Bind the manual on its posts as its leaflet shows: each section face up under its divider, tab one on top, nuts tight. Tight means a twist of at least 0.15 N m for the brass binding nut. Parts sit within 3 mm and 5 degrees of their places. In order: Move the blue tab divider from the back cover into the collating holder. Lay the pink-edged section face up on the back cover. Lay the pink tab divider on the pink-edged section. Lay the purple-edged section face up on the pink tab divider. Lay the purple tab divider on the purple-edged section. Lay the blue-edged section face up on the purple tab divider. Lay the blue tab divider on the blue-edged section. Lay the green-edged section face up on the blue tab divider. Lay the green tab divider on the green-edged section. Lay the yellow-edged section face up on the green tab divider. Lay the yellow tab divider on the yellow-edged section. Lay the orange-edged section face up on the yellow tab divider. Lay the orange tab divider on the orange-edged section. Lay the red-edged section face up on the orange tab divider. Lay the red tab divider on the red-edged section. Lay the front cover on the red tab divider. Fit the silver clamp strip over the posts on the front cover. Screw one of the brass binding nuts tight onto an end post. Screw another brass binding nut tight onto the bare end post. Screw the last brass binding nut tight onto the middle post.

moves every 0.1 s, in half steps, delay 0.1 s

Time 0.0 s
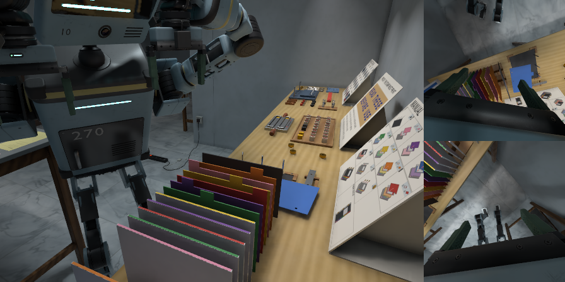C523 R417536365501600500414500449110e344503350 L480529405500600500586500551110e527502460

hold
B499502501
B496507502
B492513504
B488520506
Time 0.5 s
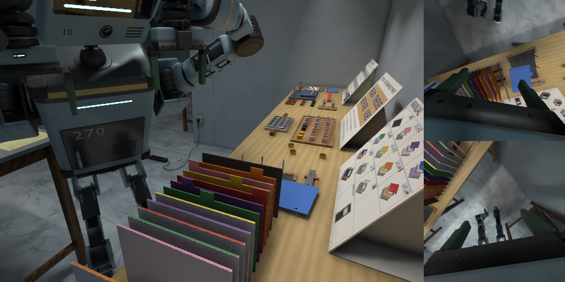C523 R418537367501600500414501449110e345503351 L482529406500600500586499551110e528502462

B485525508
B483529510
B481532511
B480533511
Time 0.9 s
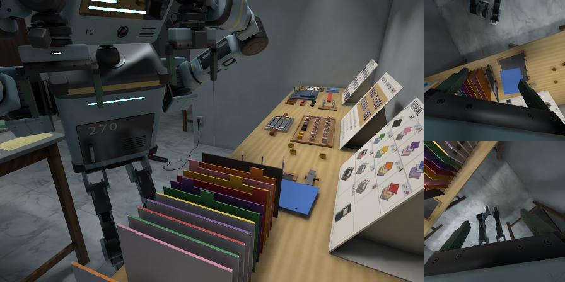C523 R428536380501600500415501447110e354503361 L490529421500600500585500553110e534502476

B480533510
B481531510
B483528509
B486524508
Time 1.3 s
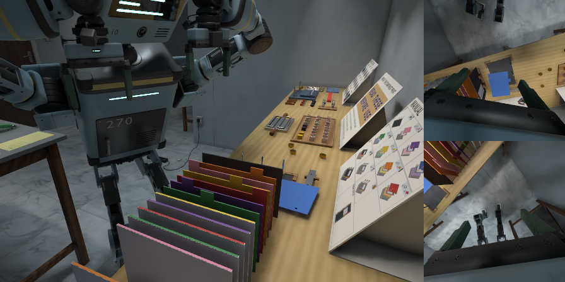C523 R439536396501600499417500444110e365502375 L499529439500600500583500556110e542502496

B489519506
B492513505
B496507502
hold
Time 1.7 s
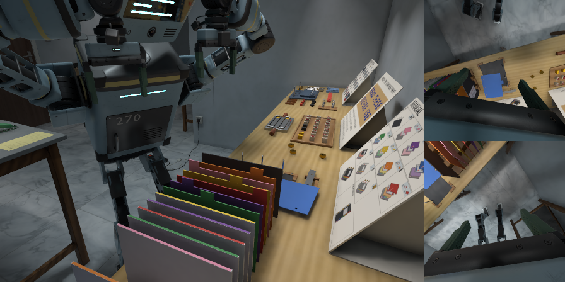C523 R444536405501600499418500443110e372502383 L504529449500600500582500558110e546502508

hold
hold
hold
hold
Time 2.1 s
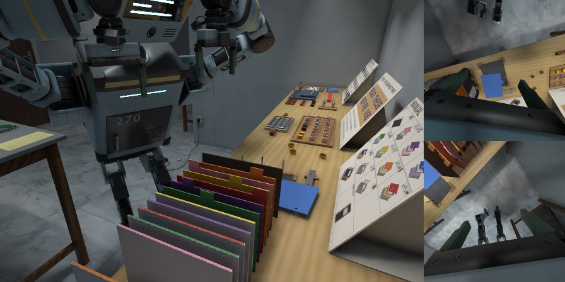C523 R444536404501600500418500443110e373502383 L504529448500600500582500557110e546502508

hold
hold
hold
R501502503
R504504506503504497500
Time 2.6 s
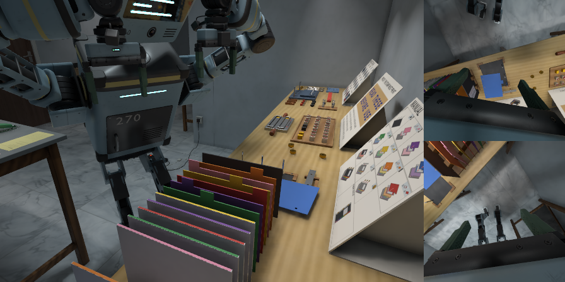C523 R444536404501600500418500443110e373503383 L504529449500600500582500558110e546502508

R508508507508508496500
R512514513513512494500
R517518517515514493500
R520518522519518490500
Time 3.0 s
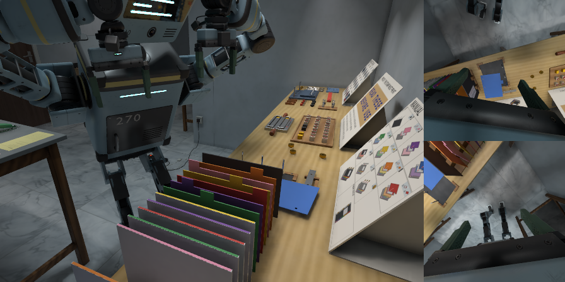C523 R446539407505600507414507449110e373504383 L504529449500600500582500557110e546502508

R522520527523524489500e499532485
R524520532529528491500
R528522536533532491500
R531518539537536492500e495540483
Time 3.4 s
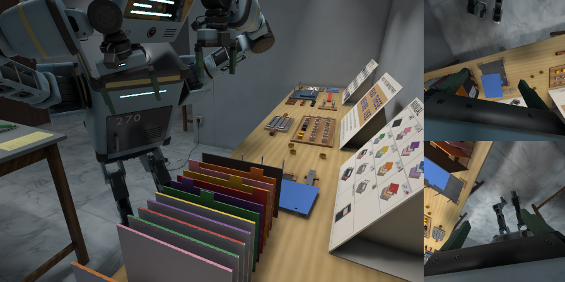C523 R452543413515596524407522469110e372510380 L504529449500600500582500558110e546502508

R532514541543538494500e495544483
R534510542548542496500e491548484
R534506542553546500500e488550485
R532500539559548502500e486554486
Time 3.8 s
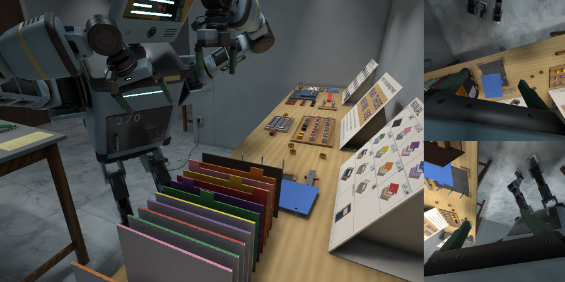C523 R459546422530583547405530508110e371519376 L504529449500600500582500558110e546502508

R534492536562550505500e483556488
R533488531566550511500e487560489
R532482524573550516500e486562493
R531478513577550517500e476560496
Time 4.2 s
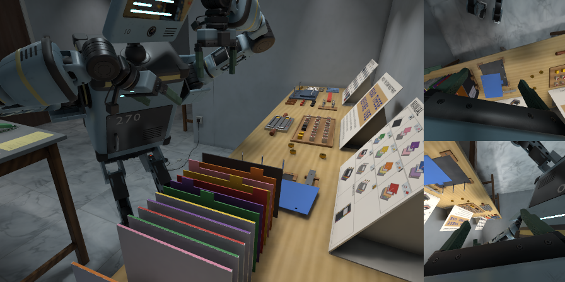C523 R467544430548556567416508553110e369531374 L504529449500600500582500557110e546501508

R529476502580548520500e477562498
R529474491585546524500e478560501
R526478480588544528500e475558504
R524480468590542528500e472554507
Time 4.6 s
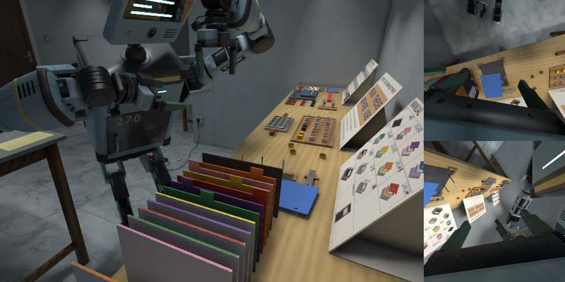C523 R473539429567521571443454568110e364544373 L504529449500600500582500558110e546502508

R519486458592538529500e473554509
R515492448592536527500e470552512
R511498440591534525500e467548514
R506508436592532523500e469546516
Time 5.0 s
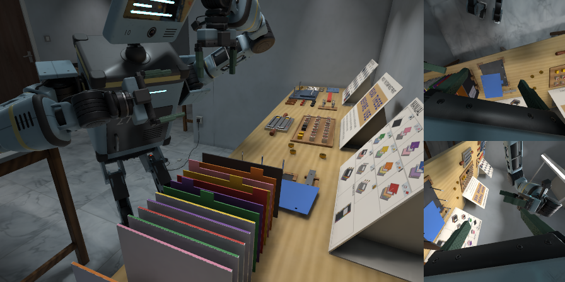C523 R477536419585492552473408530110e357556375 L504529449500600500582500557110e546502508

R504518431592530521500
R498524429589528518500
R492532429586526516500
R487538431581526512500e470528519
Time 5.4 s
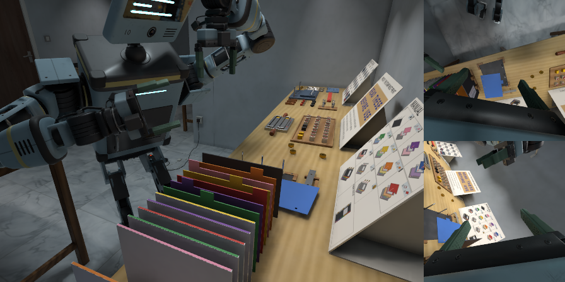C523 R477540403595479521487407466110e350565379 L504529449500600500582500558110e546502508

R483544434577526511500e470522517
R479546439572524507500e472522518
R476548444568524506500e474520518
R474548450563524504500e477516517
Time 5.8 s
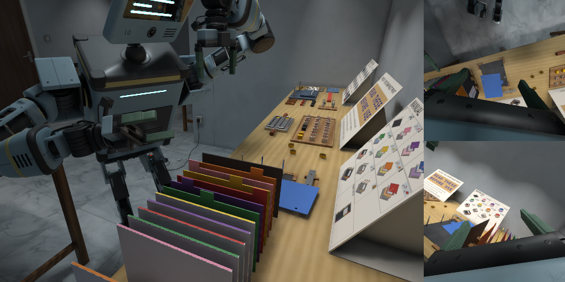C523 R472550389598482491481440422110e344571383 L504529449500600500582500558110e546502508

R473548456555522501500e482512515
R473546463549520501500
R474544467544520501500
R475538474536518500500
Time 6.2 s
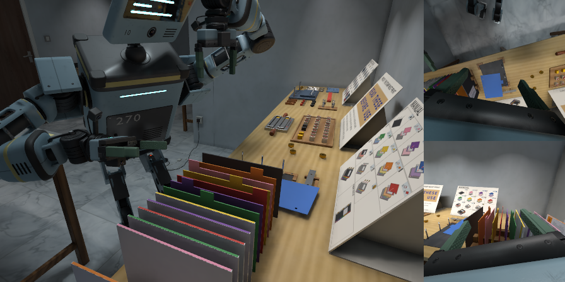C523 R466560380595491469468476409110e339574387 L504529449500600500582500558110e546502508

R480532480530514500500e488504509
R483526483523512500500e490498505
R485520488517510500500
R492514493511506500500
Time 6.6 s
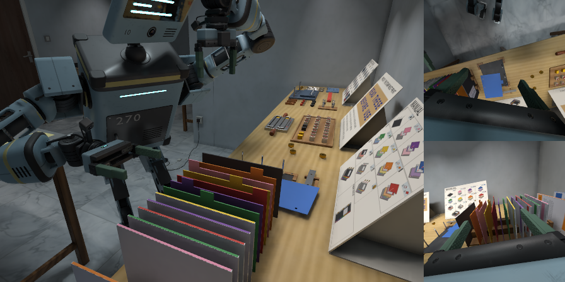C523 R462567375591499458458496409110e336575389 L504529449500600500582500557110e546502508

R497506497506502500500
hold
R500500500
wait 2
L515516495500506500460
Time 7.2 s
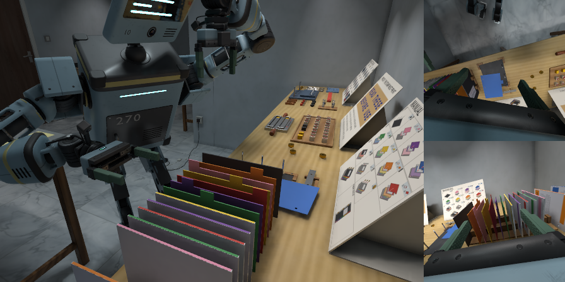C523 R461568375590500456456500410110e335576390 L504529449500600500582500558110e546502508

L531534486500514500460
L546552478500524500460
L556564476500534500460
L563570474500540500468
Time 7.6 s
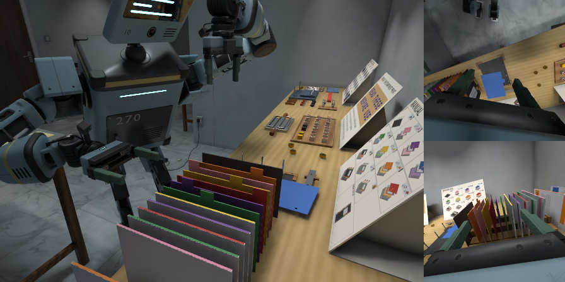C523 R461568375590500456456500410110e335576390 L510536446500600500588500548077e549507508

L563572472500540500500
L563572472498540499500e518546504
L563572472498540499500e512536502
L563570472498540499500
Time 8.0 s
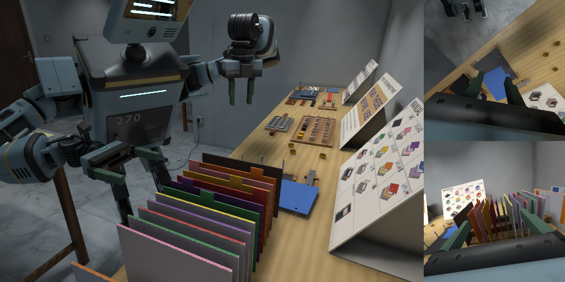C523 R461568375590500456456500410110e335576390 L524552439500600500598500519045e554519508

L563570472500540500500
L563572472501540498500
L563572472499540497500
L561572473498540499500
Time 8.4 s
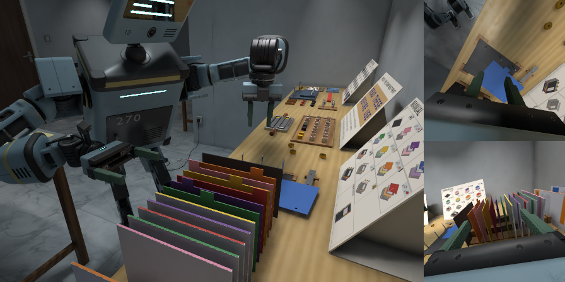C523 R461568375590500456456500410110e335576389 L538568433500600501599500489045e556528507

L558572474498540499500
L544572480498540499500e500526487
L526568486500538500500
L511556493500530500500
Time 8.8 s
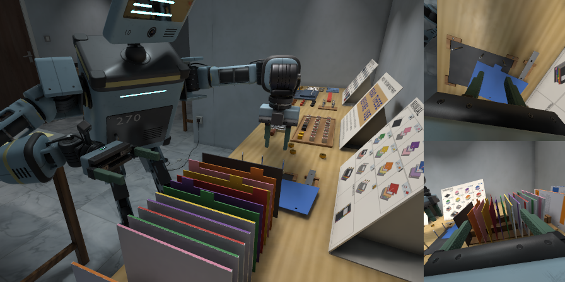C523 R461568375590500456456500410110e335576390 L550584427500600500591501459045e557535505

L503542499499518497500
L500522500499508497500
L500506500500502500500
hold
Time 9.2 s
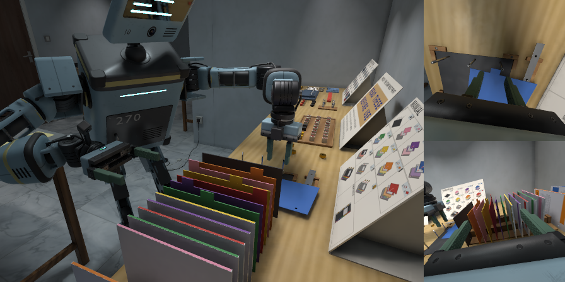C523 R461568375590500456456500410110e335576390 L552594427500600500584500445045e557540504

hold
hold
L501516498499500497500
L501532498496500494500
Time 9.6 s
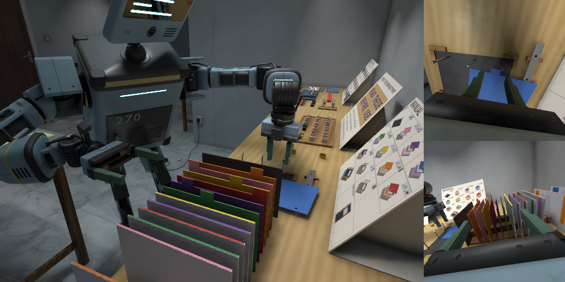C523 R461568375590500456456500410110e335576390 L552594426500600500584500445045e557540504

R500500500 L503540499496500492500
L503540497498500495500
L501534498499500497500
L500526500
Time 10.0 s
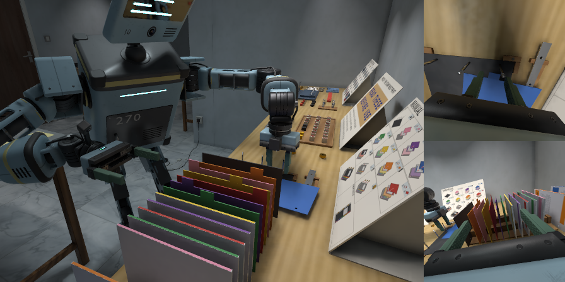C523 R461568375590500456456500410110e335576390 L552602426504600498584495445045e557543504

L502514501
hold
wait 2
L500502500
L500506500
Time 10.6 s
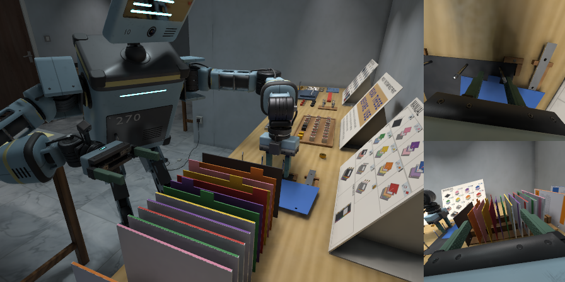C523 R461568375590500456456500410110e335576390 L553605426505600498584495445045e557545505

L500510500
L500510500
L501510498
L501508498
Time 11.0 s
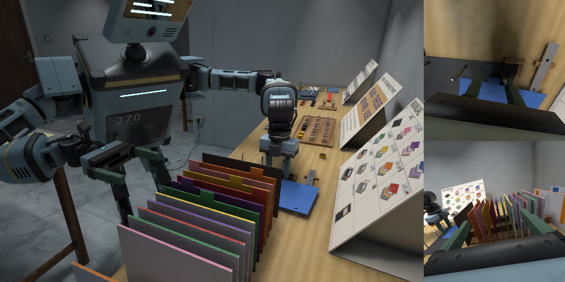C523 R461568375590500456456500410110e335576390 L553607426505600498584495445045e557546504

L500506500
L500500500
hold
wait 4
L500500500500500500460
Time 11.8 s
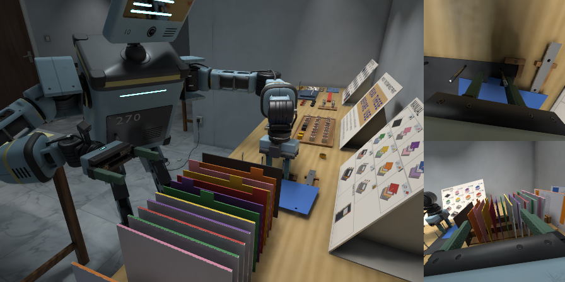C523 R461568375590500456456500410110e335576390 L553607426505600498584495445045e557546504

L500500500500500500460
L500500500500500500463
hold
hold
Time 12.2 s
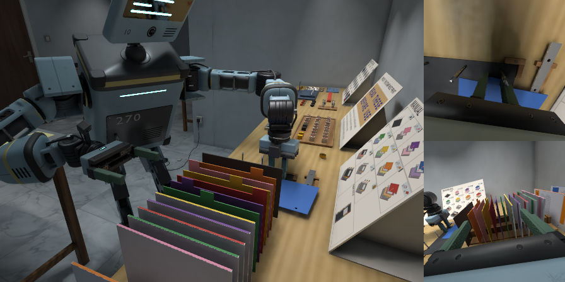C523 R461568375590500456456500410110e335576390 L553607426504600498584495445027e557546504

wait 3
R509500512492500504460 L500484500
R518500526482500508460 L500464500
R528498540472500513460 L500448500
R537498550467500516460 L500440500
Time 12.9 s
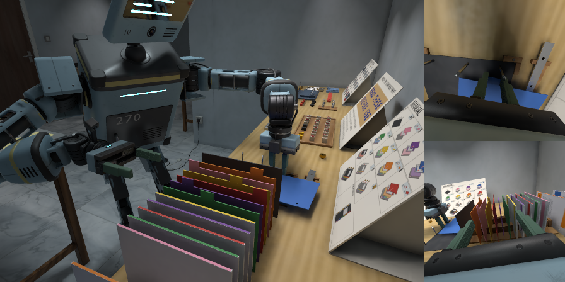C523 R464568378590500456456489411083e338577389 L553602426505600498584495445027e557544504

R543498556462500518460 L500422500
R548496562458498521465e580512480 L498408499e498456499
R547496564456498520500e585508482 L498400499500496500500e495452496
R547498564456500520500e590510486 L496404501500490500500e494456494
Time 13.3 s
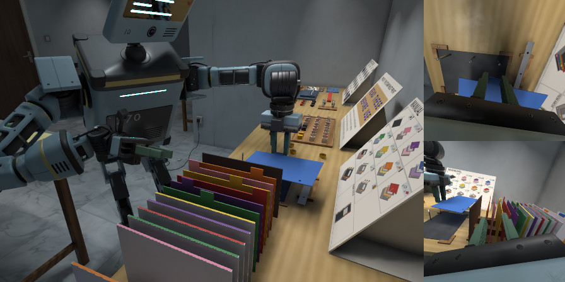C523 R474567391590500456461457419027e353581385 L552584426505600498584495445027e557537504

R547498564456500522500e594508492 L478418503501486503500
R547498564456500522500e595504496 L462436505502484507500
R547498564456500520500e598498499 L456466505502488507500
R549498565456500520500e599494504 L460490505502494505500
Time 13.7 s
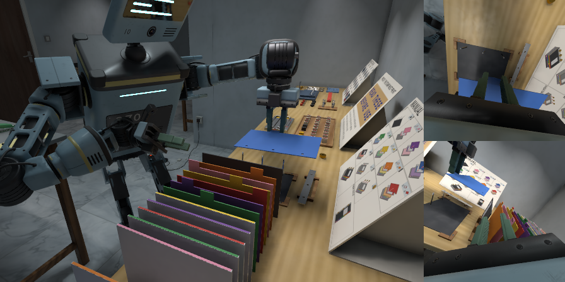C523 R484567405590500456470427439026e373583383 L547567427502600499589498455027e555529503

R549496565456500520500e601488509 L478500503
R547496564456498520500 L494500500
R547498564456498522500 L500500500499500502500
R546498561456500520500
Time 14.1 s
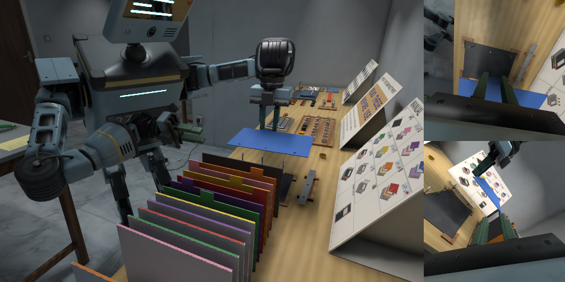C523 R495566420590500456484407467026e395580384 L542567427500600500590500456027e555528502

R545498559459500519500e586470527 L500500500
R544498550466500517500e576466525
R550498527476500513500e556472520
R554500503485500507500
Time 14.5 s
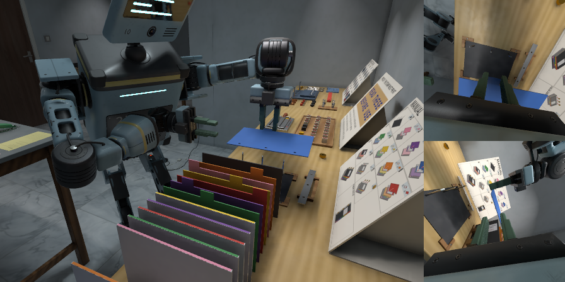C523 R506566431590500456498400495026e414574390 L542567427500600500590500456027e555528502

R548500490
R537498486
R520500492500498500500
hold
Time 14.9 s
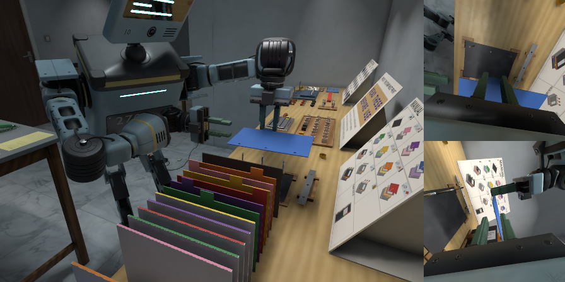C523 R515566429590500456500400500026e420571392 L542567427500600500590500456027e555528502

hold
hold
hold
R518498492501500498500
R536496483499500496500
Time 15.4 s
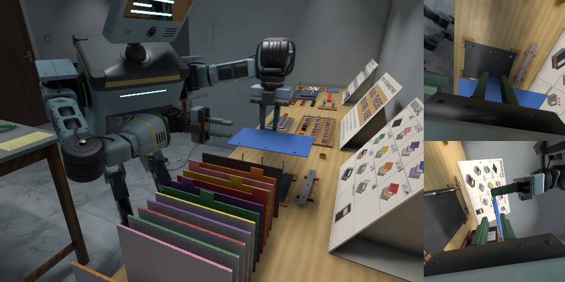C523 R516566429590500456500400500026e419571392 L542567427500600500590500456027e555528502

R544498480e511490504
R543498482e513486505
R538498484e511490504
R531500486e509494505
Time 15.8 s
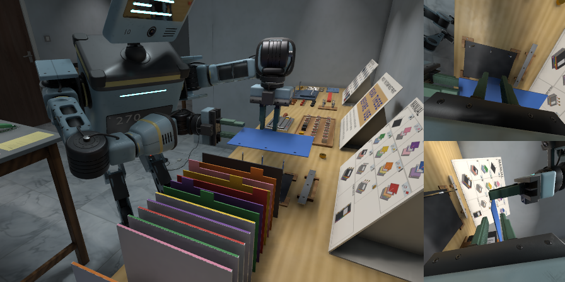C523 R525565425590498456498400500026e422570393 L542567427500600500590500456027e555528502

R517500489
hold
hold
R499500502500500500474
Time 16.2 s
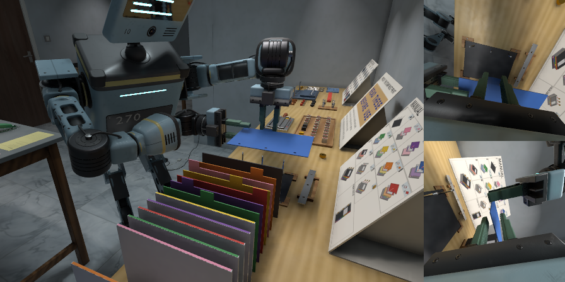C523 R529565423590498456498400500026e423569394 L542567427500600500590500456027e555528502

hold
hold
hold
hold
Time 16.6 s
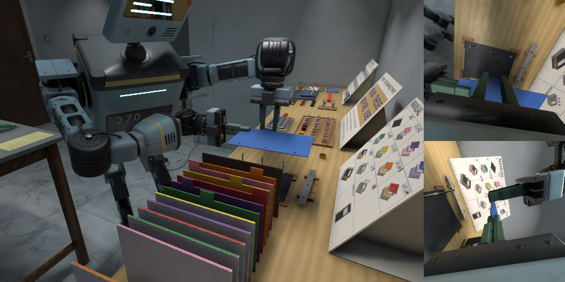C523 R529565423590498456498400500001e423569394 L542567427500600500590500456027e555528502

hold
L500500500500500500518
hold
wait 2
L500494500
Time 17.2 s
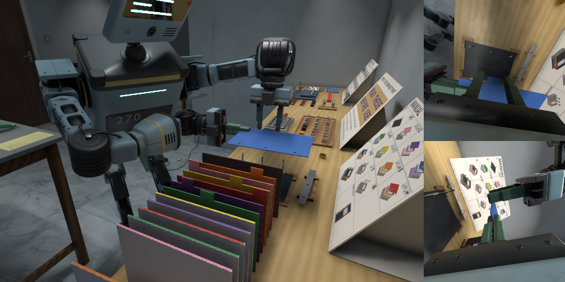C523 R528565423590498456498400500001e423569394 L542567427500600500590500456045e555528502

L500482500
L499474502497500501500
L501474509495500502500
L501482520489494507500
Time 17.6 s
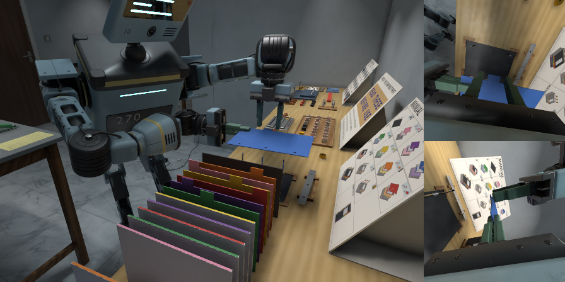C523 R528565423590498456498400500001e423569394 L542564427500600499590500456045e555527503

L503494527484486509500
R500494500503500497500 L504504529483468513500
R499482497511500493500 L504506529483448517500
R495468496521500489500 L504504531484436520500
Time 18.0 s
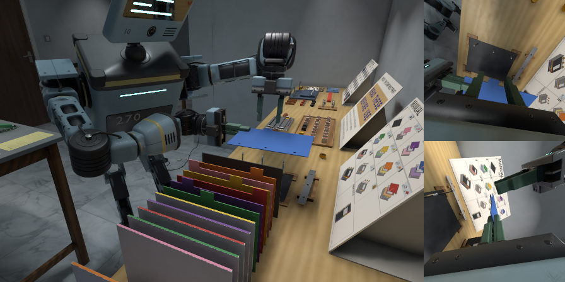C523 R528565423590498456497400499001e423569394 L543562433494599488595502468045e558529513

R491454495531500486500 L502504530487432523500e507512569
R489444490538500482500 L502504530488432528500e504512572
R486440484541500481500 L504504529489434530500e501514568
R483438481544500480500 L504504529490436533500
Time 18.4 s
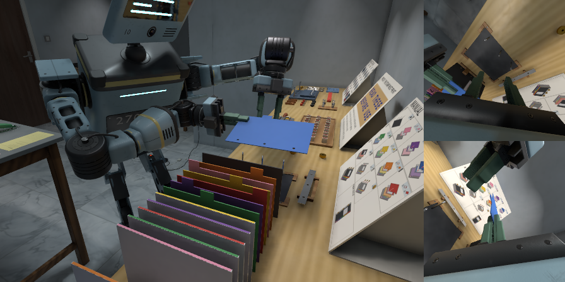C523 R527555421590498456487404477001e422571394 L544563439487595472597518517045e560533529

R482438479544500478500e492504497 L504504531491436535500
R480444474544500478500 L504506531493438536500
R477448470544500480500 L503508527495440538500
R471458464544500480500 L504512525495440543500
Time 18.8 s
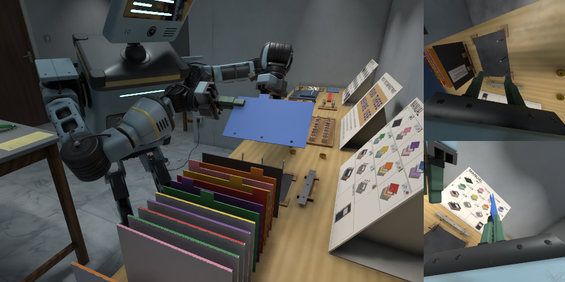C523 R522542417590498456472420446001e420572393 L545564446480589458570543557045e559536544

R462468458544500480500 L504516525497442544500
R455478454544500480500 L503522522496444545500
R452484451544500480500e460532492 L504526518497446548500
R451490446544500478500e456532492 L505530517499448551500
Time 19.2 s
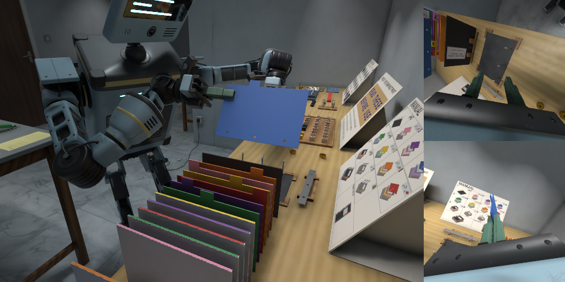C523 R514535408590500456462448423001e415578392 L546568451473579445520560577045e555540557

R453494447544500478500 L503532514501450551500
R453500447543500482500 L504536512502452554500
R456506452538500482500 L505540510501454556500
R467526462529500485500 L505542508503456556500
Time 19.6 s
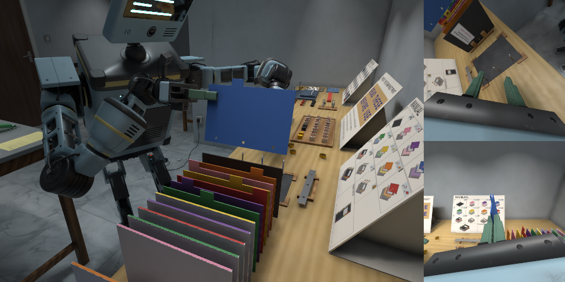C523 R503533396590500456457483411001e405586391 L546575454467568434465556575045e551543567

R482554479516500491500 L505544510504458559500
R493572491508502496500 L505540510506460560500
R498576499e460544524 L504534508509462558500
R499576502 L502528505508470550500
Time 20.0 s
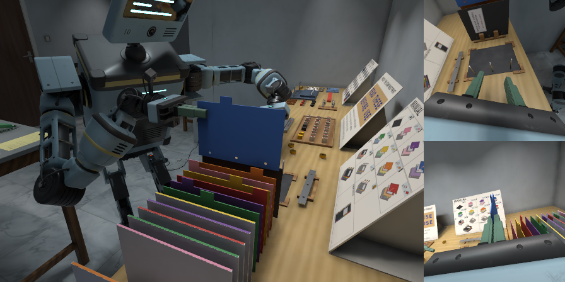C523 R498544390590500456456500410001e396597396 L548584456463555425423527558045e548544572

R500576500 L503522503504480536500
R500568500 L501512503501490520500
R500554500 L499504502500496506500
R500534500
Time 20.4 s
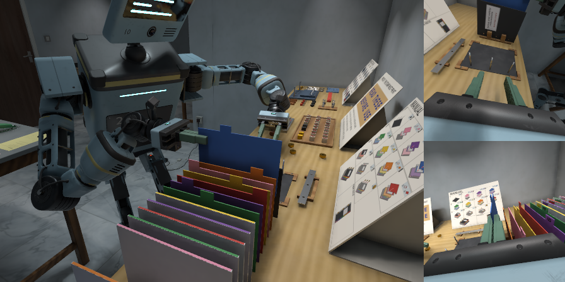C523 R498560390590500456456500410001e387605402 L548589457461547421410501544045e548544573

R500514500
hold
hold
L500500500
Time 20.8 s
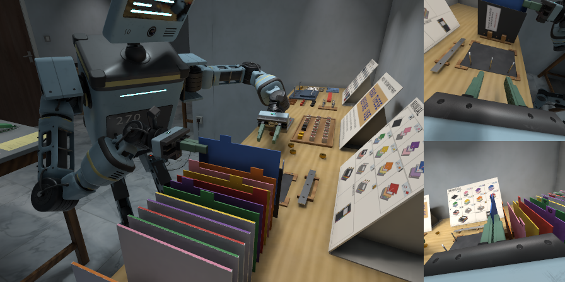C523 R498565390590500456456500410001e385607404 L548589457462547420410501544045e548544573

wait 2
R501510496
R500520494503498499500
R500514494
R499504497500500500500
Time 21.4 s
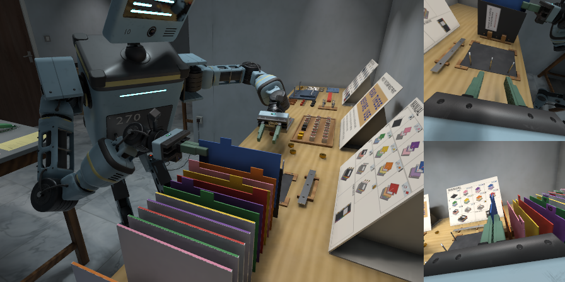C523 R498567390590500456456501410001e384608405 L548589457462547420410501544045e548544573

R500500500
hold
R500502500
R500504500
R500508500
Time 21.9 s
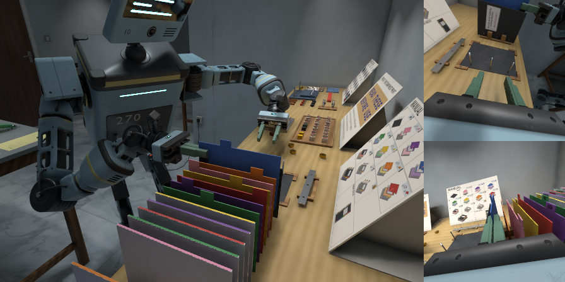C523 R498568389590500456456501410001e384608405 L548589457462547420410501544045e548544573

R500510500
R500512500
R500512500
R500514500
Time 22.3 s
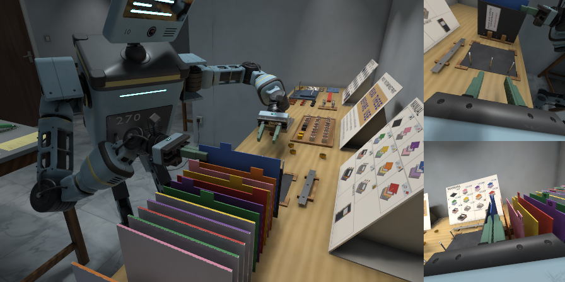C523 R498569389590500456456501410001e383609406 L548589457462547420410501544045e548544573

R501498498
R503496499
hold
hold
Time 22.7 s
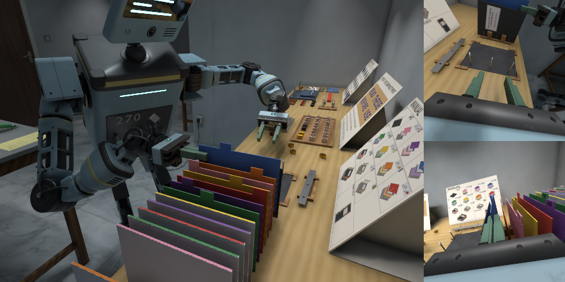C523 R498569389590500456456501410001e383609406 L548589457462547420410501544045e548544573

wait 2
R500502500
R499502497
hold
R499502497
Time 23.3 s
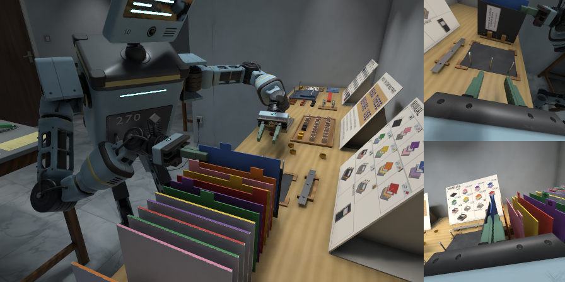C523 R498570389590500456456501410001e383609406 L548589457462547420410501544045e548544573

hold
R499504497
hold
R500504500
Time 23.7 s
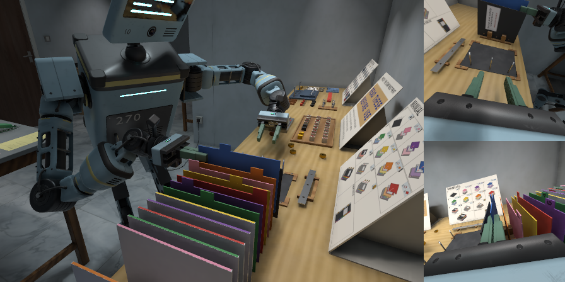C523 R498570389590500456456501410001e382609406 L548589457462547420410501544045e548544573

R502504501
hold
R502504501
R501500503
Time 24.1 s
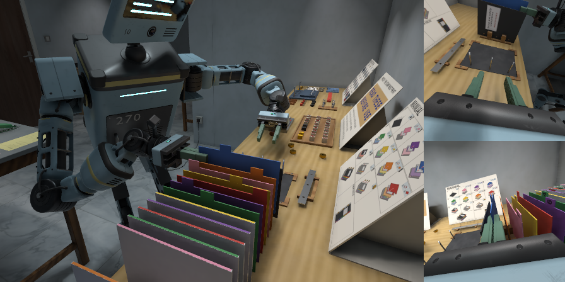C523 R498570389590500456456501410001e382610406 L548589457462547420410501544045e548544573

R501500503
R501502503
R501502504
R501504504
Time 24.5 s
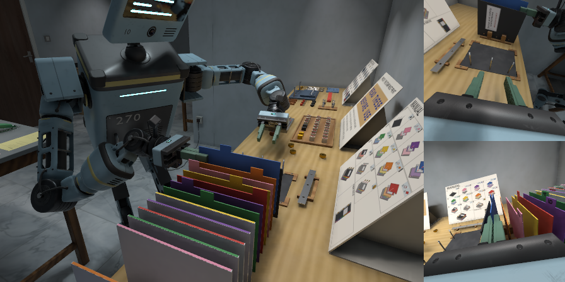C523 R498571389590500456456500410001e383610406 L548589457462547420410501544045e548544573

hold
R503500503
R503500503
R501502503
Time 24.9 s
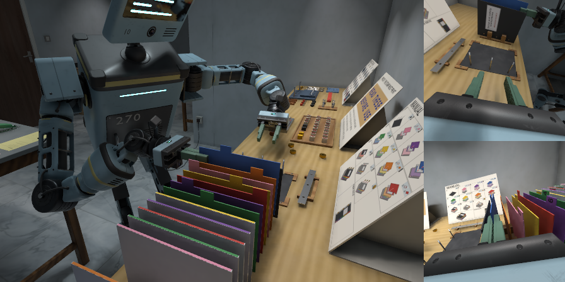C523 R498571390590500456456500410001e383610407 L548589457462547420410501544045e548544573

R500502500
hold
R501502498
hold
hold
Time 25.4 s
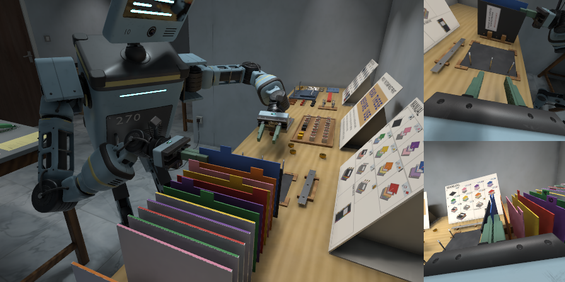C523 R498572390590500456456500410001e383610407 L548589457462547420410501544045e548544573

R498500499
hold
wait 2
R500502500
R500506500
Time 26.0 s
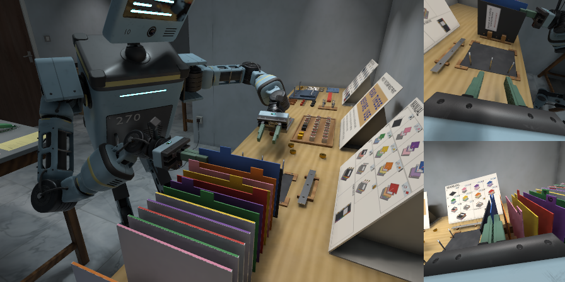C523 R498572389590500456456501410001e382610407 L548589457462547420410501544045e548544573

R500510500
R501512503
R501512503
R500512500503498499500
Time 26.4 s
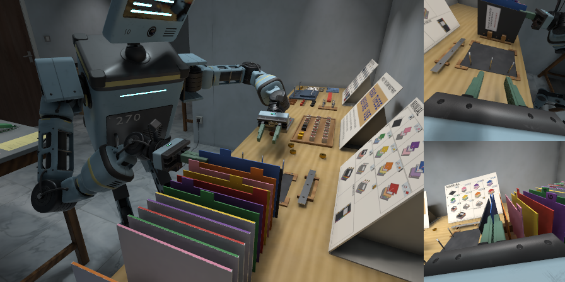C523 R498574389590500456456500410001e382611408 L548589457462547420410501544045e548544573

R500512500
R501512503
R501510503
R501510503
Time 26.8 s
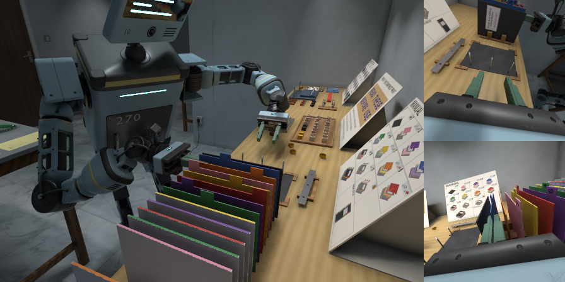C523 R498576389590500456456501410001e381612410 L548589457462547420410501544045e548544573

R499512502
R499512502
hold
R500500500500500500500
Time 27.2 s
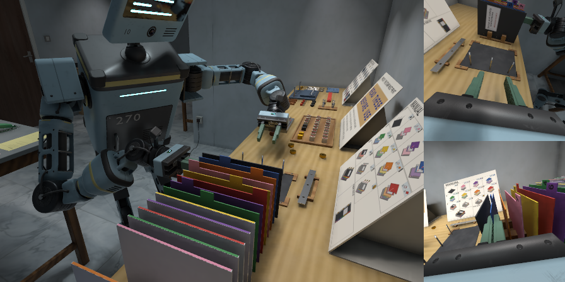C523 R498578389590499456456501410001e380613411 L548589457462547420410501544045e548544573

R502500501
R502500501502498501500
hold
hold
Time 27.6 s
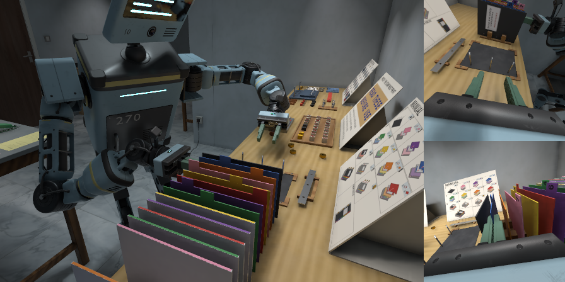C523 R498578389590500456456501410001e380613411 L548589457462547420410501544045e548544573

hold
R502500501500498500512
hold
hold
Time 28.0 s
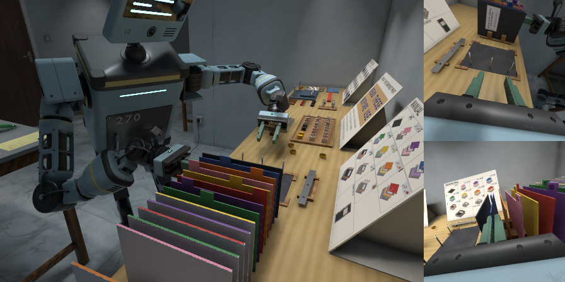C523 R498578390590500456456501410011e380613411 L548589457462547420410501544045e548544573

hold
R496500501
R478500509
R460500517
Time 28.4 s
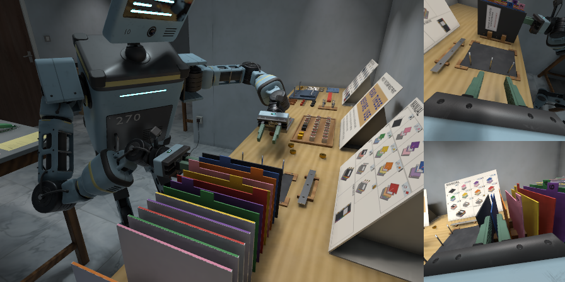C523 R497578390590500457457501410013e380613411 L548589457462547420410501544045e548544573

R449500524
R444500520
R443502498
R446502472
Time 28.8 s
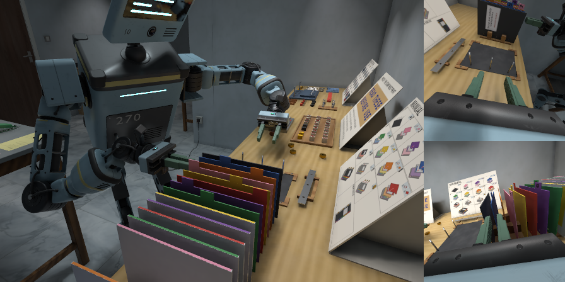C523 R486578394590500457457501410013e370615413 L548589457462547420410501544045e548544573

R451504442502502501500e434468470
R454504422e433458461
R457504412
R457504412
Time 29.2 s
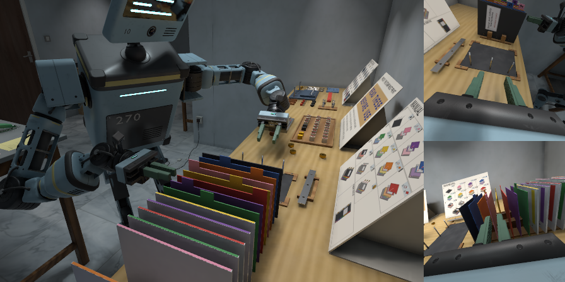C523 R475579381590500456456501410013e355609408 L548589457462547420410501544045e548544573

R457504412
R457506412
R456506411
R455506413
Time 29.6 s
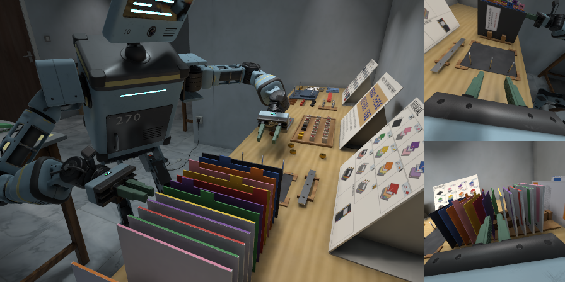C523 R465580361590500456456501410013e343598402 L548589457462547420410501544045e548544573

R455504413
R459504415
R469504421500502500500
R482502432
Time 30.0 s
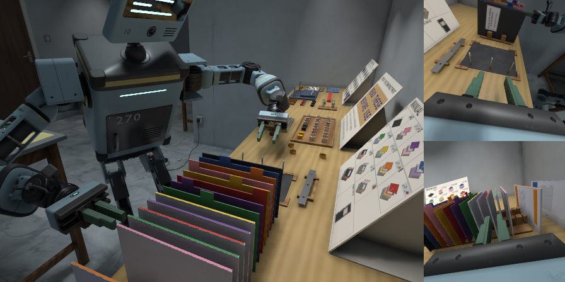C523 R455581342590500456456501410013e335588397 L548589457462547420410501544045e548544573

R504502453
R520502473
R519502490
hold
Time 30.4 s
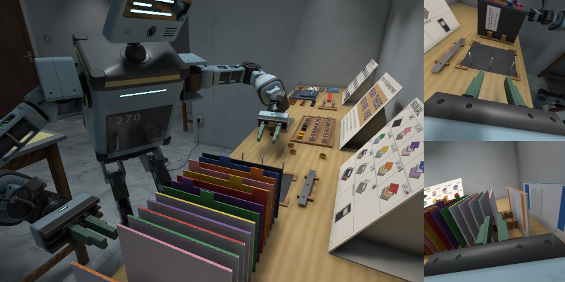C523 R457581333590500456456501410013e338583392 L548589457462547420410501544045e548544573

hold
hold
hold
R513498494
R526494486499500502500
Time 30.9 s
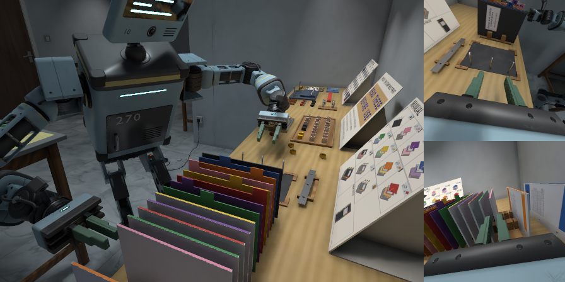C523 R457581333590500456456501410013e339584392 L548589457462547420410501544045e548544573

R537496481
R541498481
R535500485
R525500490
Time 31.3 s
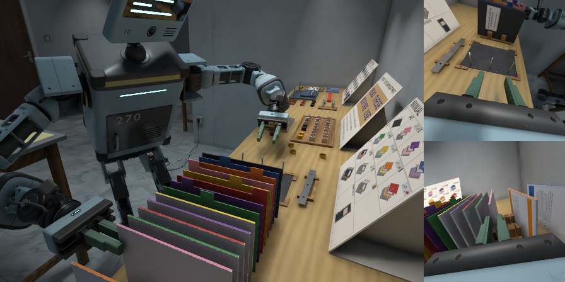C523 R465580329590500456456501410013e346583388 L548589457462547420410501544045e548544573

R513500494
hold
hold
R500500500500500500487
hold
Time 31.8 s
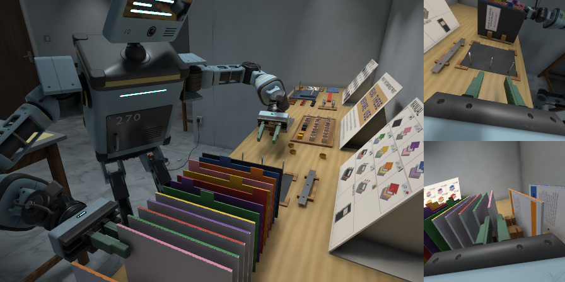C523 R468580328590501456456501410013e349582387 L548589457462547420410501544045e548544573

hold
hold
R500498500
R500484500
R498466499
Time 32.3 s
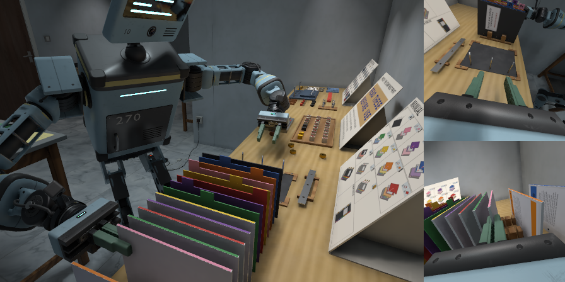C523 R468580328590501456456501410004e349582387 L548589457462547420410501544045e548544573

R500460500
R500466500
R500480500
hold
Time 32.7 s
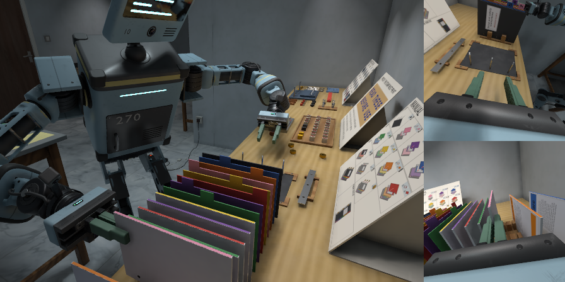C523 R468573328590501456456501410004e348577384 L548589457462547420410501544045e548544573

R500500500499500497500
hold
R500500500
R500494500
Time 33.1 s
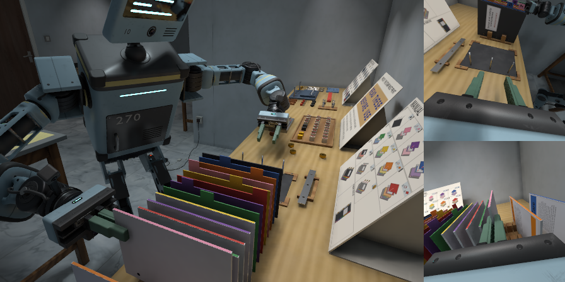C523 R468572328590500456456501410004e348578385 L548589457462547420410501544045e548544573

R500476500
R500454500
R501428498
R499408497e492424476
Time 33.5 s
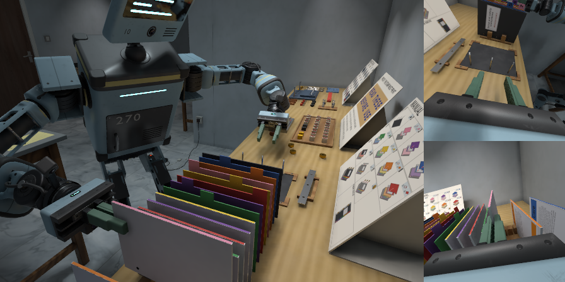C523 R468567328590500456456501410004e348574383 L548589457462547420410501544045e548544573

R500398500e494416476
R500398500e498424482
R506406513505500498500e502442488
R514416531511500493500e514464490
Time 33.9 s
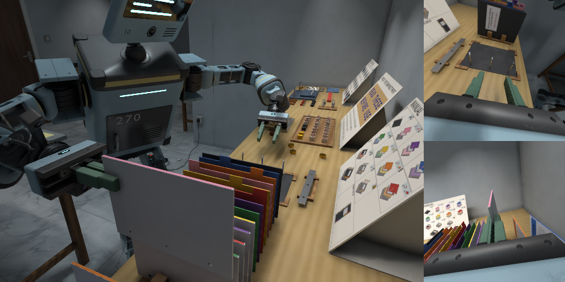C523 R468546328590500456456501410004e347558378 L548589457462547420410501544045e548544573

R527452555521500490500e524504494
R537484575526500486500e531536496
R540502583530500483500
R540506583532500482500
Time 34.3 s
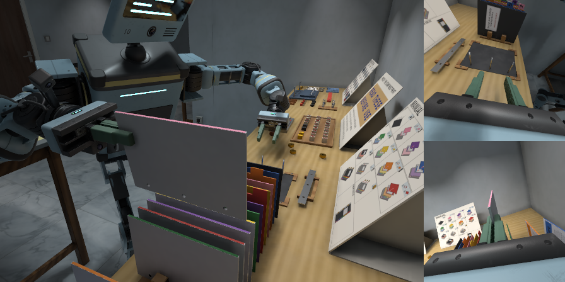C523 R473534339590500456456517412004e351557377 L548589457462547420410501544045e548544573

R539508585531500484500
R541508585531500484500
R541510585531500484500e567552509
R543512588531500484500e572548513
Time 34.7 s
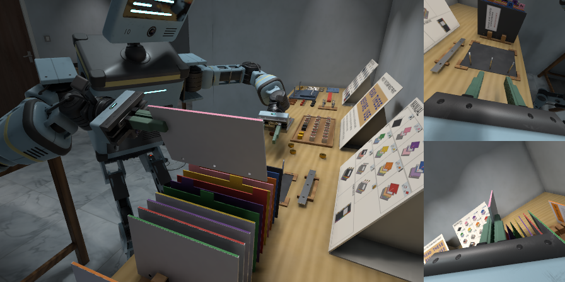C523 R482536358589500455460543419004e363569377 L548589457462547420410501544045e548544573

R542514590530500483500e577554522
R542516590529500485500e583558530
R542518590531500486500e586554538
R542520590531500484500e584554545
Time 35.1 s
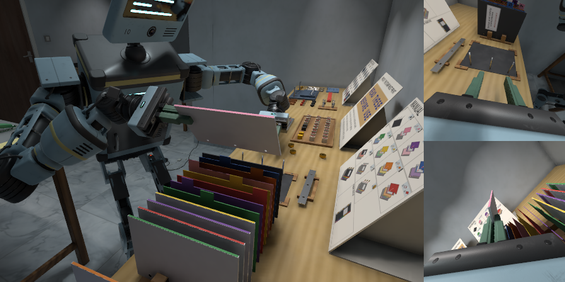C523 R492540377589500455466566433004e380581382 L548589457462547420410501544045e548544573

R541530587531500484500e576558555
R538540584531500484500e565564566
R535554579530500483500e549568577
R532564571529500485500e532568582
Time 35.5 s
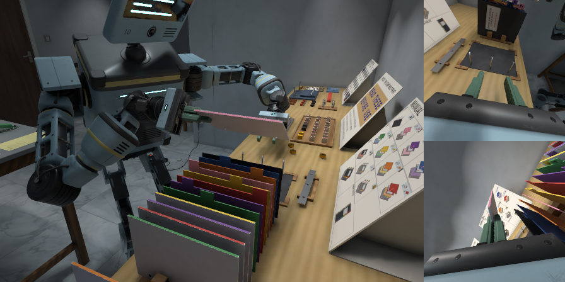C523 R501546396589500455475584452004e397594394 L548589457462547420410501544045e548545573

R529572566529500485500e517564583
R527576561529500485500e506562583
R526578558528500487500e499556585
R526578558526500488500e495550585
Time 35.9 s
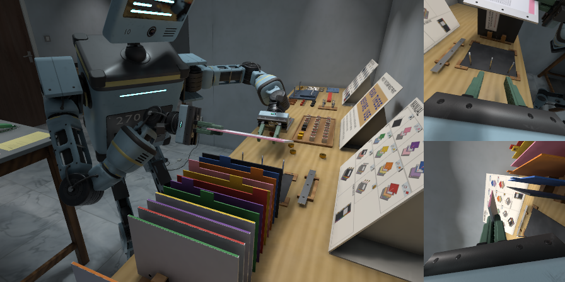C523 R508562411589500454486595472004e402608412 L548589457462547420410501544045e548544573

R523570553524500487500e493540578
R518562543521500490500e490530562
R511552528513500494500e488520540
R505540510e485512522
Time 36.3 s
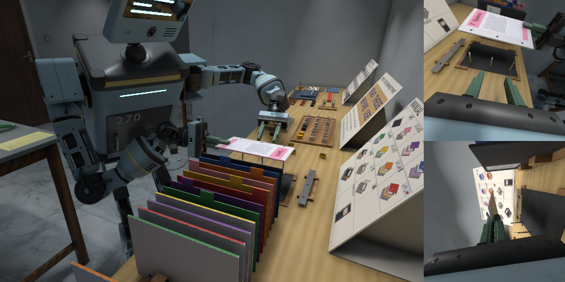C523 R513578422589500454494599490004e401617429 L548589457462547420410501544045e548544573

R501520503
R500506500
hold
R500500500
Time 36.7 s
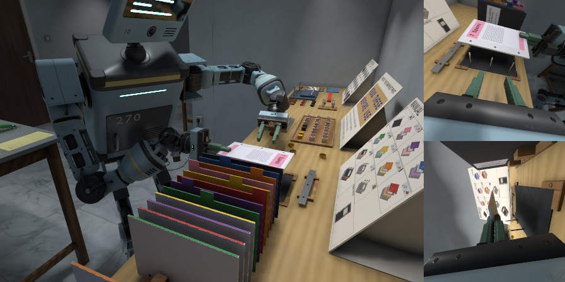C523 R514584423589500454495600492004e399619432 L548589457462547420410501544045e548544573

hold
hold
R505512504501496498500
R510524508501494496500
R508526507501496496500
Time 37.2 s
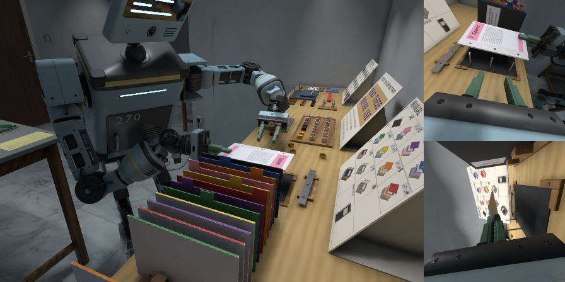C523 R515586424590500455496600492004e398619432 L548589457462547420410501544045e548544573

R505520504501498498500
R503516503
R500516500
R500514500e495502496
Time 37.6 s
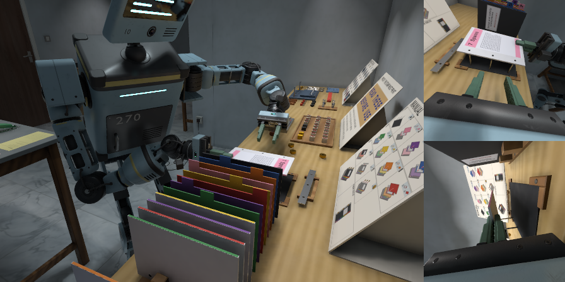C523 R516590425590500457497600493004e397620434 L548589457462547420410501544045e548544573

R500514500e495500496
R500516500e493502502
R500518500e492504505
R500528500
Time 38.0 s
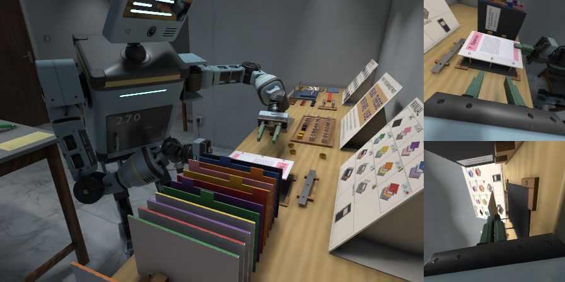C523 R516594425590499457497600493004e396621434 L548589457462547420410501544045e548544573

R500536500
R499538502
R499532502
R500520500
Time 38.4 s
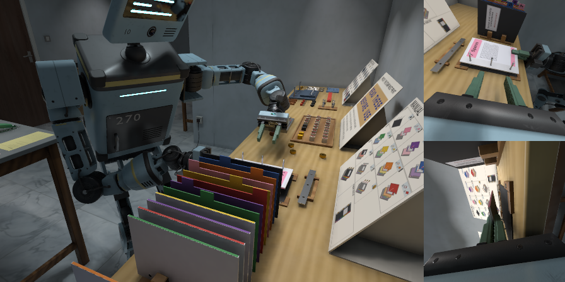C523 R516601425590499457497600492004e393622437 L548589457462547420410501544045e548544573

hold
hold
hold
R500500500500500500510
R500500500500500500509
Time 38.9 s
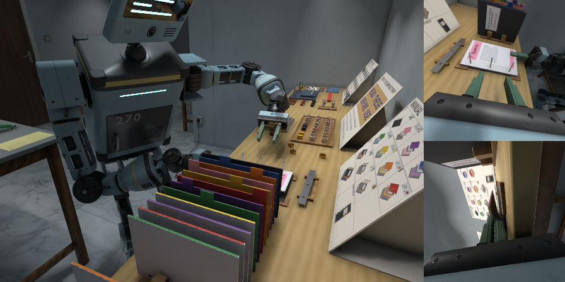C523 R516603425590500457497600493004e392623438 L548589457462547420410501544045e548544573

hold
hold
R488504504
R467504516e470506500
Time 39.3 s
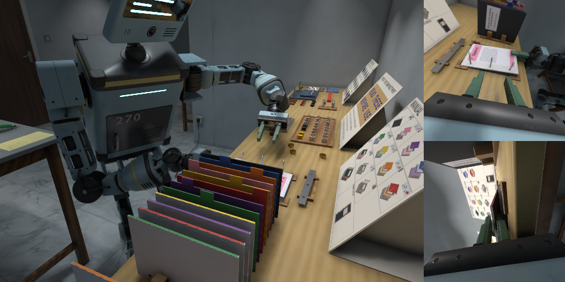C523 R516602425590499457497600493012e392623438 L548589457462547420410501544045e548544573

R447504523
R438498524497500501500
R442492509487500506500
R456484482474500512500e463492455
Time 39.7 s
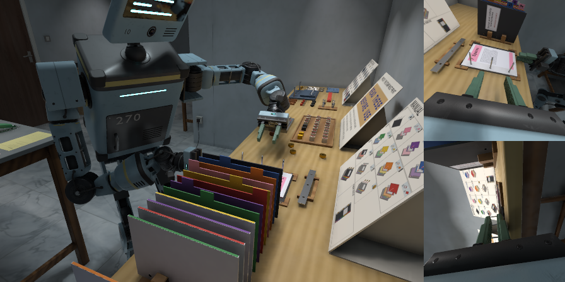C523 R506603429590500457496600492013e383625440 L548589457462547420410501544045e548544573

R466478460462500518500e474482425
R467474445453500523500e476472413
R467472439449500524500e474464408
R466470436446500525500e472454407
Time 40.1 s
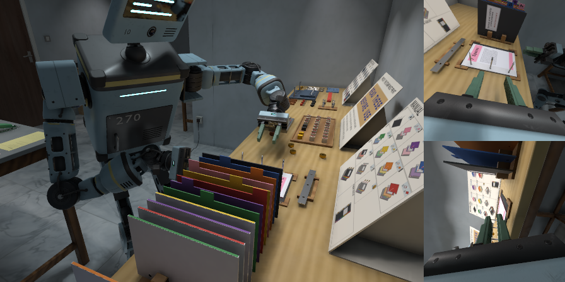C523 R497598422590500457483592466013e376621426 L548589457462547420410501544045e548544573

R466470436446500525500e471448411
R466468436446500525500e469442416
R466470436446500525500e465438421
R466470436446500525500e462434429
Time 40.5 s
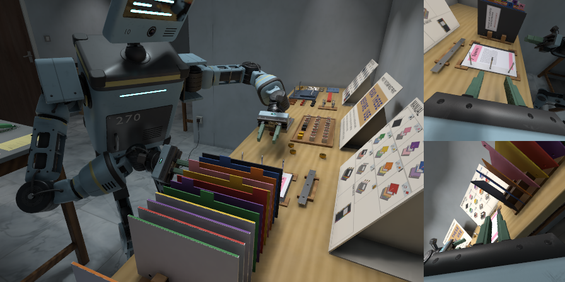C523 R489591408590500457467566432013e369610406 L548589457462547420410501544045e548544573

R466470436449500524500e461430437
R468468437449500524500e458428444
R471470440451502523500e463434457
R478476449459502519500e470442466
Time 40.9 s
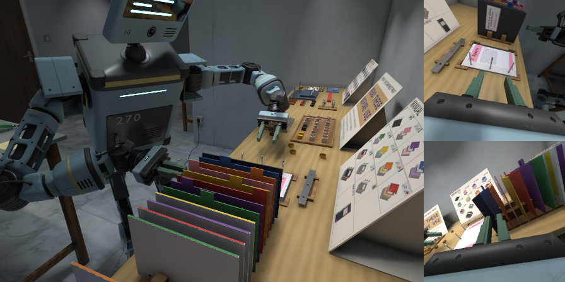C523 R481584394590500456458526413013e360594391 L548589457462547420410501544045e548544573

R496484458472500513500e487460476
R520492469487500508500
R524498481495500502500
R513498492
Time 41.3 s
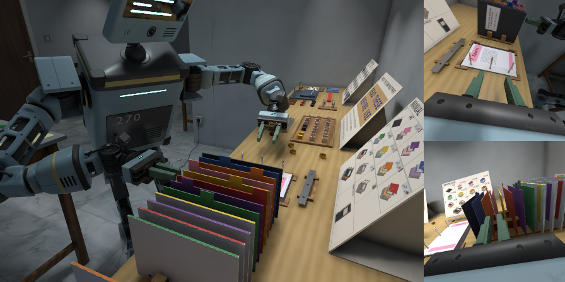C523 R480580385590500456456501410013e357585386 L548589457462547420410501544045e548544573

R503500499
hold
hold
hold
R515500495
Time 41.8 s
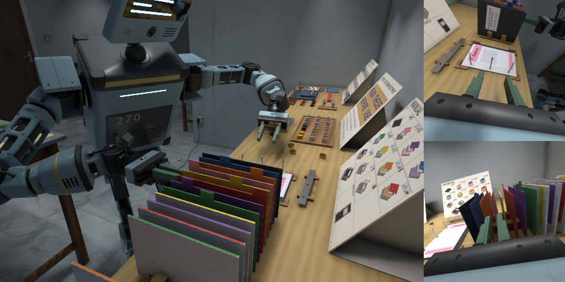C523 R482580384590500456456501410013e359586386 L548589457462547420410501544045e548544573

R528500487
R538500482
R541500481
R534500483
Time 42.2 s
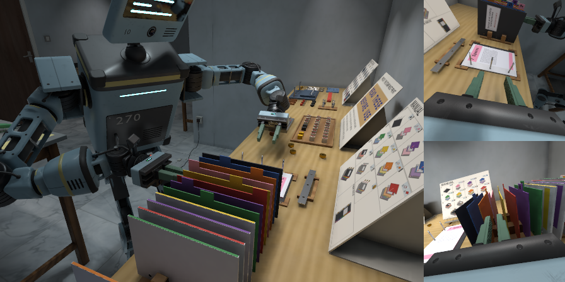C523 R487580381590500456456501410013e363586385 L548589457462547420410501544045e548544573

R524500487e524492494
R513500494e515492495
hold
hold
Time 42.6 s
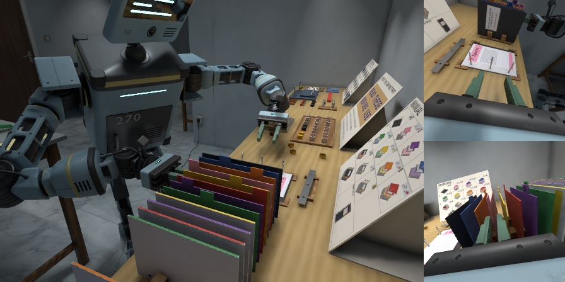C523 R493580379590500456456501410013e369585384 L548589457462547420410501544045e548544573

R500500500500500500487
hold
hold
hold
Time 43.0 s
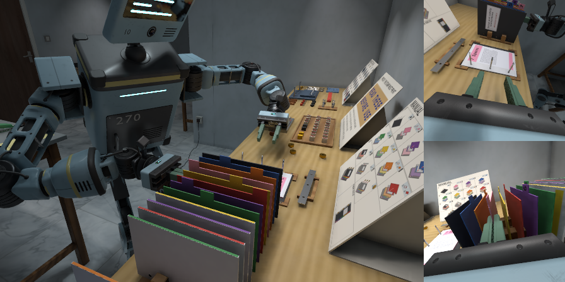C523 R493580379590500456456501410002e369586384 L548589457462547420410501544045e548544573

R500498500
R500482500
R500466500
R500462500
R500468500
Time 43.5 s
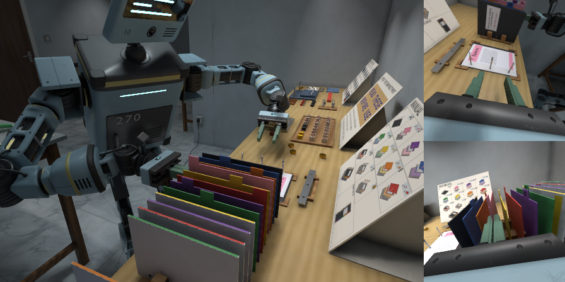C523 R493576379590500456456501410001e369584383 L548589457462547420410501544045e548544573

R500480500
hold
R500498500500500500500
hold
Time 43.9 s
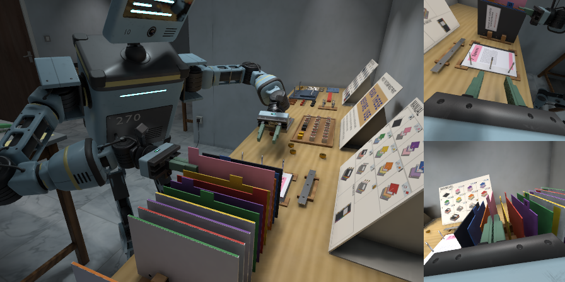C523 R493572379590500456456501410001e370581382 L548589457462547420410501544045e548544573

R500500500
R500496500
R500478500
R500452500e507468486
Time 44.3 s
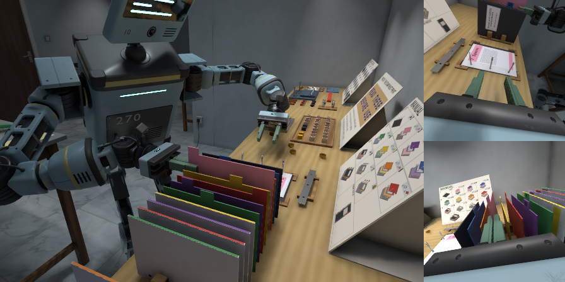C523 R493572379590500456456501410001e370581382 L548589457462547420410501544045e548544573

R501428498e512450479
R501410498e515442476
R501402498e516440478
R502400501503500499500e519438482
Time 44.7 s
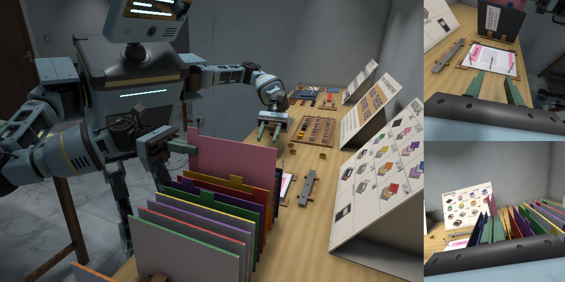C523 R493557379590500456456501410001e372572378 L548589457462547420410501544045e548544573

R508410513510500495500e530450488
R513432528521500490500e542474496
R522466546534500483500e559510509
R528494559544502478500e570540519
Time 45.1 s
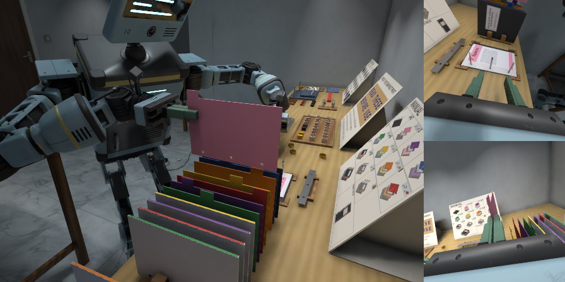C523 R494538382590500456456510411001e378561375 L548589457462547420410501544045e548544573

R531512567549502475500e575556529
R532520571549500475500
R530532569549500475500
R528546563549500475500
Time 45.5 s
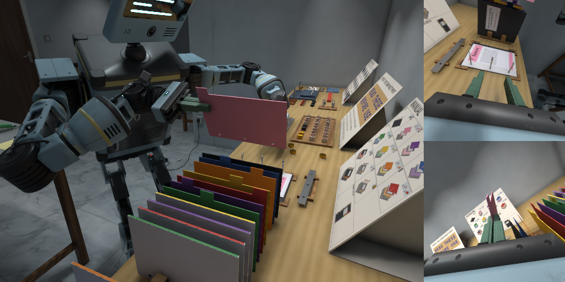C523 R501539396590501456461548422001e394572381 L548589457462547420410501544045e548544573

R526562558549500475500e538588565
R524574556547500477500e523588570
R523580553546500478500e512588579
R524582551544500478500e502582582
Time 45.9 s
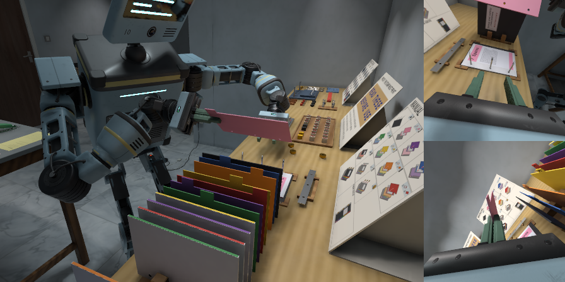C523 R507552409590501456473580447001e404592395 L548589457462547420410501544045e548545573

R523584553542500479500e497576584
R523582553539500480500e495568585
R521572548534500483500e492552576
R516560538528500487500
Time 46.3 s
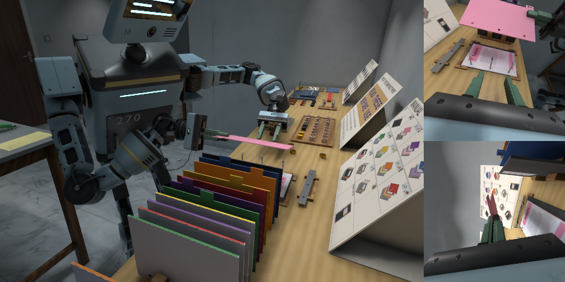C523 R513571420590500456488596476001e404609414 L548589457462547420410501544045e548545573

R509548522517500494500
R503538510507500498500
R501522503
hold
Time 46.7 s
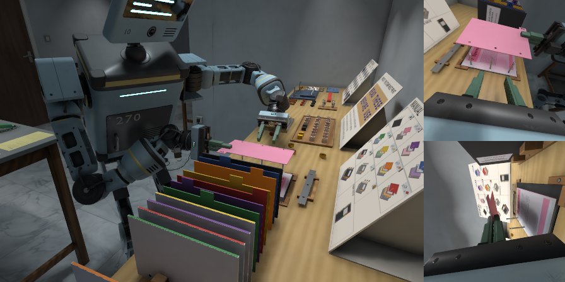C523 R515582425590501456494599490001e401615424 L548589457462547420410501544045e548544573

R500500500
hold
hold
R501512498501500498500
R502526494501498496500e485504499
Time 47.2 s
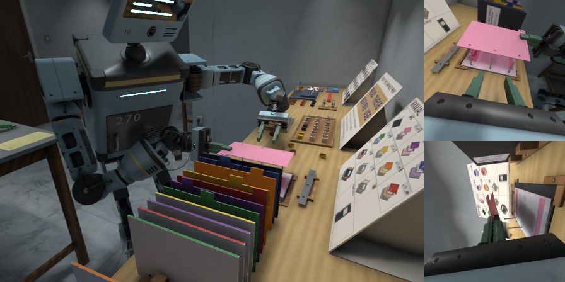C523 R515583425590501456494599490001e401616424 L548589457462547420410501544045e548544573

R501528496e486504497
R501524498e490504503
R500522500e492506505
R500522500e492504505
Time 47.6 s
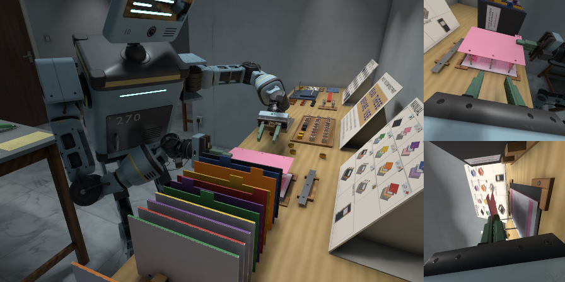C523 R515589425590500457496599491001e398617424 L548589457462547420410501544045e548544573

R500520500e492504505
R500522500e492506505
R500530500e490508509
R500536500e488508510
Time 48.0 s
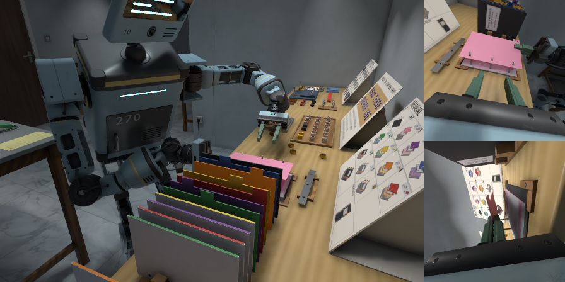C523 R515594425590500457495599490001e396618426 L548589457462547420410501544045e548544573

R500536500e488506510
R500532500e490506509
R500518500e494504504
Re497500501
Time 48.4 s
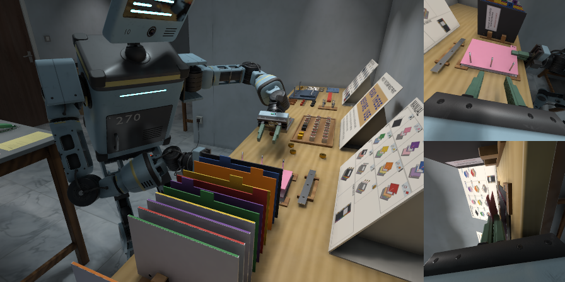C523 R515602425590500456495599490001e394619428 L548589457462547420410501544045e548544573

hold
hold
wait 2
R500500500503500499512
hold
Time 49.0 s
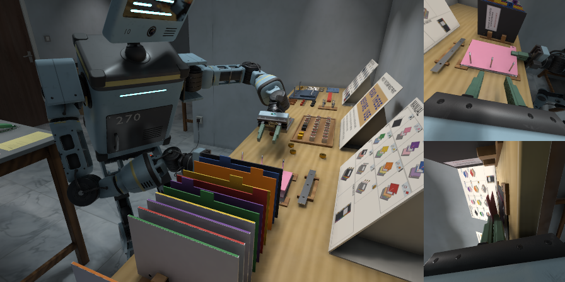C523 R516602425590500457495599490001e394619428 L548589457462547420410501544045e548544573

R499500502500500500500
hold
R490500505
R470498512
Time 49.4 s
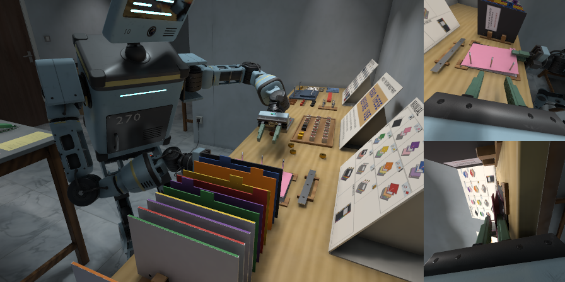C523 R515602425590500457496600491013e393619428 L548589457462547420410501544045e548544573

R453498519e461510501
R443498522497500501500e455510501
R443496505490500503500e451504489
R447490476480500508500e454492464
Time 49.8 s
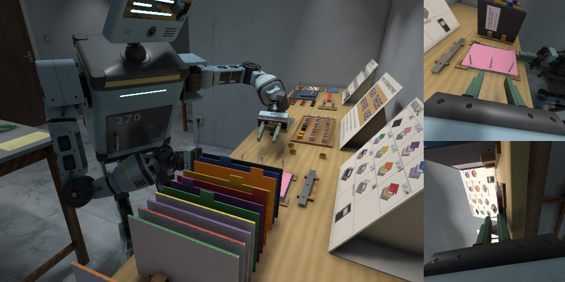C523 R506602429590500457495599490013e386621429 L548589457462547420410501544045e548544573

R456486452474500512500e459480443
R462484440471500515500e464470434
R466482435469502514500e465464432
R466482435469500514500
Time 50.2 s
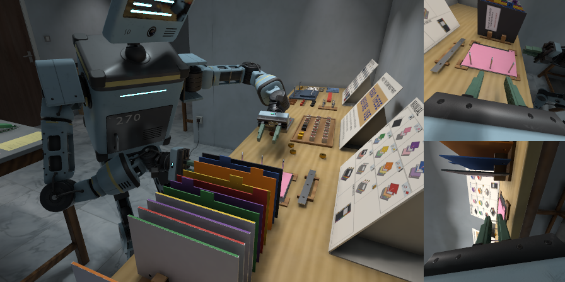C523 R496599420590500457486595473013e376618418 L548589457462547420410501544045e548544573

R466482435469500514500
R467482433467500514500
R468482435469500514500e460450441
R468484435469500516500e461446443
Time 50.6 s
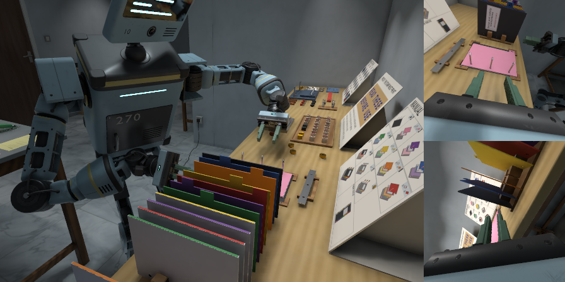C523 R488595406590500456476584451013e367609405 L548589457462547420410501544045e548544573

R466484435469500516500e458446453
R467482433469500514500e455444460
R466482435469500514500e455444465
R466484435469500514500e455444471
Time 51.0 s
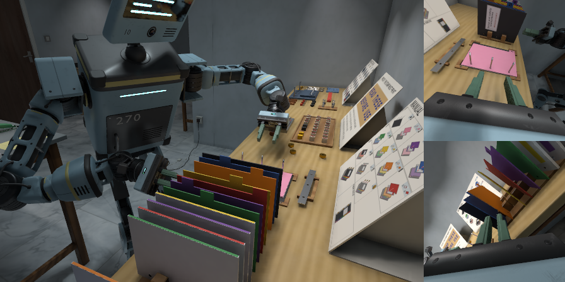C523 R480591391590500456467566433013e357596394 L548589457462547420410501544045e548544573

R466484435469500514500e458446476
R467482433469502514500e458448481
R466484435469502514500e461450486
R466482435469500514500
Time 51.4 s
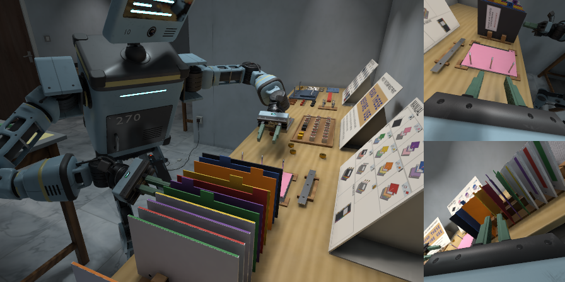C523 R473587377590500456460544420013e347584388 L548589457462547420410501544045e548544573

R466482435469500514500
R466482435469500514500
R470484436469500514500
R476484436471500515500
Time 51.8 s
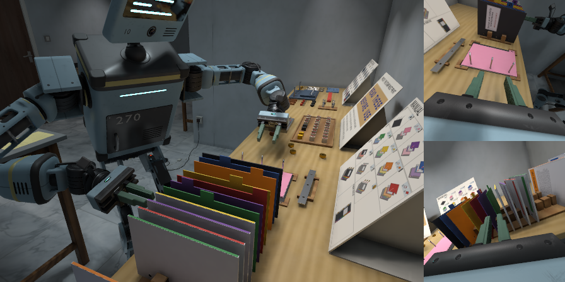C523 R465583363590500456456519412013e339574387 L548589457462547420410501544045e548544573

R494488447479500511500
R515494465490500505500e517490487
R521498482
R513500492
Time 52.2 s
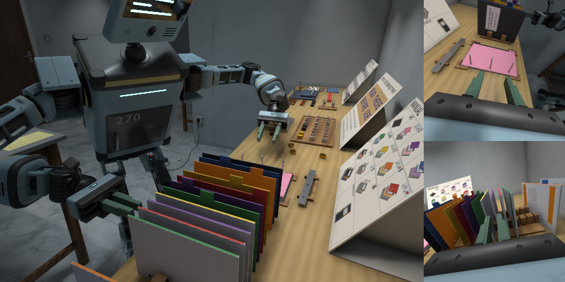C523 R464580351590500456456501410013e338570385 L548589457462547420410501544045e548544573

R503500499500500500500
hold
hold
hold
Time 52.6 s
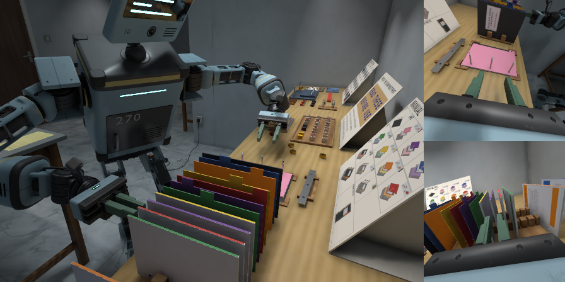C523 R465580350590500456456501410013e340570385 L548589457462547420410501544045e548544573

R515502495
R528502487
R538500482497500501500
R541500481
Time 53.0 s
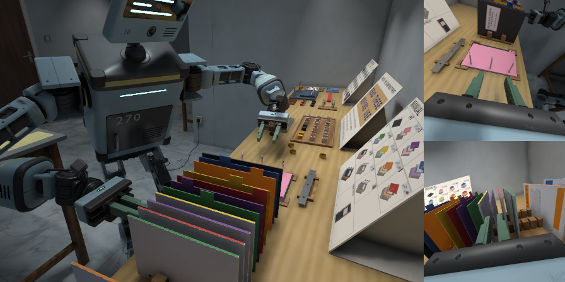C523 R469580348590500456456501410013e343571384 L548589457462547420410501544045e548544573

R535500485
R526500488
R513500492
hold
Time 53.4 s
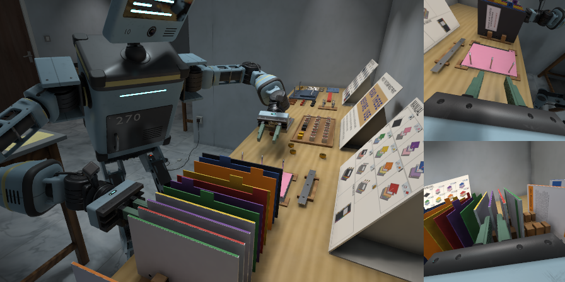C523 R476580345590500456456500410013e351572381 L548589457462547420410501544045e548544573

hold
R499500502500500500487
hold
R500500500
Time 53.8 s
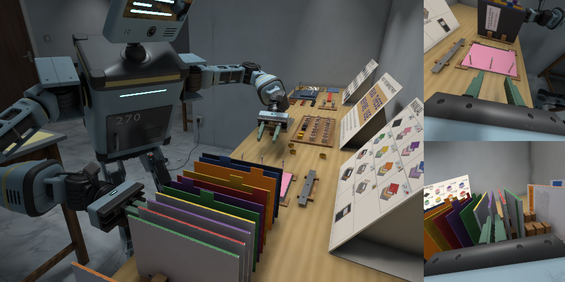C523 R476580345590500456456500410004e351572381 L548589457462547420410501544045e548544573

hold
R500496500
R500482500
R499466497
R499462497
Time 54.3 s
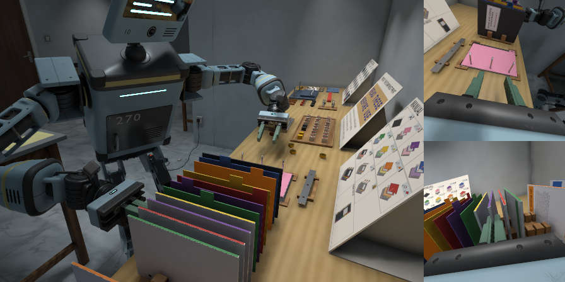C523 R476579345590500456456500410004e351571381 L548589457462547420410501544045e548544573

R500466500e499472491
R500478500e500480494
hold
hold
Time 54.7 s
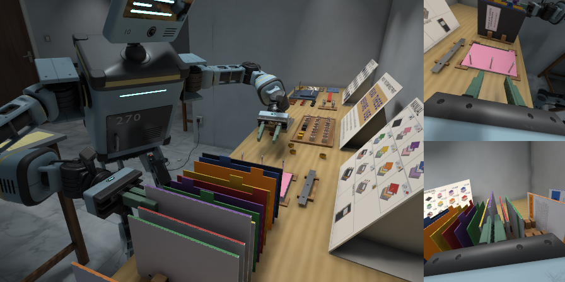C523 R476572345590501456456500410004e351565379 L548589457462547420410501544045e548544573

R500476500
R501448498
R501422498
R501404498
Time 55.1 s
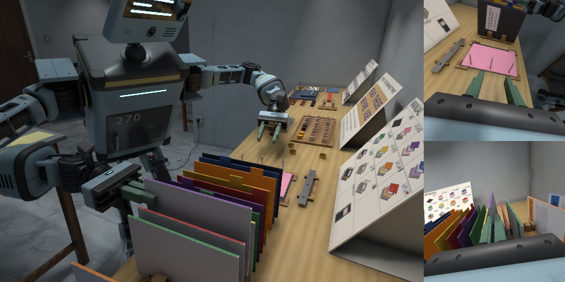C523 R476566345590500456456500410004e350562378 L548589457462547420410501544045e548544573

R500394500e502422490
R503398503503500499500e505426493
R511414521511500493500e510444495
R522440544519500488500e524470494
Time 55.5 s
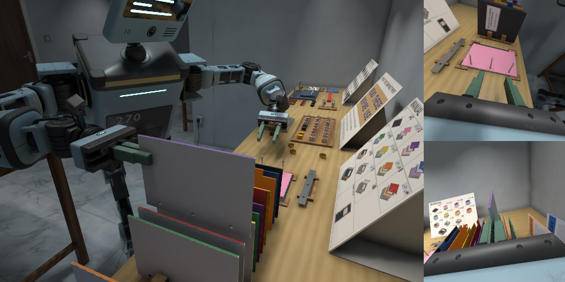C523 R476544345590501456456501410004e350546376 L548589457462547420410501544045e548544573

R529470560526502486500e531498492
R532494569531500484500e541518492
R534504572532500482500
R534508570532500482500
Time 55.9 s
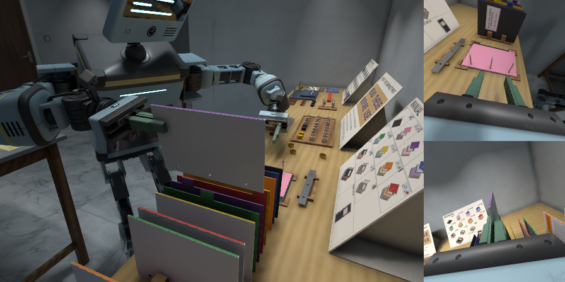C523 R482536357590500456457523413004e357544374 L548589457462547420410501544045e548544573

R535508572531500484500
R537512575531500484500e563528497
R537514575532500482500
R537516575531500484500
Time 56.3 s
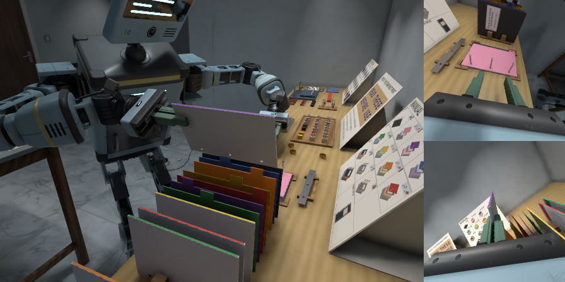C523 R490539373589500455461549422004e369551373 L548589457462547420410501544045e548545573

R537520575533500484500
R537522575532500482500e575546517
R533530574532500482500
R532540571531500484500
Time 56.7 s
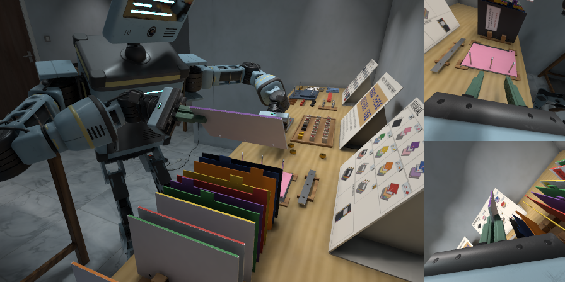C523 R499543390589499455469572438004e385561375 L548589457462547420410501544045e548545573

R531552567531500484500
R531562567531500484500e548574543
R530572564531500484500e539574550
R527578561531500484500e530580558
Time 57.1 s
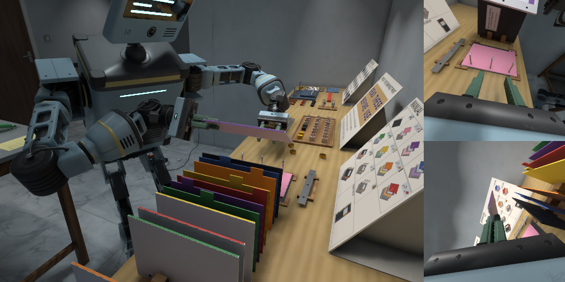C523 R506555405589499455479588458004e399576384 L548589457462547420410501544045e548544573

R527582561533498484500e524582564
R527580561531498484500e518576566
R524574556526500486500e513572569
R521564548523500489500e502574577
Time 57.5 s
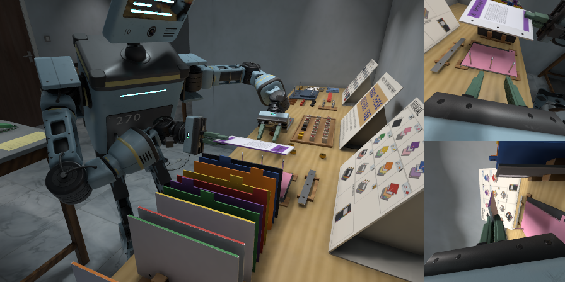C523 R512572418589499455491598481004e404594397 L548589457462547420410501544045e548544573

R512552530515500493500e490564569
R504540512506500496500e482546549
R501524504e487524525
hold
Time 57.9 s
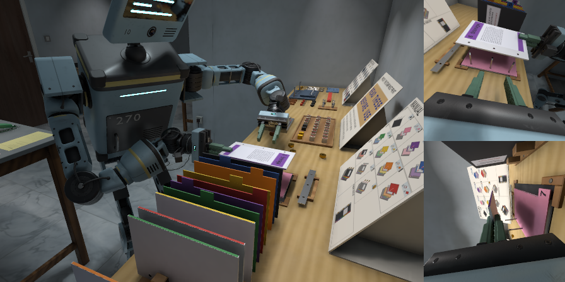C523 R515585425589500454497600493004e403608412 L548589457462547420410501544045e548545573

hold
hold
hold
R502508501503496499500
R501518503503494499500e486512510
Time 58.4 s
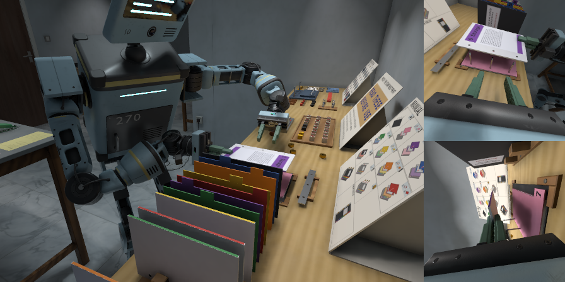C523 R515586425589500454497600492004e403608412 L548589457462547420410501544045e548544573

R501520503e484518520
R500516500e489516519
R500514500e491512512
R500516500e494508506
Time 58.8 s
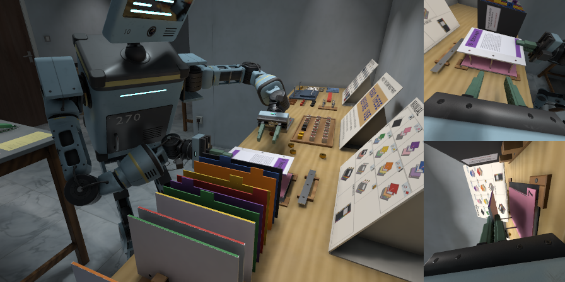C523 R516589425590500457497600493004e400611415 L548589457462547420410501544045e548544573

R500514500e494504504
R500516500e494506506
R499524502e487514519
R499530502e482522532
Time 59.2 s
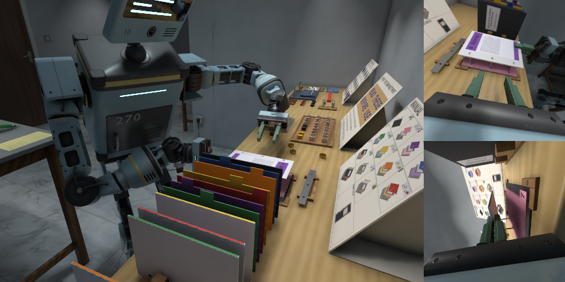C523 R516593425590500457497600493004e399613417 L548589457462547420410501544045e548544573

R499532502e483520530
R500532500e484518526
R500520500e489512517
hold
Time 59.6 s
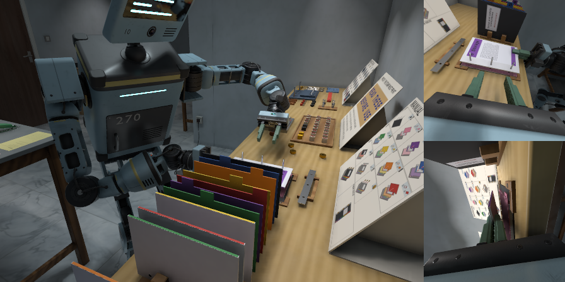C523 R516600425590500457497600493004e395617423 L548589457462547420410501544045e548544573

hold
R502500501500500500510
R502500501500500500509
R500500500
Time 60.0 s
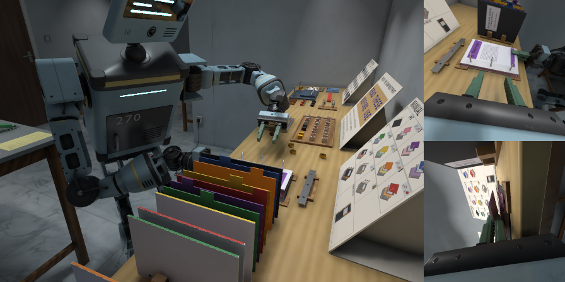C523 R516601425590500457497600493012e395618424 L548589457462547420410501544045e548544573

hold
R496500501
R479500510
R462500518
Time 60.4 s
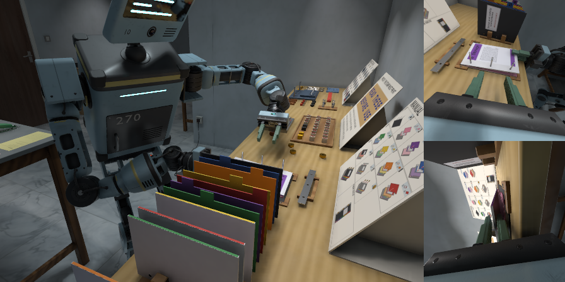C523 R516601425590500457497600493013e395618424 L548589457462547420410501544045e548544573

R449498522
R444496518495500502500e455506494
R448492498485500507500e457494472
R455488473475500510500e461486456
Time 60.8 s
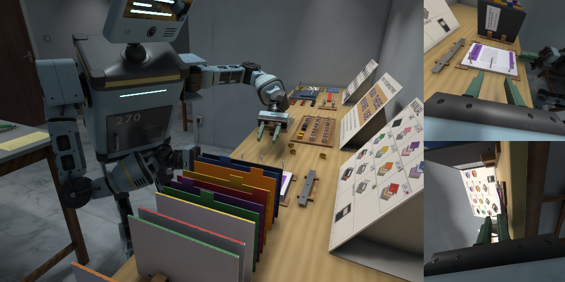C523 R505601429590500457496600492013e386620425 L548589457462547420410501544045e548544573

R460482447467500516500e461474437
R461478433458500521500e460460422
R460476424453500523500e458448417
R460476422451500523500e455442420
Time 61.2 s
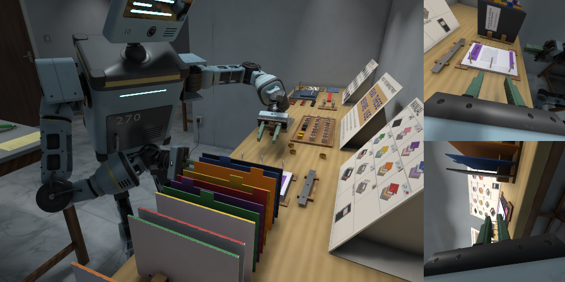C523 R495597420590500457484593468013e377614412 L548589457462547420410501544045e548544573

R460474422451500523500e453436425
R458474421451500523500e448432432
R459474419451500523500e445428440
R459476419451500523500e446426450
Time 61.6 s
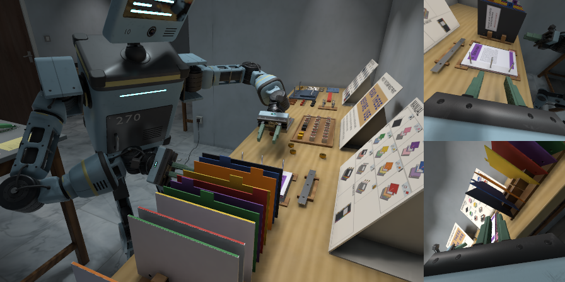C523 R486591402590500457469570436013e366600395 L548589457462547420410501544045e548544573

R459474419451500523500e443424458
R460474422454500522500e444426467
R460474424454500522500e447430476
R463476427454500522500e450438484
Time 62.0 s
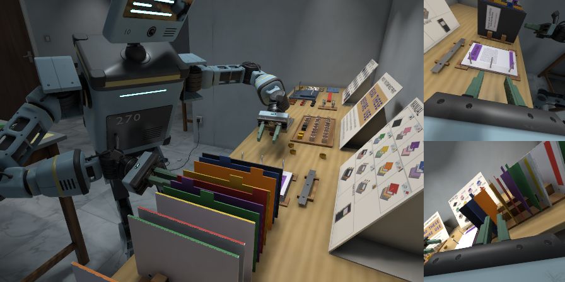C523 R477585385590500456459536416013e354583386 L548589457462547420410501544045e548544573

R473480435462500518500e464448489
R486484446472500513500
R506490460482500508500
R522498476
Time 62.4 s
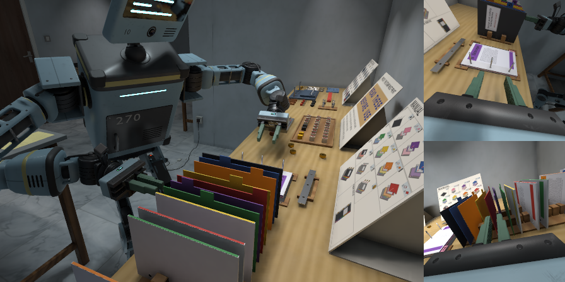C523 R470580371590500456456504410013e345572383 L548589457462547420410501544045e548544573

R519500490
R508500496500502500500
hold
hold
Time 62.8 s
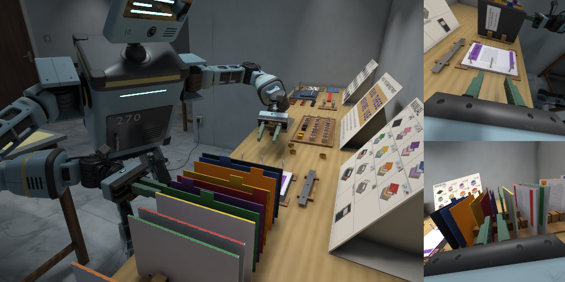C523 R474580367590500456456500410013e348572382 L548589457462547420410501544045e548544573

hold
R515500495
R530500488
R538500482
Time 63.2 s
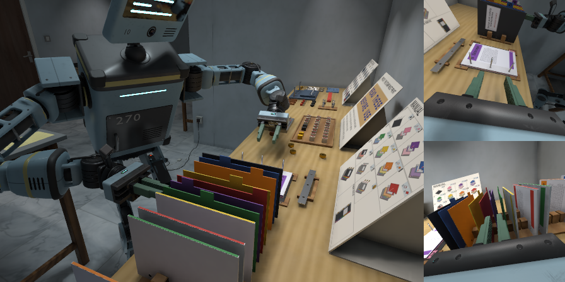C523 R476580366590500456456500410013e349572382 L548589457462547420410501544045e548544573

R541500481
R536500483e535498491
R526500486
R513500494
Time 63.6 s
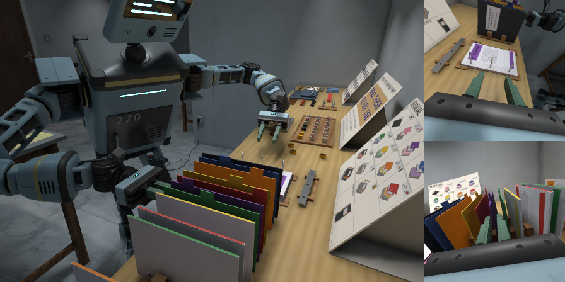C523 R484580362590500456456500410013e357573380 L548589457462547420410501544045e548544573

hold
R500500500
R500500500500500500487
hold
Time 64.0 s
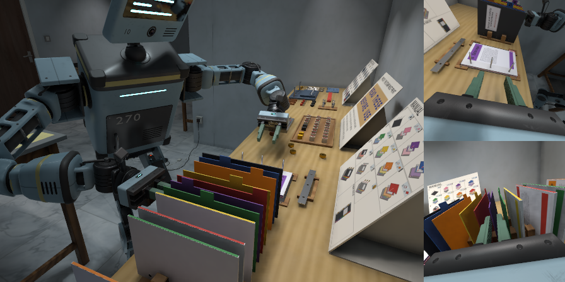C523 R485580362590500455455500410011e359573380 L548589457462547420410501544045e548544573

hold
hold
R500496500
R500482500
R500468500
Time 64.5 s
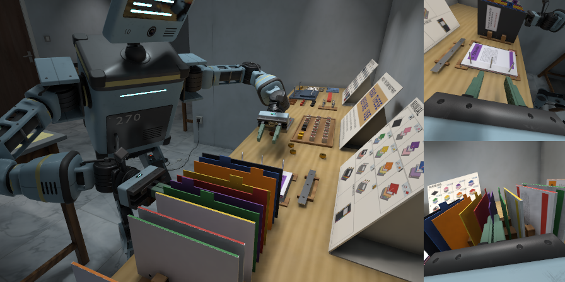C523 R485580362590500456456500410001e359573379 L548589457462547420410501544045e548544573

R501462498
R501468498
R500480500
hold
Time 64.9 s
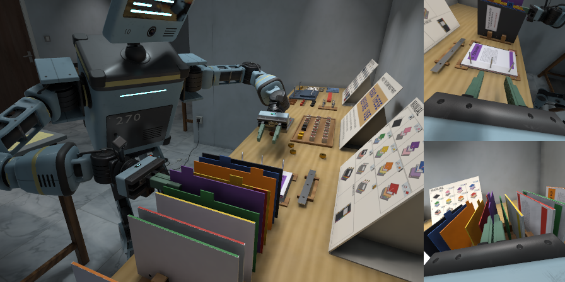C523 R485573362590500456456501410001e359569378 L548589457462547420410501544045e548544573

hold
hold
R500478500
R500452500e500462489
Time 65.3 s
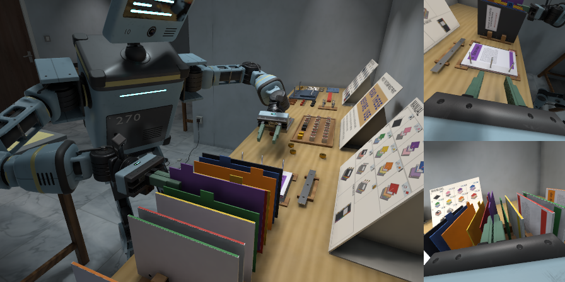C523 R485572362590500456456501410001e359568378 L548589457462547420410501544045e548544573

R501428498
R501412498
R501402498
R502402501e502434490
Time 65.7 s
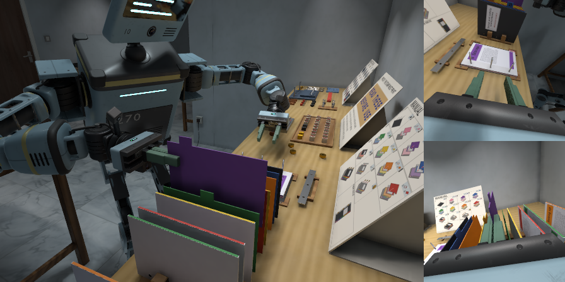C523 R485554361590500456456501410001e359558375 L548589457462547420410501544045e548544573

R507412515508500496500e512440491
R514426531518500492500e524460494
R527462555531500484500e544496495
R537492575542500479500
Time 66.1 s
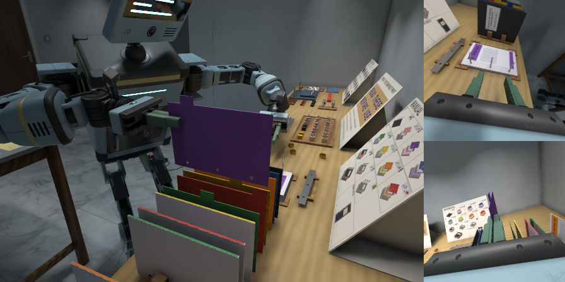C523 R487536366590500456456511411001e362546374 L548589457462547420410501544045e548544573

R539510585549500477500
R540514589549500475500e583552507
R540520589547500475500e586558514
R541528587547500477500e585564523
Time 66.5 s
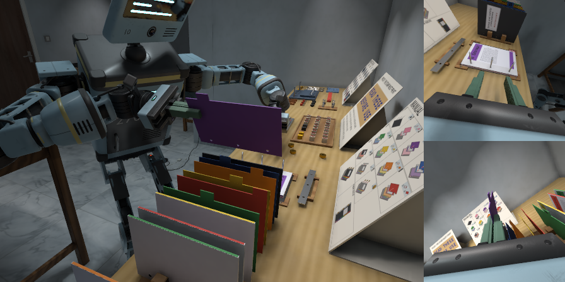C523 R496539385590500456462550422001e378554374 L548589457462547420410501544045e548544573

R538540582544500478500
R534550576544500478500
R531564567541500481500e554586550
R529572562538500482500e540584553
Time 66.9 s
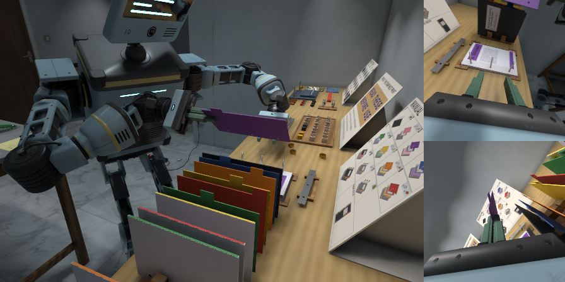C523 R505549402590500456473579446001e396571381 L548589457462547420410501544045e548544573

R526576556537500481500e528584557
R525578554534500483500e518582562
R524580556534500483500e514578567
R524578556533500484500e510572567
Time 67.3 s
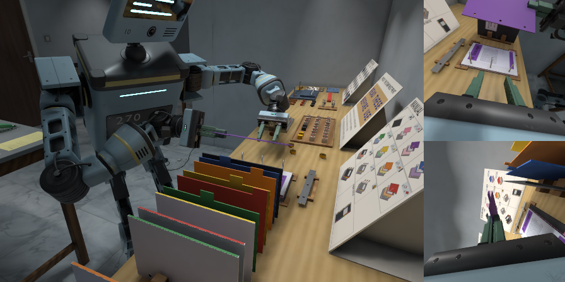C523 R511566415590500456485594470001e403590393 L548589457462547420410501544045e548544573

R522570551529500485500e507560562
R517562540524500487500
R510550525513500492500
R505536510505498498500e489526526
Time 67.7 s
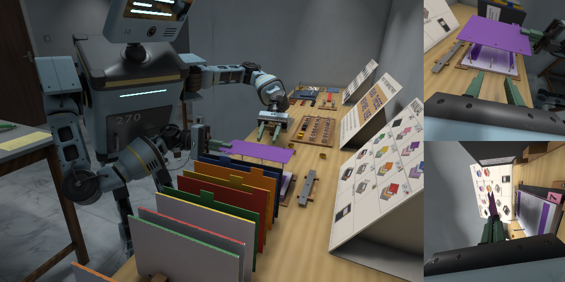C523 R515581424590500456495599490001e405603407 L548589457462547420410501544045e548544573

R501520503
R500508500
hold
hold
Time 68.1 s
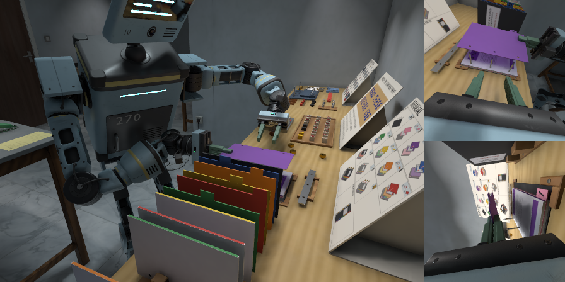C523 R516585425590500456496599491001e403607411 L548589457462547420410501544045e548545573

hold
R501510498
R503522499e488516517
R503526499e485522524
R502522501e486518521
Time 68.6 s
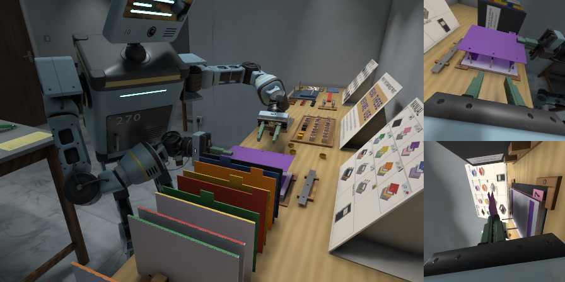C523 R516587425590500456496599491001e402609412 L548589457462547420410501544045e548544573

R500522500e489512513
R500520500
R500526500
R500530500e484518520
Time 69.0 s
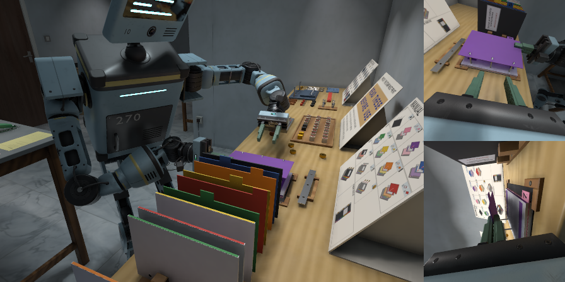C523 R516592425590500457496599491001e400611416 L548589457462547420410501544045e548544573

R499534502e480524531
R499532502e485518524
R499518502e490508511
R500506500
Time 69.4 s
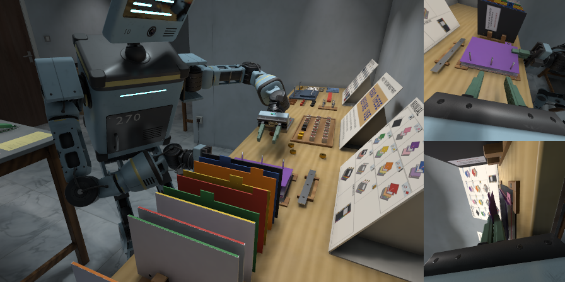C523 R516599425590500456496599491001e397615421 L548589457462547420410501544045e548544573

R500500500500498500500
hold
hold
R499500502500500500512
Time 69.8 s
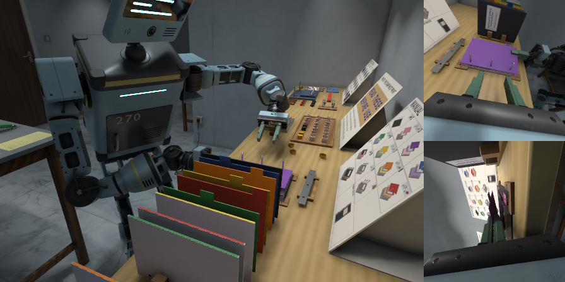C523 R516600425590500457496599491001e396616421 L548589457462547420410501544045e548544573

hold
R500500500
hold
R497506501
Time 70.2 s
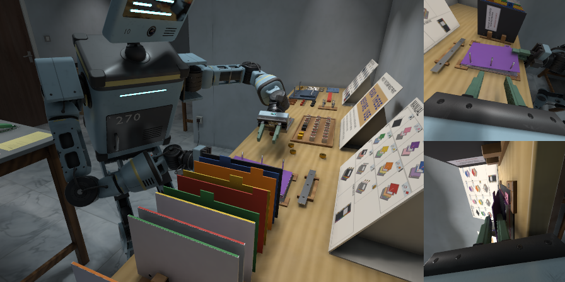C523 R516599425590499457496599491012e396615421 L548589457462547420410501544045e548544573

R479506510
R457506518
R441500521e454512498
R438498514496500501515
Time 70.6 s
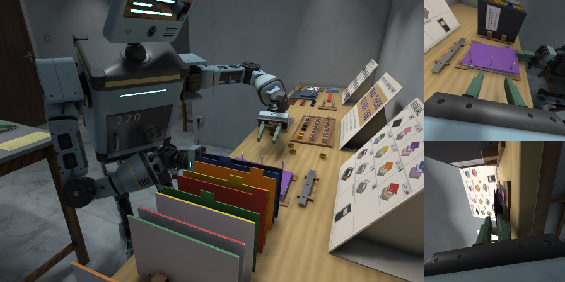C523 R510600428590500457496599491013e392617422 L548589457462547420410501544045e548544573

R438494482488500504500
R441490447480500508500e438478443
R445488423475498510500e436462424
R449486411474498512500e432452424
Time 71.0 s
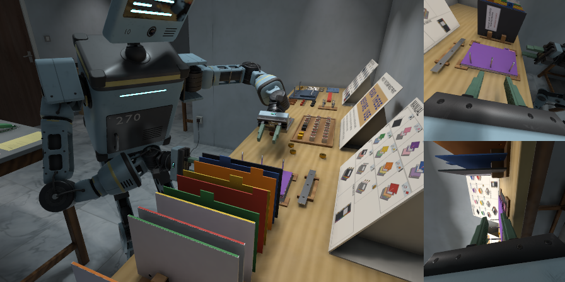C523 R496599422590499457491598480028e380616415 L548589457462547420410501544045e548544573

R449484407472498511500e430446430
R450486409473498509500e429440438
R450486409473500509500e428438446
R449486407472500511500e429434455
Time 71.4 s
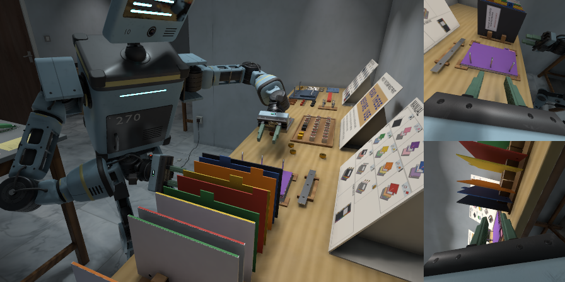C523 R484595401591498459484590460028e364604400 L548589457462547420410501544045e548544573

R448488409474498512500e428434463
R448486409474498512500e432434471
R448486409472498511500e437438481
R450486409472498511500e442444490
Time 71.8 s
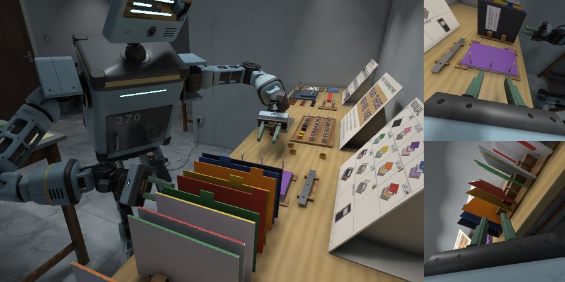C523 R473592381592498460476578442028e348589392 L548589457462547420410501544045e548544573

R450486409473500509500e446450495
R450486409473500509500
R450486409472498511500
R451488412474498512500
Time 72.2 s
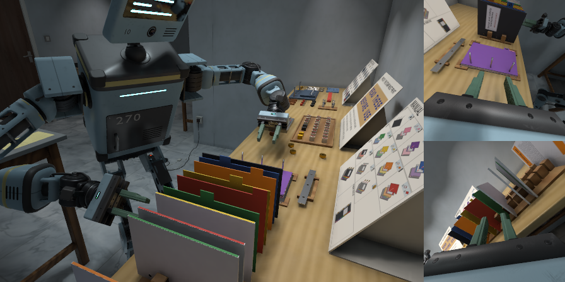C523 R461589361592498461471562427028e336578391 L548589457462547420410501544045e548544573

R461490431480498508500e477504517
R472492449485500505500e487518519
R478494460488500504500
R481492463488498504500
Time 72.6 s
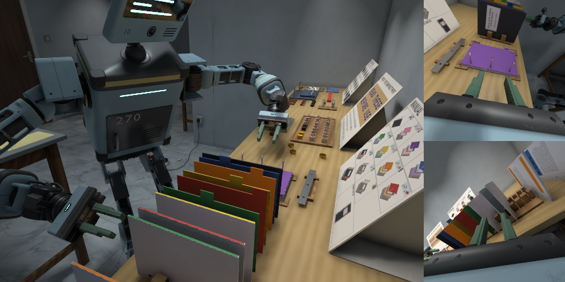C523 R453587347593498463468549419028e330578394 L548589457462547420410501544045e548544573

R478494456487500506500
R470494447485502507500e517562534
R467490443483500506500e520544522
R463488438481498506500e522530510
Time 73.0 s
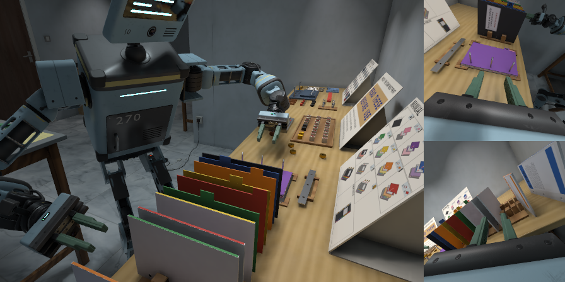C523 R447585337593499463466538414028e332590401 L548589457462547420410501544045e548544573

R458486423476498508500e530522500
R453486413473500509500e536512488
R450484409472500511500e538500478
R452486410474498512500
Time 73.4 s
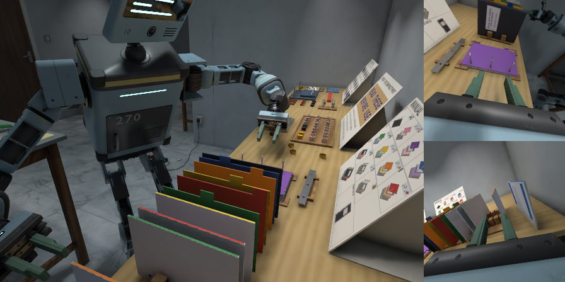C523 R437583320593499464465519408028e339595401 L548589457462547420410501544045e548544573

R459486415475498510500
R477490428480500508500
R506494453490502505500
R522498476495502502500
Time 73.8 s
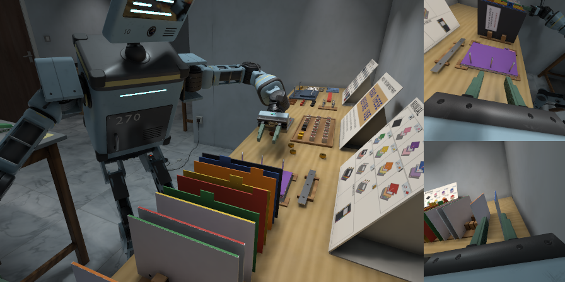C523 R430580303594500466466502406028e348592393 L548589457462547420410501544045e548544573

R516500491
hold
hold
hold
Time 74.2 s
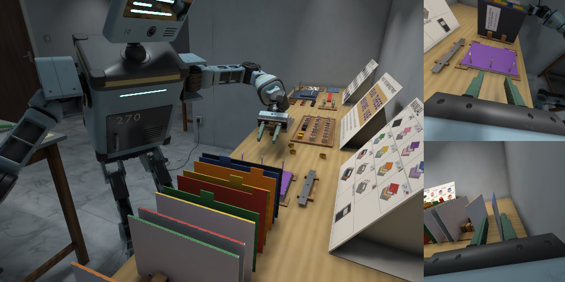C523 R432580301594500465465500406028e352591391 L548589457462547420410501544045e548544573

hold
R513500492
R526502486502502501500
R538502484
R542502485
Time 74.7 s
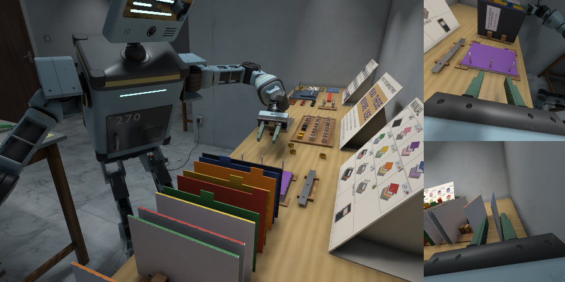C523 R435580299593500465465500407028e355590390 L548589457462547420410501544045e548544573

R536500488
R527500491
R513500494
hold
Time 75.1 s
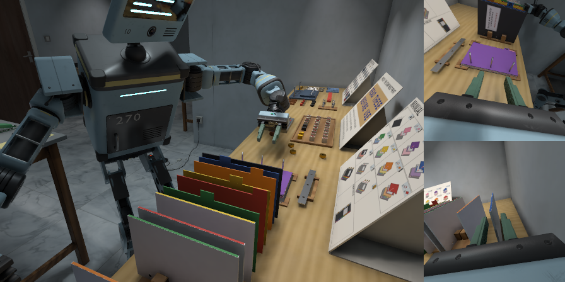C523 R443580296593500464464501407028e362588387 L548589457462547420410501544045e548544573

R500500500
R500500500500500500472
hold
hold
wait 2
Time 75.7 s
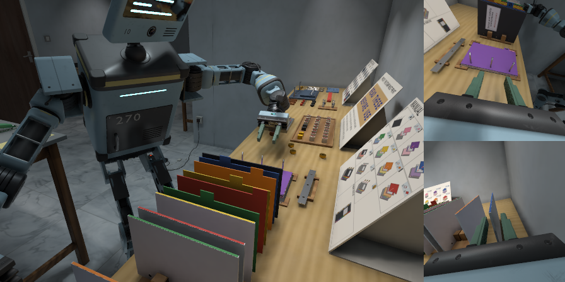C523 R443580296593500464464501407028e363588387 L548589457462547420410501544045e548544573

hold
hold
hold
R500496500
R500482500
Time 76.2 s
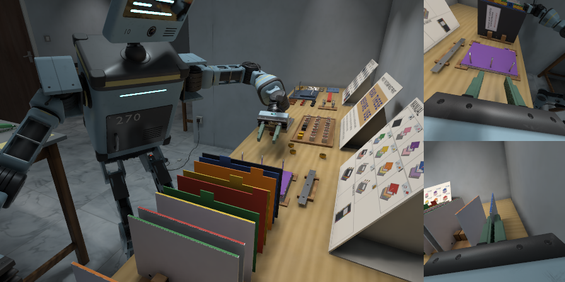C523 R443580296593500464464501407004e363588387 L548589457462547420410501544045e548544573

R500466500
R500462500
R498466499
R500480500
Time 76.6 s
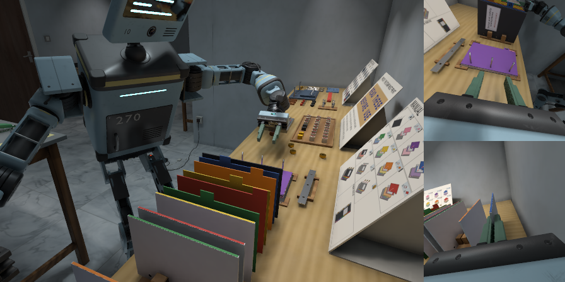C523 R444575296593501464464501407004e361586386 L548589457462547420410501544045e548544573

hold
R500498500499500497500
hold
hold
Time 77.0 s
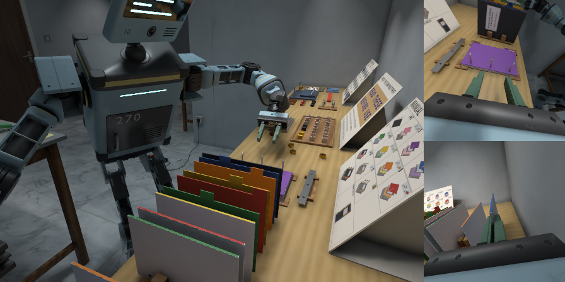C523 R443572296593500464464501407004e361585385 L548589457462547420410501544045e548544573

R500476500
R500446500
R500418500
R500402500e495458479
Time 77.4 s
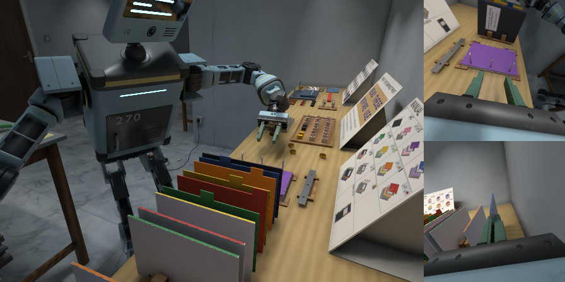C523 R443566296593500464464501407004e360583384 L548589457462547420410501544045e548544573

R501394498e499452478
R503396503e499450478
R511408521506500496500e493462485
R525426543513502492500e481474493
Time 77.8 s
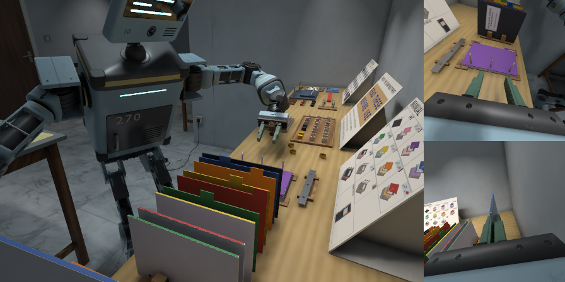C523 R444544296593500464464501407004e359572379 L548589457462547420410501544045e548544573

R539460567521502490500e473494503
R545488580525500490500
R534504559521500490500
R518502532511500493500
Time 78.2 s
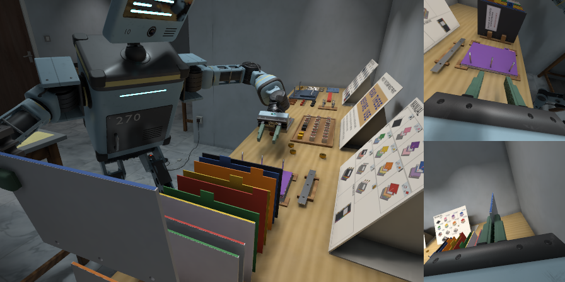C523 R452534309593500463464516408004e353569380 L548589457462547420410501544045e548544573

R514500520505498498500e494494500
R518494521503496499500e481464495
R512496519503498497500e464438493
R505504515505502498500e459428496
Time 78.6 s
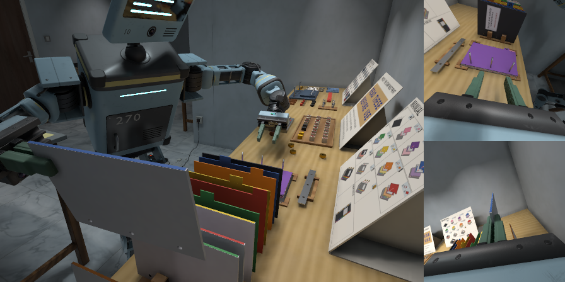C523 R456534316593499464465522409004e350566380 L548589457462547420410501544045e548544573

R509504516505500498500e467428498
R507502515505500498500e477426498
R500506511507502498500e483436500
R502506511507502498500e489452502
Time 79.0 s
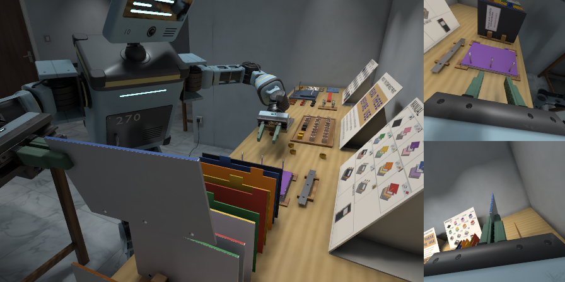C523 R458534319593498464466526410004e343550379 L548589457462547420410501544045e548544573

R506504513505502498500
R511504521507500498500
R517504530510500497500
R517502534510500495500
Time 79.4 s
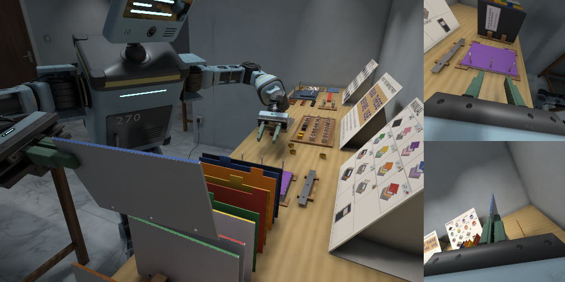C523 R460535322593498463465532412004e341540380 L548589457462547420410501544045e548544573

R517504534510502495500
R521506535512502496500e510462502
R527504544513500494500
R539508567520500492500e520478497
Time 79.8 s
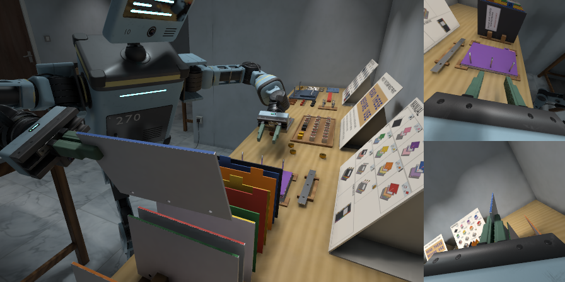C523 R464536330592498462466540415004e342529380 L548589457462547420410501544045e548544573

R550512586525502490500e532482493
R553516594528502489500e536500488
R551516593528500487500e542520483
R552516591528500487500e545532480
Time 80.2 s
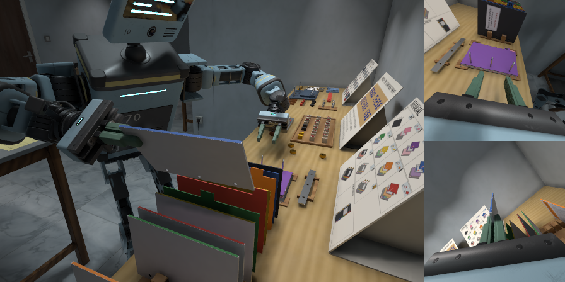C523 R474538347592498460468557424004e348526379 L548589457462547420410501544045e548545573

R552516591526500488500e556540480
R553516594526500488500e566548482 Le501502498
R551516593526500488500e578546486
R551518593526500488500e584552490
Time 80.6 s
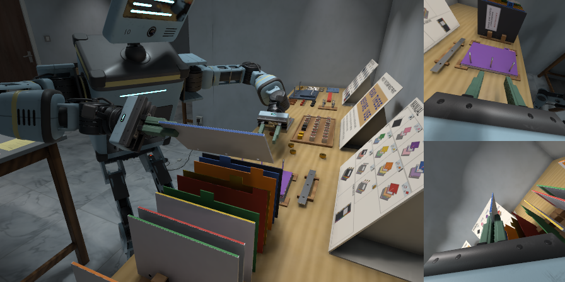C523 R486542368591498459474574438004e361534374 L548589457462547420410501544045e548544573

R551522593526500488500e591576497
R548528590526502488500e593590506
R545544587526502488500e592598516
R542550583524500487500e583610530
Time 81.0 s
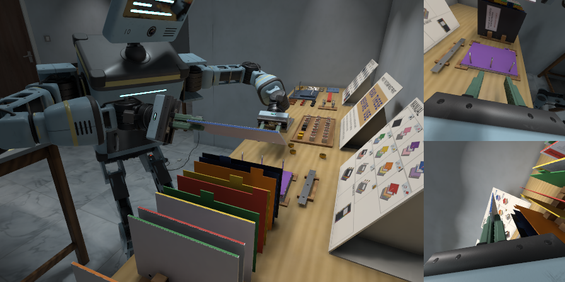C523 R497548388591499458480587455004e380549373 L548589457462547420410501544045e548544573

R539562580524500487500e572630547
R535570574524500487500e558632562
R532574571523500489500e546626572
R530576570523500489500e535622585
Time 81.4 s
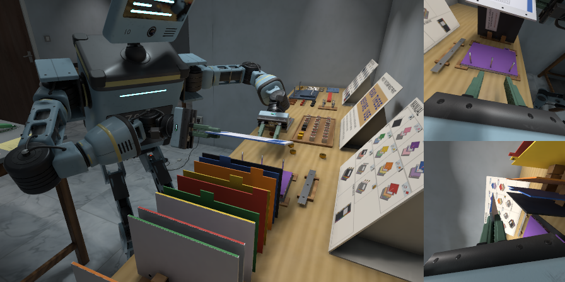C523 R506561405590499457488596473004e396576383 L548589457462547420410501544045e548544573

R529574568523500489500e523620600
R527568561521500490500e512604602
R521560548515500493500e503580591
R511550529508500496500e493550561
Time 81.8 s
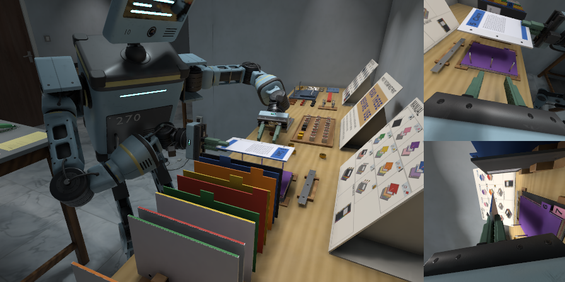C523 R513578419590500456495599490004e402601403 L548589457462547420410501544045e548544573

R502536511503500497500e490530535
R501516503e492514516
R500504500500500500500
hold
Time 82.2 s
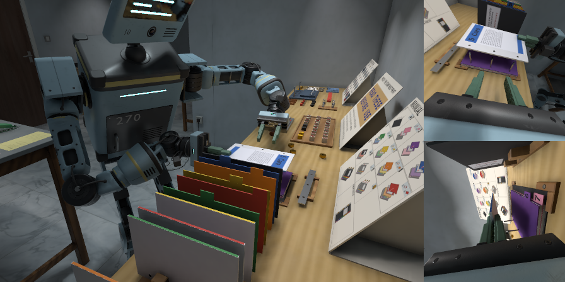C523 R515586423590499456498600494004e400609412 L548589457462547420410501544045e548544573

hold
hold
R502510501
R502520501502498501500
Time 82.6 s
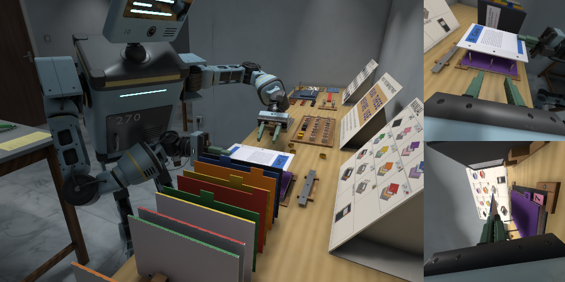C523 R515586423590500455497600494004e400609412 L548589457462547420410501544045e548544573

R502522501
R500520500e489512513
R500520500e488518521
R500520500e488518521
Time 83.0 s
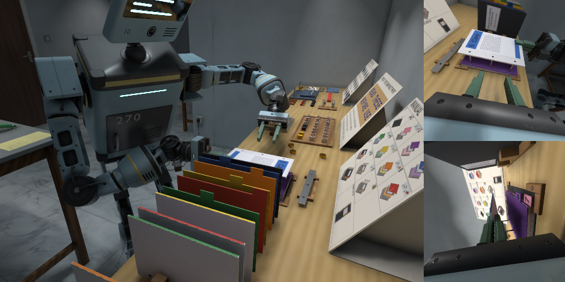C523 R515591423590501456496600495004e399611414 L548589457462547420410501544045e548544573

R500522500e489514517
R500526500e487516523
R500528500e484522532
R499528502e486518527
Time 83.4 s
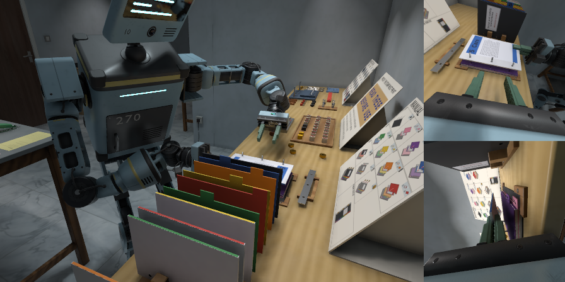C523 R515597423590501456496600494004e396615419 L548589457462547420410501544045e548544573

R499518502e491508512
hold
hold
R500500500500500500510
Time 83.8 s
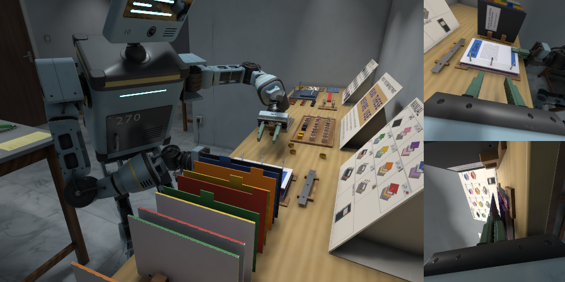C523 R515600423590501456496600494004e394617423 L548589457462547420410501544045e548544573

R500498500500500500509
hold
hold
R497500501
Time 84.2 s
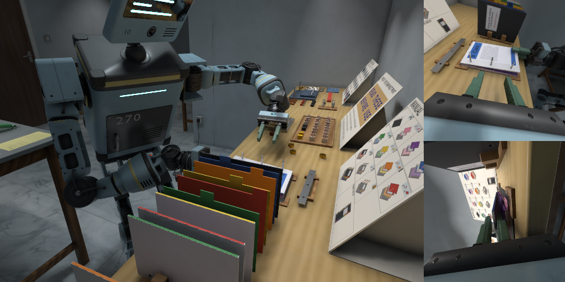C523 R515600423590501456496600494013e394617422 L548589457462547420410501544045e548544573

R482500508
R462500518
R449500524498500499500
R443498522496500501500e456508499
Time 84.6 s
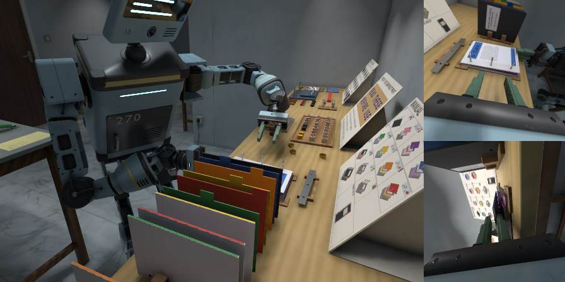C523 R509600426590501456496600494013e391618423 L548589457462547420410501544045e548544573

R450492509487500506500
R463488491474500512500
R473484475464500517500
R477480464456500520500e488468440
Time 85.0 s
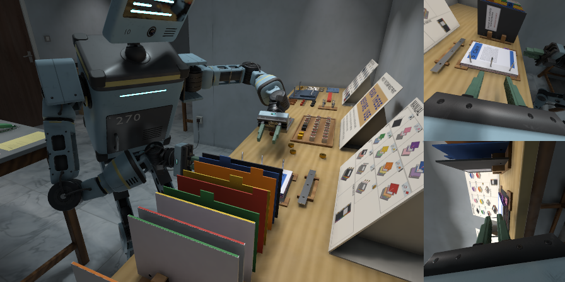C523 R499598426590501456490597480013e383618421 L548589457462547420410501544045e548544573

R478478460454500522500e488462434
R478476460451500523500e487460436
R478476460451500523500e486456440
R479476458451500523500e483452441
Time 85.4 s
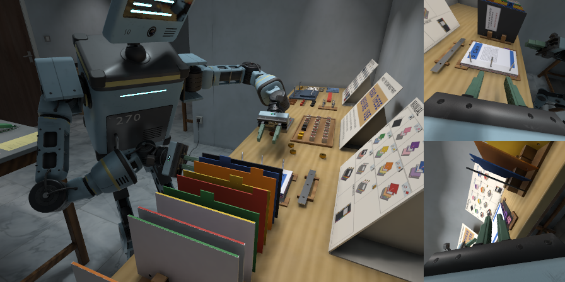C523 R494592418590500456474581447013e379611407 L548589457462547420410501544045e548544573

R477476458451500523500e482450444
R476476460451500523500e481450448
R479476458451500523500e479448452
R479476458453500523500e478446456
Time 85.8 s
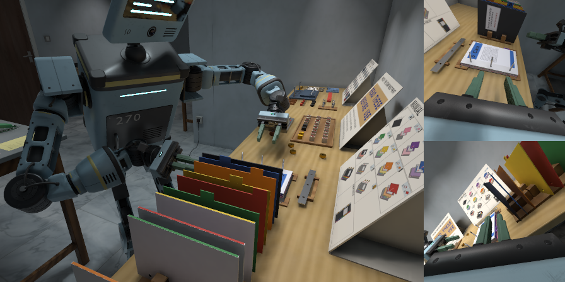C523 R489587409590500456462550422013e375600395 L548589457462547420410501544045e548544573

R478476460453500523500e476444460
R479478463456500522500e477446464
R487480465462500518500e482454472
R498484470469500514500
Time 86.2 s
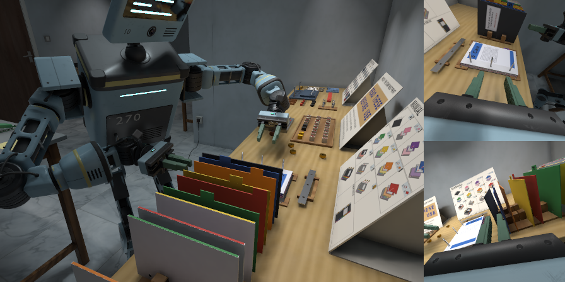C523 R484582400590500456456513411013e370587385 L548589457462547420410501544045e548544573

R514492473482500508500
R524498481494500504500
R519500490
hold
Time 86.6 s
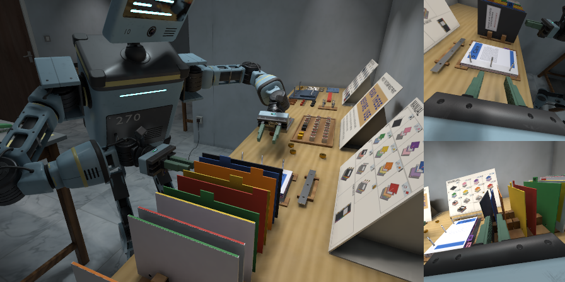C523 R487580395590501456456500410013e370582383 L548589457462547420410501544045e548544573

hold
hold
hold
R515500495
R528500487501500498500
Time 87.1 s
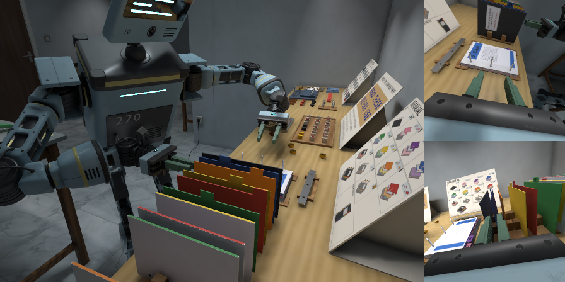C523 R488580395590501456456500410013e371582383 L548589457462547420410501544045e548544573

R538500482e527494495
R539500480
R533500484
R523500489
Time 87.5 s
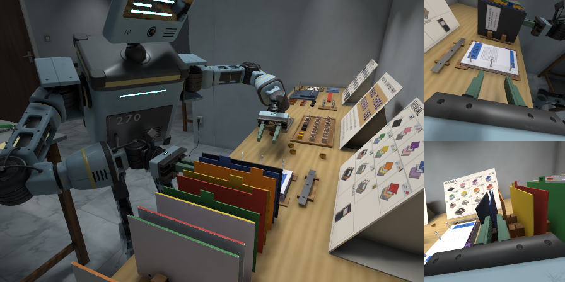C523 R496580391590500456456501410013e377582382 L548589457462547420410501544045e548545573

R513500494
hold
hold
R500500500500500500487
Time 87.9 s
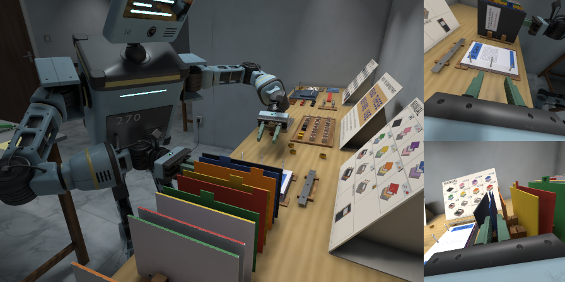C523 R499580390590500456456501410013e379582382 L548589457462547420410501544045e548544573

hold
hold
hold
R499498502
R499484502
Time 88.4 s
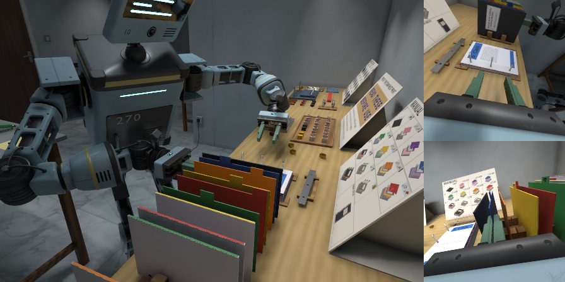C523 R499580390590500456456501410001e379582382 L548589457462547420410501544045e548544573

R500468500
R500462500e505472487
R500466500e504474489
R500480500e502488494
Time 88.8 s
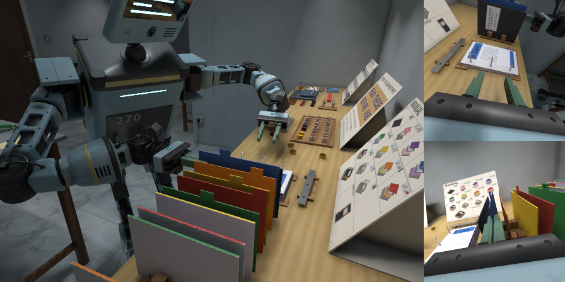C523 R498574390590500456456501410001e380578381 L548589457462547420410501544045e548544573

Re501498498
hold
hold
R500476500
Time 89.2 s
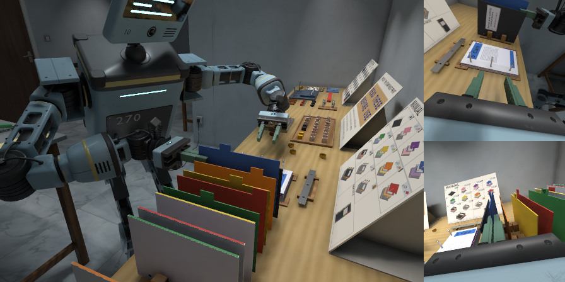C523 R498572390590500456456501410001e380577380 L548589457462547420410501544045e548545573

R501450498
R501428498
R501412498e513442481
R502402501e516430480
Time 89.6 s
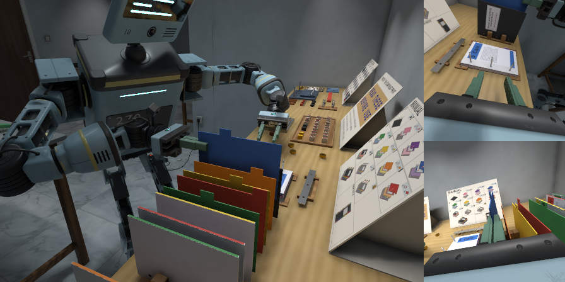C523 R498560390590500456456501410001e382572378 L548589457462547420410501544045e548545573

R502402501e517438487
R505412508510500495500e524452494
R510428521521500490500e532468499
R516462533533500484500e545506510
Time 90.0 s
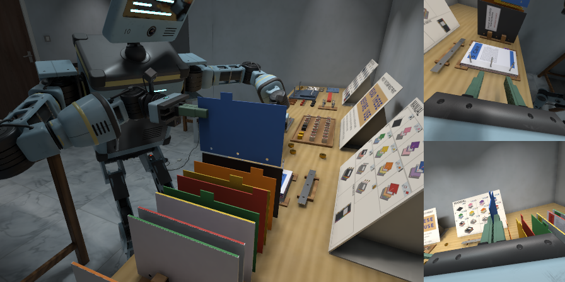C523 R499539391590500456456507411001e386558375 L548589457462547420410501544045e548544573

R520496544544500480500e553538519
R523518547547500477500e554558528
R523526547547500475500e551566536
R522540546549502475500e543576541
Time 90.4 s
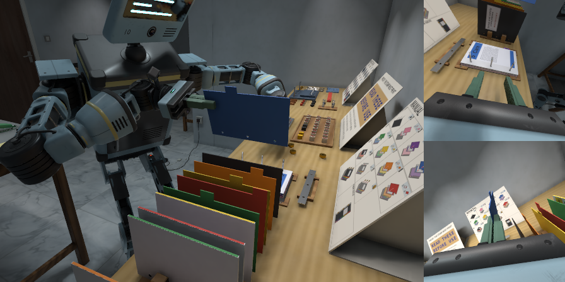C523 R504539401590501456460542419001e397564379 L548589457462547420410501544045e548544573

R518554543549500475500e531588550
R519568541549500475500e518594556
R517578540549500475500e509596563
R518584543549500477500e503594569
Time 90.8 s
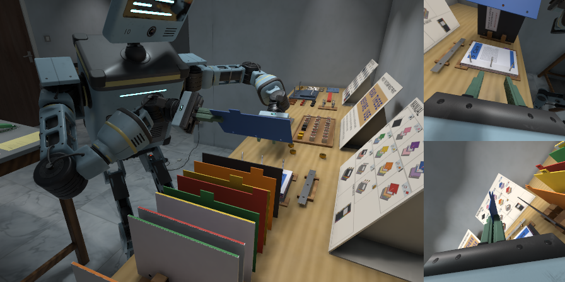C523 R508552410590500456472576442001e404583389 L548589457462547420410501544045e548544573

R520586544547500477500e498588576
R522584546545500476500e495580579
R520580545542500479500e493570578
R517570540536500483500e492554569
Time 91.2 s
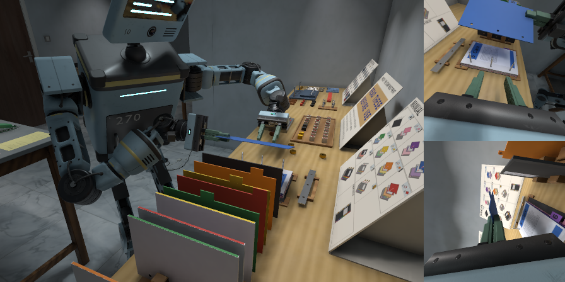C523 R513571419590500456487596473001e404602405 L548589457462547420410501544045e548544573

R514558533528500487500e490540556
R508548520517500494500
R504536508507500498500
R501520503
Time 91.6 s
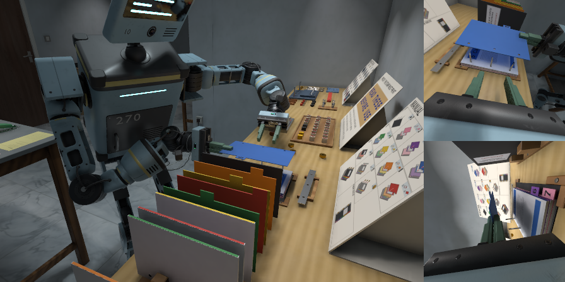C523 R516583425590500456495599491001e402612418 L548589457462547420410501544045e548544573

hold
hold
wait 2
R499510496
R498522493498498499500
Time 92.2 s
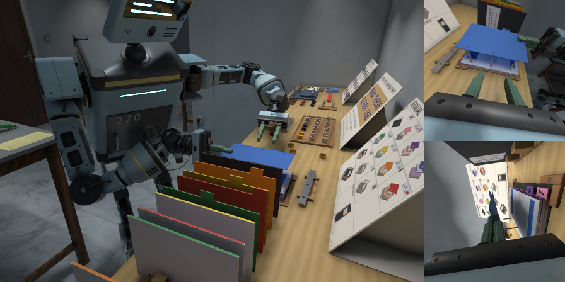C523 R516585425590501456495599491001e401613419 L548589457462547420410501544045e548544573

R498524495
R498520499e492502499
R500518500e494502500
R500520500e495504502
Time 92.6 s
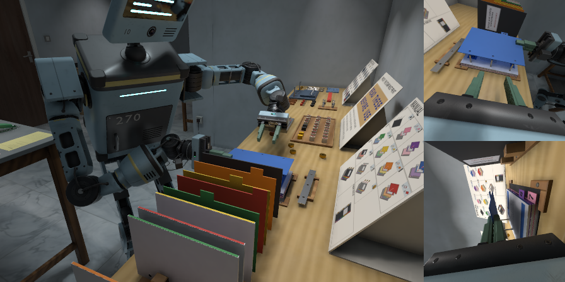C523 R515590424590500457495599490001e399614419 L548589457462547420410501544045e548544573

R500524500e492506505
R500526500e491506507
R500532500e491506507
R500538500e489508507
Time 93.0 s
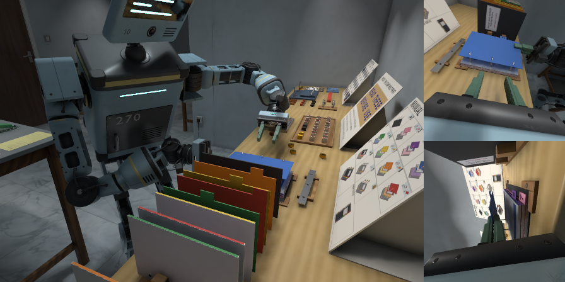C523 R516594424590499457497600491002e397615420 L548589457462547420410501544045e548544573

R500526500e493504502
Re499500497
R500500500
hold
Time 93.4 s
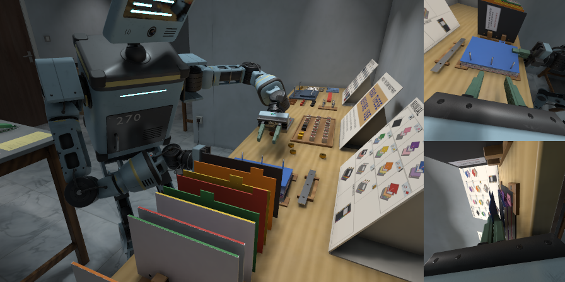C523 R516599424590500457496599491001e396616421 L548589457462547420410501544045e548545573

hold
hold
R500500500500500500512
hold
hold
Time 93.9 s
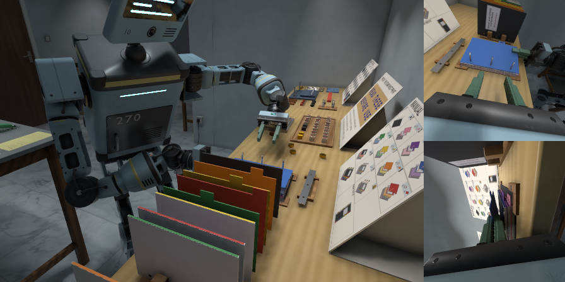C523 R516599424590500457495599490011e396616421 L548589457462547420410501544045e548545573

hold
R490500505
R469498514
R452498521e463510502
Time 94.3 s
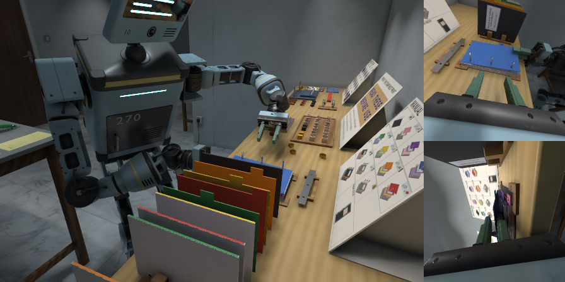C523 R515599425590500457495599490013e395616422 L548589457462547420410501544045e548545573

R443498522e456508499
R442496502492500504500e452502487
R444488471482500508500e452488461
R451484446474500512500e454474441
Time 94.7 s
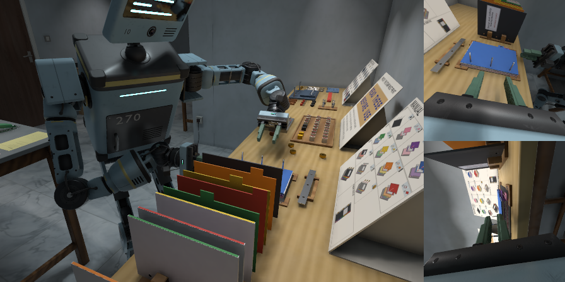C523 R503598428590500457494599488013e385618421 L548589457462547420410501544045e548544573

R459482432469500514500e454464432
R463480427467500514500e455456430
R463480425469500514500e454450432
R462480422469500514500e450446437
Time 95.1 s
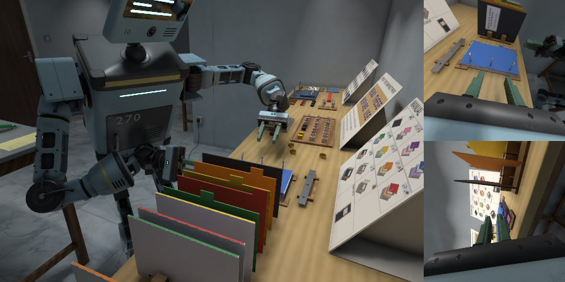C523 R493594414590500457484593467013e375610407 L548589457462547420410501544045e548544573

R462480424469500514500e448444445
R462480424469500514500e448440451
R463480425469502514500e448440456
R463480425469500516500e448438462
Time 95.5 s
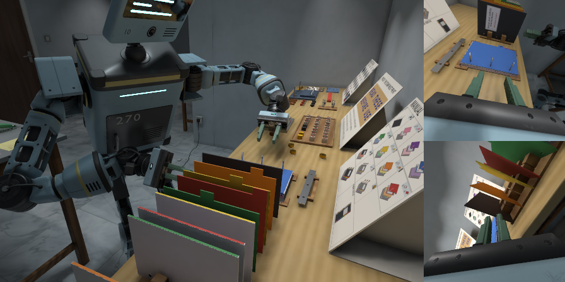C523 R484589398590500457474580446013e363598394 L548589457462547420410501544045e548544573

R463480427469500516500e445438469
R462480424469500514500e447440476
R462482424469500514500e449442482
R461480426469500514500e452442487
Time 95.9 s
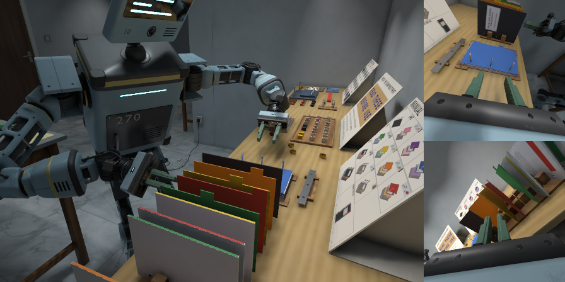C523 R476585381590501456465561429013e351584387 L548589457462547420410501544045e548544573

R462480424469500514500e454446492
R463480425469500514500e458452498
R463480427467500514500e461458501
R462480424467500514500
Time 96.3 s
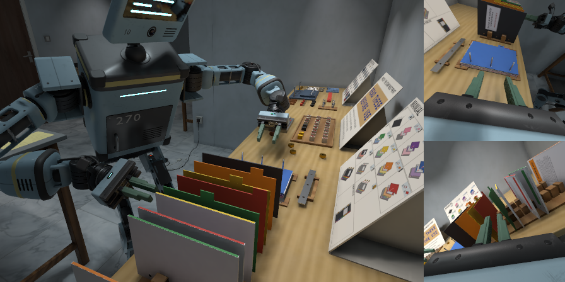C523 R467580365590501456459538417013e341572385 L548589457462547420410501544045e548544573

R462482424469500514500
R465480426471500515500
R473482428472500513500
R491486443479500510500
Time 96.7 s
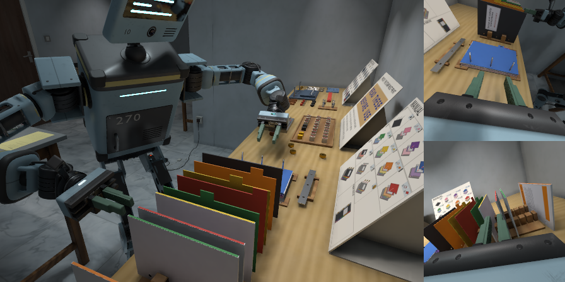C523 R459576348590500456457512411013e334565386 L548589457462547420410501544045e548544573

R514494462490500505500
R522498480
R513500494
hold
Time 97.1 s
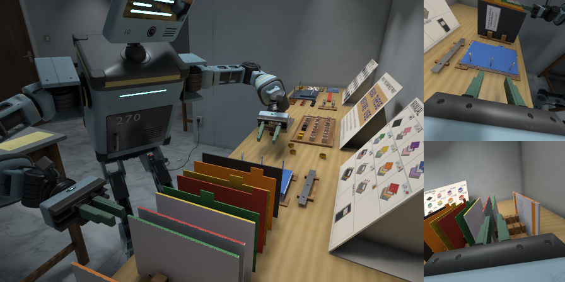C523 R460574339590500457457501410013e336565385 L548589457462547420410501544045e548544573

hold
hold
hold
R513500492
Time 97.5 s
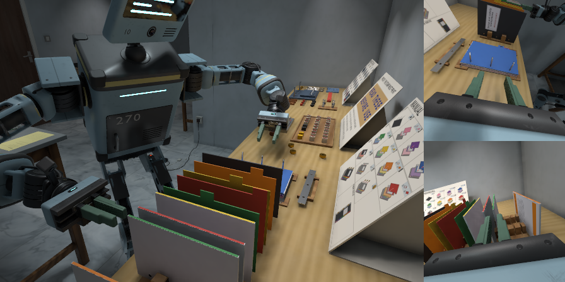C523 R460574339590500456456501410013e337565385 L548589457462547420410501544045e548544573

R528500487499500502500
R538500482
R541500481e540498483
R535500485e535496485
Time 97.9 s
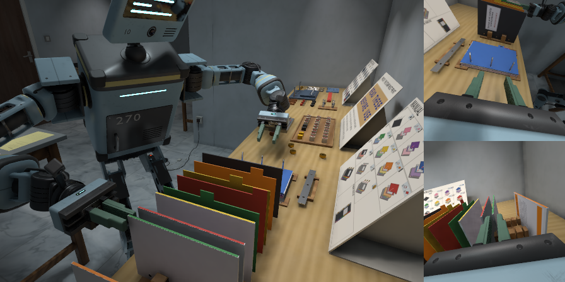C523 R466574336590501456456501410013e342565382 L548589457462547420410501544045e548544573

R526500488
R513500494
hold
hold
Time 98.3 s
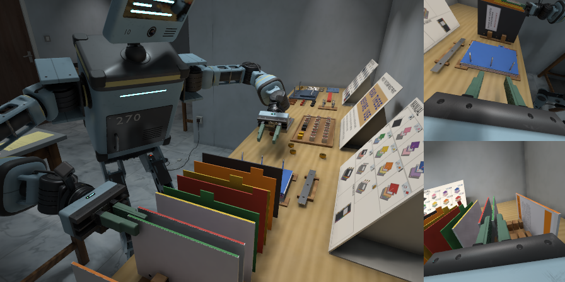C523 R471574334590501456456501410013e348565380 L548589457462547420410501544045e548544573

R500500500500500500487
hold
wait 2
R500498500
R500484500
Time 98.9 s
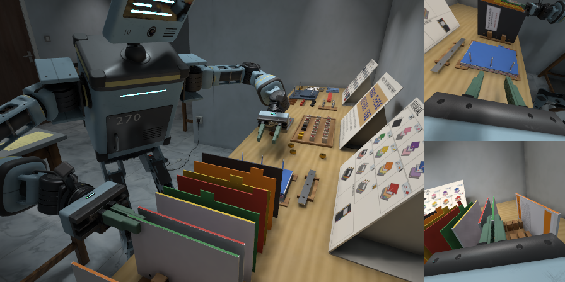C523 R471574334590501456456501410004e348565380 L548589457462547420410501544045e548544573

R500468500
R500460500
R500464500
R500480500
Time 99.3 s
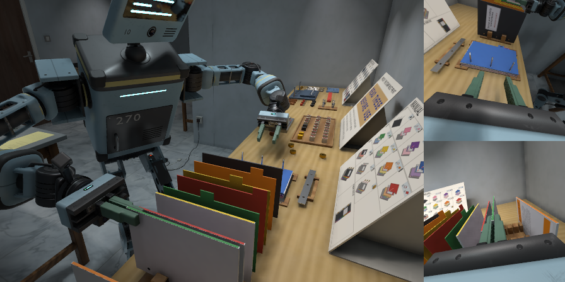C523 R471568334590501456456501410004e348560379 L548589457462547420410501544045e548544573

R500492500
hold
hold
R500476500
R500450500
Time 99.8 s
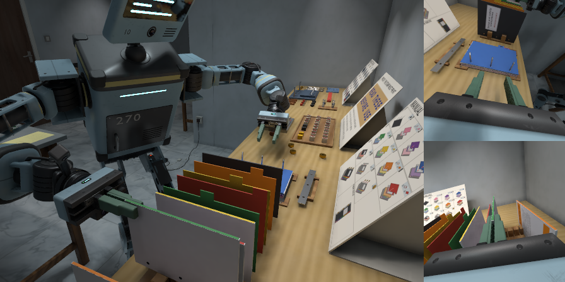C523 R471566334590501456456501410004e347558378 L548589457462547420410501544045e548544573

R500424500
R501408498e498424495
R501398498e503416497
R502400501501502498500e500420500
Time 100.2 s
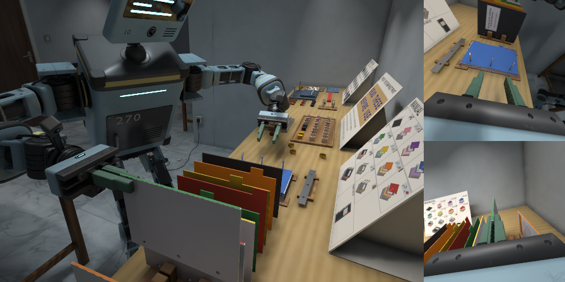C523 R471550334590501457457501410004e347546377 L548589457462547420410501544045e548544573

R508414518508502495500e505436504
R519432537516500491500
R528462553524500487500
R532494565529500485500
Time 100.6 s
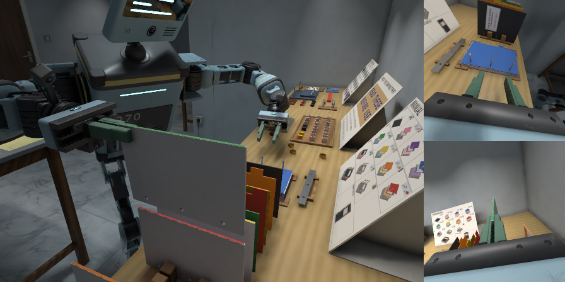C523 R473531338590500456456508410004e348531378 L548589457462547420410501544045e548544573

R532506569531500484500
R534508570531500484500e533514491
R535510572531500484500
R535512572531500484500
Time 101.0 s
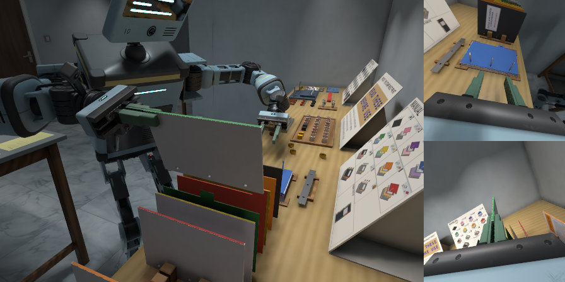C523 R480532353590501456458534416004e354534376 L548589457462547420410501544045e548544573

R534516572531500484500
R535518574531500484500e550526491
R537520575531500484500e556524493
R536522577531500484500
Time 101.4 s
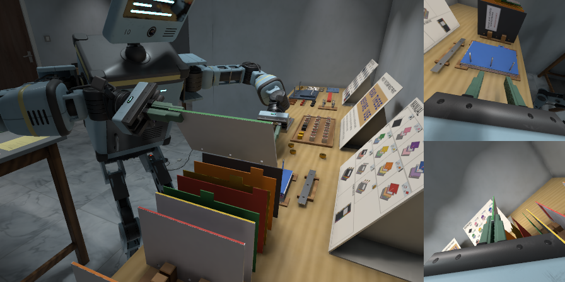C523 R488535369590500456464558427004e364539373 L548589457462547420410501544045e548544573

R536526577531500484500
R537534575531500486500e570546502
R537542575531498486500e571552509
R534552572530498483500e567562516
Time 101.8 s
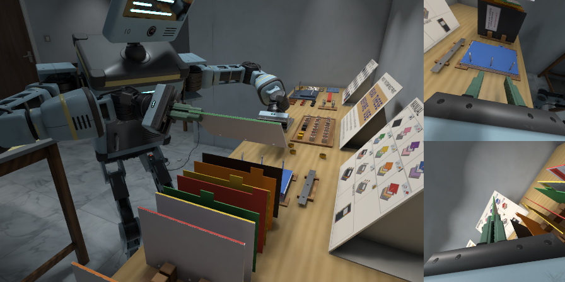C523 R496541386590500456472578444004e380548373 L548589457462547420410501544045e548544573

R530562569530500483500
R529572566531500486500
R529578562530500488500
R528580559528500487500e534626559
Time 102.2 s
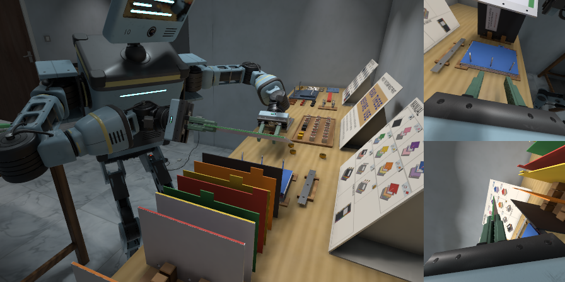C523 R504555401590500456483592464004e394564378 L548589457462547420410501544045e548544573

R528580559526498486500e521648582
R526580558526498486500e511642598
R521570552524500487500e504618599
R518562543519500490500e496590592
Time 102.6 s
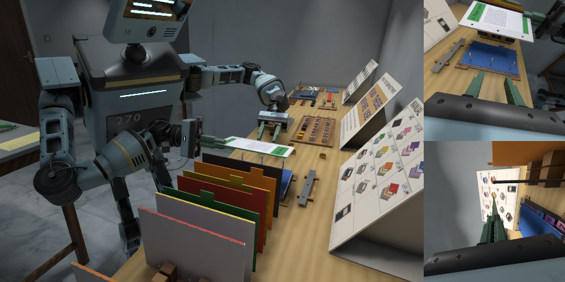C523 R510573413590500457492599485004e399594395 L548589457462547420410501544045e548545573

R511552528511500493500e492558563
R504538512e488534540
R501520504e491518520
hold
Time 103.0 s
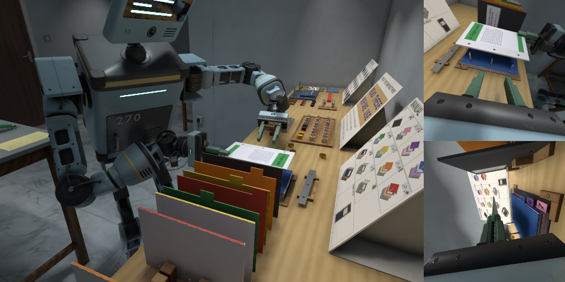C523 R513585419590500456497600494004e398608410 L548589457462547420410501544045e548544573

R500502500
R500500500503500499500
hold
hold
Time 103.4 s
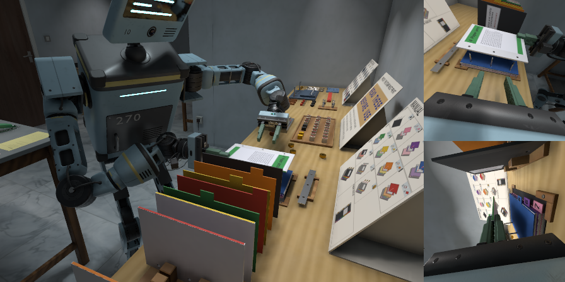C523 R513586419590500456497600495004e398609410 L548589457462547420410501544045e548544573

R503508499
R503518499501498498500e488514515
R501522498e485520522
R500520500e488516521
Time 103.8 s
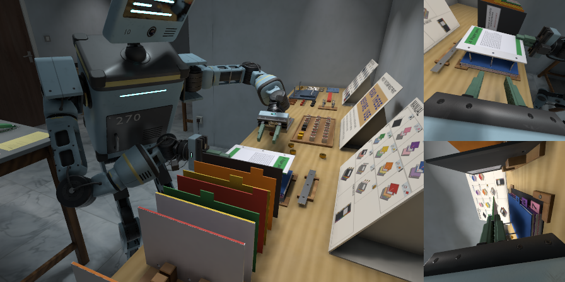C523 R513588419590500457498600495004e397610412 L548589457462547420410501544045e548544573

R500516500e491510514
R500518500e492508510
R500520500e491512514
R500522500e488516521
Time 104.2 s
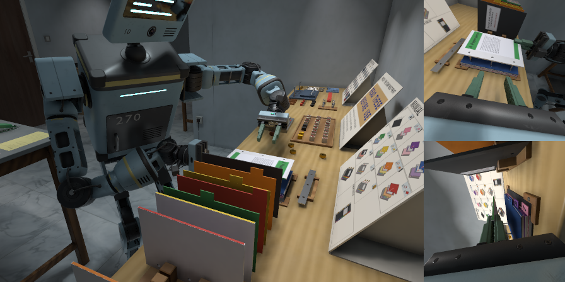C523 R513592419590500457498600495004e395613415 L548589457462547420410501544045e548544573

R499524502e488518528
R499530502e488514521
R499524502e493506508
Re496500499
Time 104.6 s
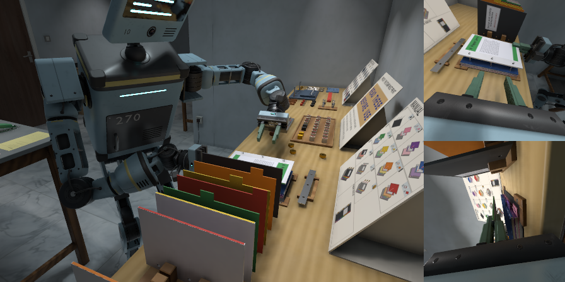C523 R513596419590499457500600497005e392617421 L548589457462547420410501544045e548544573

hold
hold
R497508501
R495508502
hold
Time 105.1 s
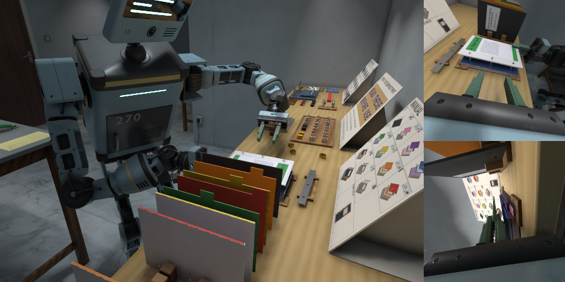C523 R513597419590499456500600497005e392617421 L548589457462547420410501544045e548544573

hold
R500498500
R503500499
hold
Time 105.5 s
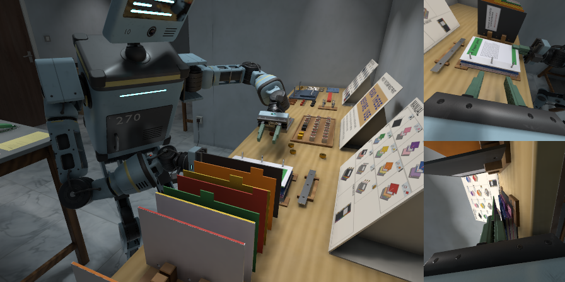C523 R513598419590500457498600496004e392617421 L548589457462547420410501544045e548544573

hold
hold
R500498500500500500510
R500498500500500500509
hold
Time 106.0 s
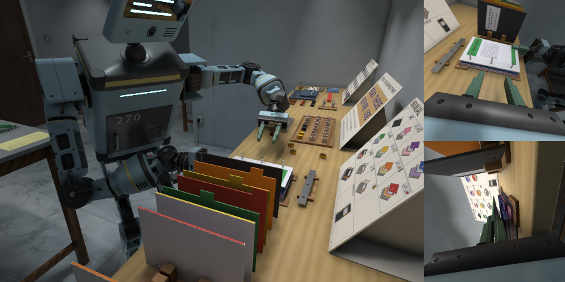C523 R513598419590500457498600495010e392617421 L548589457462547420410501544045e548544573

hold
R495504492
R485504476
R474504467
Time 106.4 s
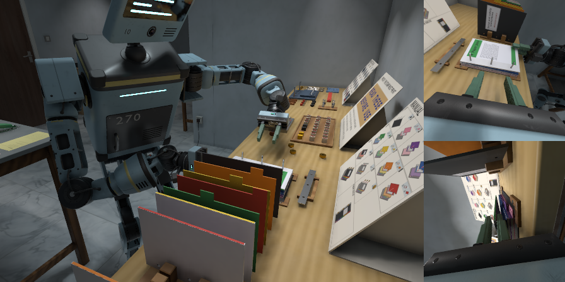C523 R513598419590500457498600495012e391617420 L548589457462547420410501544045e548544573

R463500474e458508499
R449498488e447514511
R437498505e438510505
R435494502492500504500e440498489
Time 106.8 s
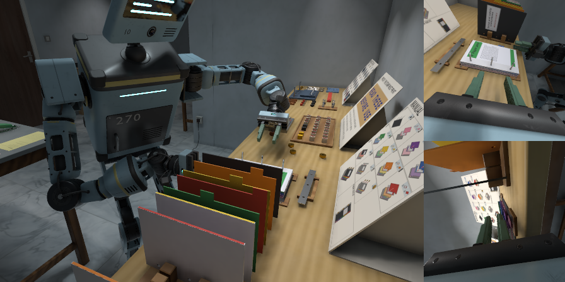C523 R504598413590500457498600495013e382618420 L548589457462547420410501544045e548544573

R444490484480500508500e447484470
R454482462469500514500e455470448
R462476448459500519500e463456431
R467474439454500522500e465446426
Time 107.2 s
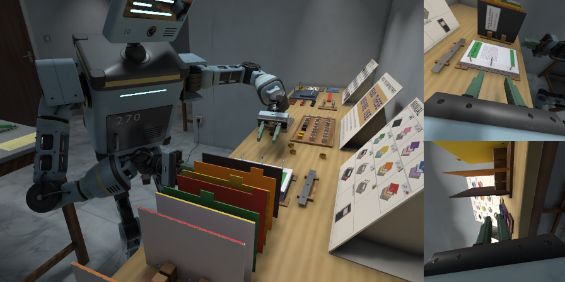C523 R492595410590500457491598482013e370615413 L548589457462547420410501544045e548544573

R468472435451500523500e465438428
R466470435451500523500e461432433
R464470434451500523500e458430440
R464470434451500523500e456428450
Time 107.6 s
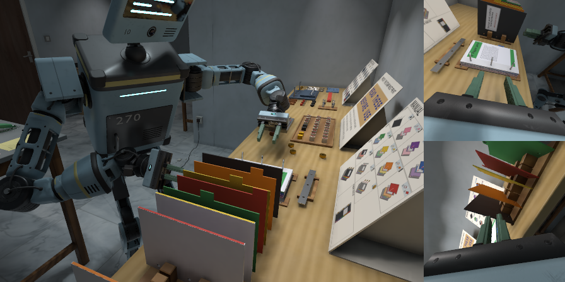C523 R484589397590500457475582448013e361601397 L548589457462547420410501544045e548544573

R464472434451500523500e456428458
R466470435451500523500e455428465
R466472435451500523500e457430472
R466470435451500523500e457432478
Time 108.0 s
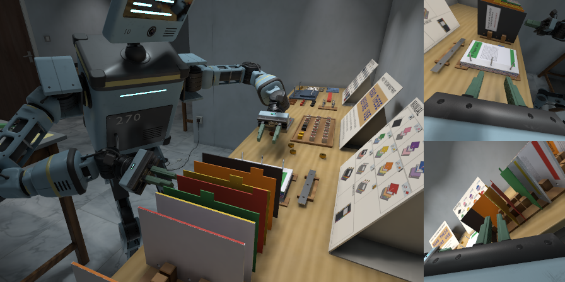C523 R476582382590500457463551423013e351585388 L548589457462547420410501544045e548544573

R466472436454500522500e459438485
R472474443458500521500
R482478449464500517500
R500484460475500510500
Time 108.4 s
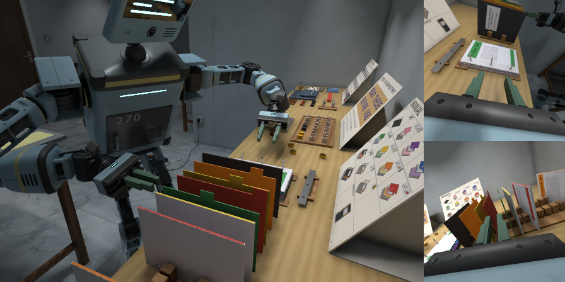C523 R468576369590501456457514411013e342571384 L548589457462547420410501544045e548545573

R518494473487500506500
R523498485
R513500494
hold
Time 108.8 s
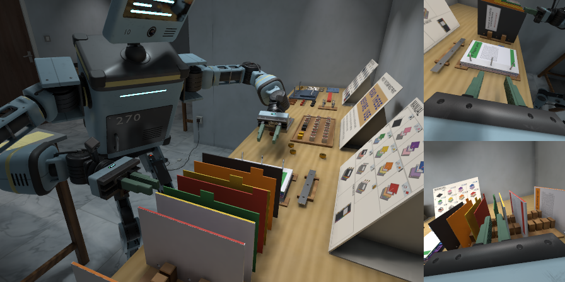C523 R471574362590500456456500410013e344569382 L548589457462547420410501544045e548545573

hold
hold
hold
R513500492
R527500484
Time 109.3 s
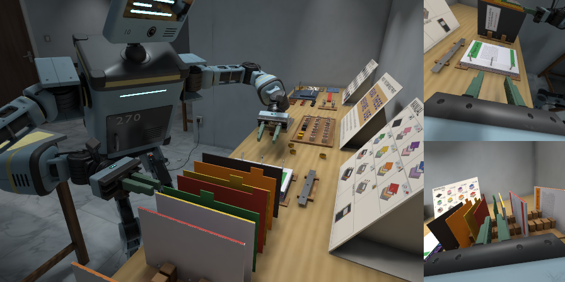C523 R471574362590500456456500410013e345569382 L548589457462547420410501544045e548544573

R537500481
R540502483e540502489
R535502485e536498490
R524498487
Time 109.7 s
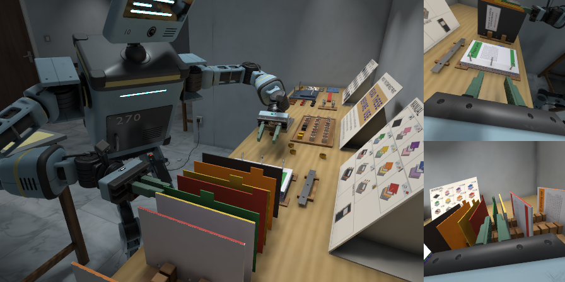C523 R478574358590500456456501410013e352570380 L548589457462547420410501544045e548544573

R513500494
R503500497500502500500
hold
R499500502500500500487
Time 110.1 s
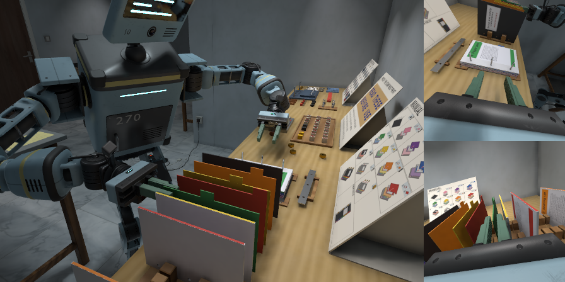C523 R482574356590500456456501410013e355570379 L548589457462547420410501544045e548544573

hold
hold
hold
R500498500
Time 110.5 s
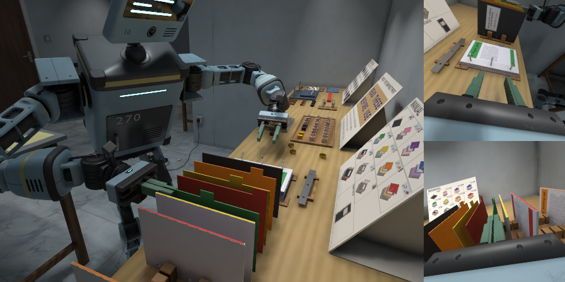C523 R482574356590500456456501410001e355570379 L548589457462547420410501544045e548544573

R500482500
R500466500
R500462500
R501468498
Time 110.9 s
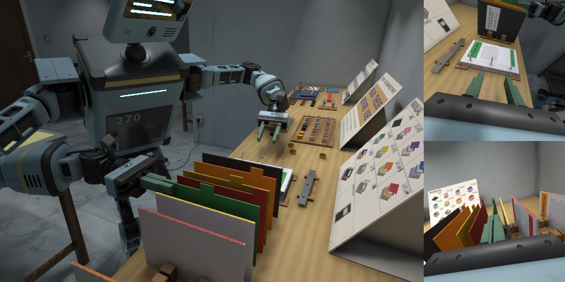C523 R482569356590500456456501410001e355568379 L548589457462547420410501544045e548544573

R501480498
hold
hold
hold
R500476500
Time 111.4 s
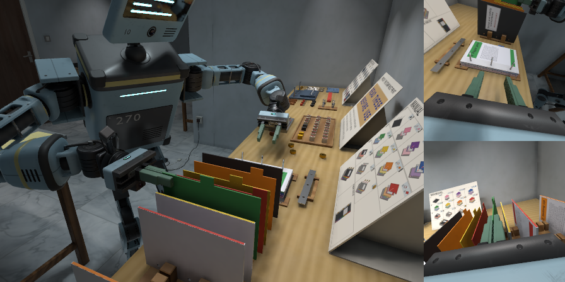C523 R482566356590500456456501410001e355565378 L548589457462547420410501544045e548544573

R500450500e499464491
R500424500e500444487
R501410498e502436488
R501400498e503432491
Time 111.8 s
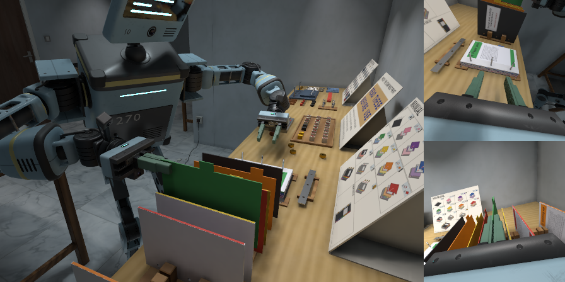C523 R482556356590500456456501410001e356558376 L548589457462547420410501544045e548544573

R501400503503500499500
R510414519510500495500
R521434537523500489500
R530468558536500483500
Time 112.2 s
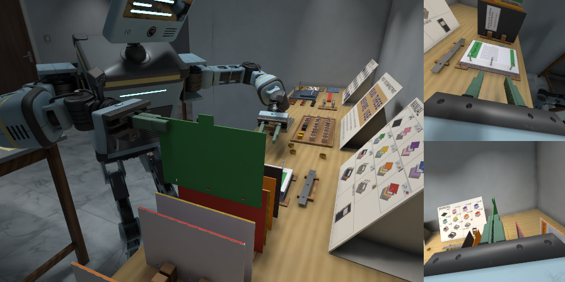C523 R483535358590500456456505410001e357545374 L548589457462547420410501544045e548544573

R537498575544500478500e560524494
R539516585549500475500e569540497
R541522587552500474500e578554503
R541530585549500475500e582560509
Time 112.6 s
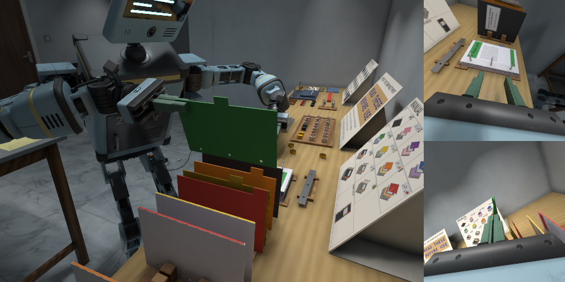C523 R490532373590501456460540418001e370549373 L548589457462547420410501544045e548544573

R541538585547500477500
R539546580545500476500
R535560572544500478500e567586537
R530572564541500481500e550586544
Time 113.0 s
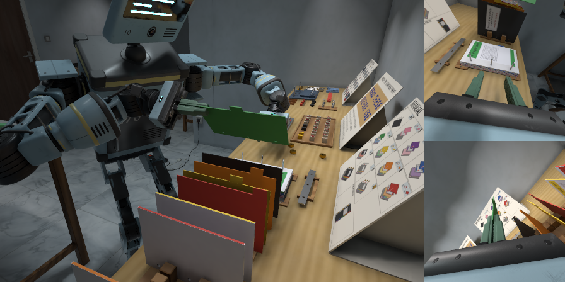C523 R500541392590500457471574439001e388565377 L548589457462547420410501544045e548545573

R527580561536500483500e539590550
R524584556534500483500e529590555
R523584553534500483500e519588560
R525584554533500484500e513582564
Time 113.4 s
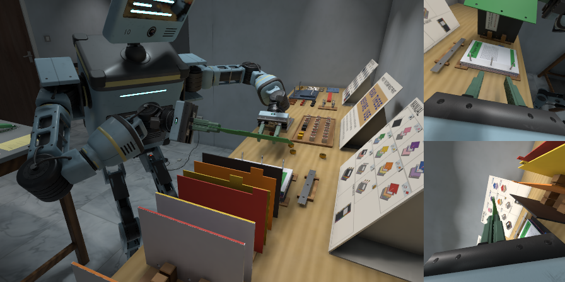C523 R506558405590500456482592464001e397585387 L548589457462547420410501544045e548545573

R525582554531500486500e510574567
R523576549526498486500e505564563
R517566540523498489500e499552555
R510554525515500495500e496536541
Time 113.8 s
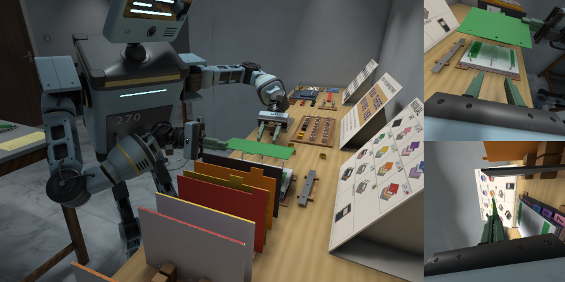C523 R512576416590500457494599486001e400601402 L548589457462547420410501544045e548544573

R504540512505500498500e491528531
R501522504e491518518
hold
hold
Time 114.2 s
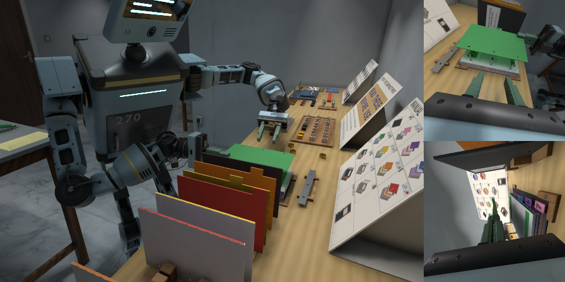C523 R513585419590500457497600493001e398608409 L548589457462547420410501544045e548544573

hold
hold
R501512498
R501524498e489516517
R500526500e486522527
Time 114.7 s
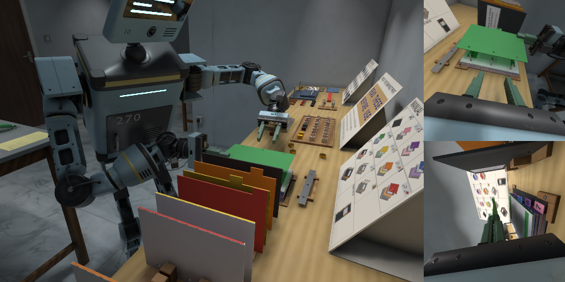C523 R513586419590500457496600493001e398608409 L548589457462547420410501544045e548544573

R499522502e487520525
R499522502
R500522500
R500526500e488516521
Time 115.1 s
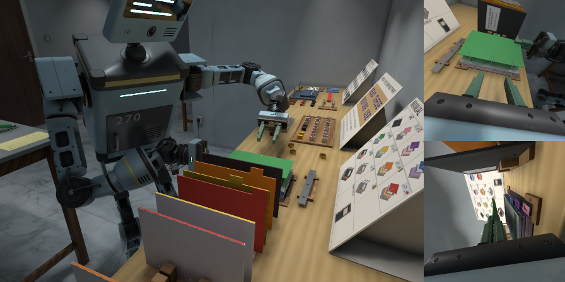C523 R513592419590500457496600493001e395612414 L548589457462547420410501544045e548544573

R500530500e484522532
R500524500e490516522
R500516500
hold
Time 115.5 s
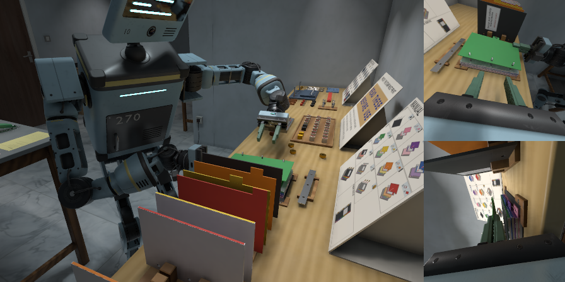C523 R513596419590497457500600493002e392616420 L548589457462547420410501544045e548544573

hold
hold
R497508503
R496508505
R497508503
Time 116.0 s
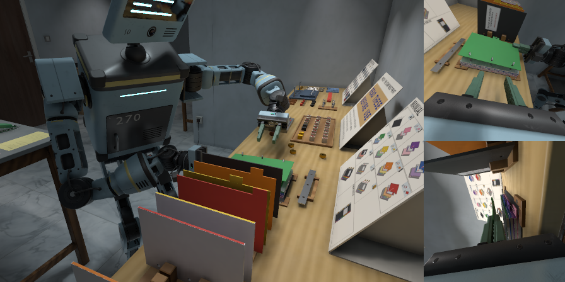C523 R513596419590497457500600493002e392616420 L548589457462547420410501544045e548544573

hold
R500500500
R503500499
hold
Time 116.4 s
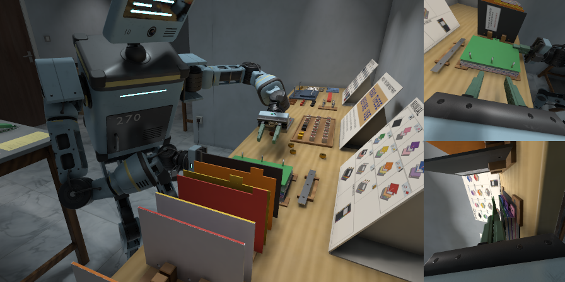C523 R513597419590500456497600493001e392616420 L548589457462547420410501544045e548544573

hold
R500500500
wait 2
R500500500500500500512
hold
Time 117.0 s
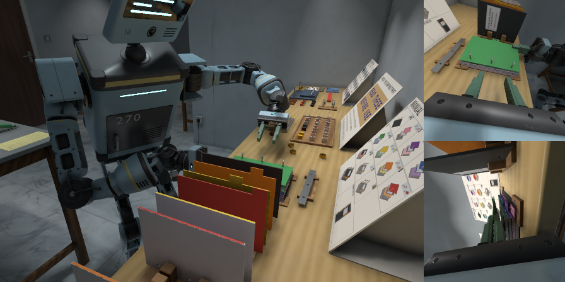C523 R513597419590500457496600493001e392616419 L548589457462547420410501544045e548544573

hold
hold
R495500492
R485500476
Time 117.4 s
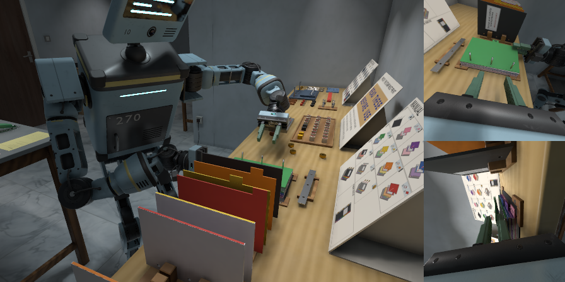C523 R513597419590500457496600493013e392616419 L548589457462547420410501544045e548544573

R473500469e468494478
R460500475e459496479
R447500489e449500483
R435500504e440502491
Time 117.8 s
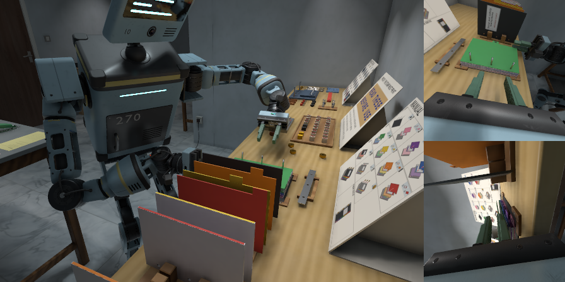C523 R507597414590500457496600493013e386615415 L548589457462547420410501544045e548544573

R435494498492500504500e442496485
R444488480479500510500e448482468
R458484463472500513500e459470455
R470482455470500512500e467462450
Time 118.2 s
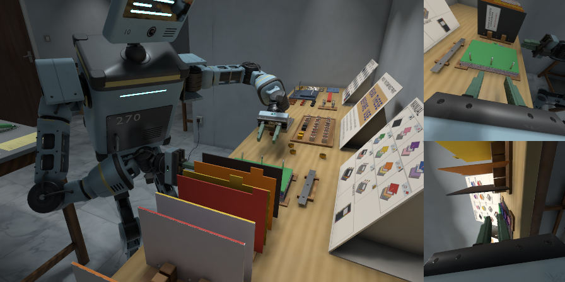C523 R493596413590500457493599486013e373614411 L548589457462547420410501544045e548545573

R475482453469500514500e472460449
R475482453469500516500e472458454
R475482453467500514500e471454456
R475482453467500514500
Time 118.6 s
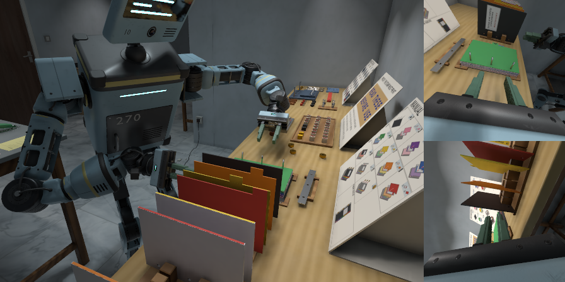C523 R487591403590501457482591463013e366605400 L548589457462547420410501544045e548545573

R477482453469500514500
R477482453469500514500
R475482453469502514500
R475482451469502516500e468448471
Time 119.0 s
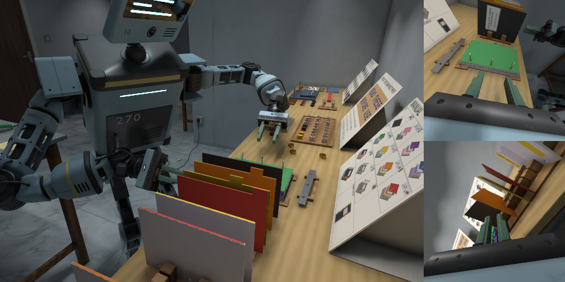C523 R481587392590500457472577442013e359595392 L548589457462547420410501544045e548545573

R475482451469500516500e468444471
R475482453469500514500e465450479
R475482453469500514500
R475480453469500514500
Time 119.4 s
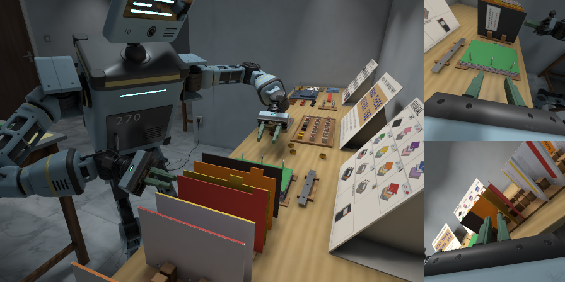C523 R475583382590501456464557426013e351583387 L548589457462547420410501544045e548544573

R475482453469500514500
R475482453469500514500
R475480453469500516500
R475480453469500516500
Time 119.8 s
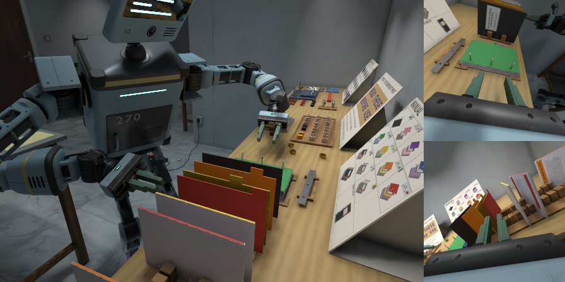C523 R470579371590500456458533415013e344574385 L548589457462547420410501544045e548544573

R479482452469500514500e476462496
R484484451470500512500e482466496
R498486459477500511500
R517492470489500507500
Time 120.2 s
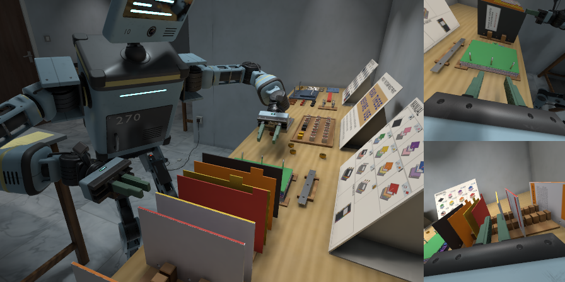C523 R465575361590500456456507411013e339566384 L548589457462547420410501544045e548544573

R523498483
R513502494500500500500
hold
hold
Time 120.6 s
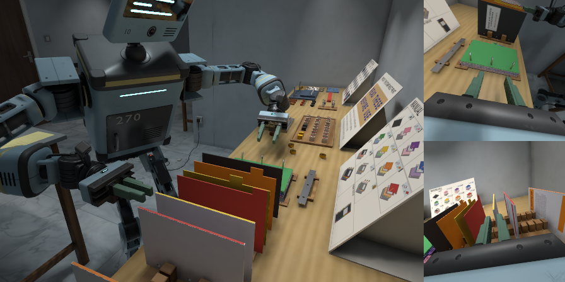C523 R468574356590501456456501410013e342565382 L548589457462547420410501544045e548544573

hold
hold
R513500492
R527500484
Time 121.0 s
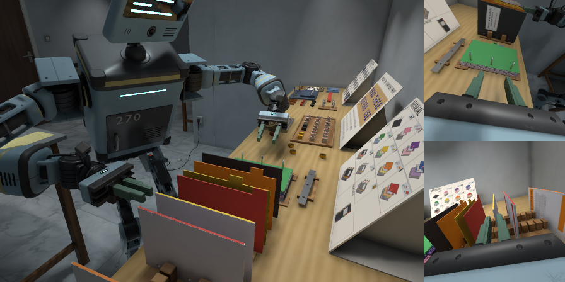C523 R468574356590501456456501410013e342566382 L548589457462547420410501544045e548544573

R539500480
R542500479
R535500485
R525500490
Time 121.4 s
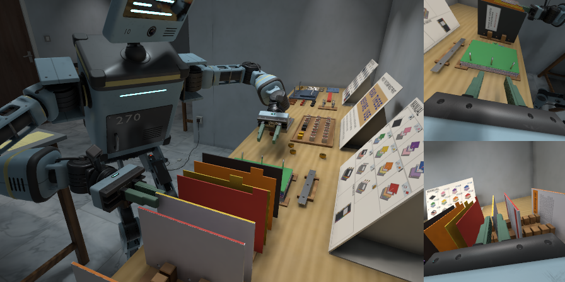C523 R477574352590501456456501410013e350567380 L548589457462547420410501544045e548544573

R513500494
hold
hold
R500500500498500499487
hold
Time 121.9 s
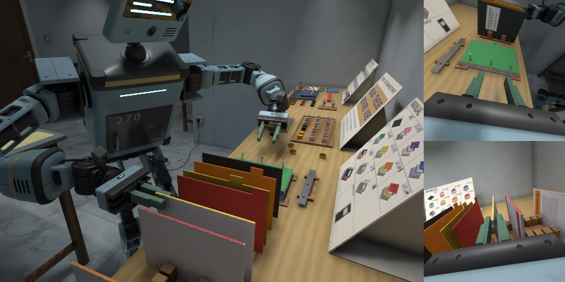C523 R479574351590501456456501410013e353568379 L548589457462547420410501544045e548544573

R500500500
hold
R500496500
R500482500e498478493
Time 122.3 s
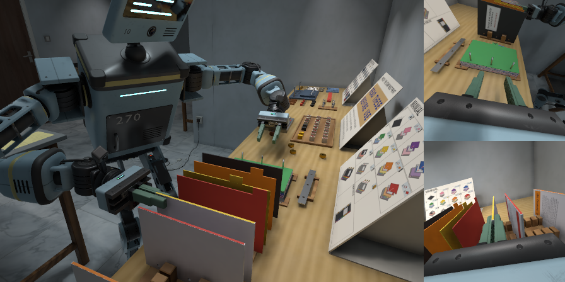C523 R479574351590500456456501410004e353568379 L548589457462547420410501544045e548544573

R500466500e497468490
R500462500500500500500
R500466500
R501480498
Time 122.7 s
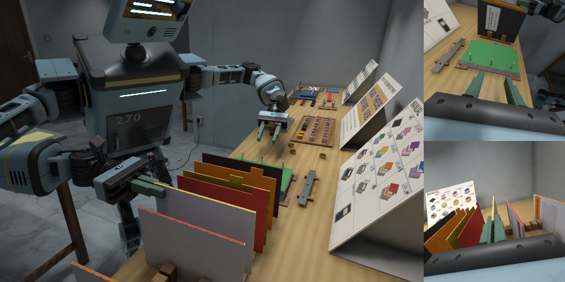C523 R479567351590501456456501410004e353563378 L548589457462547420410501544045e548544573

R501494498
hold
hold
R500474500
R500446500
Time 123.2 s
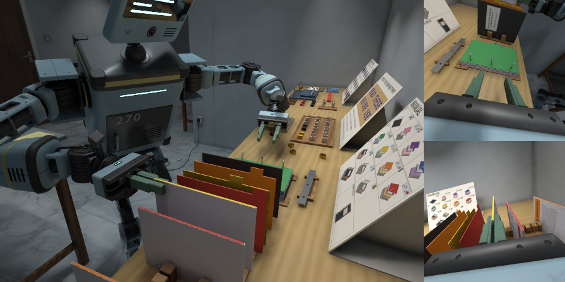C523 R479566350590501456456501410004e353561377 L548589457462547420410501544045e548544573

R500420500
R500404500e501434492
R501394498e500424494
R502396501501500498500e503428497
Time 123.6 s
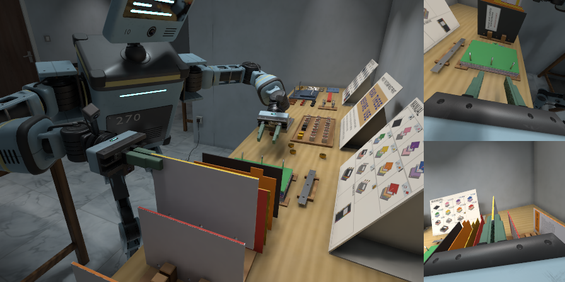C523 R479550350590501456456501410004e353550376 L548589457462547420410501544045e548544573

R508416518511500493500e511448498
R519442537521500489500e523476496
R526472550529500485500
R528496557531500484500
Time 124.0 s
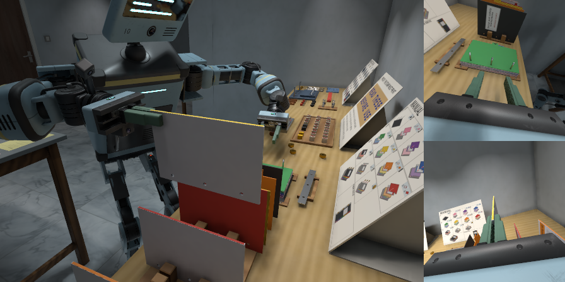C523 R481531354590500456456510411004e355539375 L548589457462547420410501544045e548544573

R528506559531500484500
R528510559534500483500
R529514560534500483500e546528496
R529516562531500484500
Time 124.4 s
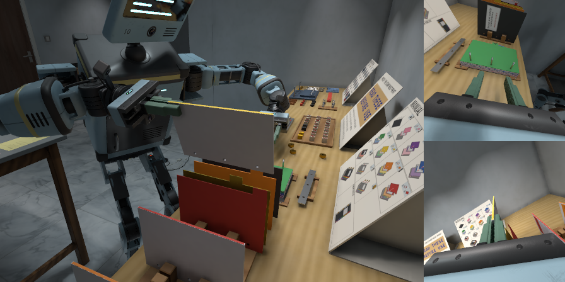C523 R487532367590500456459538417004e364544373 L548589457462547420410501544045e548544573

R529516562531500484500
R530522564533500484500
R532526565533500484500e563544508
R530530564532500482500e562546512
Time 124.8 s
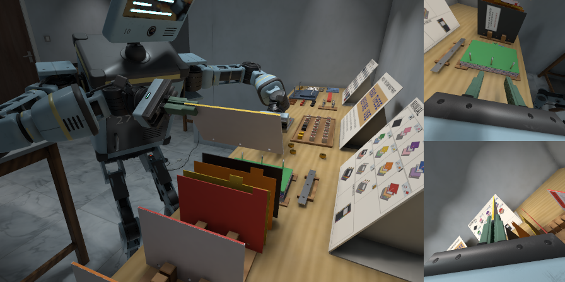C523 R494536381590501456465562430004e376552373 L548589457462547420410501544045e548544573

R529542562532500482500
R528552559533500484500
R528560559533500484500e550576533
R526568556531498484500e541580540
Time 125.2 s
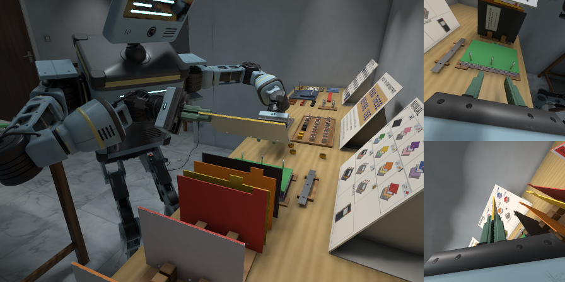C523 R501545394590500456475582448004e390565377 L548589457462547420410501544045e548545573

R524578556531498484500e532584546
R524586556533500484500e528586553
R526586556533500484500e523586559
R526584556531500484500e517580564
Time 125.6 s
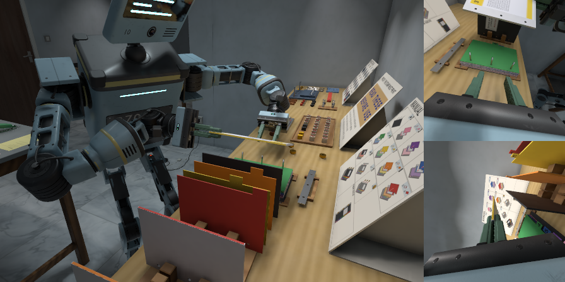C523 R507562406590500456486595471004e397584387 L548589457462547420410501544045e548544573

R523578553528500487500e509582574
R520568545523498489500e498590589
R513554528513498492500e487574576
R504540512506500496500
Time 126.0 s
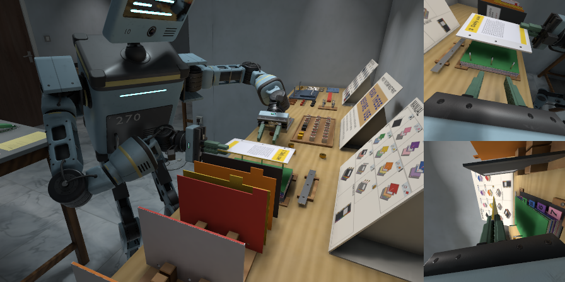C523 R512580418590500457496600492004e400603404 L548589457462547420410501544045e548544573

R501522504
hold
R500500500
hold
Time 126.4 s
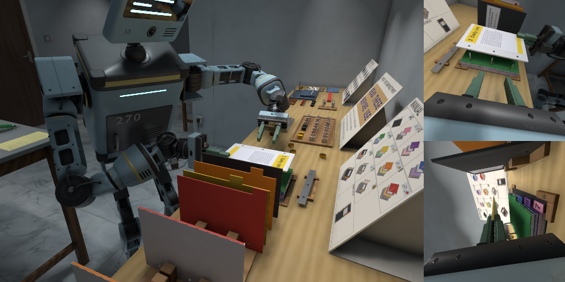C523 R513586419590500457497600495004e398608410 L548589457462547420410501544045e548544573

hold
R500510500
R501522503501500498500e489518519
R499526502e486522527
R500522500e487518523
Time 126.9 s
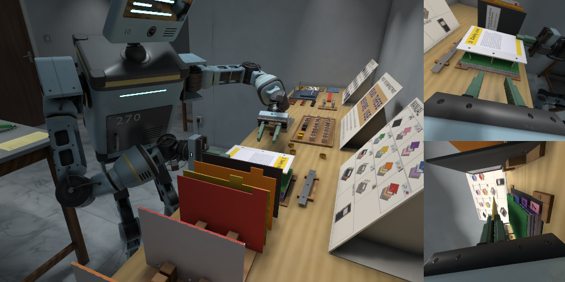C523 R513588419590500457498600495004e397610411 L548589457462547420410501544045e548544573

R500520500e488516521
R500522500e489518524
R499524502e487520529
R499524502e489516526
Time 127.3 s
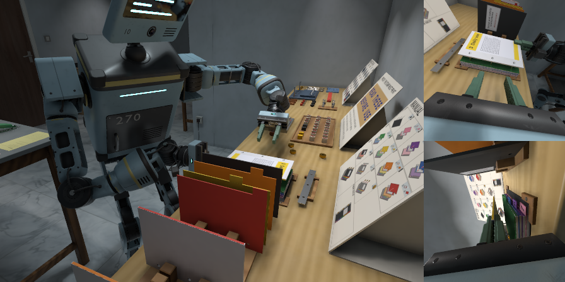C523 R513593419590500457498600495004e394614416 L548589457462547420410501544045e548544573

R499514502
R502506501
hold
R500500500500498500500
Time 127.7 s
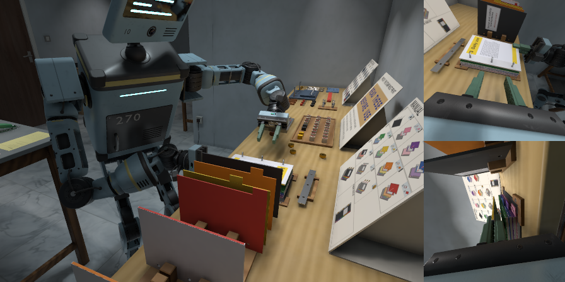C523 R513597419590500456498600495004e393616420 L548589457462547420410501544045e548544573

hold
hold
R499500502500500500510
R499500502500500500509
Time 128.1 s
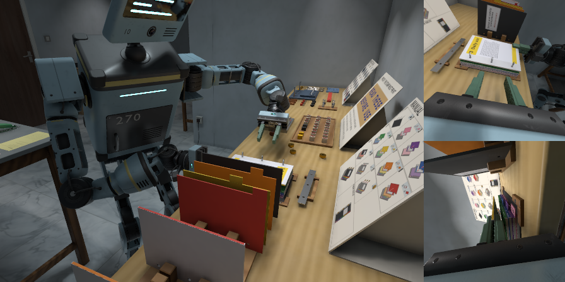C523 R513597419590500457498600495004e393616420 L548589457462547420410501544045e548544573

hold
hold
R499500497
R490500481
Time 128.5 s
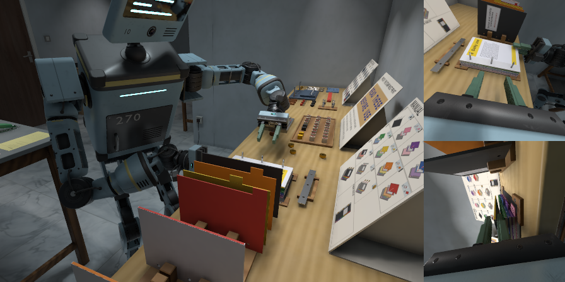C523 R513597419590500457498600495013e393616420 L548589457462547420410501544045e548544573

R477500468
R462500471
R449498483e450498480
R435498498497500501500e441498481
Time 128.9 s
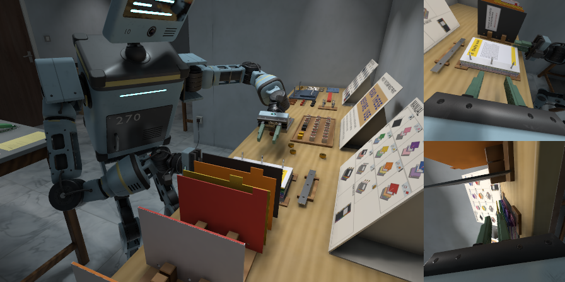C523 R507597414590500457498600495013e387616417 L548589457462547420410501544045e548544573

R428496504492500504500e437498486
R441488491479500510500e448486473
R461480473467500516500e468470452
R472474460454500522500e478456439
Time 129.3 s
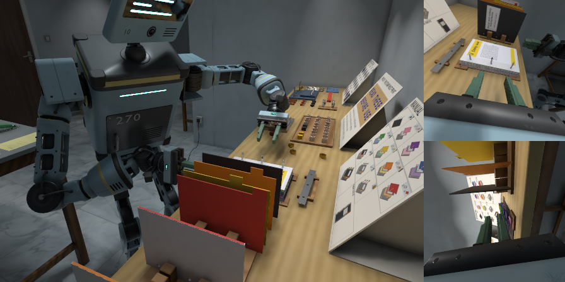C523 R493594413590500457492598484013e374614412 L548589457462547420410501544045e548544573

R474472454449500524500e477446434
R474470450448500526500e476442436
R474470450446500525500e473438439
R473468452446500525500e472436443
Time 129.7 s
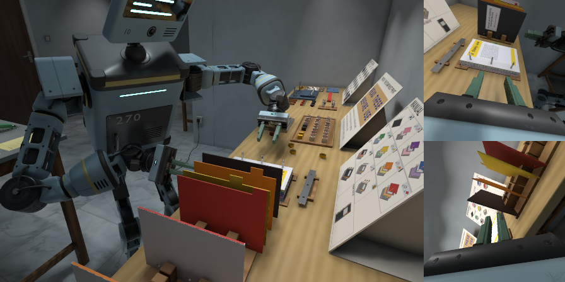C523 R487588403590500457475582448013e368603398 L548589457462547420410501544045e548544573

R474470450446500525500e469434450
R474470450446500525500e467432456
R474468450448500526500e467432462
R473470452448500526500e465434468
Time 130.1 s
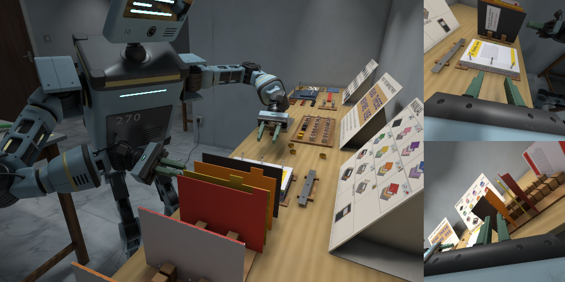C523 R481581392590500456461547421013e361588387 L548589457462547420410501544045e548544573

R474470454449500524500e467438475
R482474457456500520500e473446482
R490480462464500517500
R509488469477500511500
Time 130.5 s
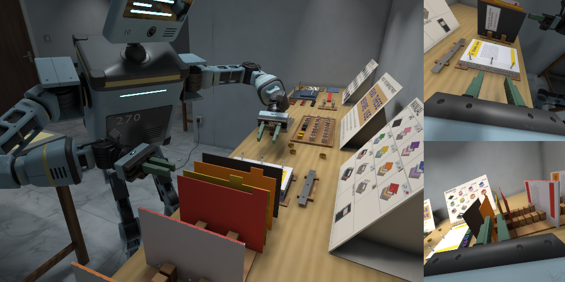C523 R476575383590500456456509411013e354575381 L548589457462547420410501544045e548544573

R525496477492500505500
R522498487
R508498496500500500500
hold
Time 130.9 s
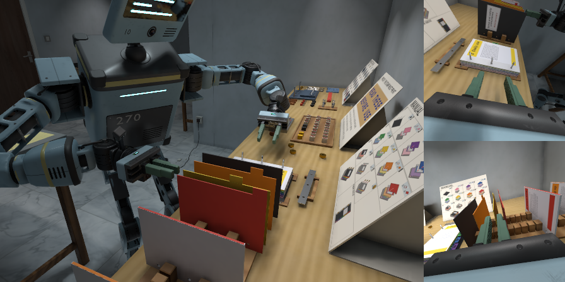C523 R479574378590501456456501410013e356572380 L548589457462547420410501544045e548544573

hold
hold
R515502495
R528502487
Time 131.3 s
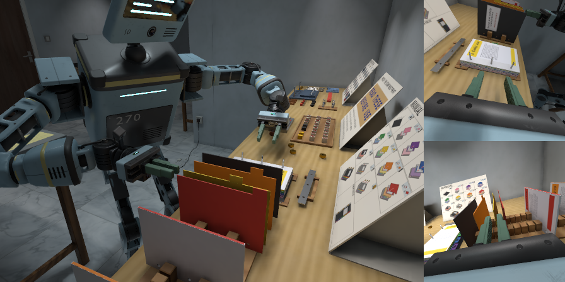C523 R479574378590501456456501410013e356572380 L548589457462547420410501544045e548544573

R538500482e534498493
R541500481e539496493
R535500485
R526500488
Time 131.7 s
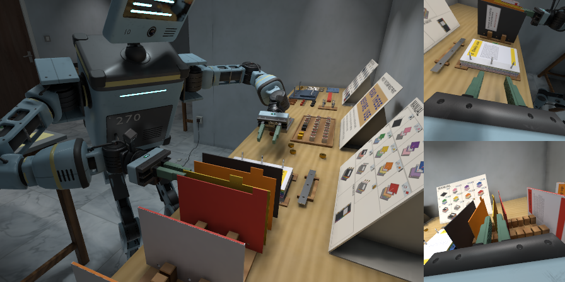C523 R488574374590501456456501410013e363572378 L548589457462547420410501544045e548544573

R513498492
hold
hold
R499500502498500499487
hold
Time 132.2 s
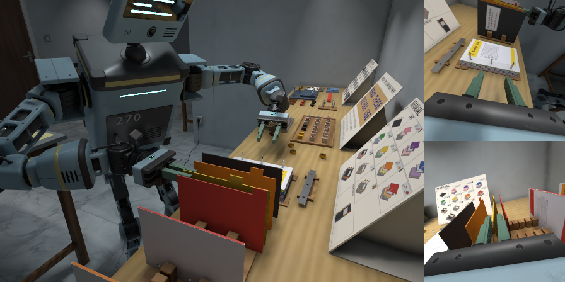C523 R490574373590501456456501410013e366572378 L548589457462547420410501544045e548545573

hold
hold
R500498500
R500482500
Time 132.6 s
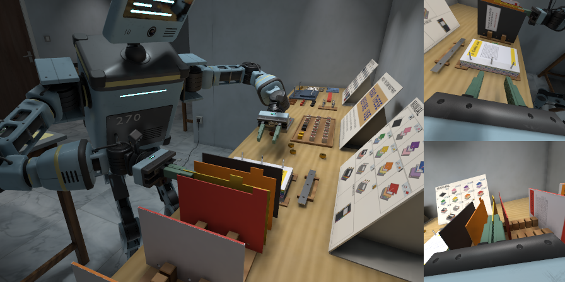C523 R490574373590500456456500410001e366573378 L548589457462547420410501544045e548545573

R500466500
R501462498
R501468498
R500480500e502480494
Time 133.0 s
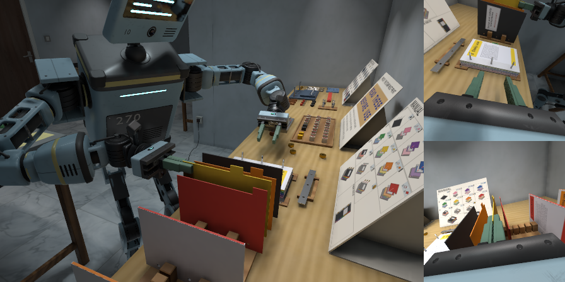C523 R490567373590500456456500410001e367569377 L548589457462547420410501544045e548545573

R500492500500500500500e501486496
Re500498500
hold
R500496500
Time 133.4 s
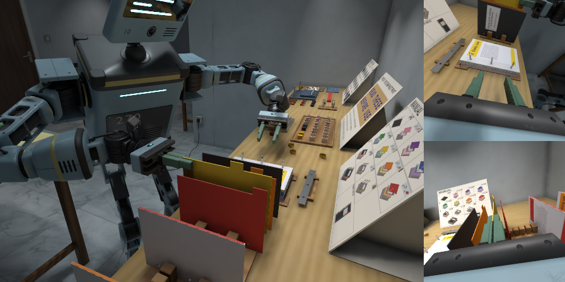C523 R490566373590500456456500410001e367567376 L548589457462547420410501544045e548544573

R500476500
R500450500
R500424500e507448488
R501404498e507434486
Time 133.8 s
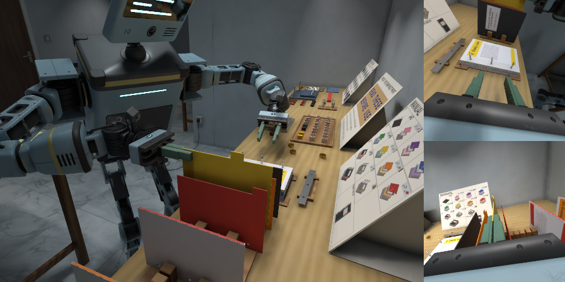C523 R490558373590500456456500410001e367564376 L548589457462547420410501544045e548544573

R501394498e510428489
R502398501503500499500
R507416515515500493500
R516442533528500487500
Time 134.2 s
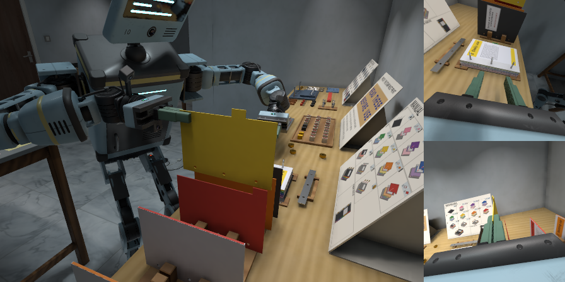C523 R491536373590500456456503410001e369549373 L548589457462547420410501544045e548545573

R525474549539500480500e552510502
R529502560547500477500e562534505
R530520564552500474500e568554512
R530530564552502474500e572568520
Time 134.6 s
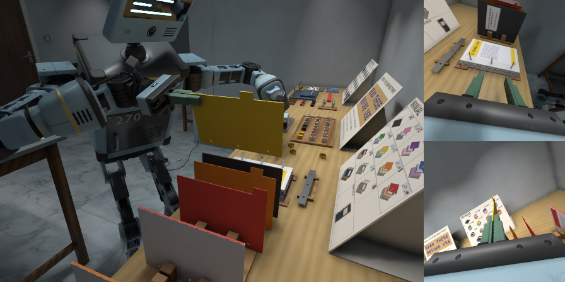C523 R496532385590501456459538417001e379550373 L548589457462547420410501544045e548544573

R530542564552502474500e567578526
R530560564552500474500e557590536
R526574558549500475500e545602546
R523584553547500477500e530604551
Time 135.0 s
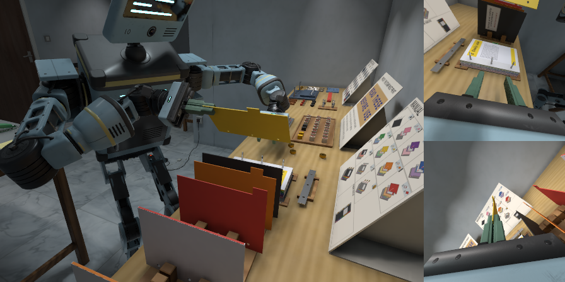C523 R503543399590500456471575440001e394568379 L548589457462547420410501544045e548544573

R523590549544500480500e517600557
R521592548539500480500e509596563
R521592548539500480500e503592569
R523588549537498481500e501582573
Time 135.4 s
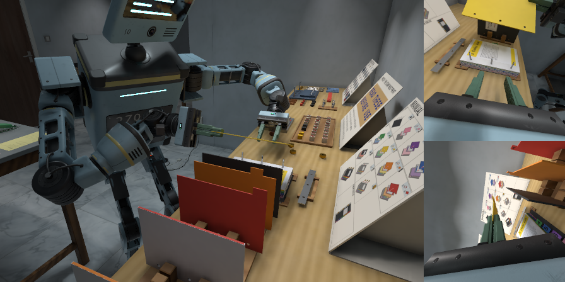C523 R508564409590500456484594469001e399590392 L548589457462547420410501544045e548544573

R521580548533498484500e500570570
R517572542528500487500e496556563
R511558528518500492500e493536542
R505542510508500496500e490520522
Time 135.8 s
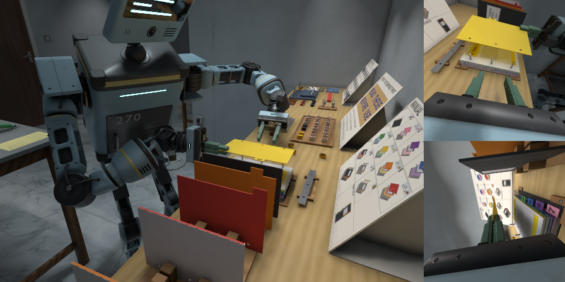C523 R513581419590500457496600492001e399606407 L548589457462547420410501544045e548544573

R501524503
hold
hold
hold
hold
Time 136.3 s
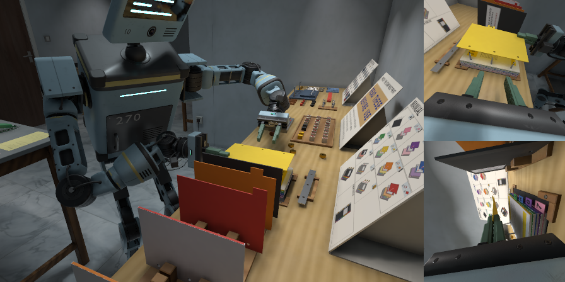C523 R513585419590500457497600493001e398609410 L548589457462547420410501544045e548544573

R501512498
R503524499
R503526499
R500522500e488514515
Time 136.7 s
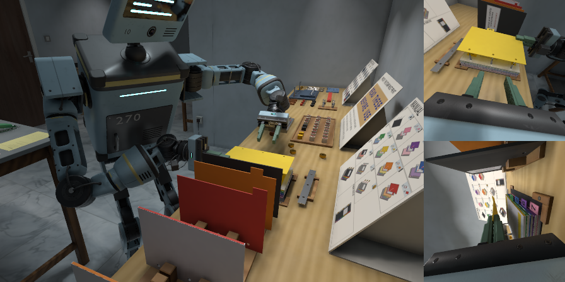C523 R513588419590500457496600493001e397609411 L548589457462547420410501544045e548544573

R498520499e486518521
R499520502e488518521
R500522500501500498500
R500522500
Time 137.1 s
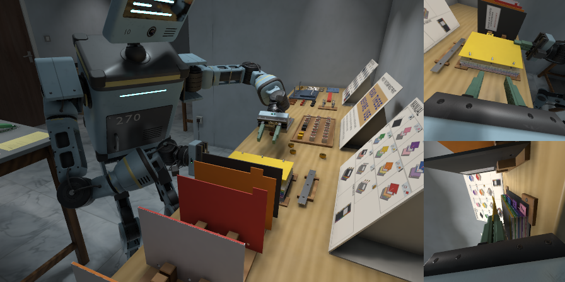C523 R513593419590500457497600493001e395613415 L548589457462547420410501544045e548544573

R499516502
hold
hold
hold
R500500500500498500512
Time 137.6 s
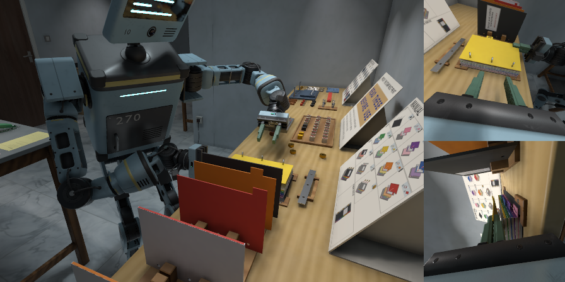C523 R513596419590500456497600493001e393614417 L548589457462547420410501544045e548544573

hold
hold
hold
R495500490
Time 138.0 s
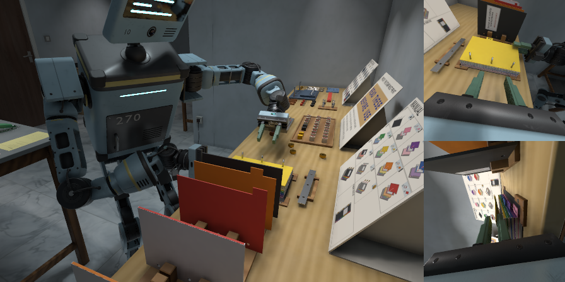C523 R513596419590500457497600493013e393614416 L548589457462547420410501544045e548544573

R486500474e480506503
R473500469e464510504
R459500479e455506494
R445498488e448502490
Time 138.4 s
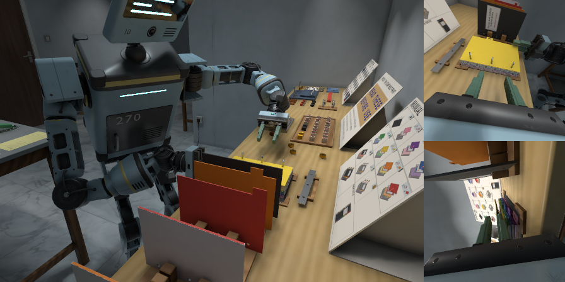C523 R510596415590500457497600494013e389615416 L548589457462547420410501544045e548544573

R432500501499502502500e439504493
R431496492492500504515e434494482
R436492464482500508500e434476459
R444488437472500511500e436458443
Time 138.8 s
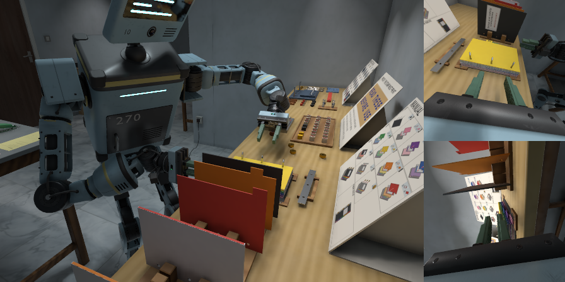C523 R496595413590500457496599491013e375615413 L548589457462547420410501544045e548544573

R453486423470500512500e438448437
R457484419467498514500e442442438
R458482417467498514500e441438445
R457484419467500514500e442436454
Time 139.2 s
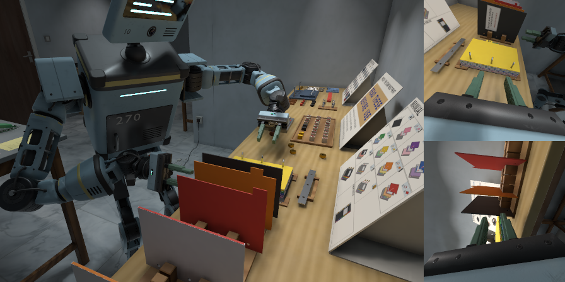C523 R484592398591500458486594469028e361604400 L548589457462547420410501544045e548544573

R457484419467500514500
R457486419469500514500
R457484419467498514500
R457484419467498516500e450438480
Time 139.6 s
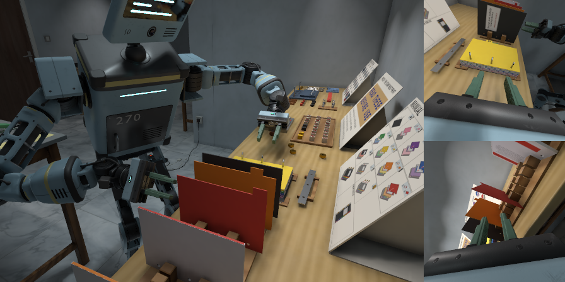C523 R475588380591499458476581447028e348590392 L548589457462547420410501544045e548544573

R457484419469500516500e455440484
R457484419467500514500e460450494
R457484419467498514500
R457486419469498514500
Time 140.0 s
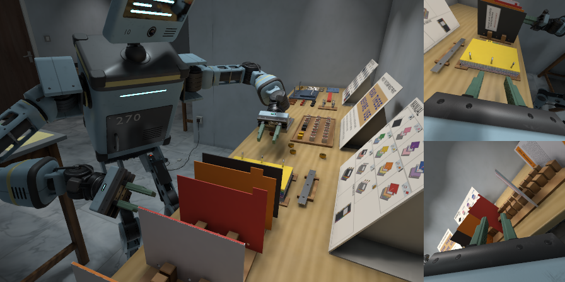C523 R465584362591499459468562428028e338578389 L548589457462547420410501544045e548544573

R457484419467500514500
R457484419467500514500
R458484421467498514500
R458482421467498514500
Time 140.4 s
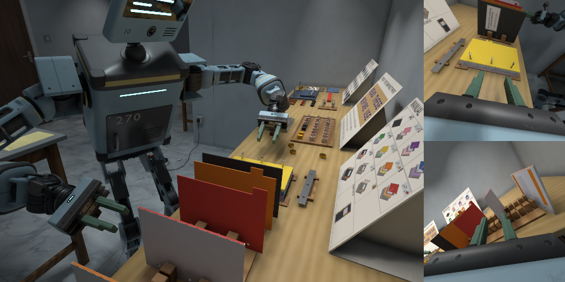C523 R455581344592500460463538415028e332573390 L548589457462547420410501544045e548544573

R459484419467500514500
R461486420469500514500e519548513
R469488423472500513500e530544506
R486490438478500509500e536526494
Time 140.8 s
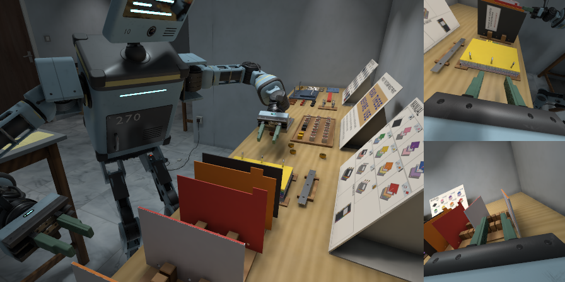C523 R446577326592501461461512409028e333581394 L548589457462547420410501544045e548544573

R514492461488500504500
R522496480
R513498494
hold
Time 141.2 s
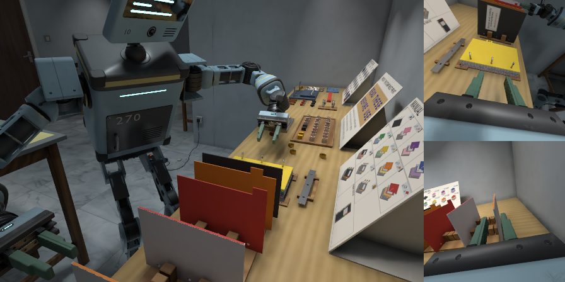C523 R446576317592501461461500408028e341584392 L548589457462547420410501544045e548544573

hold
hold
hold
R516498491
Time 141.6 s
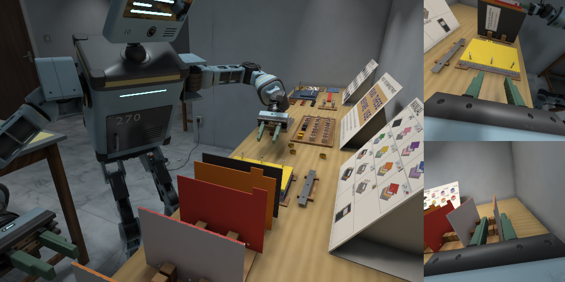C523 R447576317592501461461500408028e341584391 L548589457462547420410501544045e548544573

R531496484
R541498481501500498500
R543500482
R540500485
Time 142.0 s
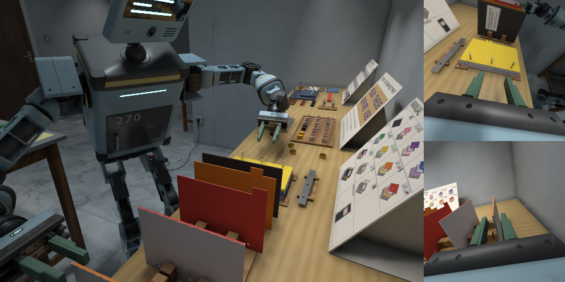C523 R453576313592500461461501408028e347585389 L548589457462547420410501544045e548544573

R530498488
R515500493
hold
hold
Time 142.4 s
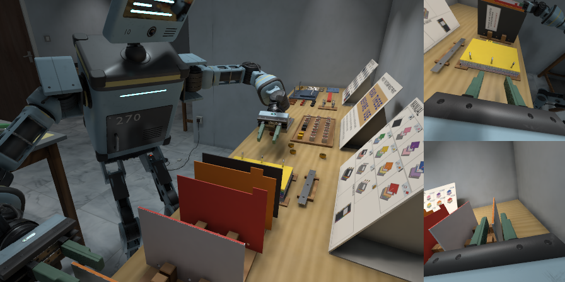C523 R459575311592500461461501408028e354585386 L548589457462547420410501544045e548544573

R500500500500500500472
hold
R500500500
hold
hold
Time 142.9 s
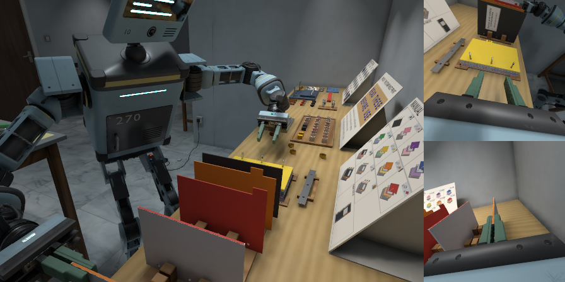C523 R459575311592500461461501408004e354585386 L548589457462547420410501544045e548544573

hold
R500498500
R500482500
R500466500
R500462500
R500466500
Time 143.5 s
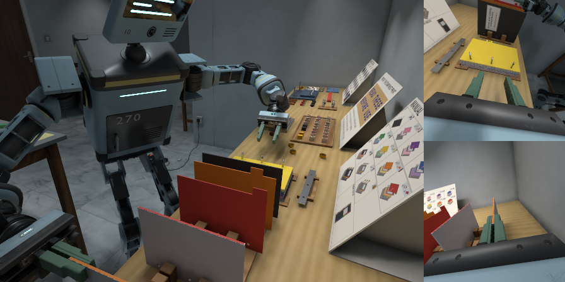C523 R459572311592500461461501408004e353582385 L548589457462547420410501544045e548544573

R500478500498502499500
hold
hold
hold
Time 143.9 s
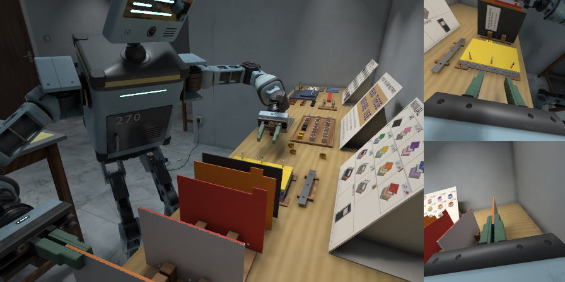C523 R459567311592500460460500408004e351578384 L548589457462547420410501544045e548544573

hold
Re493484495
Re489470490
R498498499e488470491
Re490474492
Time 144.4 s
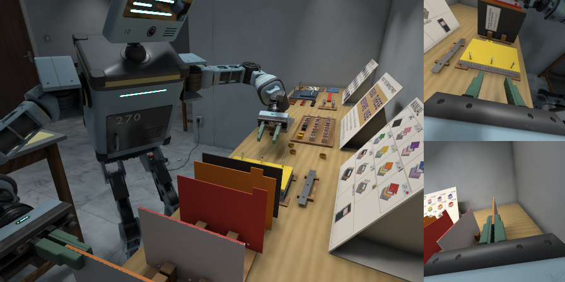C523 R459567311592500460460501408004e350575383 L548589457462547420410501544045e548544573

Re491478495
R498500499e494480494
Re496480494
hold
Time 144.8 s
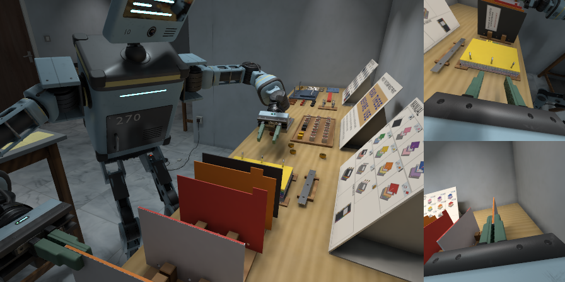C523 R459567311592500460460501408004e348569381 L548589457462547420410501544045e548545573

Re497484497
hold
Re497484497
R500502500
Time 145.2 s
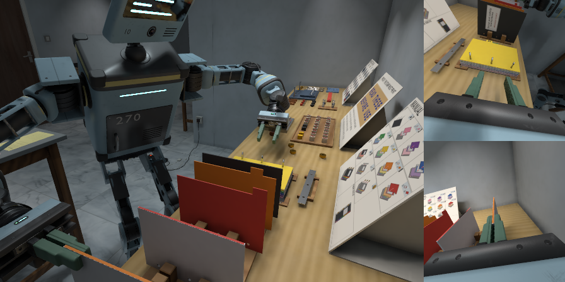C523 R459567311592500460460500408004e348566380 L548589457462547420410501544045e548544573

Re499484496
hold
Re499484496
hold
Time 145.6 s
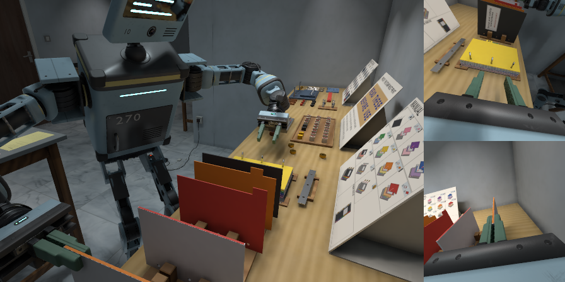C523 R459567311592500460460500408004e347563380 L548589457462547420410501544045e548544573

Re499484497
hold
Re499484497
hold
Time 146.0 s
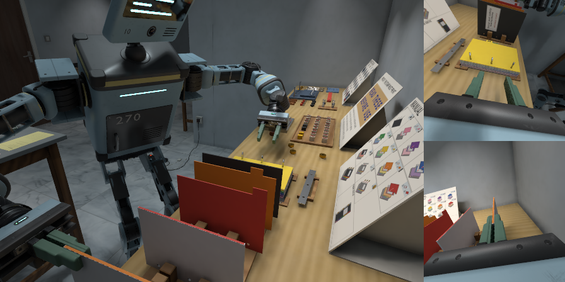C523 R459567311592500460460500408004e347559379 L548589457462547420410501544045e548544573

Re499480497
R500498500
R498478499500500500500
R498456499
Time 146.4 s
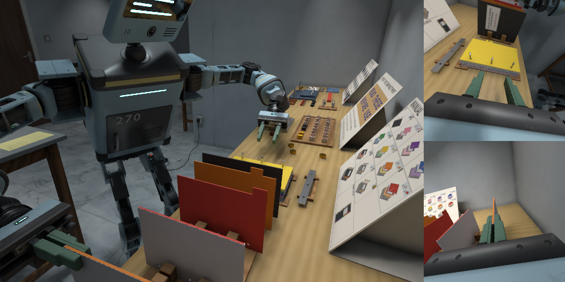C523 R459567311592500461461500408004e347556378 L548589457462547420410501544045e548544573

R500426500
R502408501
R501398498
R501398498
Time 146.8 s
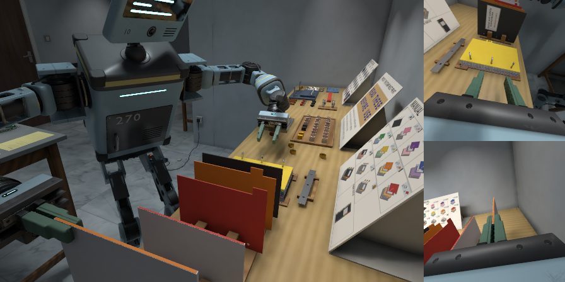C523 R459552311592500461461501408004e346545377 L548589457462547420410501544045e548544573

R508406513506500496500
R517420534513502494500
R529454555521502490500
R537486569526500488500
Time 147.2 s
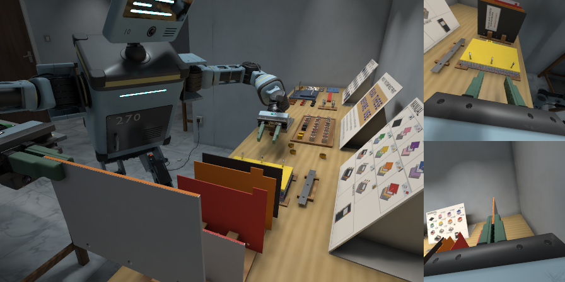C523 R461532314592500460460506408004e346530379 L548589457462547420410501544045e548544573

R539506574526498486500
R540508578528500487500
R540508583528500487500
R543508588529500485500
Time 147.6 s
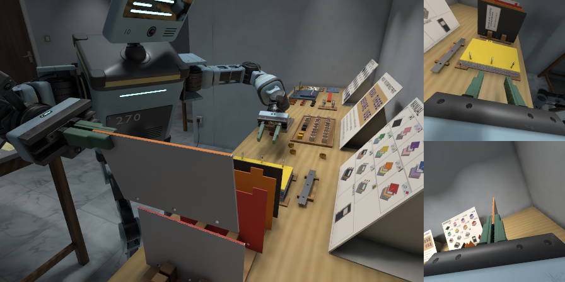C523 R469532330592500460461529412004e346541377 L548589457462547420410501544045e548544573

R544512589531500484500
R546514591533500484500
R544516590531500486500
R544518590531500486500
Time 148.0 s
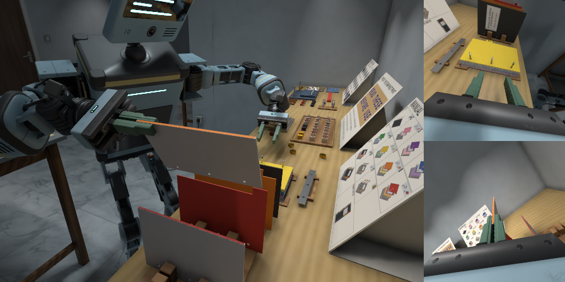C523 R479534350591500459466553422004e354555376 L548589457462547420410501544045e548544573

R546520591531500486500e565552502
R546520591529500485500e572552507
R544522590528500487500e576558515
R542526590528500487500e579560522
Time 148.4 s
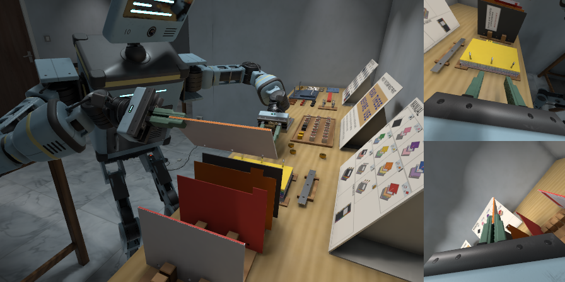C523 R489539370591499459472573437004e369567376 L548589457462547420410501544045e548545573

R543534588528500487500e578564531
R541544585528500487500e574570542
R537552579528500487500e563572550
R533562574528500487500e550576561
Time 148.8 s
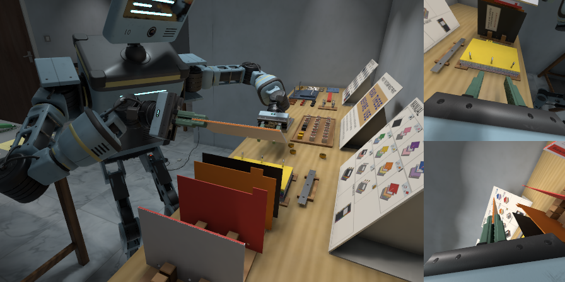C523 R498547389591499458480587455004e386582383 L548589457462547420410501544045e548545573

R530568569526500488500e538576565
R529574566525500490500e528572570
R529578562525500490500e520570573
R527576561523500489500e512564577
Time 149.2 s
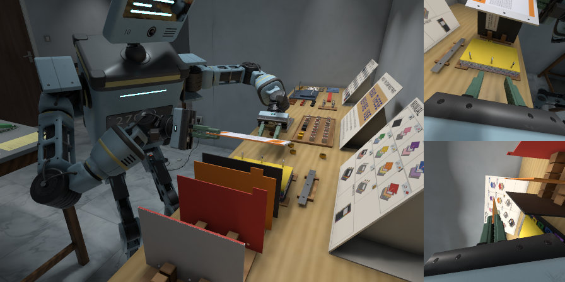C523 R506562404591500458488596475004e395598397 L548589457462547420410501544045e548544573

R526572558521500489500e509556576
R523566553521500490500e507546569
R517558540515500493500e500534553
R509546522508500496500
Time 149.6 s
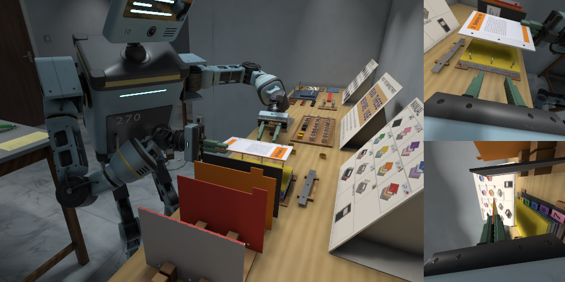C523 R512578416590500457496600491004e397611413 L548589457462547420410501544045e548544573

R502532507
hold
R500502500
hold
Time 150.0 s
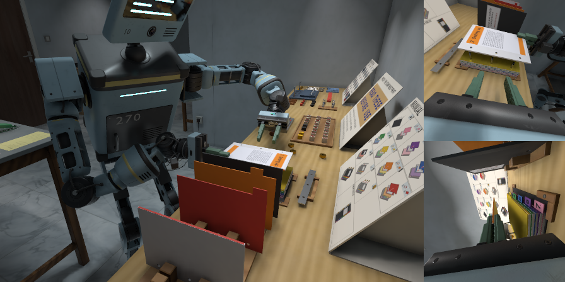C523 R513585419590500457497600495004e396614418 L548589457462547420410501544045e548544573

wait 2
R504508495
R506518489501502498500
R503520491
R501516498
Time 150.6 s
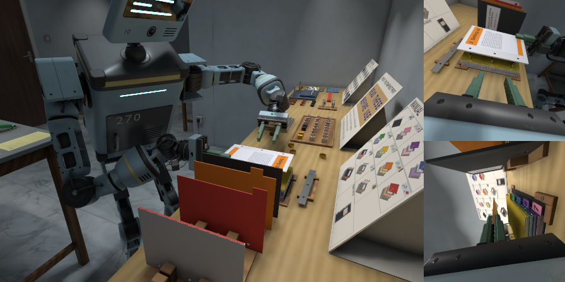C523 R514587418590500457498600495004e396615419 L548589457462547420410501544045e548544573

R500514500500500500500
R500514500
R500514500e496500499
R500516500
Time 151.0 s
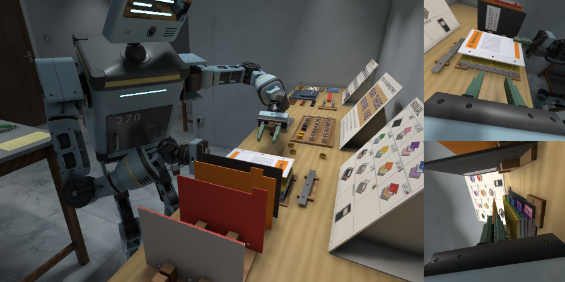C523 R514591418590500456498600495004e394616420 L548589457462547420410501544045e548544573

R500516500
R499516502
R500510500
R500504500
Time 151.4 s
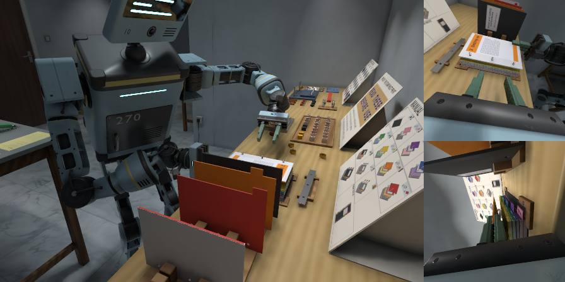C523 R514595418590500456497600495004e393616421 L548589457462547420410501544045e548544573

hold
hold
hold
R500500500500500500510
R500500500500500500509
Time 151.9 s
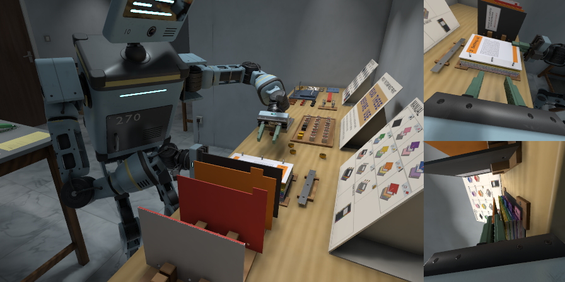C523 R514595418590500456497600495004e393617421 L548589457462547420410501544045e548544573

hold
hold
R495504492
R485504476
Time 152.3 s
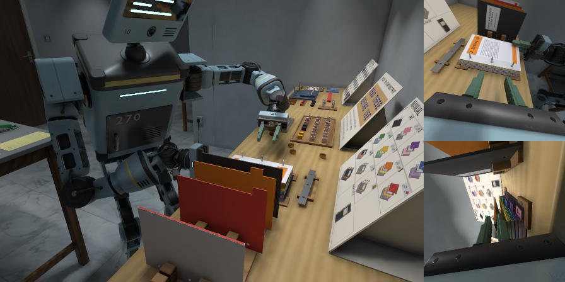C523 R514595418590500457498600495012e393617421 L548589457462547420410501544045e548544573

R472504466e469494474
R462504471e460496475
R447504487e449502483
R434500506
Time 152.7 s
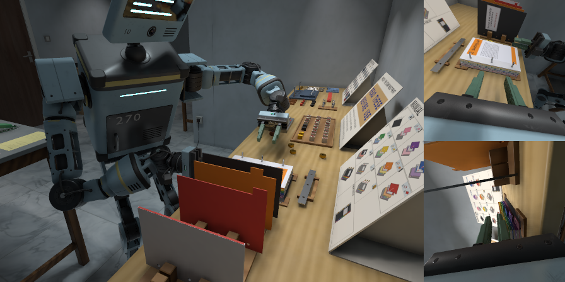C523 R507595412590500456498600495013e387616417 L548589457462547420410501544045e548544573

R435496510494500504500
R444490501482500508500
R459484489472500513500e469478463
R473478480462500518500e482466449
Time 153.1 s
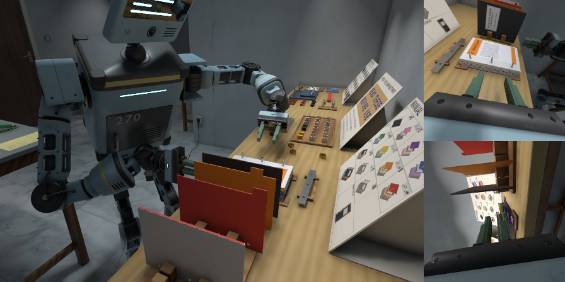C523 R494594414590500457493599486013e375616415 L548589457462547420410501544045e548544573

R482476472454500522500e491460443
R485476471451500523500e493458444
R483474470451500523500e491454443
R481472470451500523500e489450447
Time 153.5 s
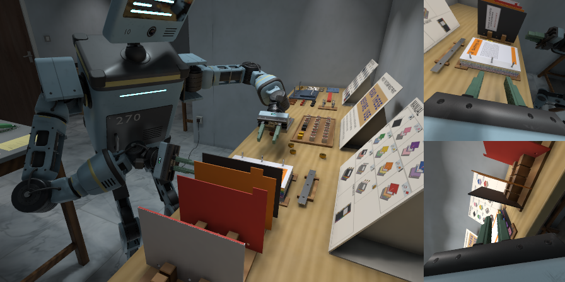C523 R489588408590500456477585453013e372608403 L548589457462547420410501544045e548544573

R483474470451500525500e488448451
R483474470451500525500e487448455
R484474469451500525500e484446456
R483474470451500525500e483446460
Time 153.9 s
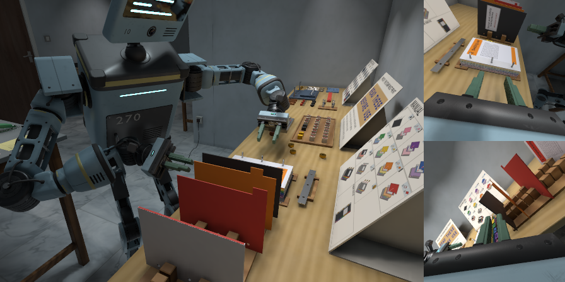C523 R485582401590501456463556426013e369596392 L548589457462547420410501544045e548544573

R483472470451500523500e481446463
R483474470451500523500e480446467
R487476472456500520500e484450473
R494480475464500517500
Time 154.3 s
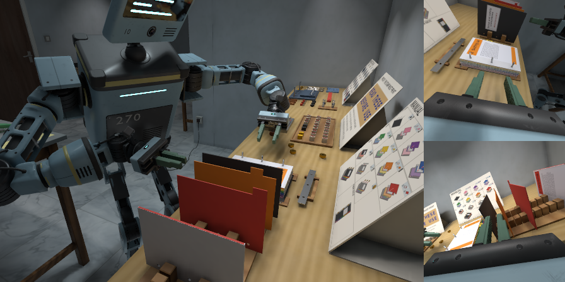C523 R481576395590500455456518412013e365584384 L548589457462547420410501544045e548544573

R508488477476500513500
R523494478489500507500
R524498485
R513500494498500499500
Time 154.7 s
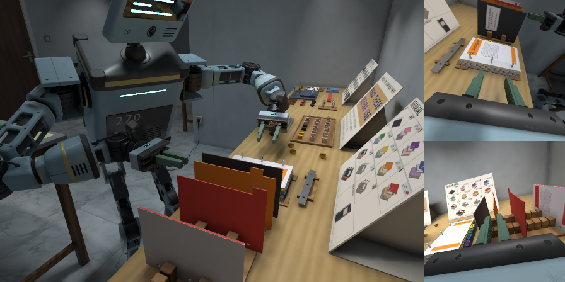C523 R484574390589501455455501411013e365578381 L548589457462547420410501544045e548544573

hold
hold
hold
hold
R513500492
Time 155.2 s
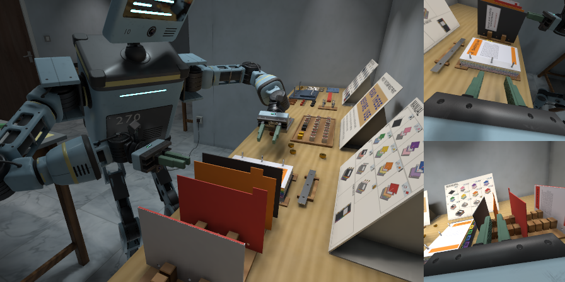C523 R485574390590500455455500410013e366578381 L548589457462547420410501544045e548544573

R526500486
R536498483e530492494
R539500480
R533500484
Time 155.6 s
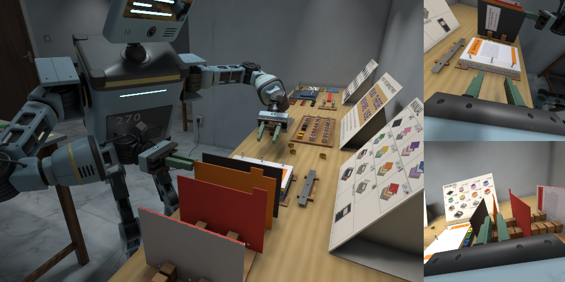C523 R491573386589500455455500411013e370578380 L548589457462547420410501544045e548544573

R524500487502500501500
R513500494
hold
hold
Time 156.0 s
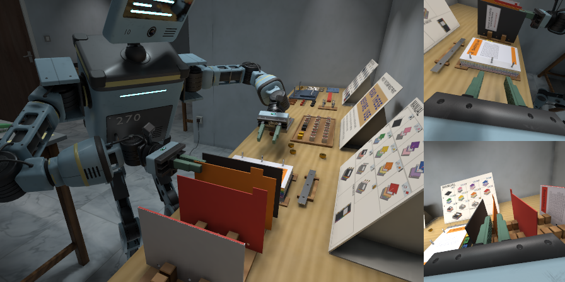C523 R495574384590501455455501410013e375577380 L548589457462547420410501544045e548545573

R500500500500500500487
hold
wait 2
R500498500
R500482500
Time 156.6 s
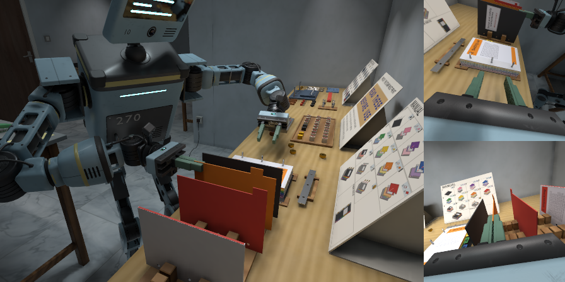C523 R495574384590501455455501410001e375578380 L548589457462547420410501544045e548545573

R500466500
R500462500e504474489
R500468500
R500480500
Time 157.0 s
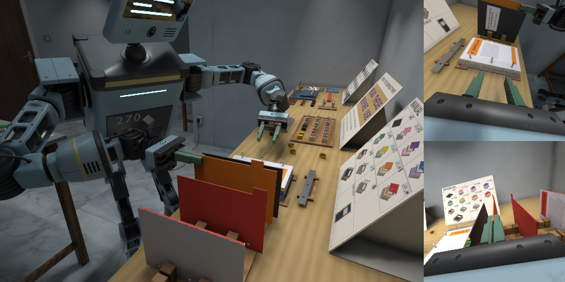C523 R495568384590501456456501410001e376574378 L548589457462547420410501544045e548545573

hold
hold
hold
R500478500
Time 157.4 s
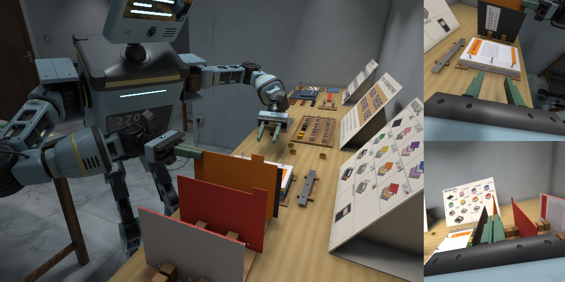C523 R495565384590501455455501410001e376572378 L548589457462547420410501544045e548545573

R501450498
R503424499e510450484
R503408499e512436483
R500400500e514432486
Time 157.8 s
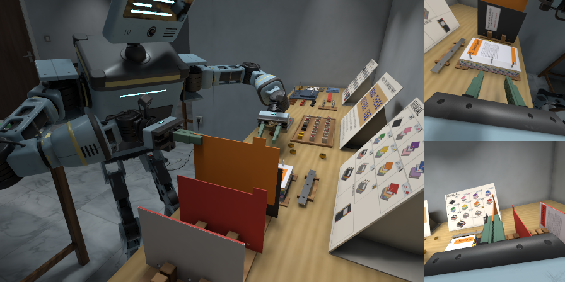C523 R496553384590500456456501410001e377566376 L548589457462547420410501544045e548545573

R502400501501500498500e515436488
R507412511511500493500e524452494
R511434521523500489500
R516468531536500483500
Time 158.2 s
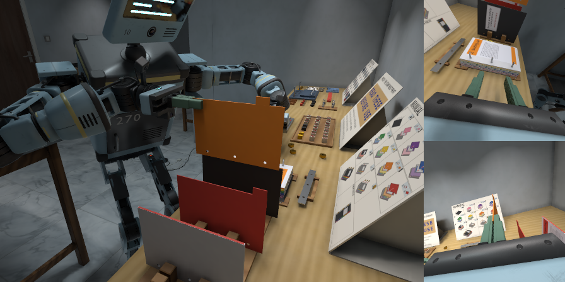C523 R497533386590500456456508411001e381553374 L548589457462547420410501544045e548545573

R521500542547500477500
R523520547550500474500e554556522
R523532549552500474500
R522546546551500476500
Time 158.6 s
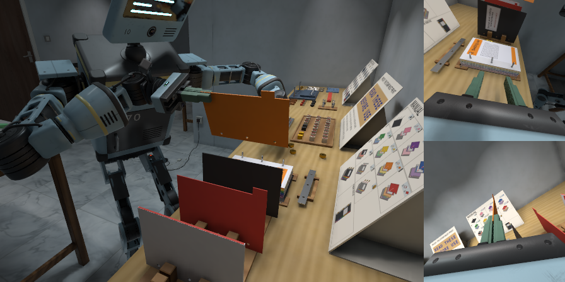C523 R501533395590500456461546420001e392560376 L548589457462547420410501544045e548544573

R520562544549500475500e536590543
R519578541549502475500e523598549
R518590538549500477500e511604557
R518592538544500478500e502602565
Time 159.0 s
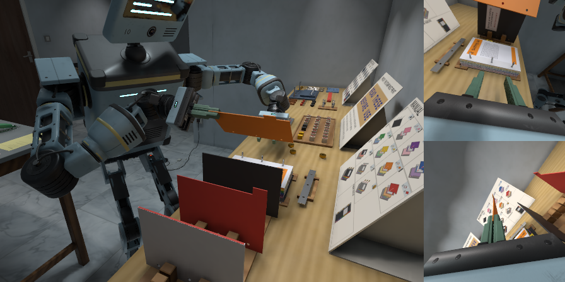C523 R506548404590501456473579445001e400579385 L548589457462547420410501544045e548544573

R517592540544500478500e496594571
R518590545544500480500e494586576
R520586545539500480500e493576578
R519578541534500483500e491564571
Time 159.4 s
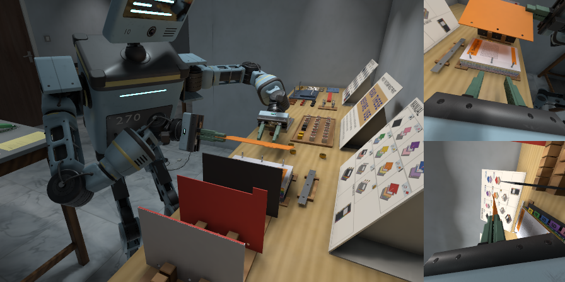C523 R510569413590500456487596475001e400600401 L548589457462547420410501544045e548544573

R515568535528500487500e491548560
R509554522518500492500
R503540510
R500520500
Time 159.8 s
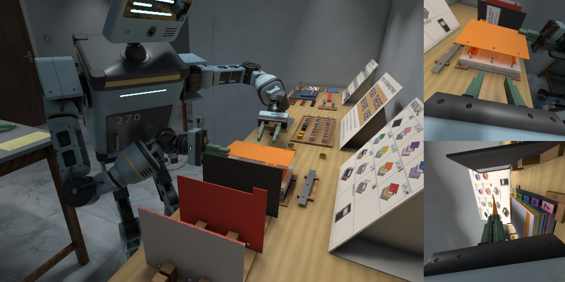C523 R513583419590500456496600492001e398611415 L548589457462547420410501544045e548544573

hold
R500500500
hold
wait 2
R499510497500498500500
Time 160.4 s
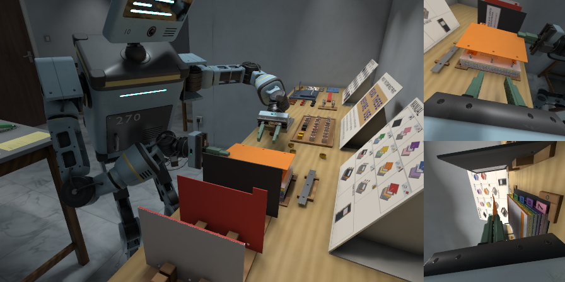C523 R513585419590500456496600492001e397612416 L548589457462547420410501544045e548544573

R499522497
R498524499
R499520502
R500520500e492504499
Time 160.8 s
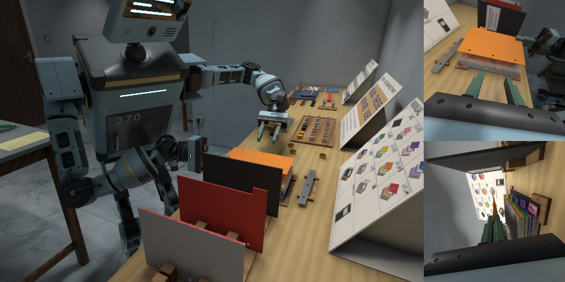C523 R513589419590500457496600492001e395614416 L548589457462547420410501544045e548544573

R500520500
R500520500
R499518502
R500512500
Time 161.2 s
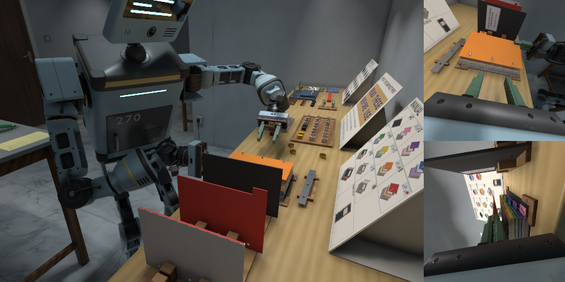C523 R513593419590500457496600492001e394615417 L548589457462547420410501544045e548545573

hold
R500500500
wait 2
R500500500500500500512
hold
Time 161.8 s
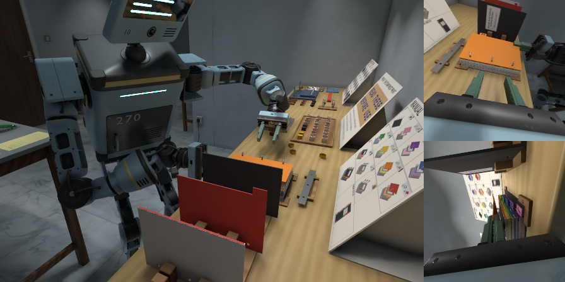C523 R513594419590500457496600492001e393615418 L548589457462547420410501544045e548545573

hold
hold
R499500497
R489500483
R479500469e473492475
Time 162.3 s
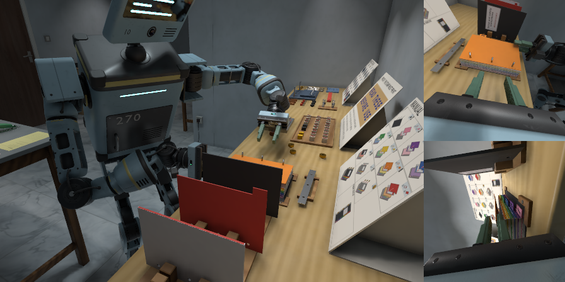C523 R512594419590500457496600492013e393615418 L548589457462547420410501544045e548545573

R466500471e463492474
R456498482e453498483
R442500496e444504490
R433498503497500501500e438502490
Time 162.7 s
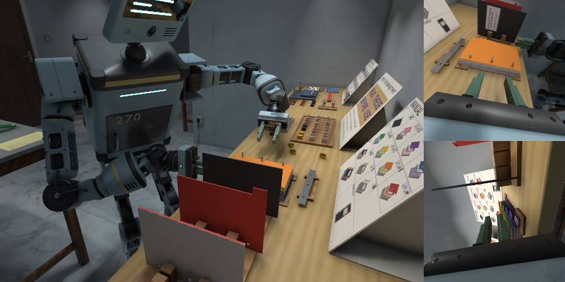C523 R504594413590500457496600492013e385614413 L548589457462547420410501544045e548544573

R436494488487500506500e439488476
R447488464477500511500e447472457
R459486449472500513500e455462448
R467484443467500514500e462456448
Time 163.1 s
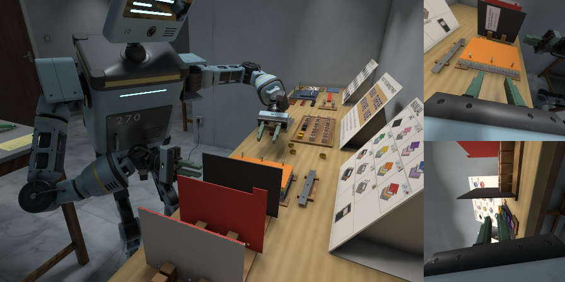C523 R491592409591501457490597480013e372611408 L548589457462547420410501544045e548544573

R471482445467500514500e463452450
R472484443469500514500e463450455
R472484443469500514500e462450458
R470484442469502516500e461448462
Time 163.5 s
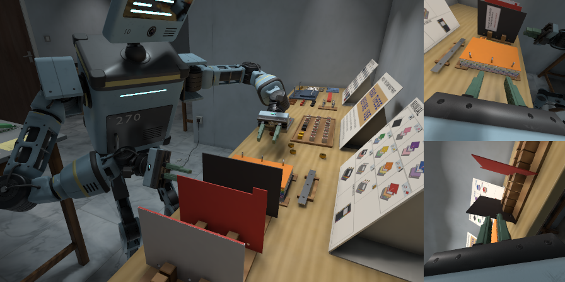C523 R484588397590500457479588457013e363601397 L548589457462547420410501544045e548544573

R469484444469500516500e461448467
R472484443469500514500e459450472
R472484443469500514500e461450477
R470484442469500514500e461448479
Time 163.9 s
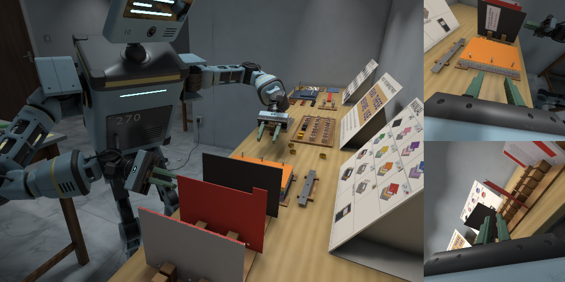C523 R477585384590501457469572438013e354590390 L548589457462547420410501544045e548545573

R470484442467500514500e461450484
R472484443467500514500
R471484445469500514500
R470484442469502514500
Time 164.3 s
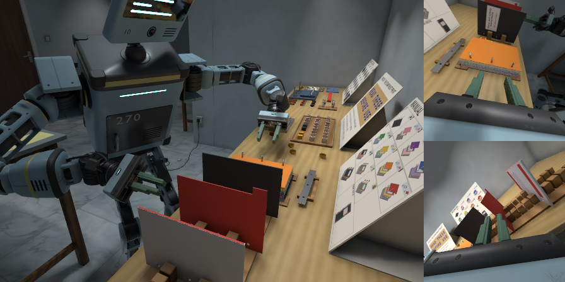C523 R470581372590500457462551422013e345579386 L548589457462547420410501544045e548544573

R470484442469502514500
R470484442469500516500
R469484444469500516500e473458499
R471484445469500514500e477464500
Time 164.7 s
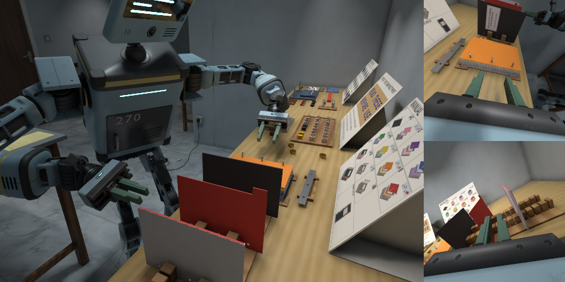C523 R464577359590501456457526413013e338570386 L548589457462547420410501544045e548544573

R477484445472500513500e483474500
R486486446474500512500e492480497
R507490458482500508500
R522496474492500504500
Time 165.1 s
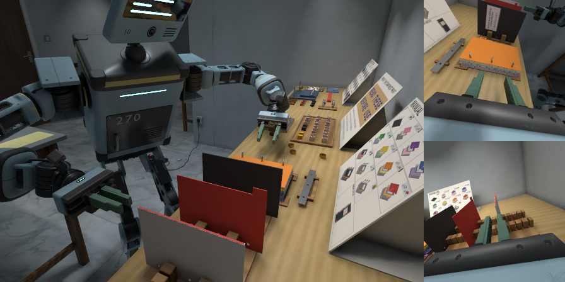C523 R459574347590500456456503410013e335564385 L548589457462547420410501544045e548544573

R519500490
hold
R500500500
hold
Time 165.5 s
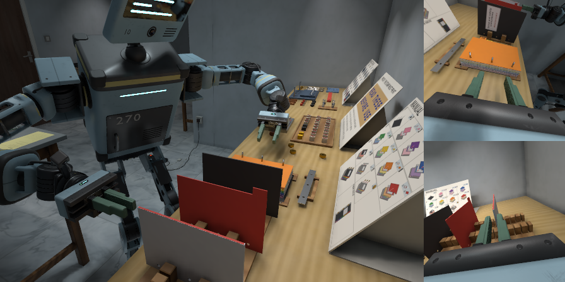C523 R462574345590500456456501410013e338564384 L548589457462547420410501544045e548544573

hold
R513500492
R528500487
R538500482
R541500481
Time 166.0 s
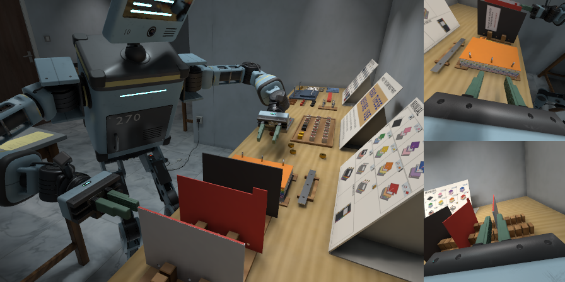C523 R465574343590500456456501410013e341565383 L548589457462547420410501544045e548544573

R534500483
R524500487
R513502494
hold
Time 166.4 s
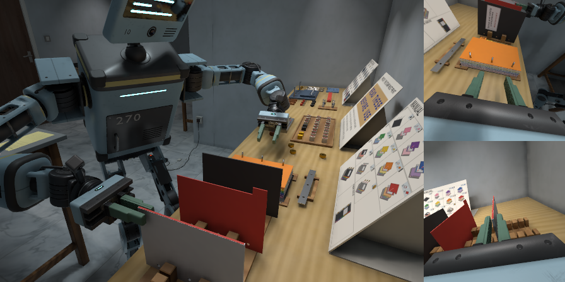C523 R473574340590500456456501410013e348566380 L548589457462547420410501544045e548544573

hold
R499500502500500500487
hold
R500500500
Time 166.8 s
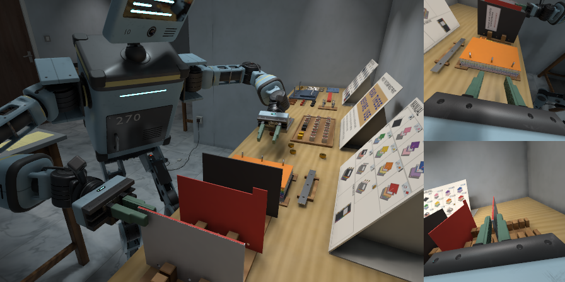C523 R473574340590500456456501410011e349566380 L548589457462547420410501544045e548544573

hold
R500496500
R500482500
R500466500
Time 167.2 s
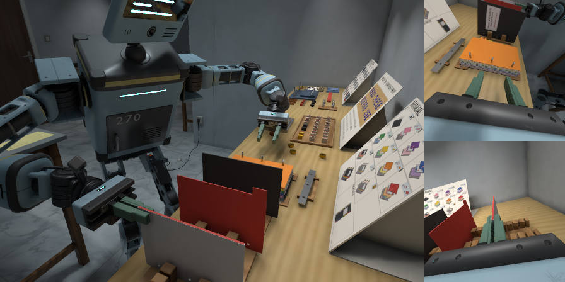C523 R473574340590500456456501410004e349566380 L548589457462547420410501544045e548544573

R500462500
R500466500
R501478498
hold
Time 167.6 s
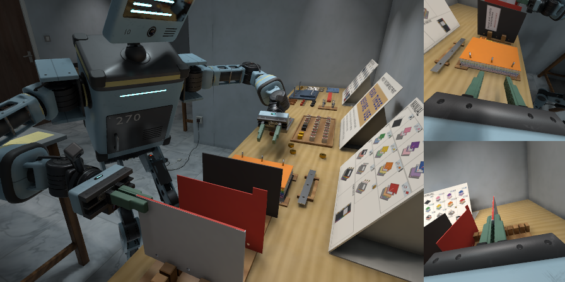C523 R473567340590501456456501410004e348561379 L548589457462547420410501544045e548544573

hold
hold
R500474500e499476496
R500446500e501454492
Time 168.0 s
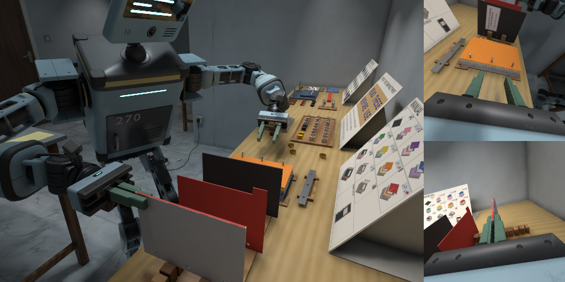C523 R474565339590501456456501410004e349560378 L548589457462547420410501544045e548544573

R498422499
R500406500
R501394498
R504396501501500498500
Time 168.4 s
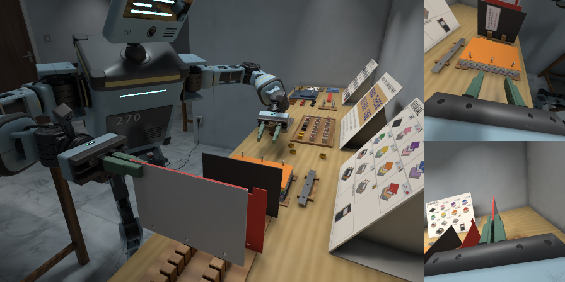C523 R473547339590501456456501410004e348548377 L548589457462547420410501544045e548545573

R511416521510502495500e509438499
R522440544521502490500e518460496
R529470560527500484500e524490494
R532496565531500484500e531510492
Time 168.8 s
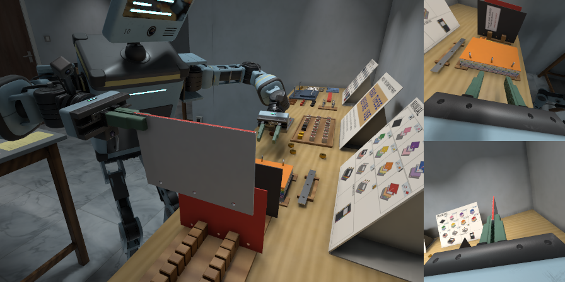C523 R477530346589501455456513411004e350535377 L548589457462547420410501544045e548544573

R534508570531500484500
R535510572531500484500
R535514572532498482500
R535514572532498482500e550526492
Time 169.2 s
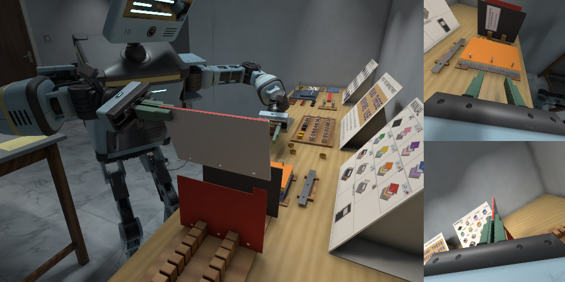C523 R485532361590501456459540418004e358539374 L548589457462547420410501544045e548544573

R537518575533500484500
R536518577533500484500
R536524577531500484500
R538526578531500484500e571544503
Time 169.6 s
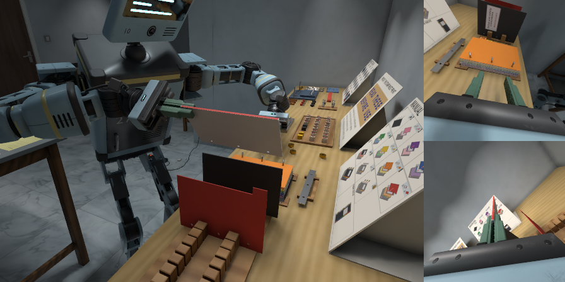C523 R493536378590501456466564431004e371545373 L548589457462547420410501544045e548544573

R537536575531500484500e571548509
R535550572533500484500e569562516
R532560569534498483500e564576528
R531570567531498484500e556584533
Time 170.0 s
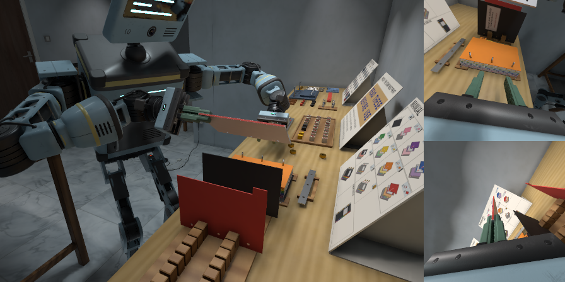C523 R501546394590500456475583450004e387557375 L548589457462547420410501544045e548544573

R528578563531500486500e548588539
R527584561531500486500e539588546
R528584559529500485500
R528582559529498485500e521608571
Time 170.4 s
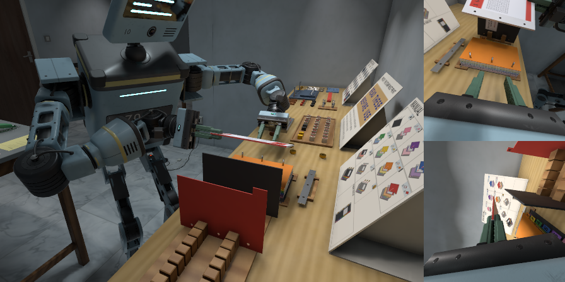C523 R508564408590500457486595472004e398576383 L548589457462547420410501544045e548544573

R524576556526498488500e510616584
R519568547521500490500e500604587
R511554529512500491500e492572569
R504540512506500496500e488540540
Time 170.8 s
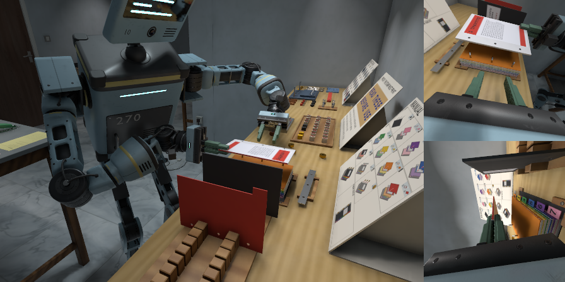C523 R513580419590500457495599489004e401600401 L548589457462547420410501544045e548545573

R501522503
hold
hold
hold
hold
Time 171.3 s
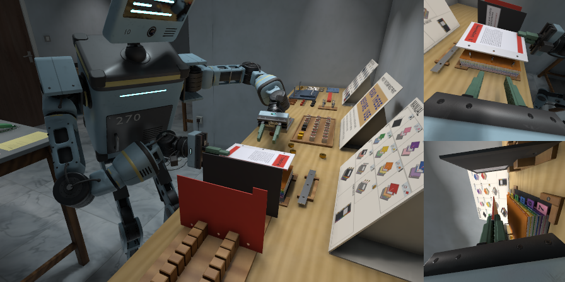C523 R513584419590500457495599491004e399605406 L548589457462547420410501544045e548544573

R501510503
R501522504501498498500e489520519
R501524504e485524524
R500520500e488520521
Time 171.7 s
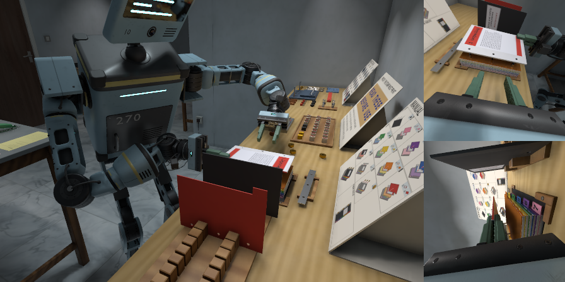C523 R513587420591500458496599491004e398607408 L548589457462547420410501544045e548544573

R500518500
R500520500
R500522500
R499524502e491510514
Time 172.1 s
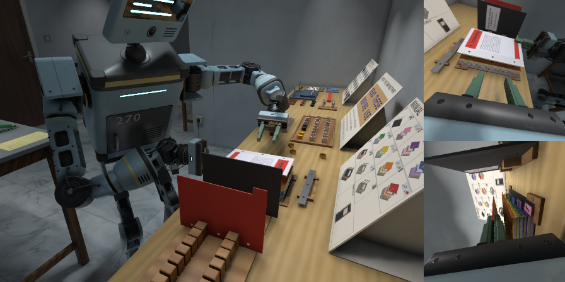C523 R513591419590498457498600491004e396610411 L548589457462547420410501544045e548545573

R499512502e493508512
hold
hold
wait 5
R501500503500498500510
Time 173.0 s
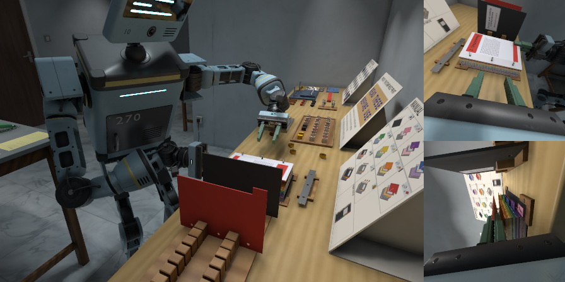C523 R513594419590500457496600491004e394612414 L548589457462547420410501544045e548544573

R501500503500498500509
hold
hold
R493500489
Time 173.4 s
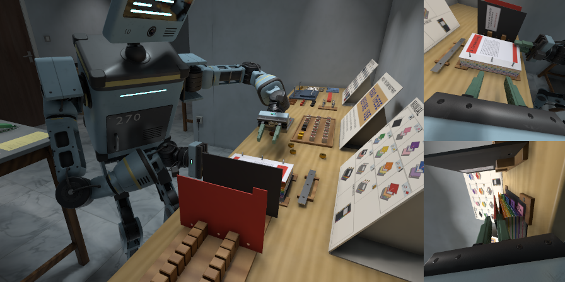C523 R513594420590500457496600491013e395612414 L548589457462547420410501544045e548544573

R484500473
R471500468e463508497
R458500476e452514504
R442498490e443510498
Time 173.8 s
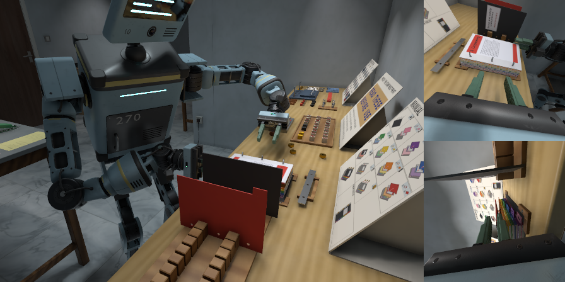C523 R508594415591500458496600491013e390612412 L548589457462547420410501544045e548544573

R431498503497500501500e436504494
R432496499487502506500e442494483
R447488481472502511500e456476463
R463480461462500518500
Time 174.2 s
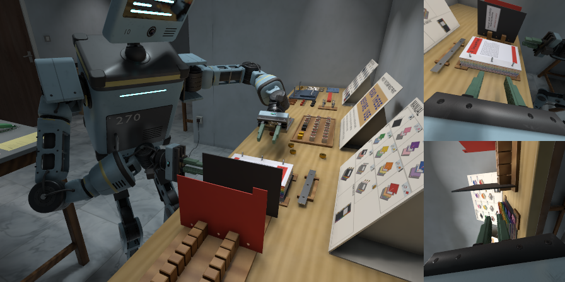C523 R494593414590500457492598484013e377613411 L548589457462547420410501544045e548544573

R470476449453500523500
R469474444449500524500
R468472442449500524500e466434436
R470472442448500526500e464430440
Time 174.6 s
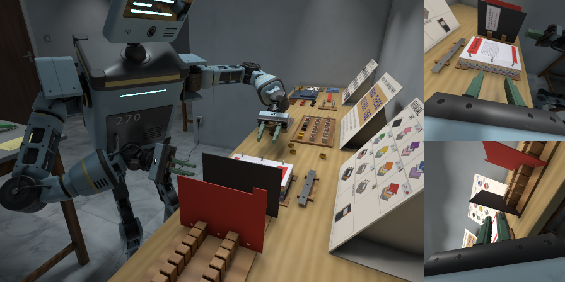C523 R487587403590500457476583450013e368603398 L548589457462547420410501544045e548544573

R470474442448500526500e463430450
R468474442447500523500e459430460
R468474442447500523500e457430465
R469474444448500526500
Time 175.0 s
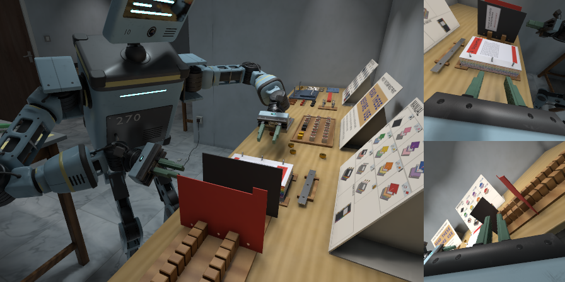C523 R479581390590500456463551423013e360587386 L548589457462547420410501544045e548545573

R469472444449500524500
R474476448454500522500
R481480453461502520500
R499486461472502513500
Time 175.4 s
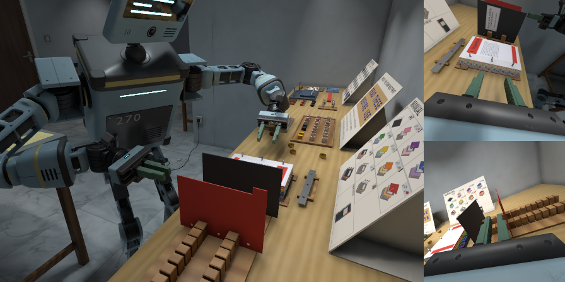C523 R473575379590500456456512411013e350574382 L548589457462547420410501544045e548545573

R521492471487500506500e515482488
R524498481497500503500
R513500494
R503500499500500500500
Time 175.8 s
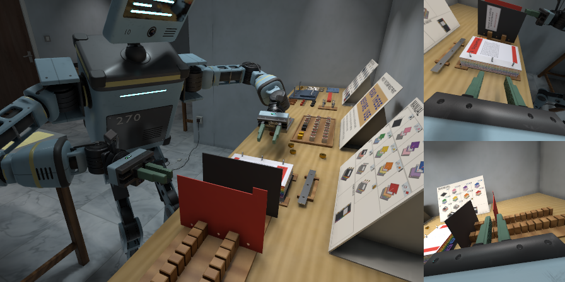C523 R476574373590501456456501410013e352569380 L548589457462547420410501544045e548545573

hold
hold
hold
R513500494
R526500486
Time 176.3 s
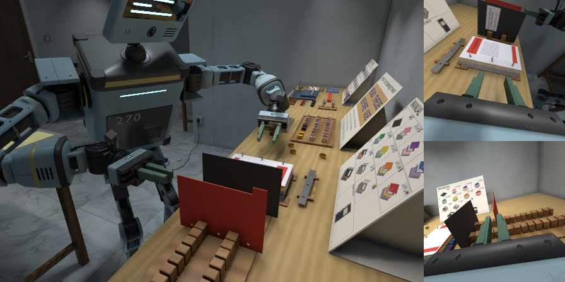C523 R476574373590501456456501410013e352569380 L548589457462547420410501544045e548545573

R538500482
R541502481
R533500484
R524498487
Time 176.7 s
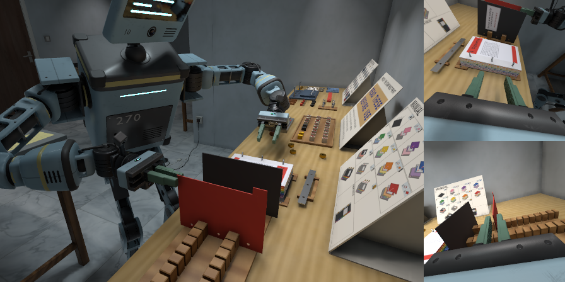C523 R484574369590501456456501410013e359571379 L548589457462547420410501544045e548545573

R513500492
R504500499
hold
R500500500500500500487
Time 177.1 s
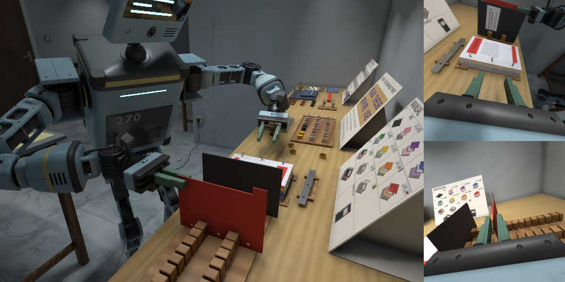C523 R487574367590501456456501410013e362571378 L548589457462547420410501544045e548545573

hold
R500500500
hold
R500498500e501492498
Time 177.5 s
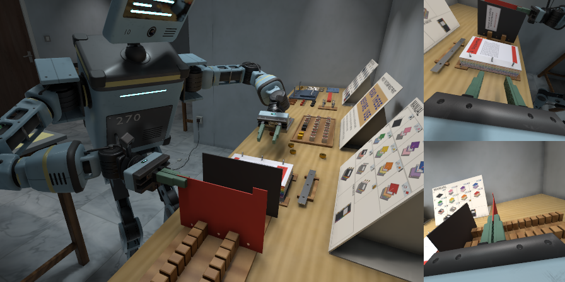C523 R487574367590501456456501410001e362571378 L548589457462547420410501544045e548545573

R500484500e500482494
R500468500
R500462500
R500464500
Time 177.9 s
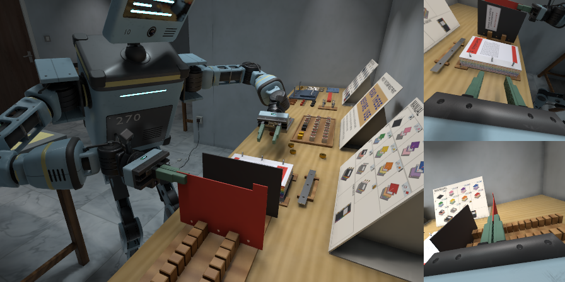C523 R487570367590501456456501410001e362568377 L548589457462547420410501544045e548545573

R500480500
hold
hold
R500476500
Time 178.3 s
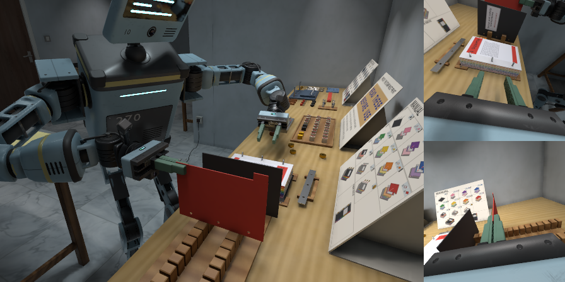C523 R487566367590501456456501410001e362565376 L548589457462547420410501544045e548545573

R500448500
R501422498e504446489
R501406498e507430488
R501396498e508428490
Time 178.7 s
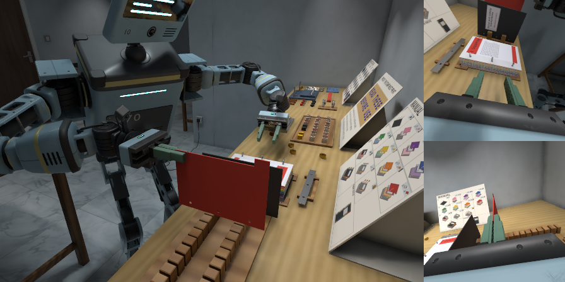C523 R487555367590501456456501410001e363558375 L548589457462547420410501544045e548544573

R501398503503500499500e506436494
R510414519513500494500e518454496
R521442537526500488500e536478496
R529476555539500480500e556514497
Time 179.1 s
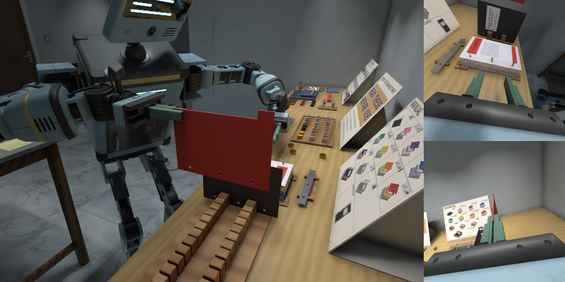C523 R488534369590501456456506410001e365545373 L548589457462547420410501544045e548544573

R534502570547500475500e568538501
R538516578550500474500e576550506
R537526579552500474500e584560516
R536544577551500476500e579576522
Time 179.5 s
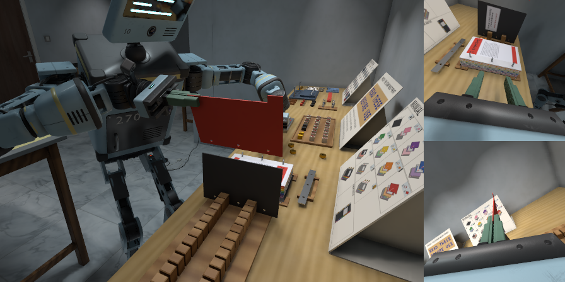C523 R495532383590500456461543419001e379551373 L548589457462547420410501544045e548544573

R535556574549500475500e571586532
R531570567547500477500e558596540
R528580559544500478500e542600547
R524586551541500481500e528598553
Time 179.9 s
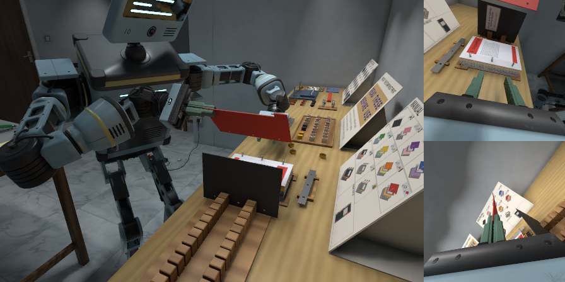C523 R503545399590500457472577442001e395569380 L548589457462547420410501544045e548544573

R522588551537500481500e517594557
R524590551536500483500e512590562
R524588551534498483500e508584567
R521580548531498484500e502572565
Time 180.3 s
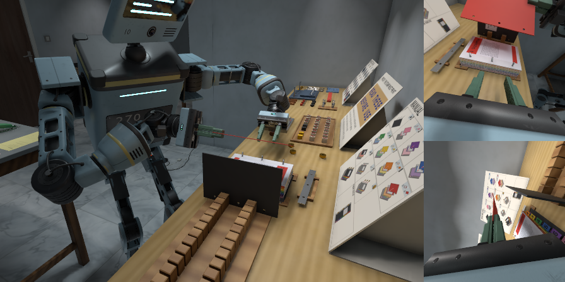C523 R509564410590500456484594469001e400590392 L548589457462547420410501544045e548544573

R517572542526500488500e500558558
R511556528515500493500e496538539
R506542513508500496500e490522522
R501522503e493510508
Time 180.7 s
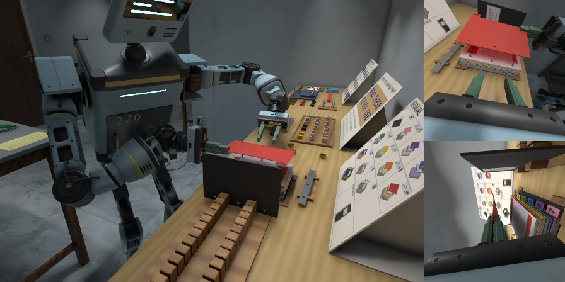C523 R513580419590500457494599487001e400603405 L548589457462547420410501544045e548544573

hold
hold
hold
hold
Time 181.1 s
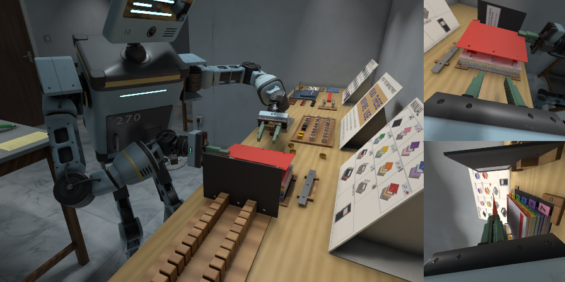C523 R513583419590500457494599488001e399605406 L548589457462547420410501544045e548544573

R500510500
R500520500500498500500
R500522500
R500520500
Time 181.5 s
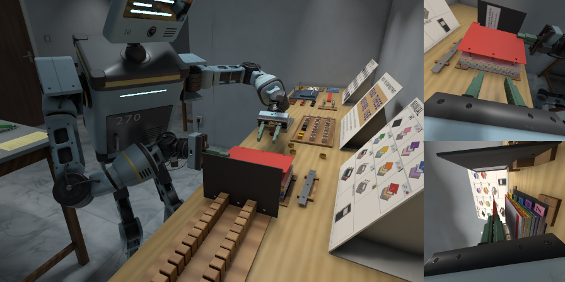C523 R513586419591500458494599488001e398606406 L548589457462547420410501544045e548544573

R500520500
R500518500e490514516
R500520500e488518521
R499518502e491516520
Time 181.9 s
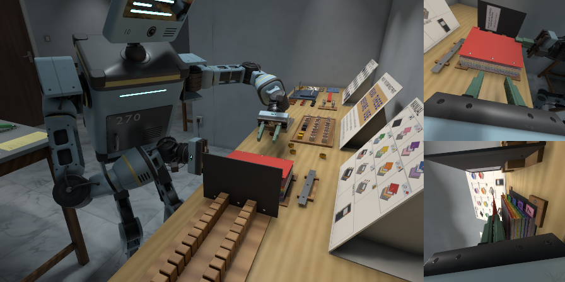C523 R513590419591500458494599488001e397608408 L548589457462547420410501544045e548544573

R499510502
hold
R500500500
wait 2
R500500500500500500512
hold
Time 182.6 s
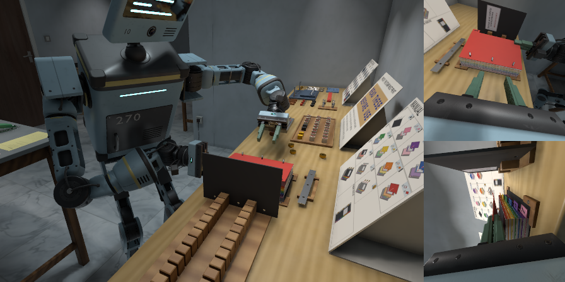C523 R513592419590500457494599488001e395610411 L548589457462547420410501544045e548544573

hold
hold
R495500492
R485500476
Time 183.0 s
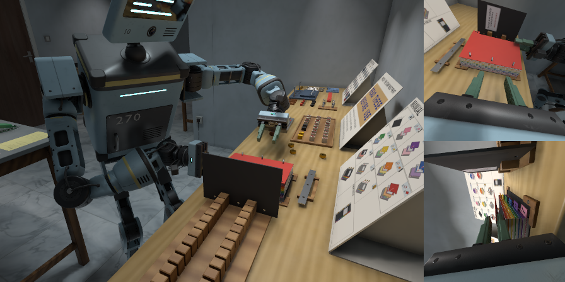C523 R513592419590500457494599488013e395610411 L548589457462547420410501544045e548544573

R471500468
R458500474e457496478
R446500491e449498482
R434498506497500501500e442502490
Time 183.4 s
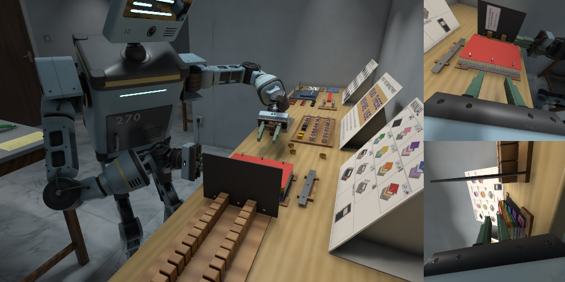C523 R507592414590500457494599488013e388609407 L548589457462547420410501544045e548544573

R436494507488500504500e447498487
R455488501474500512500e468486476
R473482492463500519500e487472465
R484478486454500522500e498464459
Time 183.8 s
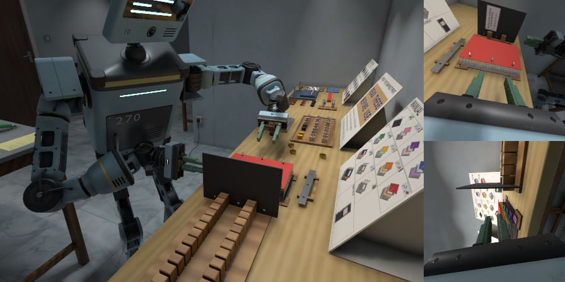C523 R494591415591500458490597478013e378608404 L548589457462547420410501544045e548545573

R487476483449500522500e501458458
R485476482449502524500e501456458
R485474482449502524500e501454458
R487474483449500524500e500452460
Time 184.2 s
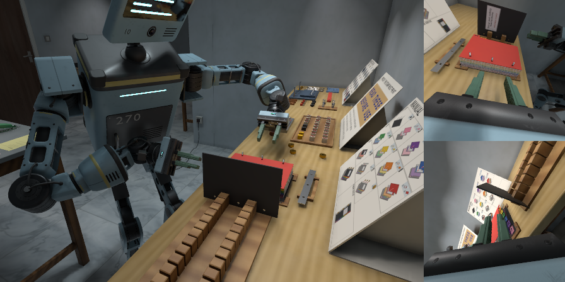C523 R490585412590500457473579445013e377599394 L548589457462547420410501544045e548544573

R487474483449500524500e498450463
R485474482449500524500e498450465
R485474482449500524500e497450467
R487476483451500525500e496450471
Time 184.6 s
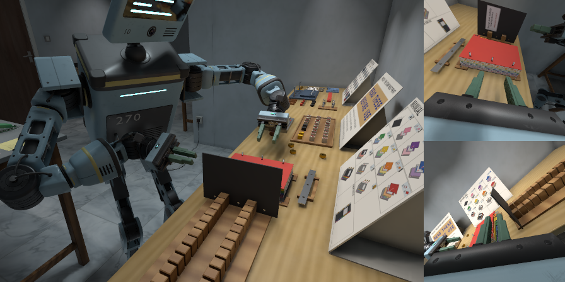C523 R487579408590500456461545420013e376588386 L548589457462547420410501544045e548544573

R491478484456500522500e498452476
R495480483461500520500
R507486481472500513500
R524492481485500505500
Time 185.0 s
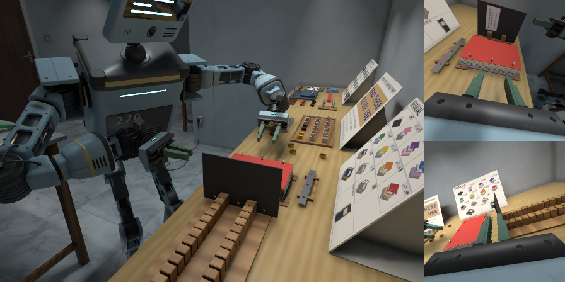C523 R485575404590501456456508410013e376578380 L548589457462547420410501544045e548544573

R526498486
hold
R503500499
hold
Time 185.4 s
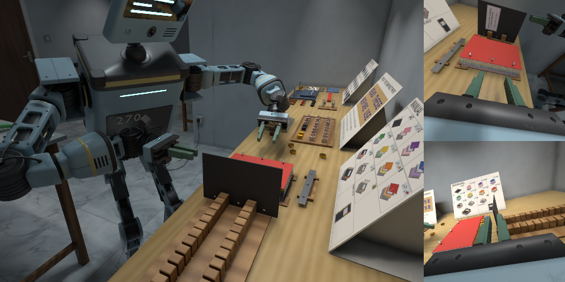C523 R489574401590500456456501410013e378576379 L548589457462547420410501544045e548544573

hold
hold
R515500495
R530500488e523492500
R538500482e528490499
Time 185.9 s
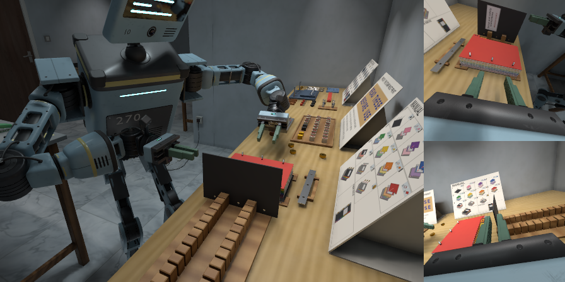C523 R490574401590500456456501410013e379576380 L548589457462547420410501544045e548544573

R541502481e527494501
R536500483e526496503
R526500488e520496503
R513500494
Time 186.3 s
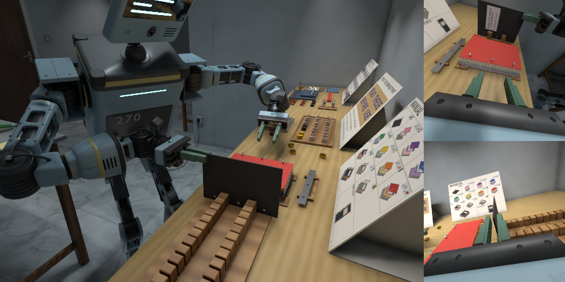C523 R499574397590500456456501410013e385575380 L548589457462547420410501544045e548544573

hold
hold
R498500499500500500487
hold
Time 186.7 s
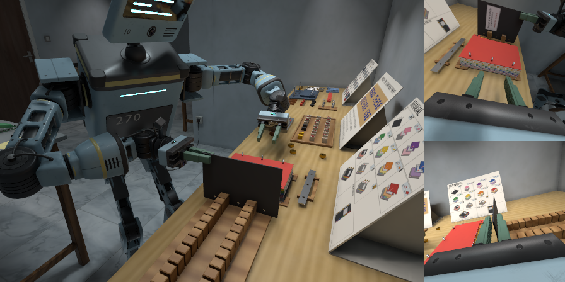C523 R501574396590500456456501410013e386574380 L548589457462547420410501544045e548544573

hold
hold
R500498500
R502484501
R502468501
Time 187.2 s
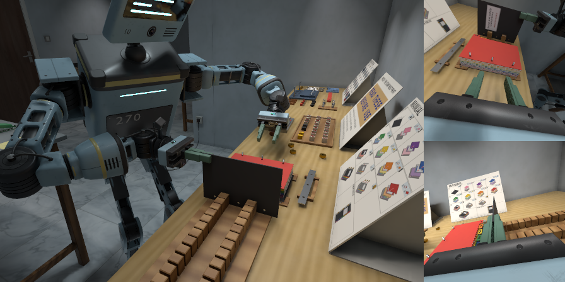C523 R500573396590500456456501410002e385574380 L548589457462547420410501544045e548544573

R500460500500500500500
R500466500
R500480500
hold
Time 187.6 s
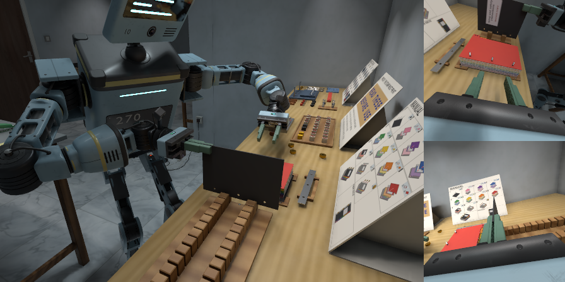C523 R501566396590501456456501410002e387571378 L548589457462547420410501544045e548544573

hold
hold
R500478500e503478492
R500454500501500498500
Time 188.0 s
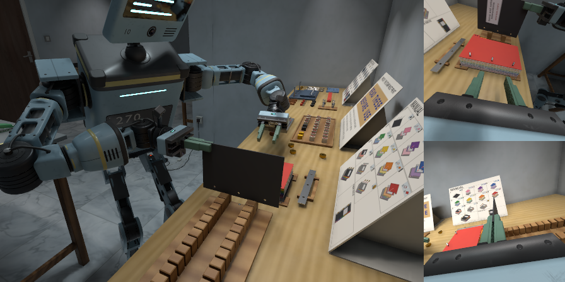C523 R501565396590501456456501410002e387570378 L548589457462547420410501544045e548544573

R502436505508500496500
R505432510515500493500
R510458521529500485500e528500506
R513492528540502478500e531530515
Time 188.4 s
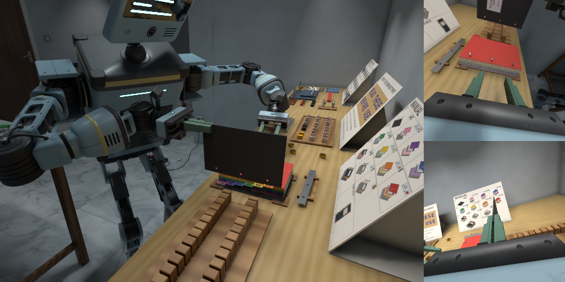C523 R501552397590501456456511411002e389564377 L548589457462547420410501544045e548544573

R513512528545502476500
R513520528547500477500
R511526528549498475500
R510532525549500475500e512566536
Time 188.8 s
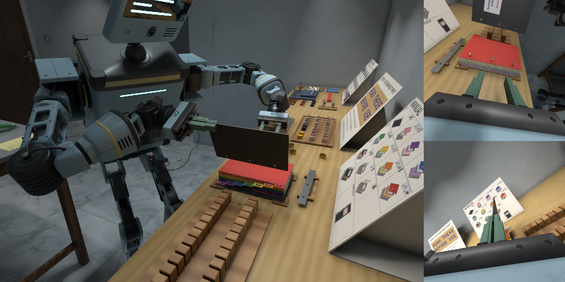C523 R504555404590500456462549422002e396574382 L548589457462547420410501544045e548544573

R510540525549500477500e509564539
R512544526547500477500e506570547
R513546528547500477500e504572553
R516550533549500477500e504570559
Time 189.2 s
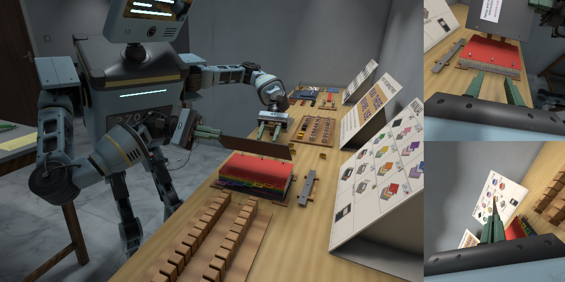C523 R507564409590500456474580446002e398589391 L548589457462547420410501544045e548544573

R515552535547500477500e503566563
R516550538544500478500
R516544533536500483500
R512538526526500486500
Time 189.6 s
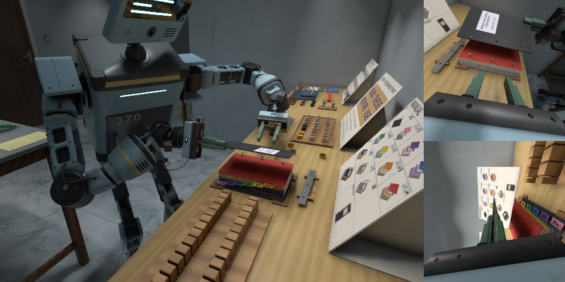C523 R511575417590500456489597478002e399604405 L548589457462547420410501544045e548545573

R507536515516500491500
R504532508508500496500e490512516
R501520504e493502502
Re496502499
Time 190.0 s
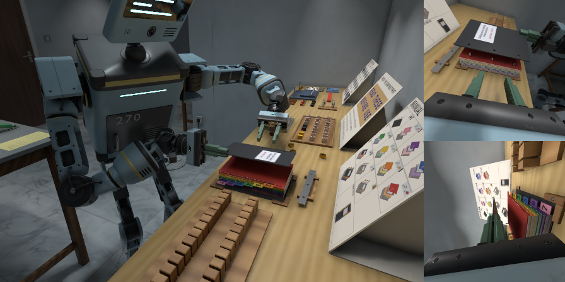C523 R512583420590500456495599488002e398610413 L548589457462547420410501544045e548544573

hold
hold
hold
hold
R501508498
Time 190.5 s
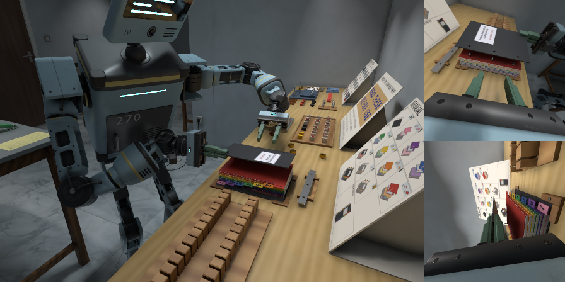C523 R512583420590500456494599488002e397610412 L548589457462547420410501544045e548544573

R501518496500498500500
R501522498
R500520500
R500518500
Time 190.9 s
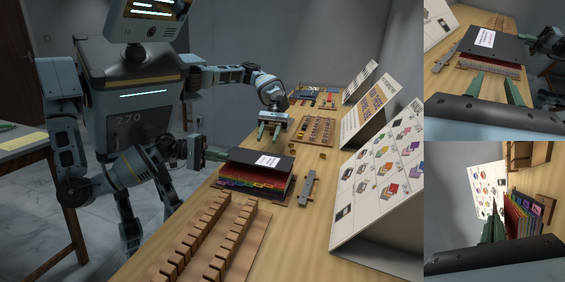C523 R512587419590500457494599488002e396611413 L548589457462547420410501544045e548544573

R500518500
R500518500
R500518500
R500508500
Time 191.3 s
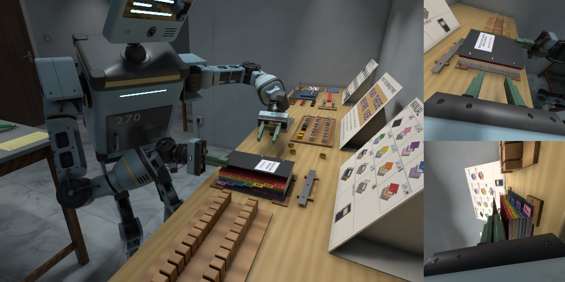C523 R512591419590500457494599488002e394613415 L548589457462547420410501544045e548544573

hold
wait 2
R500500500500500500511
hold
hold
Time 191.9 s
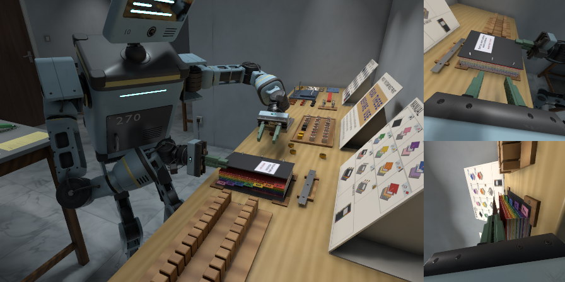C523 R512592419590500457494599488008e394613415 L548589457462547420410501544045e548544573

hold
R495500492e491494488
R484500475e478492477
R469500468e465494474
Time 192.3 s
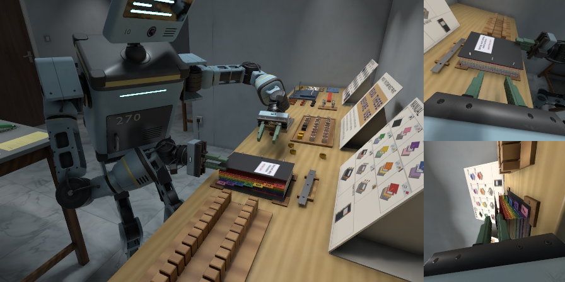C523 R512592419590500457494599488013e393613414 L548589457462547420410501544045e548544573

R456500475e454498479
R443498492e445500487
R430498504501500503500e440502491
R429496496507500511533e446492478 L503500492505500498495
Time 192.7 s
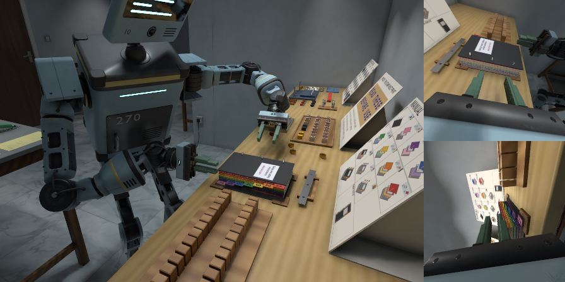C523 R502591414590500457494599488013e384612410 L548589457462547420410501544045e548544573

R439492476512500526500e463470455 L509500480513500494500
R447488457516500538500e478448437 L518498462521500490500
R451486448518500545500e490432428 L525498448529500485500
R450486445519500547500e495424426 L531498437537502481500
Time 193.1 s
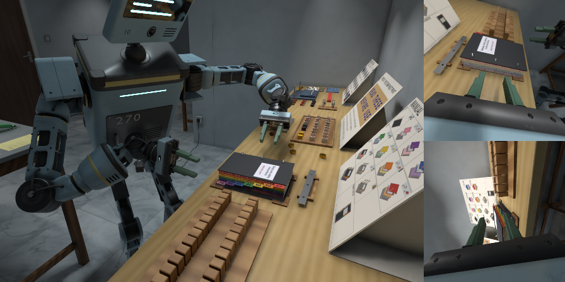C523 R488590410589519458477597496046e374606401 L550589453464555425410501544040e551545568

R448486445518498549500e496420430 L538496431542500479500
R446484444516496550500e495418438 L539494427542500477500
R445480446516496550500e496418447 L537492426542500477500
R445480446518498549500e496422458 L537492428544500478500
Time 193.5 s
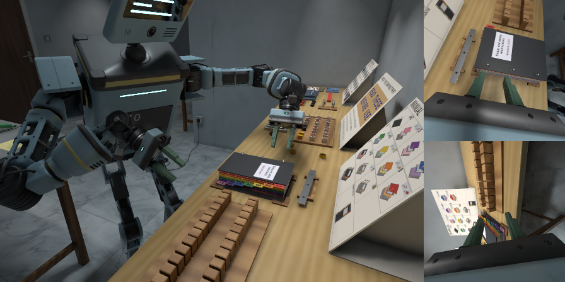C523 R476586398576555464444583508046e372589386 L558588438474580446411502546040e559544544

R445480446518496549500 L539492429544502478500
R446480449519496547500 L537492433542502479500
R447480453518496545500 L533494438539502480500
R448480456518496543500e500434477 L531498443537502481500
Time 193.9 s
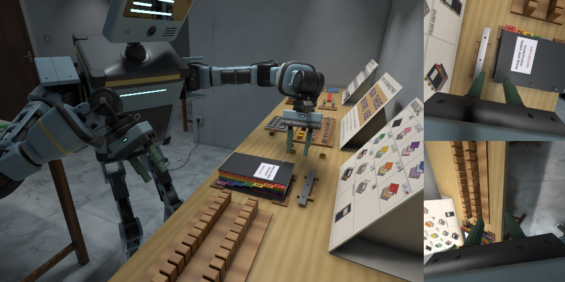C523 R464582386551583476418555516046e371573378 L566586422488596475412502547040e559538512

R445478452520494545500e494418476 L526514452531502484500e452486380
R443474452520494545500e496414482 L519532464523502489500e456500405
R448474456517494540500e500420487 L511538483513502494500
R456480463515496535500e503434492 L503538497
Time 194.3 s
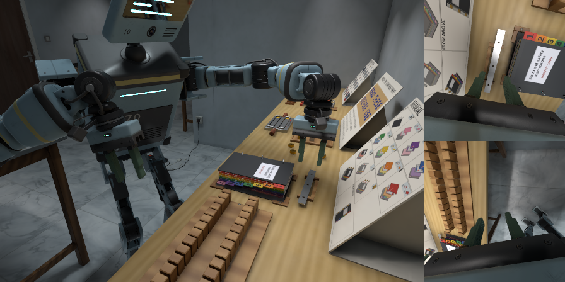C523 R452577376521597491404522518046e371557374 L571588411500600498412501548040e549535486

R467484473511498528500e508454496 L502522501
R479488482506498517500e507472498
R490496492504498508500
hold
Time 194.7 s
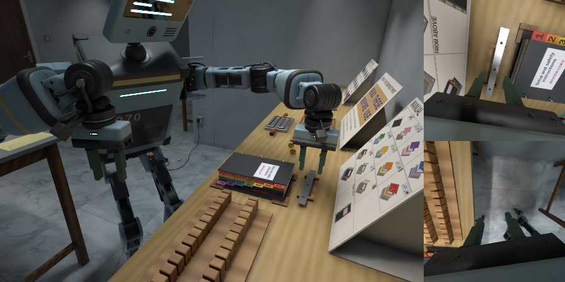C523 R444573370501600500401501516046e372546373 L572593411501600500413501549040e548537484

hold
hold
L500520500
L501538498
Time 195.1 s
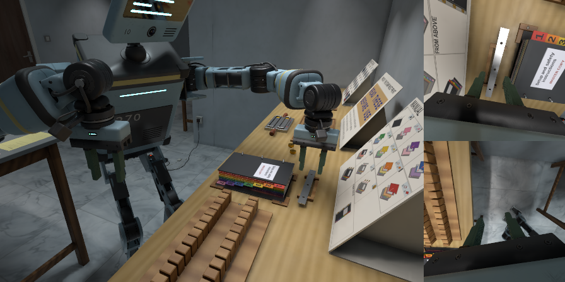C523 R444573370500600501401500516046e372546373 L572594411501600500413501549040e548537484

L501542498
L501536498
L500530500
L500526500
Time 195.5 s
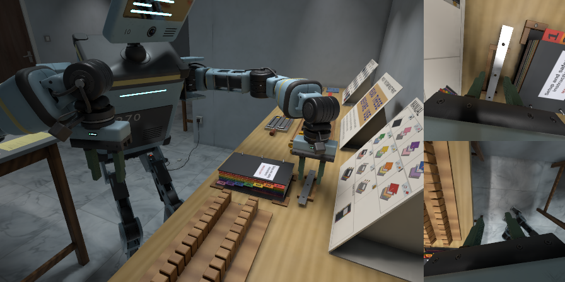C523 R444573370500600501401500516046e372546373 L572602410501600500413501549040e547542484

L500516500
hold
L498500499
L500500500500498500460
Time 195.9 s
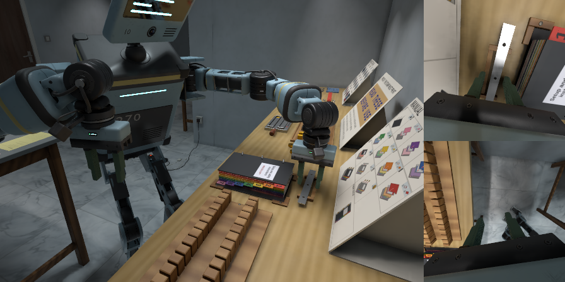C523 R444573370500600501401500516046e372546373 L572605410501600500413501549040e547544484

L500500500
hold
hold
hold
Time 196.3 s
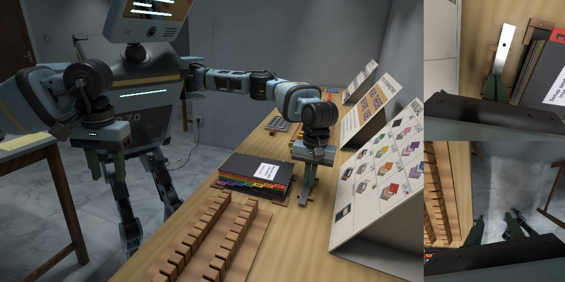C523 R444573370500600501401500516046e372546373 L572605410501600500412501548000e547544484

hold
hold
hold
L500500500500500500540
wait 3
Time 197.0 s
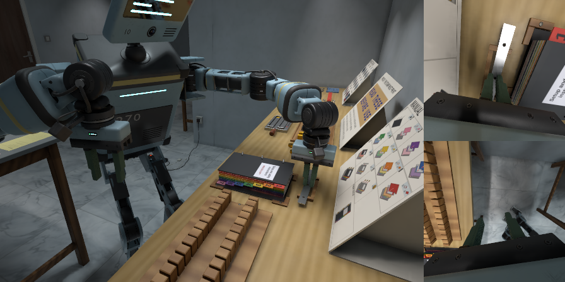C523 R444573370500600501401500516046e372546373 L572605410501600500412501548015e547544484

hold
hold
L500490500
L500472500
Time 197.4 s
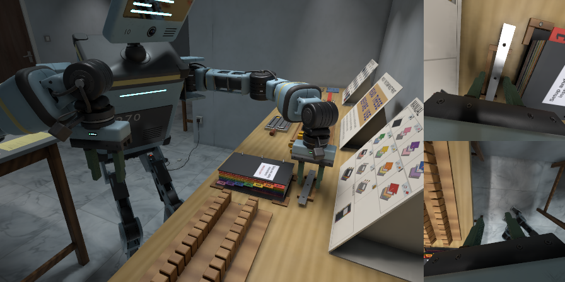C523 R444573370500600501401500516046e372546373 L572605410501600500412501548040e547544484

L500456500
L500446500
L500448500
L500458500e497476501
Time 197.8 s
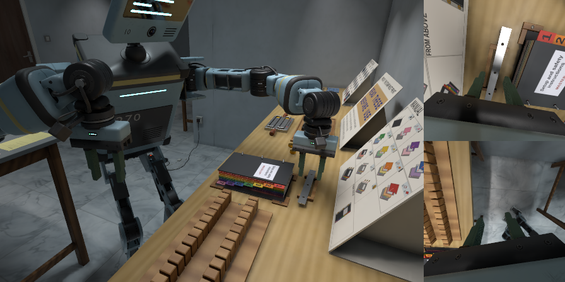C523 R444573370500600501401500516046e372546373 L572596410501600500412501548040e548540484

L500474500e497480501
L500488500
hold
hold
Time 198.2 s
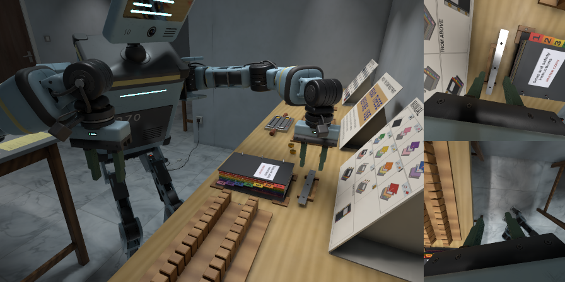C523 R444573370500600501401500516046e372546373 L572590410501600500412501548040e547536484

hold
hold
L500518500
L501536498
L501542498
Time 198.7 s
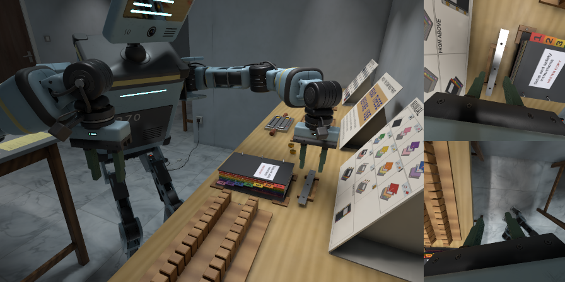C523 R444573370500600501401500516046e372546373 L572593410501600500412501548040e547537484

L501538498
L500534500
L500530500
L500526500
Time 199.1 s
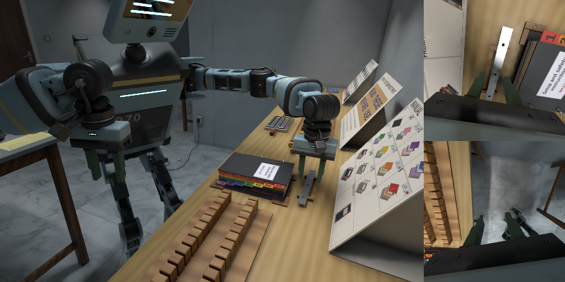C523 R444573370500600501401500516046e372546373 L572601410501600500412501548040e547541484

L500524500
hold
L500504500
L500500500500500500460
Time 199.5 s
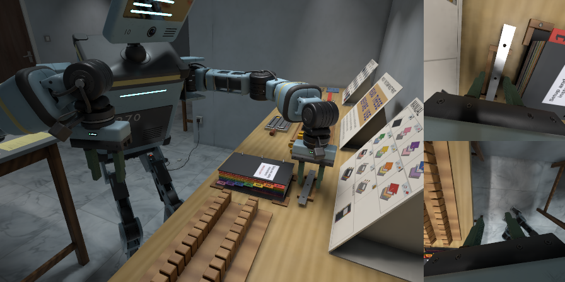C523 R444573370500600501401500516046e372546373 L572605410501600500412501548040e547544483

hold
hold
hold
hold
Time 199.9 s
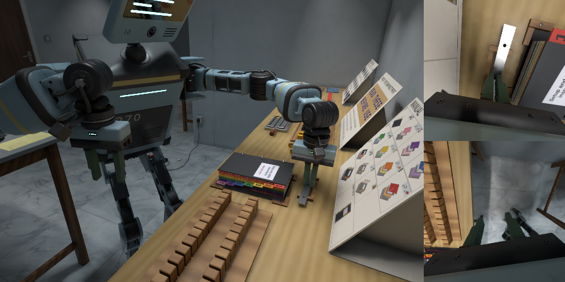C523 R444573370500600501401500516046e372546373 L572605410501600500412501548000e547544483

hold
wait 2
L500500500500500500540
hold
hold
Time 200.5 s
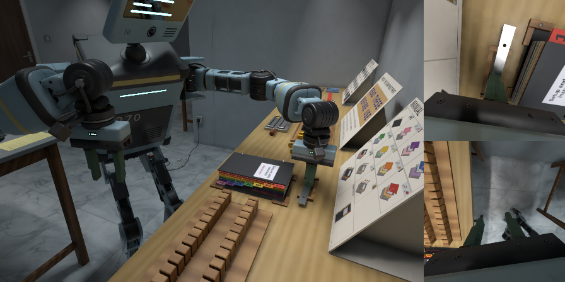C523 R444573370500600501401500516046e372546373 L572605410501600500412501548006e547544483

hold
hold
hold
L500490500
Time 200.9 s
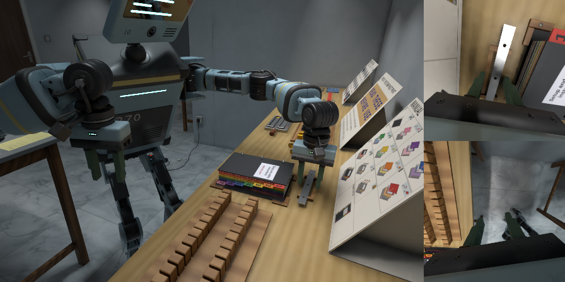C523 R444573370500600501401500516046e372546373 L572605410501600500412501548040e547544483

L500472500
L498456499
L498446499
L500450500e497468501
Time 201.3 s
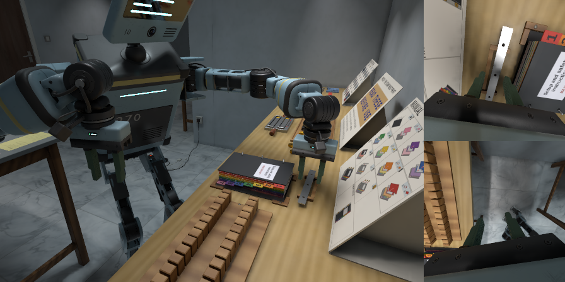C523 R444573370500600501401500516046e372546373 L572599410501600500412501548040e547541484

L500458500
L500472500
hold
hold
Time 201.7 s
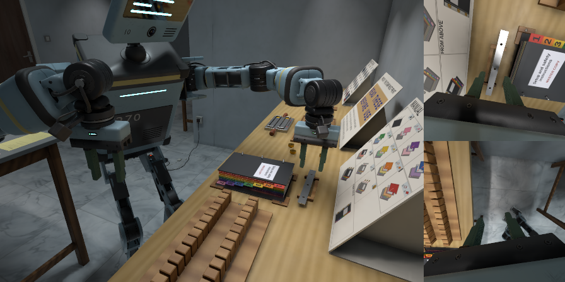C523 R444573370500600501401500516046e372546373 L572590410501600500412501548040e547536484

hold
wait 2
L500516500
L502534501
L502542501
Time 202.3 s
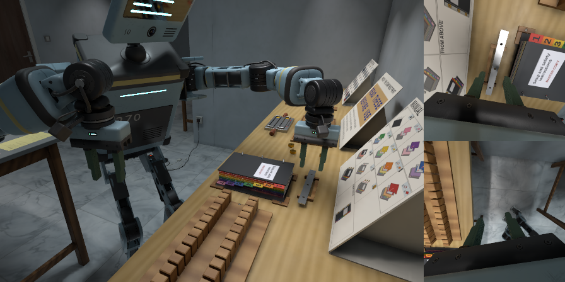C523 R444573370500600501401500516046e372546373 L572591410501600500412501548040e547536484

L500540500
L499536502
L500530500
L500526500
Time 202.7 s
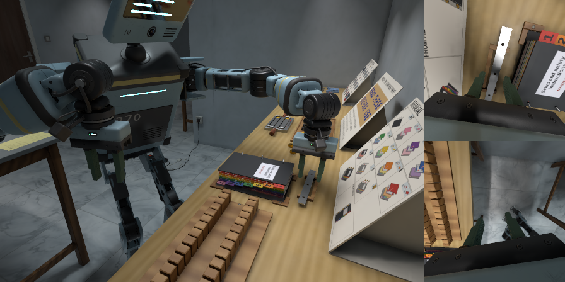C523 R444573370500600501401500516046e372546373 L572600410501600500412500548040e547541484

L500522500
L500512500
hold
hold
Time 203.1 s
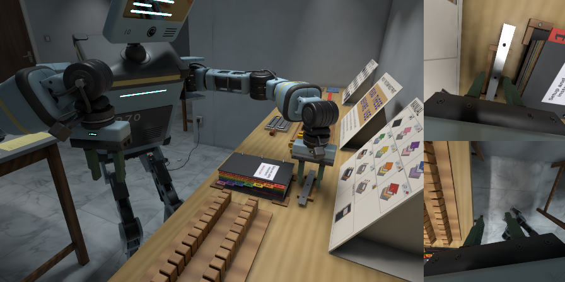C523 R444573370500600501401500516046e372546373 L572605410501600500412501548040e547543484

L500500500500500500460
hold
hold
hold
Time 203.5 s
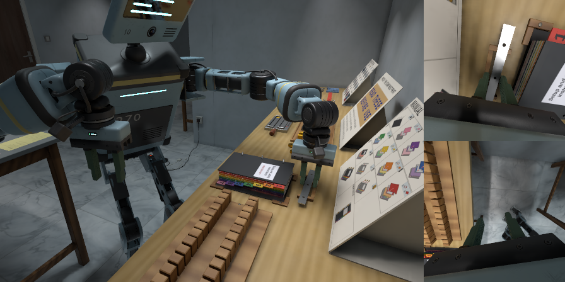C523 R444573370500600501401500516046e372546373 L572605410501600500412501548017e547543484

hold
hold
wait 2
L500500500500500500540
hold
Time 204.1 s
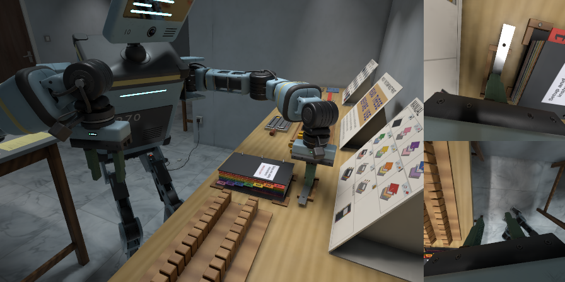C523 R444573370500600501401500516046e372546373 L572605410501600500412501548000e547543484

hold
hold
hold
hold
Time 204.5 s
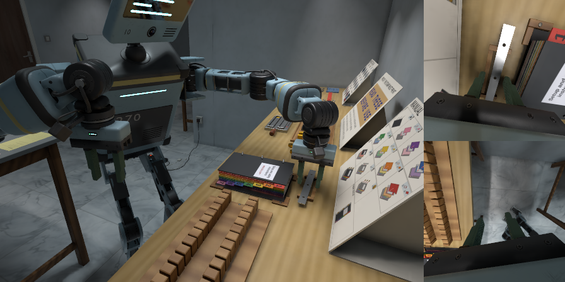C523 R444573370500600501401500516046e372546373 L572605410501600500412501548040e547543484

L500490500
L500472500
L500456500
L500446500
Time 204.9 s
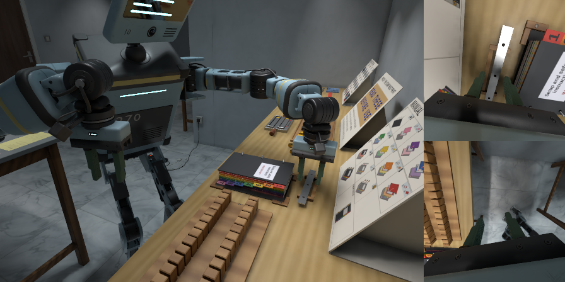C523 R444573370500600501401500516046e372546373 L572601410501600500412501548040e547542484

L500448500e497468501
L500458500
L500474500
L500490500
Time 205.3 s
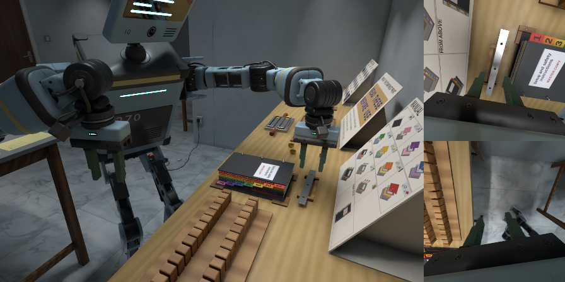C523 R444573370500600501401500516046e372546373 L572590410501600500412501548040e547536484

hold
hold
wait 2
L500518500
L500538500
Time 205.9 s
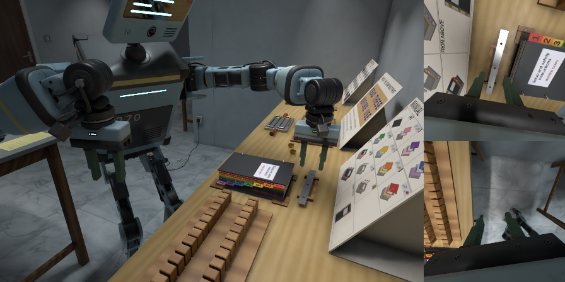C523 R444573370500600501401500516046e372546373 L572590410501600500412501548040e547536484

L501548503
L502546501
L500540500
L500532500
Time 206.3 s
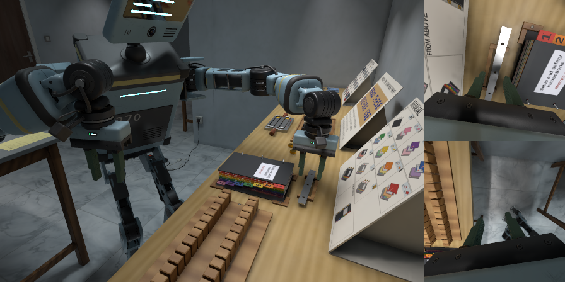C523 R444573370500600501401500516046e372546373 L572599410501600500412500548040e547540484

L500528500
L500524500
L500514500
hold
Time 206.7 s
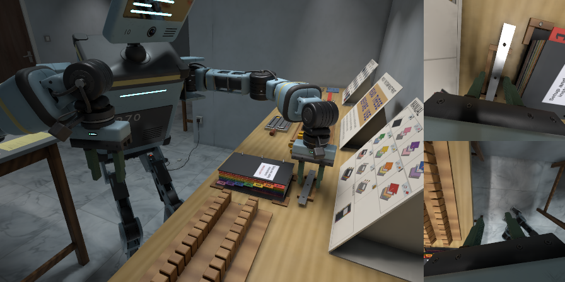C523 R444573370500600501401500516046e372546373 L572605410501600500412501548040e547544484

hold
L500500500500500500460
hold
hold
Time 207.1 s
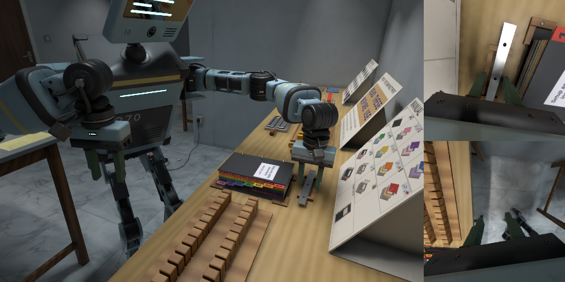C523 R444573370500600501401500516046e372546373 L572606410501600500412501548030e547544484

hold
hold
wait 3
L500482500
L500462500
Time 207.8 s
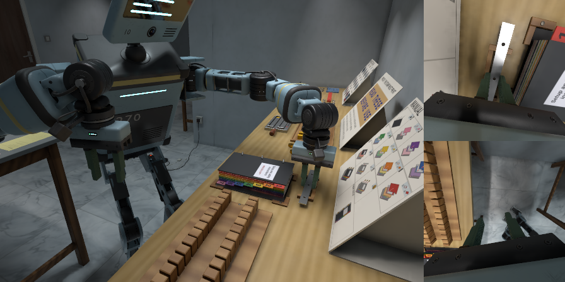C523 R444573370500600501401500516046e372546373 L572606410501600500412500548019e547544484

L500444500
L499436502500502500500e500462506
L495432507500508500500
L488434515500520500500
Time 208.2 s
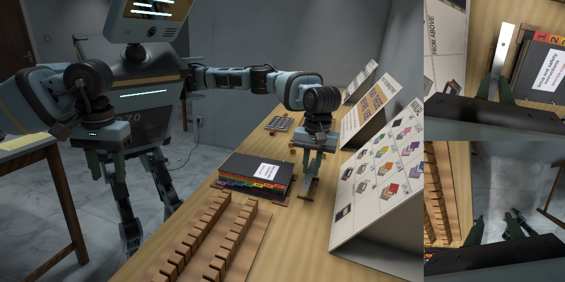C523 R444573370500600501401500516046e372546373 L572593411501600500413501549019e548538484

L472454530500542500500
L457472548500560500500
L448490560502570501500e533490574
L445498563502572501500e525494571
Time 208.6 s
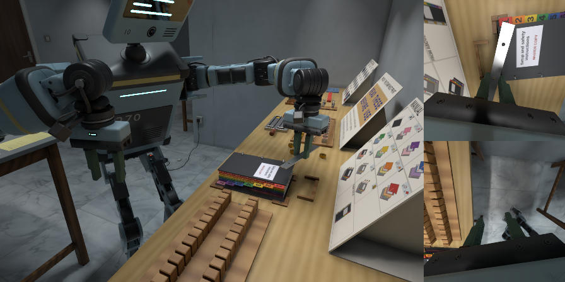C523 R444573370500600501401500516046e372546373 L565584419502600499436502577019e552533494

L443504564502574501500e522500570
L442504566501574503500e518504566
L444504565501574503500e514506560
L445504563502572501500e511506557
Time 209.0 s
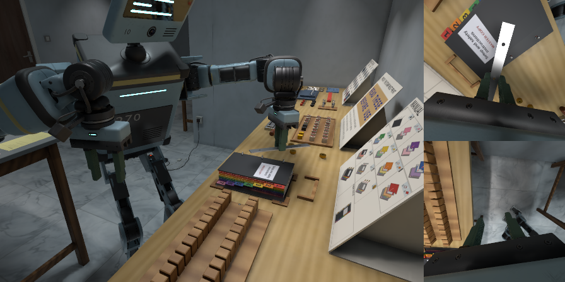C523 R444573370500600501401500516046e372546373 L552584433501600499487501599019e558532510

L448506560502570501500e508506550
L454506551502566501500e505504540
L471514534502548501500e503504527
L486520516502528501500
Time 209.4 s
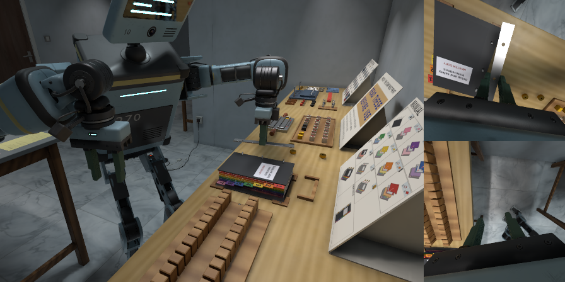C523 R444573370500600501401500516046e372546373 L542586446501600499537500593019e560533521

L494516504
L500506500500502500500
L500500500
hold
hold
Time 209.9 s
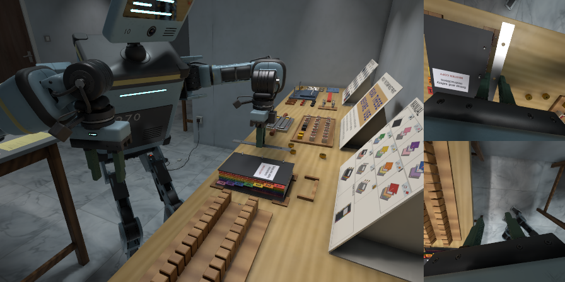C523 R444573370500600501401500516046e372546373 L541588447501600500544500590019e560534522

hold
L502502484
L502506467
L502508458
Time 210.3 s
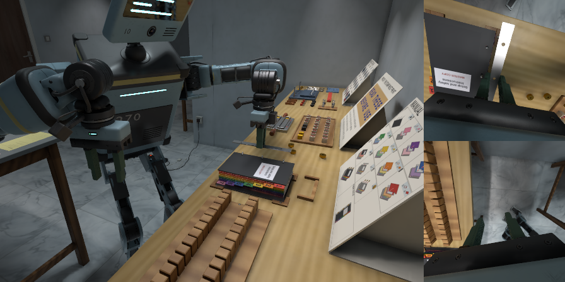C523 R444573370500600501401500516046e372546373 L541589445501600500544500590019e560534521

L504510461
L503512475
L500514489
L501510498
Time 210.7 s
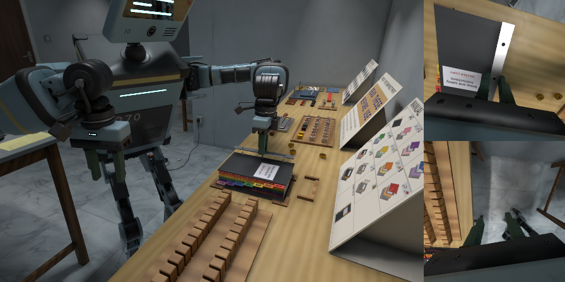C523 R444573370500600501401500516046e372546373 L542591438501600500544500590019e559535514

hold
L500500500
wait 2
L500504500
L500508500
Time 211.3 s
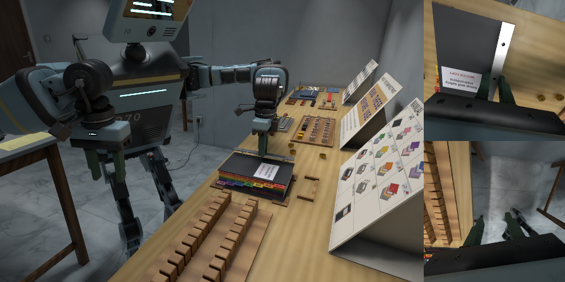C523 R444573370500600501401500516046e372546373 L542592438501600500544500590019e559536514

L500512500
L500512500
L500510500
L500510500
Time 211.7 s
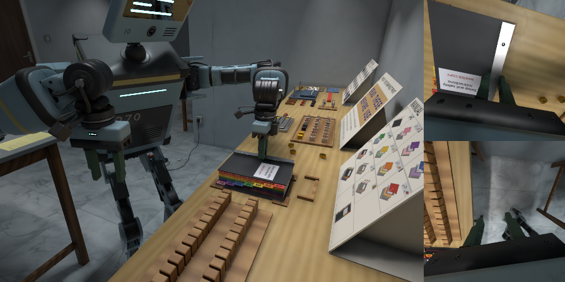C523 R444573370500600501401500516046e372546373 L542595437501600500544500590019e559537513

L500512500
L500512500
hold
L500500500
hold
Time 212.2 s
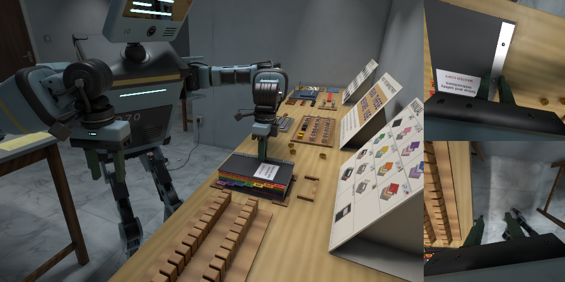C523 R444573370500600501401500516046e372546373 L542596437501600500544500590019e559538513

hold
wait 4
L501502498
L499502496
L499504496
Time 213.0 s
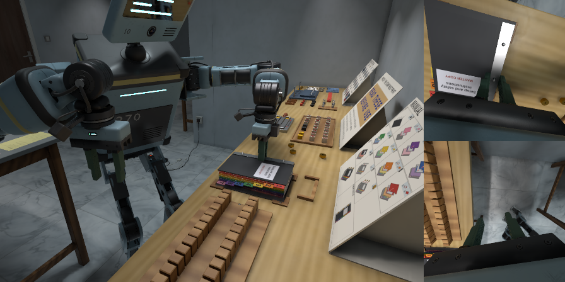C523 R444573370500600501401500516046e372546373 L542596437501600500544500590019e559538513

L503502497
L504502499
L506504502
L505504504
L504504506
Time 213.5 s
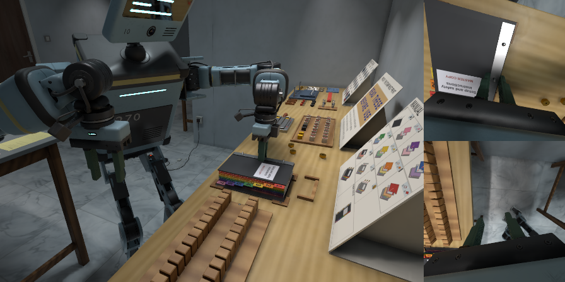C523 R443573370500600501401500516046e372546373 L542596437500600500544500590019e559538513

L501504504
L497504503
hold
L496504499
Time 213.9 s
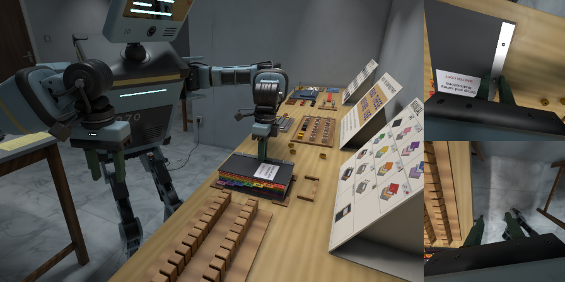C523 R444573370500600501401500516046e372546373 L541596438501600500544500590019e559538514

L499504497
L499504496
L501504496
L502504501
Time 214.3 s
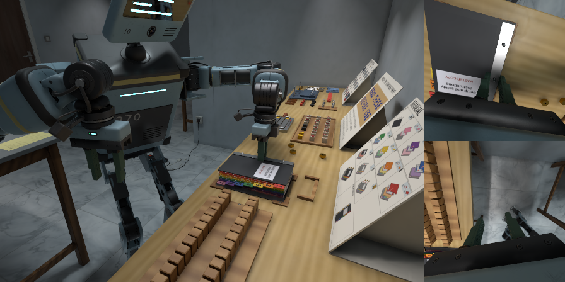C523 R444573370500600501401500516046e372546373 L541596437501600500544500590019e559538513

hold
hold
hold
L500500500500500500527
hold
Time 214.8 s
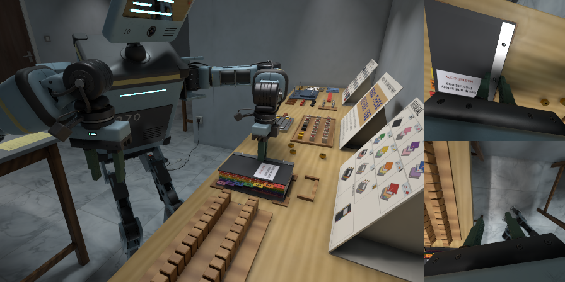C523 R444573370500600501401500516046e372546373 L541596437500600500544500590019e559538513

hold
hold
hold
hold
L500494500
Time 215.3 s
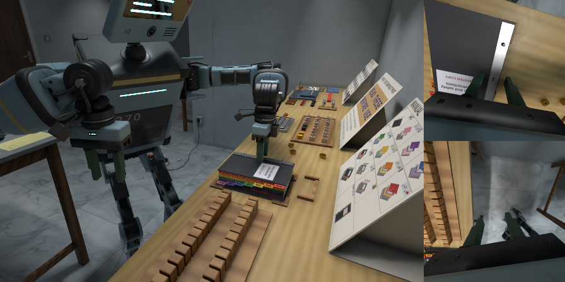C523 R444573370500600501401500516046e372546373 L541596437500600500544500590046e559538513

L502478501
L507458505
L518446515500494500500
L533450531500488500500
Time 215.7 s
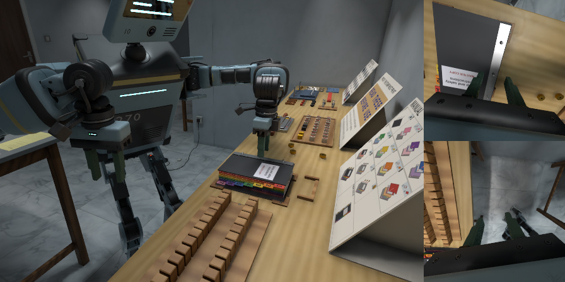C523 R444573370500600501401500516046e372546373 L542590438500600500544500590046e559537514

L554472550500480500500
L567492561500476500500e506500566
L572498566500474500500e503502569
L572500566500474500500e498506565
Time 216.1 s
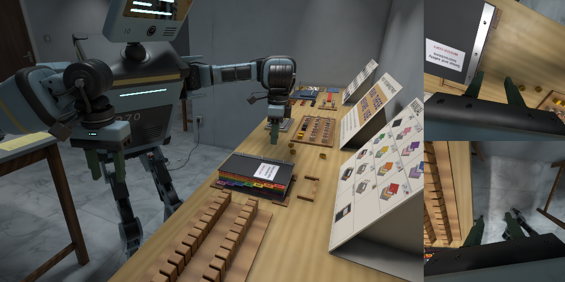C523 R444573370500600501401500516046e372546373 L555584449501600499529501596046e560535525

L572502566502474501500e495508560
L572502565502474501500e495508554
L569504563500474500500e492506550
L562514557501478498500
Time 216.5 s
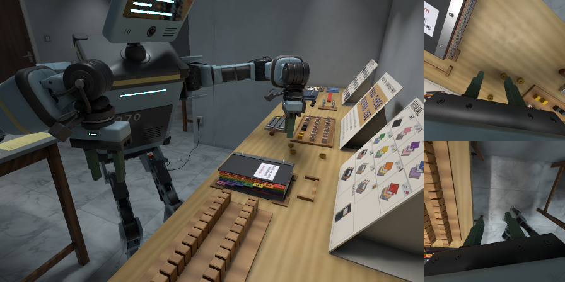C523 R444573370500600501401500516046e372546373 L571585464500600500509500600046e560536539

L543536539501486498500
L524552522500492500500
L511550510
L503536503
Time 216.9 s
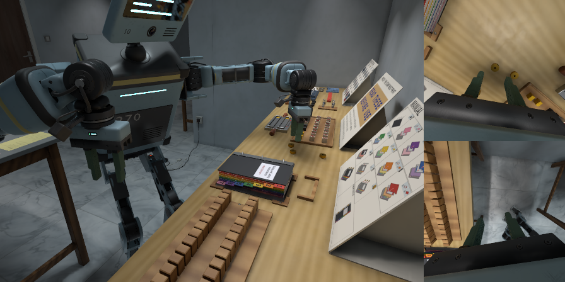C523 R444573370500600501401500516046e372546373 L580593471500600500499500600046e559539546

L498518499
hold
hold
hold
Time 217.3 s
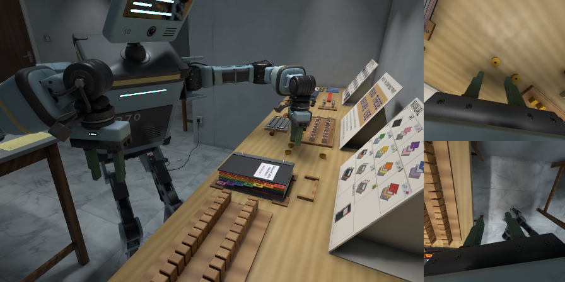C523 R444573370500600501401500516046e372546373 L580597471500600500499500600046e559541546

hold
hold
L484510496
L467524492
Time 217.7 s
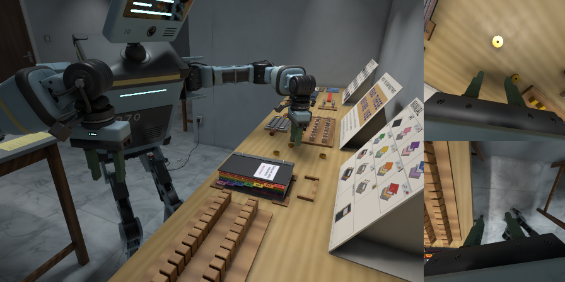C523 R444573370500600501401500516046e372546373 L579597471500600500499500600046e559541546

L460532492
L466534494
L480534497
L492532499
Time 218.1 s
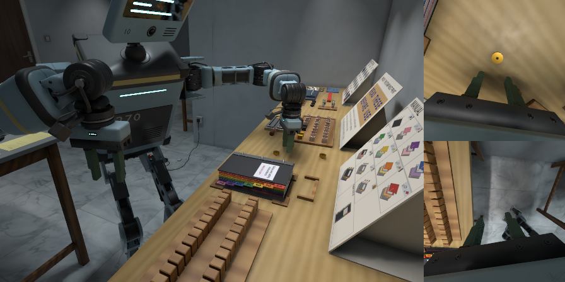C523 R444573370500600501401500516046e372546373 L572604470500600500500500600046e559542546

L498520499
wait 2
L499500502500500500460
L499500502500500500460
L500500500500500500460
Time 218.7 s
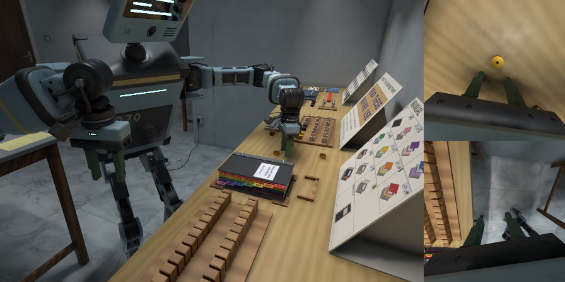C523 R444573370500600501401500516046e372546373 L571607470500600500499500600046e559544546

hold
hold
hold
L500500500500500500464
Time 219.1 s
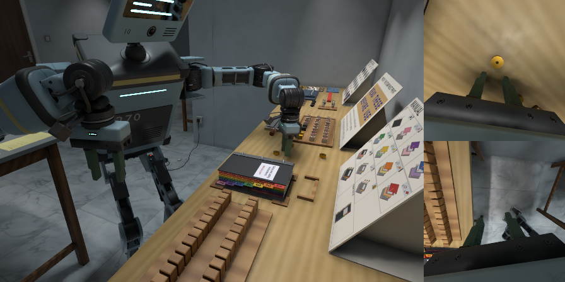C523 R444573370500600501401500516046e372546373 L571607470500600500499500600029e559544546

hold
hold
hold
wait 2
L500500500500500500540
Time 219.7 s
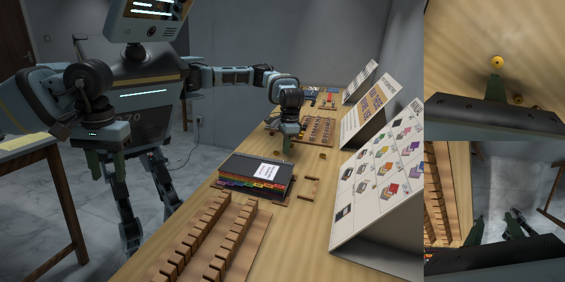C523 R444573370500600501401500516046e372546373 L571607470500600500499500600000e559544546

L500500500500500500540
L500500500500500500540
L500500500500500500530
hold
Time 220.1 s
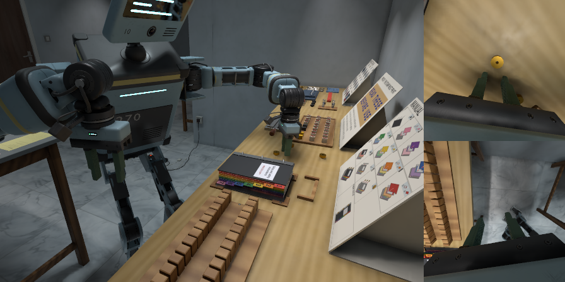C523 R444573370500600501401500516046e372546373 L571607470500600500499500600038e559544546

hold
L500492500
L500478500
L500466500e501482498
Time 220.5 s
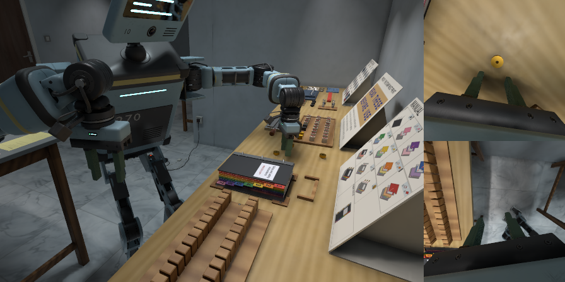C523 R444573370500600501401500516046e372546373 L571606470500600500499500600046e559543546

L500460500e499482502
L500462500
L500470500
L500480500
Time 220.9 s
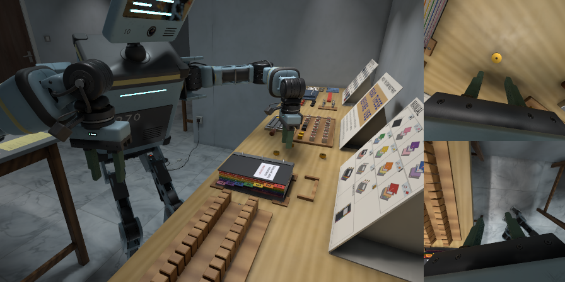C523 R444573370500600501401500516046e372546373 L571598470500600500500500600046e559541547

L500492500
hold
hold
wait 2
L482512498
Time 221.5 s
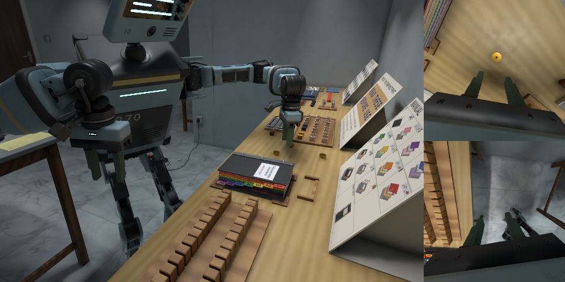C523 R444573370500600501401500516046e372546373 L571596470500600500499500600046e558540547

L463524495
L460532494
L462536495
L476536496
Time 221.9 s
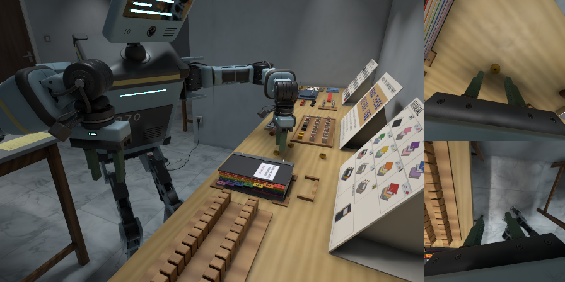C523 R444573370500600501401500516046e372546373 L564602469500600500499500600046e559541547

L492532499
L500520500
hold
L500500500
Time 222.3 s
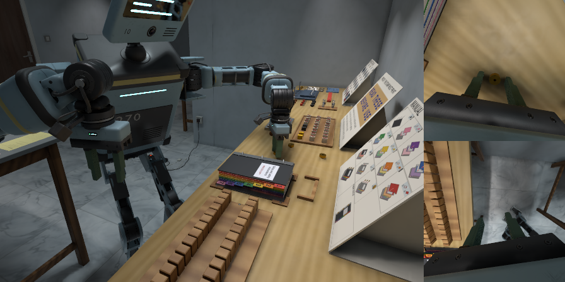C523 R444573370500600501401500516046e372546373 L562607469500600500499500600046e559543546

L500500500500500500460
L500500500500500500460
L500500500500500500460
L500500500500500500468
hold
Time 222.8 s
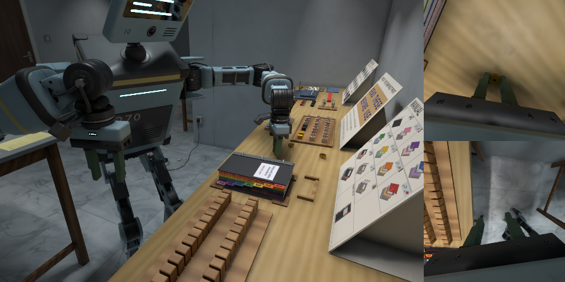C523 R444573370500600501401500516046e372546373 L562607469500600500499500600023e559543546

hold
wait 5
L500478500
L500454500
L498430499500492500500
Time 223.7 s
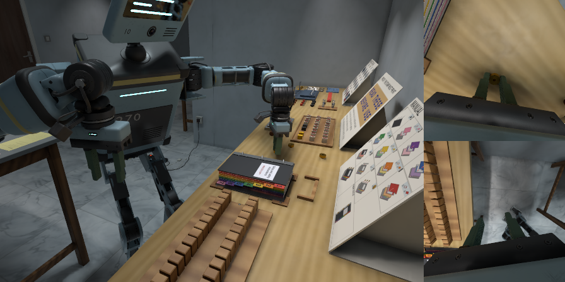C523 R444573370500600501401500516046e372546373 L562604469500600500499500600023e559543546

L494416498500482500500e501472496
L478418485500470500500
L456434469502462501500
L435464455502464501500
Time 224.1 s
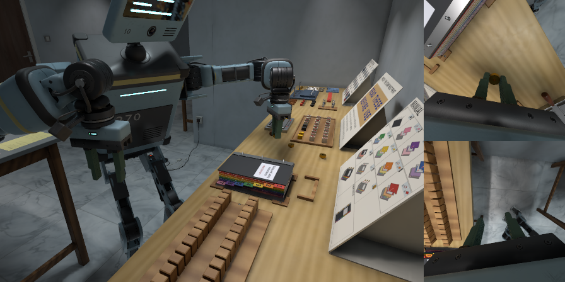C523 R444573370500600501401500516046e372546373 L558587466501600499482501598023e559538545

L423488449499470502500
L419500447499470502500
L422504446500470500500e502486430
L424504447500468500500e498480429
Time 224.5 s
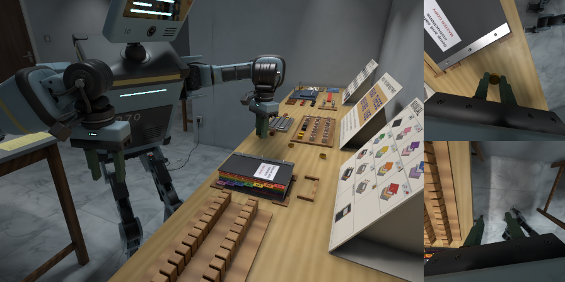C523 R444573370500600501401500516046e372546373 L541584456500600500459500591023e560535533

L428502453497468501500
L443502464497478501500
L464500476500488500500
L483500488
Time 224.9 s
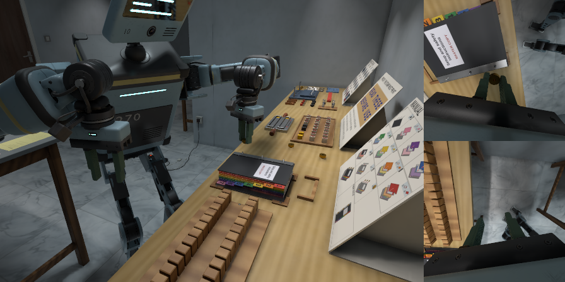C523 R444573370500600501401500516046e372546373 L527585447501600500442500581023e559532518

hold
hold
hold
hold
L501512498
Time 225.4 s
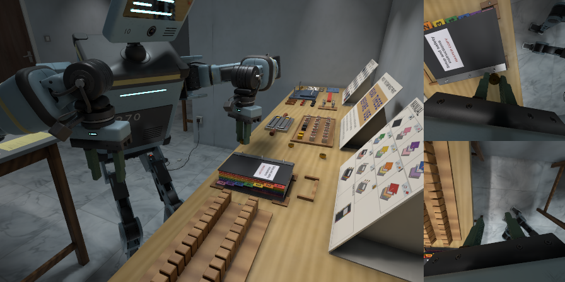C523 R444573370500600501401500516046e372546373 L526585446500600500441500581023e559532516

L499524496
L499528497
L498522499
L500512500
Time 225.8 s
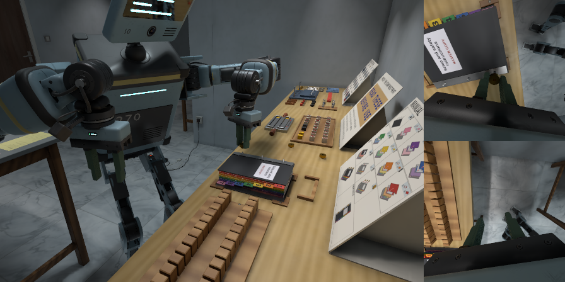C523 R444573370500600501401500516046e372546373 L526589445500600500441500581023e559534515

L500504500
hold
hold
hold
L500504500
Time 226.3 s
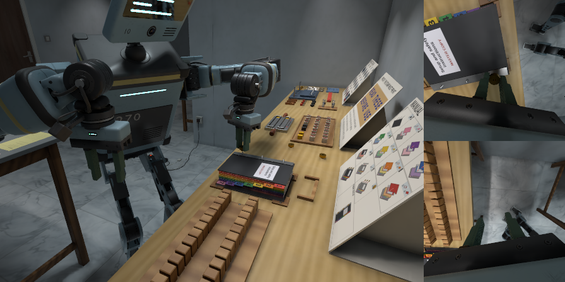C523 R444573370500600501401500516046e372546373 L526591445500600500441500581023e559535515

L500508500
L500510500
L500510500
L500510500
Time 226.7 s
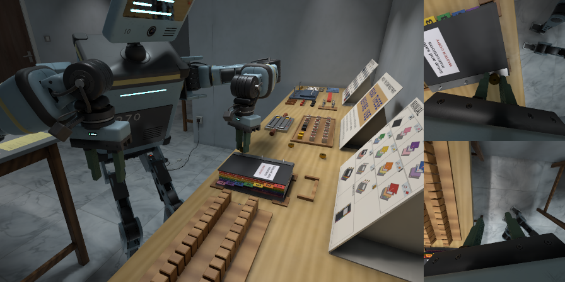C523 R444573370500600501401500516046e372546373 L526592445500600500441500581023e559535515

L500512500
hold
hold
hold
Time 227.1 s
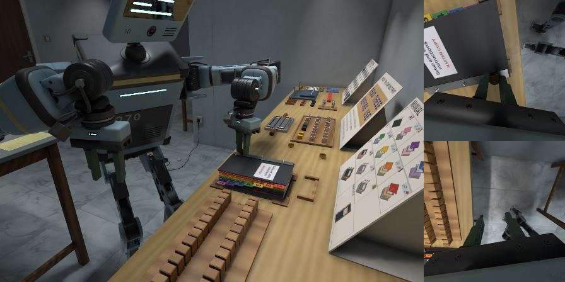C523 R444573370500600501401500516046e372546373 L526594445500600500441500581023e559536515

L501498498500544500500
L501498498500590500500e500496500
L501498498500604500500
L501498498500606500500
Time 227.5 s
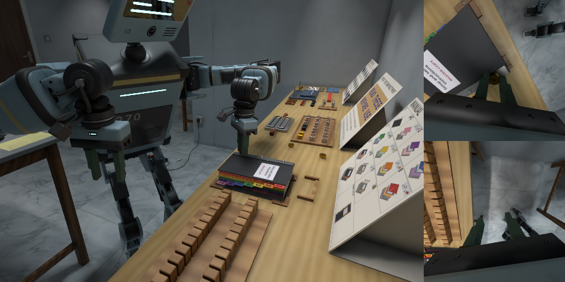C523 R444573370500600501401500516046e372546373 L526594445500600500480500598023e559536515

L501498498500606500500e501500503
L501498498500606500500
L501498498500606500500
L501498498500606500500
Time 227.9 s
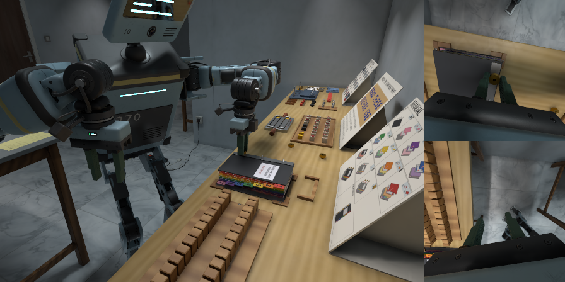C523 R444573370500600501401500516046e372546373 L526594445500600500558500582023e559537515

L501498498500606500500e500498500
L501498498500606500500
L501498498500604500500
L501498498500604500500e501500503
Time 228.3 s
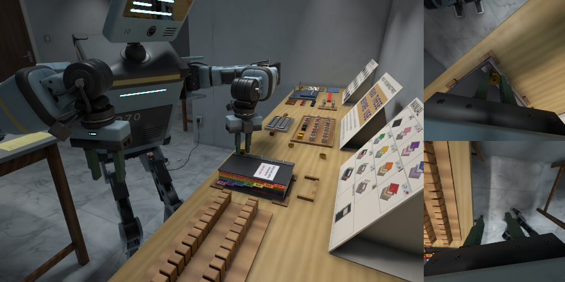C523 R444573370500600501401500516046e372546373 L526594445500600500599500514023e559538515

L501498498498606499500
L501498498498606499500
L501496498500606500500e501500503
L501496498500606500500
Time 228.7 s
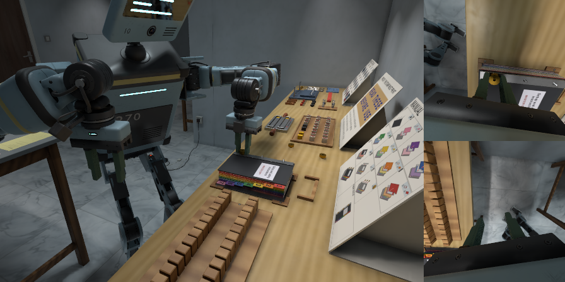C523 R444573370500600501401500516046e372546373 L526594445500600500579500438023e559539515

L501496498500606500500
L500496500500606500500e501498503
L500496500498606499500
L500496500498606499500
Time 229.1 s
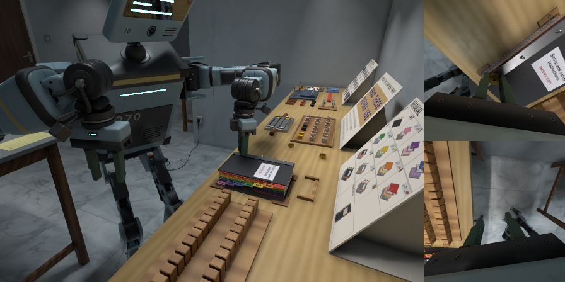C523 R444573370500600501401499516046e372546373 L526594445500600500509500400023e559539515

L500496500500604500500e500498500
L500496500500604500500
L498496499500606500500
L498496499498606499500e499498497
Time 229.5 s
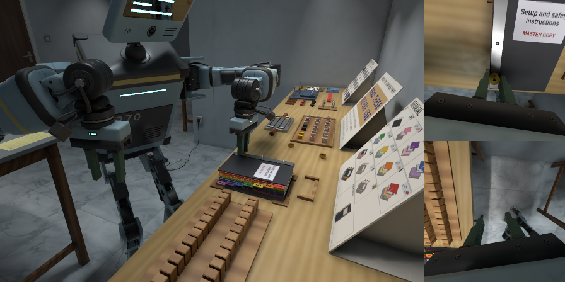C523 R444573370500600501401500516046e372546373 L526594445500600500434500425023e559539515

L500496500498606499500
L500496500500606500500
L500496500500606500500e500498500
L500496500500598500500
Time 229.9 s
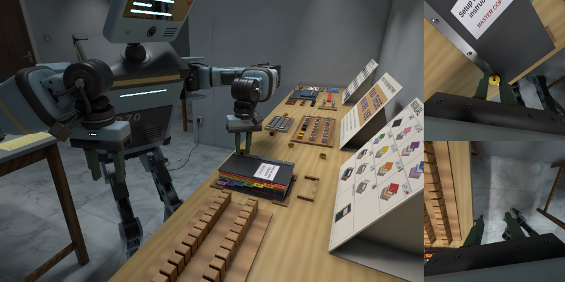C523 R444573370500600501401500516046e372546373 L526594445500600500400500496023e559540515

L500496500500560500500
L500496500500520500500
hold
hold
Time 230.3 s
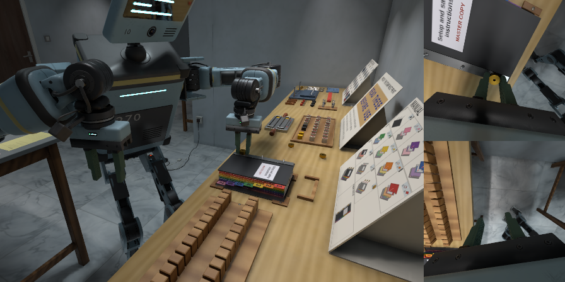C523 R444573370500600501401500516046e372546373 L526594445500600500405500533023e559540515

L500500500
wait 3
L500498500500454500510
L500496500500408500500
L498498499500392500500e500494500
L498500499500390500500
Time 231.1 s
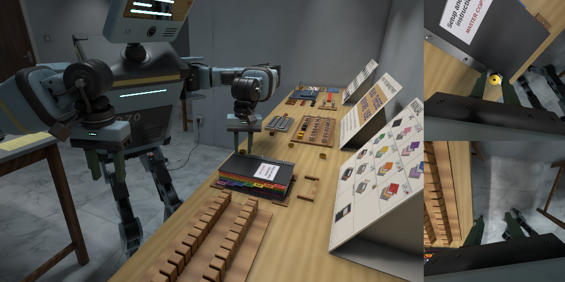C523 R444573370500600501401500516046e372546373 L526594445500600500400500499033e559540515

L500500500500390500500
L499502502500392500500e499498497
L500500500500392500500
L500500500500390500500
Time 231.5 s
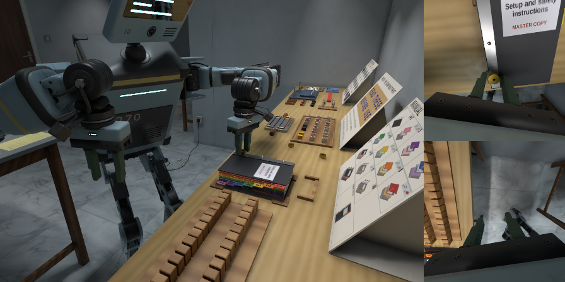C523 R444573370500600501401500516046e372546373 L526594445500600500434500425033e559539515

L500500500500390500500e500496500
L500500500500392500500
L500500500500392500500e500496500
L500500500500390500500
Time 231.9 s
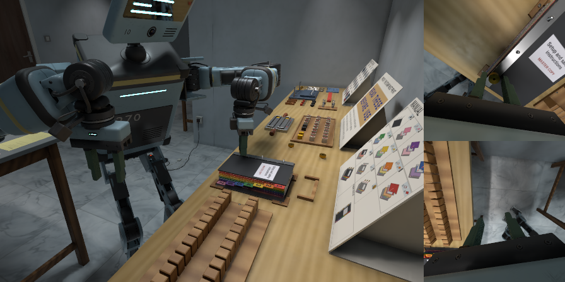C523 R444573370500600501401500516046e372546373 L526594445500600500512500401033e559539515

L500500500500392500500e500496500
L500500500499392502500
L500500500499390502500e499494502
L500500500500390500500
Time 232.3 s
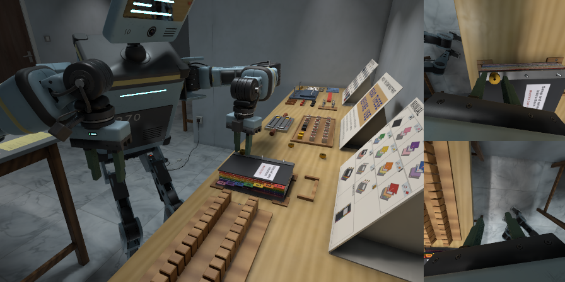C523 R444573370500600501401500516046e372546373 L526594445500600500581500442033e559539515

L500500500500392500500
L500502500500390500500e501500498
L500500500500390500500
L500498500499392502500e499492502
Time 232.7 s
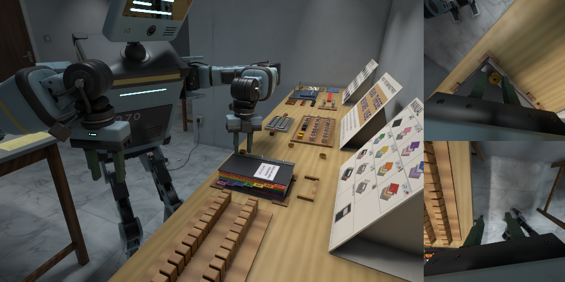C523 R444573370500600501401500516046e372546373 L526594445501600500597499523033e559538515

L500496500499392502500
L500502500500390500500
L500504500500390500500
L500500500500392500500e500494500
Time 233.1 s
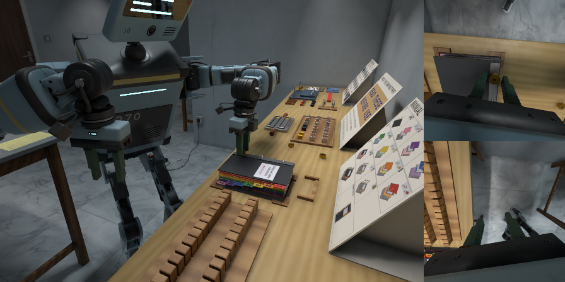C523 R444573370500600501401500516046e372546373 L526594445500600500549500587033e559537515

L500498500500392500500
L500498500500390500500
L500500500499390502500e501496504
L500502500500406500468
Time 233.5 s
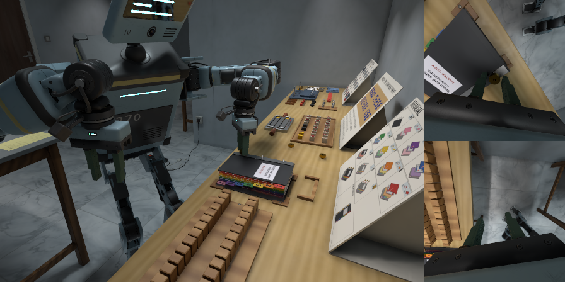C523 R444573370500600501401500516046e372546373 L526594445501600500468500595033e559537515

L500500500500484500500
L500500500500568500500
L500500500500604500500e501500503
L500500500500608500500
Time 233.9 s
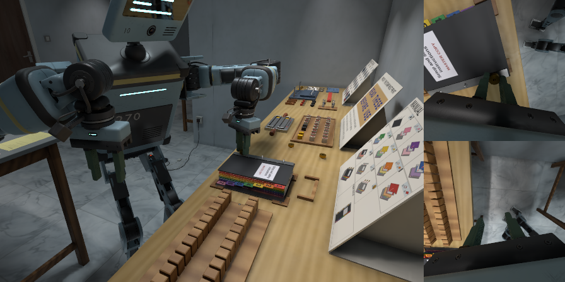C523 R444573370500600501401500516046e372546373 L526594445500600500455500589023e559537515

L500500500500608500500
L500500500500610500500e501500503
L500500500500610500500
L501500498500610500500
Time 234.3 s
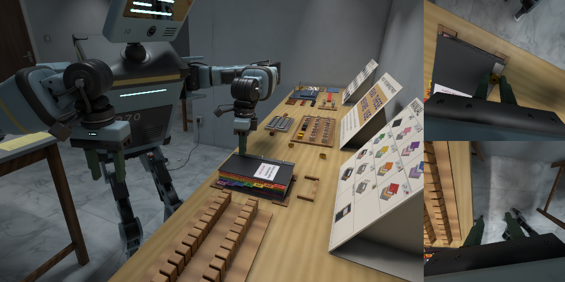C523 R444573370500600501401500516046e372546373 L526594445500600500536500593023e559537515

L501500498500608500500e501500503
L501500498500608500500
L501500498500610500500
L499500497500608500500e501504498
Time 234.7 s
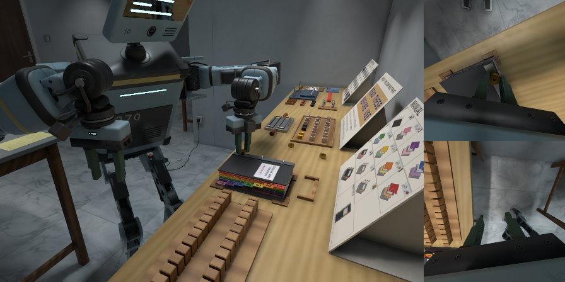C523 R444573370500600501401500516046e372546373 L526594445500600500593500536023e559538515

L499500497500608500500
L499498497500610500500e501500503
L499498497500610500500
L499498497500610500500
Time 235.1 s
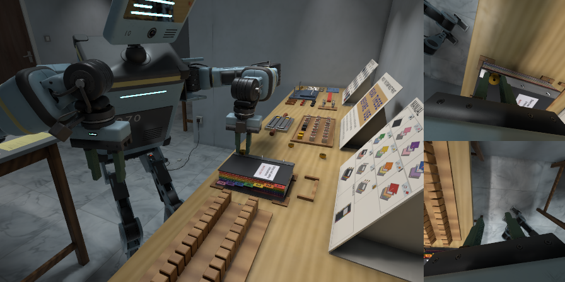C523 R444573370500600501401500516046e372546373 L526594445500600500589500455023e559538515

L498498499500610500500e500498500
L498498499499610502500
L498498499499610502500
L498498499500608500500e501502503
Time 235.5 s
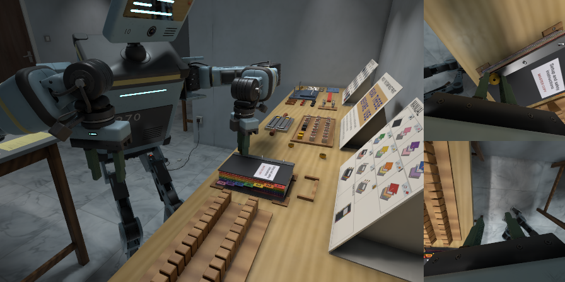C523 R444573370500600501401500516046e372546373 L526594445500600500526500403023e559539515

L498498499500608500500
L498498499500610500500
L498498499500610500500e501498503
L497498501500608500500
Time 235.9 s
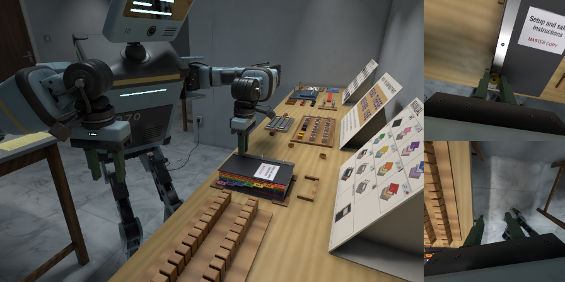C523 R444573370500600501401500516046e372546373 L526594445500600500446500416023e559540515

L497498501500608500500
L497498501500610500500e501500503
L499498502500610500500
L499498502500602500500
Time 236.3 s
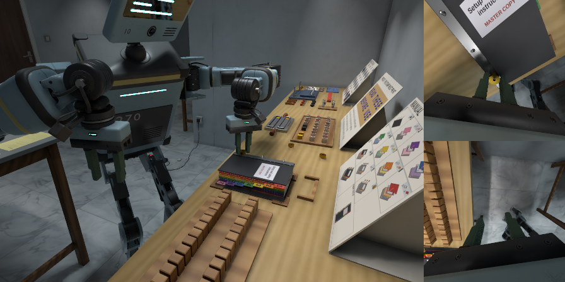C523 R444573370500600501401500516046e372546373 L526594445500600500401500484023e559540515

L499498502500562500500
hold
L500498500500504500500
hold
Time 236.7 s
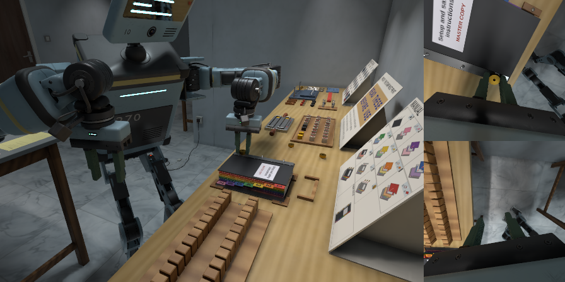C523 R444573370500600501401500516046e372546373 L526594445500600500405500532023e559541515

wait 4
L499496502
hold
hold
L500496500500452500510e499492497
L500496500500406500509
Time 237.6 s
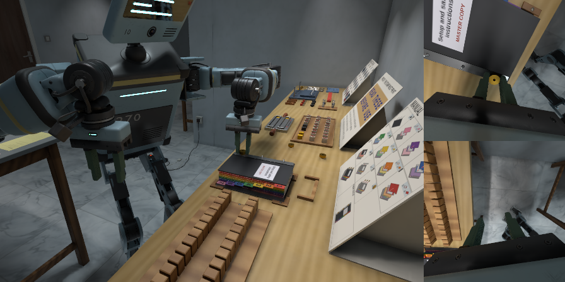C523 R444573370500600501401500516046e372546373 L526594445500600500406500533023e559541515

L500496500500392500500
L500500500500390500500e500496500
L500502500500390500500
L500500500500392500500
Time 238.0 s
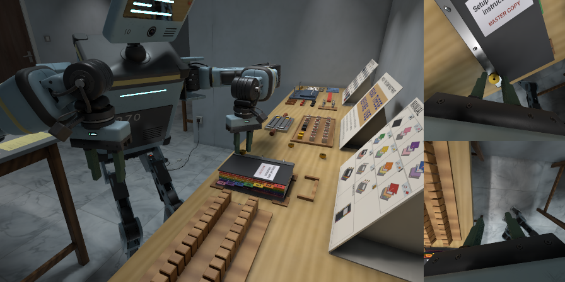C523 R444573370500600501401500516046e372546373 L526594445500600500410500457032e559540515

L500500500500392500500e499494497
L500500500500392500500
L500500500500390500500
L500502500500390500500e500496500
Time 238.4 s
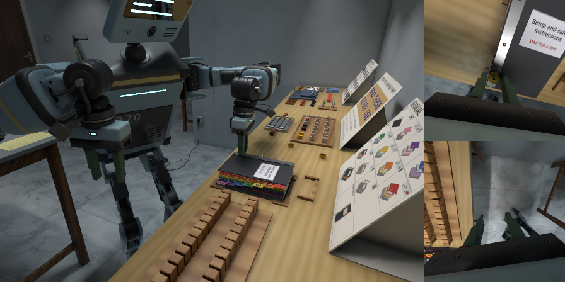C523 R444573370500600501401500516046e372546373 L526594445500600500471500404032e559539515

L500502500500392500500
L500500500500392500500
L500498500500392500500e500496500
L500500500500390500500
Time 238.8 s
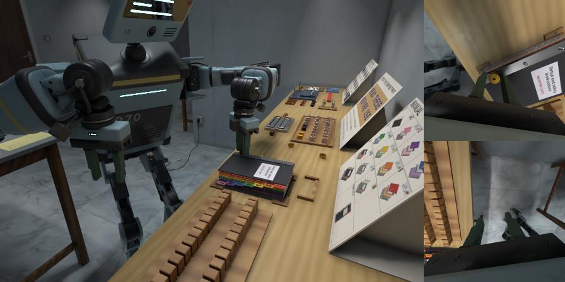C523 R444573370500600501401500516046e372546373 L526594445501600500551500414032e559539515

L500500500500390500500
L500500500499392502500e501494504
L500500500499392502500
L500500500500390500500
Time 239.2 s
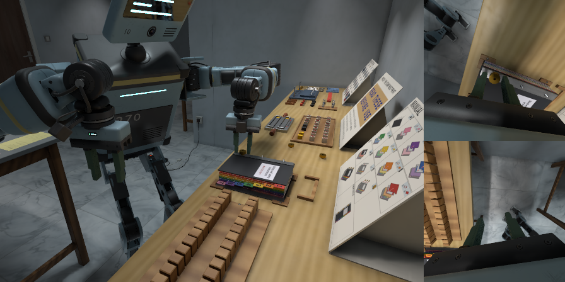C523 R444573370500600501401500516046e372546373 L526594445500600500598500480032e559538515

L500500500500390500500e500494500
L500500500500390500500
L500500500500392500500
L500500500500392500500
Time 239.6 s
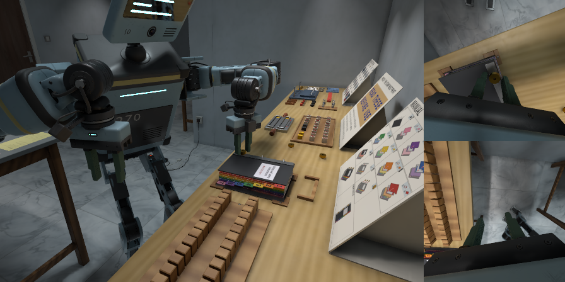C523 R444573370500600501401499516046e372546373 L526594445500600500580500560032e559537515

L500500500500390500500e500496500
L500500500499390502500
L500498500499392502500e501494504
L500500500500392500500
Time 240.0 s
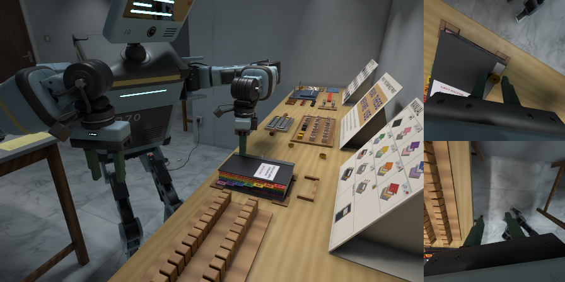C523 R444573370500600501401500516046e372546373 L526594445500600500509500600032e559537515

L500500500500390500500
L500502500500406500468e500496500
L500500500500484500500
L498498499500566500500
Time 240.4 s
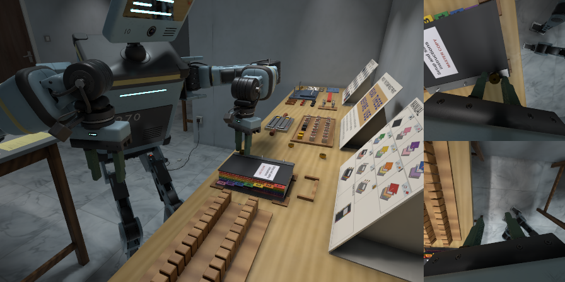C523 R444573370500600501401500516046e372546373 L526594445500600500435500576030e559536515

L500498500500602500500e500502500
L500498500500610500500
L500498500500610500500
L500498500500610500500e500496500
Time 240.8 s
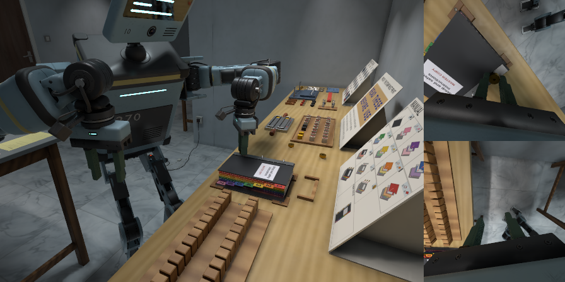C523 R444573370500600501401500516046e372546373 L526594445500600500495500600023e559537515

L500498500500610500500
L500498500500608500500
L500498500500610500500
L500498500500610500500e500500500
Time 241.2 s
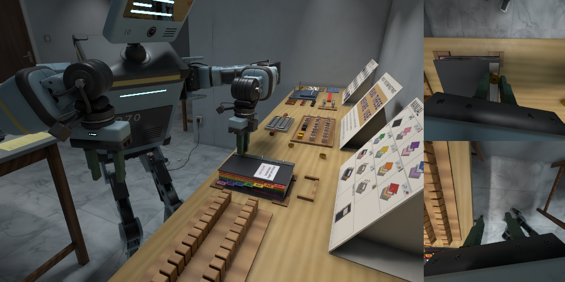C523 R444573370500600501401500516046e372546373 L526594445500600500571500571023e559537515

L498498499500610500500
L498498499500608500500
L498498499500608500500e501500503
L500498500500610500500
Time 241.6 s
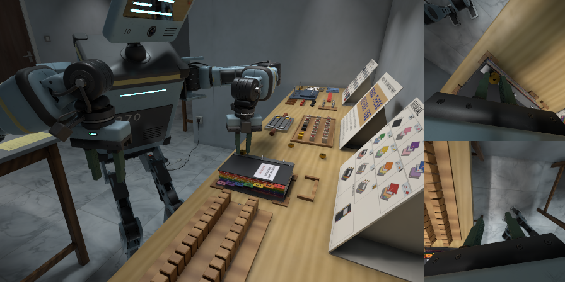C523 R444573370500600501401500516046e372546373 L526594445500600500600500495023e559538515

L498498499500610500500
L498498499500608500500e501500503
L498498499500608500500
L498498499500610500500
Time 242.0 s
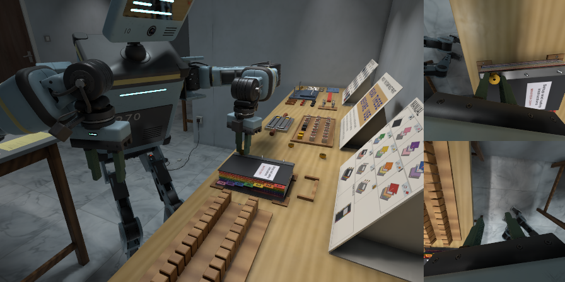C523 R444573370500600501401500516046e372546373 L526594445500600500563500423023e559539515

L498498499500610500500e501500503
L498498499500610500500
L498498499500610500500
L498498499500610500500e501500503
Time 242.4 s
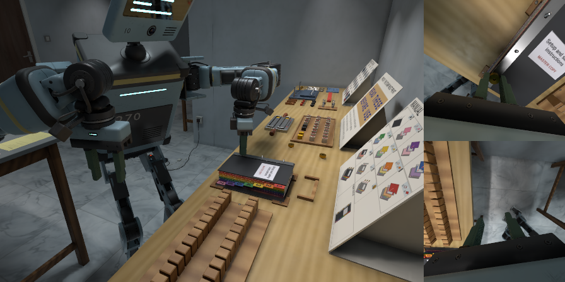C523 R444573370500600501401500516046e372546373 L526594445500600500485500401023e559539515

L498498499500610500500
L498498499500608500500
L500498500500608500500e500498500
L500498500500610500500
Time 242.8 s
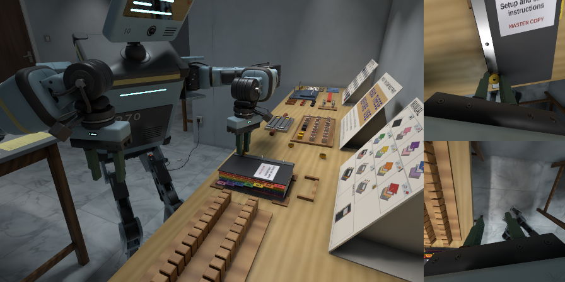C523 R444573370500600501401500516046e372546373 L526594445500600500416500445023e559540515

L500498500500610500500
L500498500500602500500
L500498500500562500500e500496500
L500498500500520500500
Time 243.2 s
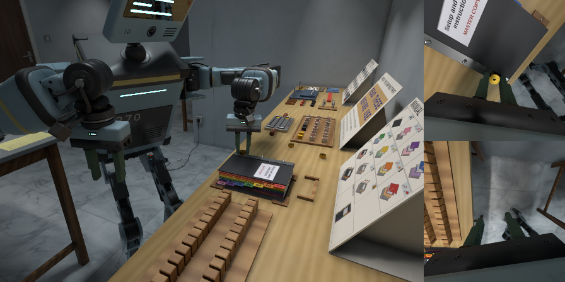C523 R444573370500600501401500516046e372546373 L526594445500600500403500524023e559541515

hold
hold
L500496500500454500510
L500496500500408500500
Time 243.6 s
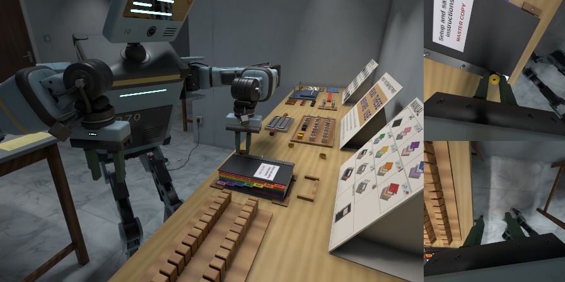C523 R444573370500600501401500516046e372546373 L526594445500600500405500532023e559540515

L499498502500392500500e499496497
L499502502500390500500
L500500500500392500500
L500500500500392500500e500496500
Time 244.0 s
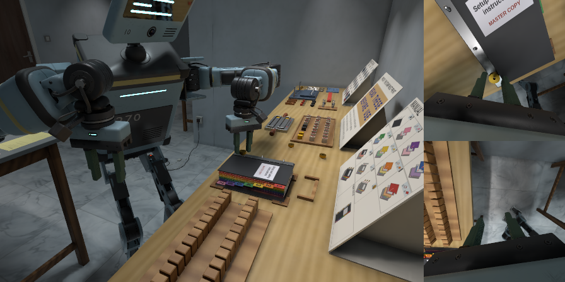C523 R444573370500600501401500516046e372546373 L526594445500600500409500457033e559540515

L500500500500392500500
L500500500500390500500e499494497
L500502500500392500500
L500500500500392500500
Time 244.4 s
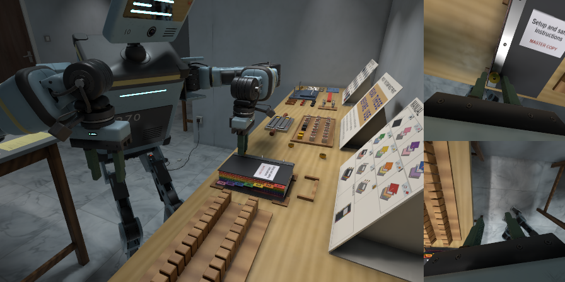C523 R444573370500600501401500516046e372546373 L526594445501600500471500404033e559539515

L500500500499392502500e499496497
L500500500499390502500
L500500500500390500500
L500500500500392500500e498494495
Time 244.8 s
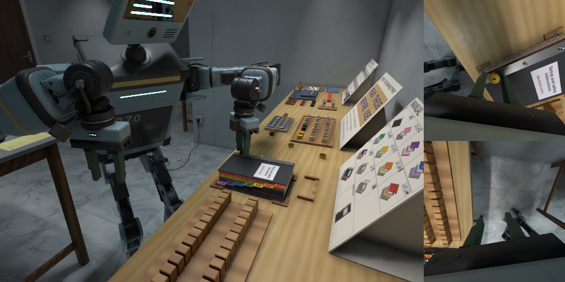C523 R444573370500600501401499516046e372547373 L526594445500600500551500414033e559539515

L500500500500392500500
L500500500500392500500
L500502500499390502500e499494502
L500500500499390502500
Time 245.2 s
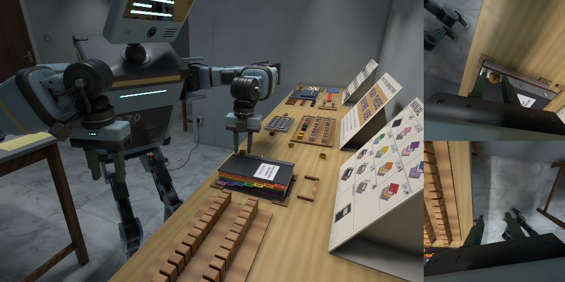C523 R444573370500600501401500516046e372546373 L526594445501600500598499480033e559538515

L500500500500390500500
L500502500500392500500
L500498500500392500500e500492500
L500500500500392500500
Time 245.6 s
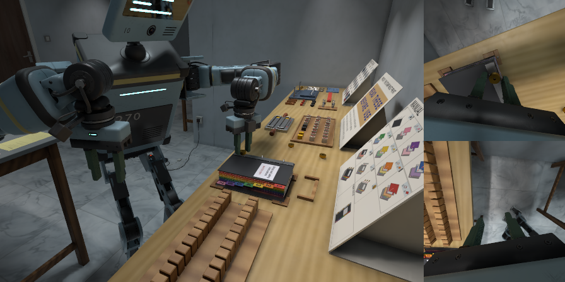C523 R444573370500600501401500516046e372545373 L526594445501600500580500560033e559538515

L500498500500392500500
L500498500499390502500
L500500500499390502500e501494504
L500502500500392500500
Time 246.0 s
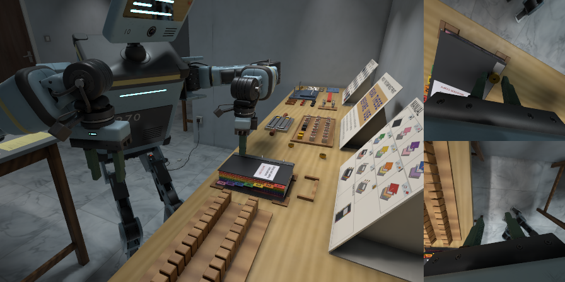C523 R444573370500600501401500516046e372546373 L526594445500600500510500600033e559537515

L500500500500392500500
L500502500500406500468e500496500
L500500500500482500500
L500498500500566500500
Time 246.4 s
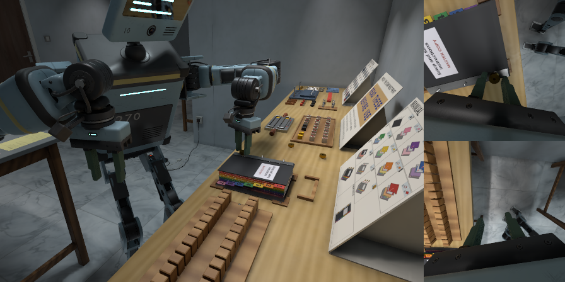C523 R444573370500600501401500516046e372546373 L526594445500600500436500577026e559536515

L500498500500602500500
L500498500500610500500e501500503
L500498500500610500500
L500498500500610500500
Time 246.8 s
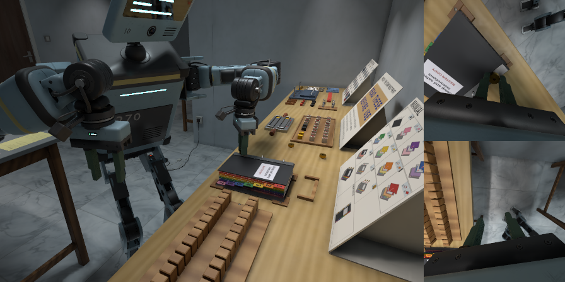C523 R444573370500600501401500516046e372546373 L526594445500600500495500600022e559537515

L500498500500610500500e500498500
L500498500500610500500
L500498500500608500500
L500498500500608500500e500498500
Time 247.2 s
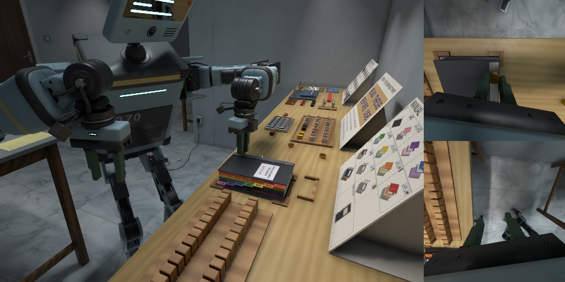C523 R444573370500600501401500516046e372546373 L526594445500600500571500570022e559537515

L500498500500610500500
L500498500500610500500
L500498500500610500500
L500498500500610500500e500498500
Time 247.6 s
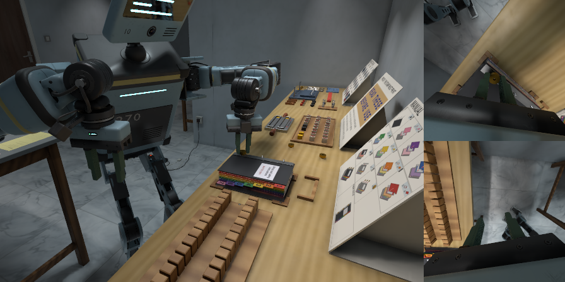C523 R444573370500600501401500516046e372546373 L526594445500600500600500494022e559538515

L500498500500608500500
L500498500500608500500
L500498500500610500500
L498498499500610500500e501498503
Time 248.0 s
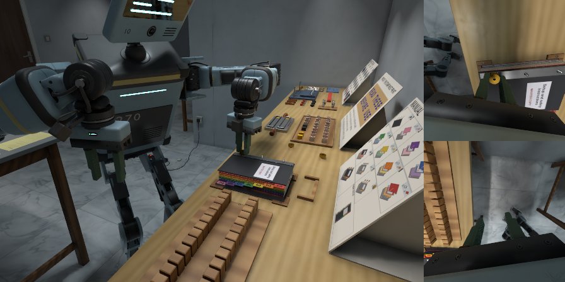C523 R444573370500600501401500516046e372546373 L526594445500600500563500422022e559539515

L498498499500608500500
L500498500500610500500
L500498500500610500500e500500500
L500498500500610500500
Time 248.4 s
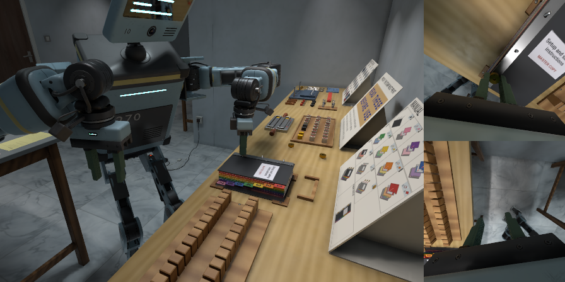C523 R444573370500600501401500516046e372546373 L526594445500600500484500401022e559539515

L500498500500608500500
L500496500500608500500e500496500
L500496500500610500500
L498496499500610500500
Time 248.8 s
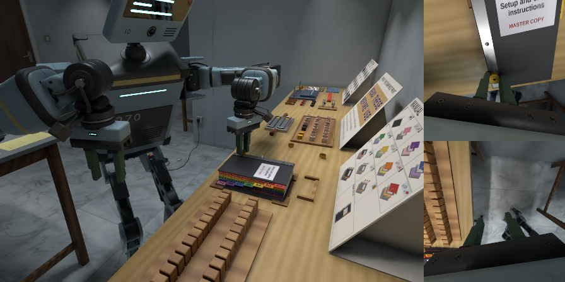C523 R444573370500600501401500516046e372546373 L526594445500600500416500445022e559539515

L500496500500610500500
L500496500500602500500e500498500
L500496500500562500500
L500496500500520500500
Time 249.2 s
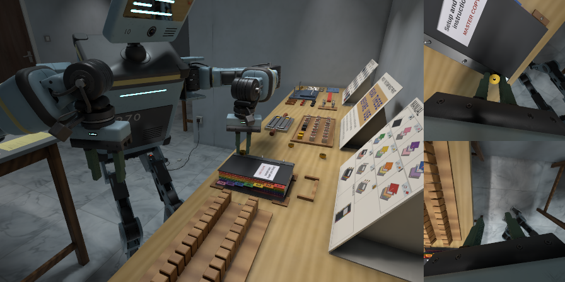C523 R444573370500600501401500516046e372546373 L526594445500600500403500524022e559540515

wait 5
L498494499
hold
hold
L500496500500454500511
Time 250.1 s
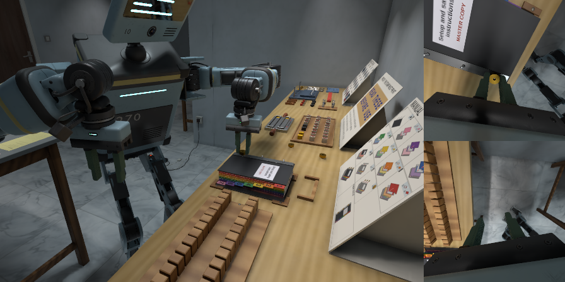C523 R444573370500600501401500516046e372546373 L526594445500600500405500532022e559540515

L500496500500408500500e500496500
L500496500500394500500
L499500502500392500500
L500502500500390500500e500496500
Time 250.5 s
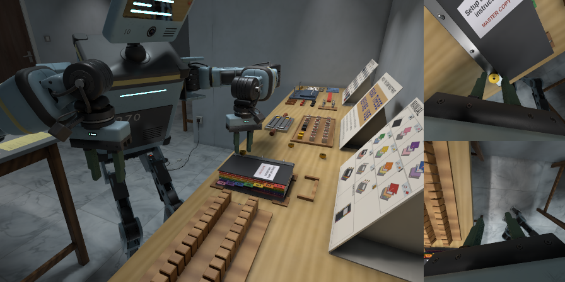C523 R444573370500600501401500516046e372546373 L526593445500600500405500468033e559540515

L500502500500390500500
L500500500500392500500
L499500502500390500500e499496497
L500500500500390500500
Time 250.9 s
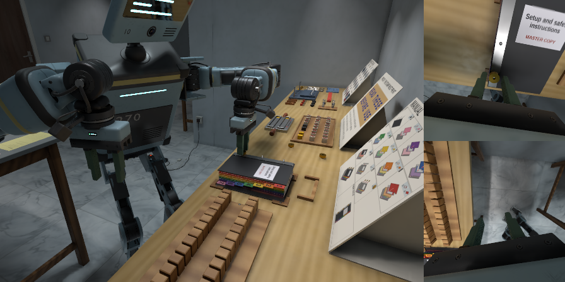C523 R444573370500600501401500516046e372546373 L526593445500600500460500408033e559540515

L500500500500392500500
L500500500500392500500e499494497
L500500500500390500500
L500500500500390500500
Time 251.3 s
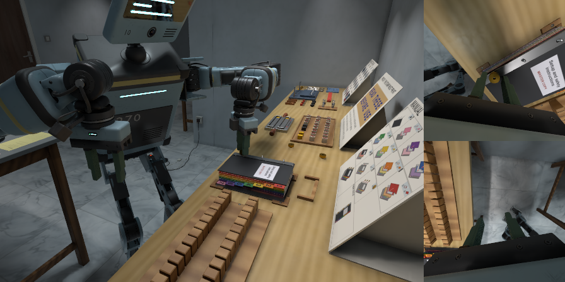C523 R444573370500600501401500516046e372546373 L526593445500600500542500409033e559539515

L500500500500392500500e499496497
L500500500500392500500
L500500500499392502500
L500502500499390502500e501496504
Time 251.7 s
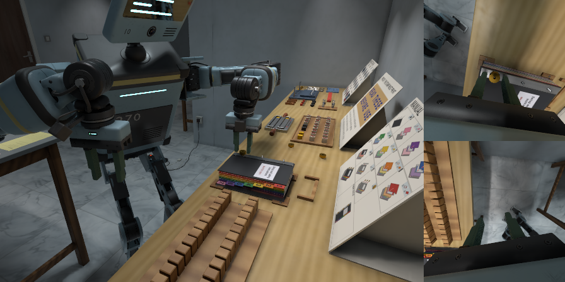C523 R444573370500600501401500516046e372546373 L526593445500600500595500470033e559538515

L500500500500390500500
L500500500500392500500
L500502500500392500500e501496503
L500498500500390500500
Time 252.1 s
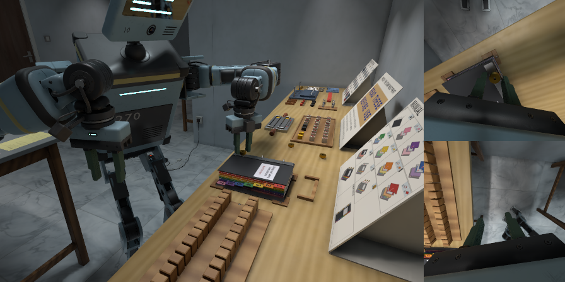C523 R444573370500600501401500516046e372545373 L526594445500600500586500550033e559538515

L500498500500390500500
L500500500500392500500e500492500
L500500500499392502500
L498498499499392502500
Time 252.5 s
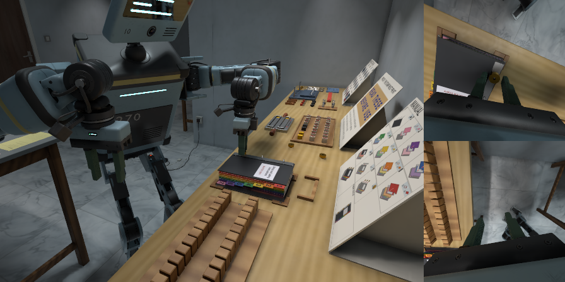C523 R444573370500600501401500516046e372546373 L526594445501600500520500598033e559536515

L500500500500390500500
L500502500500390500500e499494497
L500500500500406500468
L500498500500484500500
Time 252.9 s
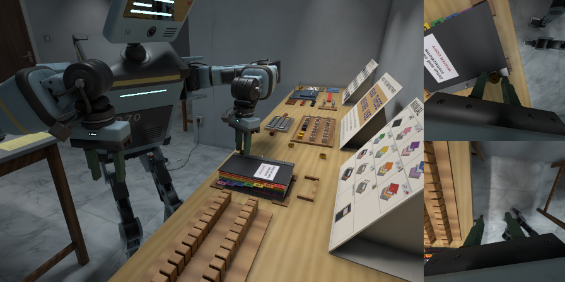C523 R444573370500600501401500516046e372546373 L526594445500600500442500581033e559536515

L500500500500568500500
L500500500500604500500e500498500
L500500500500610500500
L500500500500608500500
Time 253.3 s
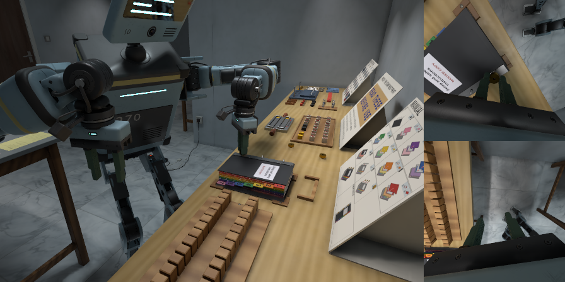C523 R444573370500600501401500516046e372546373 L526593445500600500485500599022e559536515

L500500500500610500500
L500500500500610500500e501500503
L501500498500608500500
L501500498500610500500
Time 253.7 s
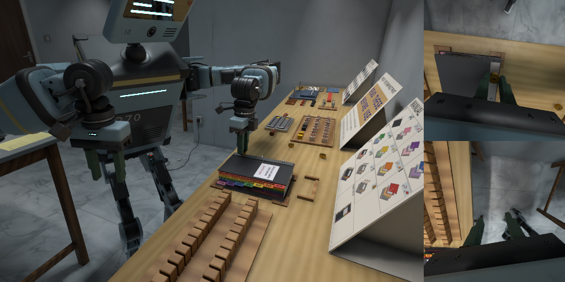C523 R444573370500600501401500516046e372546373 L526593445500600500563500577022e559537515

L501500498498610499500e499500497
L501500498498608499500
L499500497500608500500
L499500497500610500500e500498500
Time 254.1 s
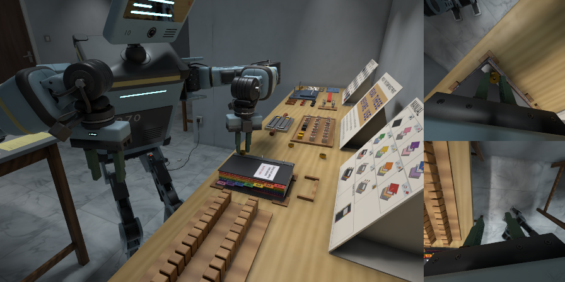C523 R444573370500600501401500516046e372546373 L526593445500600500600500505021e559538515

L499500497500606500500
L499500497500580500500
R500500500 L500500500500500500500
hold
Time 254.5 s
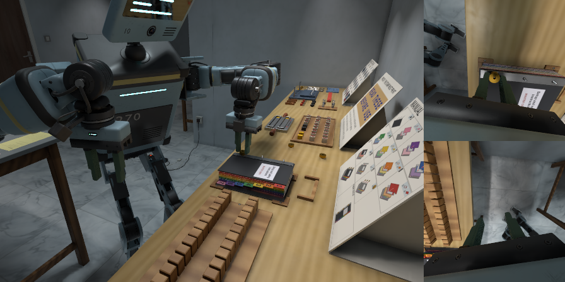C523 R444573370500600501401500516046e372546373 L526594445500600500584500446023e559538515

hold
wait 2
R500500500 L502500501500502500500
L502500501500510500500
L502500501500520500500
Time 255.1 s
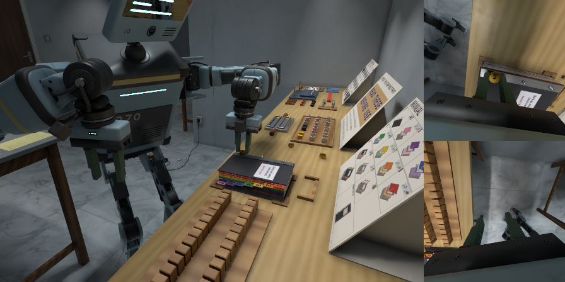C523 R444573370500600501401500516046e372545373 L526594445500600500590500455022e559538515

L502500501500526500500
L502500501501528498500e500494500
L502500501501526498500
L500500500500498500500
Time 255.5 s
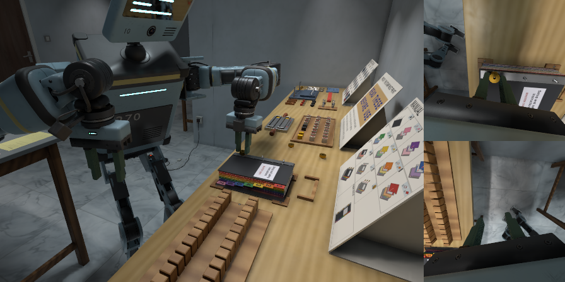C523 R444573370500600501401500516046e372545373 L526594445500600500581500441023e559538515

hold
hold
hold
hold
L500500500500506500500
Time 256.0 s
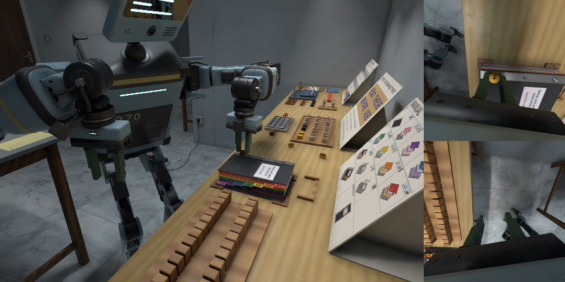C523 R444573370500600501401500516046e372545373 L526594445500600500581500442023e559538515

L500500500500512500500
hold
L500500500500504500500
hold
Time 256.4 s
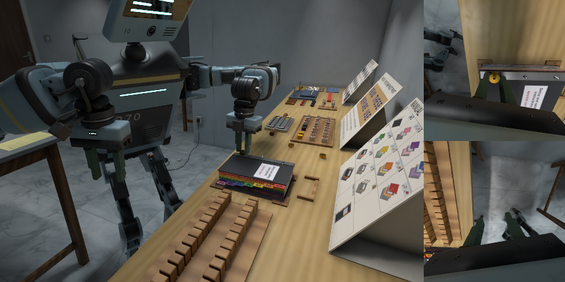C523 R444573370500600501401500516046e372545373 L526594445500600500578500438023e559538515

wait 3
L500504500
hold
hold
L500504500500508500500
L500504500500514500500
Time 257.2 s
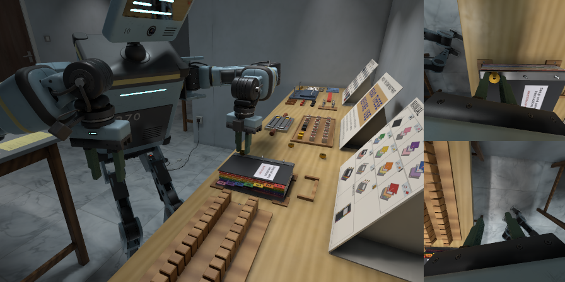C523 R444573370500600501401500516046e372545373 L526594445500600500577500437023e559538515

L500504500500512500500
hold
hold
L500504500500502500523
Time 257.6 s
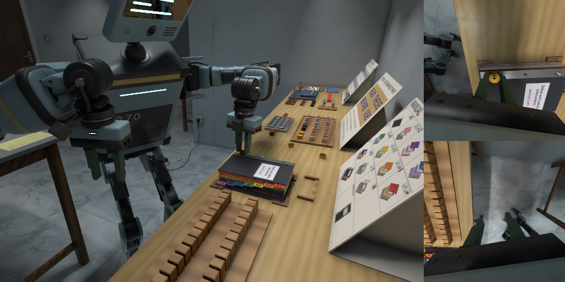C523 R444573370500600501401500516046e372545373 L526594445500600500574500432023e559538515

hold
hold
hold
L500496500
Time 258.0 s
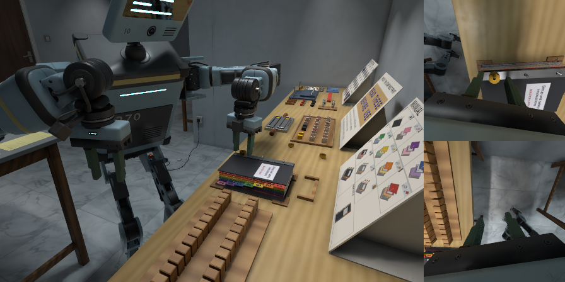C523 R444573370500600501401500516046e372545373 L526594445500600500573500432046e559539515

L500476500
L505456504500498500500
L529456521500488500500
L555468541500476500500
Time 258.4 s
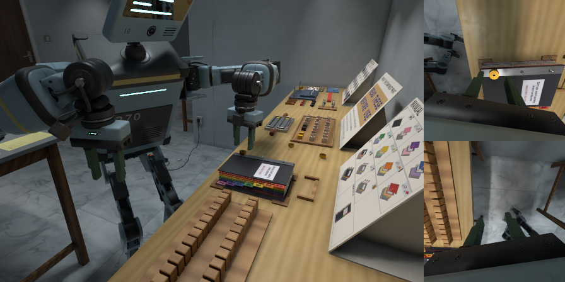C523 R444573370500600501401500516046e372545373 L527588446500600500574500433046e559537516

L573484556500468500500
L580496561500464500500e501500579
L582500562500462500500e497502580
L582500562500462500500e492506574
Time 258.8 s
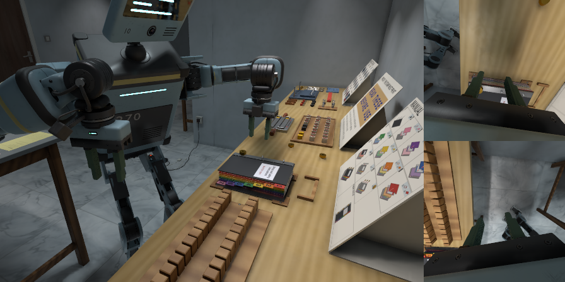C523 R444573370500600501401500516046e372545373 L544585458500600500589500454046e560536531

L582500562500462500500
L582500562501462498500
L582500562503462499500
L580500561502462501500
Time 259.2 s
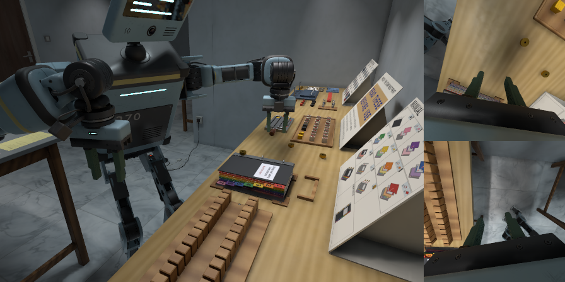C523 R444573370500600501401500516046e372545373 L562585471500600500598500482046e558538547

L580504561500462500500
L577510558501464498500
L558528545501472498500
L535548526500482500500
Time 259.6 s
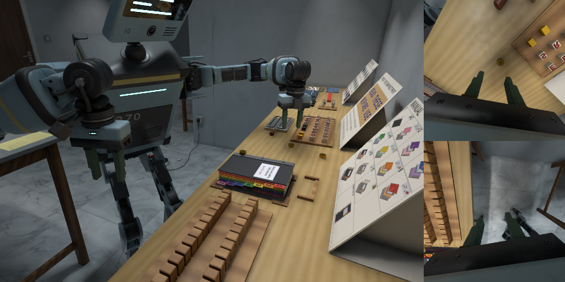C523 R444573370500600501401500516046e372545373 L580586484500600500600500510046e556540557

L515552512500490500500
L505544504
L500524500
hold
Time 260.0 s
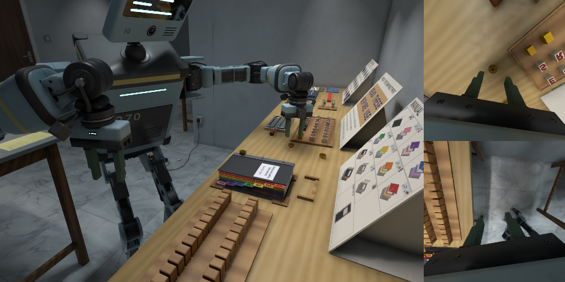C523 R444573370500600501401500516046e372545373 L583597486500600500599500516046e555542559

hold
hold
hold
L497516501
L493530502
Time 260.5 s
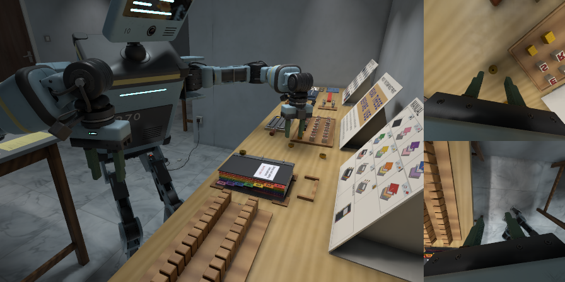C523 R444573370500600501401500516046e372545373 L583597486500600500599500516046e555542559

L493536502
L495536502
L497532503
L500524500
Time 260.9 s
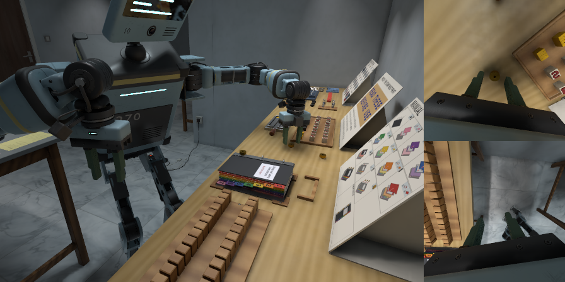C523 R444573370500600501401500516046e372545373 L581605487500600500599500516046e555544559

L500514500
hold
L500500500
L500500500500500500460
L500500500500500500460
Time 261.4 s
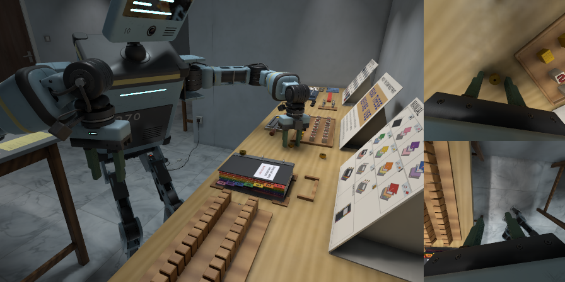C523 R444573370500600501401500516046e372545373 L581608487500600500599500516046e555544559

L500500500500500500461
hold
hold
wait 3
L500484500
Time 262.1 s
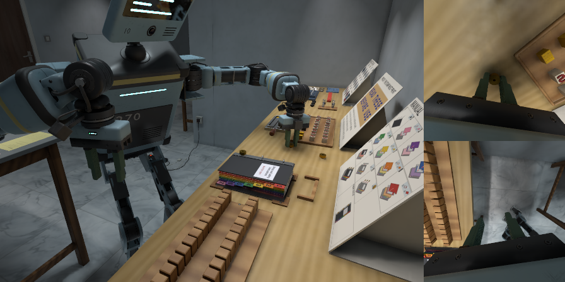C523 R444573370500600501401500516046e372545373 L581608487500600500599500516023e555544559

L500466500500498500500
L500448500500488500500e501486503
L501438498500474500500e502482501
L498428493500448500500
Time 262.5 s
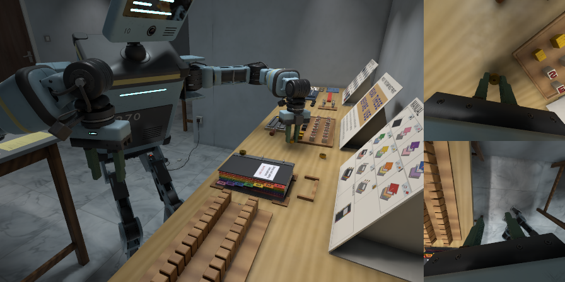C523 R444573370500600501401500516046e372545373 L581601487500600500598500520023e554543560

L495428485500428500500
L487444465500424500500
L477464445500424500500
L473482433502426501500
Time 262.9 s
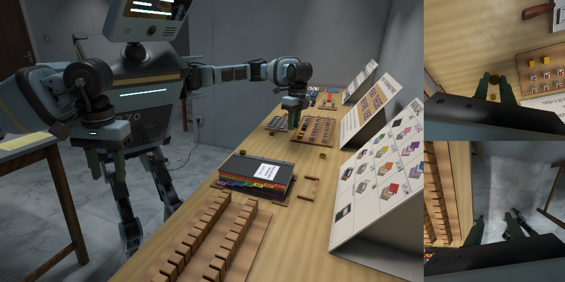C523 R444573370500600501401500516046e372545373 L580586483500600499578500563023e556540557

L471496428500428500500e518488438
L470502425498428499500e516486438
L471500428497428501500e511490436
L471500428499428502500e509492435
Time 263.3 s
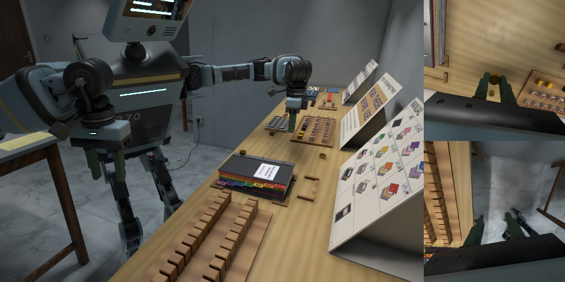C523 R444573370500600501401500516046e372545373 L573584467501600500532500595023e559537543

L472502426500428500500e506494432
L472502426498428499500e503492433
L471500428498426499500
L471500428500428500500
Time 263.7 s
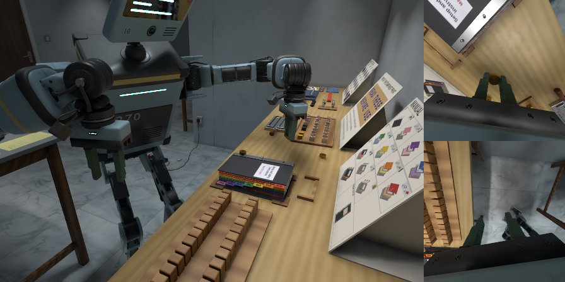C523 R444573370500600501401500516046e372545373 L567584451500600500477500597023e560536528

L471502428500428500500
L473500435498426499500
L477500445498430499500e491490450
L483500460500448500500
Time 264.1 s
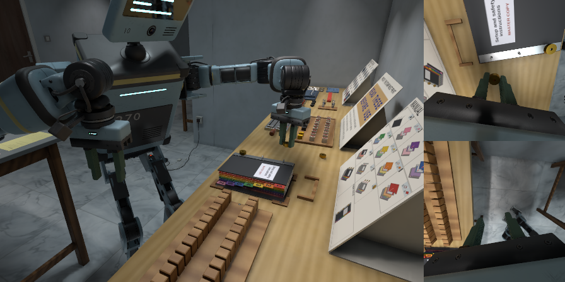C523 R444573370500600501401500516046e372545373 L560584436500600500429500570023e559535513

L489500472500468500500
L495502485500484500500
hold
hold
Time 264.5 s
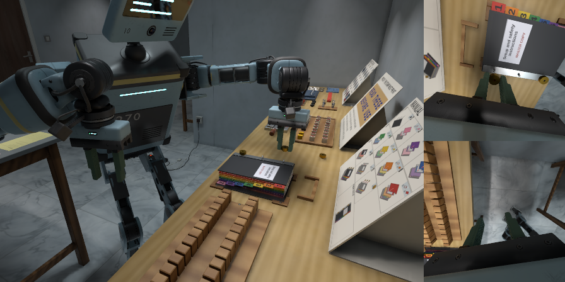C523 R444573370500600501401500516046e372545373 L557584429500600500412500548023e557534507

hold
hold
L501512503
L501526503
L502530501
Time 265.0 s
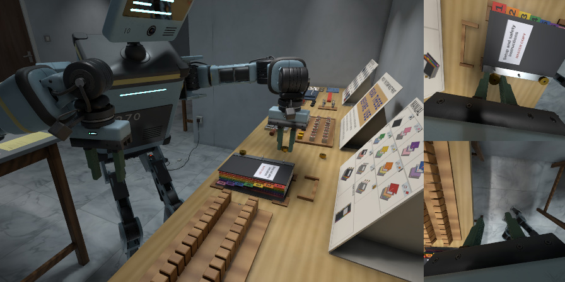C523 R444573370500600501401500516046e372545373 L557585429500600500412500547023e557534507

L502522501
L500512500
hold
hold
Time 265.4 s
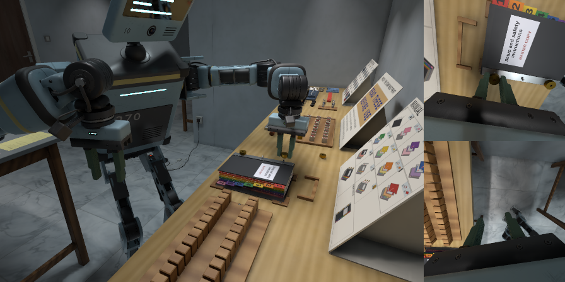C523 R444573370500600501401500516046e372545373 L557590429500600500412500547023e557537507

L500500500
hold
L500504500
L500508500
L500510500
L500510500
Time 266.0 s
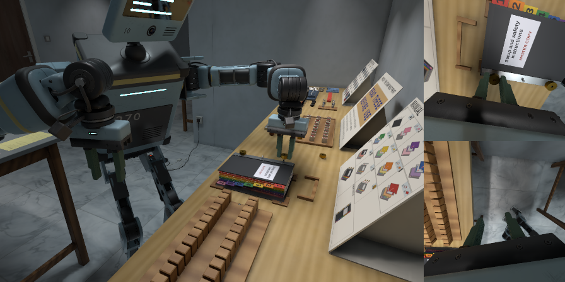C523 R444573370500600501401500516046e372545373 L557591429500600500412500547023e557537507

L500510500
L500508500
L500506500
hold
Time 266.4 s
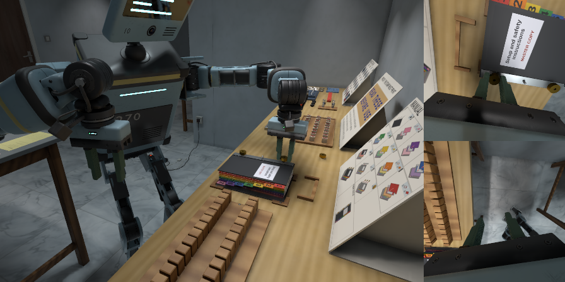C523 R444573370500600501401500516046e372545373 L557593429500600500412500547023e557538507

hold
hold
L500500500500544500500
L500500500500590500500e500498500
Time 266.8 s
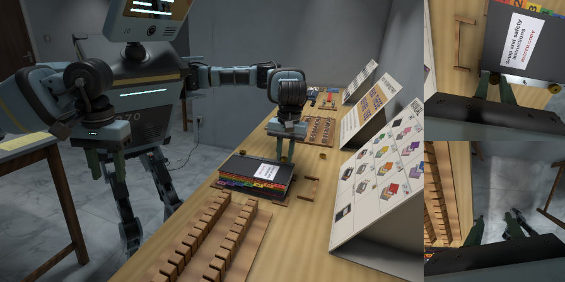C523 R444573370500600501401500516046e372545373 L557594429500600500414500552023e557538507

L500500500500604500500
L500498500500604500500
L502498501500606500500e500498500
L502498501500606500500
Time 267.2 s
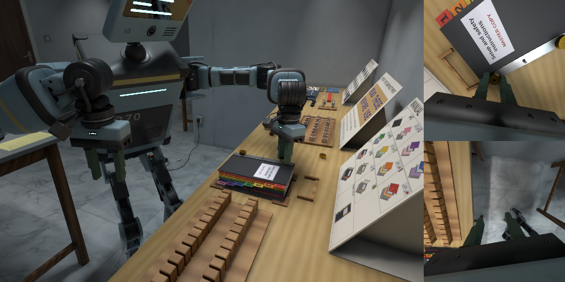C523 R444573370500600501401500516046e372545373 L557594429500600500477500597023e557539507

L500498500500604500500
L500496500500606500500e500498500
L500496500500606500500
L500496500500606500500
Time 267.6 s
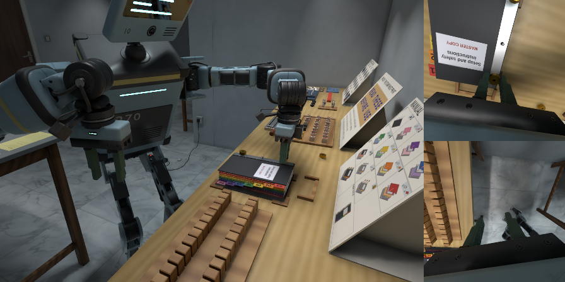C523 R444573370500600501401500516046e372545373 L557594429500600500554500584023e558539507

L500496500500606500500e500500500
L500496500500606500500
L500496500500606500500
L500496500500604500500e500498500
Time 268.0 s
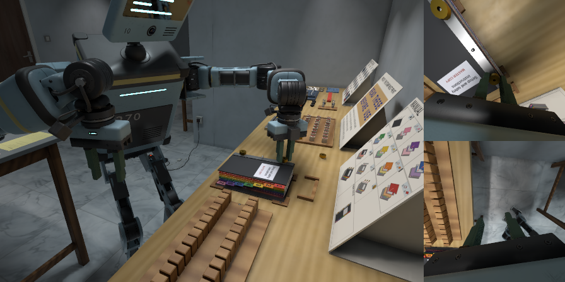C523 R444573370500600501401500516046e372545373 L557594429500600500598500518023e558540507

L500496500500604500500
L500496500500606500500
L500496500500606500500e500496500
L500496500500606500500
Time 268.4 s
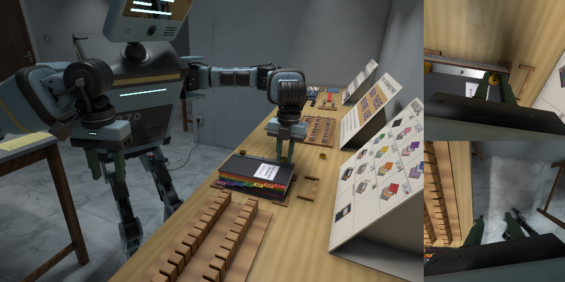C523 R444573370500600501401500516046e372545373 L557594429500600500581500442023e558540507

L500496500500606500500
L500496500500606500500
L500496500500606500500e500496500
L500496500500606500500
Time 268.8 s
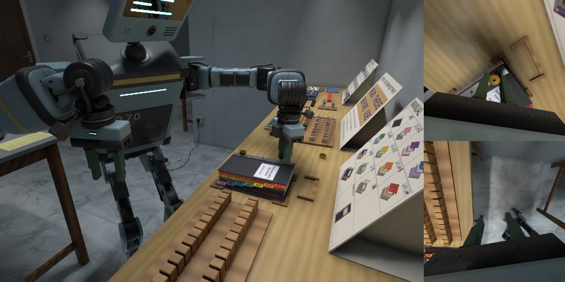C523 R444573370500600501401500516046e372545373 L557594429500600500513500401023e558541507

L500496500500604500500
L500496500500606500500e500500500
L500496500500606500500
L500496500500606500500e499494502
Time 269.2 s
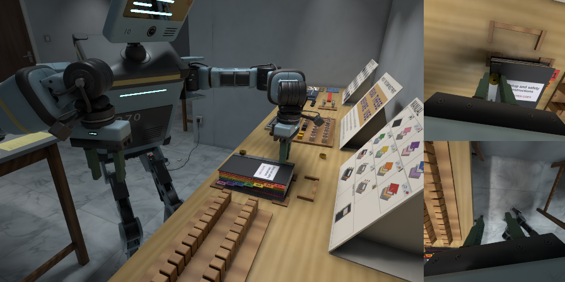C523 R444573370500600501401500516046e372546373 L557594429500600500437500422023e558541507

L500496500500606500500
L500496500500598500500
L500496500500560500500
L500496500500520500500
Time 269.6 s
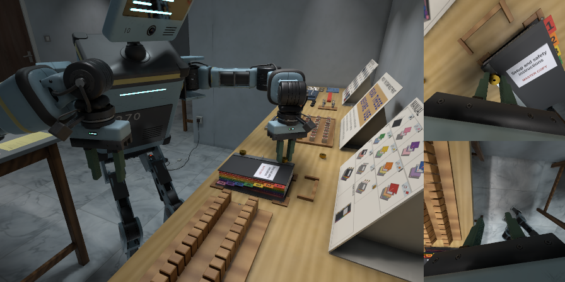C523 R444573370500600501401500516046e372545373 L557594429500600500401500484023e558541507

hold
hold
L500500500
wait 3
L500498500500454500510
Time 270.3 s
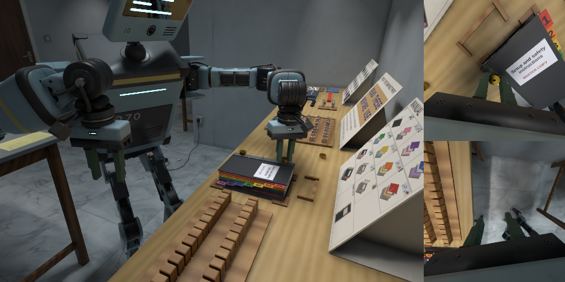C523 R444573370500600501401500516046e372545373 L557594429500600500401500488023e558541507

L500496500500408500509
L499498502500392500500e501496504
L499500502500390500500
L500500500500392500500
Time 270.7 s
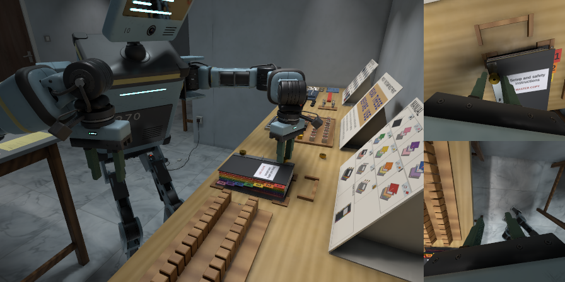C523 R444573370500600501401500516046e372545373 L557594429500600500429500430032e558541507

L500502500500392500500e500498500
L500500500500390500500
L500498500500390500500
L500500500500392500500e500498500
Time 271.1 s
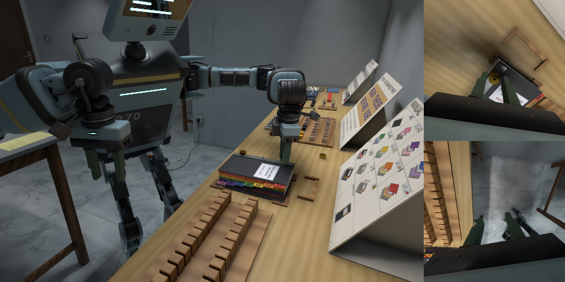C523 R444573370500600501401500516046e372545373 L557594429500600500505500400032e558541507

L500502500500392500500
L500500500500390500500
L500500500500390500500e499496496
L500500500499392502500
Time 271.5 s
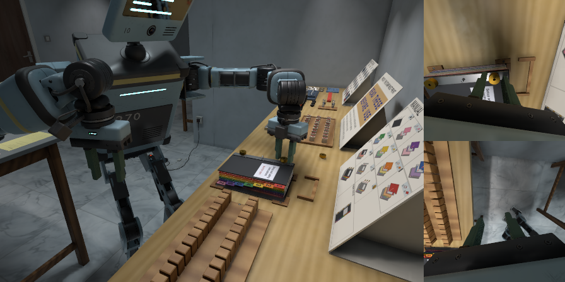C523 R444573370500600501401500516046e372545373 L557594429501600500577499437032e558541507

L500498500499392502500
L500500500500392500500e500498500
L500500500500390500500
L500500500500390500500e500498500
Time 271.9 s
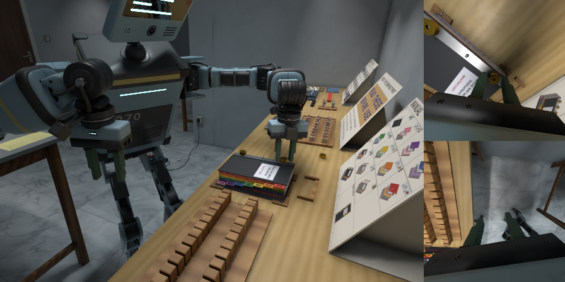C523 R444573370500600501401500516046e372545373 L557594429500600500599500514032e558540507

L500500500500392500500
L500500500500392500500e499494502
L500500500499392502500
L501500498499392502500
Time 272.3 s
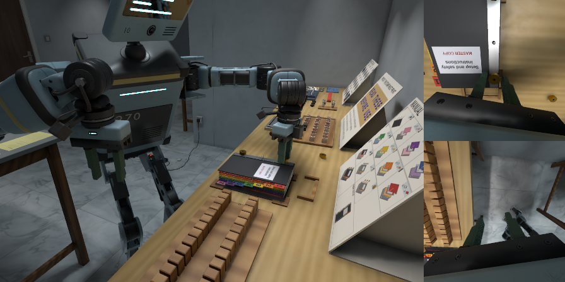C523 R444573370500600501401500516046e372545373 L557594429500600500555500583032e558540507

L500502500500390500500
L500500500500390500500e500492500
L499500502500392500500
L500498500500392500500
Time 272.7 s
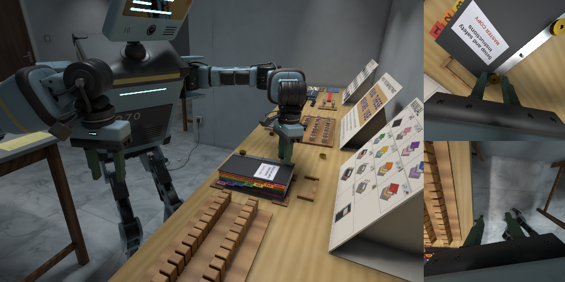C523 R444573370500600501401500516046e372545373 L558594429500600500475500597032e557540507

L500500500500392500500
L500500500500390500500e500494500
L500500500500406500468
L500500500500484500500
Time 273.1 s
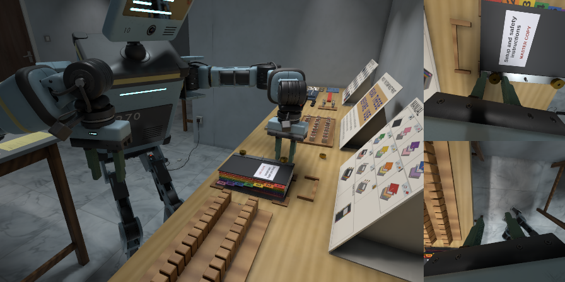C523 R444573370500600501401500516046e372545373 L558594429500600500412500548032e557539507

L500500500500566500500
L500500500500602500500
L500500500500610500500e500496500
L500500500500610500500
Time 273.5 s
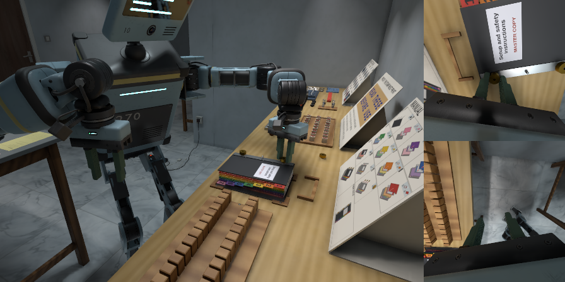C523 R444573370500600501401500516046e372545373 L557594429500600500443500582022e558540507

L500500500500608500500
L500500500500610500500
L500500500500610500500e500498500
L500500500500608500500
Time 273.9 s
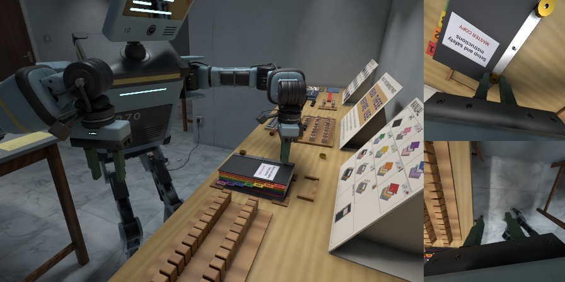C523 R444573370500600501401500516046e372545373 L557594429500600500524500597022e558540507

L500500500500608500500
L500500500500608500500e500498500
L500500500500610500500
L500500500500610500500
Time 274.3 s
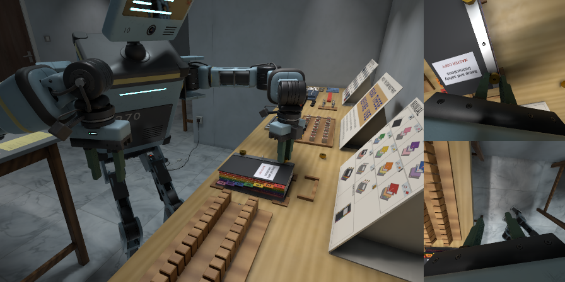C523 R444573370500600501401500516046e372545373 L557594429500600500588500548022e558540507

L500500500500608500500
L500500500500608500500e500500500
L500500500500610500500
L500500500500610500500e500494500
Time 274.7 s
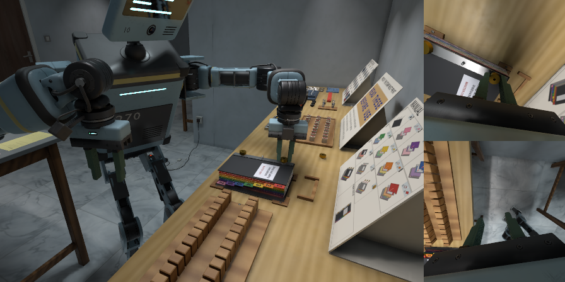C523 R444573370500600501401500516046e372545373 L557594429500600500594500467022e558541507

L500500500500610500500
L502500501500608500500
L502500501500610500500
L502498501500610500500e500496500
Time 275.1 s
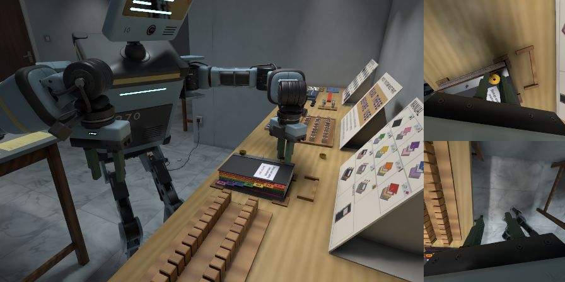C523 R444573370500600501401500516046e372545373 L557594429500600500539500408022e558541507

L502498501501608498500
L500498500501610498500
L500498500500610500500
L500498500500608500500e500496500
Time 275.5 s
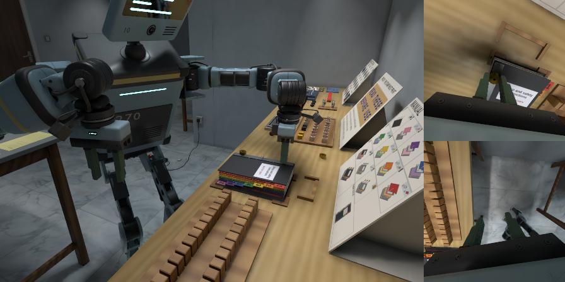C523 R444573370500600501401500516046e372545373 L557594429500600500457500410022e558541507

L502498501500608500500
L500498500500610500500
L500498500500602500500
L500498500498562499500e501496498
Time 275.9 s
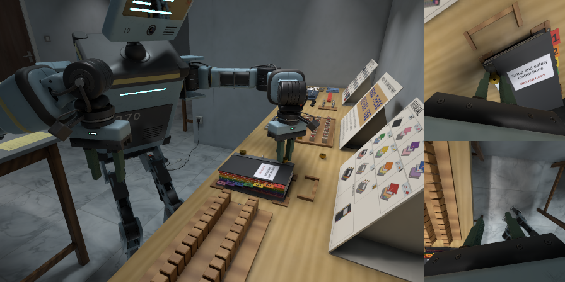C523 R444573370500600501401500516046e372545373 L557594429500600500404500471022e558541507

L500498500498520499500
L500498500500504500500
hold
hold
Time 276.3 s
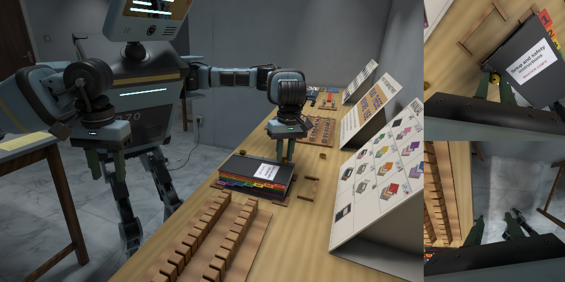C523 R444573370500600501401500516046e372545373 L557594429500600500401500489022e558541507

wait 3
L500496500
hold
hold
L501496498500454500510
L501496498500406500500
L500498500500392500500e500496500
L499502502500392500500
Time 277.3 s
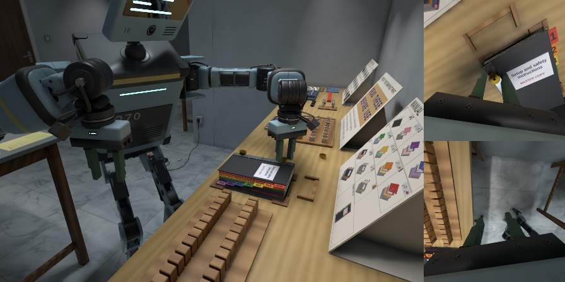C523 R444573370500600501401500516046e372545373 L557593429500600500411500455032e557541507

L500500500500390500500
L500502500500390500500e500498500
L500502500500392500500
L499500502500392500500
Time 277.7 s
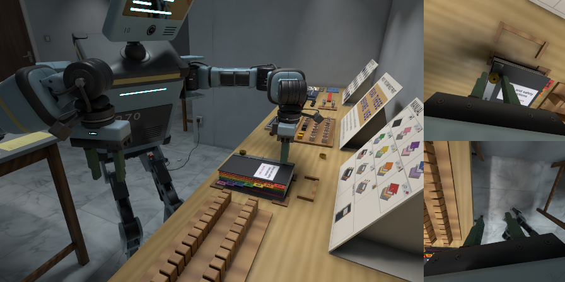C523 R444573370500600501401500516046e372545373 L557594429500600500473500404032e557541507

L499500502500390500500e501498498
L500500500500390500500
L500500500500390500500
L500500500500392500500e499492502
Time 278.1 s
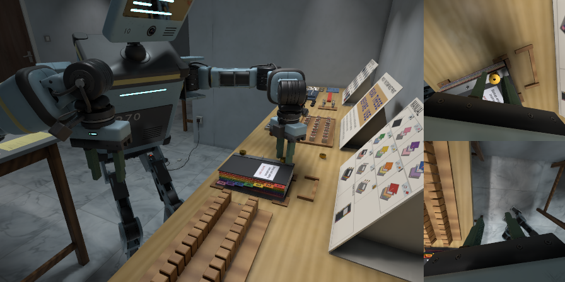C523 R444573370500600501401499516046e372546373 L557594429500600500554500416032e558541507

L500500500500392500500
L501498498500392500500
L500502500499392502500
L500500500500392500500e500496500
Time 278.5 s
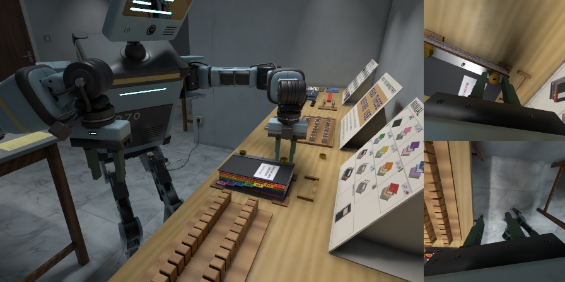C523 R444573370500600501401500516046e372545373 L557594429500600500599500483032e557540507

L500500500500390500500
L500498500500390500500
L499500502500390500500e500496500
L500500500500392500500
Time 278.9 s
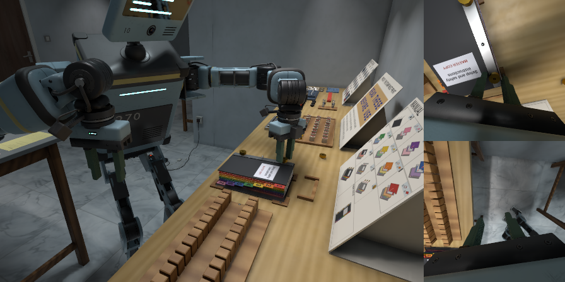C523 R444573370500600501401500516046e372545373 L557593429500600500578500562032e558540507

L500500500500392500500
L500502500500390500500e500500500
L500500500500392500500
L500498500498392499500
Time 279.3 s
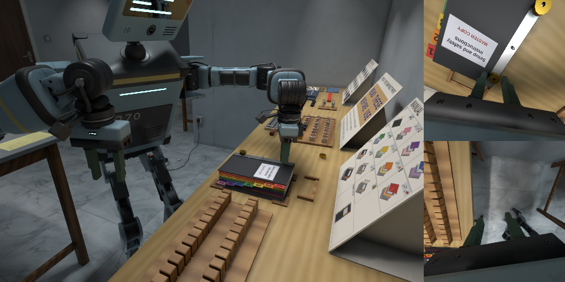C523 R444573370500600501401500516046e372545373 L557594429500600500506500600032e557540507

L500500500498392499500e501496504
L500500500499390502500
L500500500499390502500
L500502500500406500468e500494500
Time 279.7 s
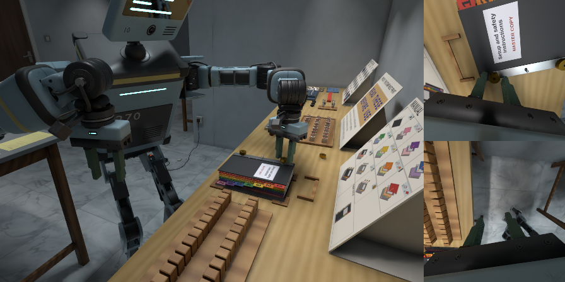C523 R444573370500600501401500516046e372545373 L557593429500600500430500572032e558539507

L500500500500484500500
L498498499500566500500
L500500500500604500500
L500500500500608500500
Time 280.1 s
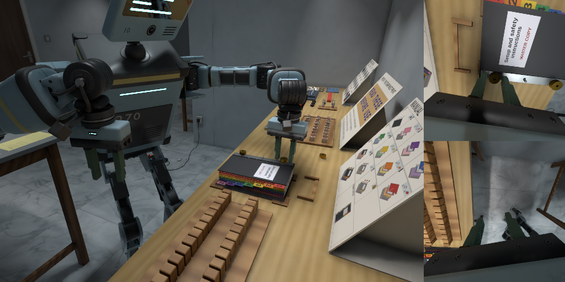C523 R444573370500600501401500516046e372545373 L557593429500600500421500561032e558539507

L500502500500608500500e500498500
L500500500500610500500
L500500500500610500500
L500500500500608500500e500498500
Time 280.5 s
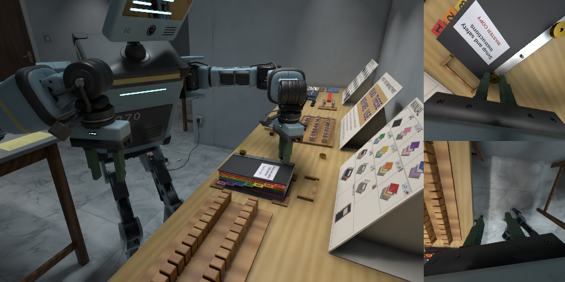C523 R444573370500600501401500516046e372545373 L557594429500600500492500600022e558540507

L500500500500608500500
L500500500500610500500
L500500500500610500500e500502500
L500500500500610500500
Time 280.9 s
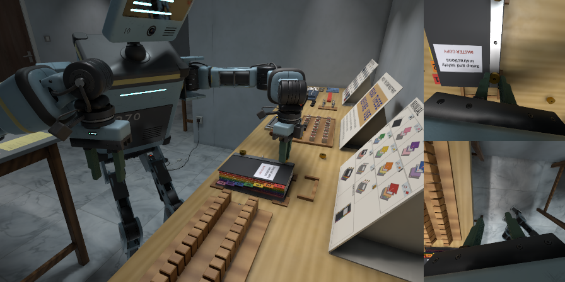C523 R444573370500600501401500516046e372545373 L557594429500600500569500573022e558540507

L500500500500608500500e500500500
L500500500500608500500
L500500500500608500500e500498500
L500500500500610500500
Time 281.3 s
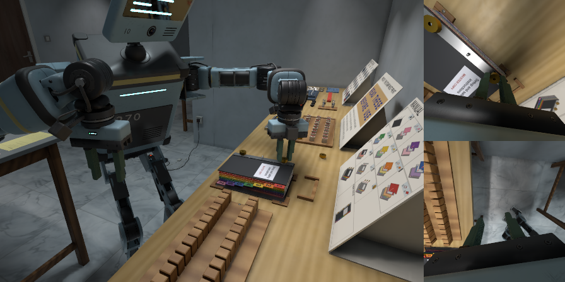C523 R444573370500600501401500516046e372546373 L557594429500600500600500498022e558540507

L500500500500610500500
L500500500500608500500e500500500
L500500500500610500500
L500500500500610500500
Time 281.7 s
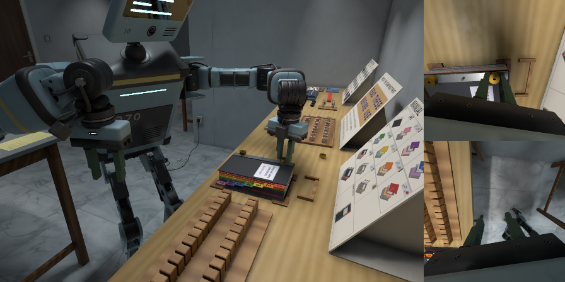C523 R444573370500600501401500516046e372545373 L557594429500600500565500424022e558540507

L500498500500610500500e500500500
L500498500500608500500
L500498500500610500500e500496500
L500498500500610500500
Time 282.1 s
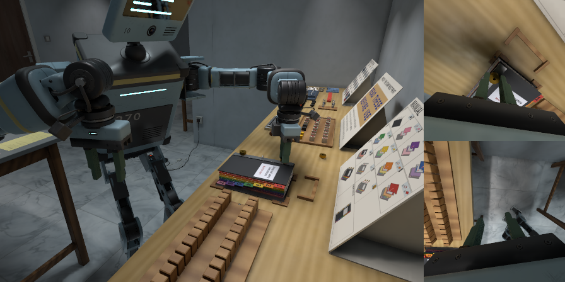C523 R444573370500600501401500516046e372545373 L557594429500600500487500401022e558541507

L500498500500608500500
L500498500500608500500e500498500
L500498500500610500500
L500498500500602500500
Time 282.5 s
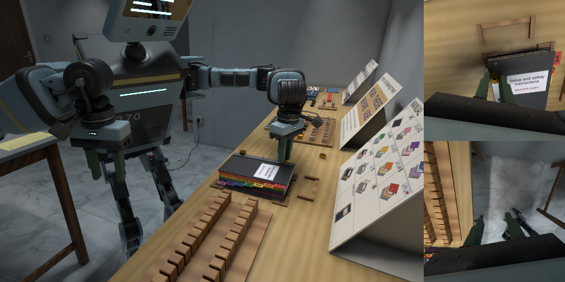C523 R444573370500600501401500516046e372545373 L557594429500600500418500443022e558541507

L500498500500562500500
L500498500500522500500
hold
hold
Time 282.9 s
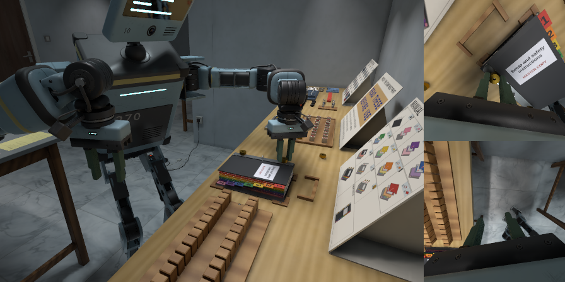C523 R444573370500600501401500516046e372545373 L557594429500600500401500489022e558541507

L500498500500452500511e500492500
L500498500500406500500
L500500500500392500500
L500502500500392500500e500500500
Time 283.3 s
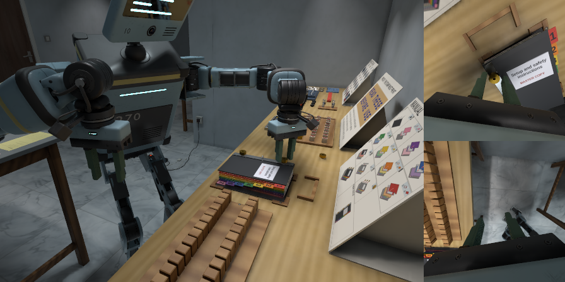C523 R444573370500600501401500516046e372545373 L557593429500600500411500455033e558541507

L500500500500390500500
L500500500500390500500e499494502
L500500500500392500500
L500500500500392500500
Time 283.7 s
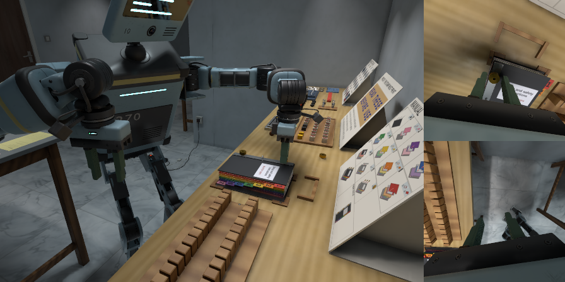C523 R444573370500600501401500516046e372545373 L557594429500600500473500404033e558540507

L500502500499392502500
L500500500499390502500e501498498
L500500500502390501500
L500500500500392500500
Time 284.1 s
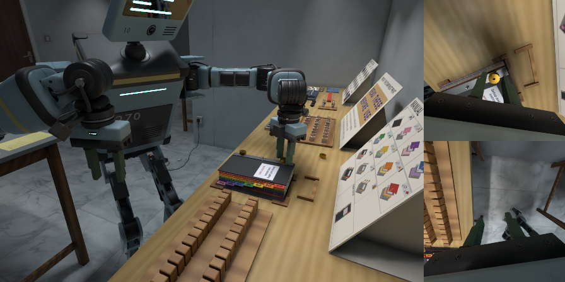C523 R444573370500600501401500516046e372545373 L557594429500600499554500416033e558541507

L500500500500392500500e499492502
L501500503500390500500
L500498500500390500500
L500502500500390500500
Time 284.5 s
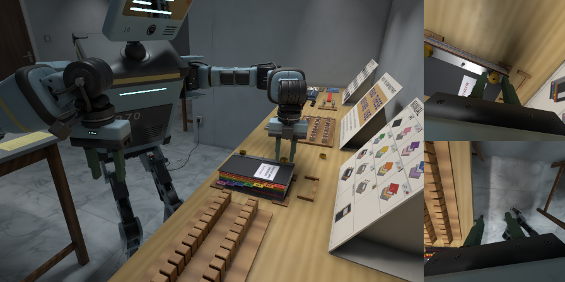C523 R444573370500600501401500516046e372545373 L558593429500600500599500483033e558540507

L501500498500392500500e500498500
L498500499500392500500
L500498500500390500500
L500500500499392502500e500496500
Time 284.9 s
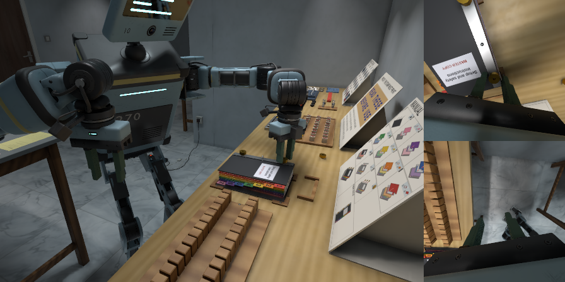C523 R444573370500600501401500516046e372545373 L557594429501600500578500562033e558540507

L500502500500392500500
L500500500500390500500
L499500502500390500500e501498504
L500500500500392500500
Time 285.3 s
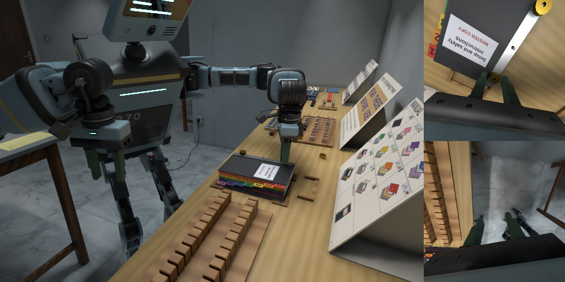C523 R444573370500600501401500516046e372545373 L557594429500600500506500600033e557540507

L500500500500392500500
L500500500500390500500e500496500
L500500500500390500500
L500500500500406500468
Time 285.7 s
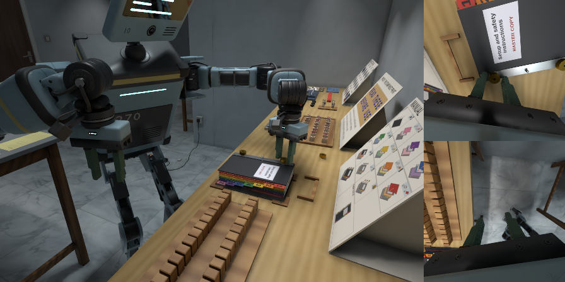C523 R444573370500600501401500516046e372545373 L557594429500600500430500572033e557539507

L500500500500484500500
L500500500498566499500e501496504
L500500500498604499500
L500500500500610500500
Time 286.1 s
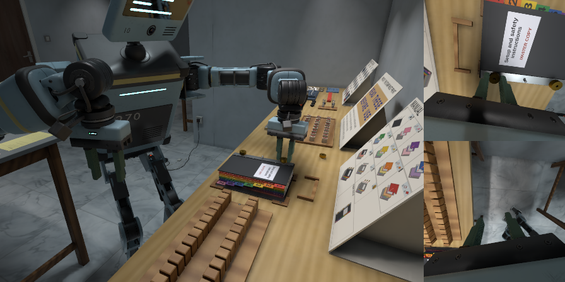C523 R444573370500600501401500516046e372545373 L557594429500600500421500561023e558539507

L500500500500610500500e500498500
L500500500500610500500
L500500500500610500500
L500500500500608500500
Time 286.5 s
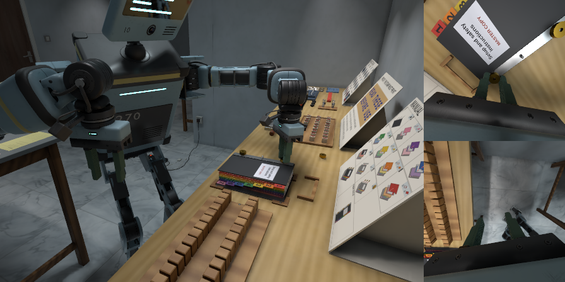C523 R444573370500600501401500516046e372545373 L557594429500600500492500600023e558539507

L500500500500608500500e500498500
L500500500500610500500
L500500500500610500500
L500500500500610500500e500500500
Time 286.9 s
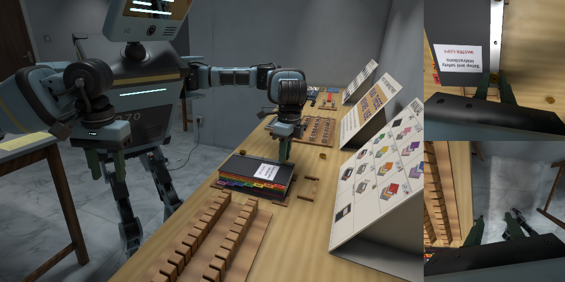C523 R444573370500600501401500516046e372545373 L557594429500600500569500573023e558540507

L500500500500608500500
L500500500500608500500
L500500500498608499500e501498504
L500500500500610500500
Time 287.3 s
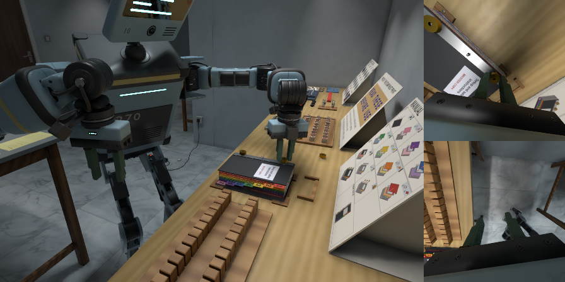C523 R444573370500600501401500516046e372545373 L557594429500600500600500498023e558541507

L500500500500610500500
L500500500500610500500e500500500
L500500500500608500500
L500500500500610500500
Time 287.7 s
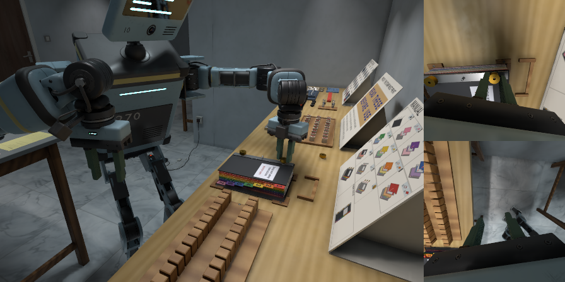C523 R444573370500600501401500516046e372545373 L557594429500600500565500424022e558540507

L500500500500610500500e500498500
L500498500500608500500
L500498500500608500500
L500498500500610500500e500498500
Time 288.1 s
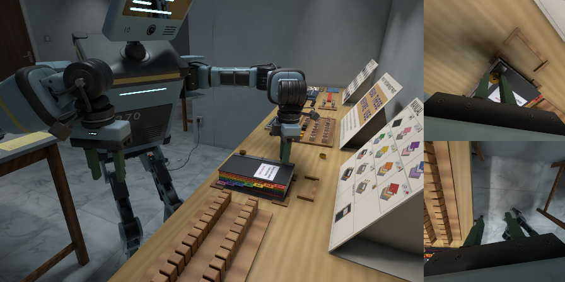C523 R444573370500600501401500516046e372545373 L557594429500600500488500401022e558541507

L500498500500610500500
L500498500500610500500
L500498500500610500500e500498500
L500498500500602500500
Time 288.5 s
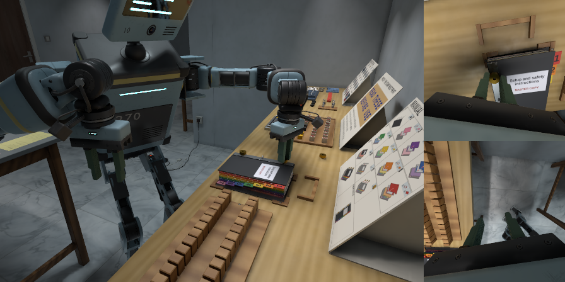C523 R444573370500600501401500516046e372545373 L557594429500600500418500443022e557541507

L500498500500562500500
hold
L500498500500504500500
hold
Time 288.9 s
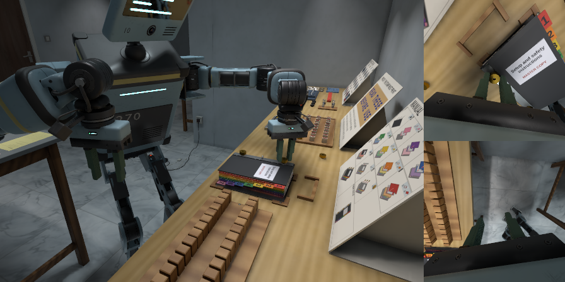C523 R444573370500600501401500516046e372545373 L557594429500600500401500488022e557541507

hold
L500498500500452500510
L500498500500406500500e500496500
L500500500500392500500
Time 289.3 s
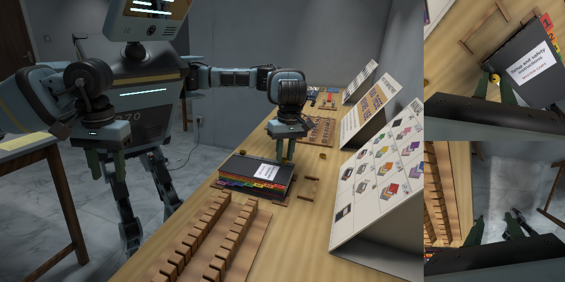C523 R444573370500600501401500516046e372545373 L557593429500600500403500474032e558541507

L500500500500392500500
L500502500500390500500e501498504
L500502500500392500500
L500500500500392500500
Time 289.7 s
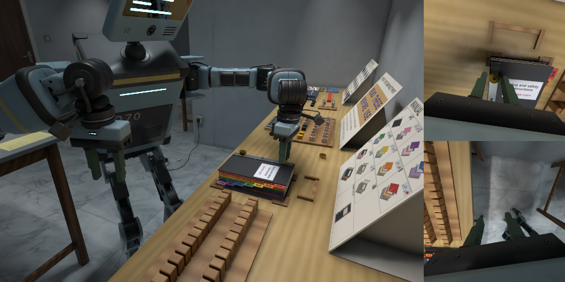C523 R444573370500600501401500516046e372545373 L557594429500600500454500411032e558541507

L500500500500390500500e500496500
L500500500500390500500
L500498500500390500500
L499500502500392500500e500498500
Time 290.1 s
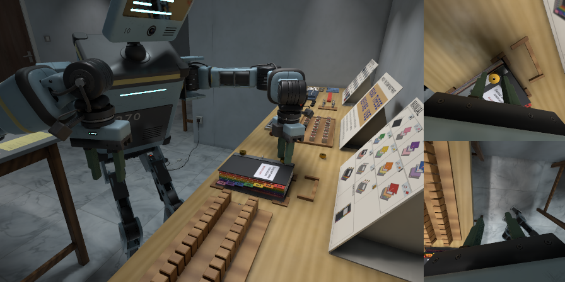C523 R444573370500600501401500516046e372545373 L557593429500600500535499406032e558540507

L500502500500392500500
L500500500500392500500
L500500500502390501500e499496497
L500500500499390502500
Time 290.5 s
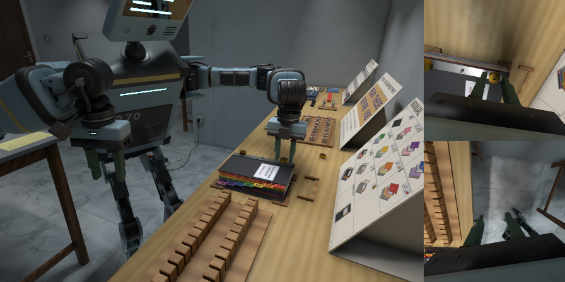C523 R444573370500600501401500516046e372545373 L557594429501600500593499463032e558541507

L500500500500392500500
L500500500500392500500e500498500
L500500500500390500500
L500500500500390500500
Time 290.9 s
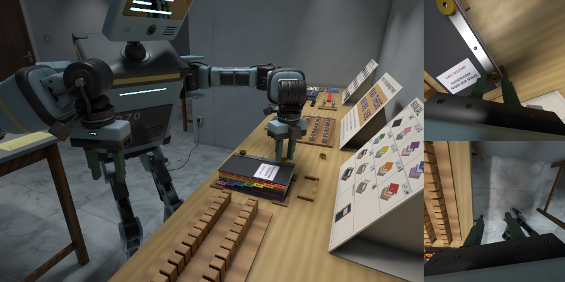C523 R444573370500600501401500516046e372545373 L557594429500600500590500544032e557540507

L500500500500390500500e500496500
L500500500500392500500
L500498500500392500500
L500500500500390500500e500500500
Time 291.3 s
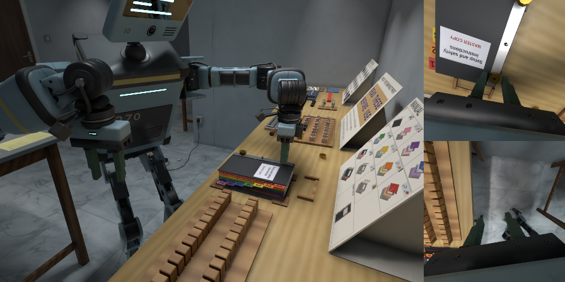C523 R444573370500600501401500516046e372545373 L557594429500600500527500596032e558540507

L500502500500390500500
L500500500498390499500e501494504
L500500500498392499500
L500500500500392500500
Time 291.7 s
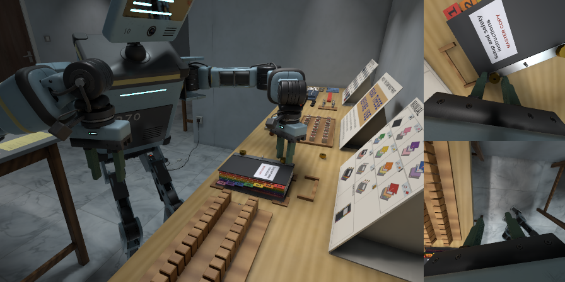C523 R444573370500600501401500516046e372545373 L557594429500600500446500584032e558539507

L500500500499406502468
L500500500500484500500e500498500
L500500500500566500500
L500500500500602500500e500496500
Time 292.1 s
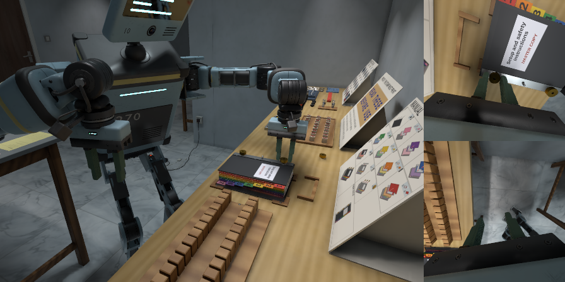C523 R444573370500600501401500516046e372545373 L557594429500600500411500546024e558540507

L500500500500610500500
L500500500500610500500
L500500500500610500500
L500500500500610500500e500498500
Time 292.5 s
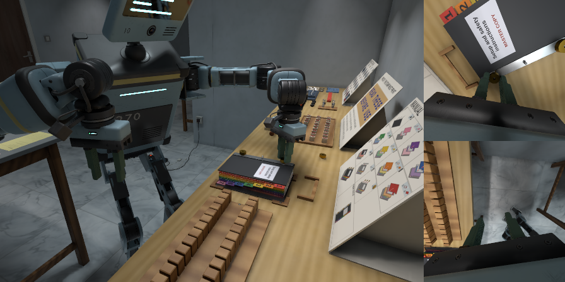C523 R444573370500600501401500516046e372545373 L557594429500600500471500596023e558540507

L500500500500608500500
L500500500500610500500
L500500500500610500500e500496500
L500500500500608500500
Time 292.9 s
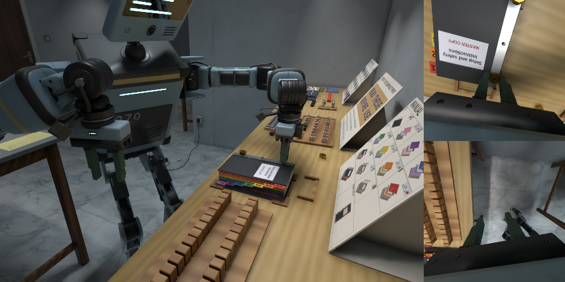C523 R444573370500600501401500516046e372545373 L557594429500600500552500585023e558540507

L500500500500608500500
L500500500500610500500
L500500500500610500500e500500500
L500500500500610500500
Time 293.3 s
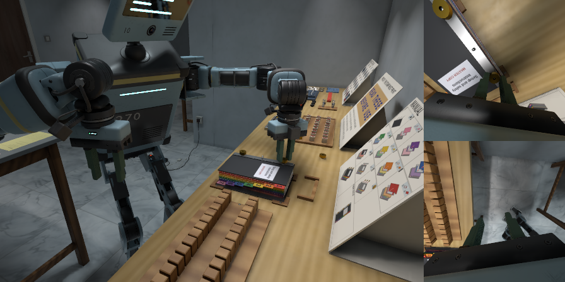C523 R444573370500600501401500516046e372545373 L557594429500600500598500519023e558541507

L500500500500610500500
L500500500500610500500e500500500
L500500500500608500500
L500500500500608500500
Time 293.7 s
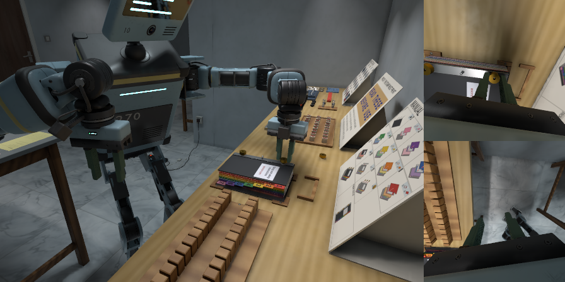C523 R444573370500600501401500516046e372545373 L557594429500600500580500439023e558541507

L500500500500610500500e500494500
L500498500500610500500
L500498500500608500500
L500498500500608500500
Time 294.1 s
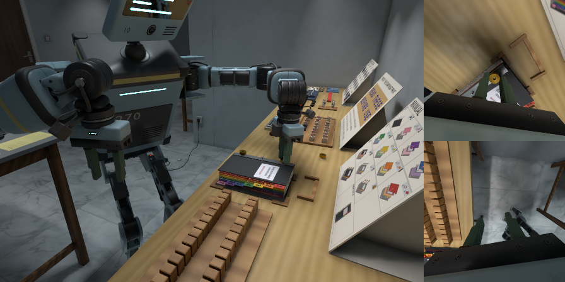C523 R444573370500600501401500516046e372545373 L557594429500600500508500400023e558540507

L500498500500610500500e500498500
L500498500500610500500
L500498500500610500500
L500498500500608500500e500498500
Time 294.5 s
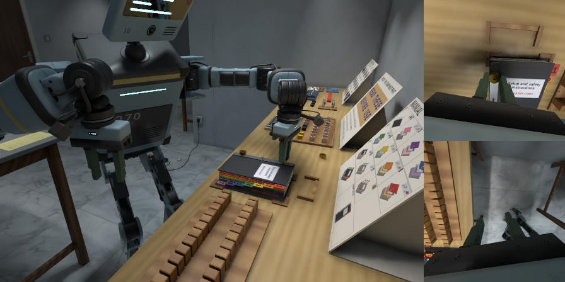C523 R444573370500600501401500516046e372545373 L557594429500600500431500427023e558541507

L500498500500600500500
L500498500500564500500
hold
hold
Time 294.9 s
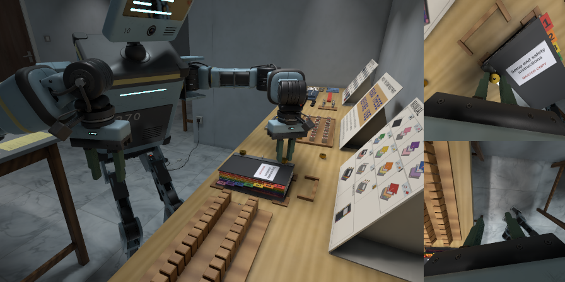C523 R444573370500600501401500516046e372545373 L557594429500600500401500487023e558541507

hold
L500498500500454500510
L500498500500408500509e500496500
L500498500500392500500
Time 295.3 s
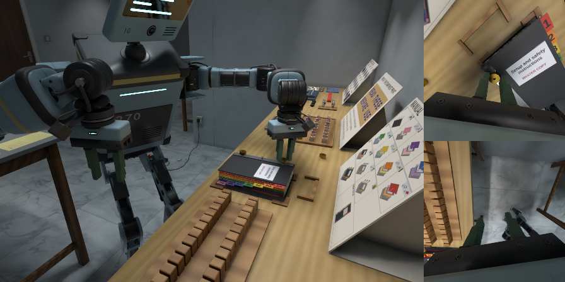C523 R444573370500600501401500516046e372545373 L557594429500600500403500474025e558541507

L500500500500392500500
L500502500500392500500e500496500
L500502500500390500500
L500500500500390500500
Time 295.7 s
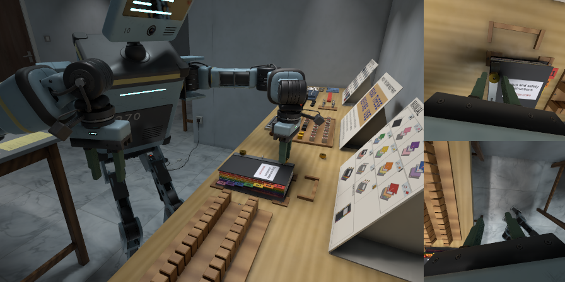C523 R444573370500600501401500516046e372545373 L557594429500600500454500411032e558541507

L500500500500390500500e500496500
L500500500500392500500
L500500500500392500500
L500500500500392500500
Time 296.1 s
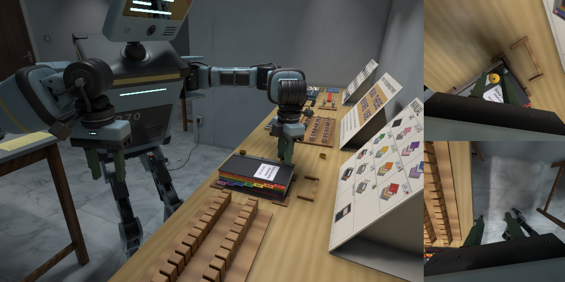C523 R444573370500600501401500516046e372545373 L557593429500600500535500406032e558540507

L500500500500390500500e500496500
L500500500500392500500
L500500500500392500500
L500500500499390502500e500496500
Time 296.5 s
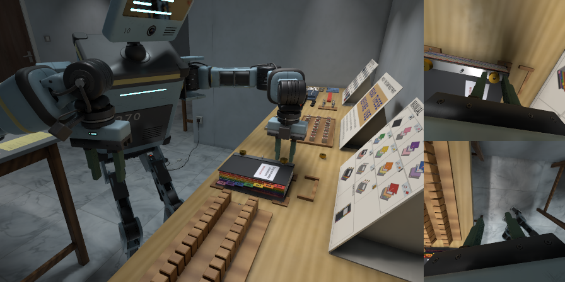C523 R444573370500600501401500516046e372545373 L557593429501600500593499463032e558540507

L500500500499390502500
L500500500500392500500
L499502502500392500500e500496500
L500500500500392500500
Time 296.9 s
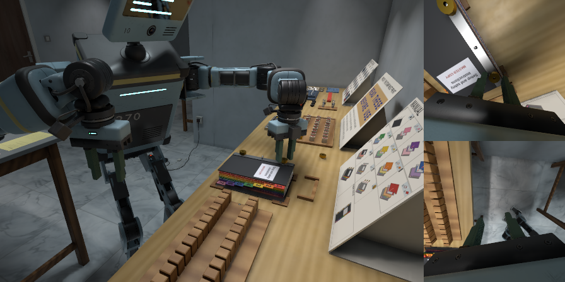C523 R444573370500600501401500516046e372545373 L557594429500600500590500544032e558540507

L500498500500390500500
L500502500499390502500
L500500500500392500500e500496500
L500500500500392500500
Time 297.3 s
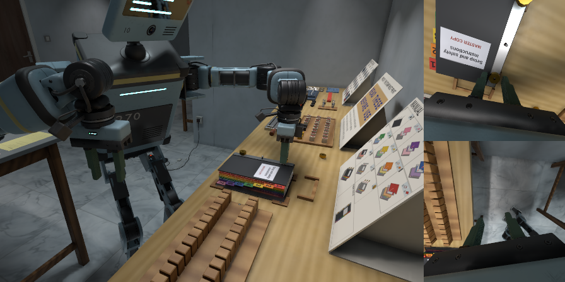C523 R444573370500600501401500516046e372545373 L557594429500600500527500596032e558540507

L500498500500392500500
L500500500500390500500e500498500
L500500500500390500500
L500500500500392500500
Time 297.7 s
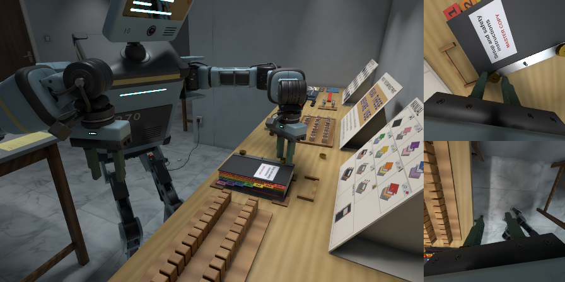C523 R444573370500600501401500516046e372545373 L557594429500600500447500585032e557540507

L500500500500408500468e500498500
L500500500500484500500
L500500500500566500500
L500500500498604499500e501498504
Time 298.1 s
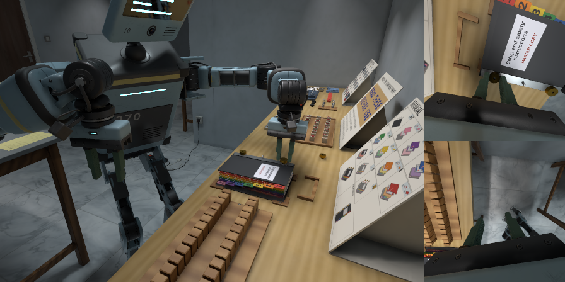C523 R444573370500600501401500516046e372545373 L557594429500600500411500546023e557540507

L500500500498610499500
L500500500500610500500
L500500500500608500500e501502498
L500500500500608500500
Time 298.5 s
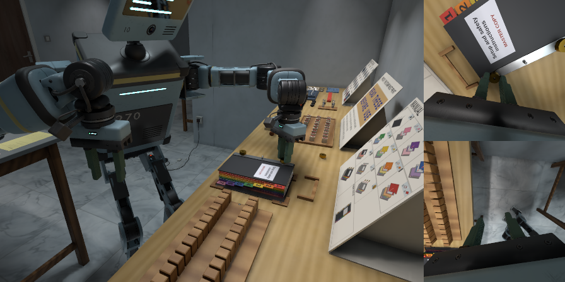C523 R444573370500600501401500516046e372545373 L557594429500600500472500596023e558540507

L500500500500610500500e500498500
L500500500500610500500
L500500500500610500500
L500500500500608500500e500502500
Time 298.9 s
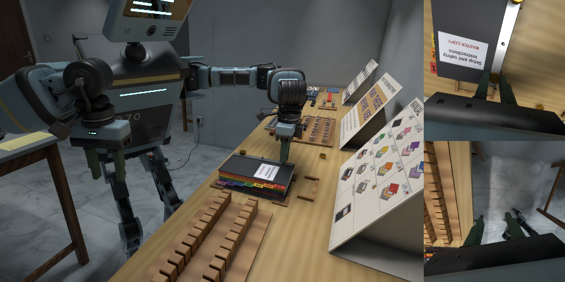C523 R444573370500600501401500516046e372545373 L557594429500600500553500585023e558540507

L500500500500608500500
L500500500500610500500e500500500
L500500500500610500500
L500500500500608500500e500500500
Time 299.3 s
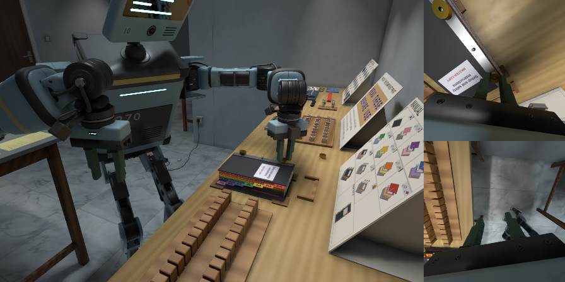C523 R444573370500600501401500516046e372545373 L557594429500600500598500518023e558540507

L500500500500610500500
L500500500500610500500e499496502
L500500500500460500500
hold
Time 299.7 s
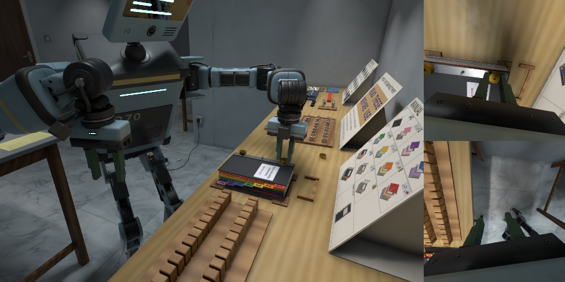C523 R444573370500600501401500516046e372545373 L557594429500600500579500439022e558540507

hold
hold
hold
L500500500500512500500
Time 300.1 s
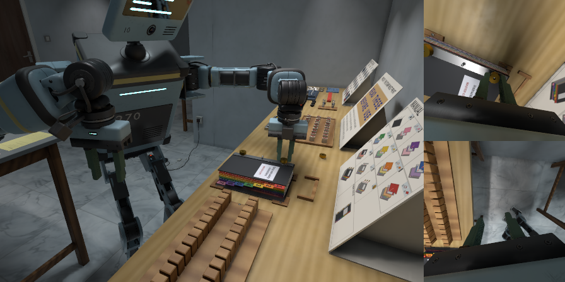C523 R444573370500600501401500516046e372545373 L557594429500600500596500474021e558540507

L500500500500524500500
L500500500500528500500
L500500500500526500500
L500500500500526500500
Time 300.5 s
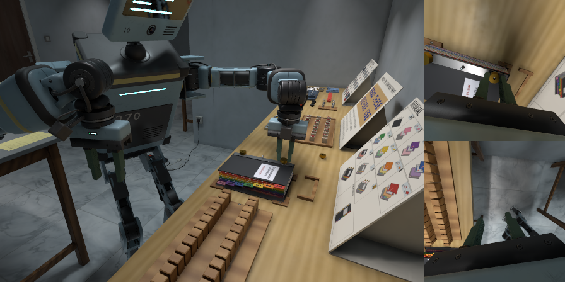C523 R444573370500600501401500516046e372545373 L557594429500600500592500460021e558541507

L500500500500526500500
L500500500500526500500
L500500500500526500500
L500500500500526500500
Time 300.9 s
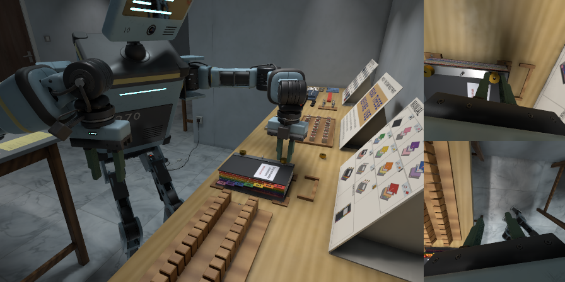C523 R444573370500600501401500516046e372545373 L557594429500600500582500443021e558541507

L500500500500526500500
L500500500500528500500
L500500500500492500500
hold
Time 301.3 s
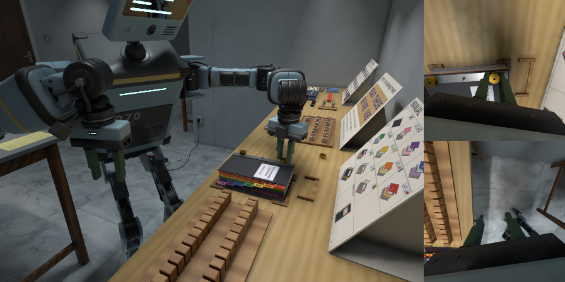C523 R444573370500600501401500516046e372545373 L557594429500600500570500429022e558541507

hold
hold
hold
L500500500500514500500
L500500500500526500500
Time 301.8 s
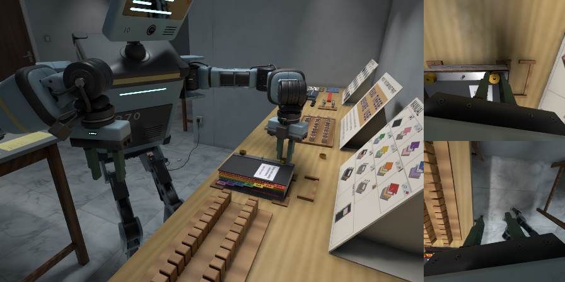C523 R444573370500600501401500516046e372545373 L557594429500600500576500435022e558542507

L500500500500520500500
hold
hold
hold
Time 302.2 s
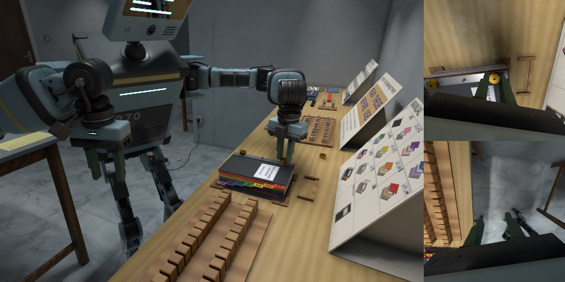C523 R444573370500600501401500516046e372545373 L557594429500600500568500427022e558542507

hold
hold
L500502500
hold
hold
L500502500500504500524
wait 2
L500500500500500500500
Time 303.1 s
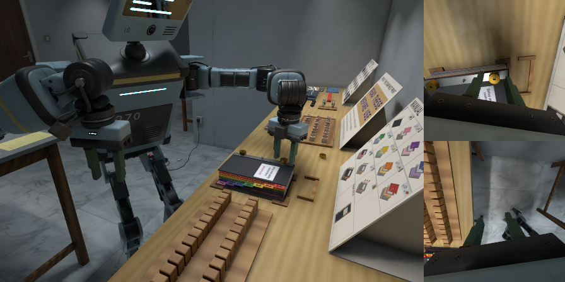C523 R444573370500600501401500516046e372545373 L557594429500600500567500426046e558542507

L500488500
L500466500
L516454510500492500500
L541460528500478500500e505478521
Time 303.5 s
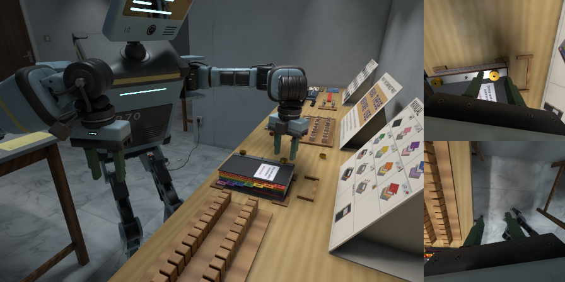C523 R444573370500600501401500516046e372545373 L558589429500600500568500427046e558541507

L565474545500462500500e508482537
L580488555500450500500
L584498556500442500500
L584502556500440500500
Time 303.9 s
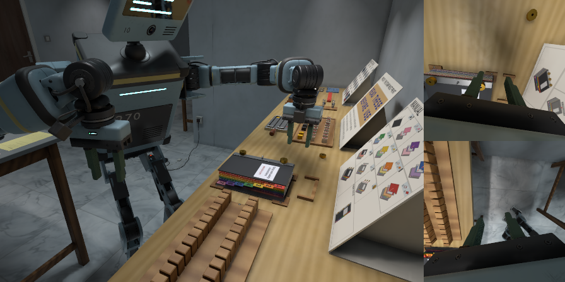C523 R444573370500600501401500516046e372545373 L573584439500600500587500452046e559537514

L584500556500440500500
L584500556500440500500e502496529
L583502558500440500500e501494520
L582502555501440498500
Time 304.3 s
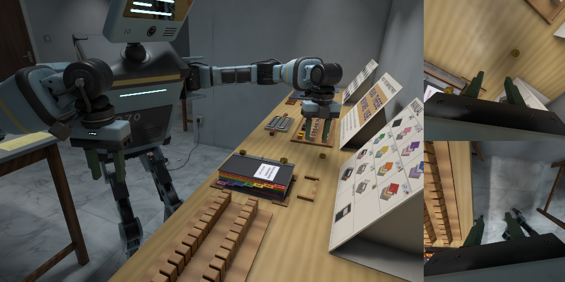C523 R444573370500600501401499516046e372546373 L592585452500600500600500496046e560538522

L568518546501446498500
L546548532502456501500
L526552516500468500500
L509548505501480498500
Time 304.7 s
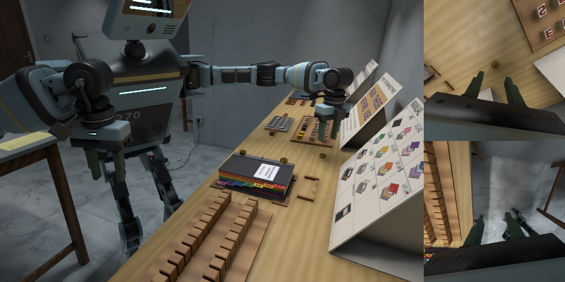C523 R444573370500600501401500516046e372545373 L605591460499600500594501534046e560540523

L501532503501490498500
L500514500
hold
hold
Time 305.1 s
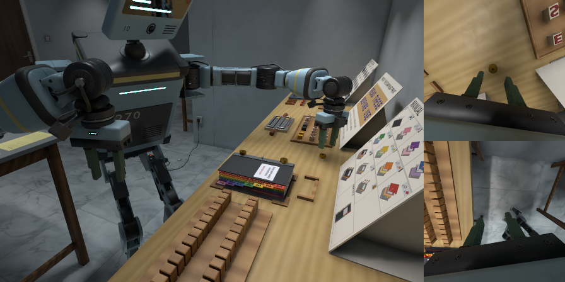C523 R444573370500600501401500516046e372545373 L606597460500600500591500540046e560543523

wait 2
Re503508497 L495514502e502516505
L490530505e502524513
L492536505e499518515
L495532502e500508506
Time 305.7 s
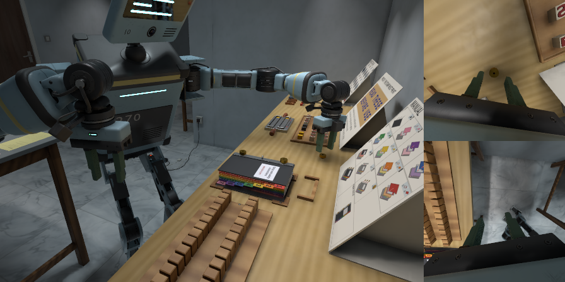C523 R444573370500600501401500516046e372546373 L604601461500600500592500540046e560546525

L497534501
L500528500
L500514500
hold
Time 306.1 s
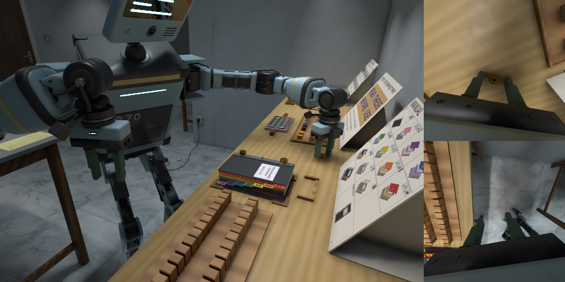C523 R444573370500600501401500516046e372545373 L604607461500600500592500540046e560548526

hold
L500500500500500500460
L500500500500500500460
L500500500500500500461
hold
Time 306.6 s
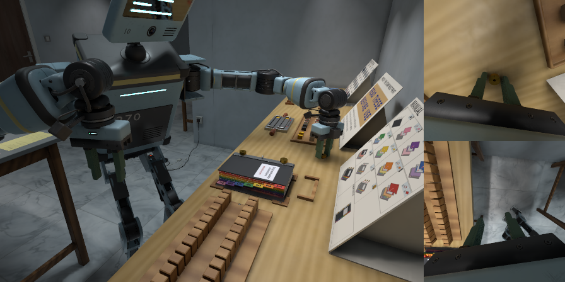C523 R444573370500600501401500516046e372545373 L604607461500600500592500540025e560548526

hold
hold
L500484500
L500464500500498500500
L500444500500488500500
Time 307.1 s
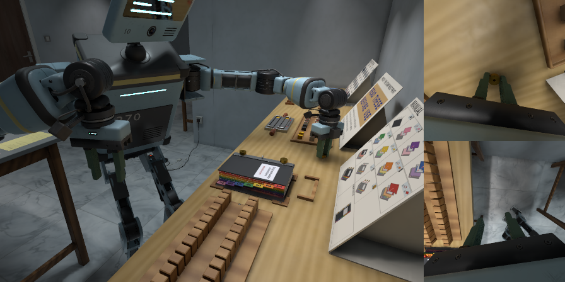C523 R444573370500600501401500516046e372545373 L604606461500600500592500540023e560548526

L498430499500474500500
L491424495500452500500
L480426491500434500500
L457446482500434500500e501476503
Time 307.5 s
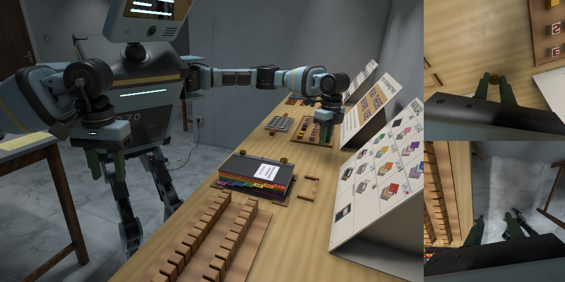C523 R444573370500600501401500516046e372545373 L603592461500600500581500559023e560543526

L437470473500440500500
L428488470500442500500
L426498469499442502500
L426502469499444502500
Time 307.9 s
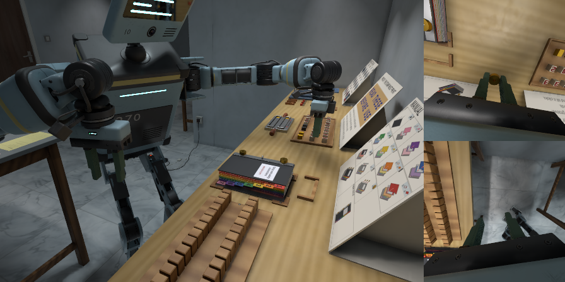C523 R444573370500600501401500516046e372546373 L590583456501600500544500590023e560540527

L426500469499444502500
L426500469499444502500e500496489
L426502469499444502500e499494485
L426500469500444500500e499496480
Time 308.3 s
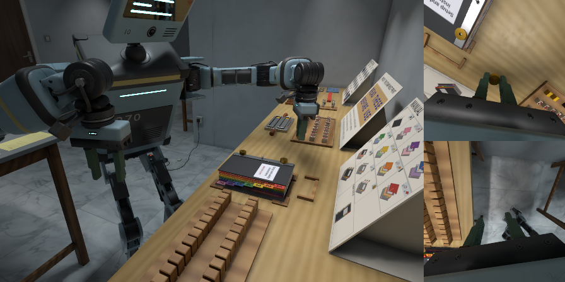C523 R444573370500600501401500516046e372546373 L574584450500600500503500600023e560540525

L426500469500444500500
L426502469499444502500
L426502469499442502500
L432500471500442500500
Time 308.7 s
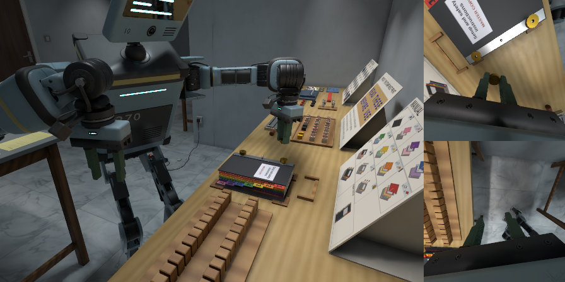C523 R444573370500600501401500516046e372545373 L557584443500600500461500592023e560540520

L439500476500444500500
L454500481499458502500e496494475
L469500487499474502500e497492484
L486498493500488500500
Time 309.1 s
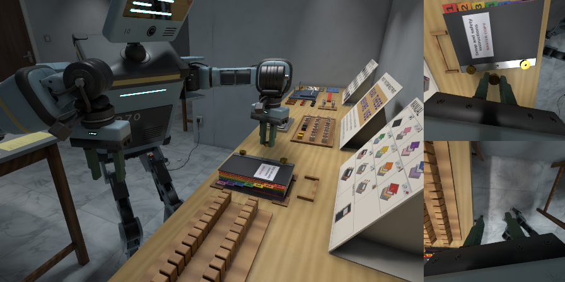C523 R444573370500600501401500516046e372546373 L544584438500600500429500570023e559540513

hold
hold
hold
hold
L497516501
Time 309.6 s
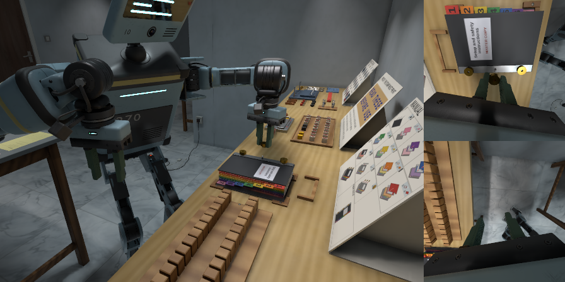C523 R444573370500600501401500516046e372546373 L542584437500600500425500566023e559539512

L497530501
L497532501
L499528502
L500516500
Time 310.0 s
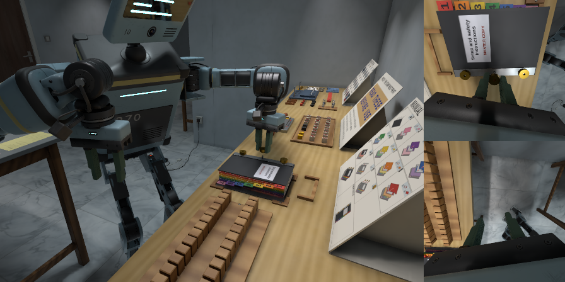C523 R444573370500600501401500516046e372546373 L541590437500600500425500566023e559541513

L500504500
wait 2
L500502500
L500506500
L500510500
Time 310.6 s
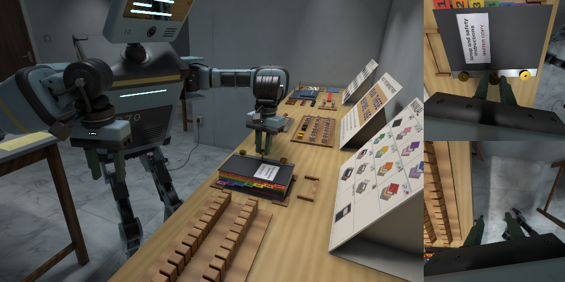C523 R444573370500600501401500516046e372546373 L541591437500600500425500566023e559542513

L500510500
L500510500
L500510500
L500508500
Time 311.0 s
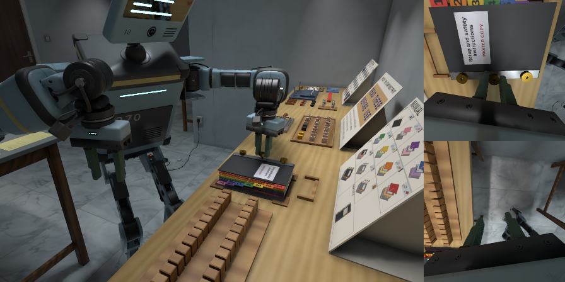C523 R444573370500600501401500516046e372546373 L541593437500600500425500566023e559543513

hold
hold
L500502500500544500500
L500502500500590500500e500498500
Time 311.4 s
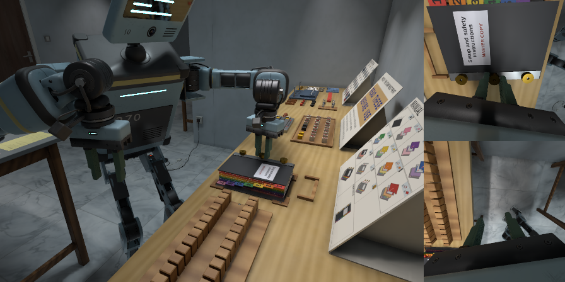C523 R444573370500600501401500516046e372546373 L542594437500600500425500566023e559544513

L500502500500604500500
L500502500500606500500
L500502500500606500500e500498500
L500502500500606500500
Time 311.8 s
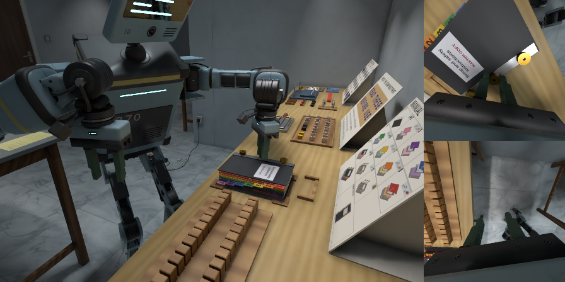C523 R444573370500600501401500516046e372546373 L541594437500600500489500599023e559544513

L500502500500606500500
L501502498500606500500
L501502498500606500500e500496500
L501502498500606500500
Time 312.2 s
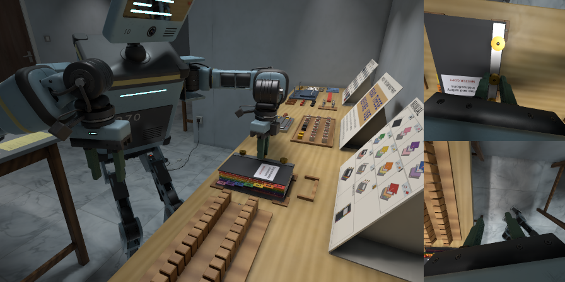C523 R444573370500600501401500516046e372546373 L541594437500600500565500576023e559544513

L501502498500606500500
L501502498500604500500
L499502497500606500500e500498500
L499502497500606500500
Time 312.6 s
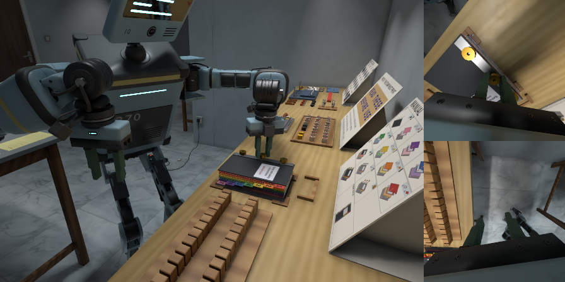C523 R444573370500600501401500516046e372545373 L542594437500600500600500506023e559544513

L499502497500606500500
L499500497499606502500e500498500
L499500497499606502500
L498500499500606500500
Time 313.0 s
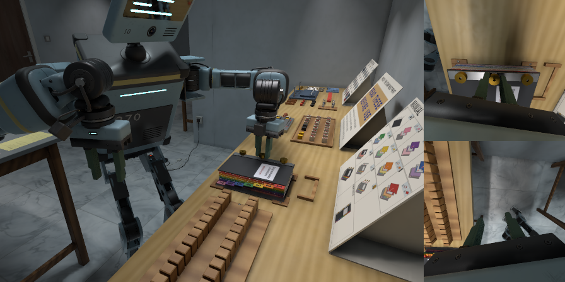C523 R444573370500600501401500516046e372545373 L542594437500600500573500432023e559544513

L498500499500606500500
L498500499500604500500e500496500
L498500499500606500500
L498500499500606500500
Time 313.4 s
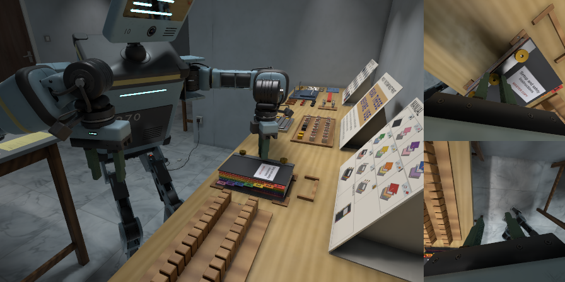C523 R444573370500600501401500516046e372545373 L542594437500600500501500400023e559544513

L498500499500606500500
L498500499500606500500e500496500
L498500499500606500500
L497500501500606500500
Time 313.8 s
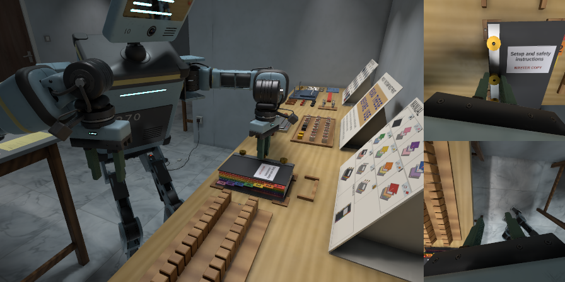C523 R444573370500600501401500516046e372545373 L542594437500600500428500431023e559544513

L497500501500606500500
L497500501500598500500e500496500
L499500502500560500500
L499500502500520500500
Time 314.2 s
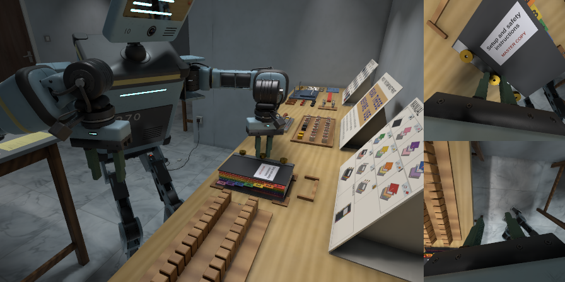C523 R444573370500600501401500516046e372545373 L542594437500600500400500502023e559544513

hold
hold
L500500500502454501510
L500500500502406501509
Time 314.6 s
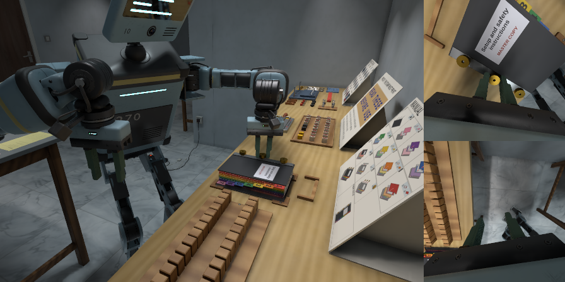C523 R444573370500600501401500516046e372545373 L542594437500600500401500511023e559544513

L500500500500390500500e500498500
L500500500498392499500
L500498500500392500500
L500500500500390500500e500498500
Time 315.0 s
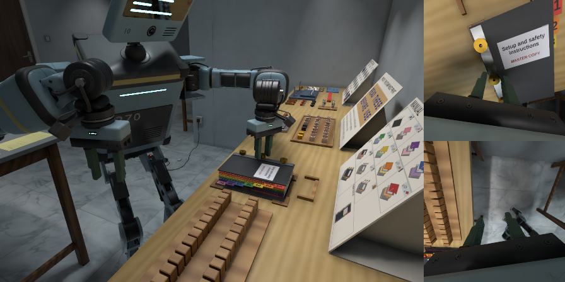C523 R444573370500600501401500516046e372545373 L542594437500600500421500439032e559544513

L500500500500390500500
L500500500500390500500
L500500500500392500500e499498496
L500500500500392500500
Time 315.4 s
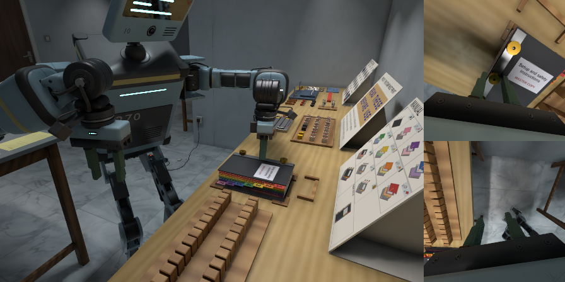C523 R444573370500600501401500516046e372545373 L541594437500600500492500400032e559544513

L500500500502392501500
L500500500502390501500e500498500
L500500500500390500500
L500500500500392500500
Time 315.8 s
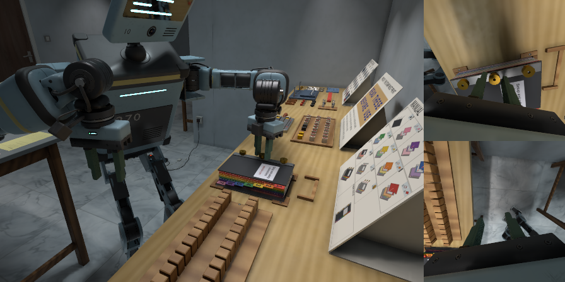C523 R444573370500600501401500516046e372545373 L542594437500600500569500428032e559544513

L500502500500392500500e500498500
L500500500500390500500
L500498500500390500500
L500500500500392500500e500500500
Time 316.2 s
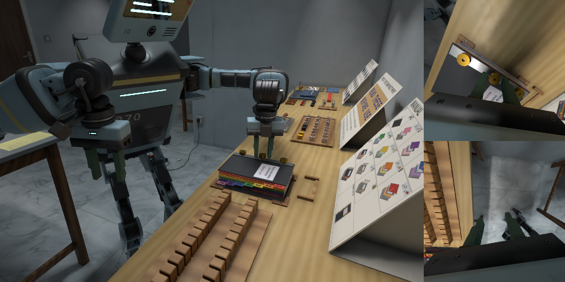C523 R444573370500600501401500516046e372545373 L542594437500600500600500503032e559544513

L500500500500392500500
L500500500500390500500e500494500
L500500500500392500500
L500500500500392500500
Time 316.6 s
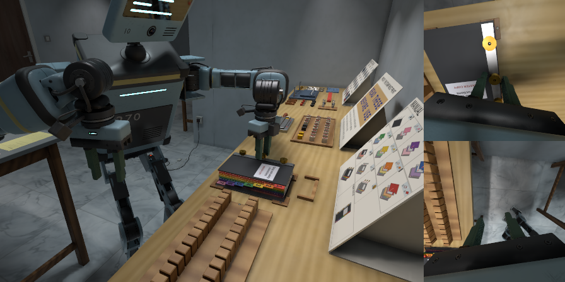C523 R444573370500600501401500516046e372545373 L542594437500600500565500576032e559544513

L499502502500392500500
L500500500500390500500e501498503
L500500500500390500500
L500498500500390500500
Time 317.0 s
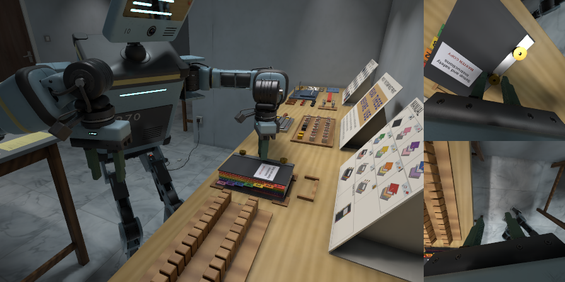C523 R444573370500600501401500516046e372546373 L541595437500600500488500599032e559544513

L500500500500392500500e500498500
L500502500500406500468
L500500500500484500500
L500500500500566500500
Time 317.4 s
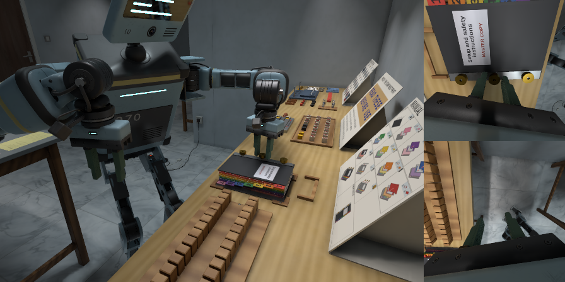C523 R444573370500600501401500516046e372545373 L542594437500600500420500561029e559544513

L500500500500604500500e500496500
L500500500500610500500
L500500500499608502500
L500500500499610502500e500498500
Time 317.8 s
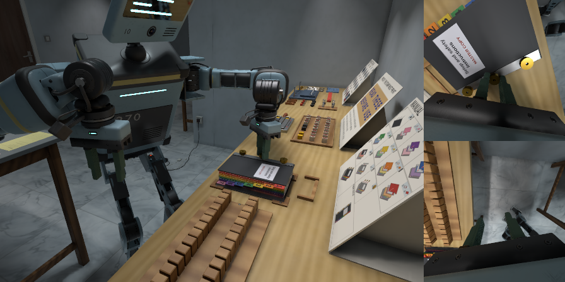C523 R444573370500600501401500516046e372545373 L542594437500600500473500596022e559544513

L500500500500608500500
L500500500500608500500
L500500500500610500500
L500500500500610500500e500496500
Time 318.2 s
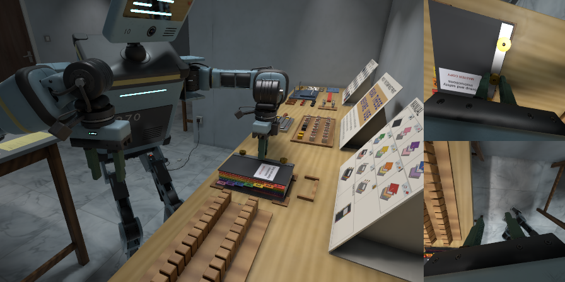C523 R444573370500600501401500516046e372545373 L542594437500600500554500584022e559544513

L500500500500610500500
L500500500500608500500
L500500500500608500500
L498500499500608500500e500496500
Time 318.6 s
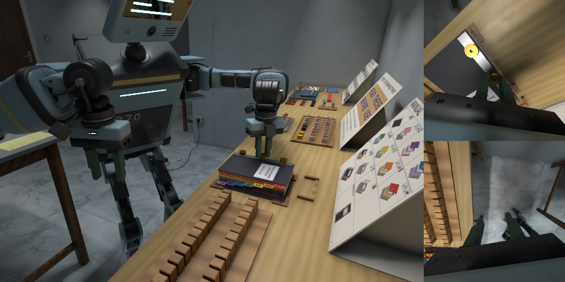C523 R444573370500600501401500516046e372545373 L542595437500600500599500516022e559544513

L498498499500610500500
L498498499500610500500
L498498499500610500500e500498500
L498498499500608500500
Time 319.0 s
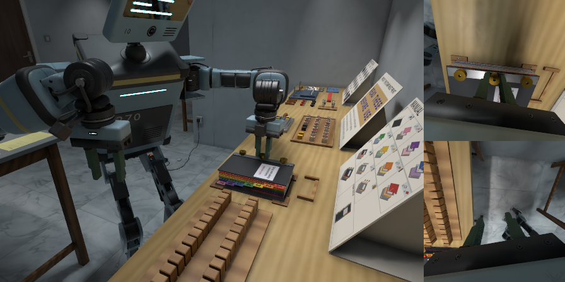C523 R444573370500600501401500516046e372545373 L542595437500600500578500438022e559544513

L498498499500608500500
L498498499500610500500e499498496
L498498499500610500500
L498498499500610500500
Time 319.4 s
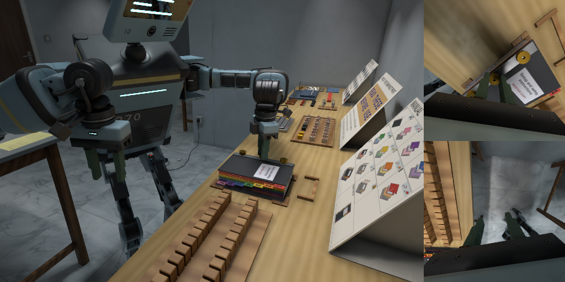C523 R444573370500600501401500516046e372546373 L542595437500600500507500400022e559544513

L498498499500610500500e500496500
L498498499500610500500
L498498499500610500500
L500498500500608500500
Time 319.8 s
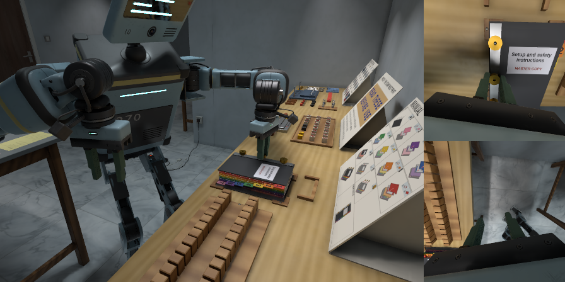C523 R444573370500600501401500516046e372546373 L542595437500600500430500429022e559544513

L500498500500608500500e500496500
L500498500500602500500
L500498500500562500500
L500498500500522500500
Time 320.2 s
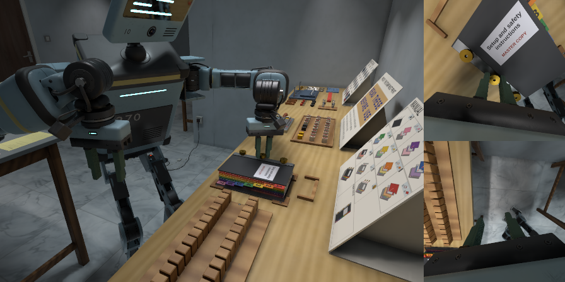C523 R444573370500600501401500516046e372545373 L542595437500600500400500502022e559544513

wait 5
L500496500
hold
hold
L500496500500456500511
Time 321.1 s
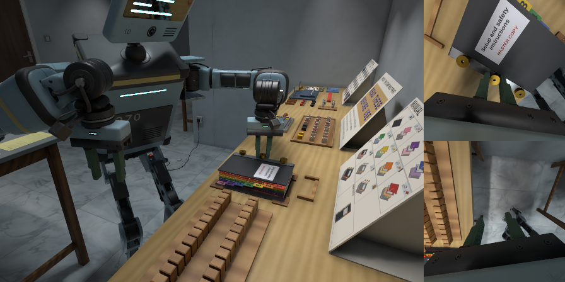C523 R444573370500600501401500516046e372545373 L542595437500600500401500512022e559544513

L500496500500412500500e500494500
L500498500500398500500
L500502500502398501500
L499502502502398501500
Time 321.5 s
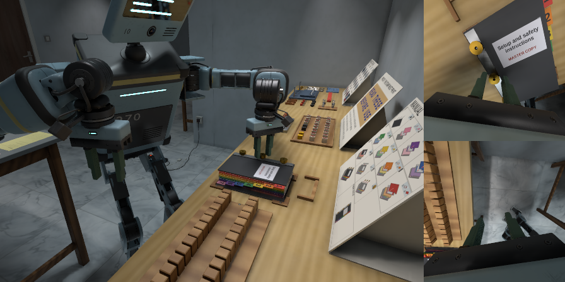C523 R444573370500600501401500516046e372545373 L542594437500600500413500451033e559544513

L500500500500400500500e500496500
L500500500500400500500
L500500500500398500500
L500502500500398500500e500498500
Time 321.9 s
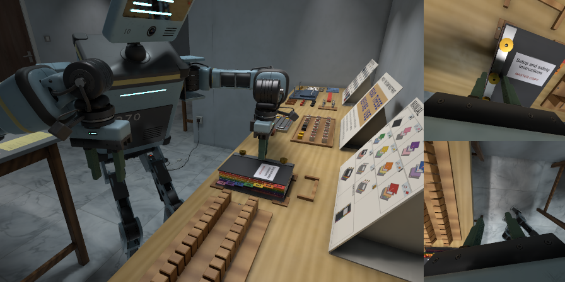C523 R444573370500600501401500516046e372545373 L542594437500600500472500404033e559544513

L500500500500398500500
L500498500500398500500
L499500502502398501500
L500500500502400501500e499496496
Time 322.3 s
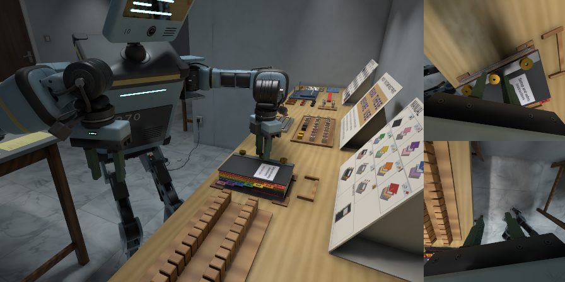C523 R444573370500600501401500516046e372545373 L542594437500600500548500412033e559544513

L500500500500398500500
L498500499500398500500
L500500500500400500500e500498500
L500500500500400500500
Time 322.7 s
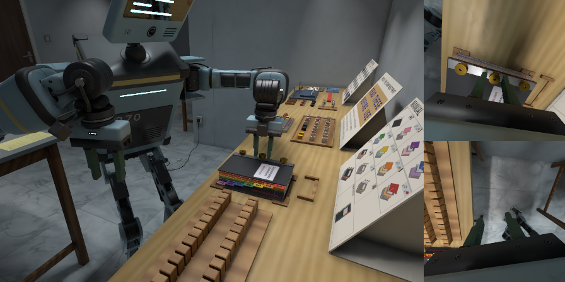C523 R444573370500600501401500516046e372546373 L541594437500600500596500471033e559544513

L500500500500398500500
L500502500500398500500e500498500
L500500500500398500500
L500498500500398500500
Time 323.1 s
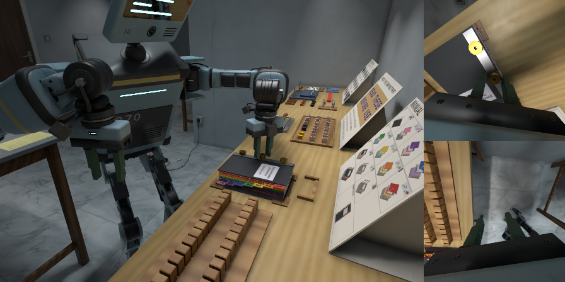C523 R444573370500600501401500516046e372545373 L542594437500600500588500547033e559544513

L500500500500398500500e500498500
L500500500500398500500
L500500500500398500500
L500502500500398500500e500498500
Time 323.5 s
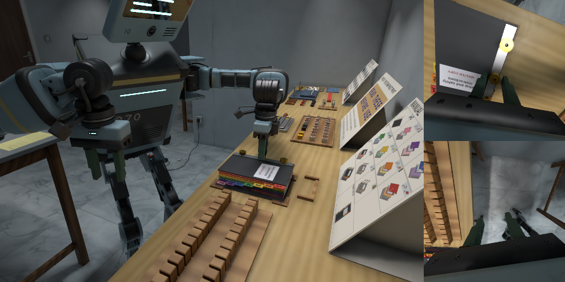C523 R444573370500600501401500516046e372545373 L542594437500600500529500596033e559544513

L500500500500398500500
L500498500500398500500
L500500500500398500500
L500500500500398500500e500496500
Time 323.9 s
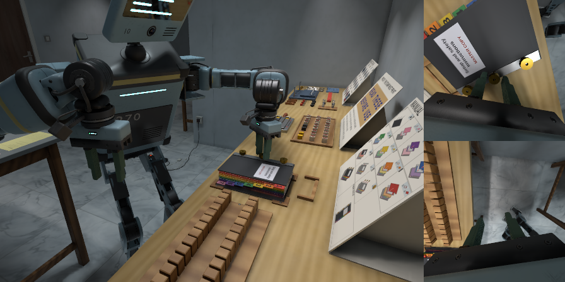C523 R444573370500600501401500516046e372545373 L542594437500600500453500588033e559544513

L500500500500414500468
L500500500500488500500
L500502500500568500500
L500502500500604500500e500500500
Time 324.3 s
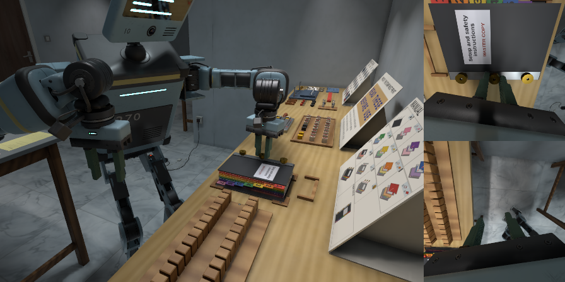C523 R444573370500600501401500516046e372545373 L541594437500600500428500570023e559544513

L500502500500610500500
L500502500500610500500
L500502500500610500500e500498500
L500502500499610502500
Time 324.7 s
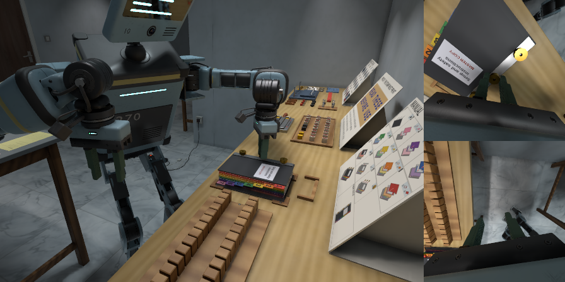C523 R444573370500600501401500516046e372545373 L541594437500600500504500600022e559544513

L500502500499608502500
L501500498500608500500e500498500
L501500498500610500500
L501500498500610500500
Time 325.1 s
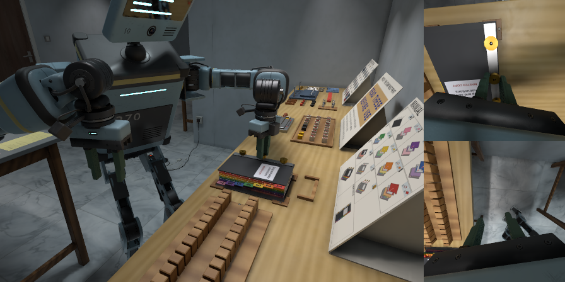C523 R444573370500600501401500516046e372545373 L541594437500600500577500564022e559544513

L501500498498610499500e500498500
L501500498498608499500
L501500498500608500500
L501500498500610500500e501498503
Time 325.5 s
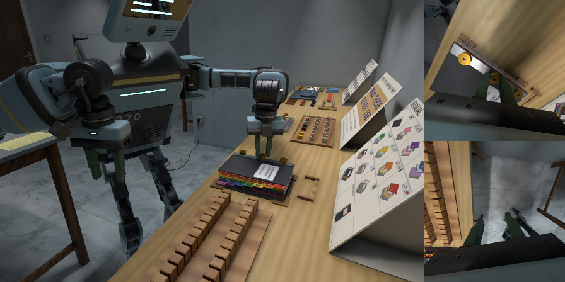C523 R444573370500600501401500516046e372545373 L542594437500600500599500486022e559544513

L499500497500610500500
L500500500500608500500
L500500500500610500500
L500500500500608500500e501496504
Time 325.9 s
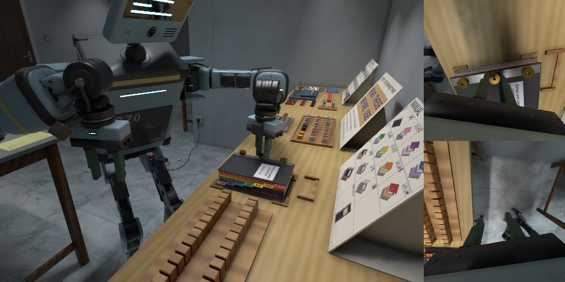C523 R444573370500600501401500516046e372546373 L541594437500600500556500417022e559544513

L500500500499610502500
L500500500499610502500
L500500500500608500500e500500500
L500500500500608500500
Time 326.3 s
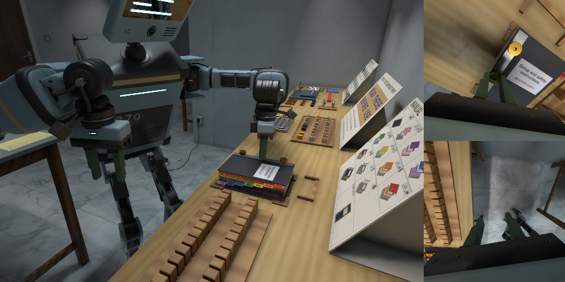C523 R444573370500600501401500516046e372545373 L541594437500600500476500403022e559544513

L501500498500610500500
L501500498498610499500e500496500
L501500498498608499500
L501500498500610500500
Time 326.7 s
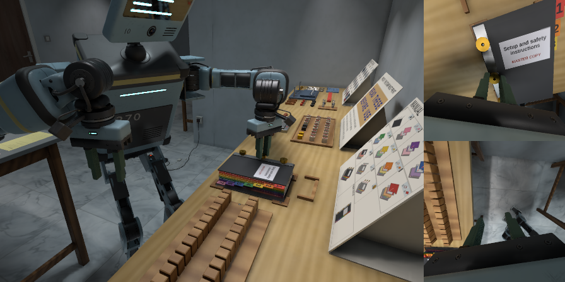C523 R444573370500600501401500516046e372545373 L542594437500600500412500453022e559544513

L501500498500602500500
L501500498499562502500
L501500498499520502500
hold
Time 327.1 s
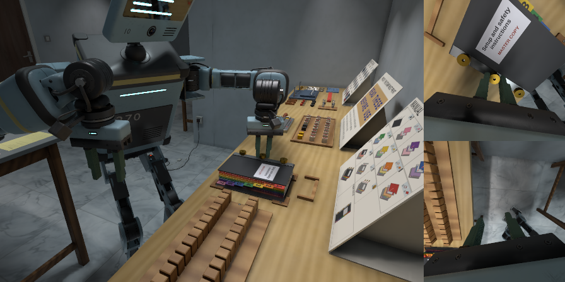C523 R444573370500600501401500516046e372545373 L542594437500600501401500510022e559545513

L499500497498500499500
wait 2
L501500498500452500511e500492500
L501500498500406500500
L500500500500390500500
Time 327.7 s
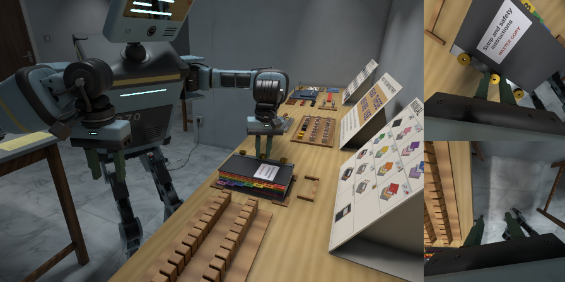C523 R444573370500600501401500516046e372545373 L542594437500600500400500497022e559544513

L499502502500390500500e500500500
L500500500500392500500
L500498500500390500500
L500500500500390500500e500498500
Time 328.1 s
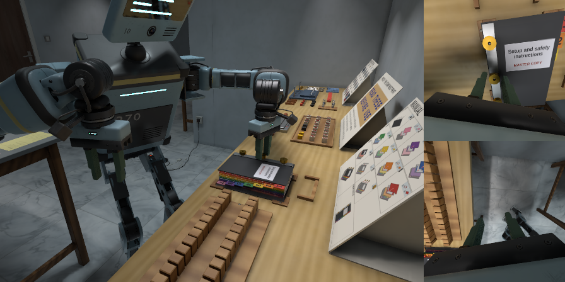C523 R444573370500600501401500516046e372545373 L542594437500600500435500424033e559544513

L500500500500392500500
L500500500500392500500
L500500500500390500500e499498496
L500500500500390500500
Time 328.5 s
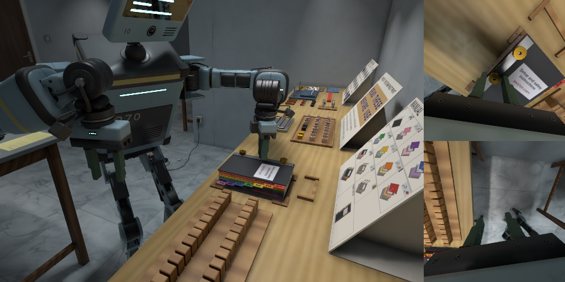C523 R444573370500600501401500516046e372545373 L542594437500600500513500401033e559544513

L500500500502392501500
L500500500502392501500e500496500
L500500500500390500500
L500500500500392500500
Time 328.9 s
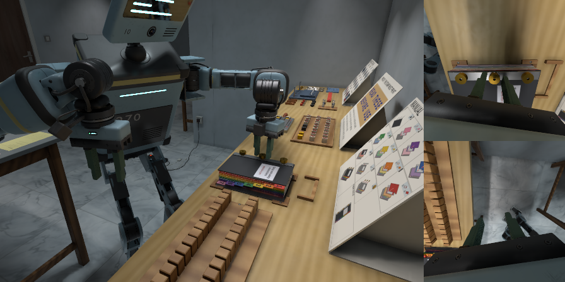C523 R444573370500600501401500516046e372545373 L542594437500600500583500444033e559544513

L500502500500392500500e500498500
L500500500500390500500
L500498500500390500500
L500500500500392500500
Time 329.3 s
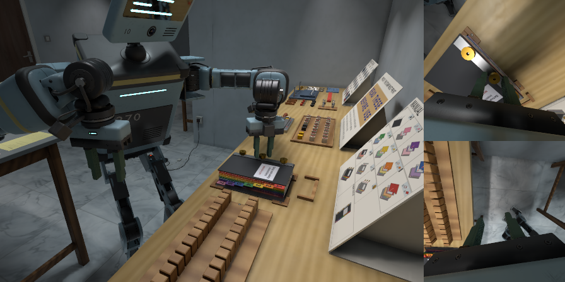C523 R444573370500600501401500516046e372545373 L542594437500600500597500524033e559543513

L500500500500392500500e500496500
L500500500500390500500
L500500500500392500500
L500502500500392500500e500498500
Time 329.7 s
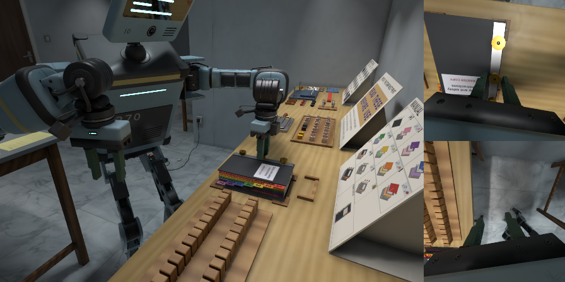C523 R444573370500600501401500516046e372545373 L542594437500600500547500588033e559544513

L500500500500392500500
L500498500500390500500
L500500500500390500500e500500500
L500500500500392500500
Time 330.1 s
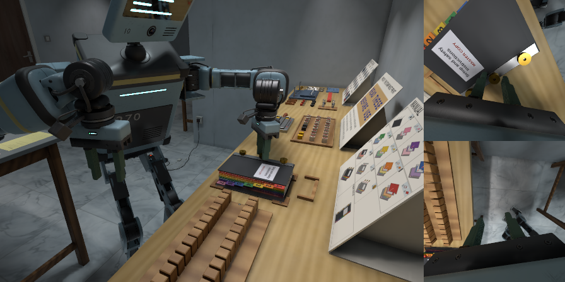C523 R444573370500600501401500516046e372545373 L542594437500600500466500594033e559544513

L500500500500408500468
L500500500500484500500e501496503
L500500500500566500500
L500500500500602500500
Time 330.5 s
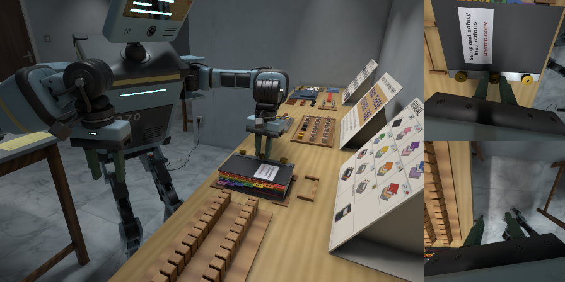C523 R444573370500600501401500516046e372546373 L542594437500600500423500564023e559543513

L500500500500608500500
L498500499499610502500e501496504
L498500499499610502500
L498500499500610500500
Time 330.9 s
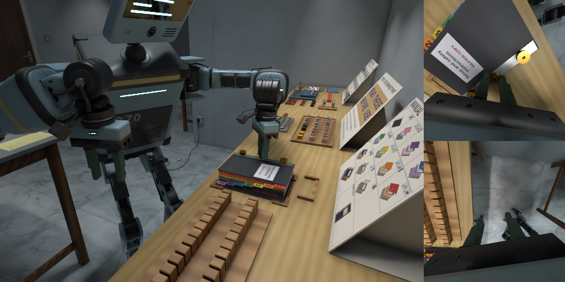C523 R444573370500600501401500516046e372545373 L542594437500600500493500600022e559544513

L500500500500608500500
L500500500500610500500e500496500
L500500500500610500500
L500500500500608500500
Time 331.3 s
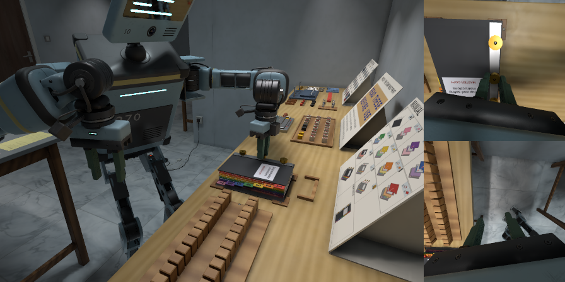C523 R444573370500600501401500516046e372545373 L542594437500600500570500572022e559544513

L500500500500608500500
L500498500500610500500e500496500
L500498500500610500500
L500498500500608500500
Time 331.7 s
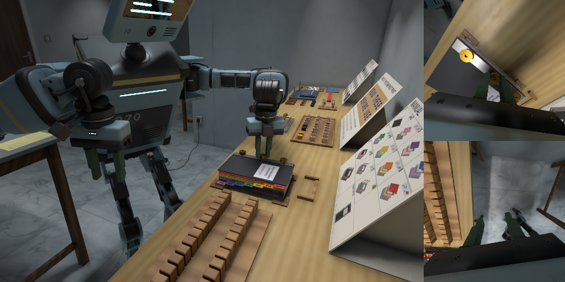C523 R444573370500600501401500516046e372545373 L542594437500600500600500496022e559544513

L500498500500610500500e500498500
L500498500500610500500
L500498500500608500500
L500498500500608500500e500498500
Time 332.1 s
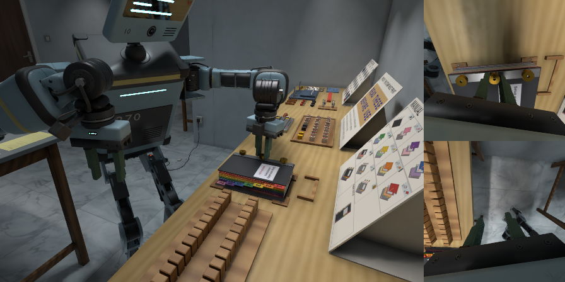C523 R444573370500600501401500516046e372545373 L542594437500600500564500423022e559544513

L500498500500610500500
L500498500500610500500
L500498500500608500500e500496500
L500498500500608500500
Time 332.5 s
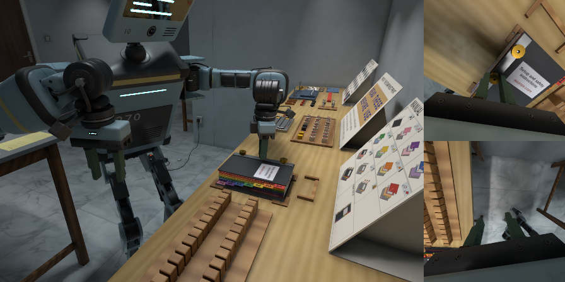C523 R444573370500600501401500516046e372545373 L542594437500600500486500401022e559544513

L500498500500608500500
L500498500500610500500
L500498500500610500500e499496496
L500498500500610500500
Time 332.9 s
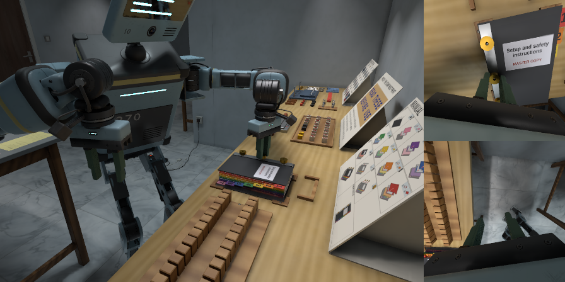C523 R444573370500600501401500516046e372545373 L542594437500600500417500444022e559545513

L500498500500600500500
L500498500500562500500
L500498500500522500500
hold
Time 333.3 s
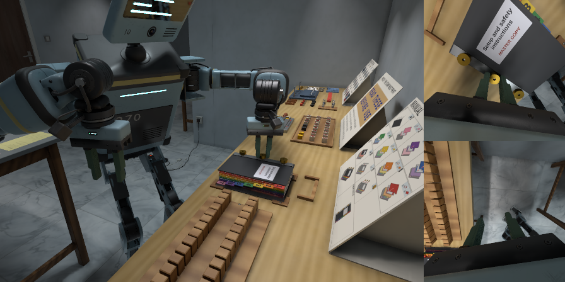C523 R444573370500600501401500516046e372546373 L542594437500600500400500509022e559545513

hold
L500498500500452500511e500492500
L500498500500406500500
L500498500500392500500
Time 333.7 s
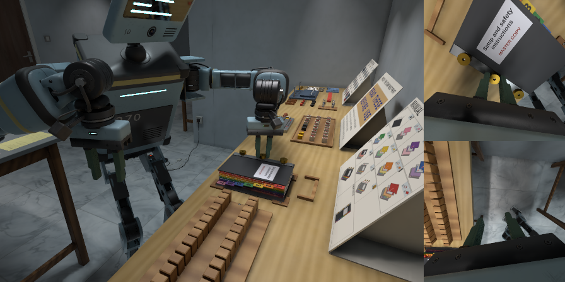C523 R444573370500600501401500516046e372546373 L542594437500600500400500496026e559544513

L500502500502392501500e500500500
L500502500502392501500
L498500499500392500500
L498500499500390500500e500498500
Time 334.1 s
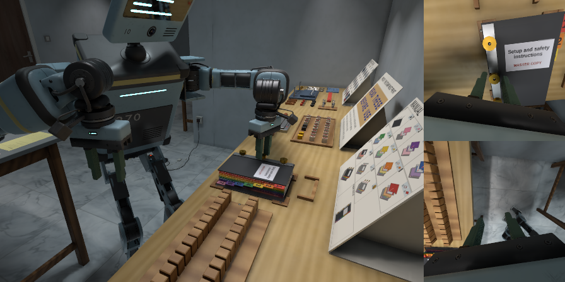C523 R444573370500600501401500516046e372545373 L542594437500600500435500424033e559544513

L500500500500390500500
L500500500500392500500
L499502502502392501500e500498500
L500500500500390500500
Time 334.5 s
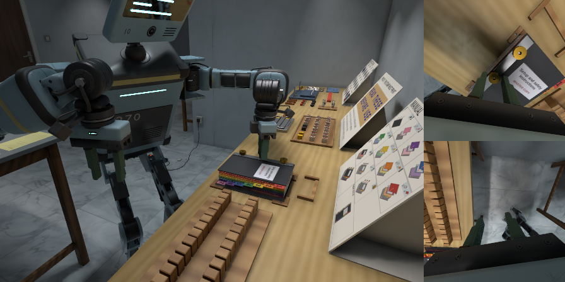C523 R444573370500600501401500516046e372545373 L541594437500600500513500401033e559544513

L500498500500390500500
L500500500502392501500e500498500
L502500501500392500500
L500500500500392500500
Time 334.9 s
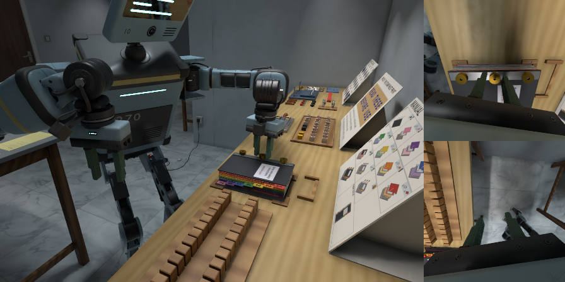C523 R444573370500600501401500516046e372545373 L541594437500600500583500444033e559544513

L500502500502390501500e499498496
L501500498500390500500
L500498500500392500500
L499500502500390500500
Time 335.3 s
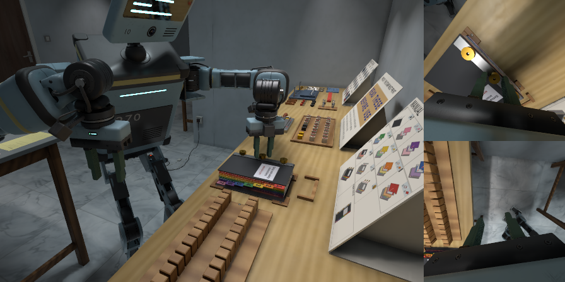C523 R444573370500600501401500516046e372546373 L542594437500600500597500523033e559544513

L500500500500392500500e500496500
L500500500500392500500
L500500500500390500500
L500502500500390500500e500498500
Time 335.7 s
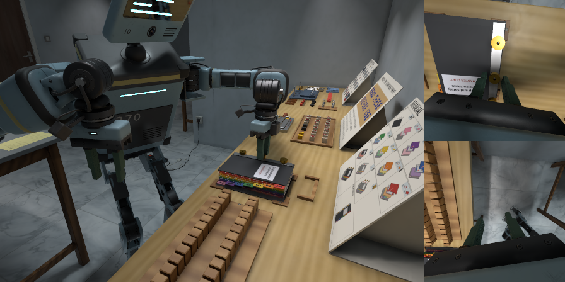C523 R444573370500600501401500516046e372545373 L542594437500600500548500588033e559544513

L500500500500392500500
L500498500500392500500
L500500500500392500500e500496500
L500500500500392500500
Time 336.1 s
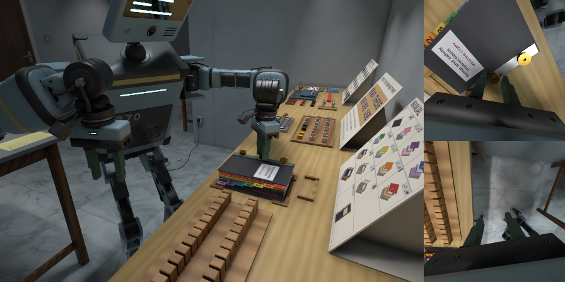C523 R444573370500600501401500516046e372545373 L542594437500600500467500594033e559544513

L500500500500406500468
L500502500500484500500
L500500500500566500500
L500500500500602500500e501496503
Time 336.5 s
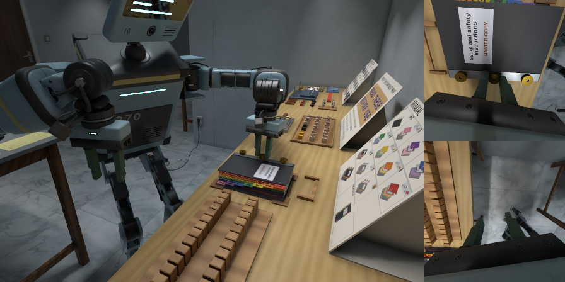C523 R444573370500600501401500516046e372545373 L542594437500600500423500564023e559544513

L500500500500608500500
L500500500500610500500
L500500500500610500500e500498500
L500500500500610500500
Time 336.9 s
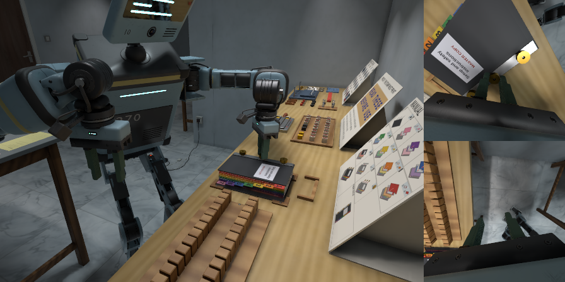C523 R444573370500600501401500516046e372546373 L542594437500600500494500600022e559544513

L500500500500610500500
L500500500500608500500e500498500
L500500500500608500500
L500500500500610500500
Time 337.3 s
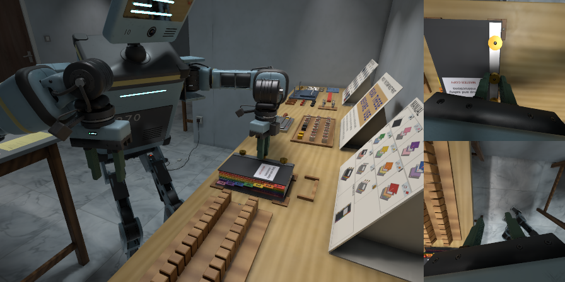C523 R444573370500600501401500516046e372546373 L542594437500600500570500572022e559544513

L500500500500610500500
L500500500500608500500e500496500
L500498500500608500500
L500498500500610500500
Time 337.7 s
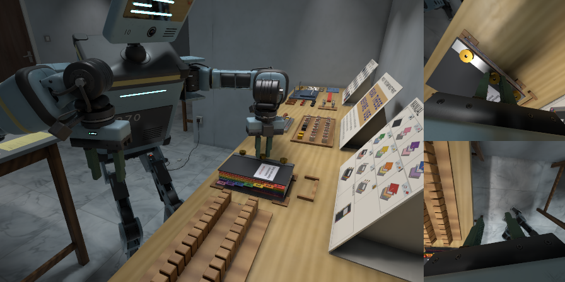C523 R444573370500600501401500516046e372546373 L542594437500600500600500496022e559544513

L500498500500610500500e500498500
L500498500500610500500
L500498500500608500500
L500498500500608500500e500496500
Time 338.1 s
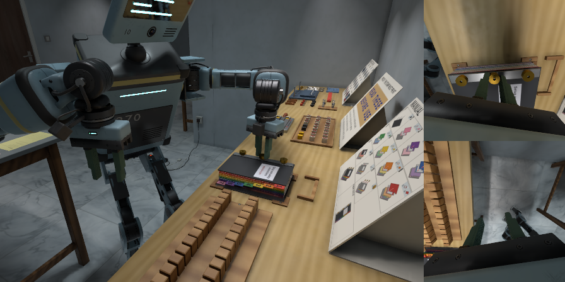C523 R444573370500600501401500516046e372546373 L542594437500600500564500423022e559544513

L500498500500610500500
L500498500500610500500
L500498500500610500500
L500498500500608500500e500496500
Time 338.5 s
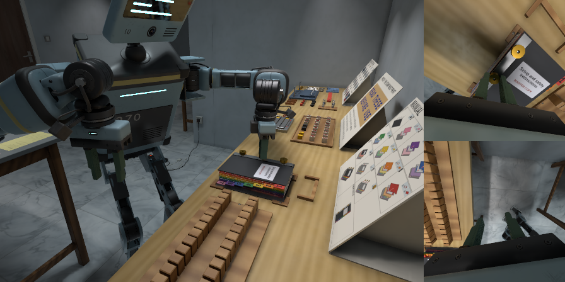C523 R444573370500600501401500516046e372546373 L542594437500600500486500401022e559544513

L500498500500608500500
L500498500500608500500
L500498500500610500500e500498500
L500498500500610500500
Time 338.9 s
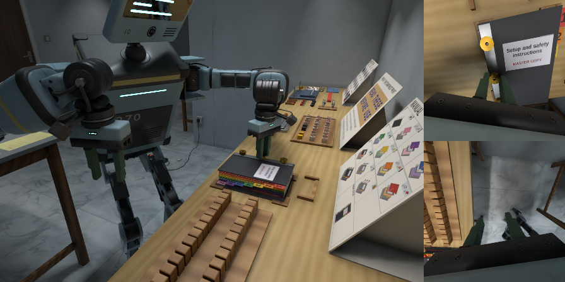C523 R444573370500600501401500516046e372545373 L542594437500600500417500444022e559544513

L500498500500602500500
L500498500500564500500
hold
hold
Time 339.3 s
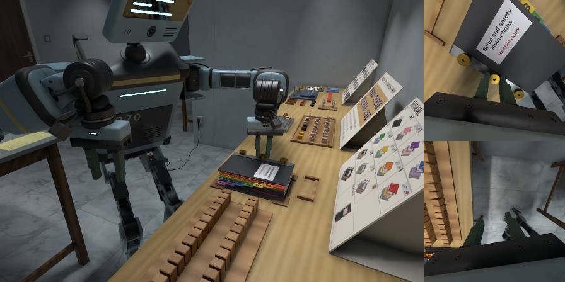C523 R444573370500600501401500516046e372545373 L542594437500600500400500509022e559544513

hold
L500498500500454500511e500494500
L500498500500408500500
L500500500500392500500
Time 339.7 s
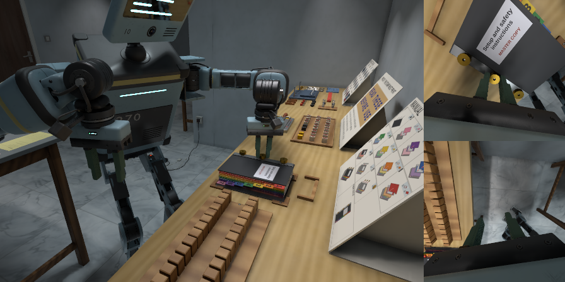C523 R444573370500600501401500516046e372545373 L542594437500600500400500497026e559544513

L499502502500390500500e500498500
L500500500500390500500
L500500500500392500500
L500502500500392500500e500498500
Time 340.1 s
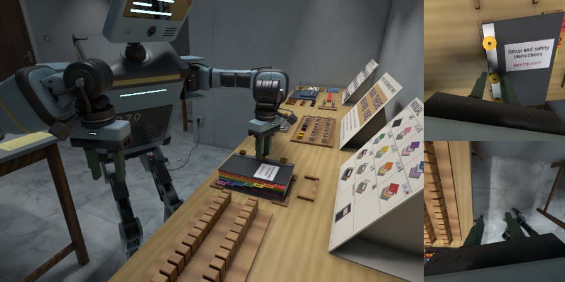C523 R444573370500600501401500516046e372545373 L542594437500600500435500424033e559544513

L500500500500390500500
L500498500500390500500
L499500502502392501500e499498496
L500500500500392500500
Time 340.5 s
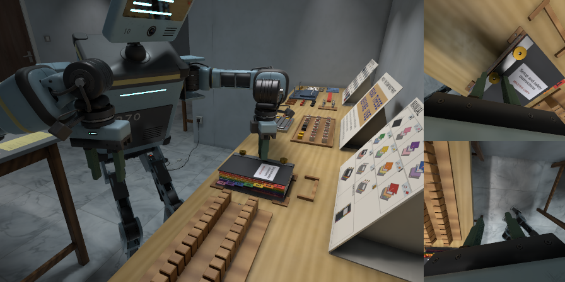C523 R444573370500600501401500516046e372545373 L542594437500600500513500401033e559544513

L500500500500392500500
L500500500500390500500e500498500
L500500500500390500500
L498500499500392500500
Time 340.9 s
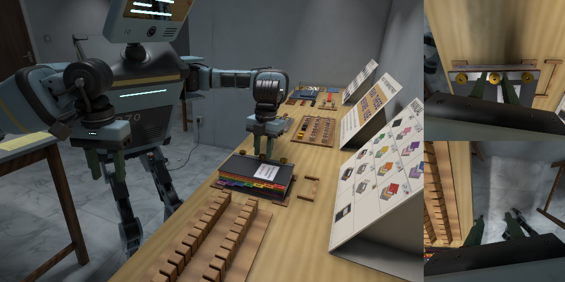C523 R444573370500600501401500516046e372546373 L542594437500600500583500444033e559544513

L500502500500392500500e500498500
L500500500500390500500
L500498500500390500500
L500500500499392502500e500498500
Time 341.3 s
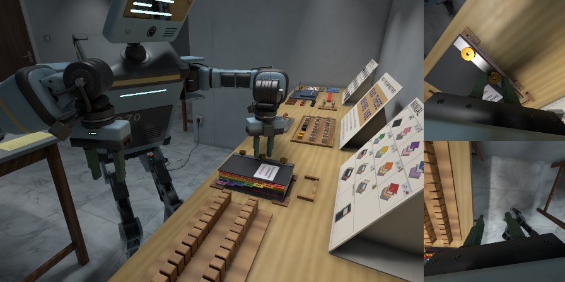C523 R444573370500600501401500516046e372545373 L542594437500600500597500523033e559544513

L500500500499392502500
L500500500500390500500
L500502500500392500500e500498500
L500500500500392500500
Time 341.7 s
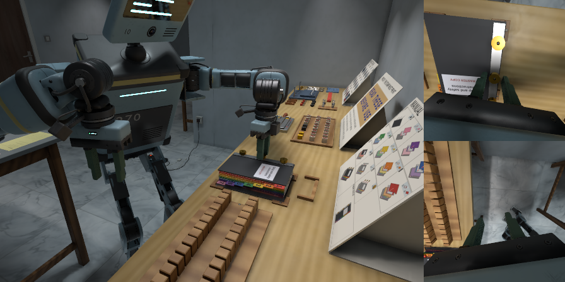C523 R444573370500600501401500516046e372546373 L542594437500600500547500588033e559544513

L500498500500390500500
L500500500500390500500e500498500
L500502500500392500500
L500500500500392500500
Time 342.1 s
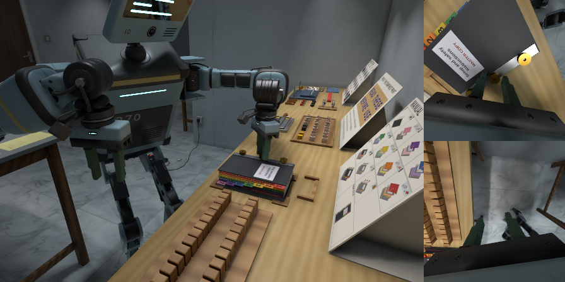C523 R444573370500600501401500516046e372545373 L542594437500600500467500594033e559543513

L500500500500406500468
L500500500500484500500e500496500
L500500500500566500500
L500500500500602500500
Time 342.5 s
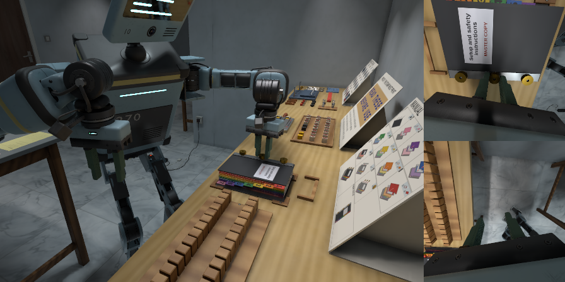C523 R444573370500600501401500516046e372545373 L542594437500600500424500565023e559544513

L500500500500610500500e500498500
L500500500500610500500
L500500500500610500500
L500500500500610500500
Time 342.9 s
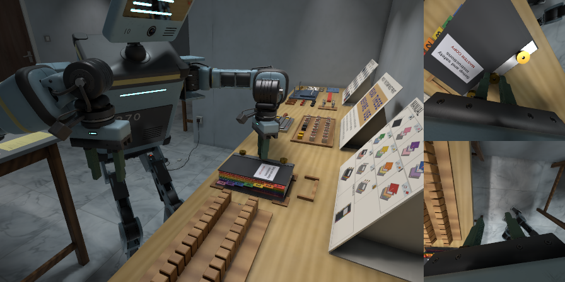C523 R444573370500600501401500516046e372545373 L541594437500600500494500600022e559544513

L500500500500610500500e500496500
L500500500500608500500
L501500498500608500500
L501500498500610500500e499498496
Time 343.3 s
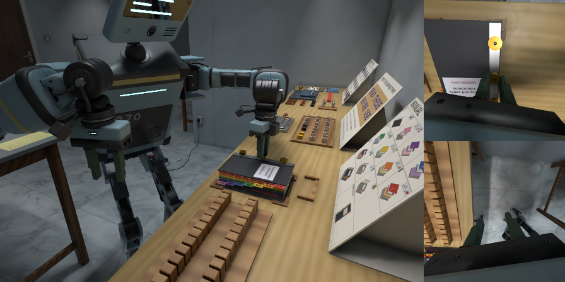C523 R444573370500600501401500516046e372545373 L541594437500600500570500572022e559544513

L501500498500610500500
L500500500500610500500
L500500500500610500500
L498500499500610500500e500496500
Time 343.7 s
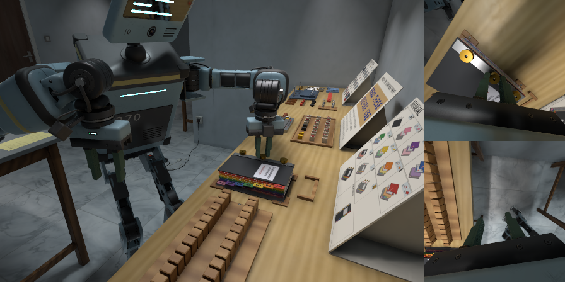C523 R444573370500600501401500516046e372546373 L542594437500600500600500496022e559544513

L499500497500610500500
L498500499500610500500
L498500499500604500500e500498500
L498500499500580500500
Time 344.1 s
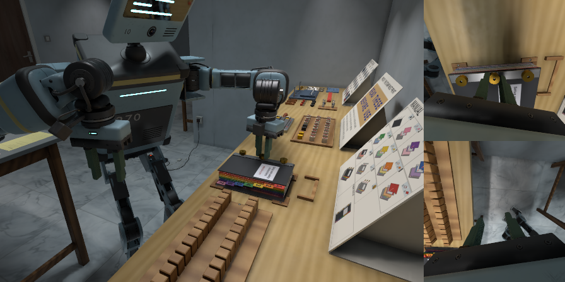C523 R444573370500600501401500516046e372546373 L542594437500600500564500423022e559544513

L498500499499552502500
L498500499499540502500
L498500499500536500500
L498498499500536500500
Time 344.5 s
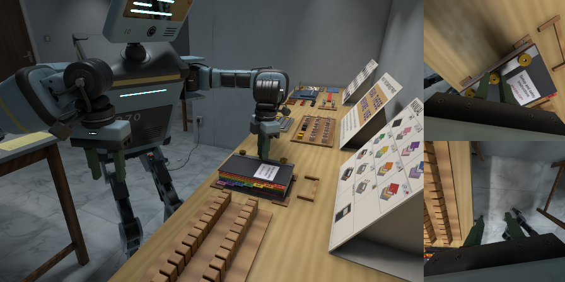C523 R444573370500600501401500516046e372545373 L542594437500600500522500402022e559544513

L498498499500536500500
L498498499500536500500
L498498499500538500500
L498498499500538500500e500494500
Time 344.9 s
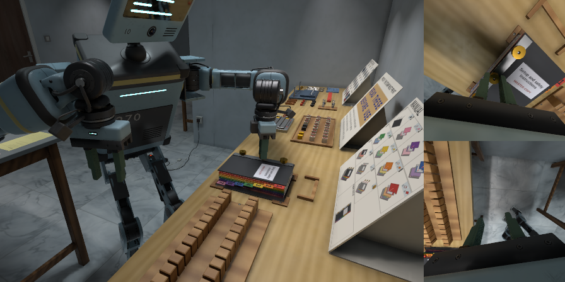C523 R444573370500600501401500516046e372545373 L542594437500600500495500400022e559544513

L498498499500536500500
L498498499500536500500
L498498499500542500500
L498498499500568500500
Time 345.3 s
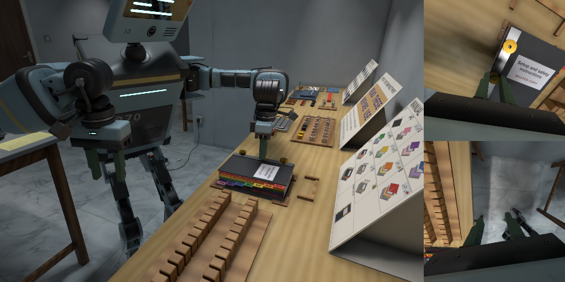C523 R444573370500600501401500516046e372545373 L542594437500600500467500405022e559544513

L500500500500500500500
hold
hold
hold
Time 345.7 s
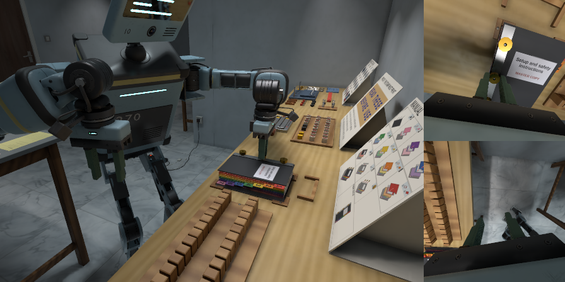C523 R444573370500600501401500516046e372545373 L542594437500600500460500408022e559545513

hold
L500500500500502500500
L500500500500512500500
L500500500500522500500
L500500500500498500500
hold
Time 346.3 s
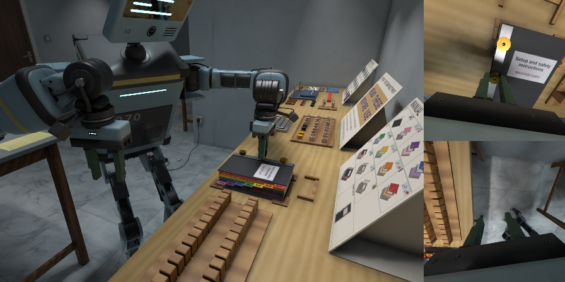C523 R444573370500600501401500516046e372545373 L542594437500600500453500411022e559545513

hold
hold
hold
L500500500500512500500
L500500500500524500500
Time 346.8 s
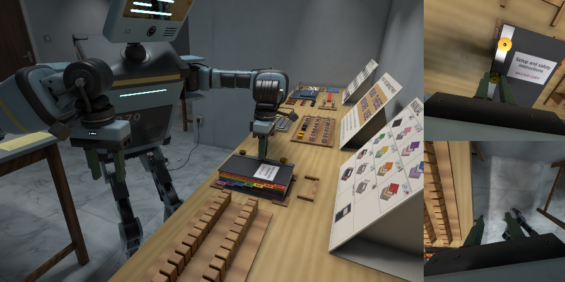C523 R444573370500600501401500516046e372545373 L542594437500600500458500409022e559545513

L500500500500520500500
L500500500500510500500
hold
hold
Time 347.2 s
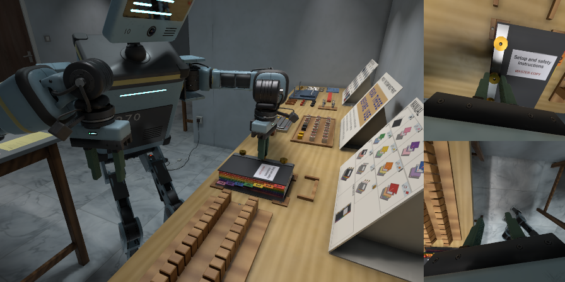C523 R444573370500600501401500516046e372545373 L542594437500600500449500414022e559545513

hold
hold
L500502500
hold
hold
L500502500500502500520
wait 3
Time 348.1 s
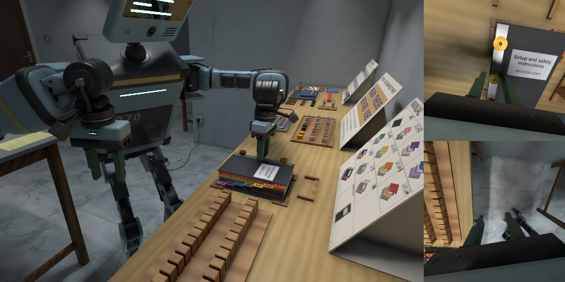C523 R444573370500600501401500516046e372545373 L542595437500600500448500415042e559545513

L487500506
L469498514500496500500
L456498522500494500500
L448498526500492500500
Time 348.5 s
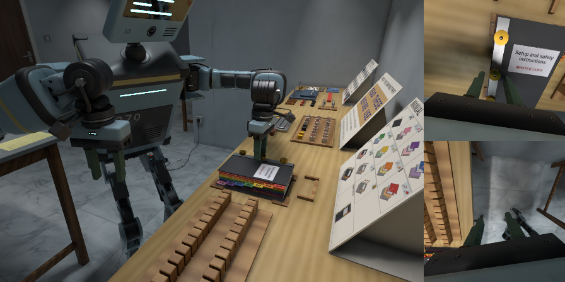C523 R444573370500600501401500516046e372545373 L538594439500600500449500414042e559546514

L448498526502492501500e502494507
L456500522502494501500
L469500514500496500500
L487500508
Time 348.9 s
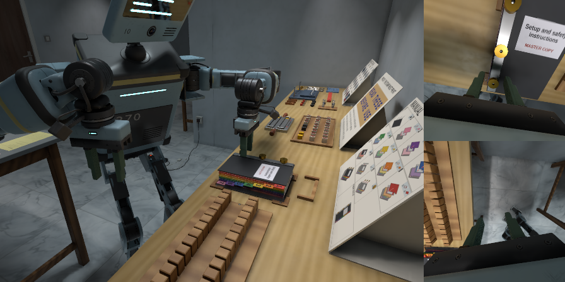C523 R444573370500600501401500516046e372545373 L528594444500600500454500411042e559545515

hold
hold
L501500498500500500460
L500500500500500500460
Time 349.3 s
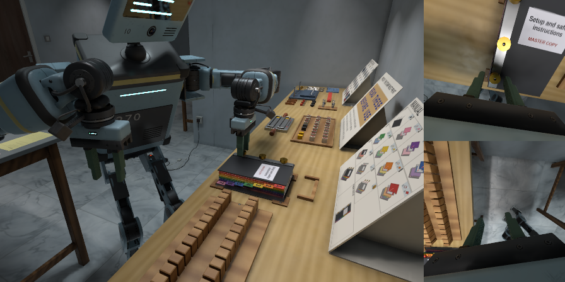C523 R444573370500600501401500516046e372545373 L526594445500600500454500411042e559545515

L500500500500500500460
L500500500500500500472
hold
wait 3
L500500500502510501500
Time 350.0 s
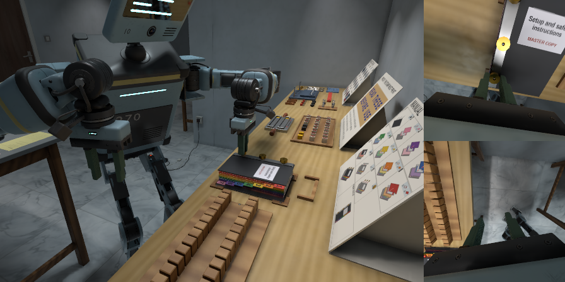C523 R444573370500600501401500516046e372545373 L526594445500600500454500411022e559545515

L500500500502520501500
L500500500500516500500
hold
hold
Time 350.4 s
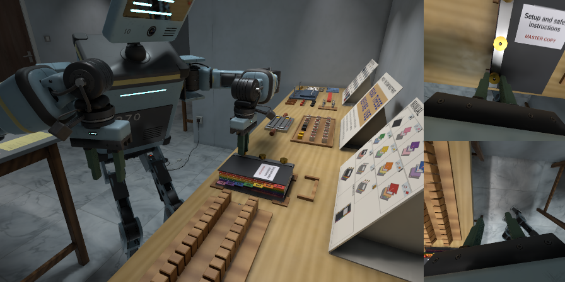C523 R444573370500600501401500516046e372545373 L526594445500600500448500415022e559545515

L500500500500504500524
hold
hold
hold
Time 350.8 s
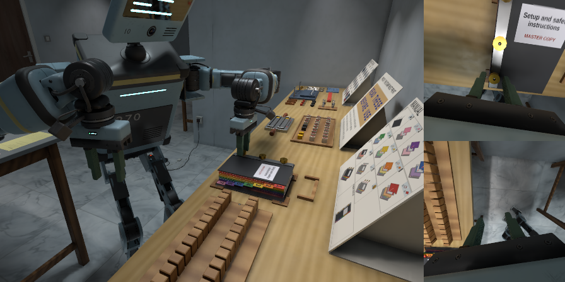C523 R444573370500600501401500516046e372545373 L526594445500600500447500415044e559545515

hold
hold
L500486500
L500462500
L503442510500498500500
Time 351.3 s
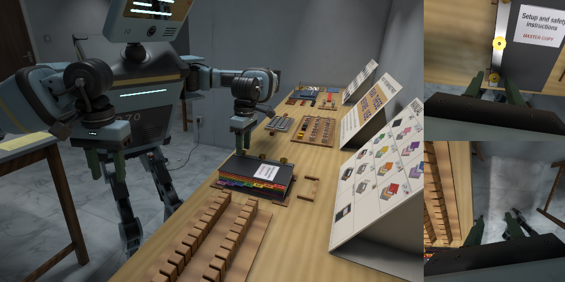C523 R444573370500600501401500516046e372545373 L526592445500600500446500416046e559545515

L510428525500494500500
L520428545500492500500e504464546
L530440569500488500500
L536450581499486502500
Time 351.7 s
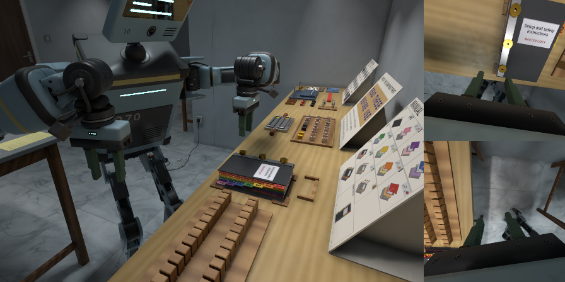C523 R444573370500600501401500516046e372545373 L529577453500600500450500413046e560538520

L536454581499486502500
L532460571502488501500
L523470553502492501500
L514484531502494501500
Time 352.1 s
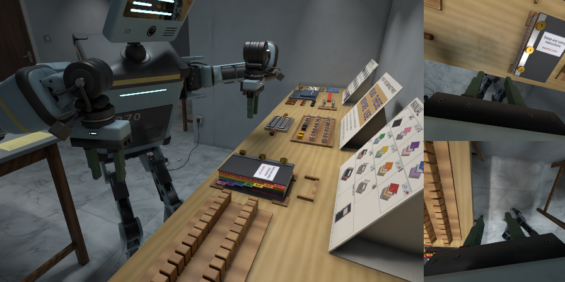C523 R444573370500600501401500516046e372545373 L537567469500600500459499409046e560536539

L505494510
L502498501501500498500
L500500500
hold
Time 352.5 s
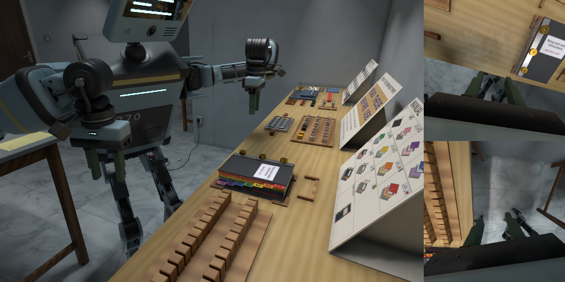C523 R444573370500600501401500516046e372545373 L538566472500600500460500408046e559536542

hold
hold
hold
hold
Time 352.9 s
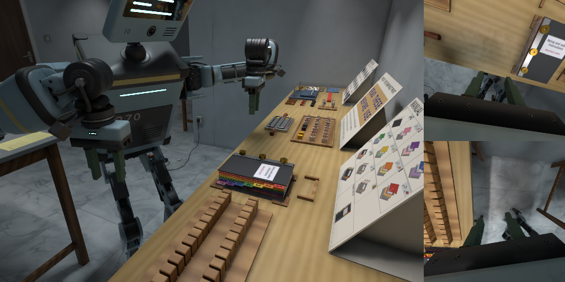C523 R444573370500600501401500516046e372545373 L538566472500600500460500408046e559536542

hold
hold
hold
hold
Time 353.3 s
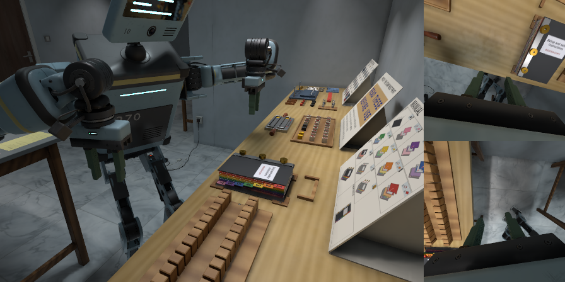C523 R444573370500600501401500516046e372545373 L538566472500600500460500408046e559536542

done
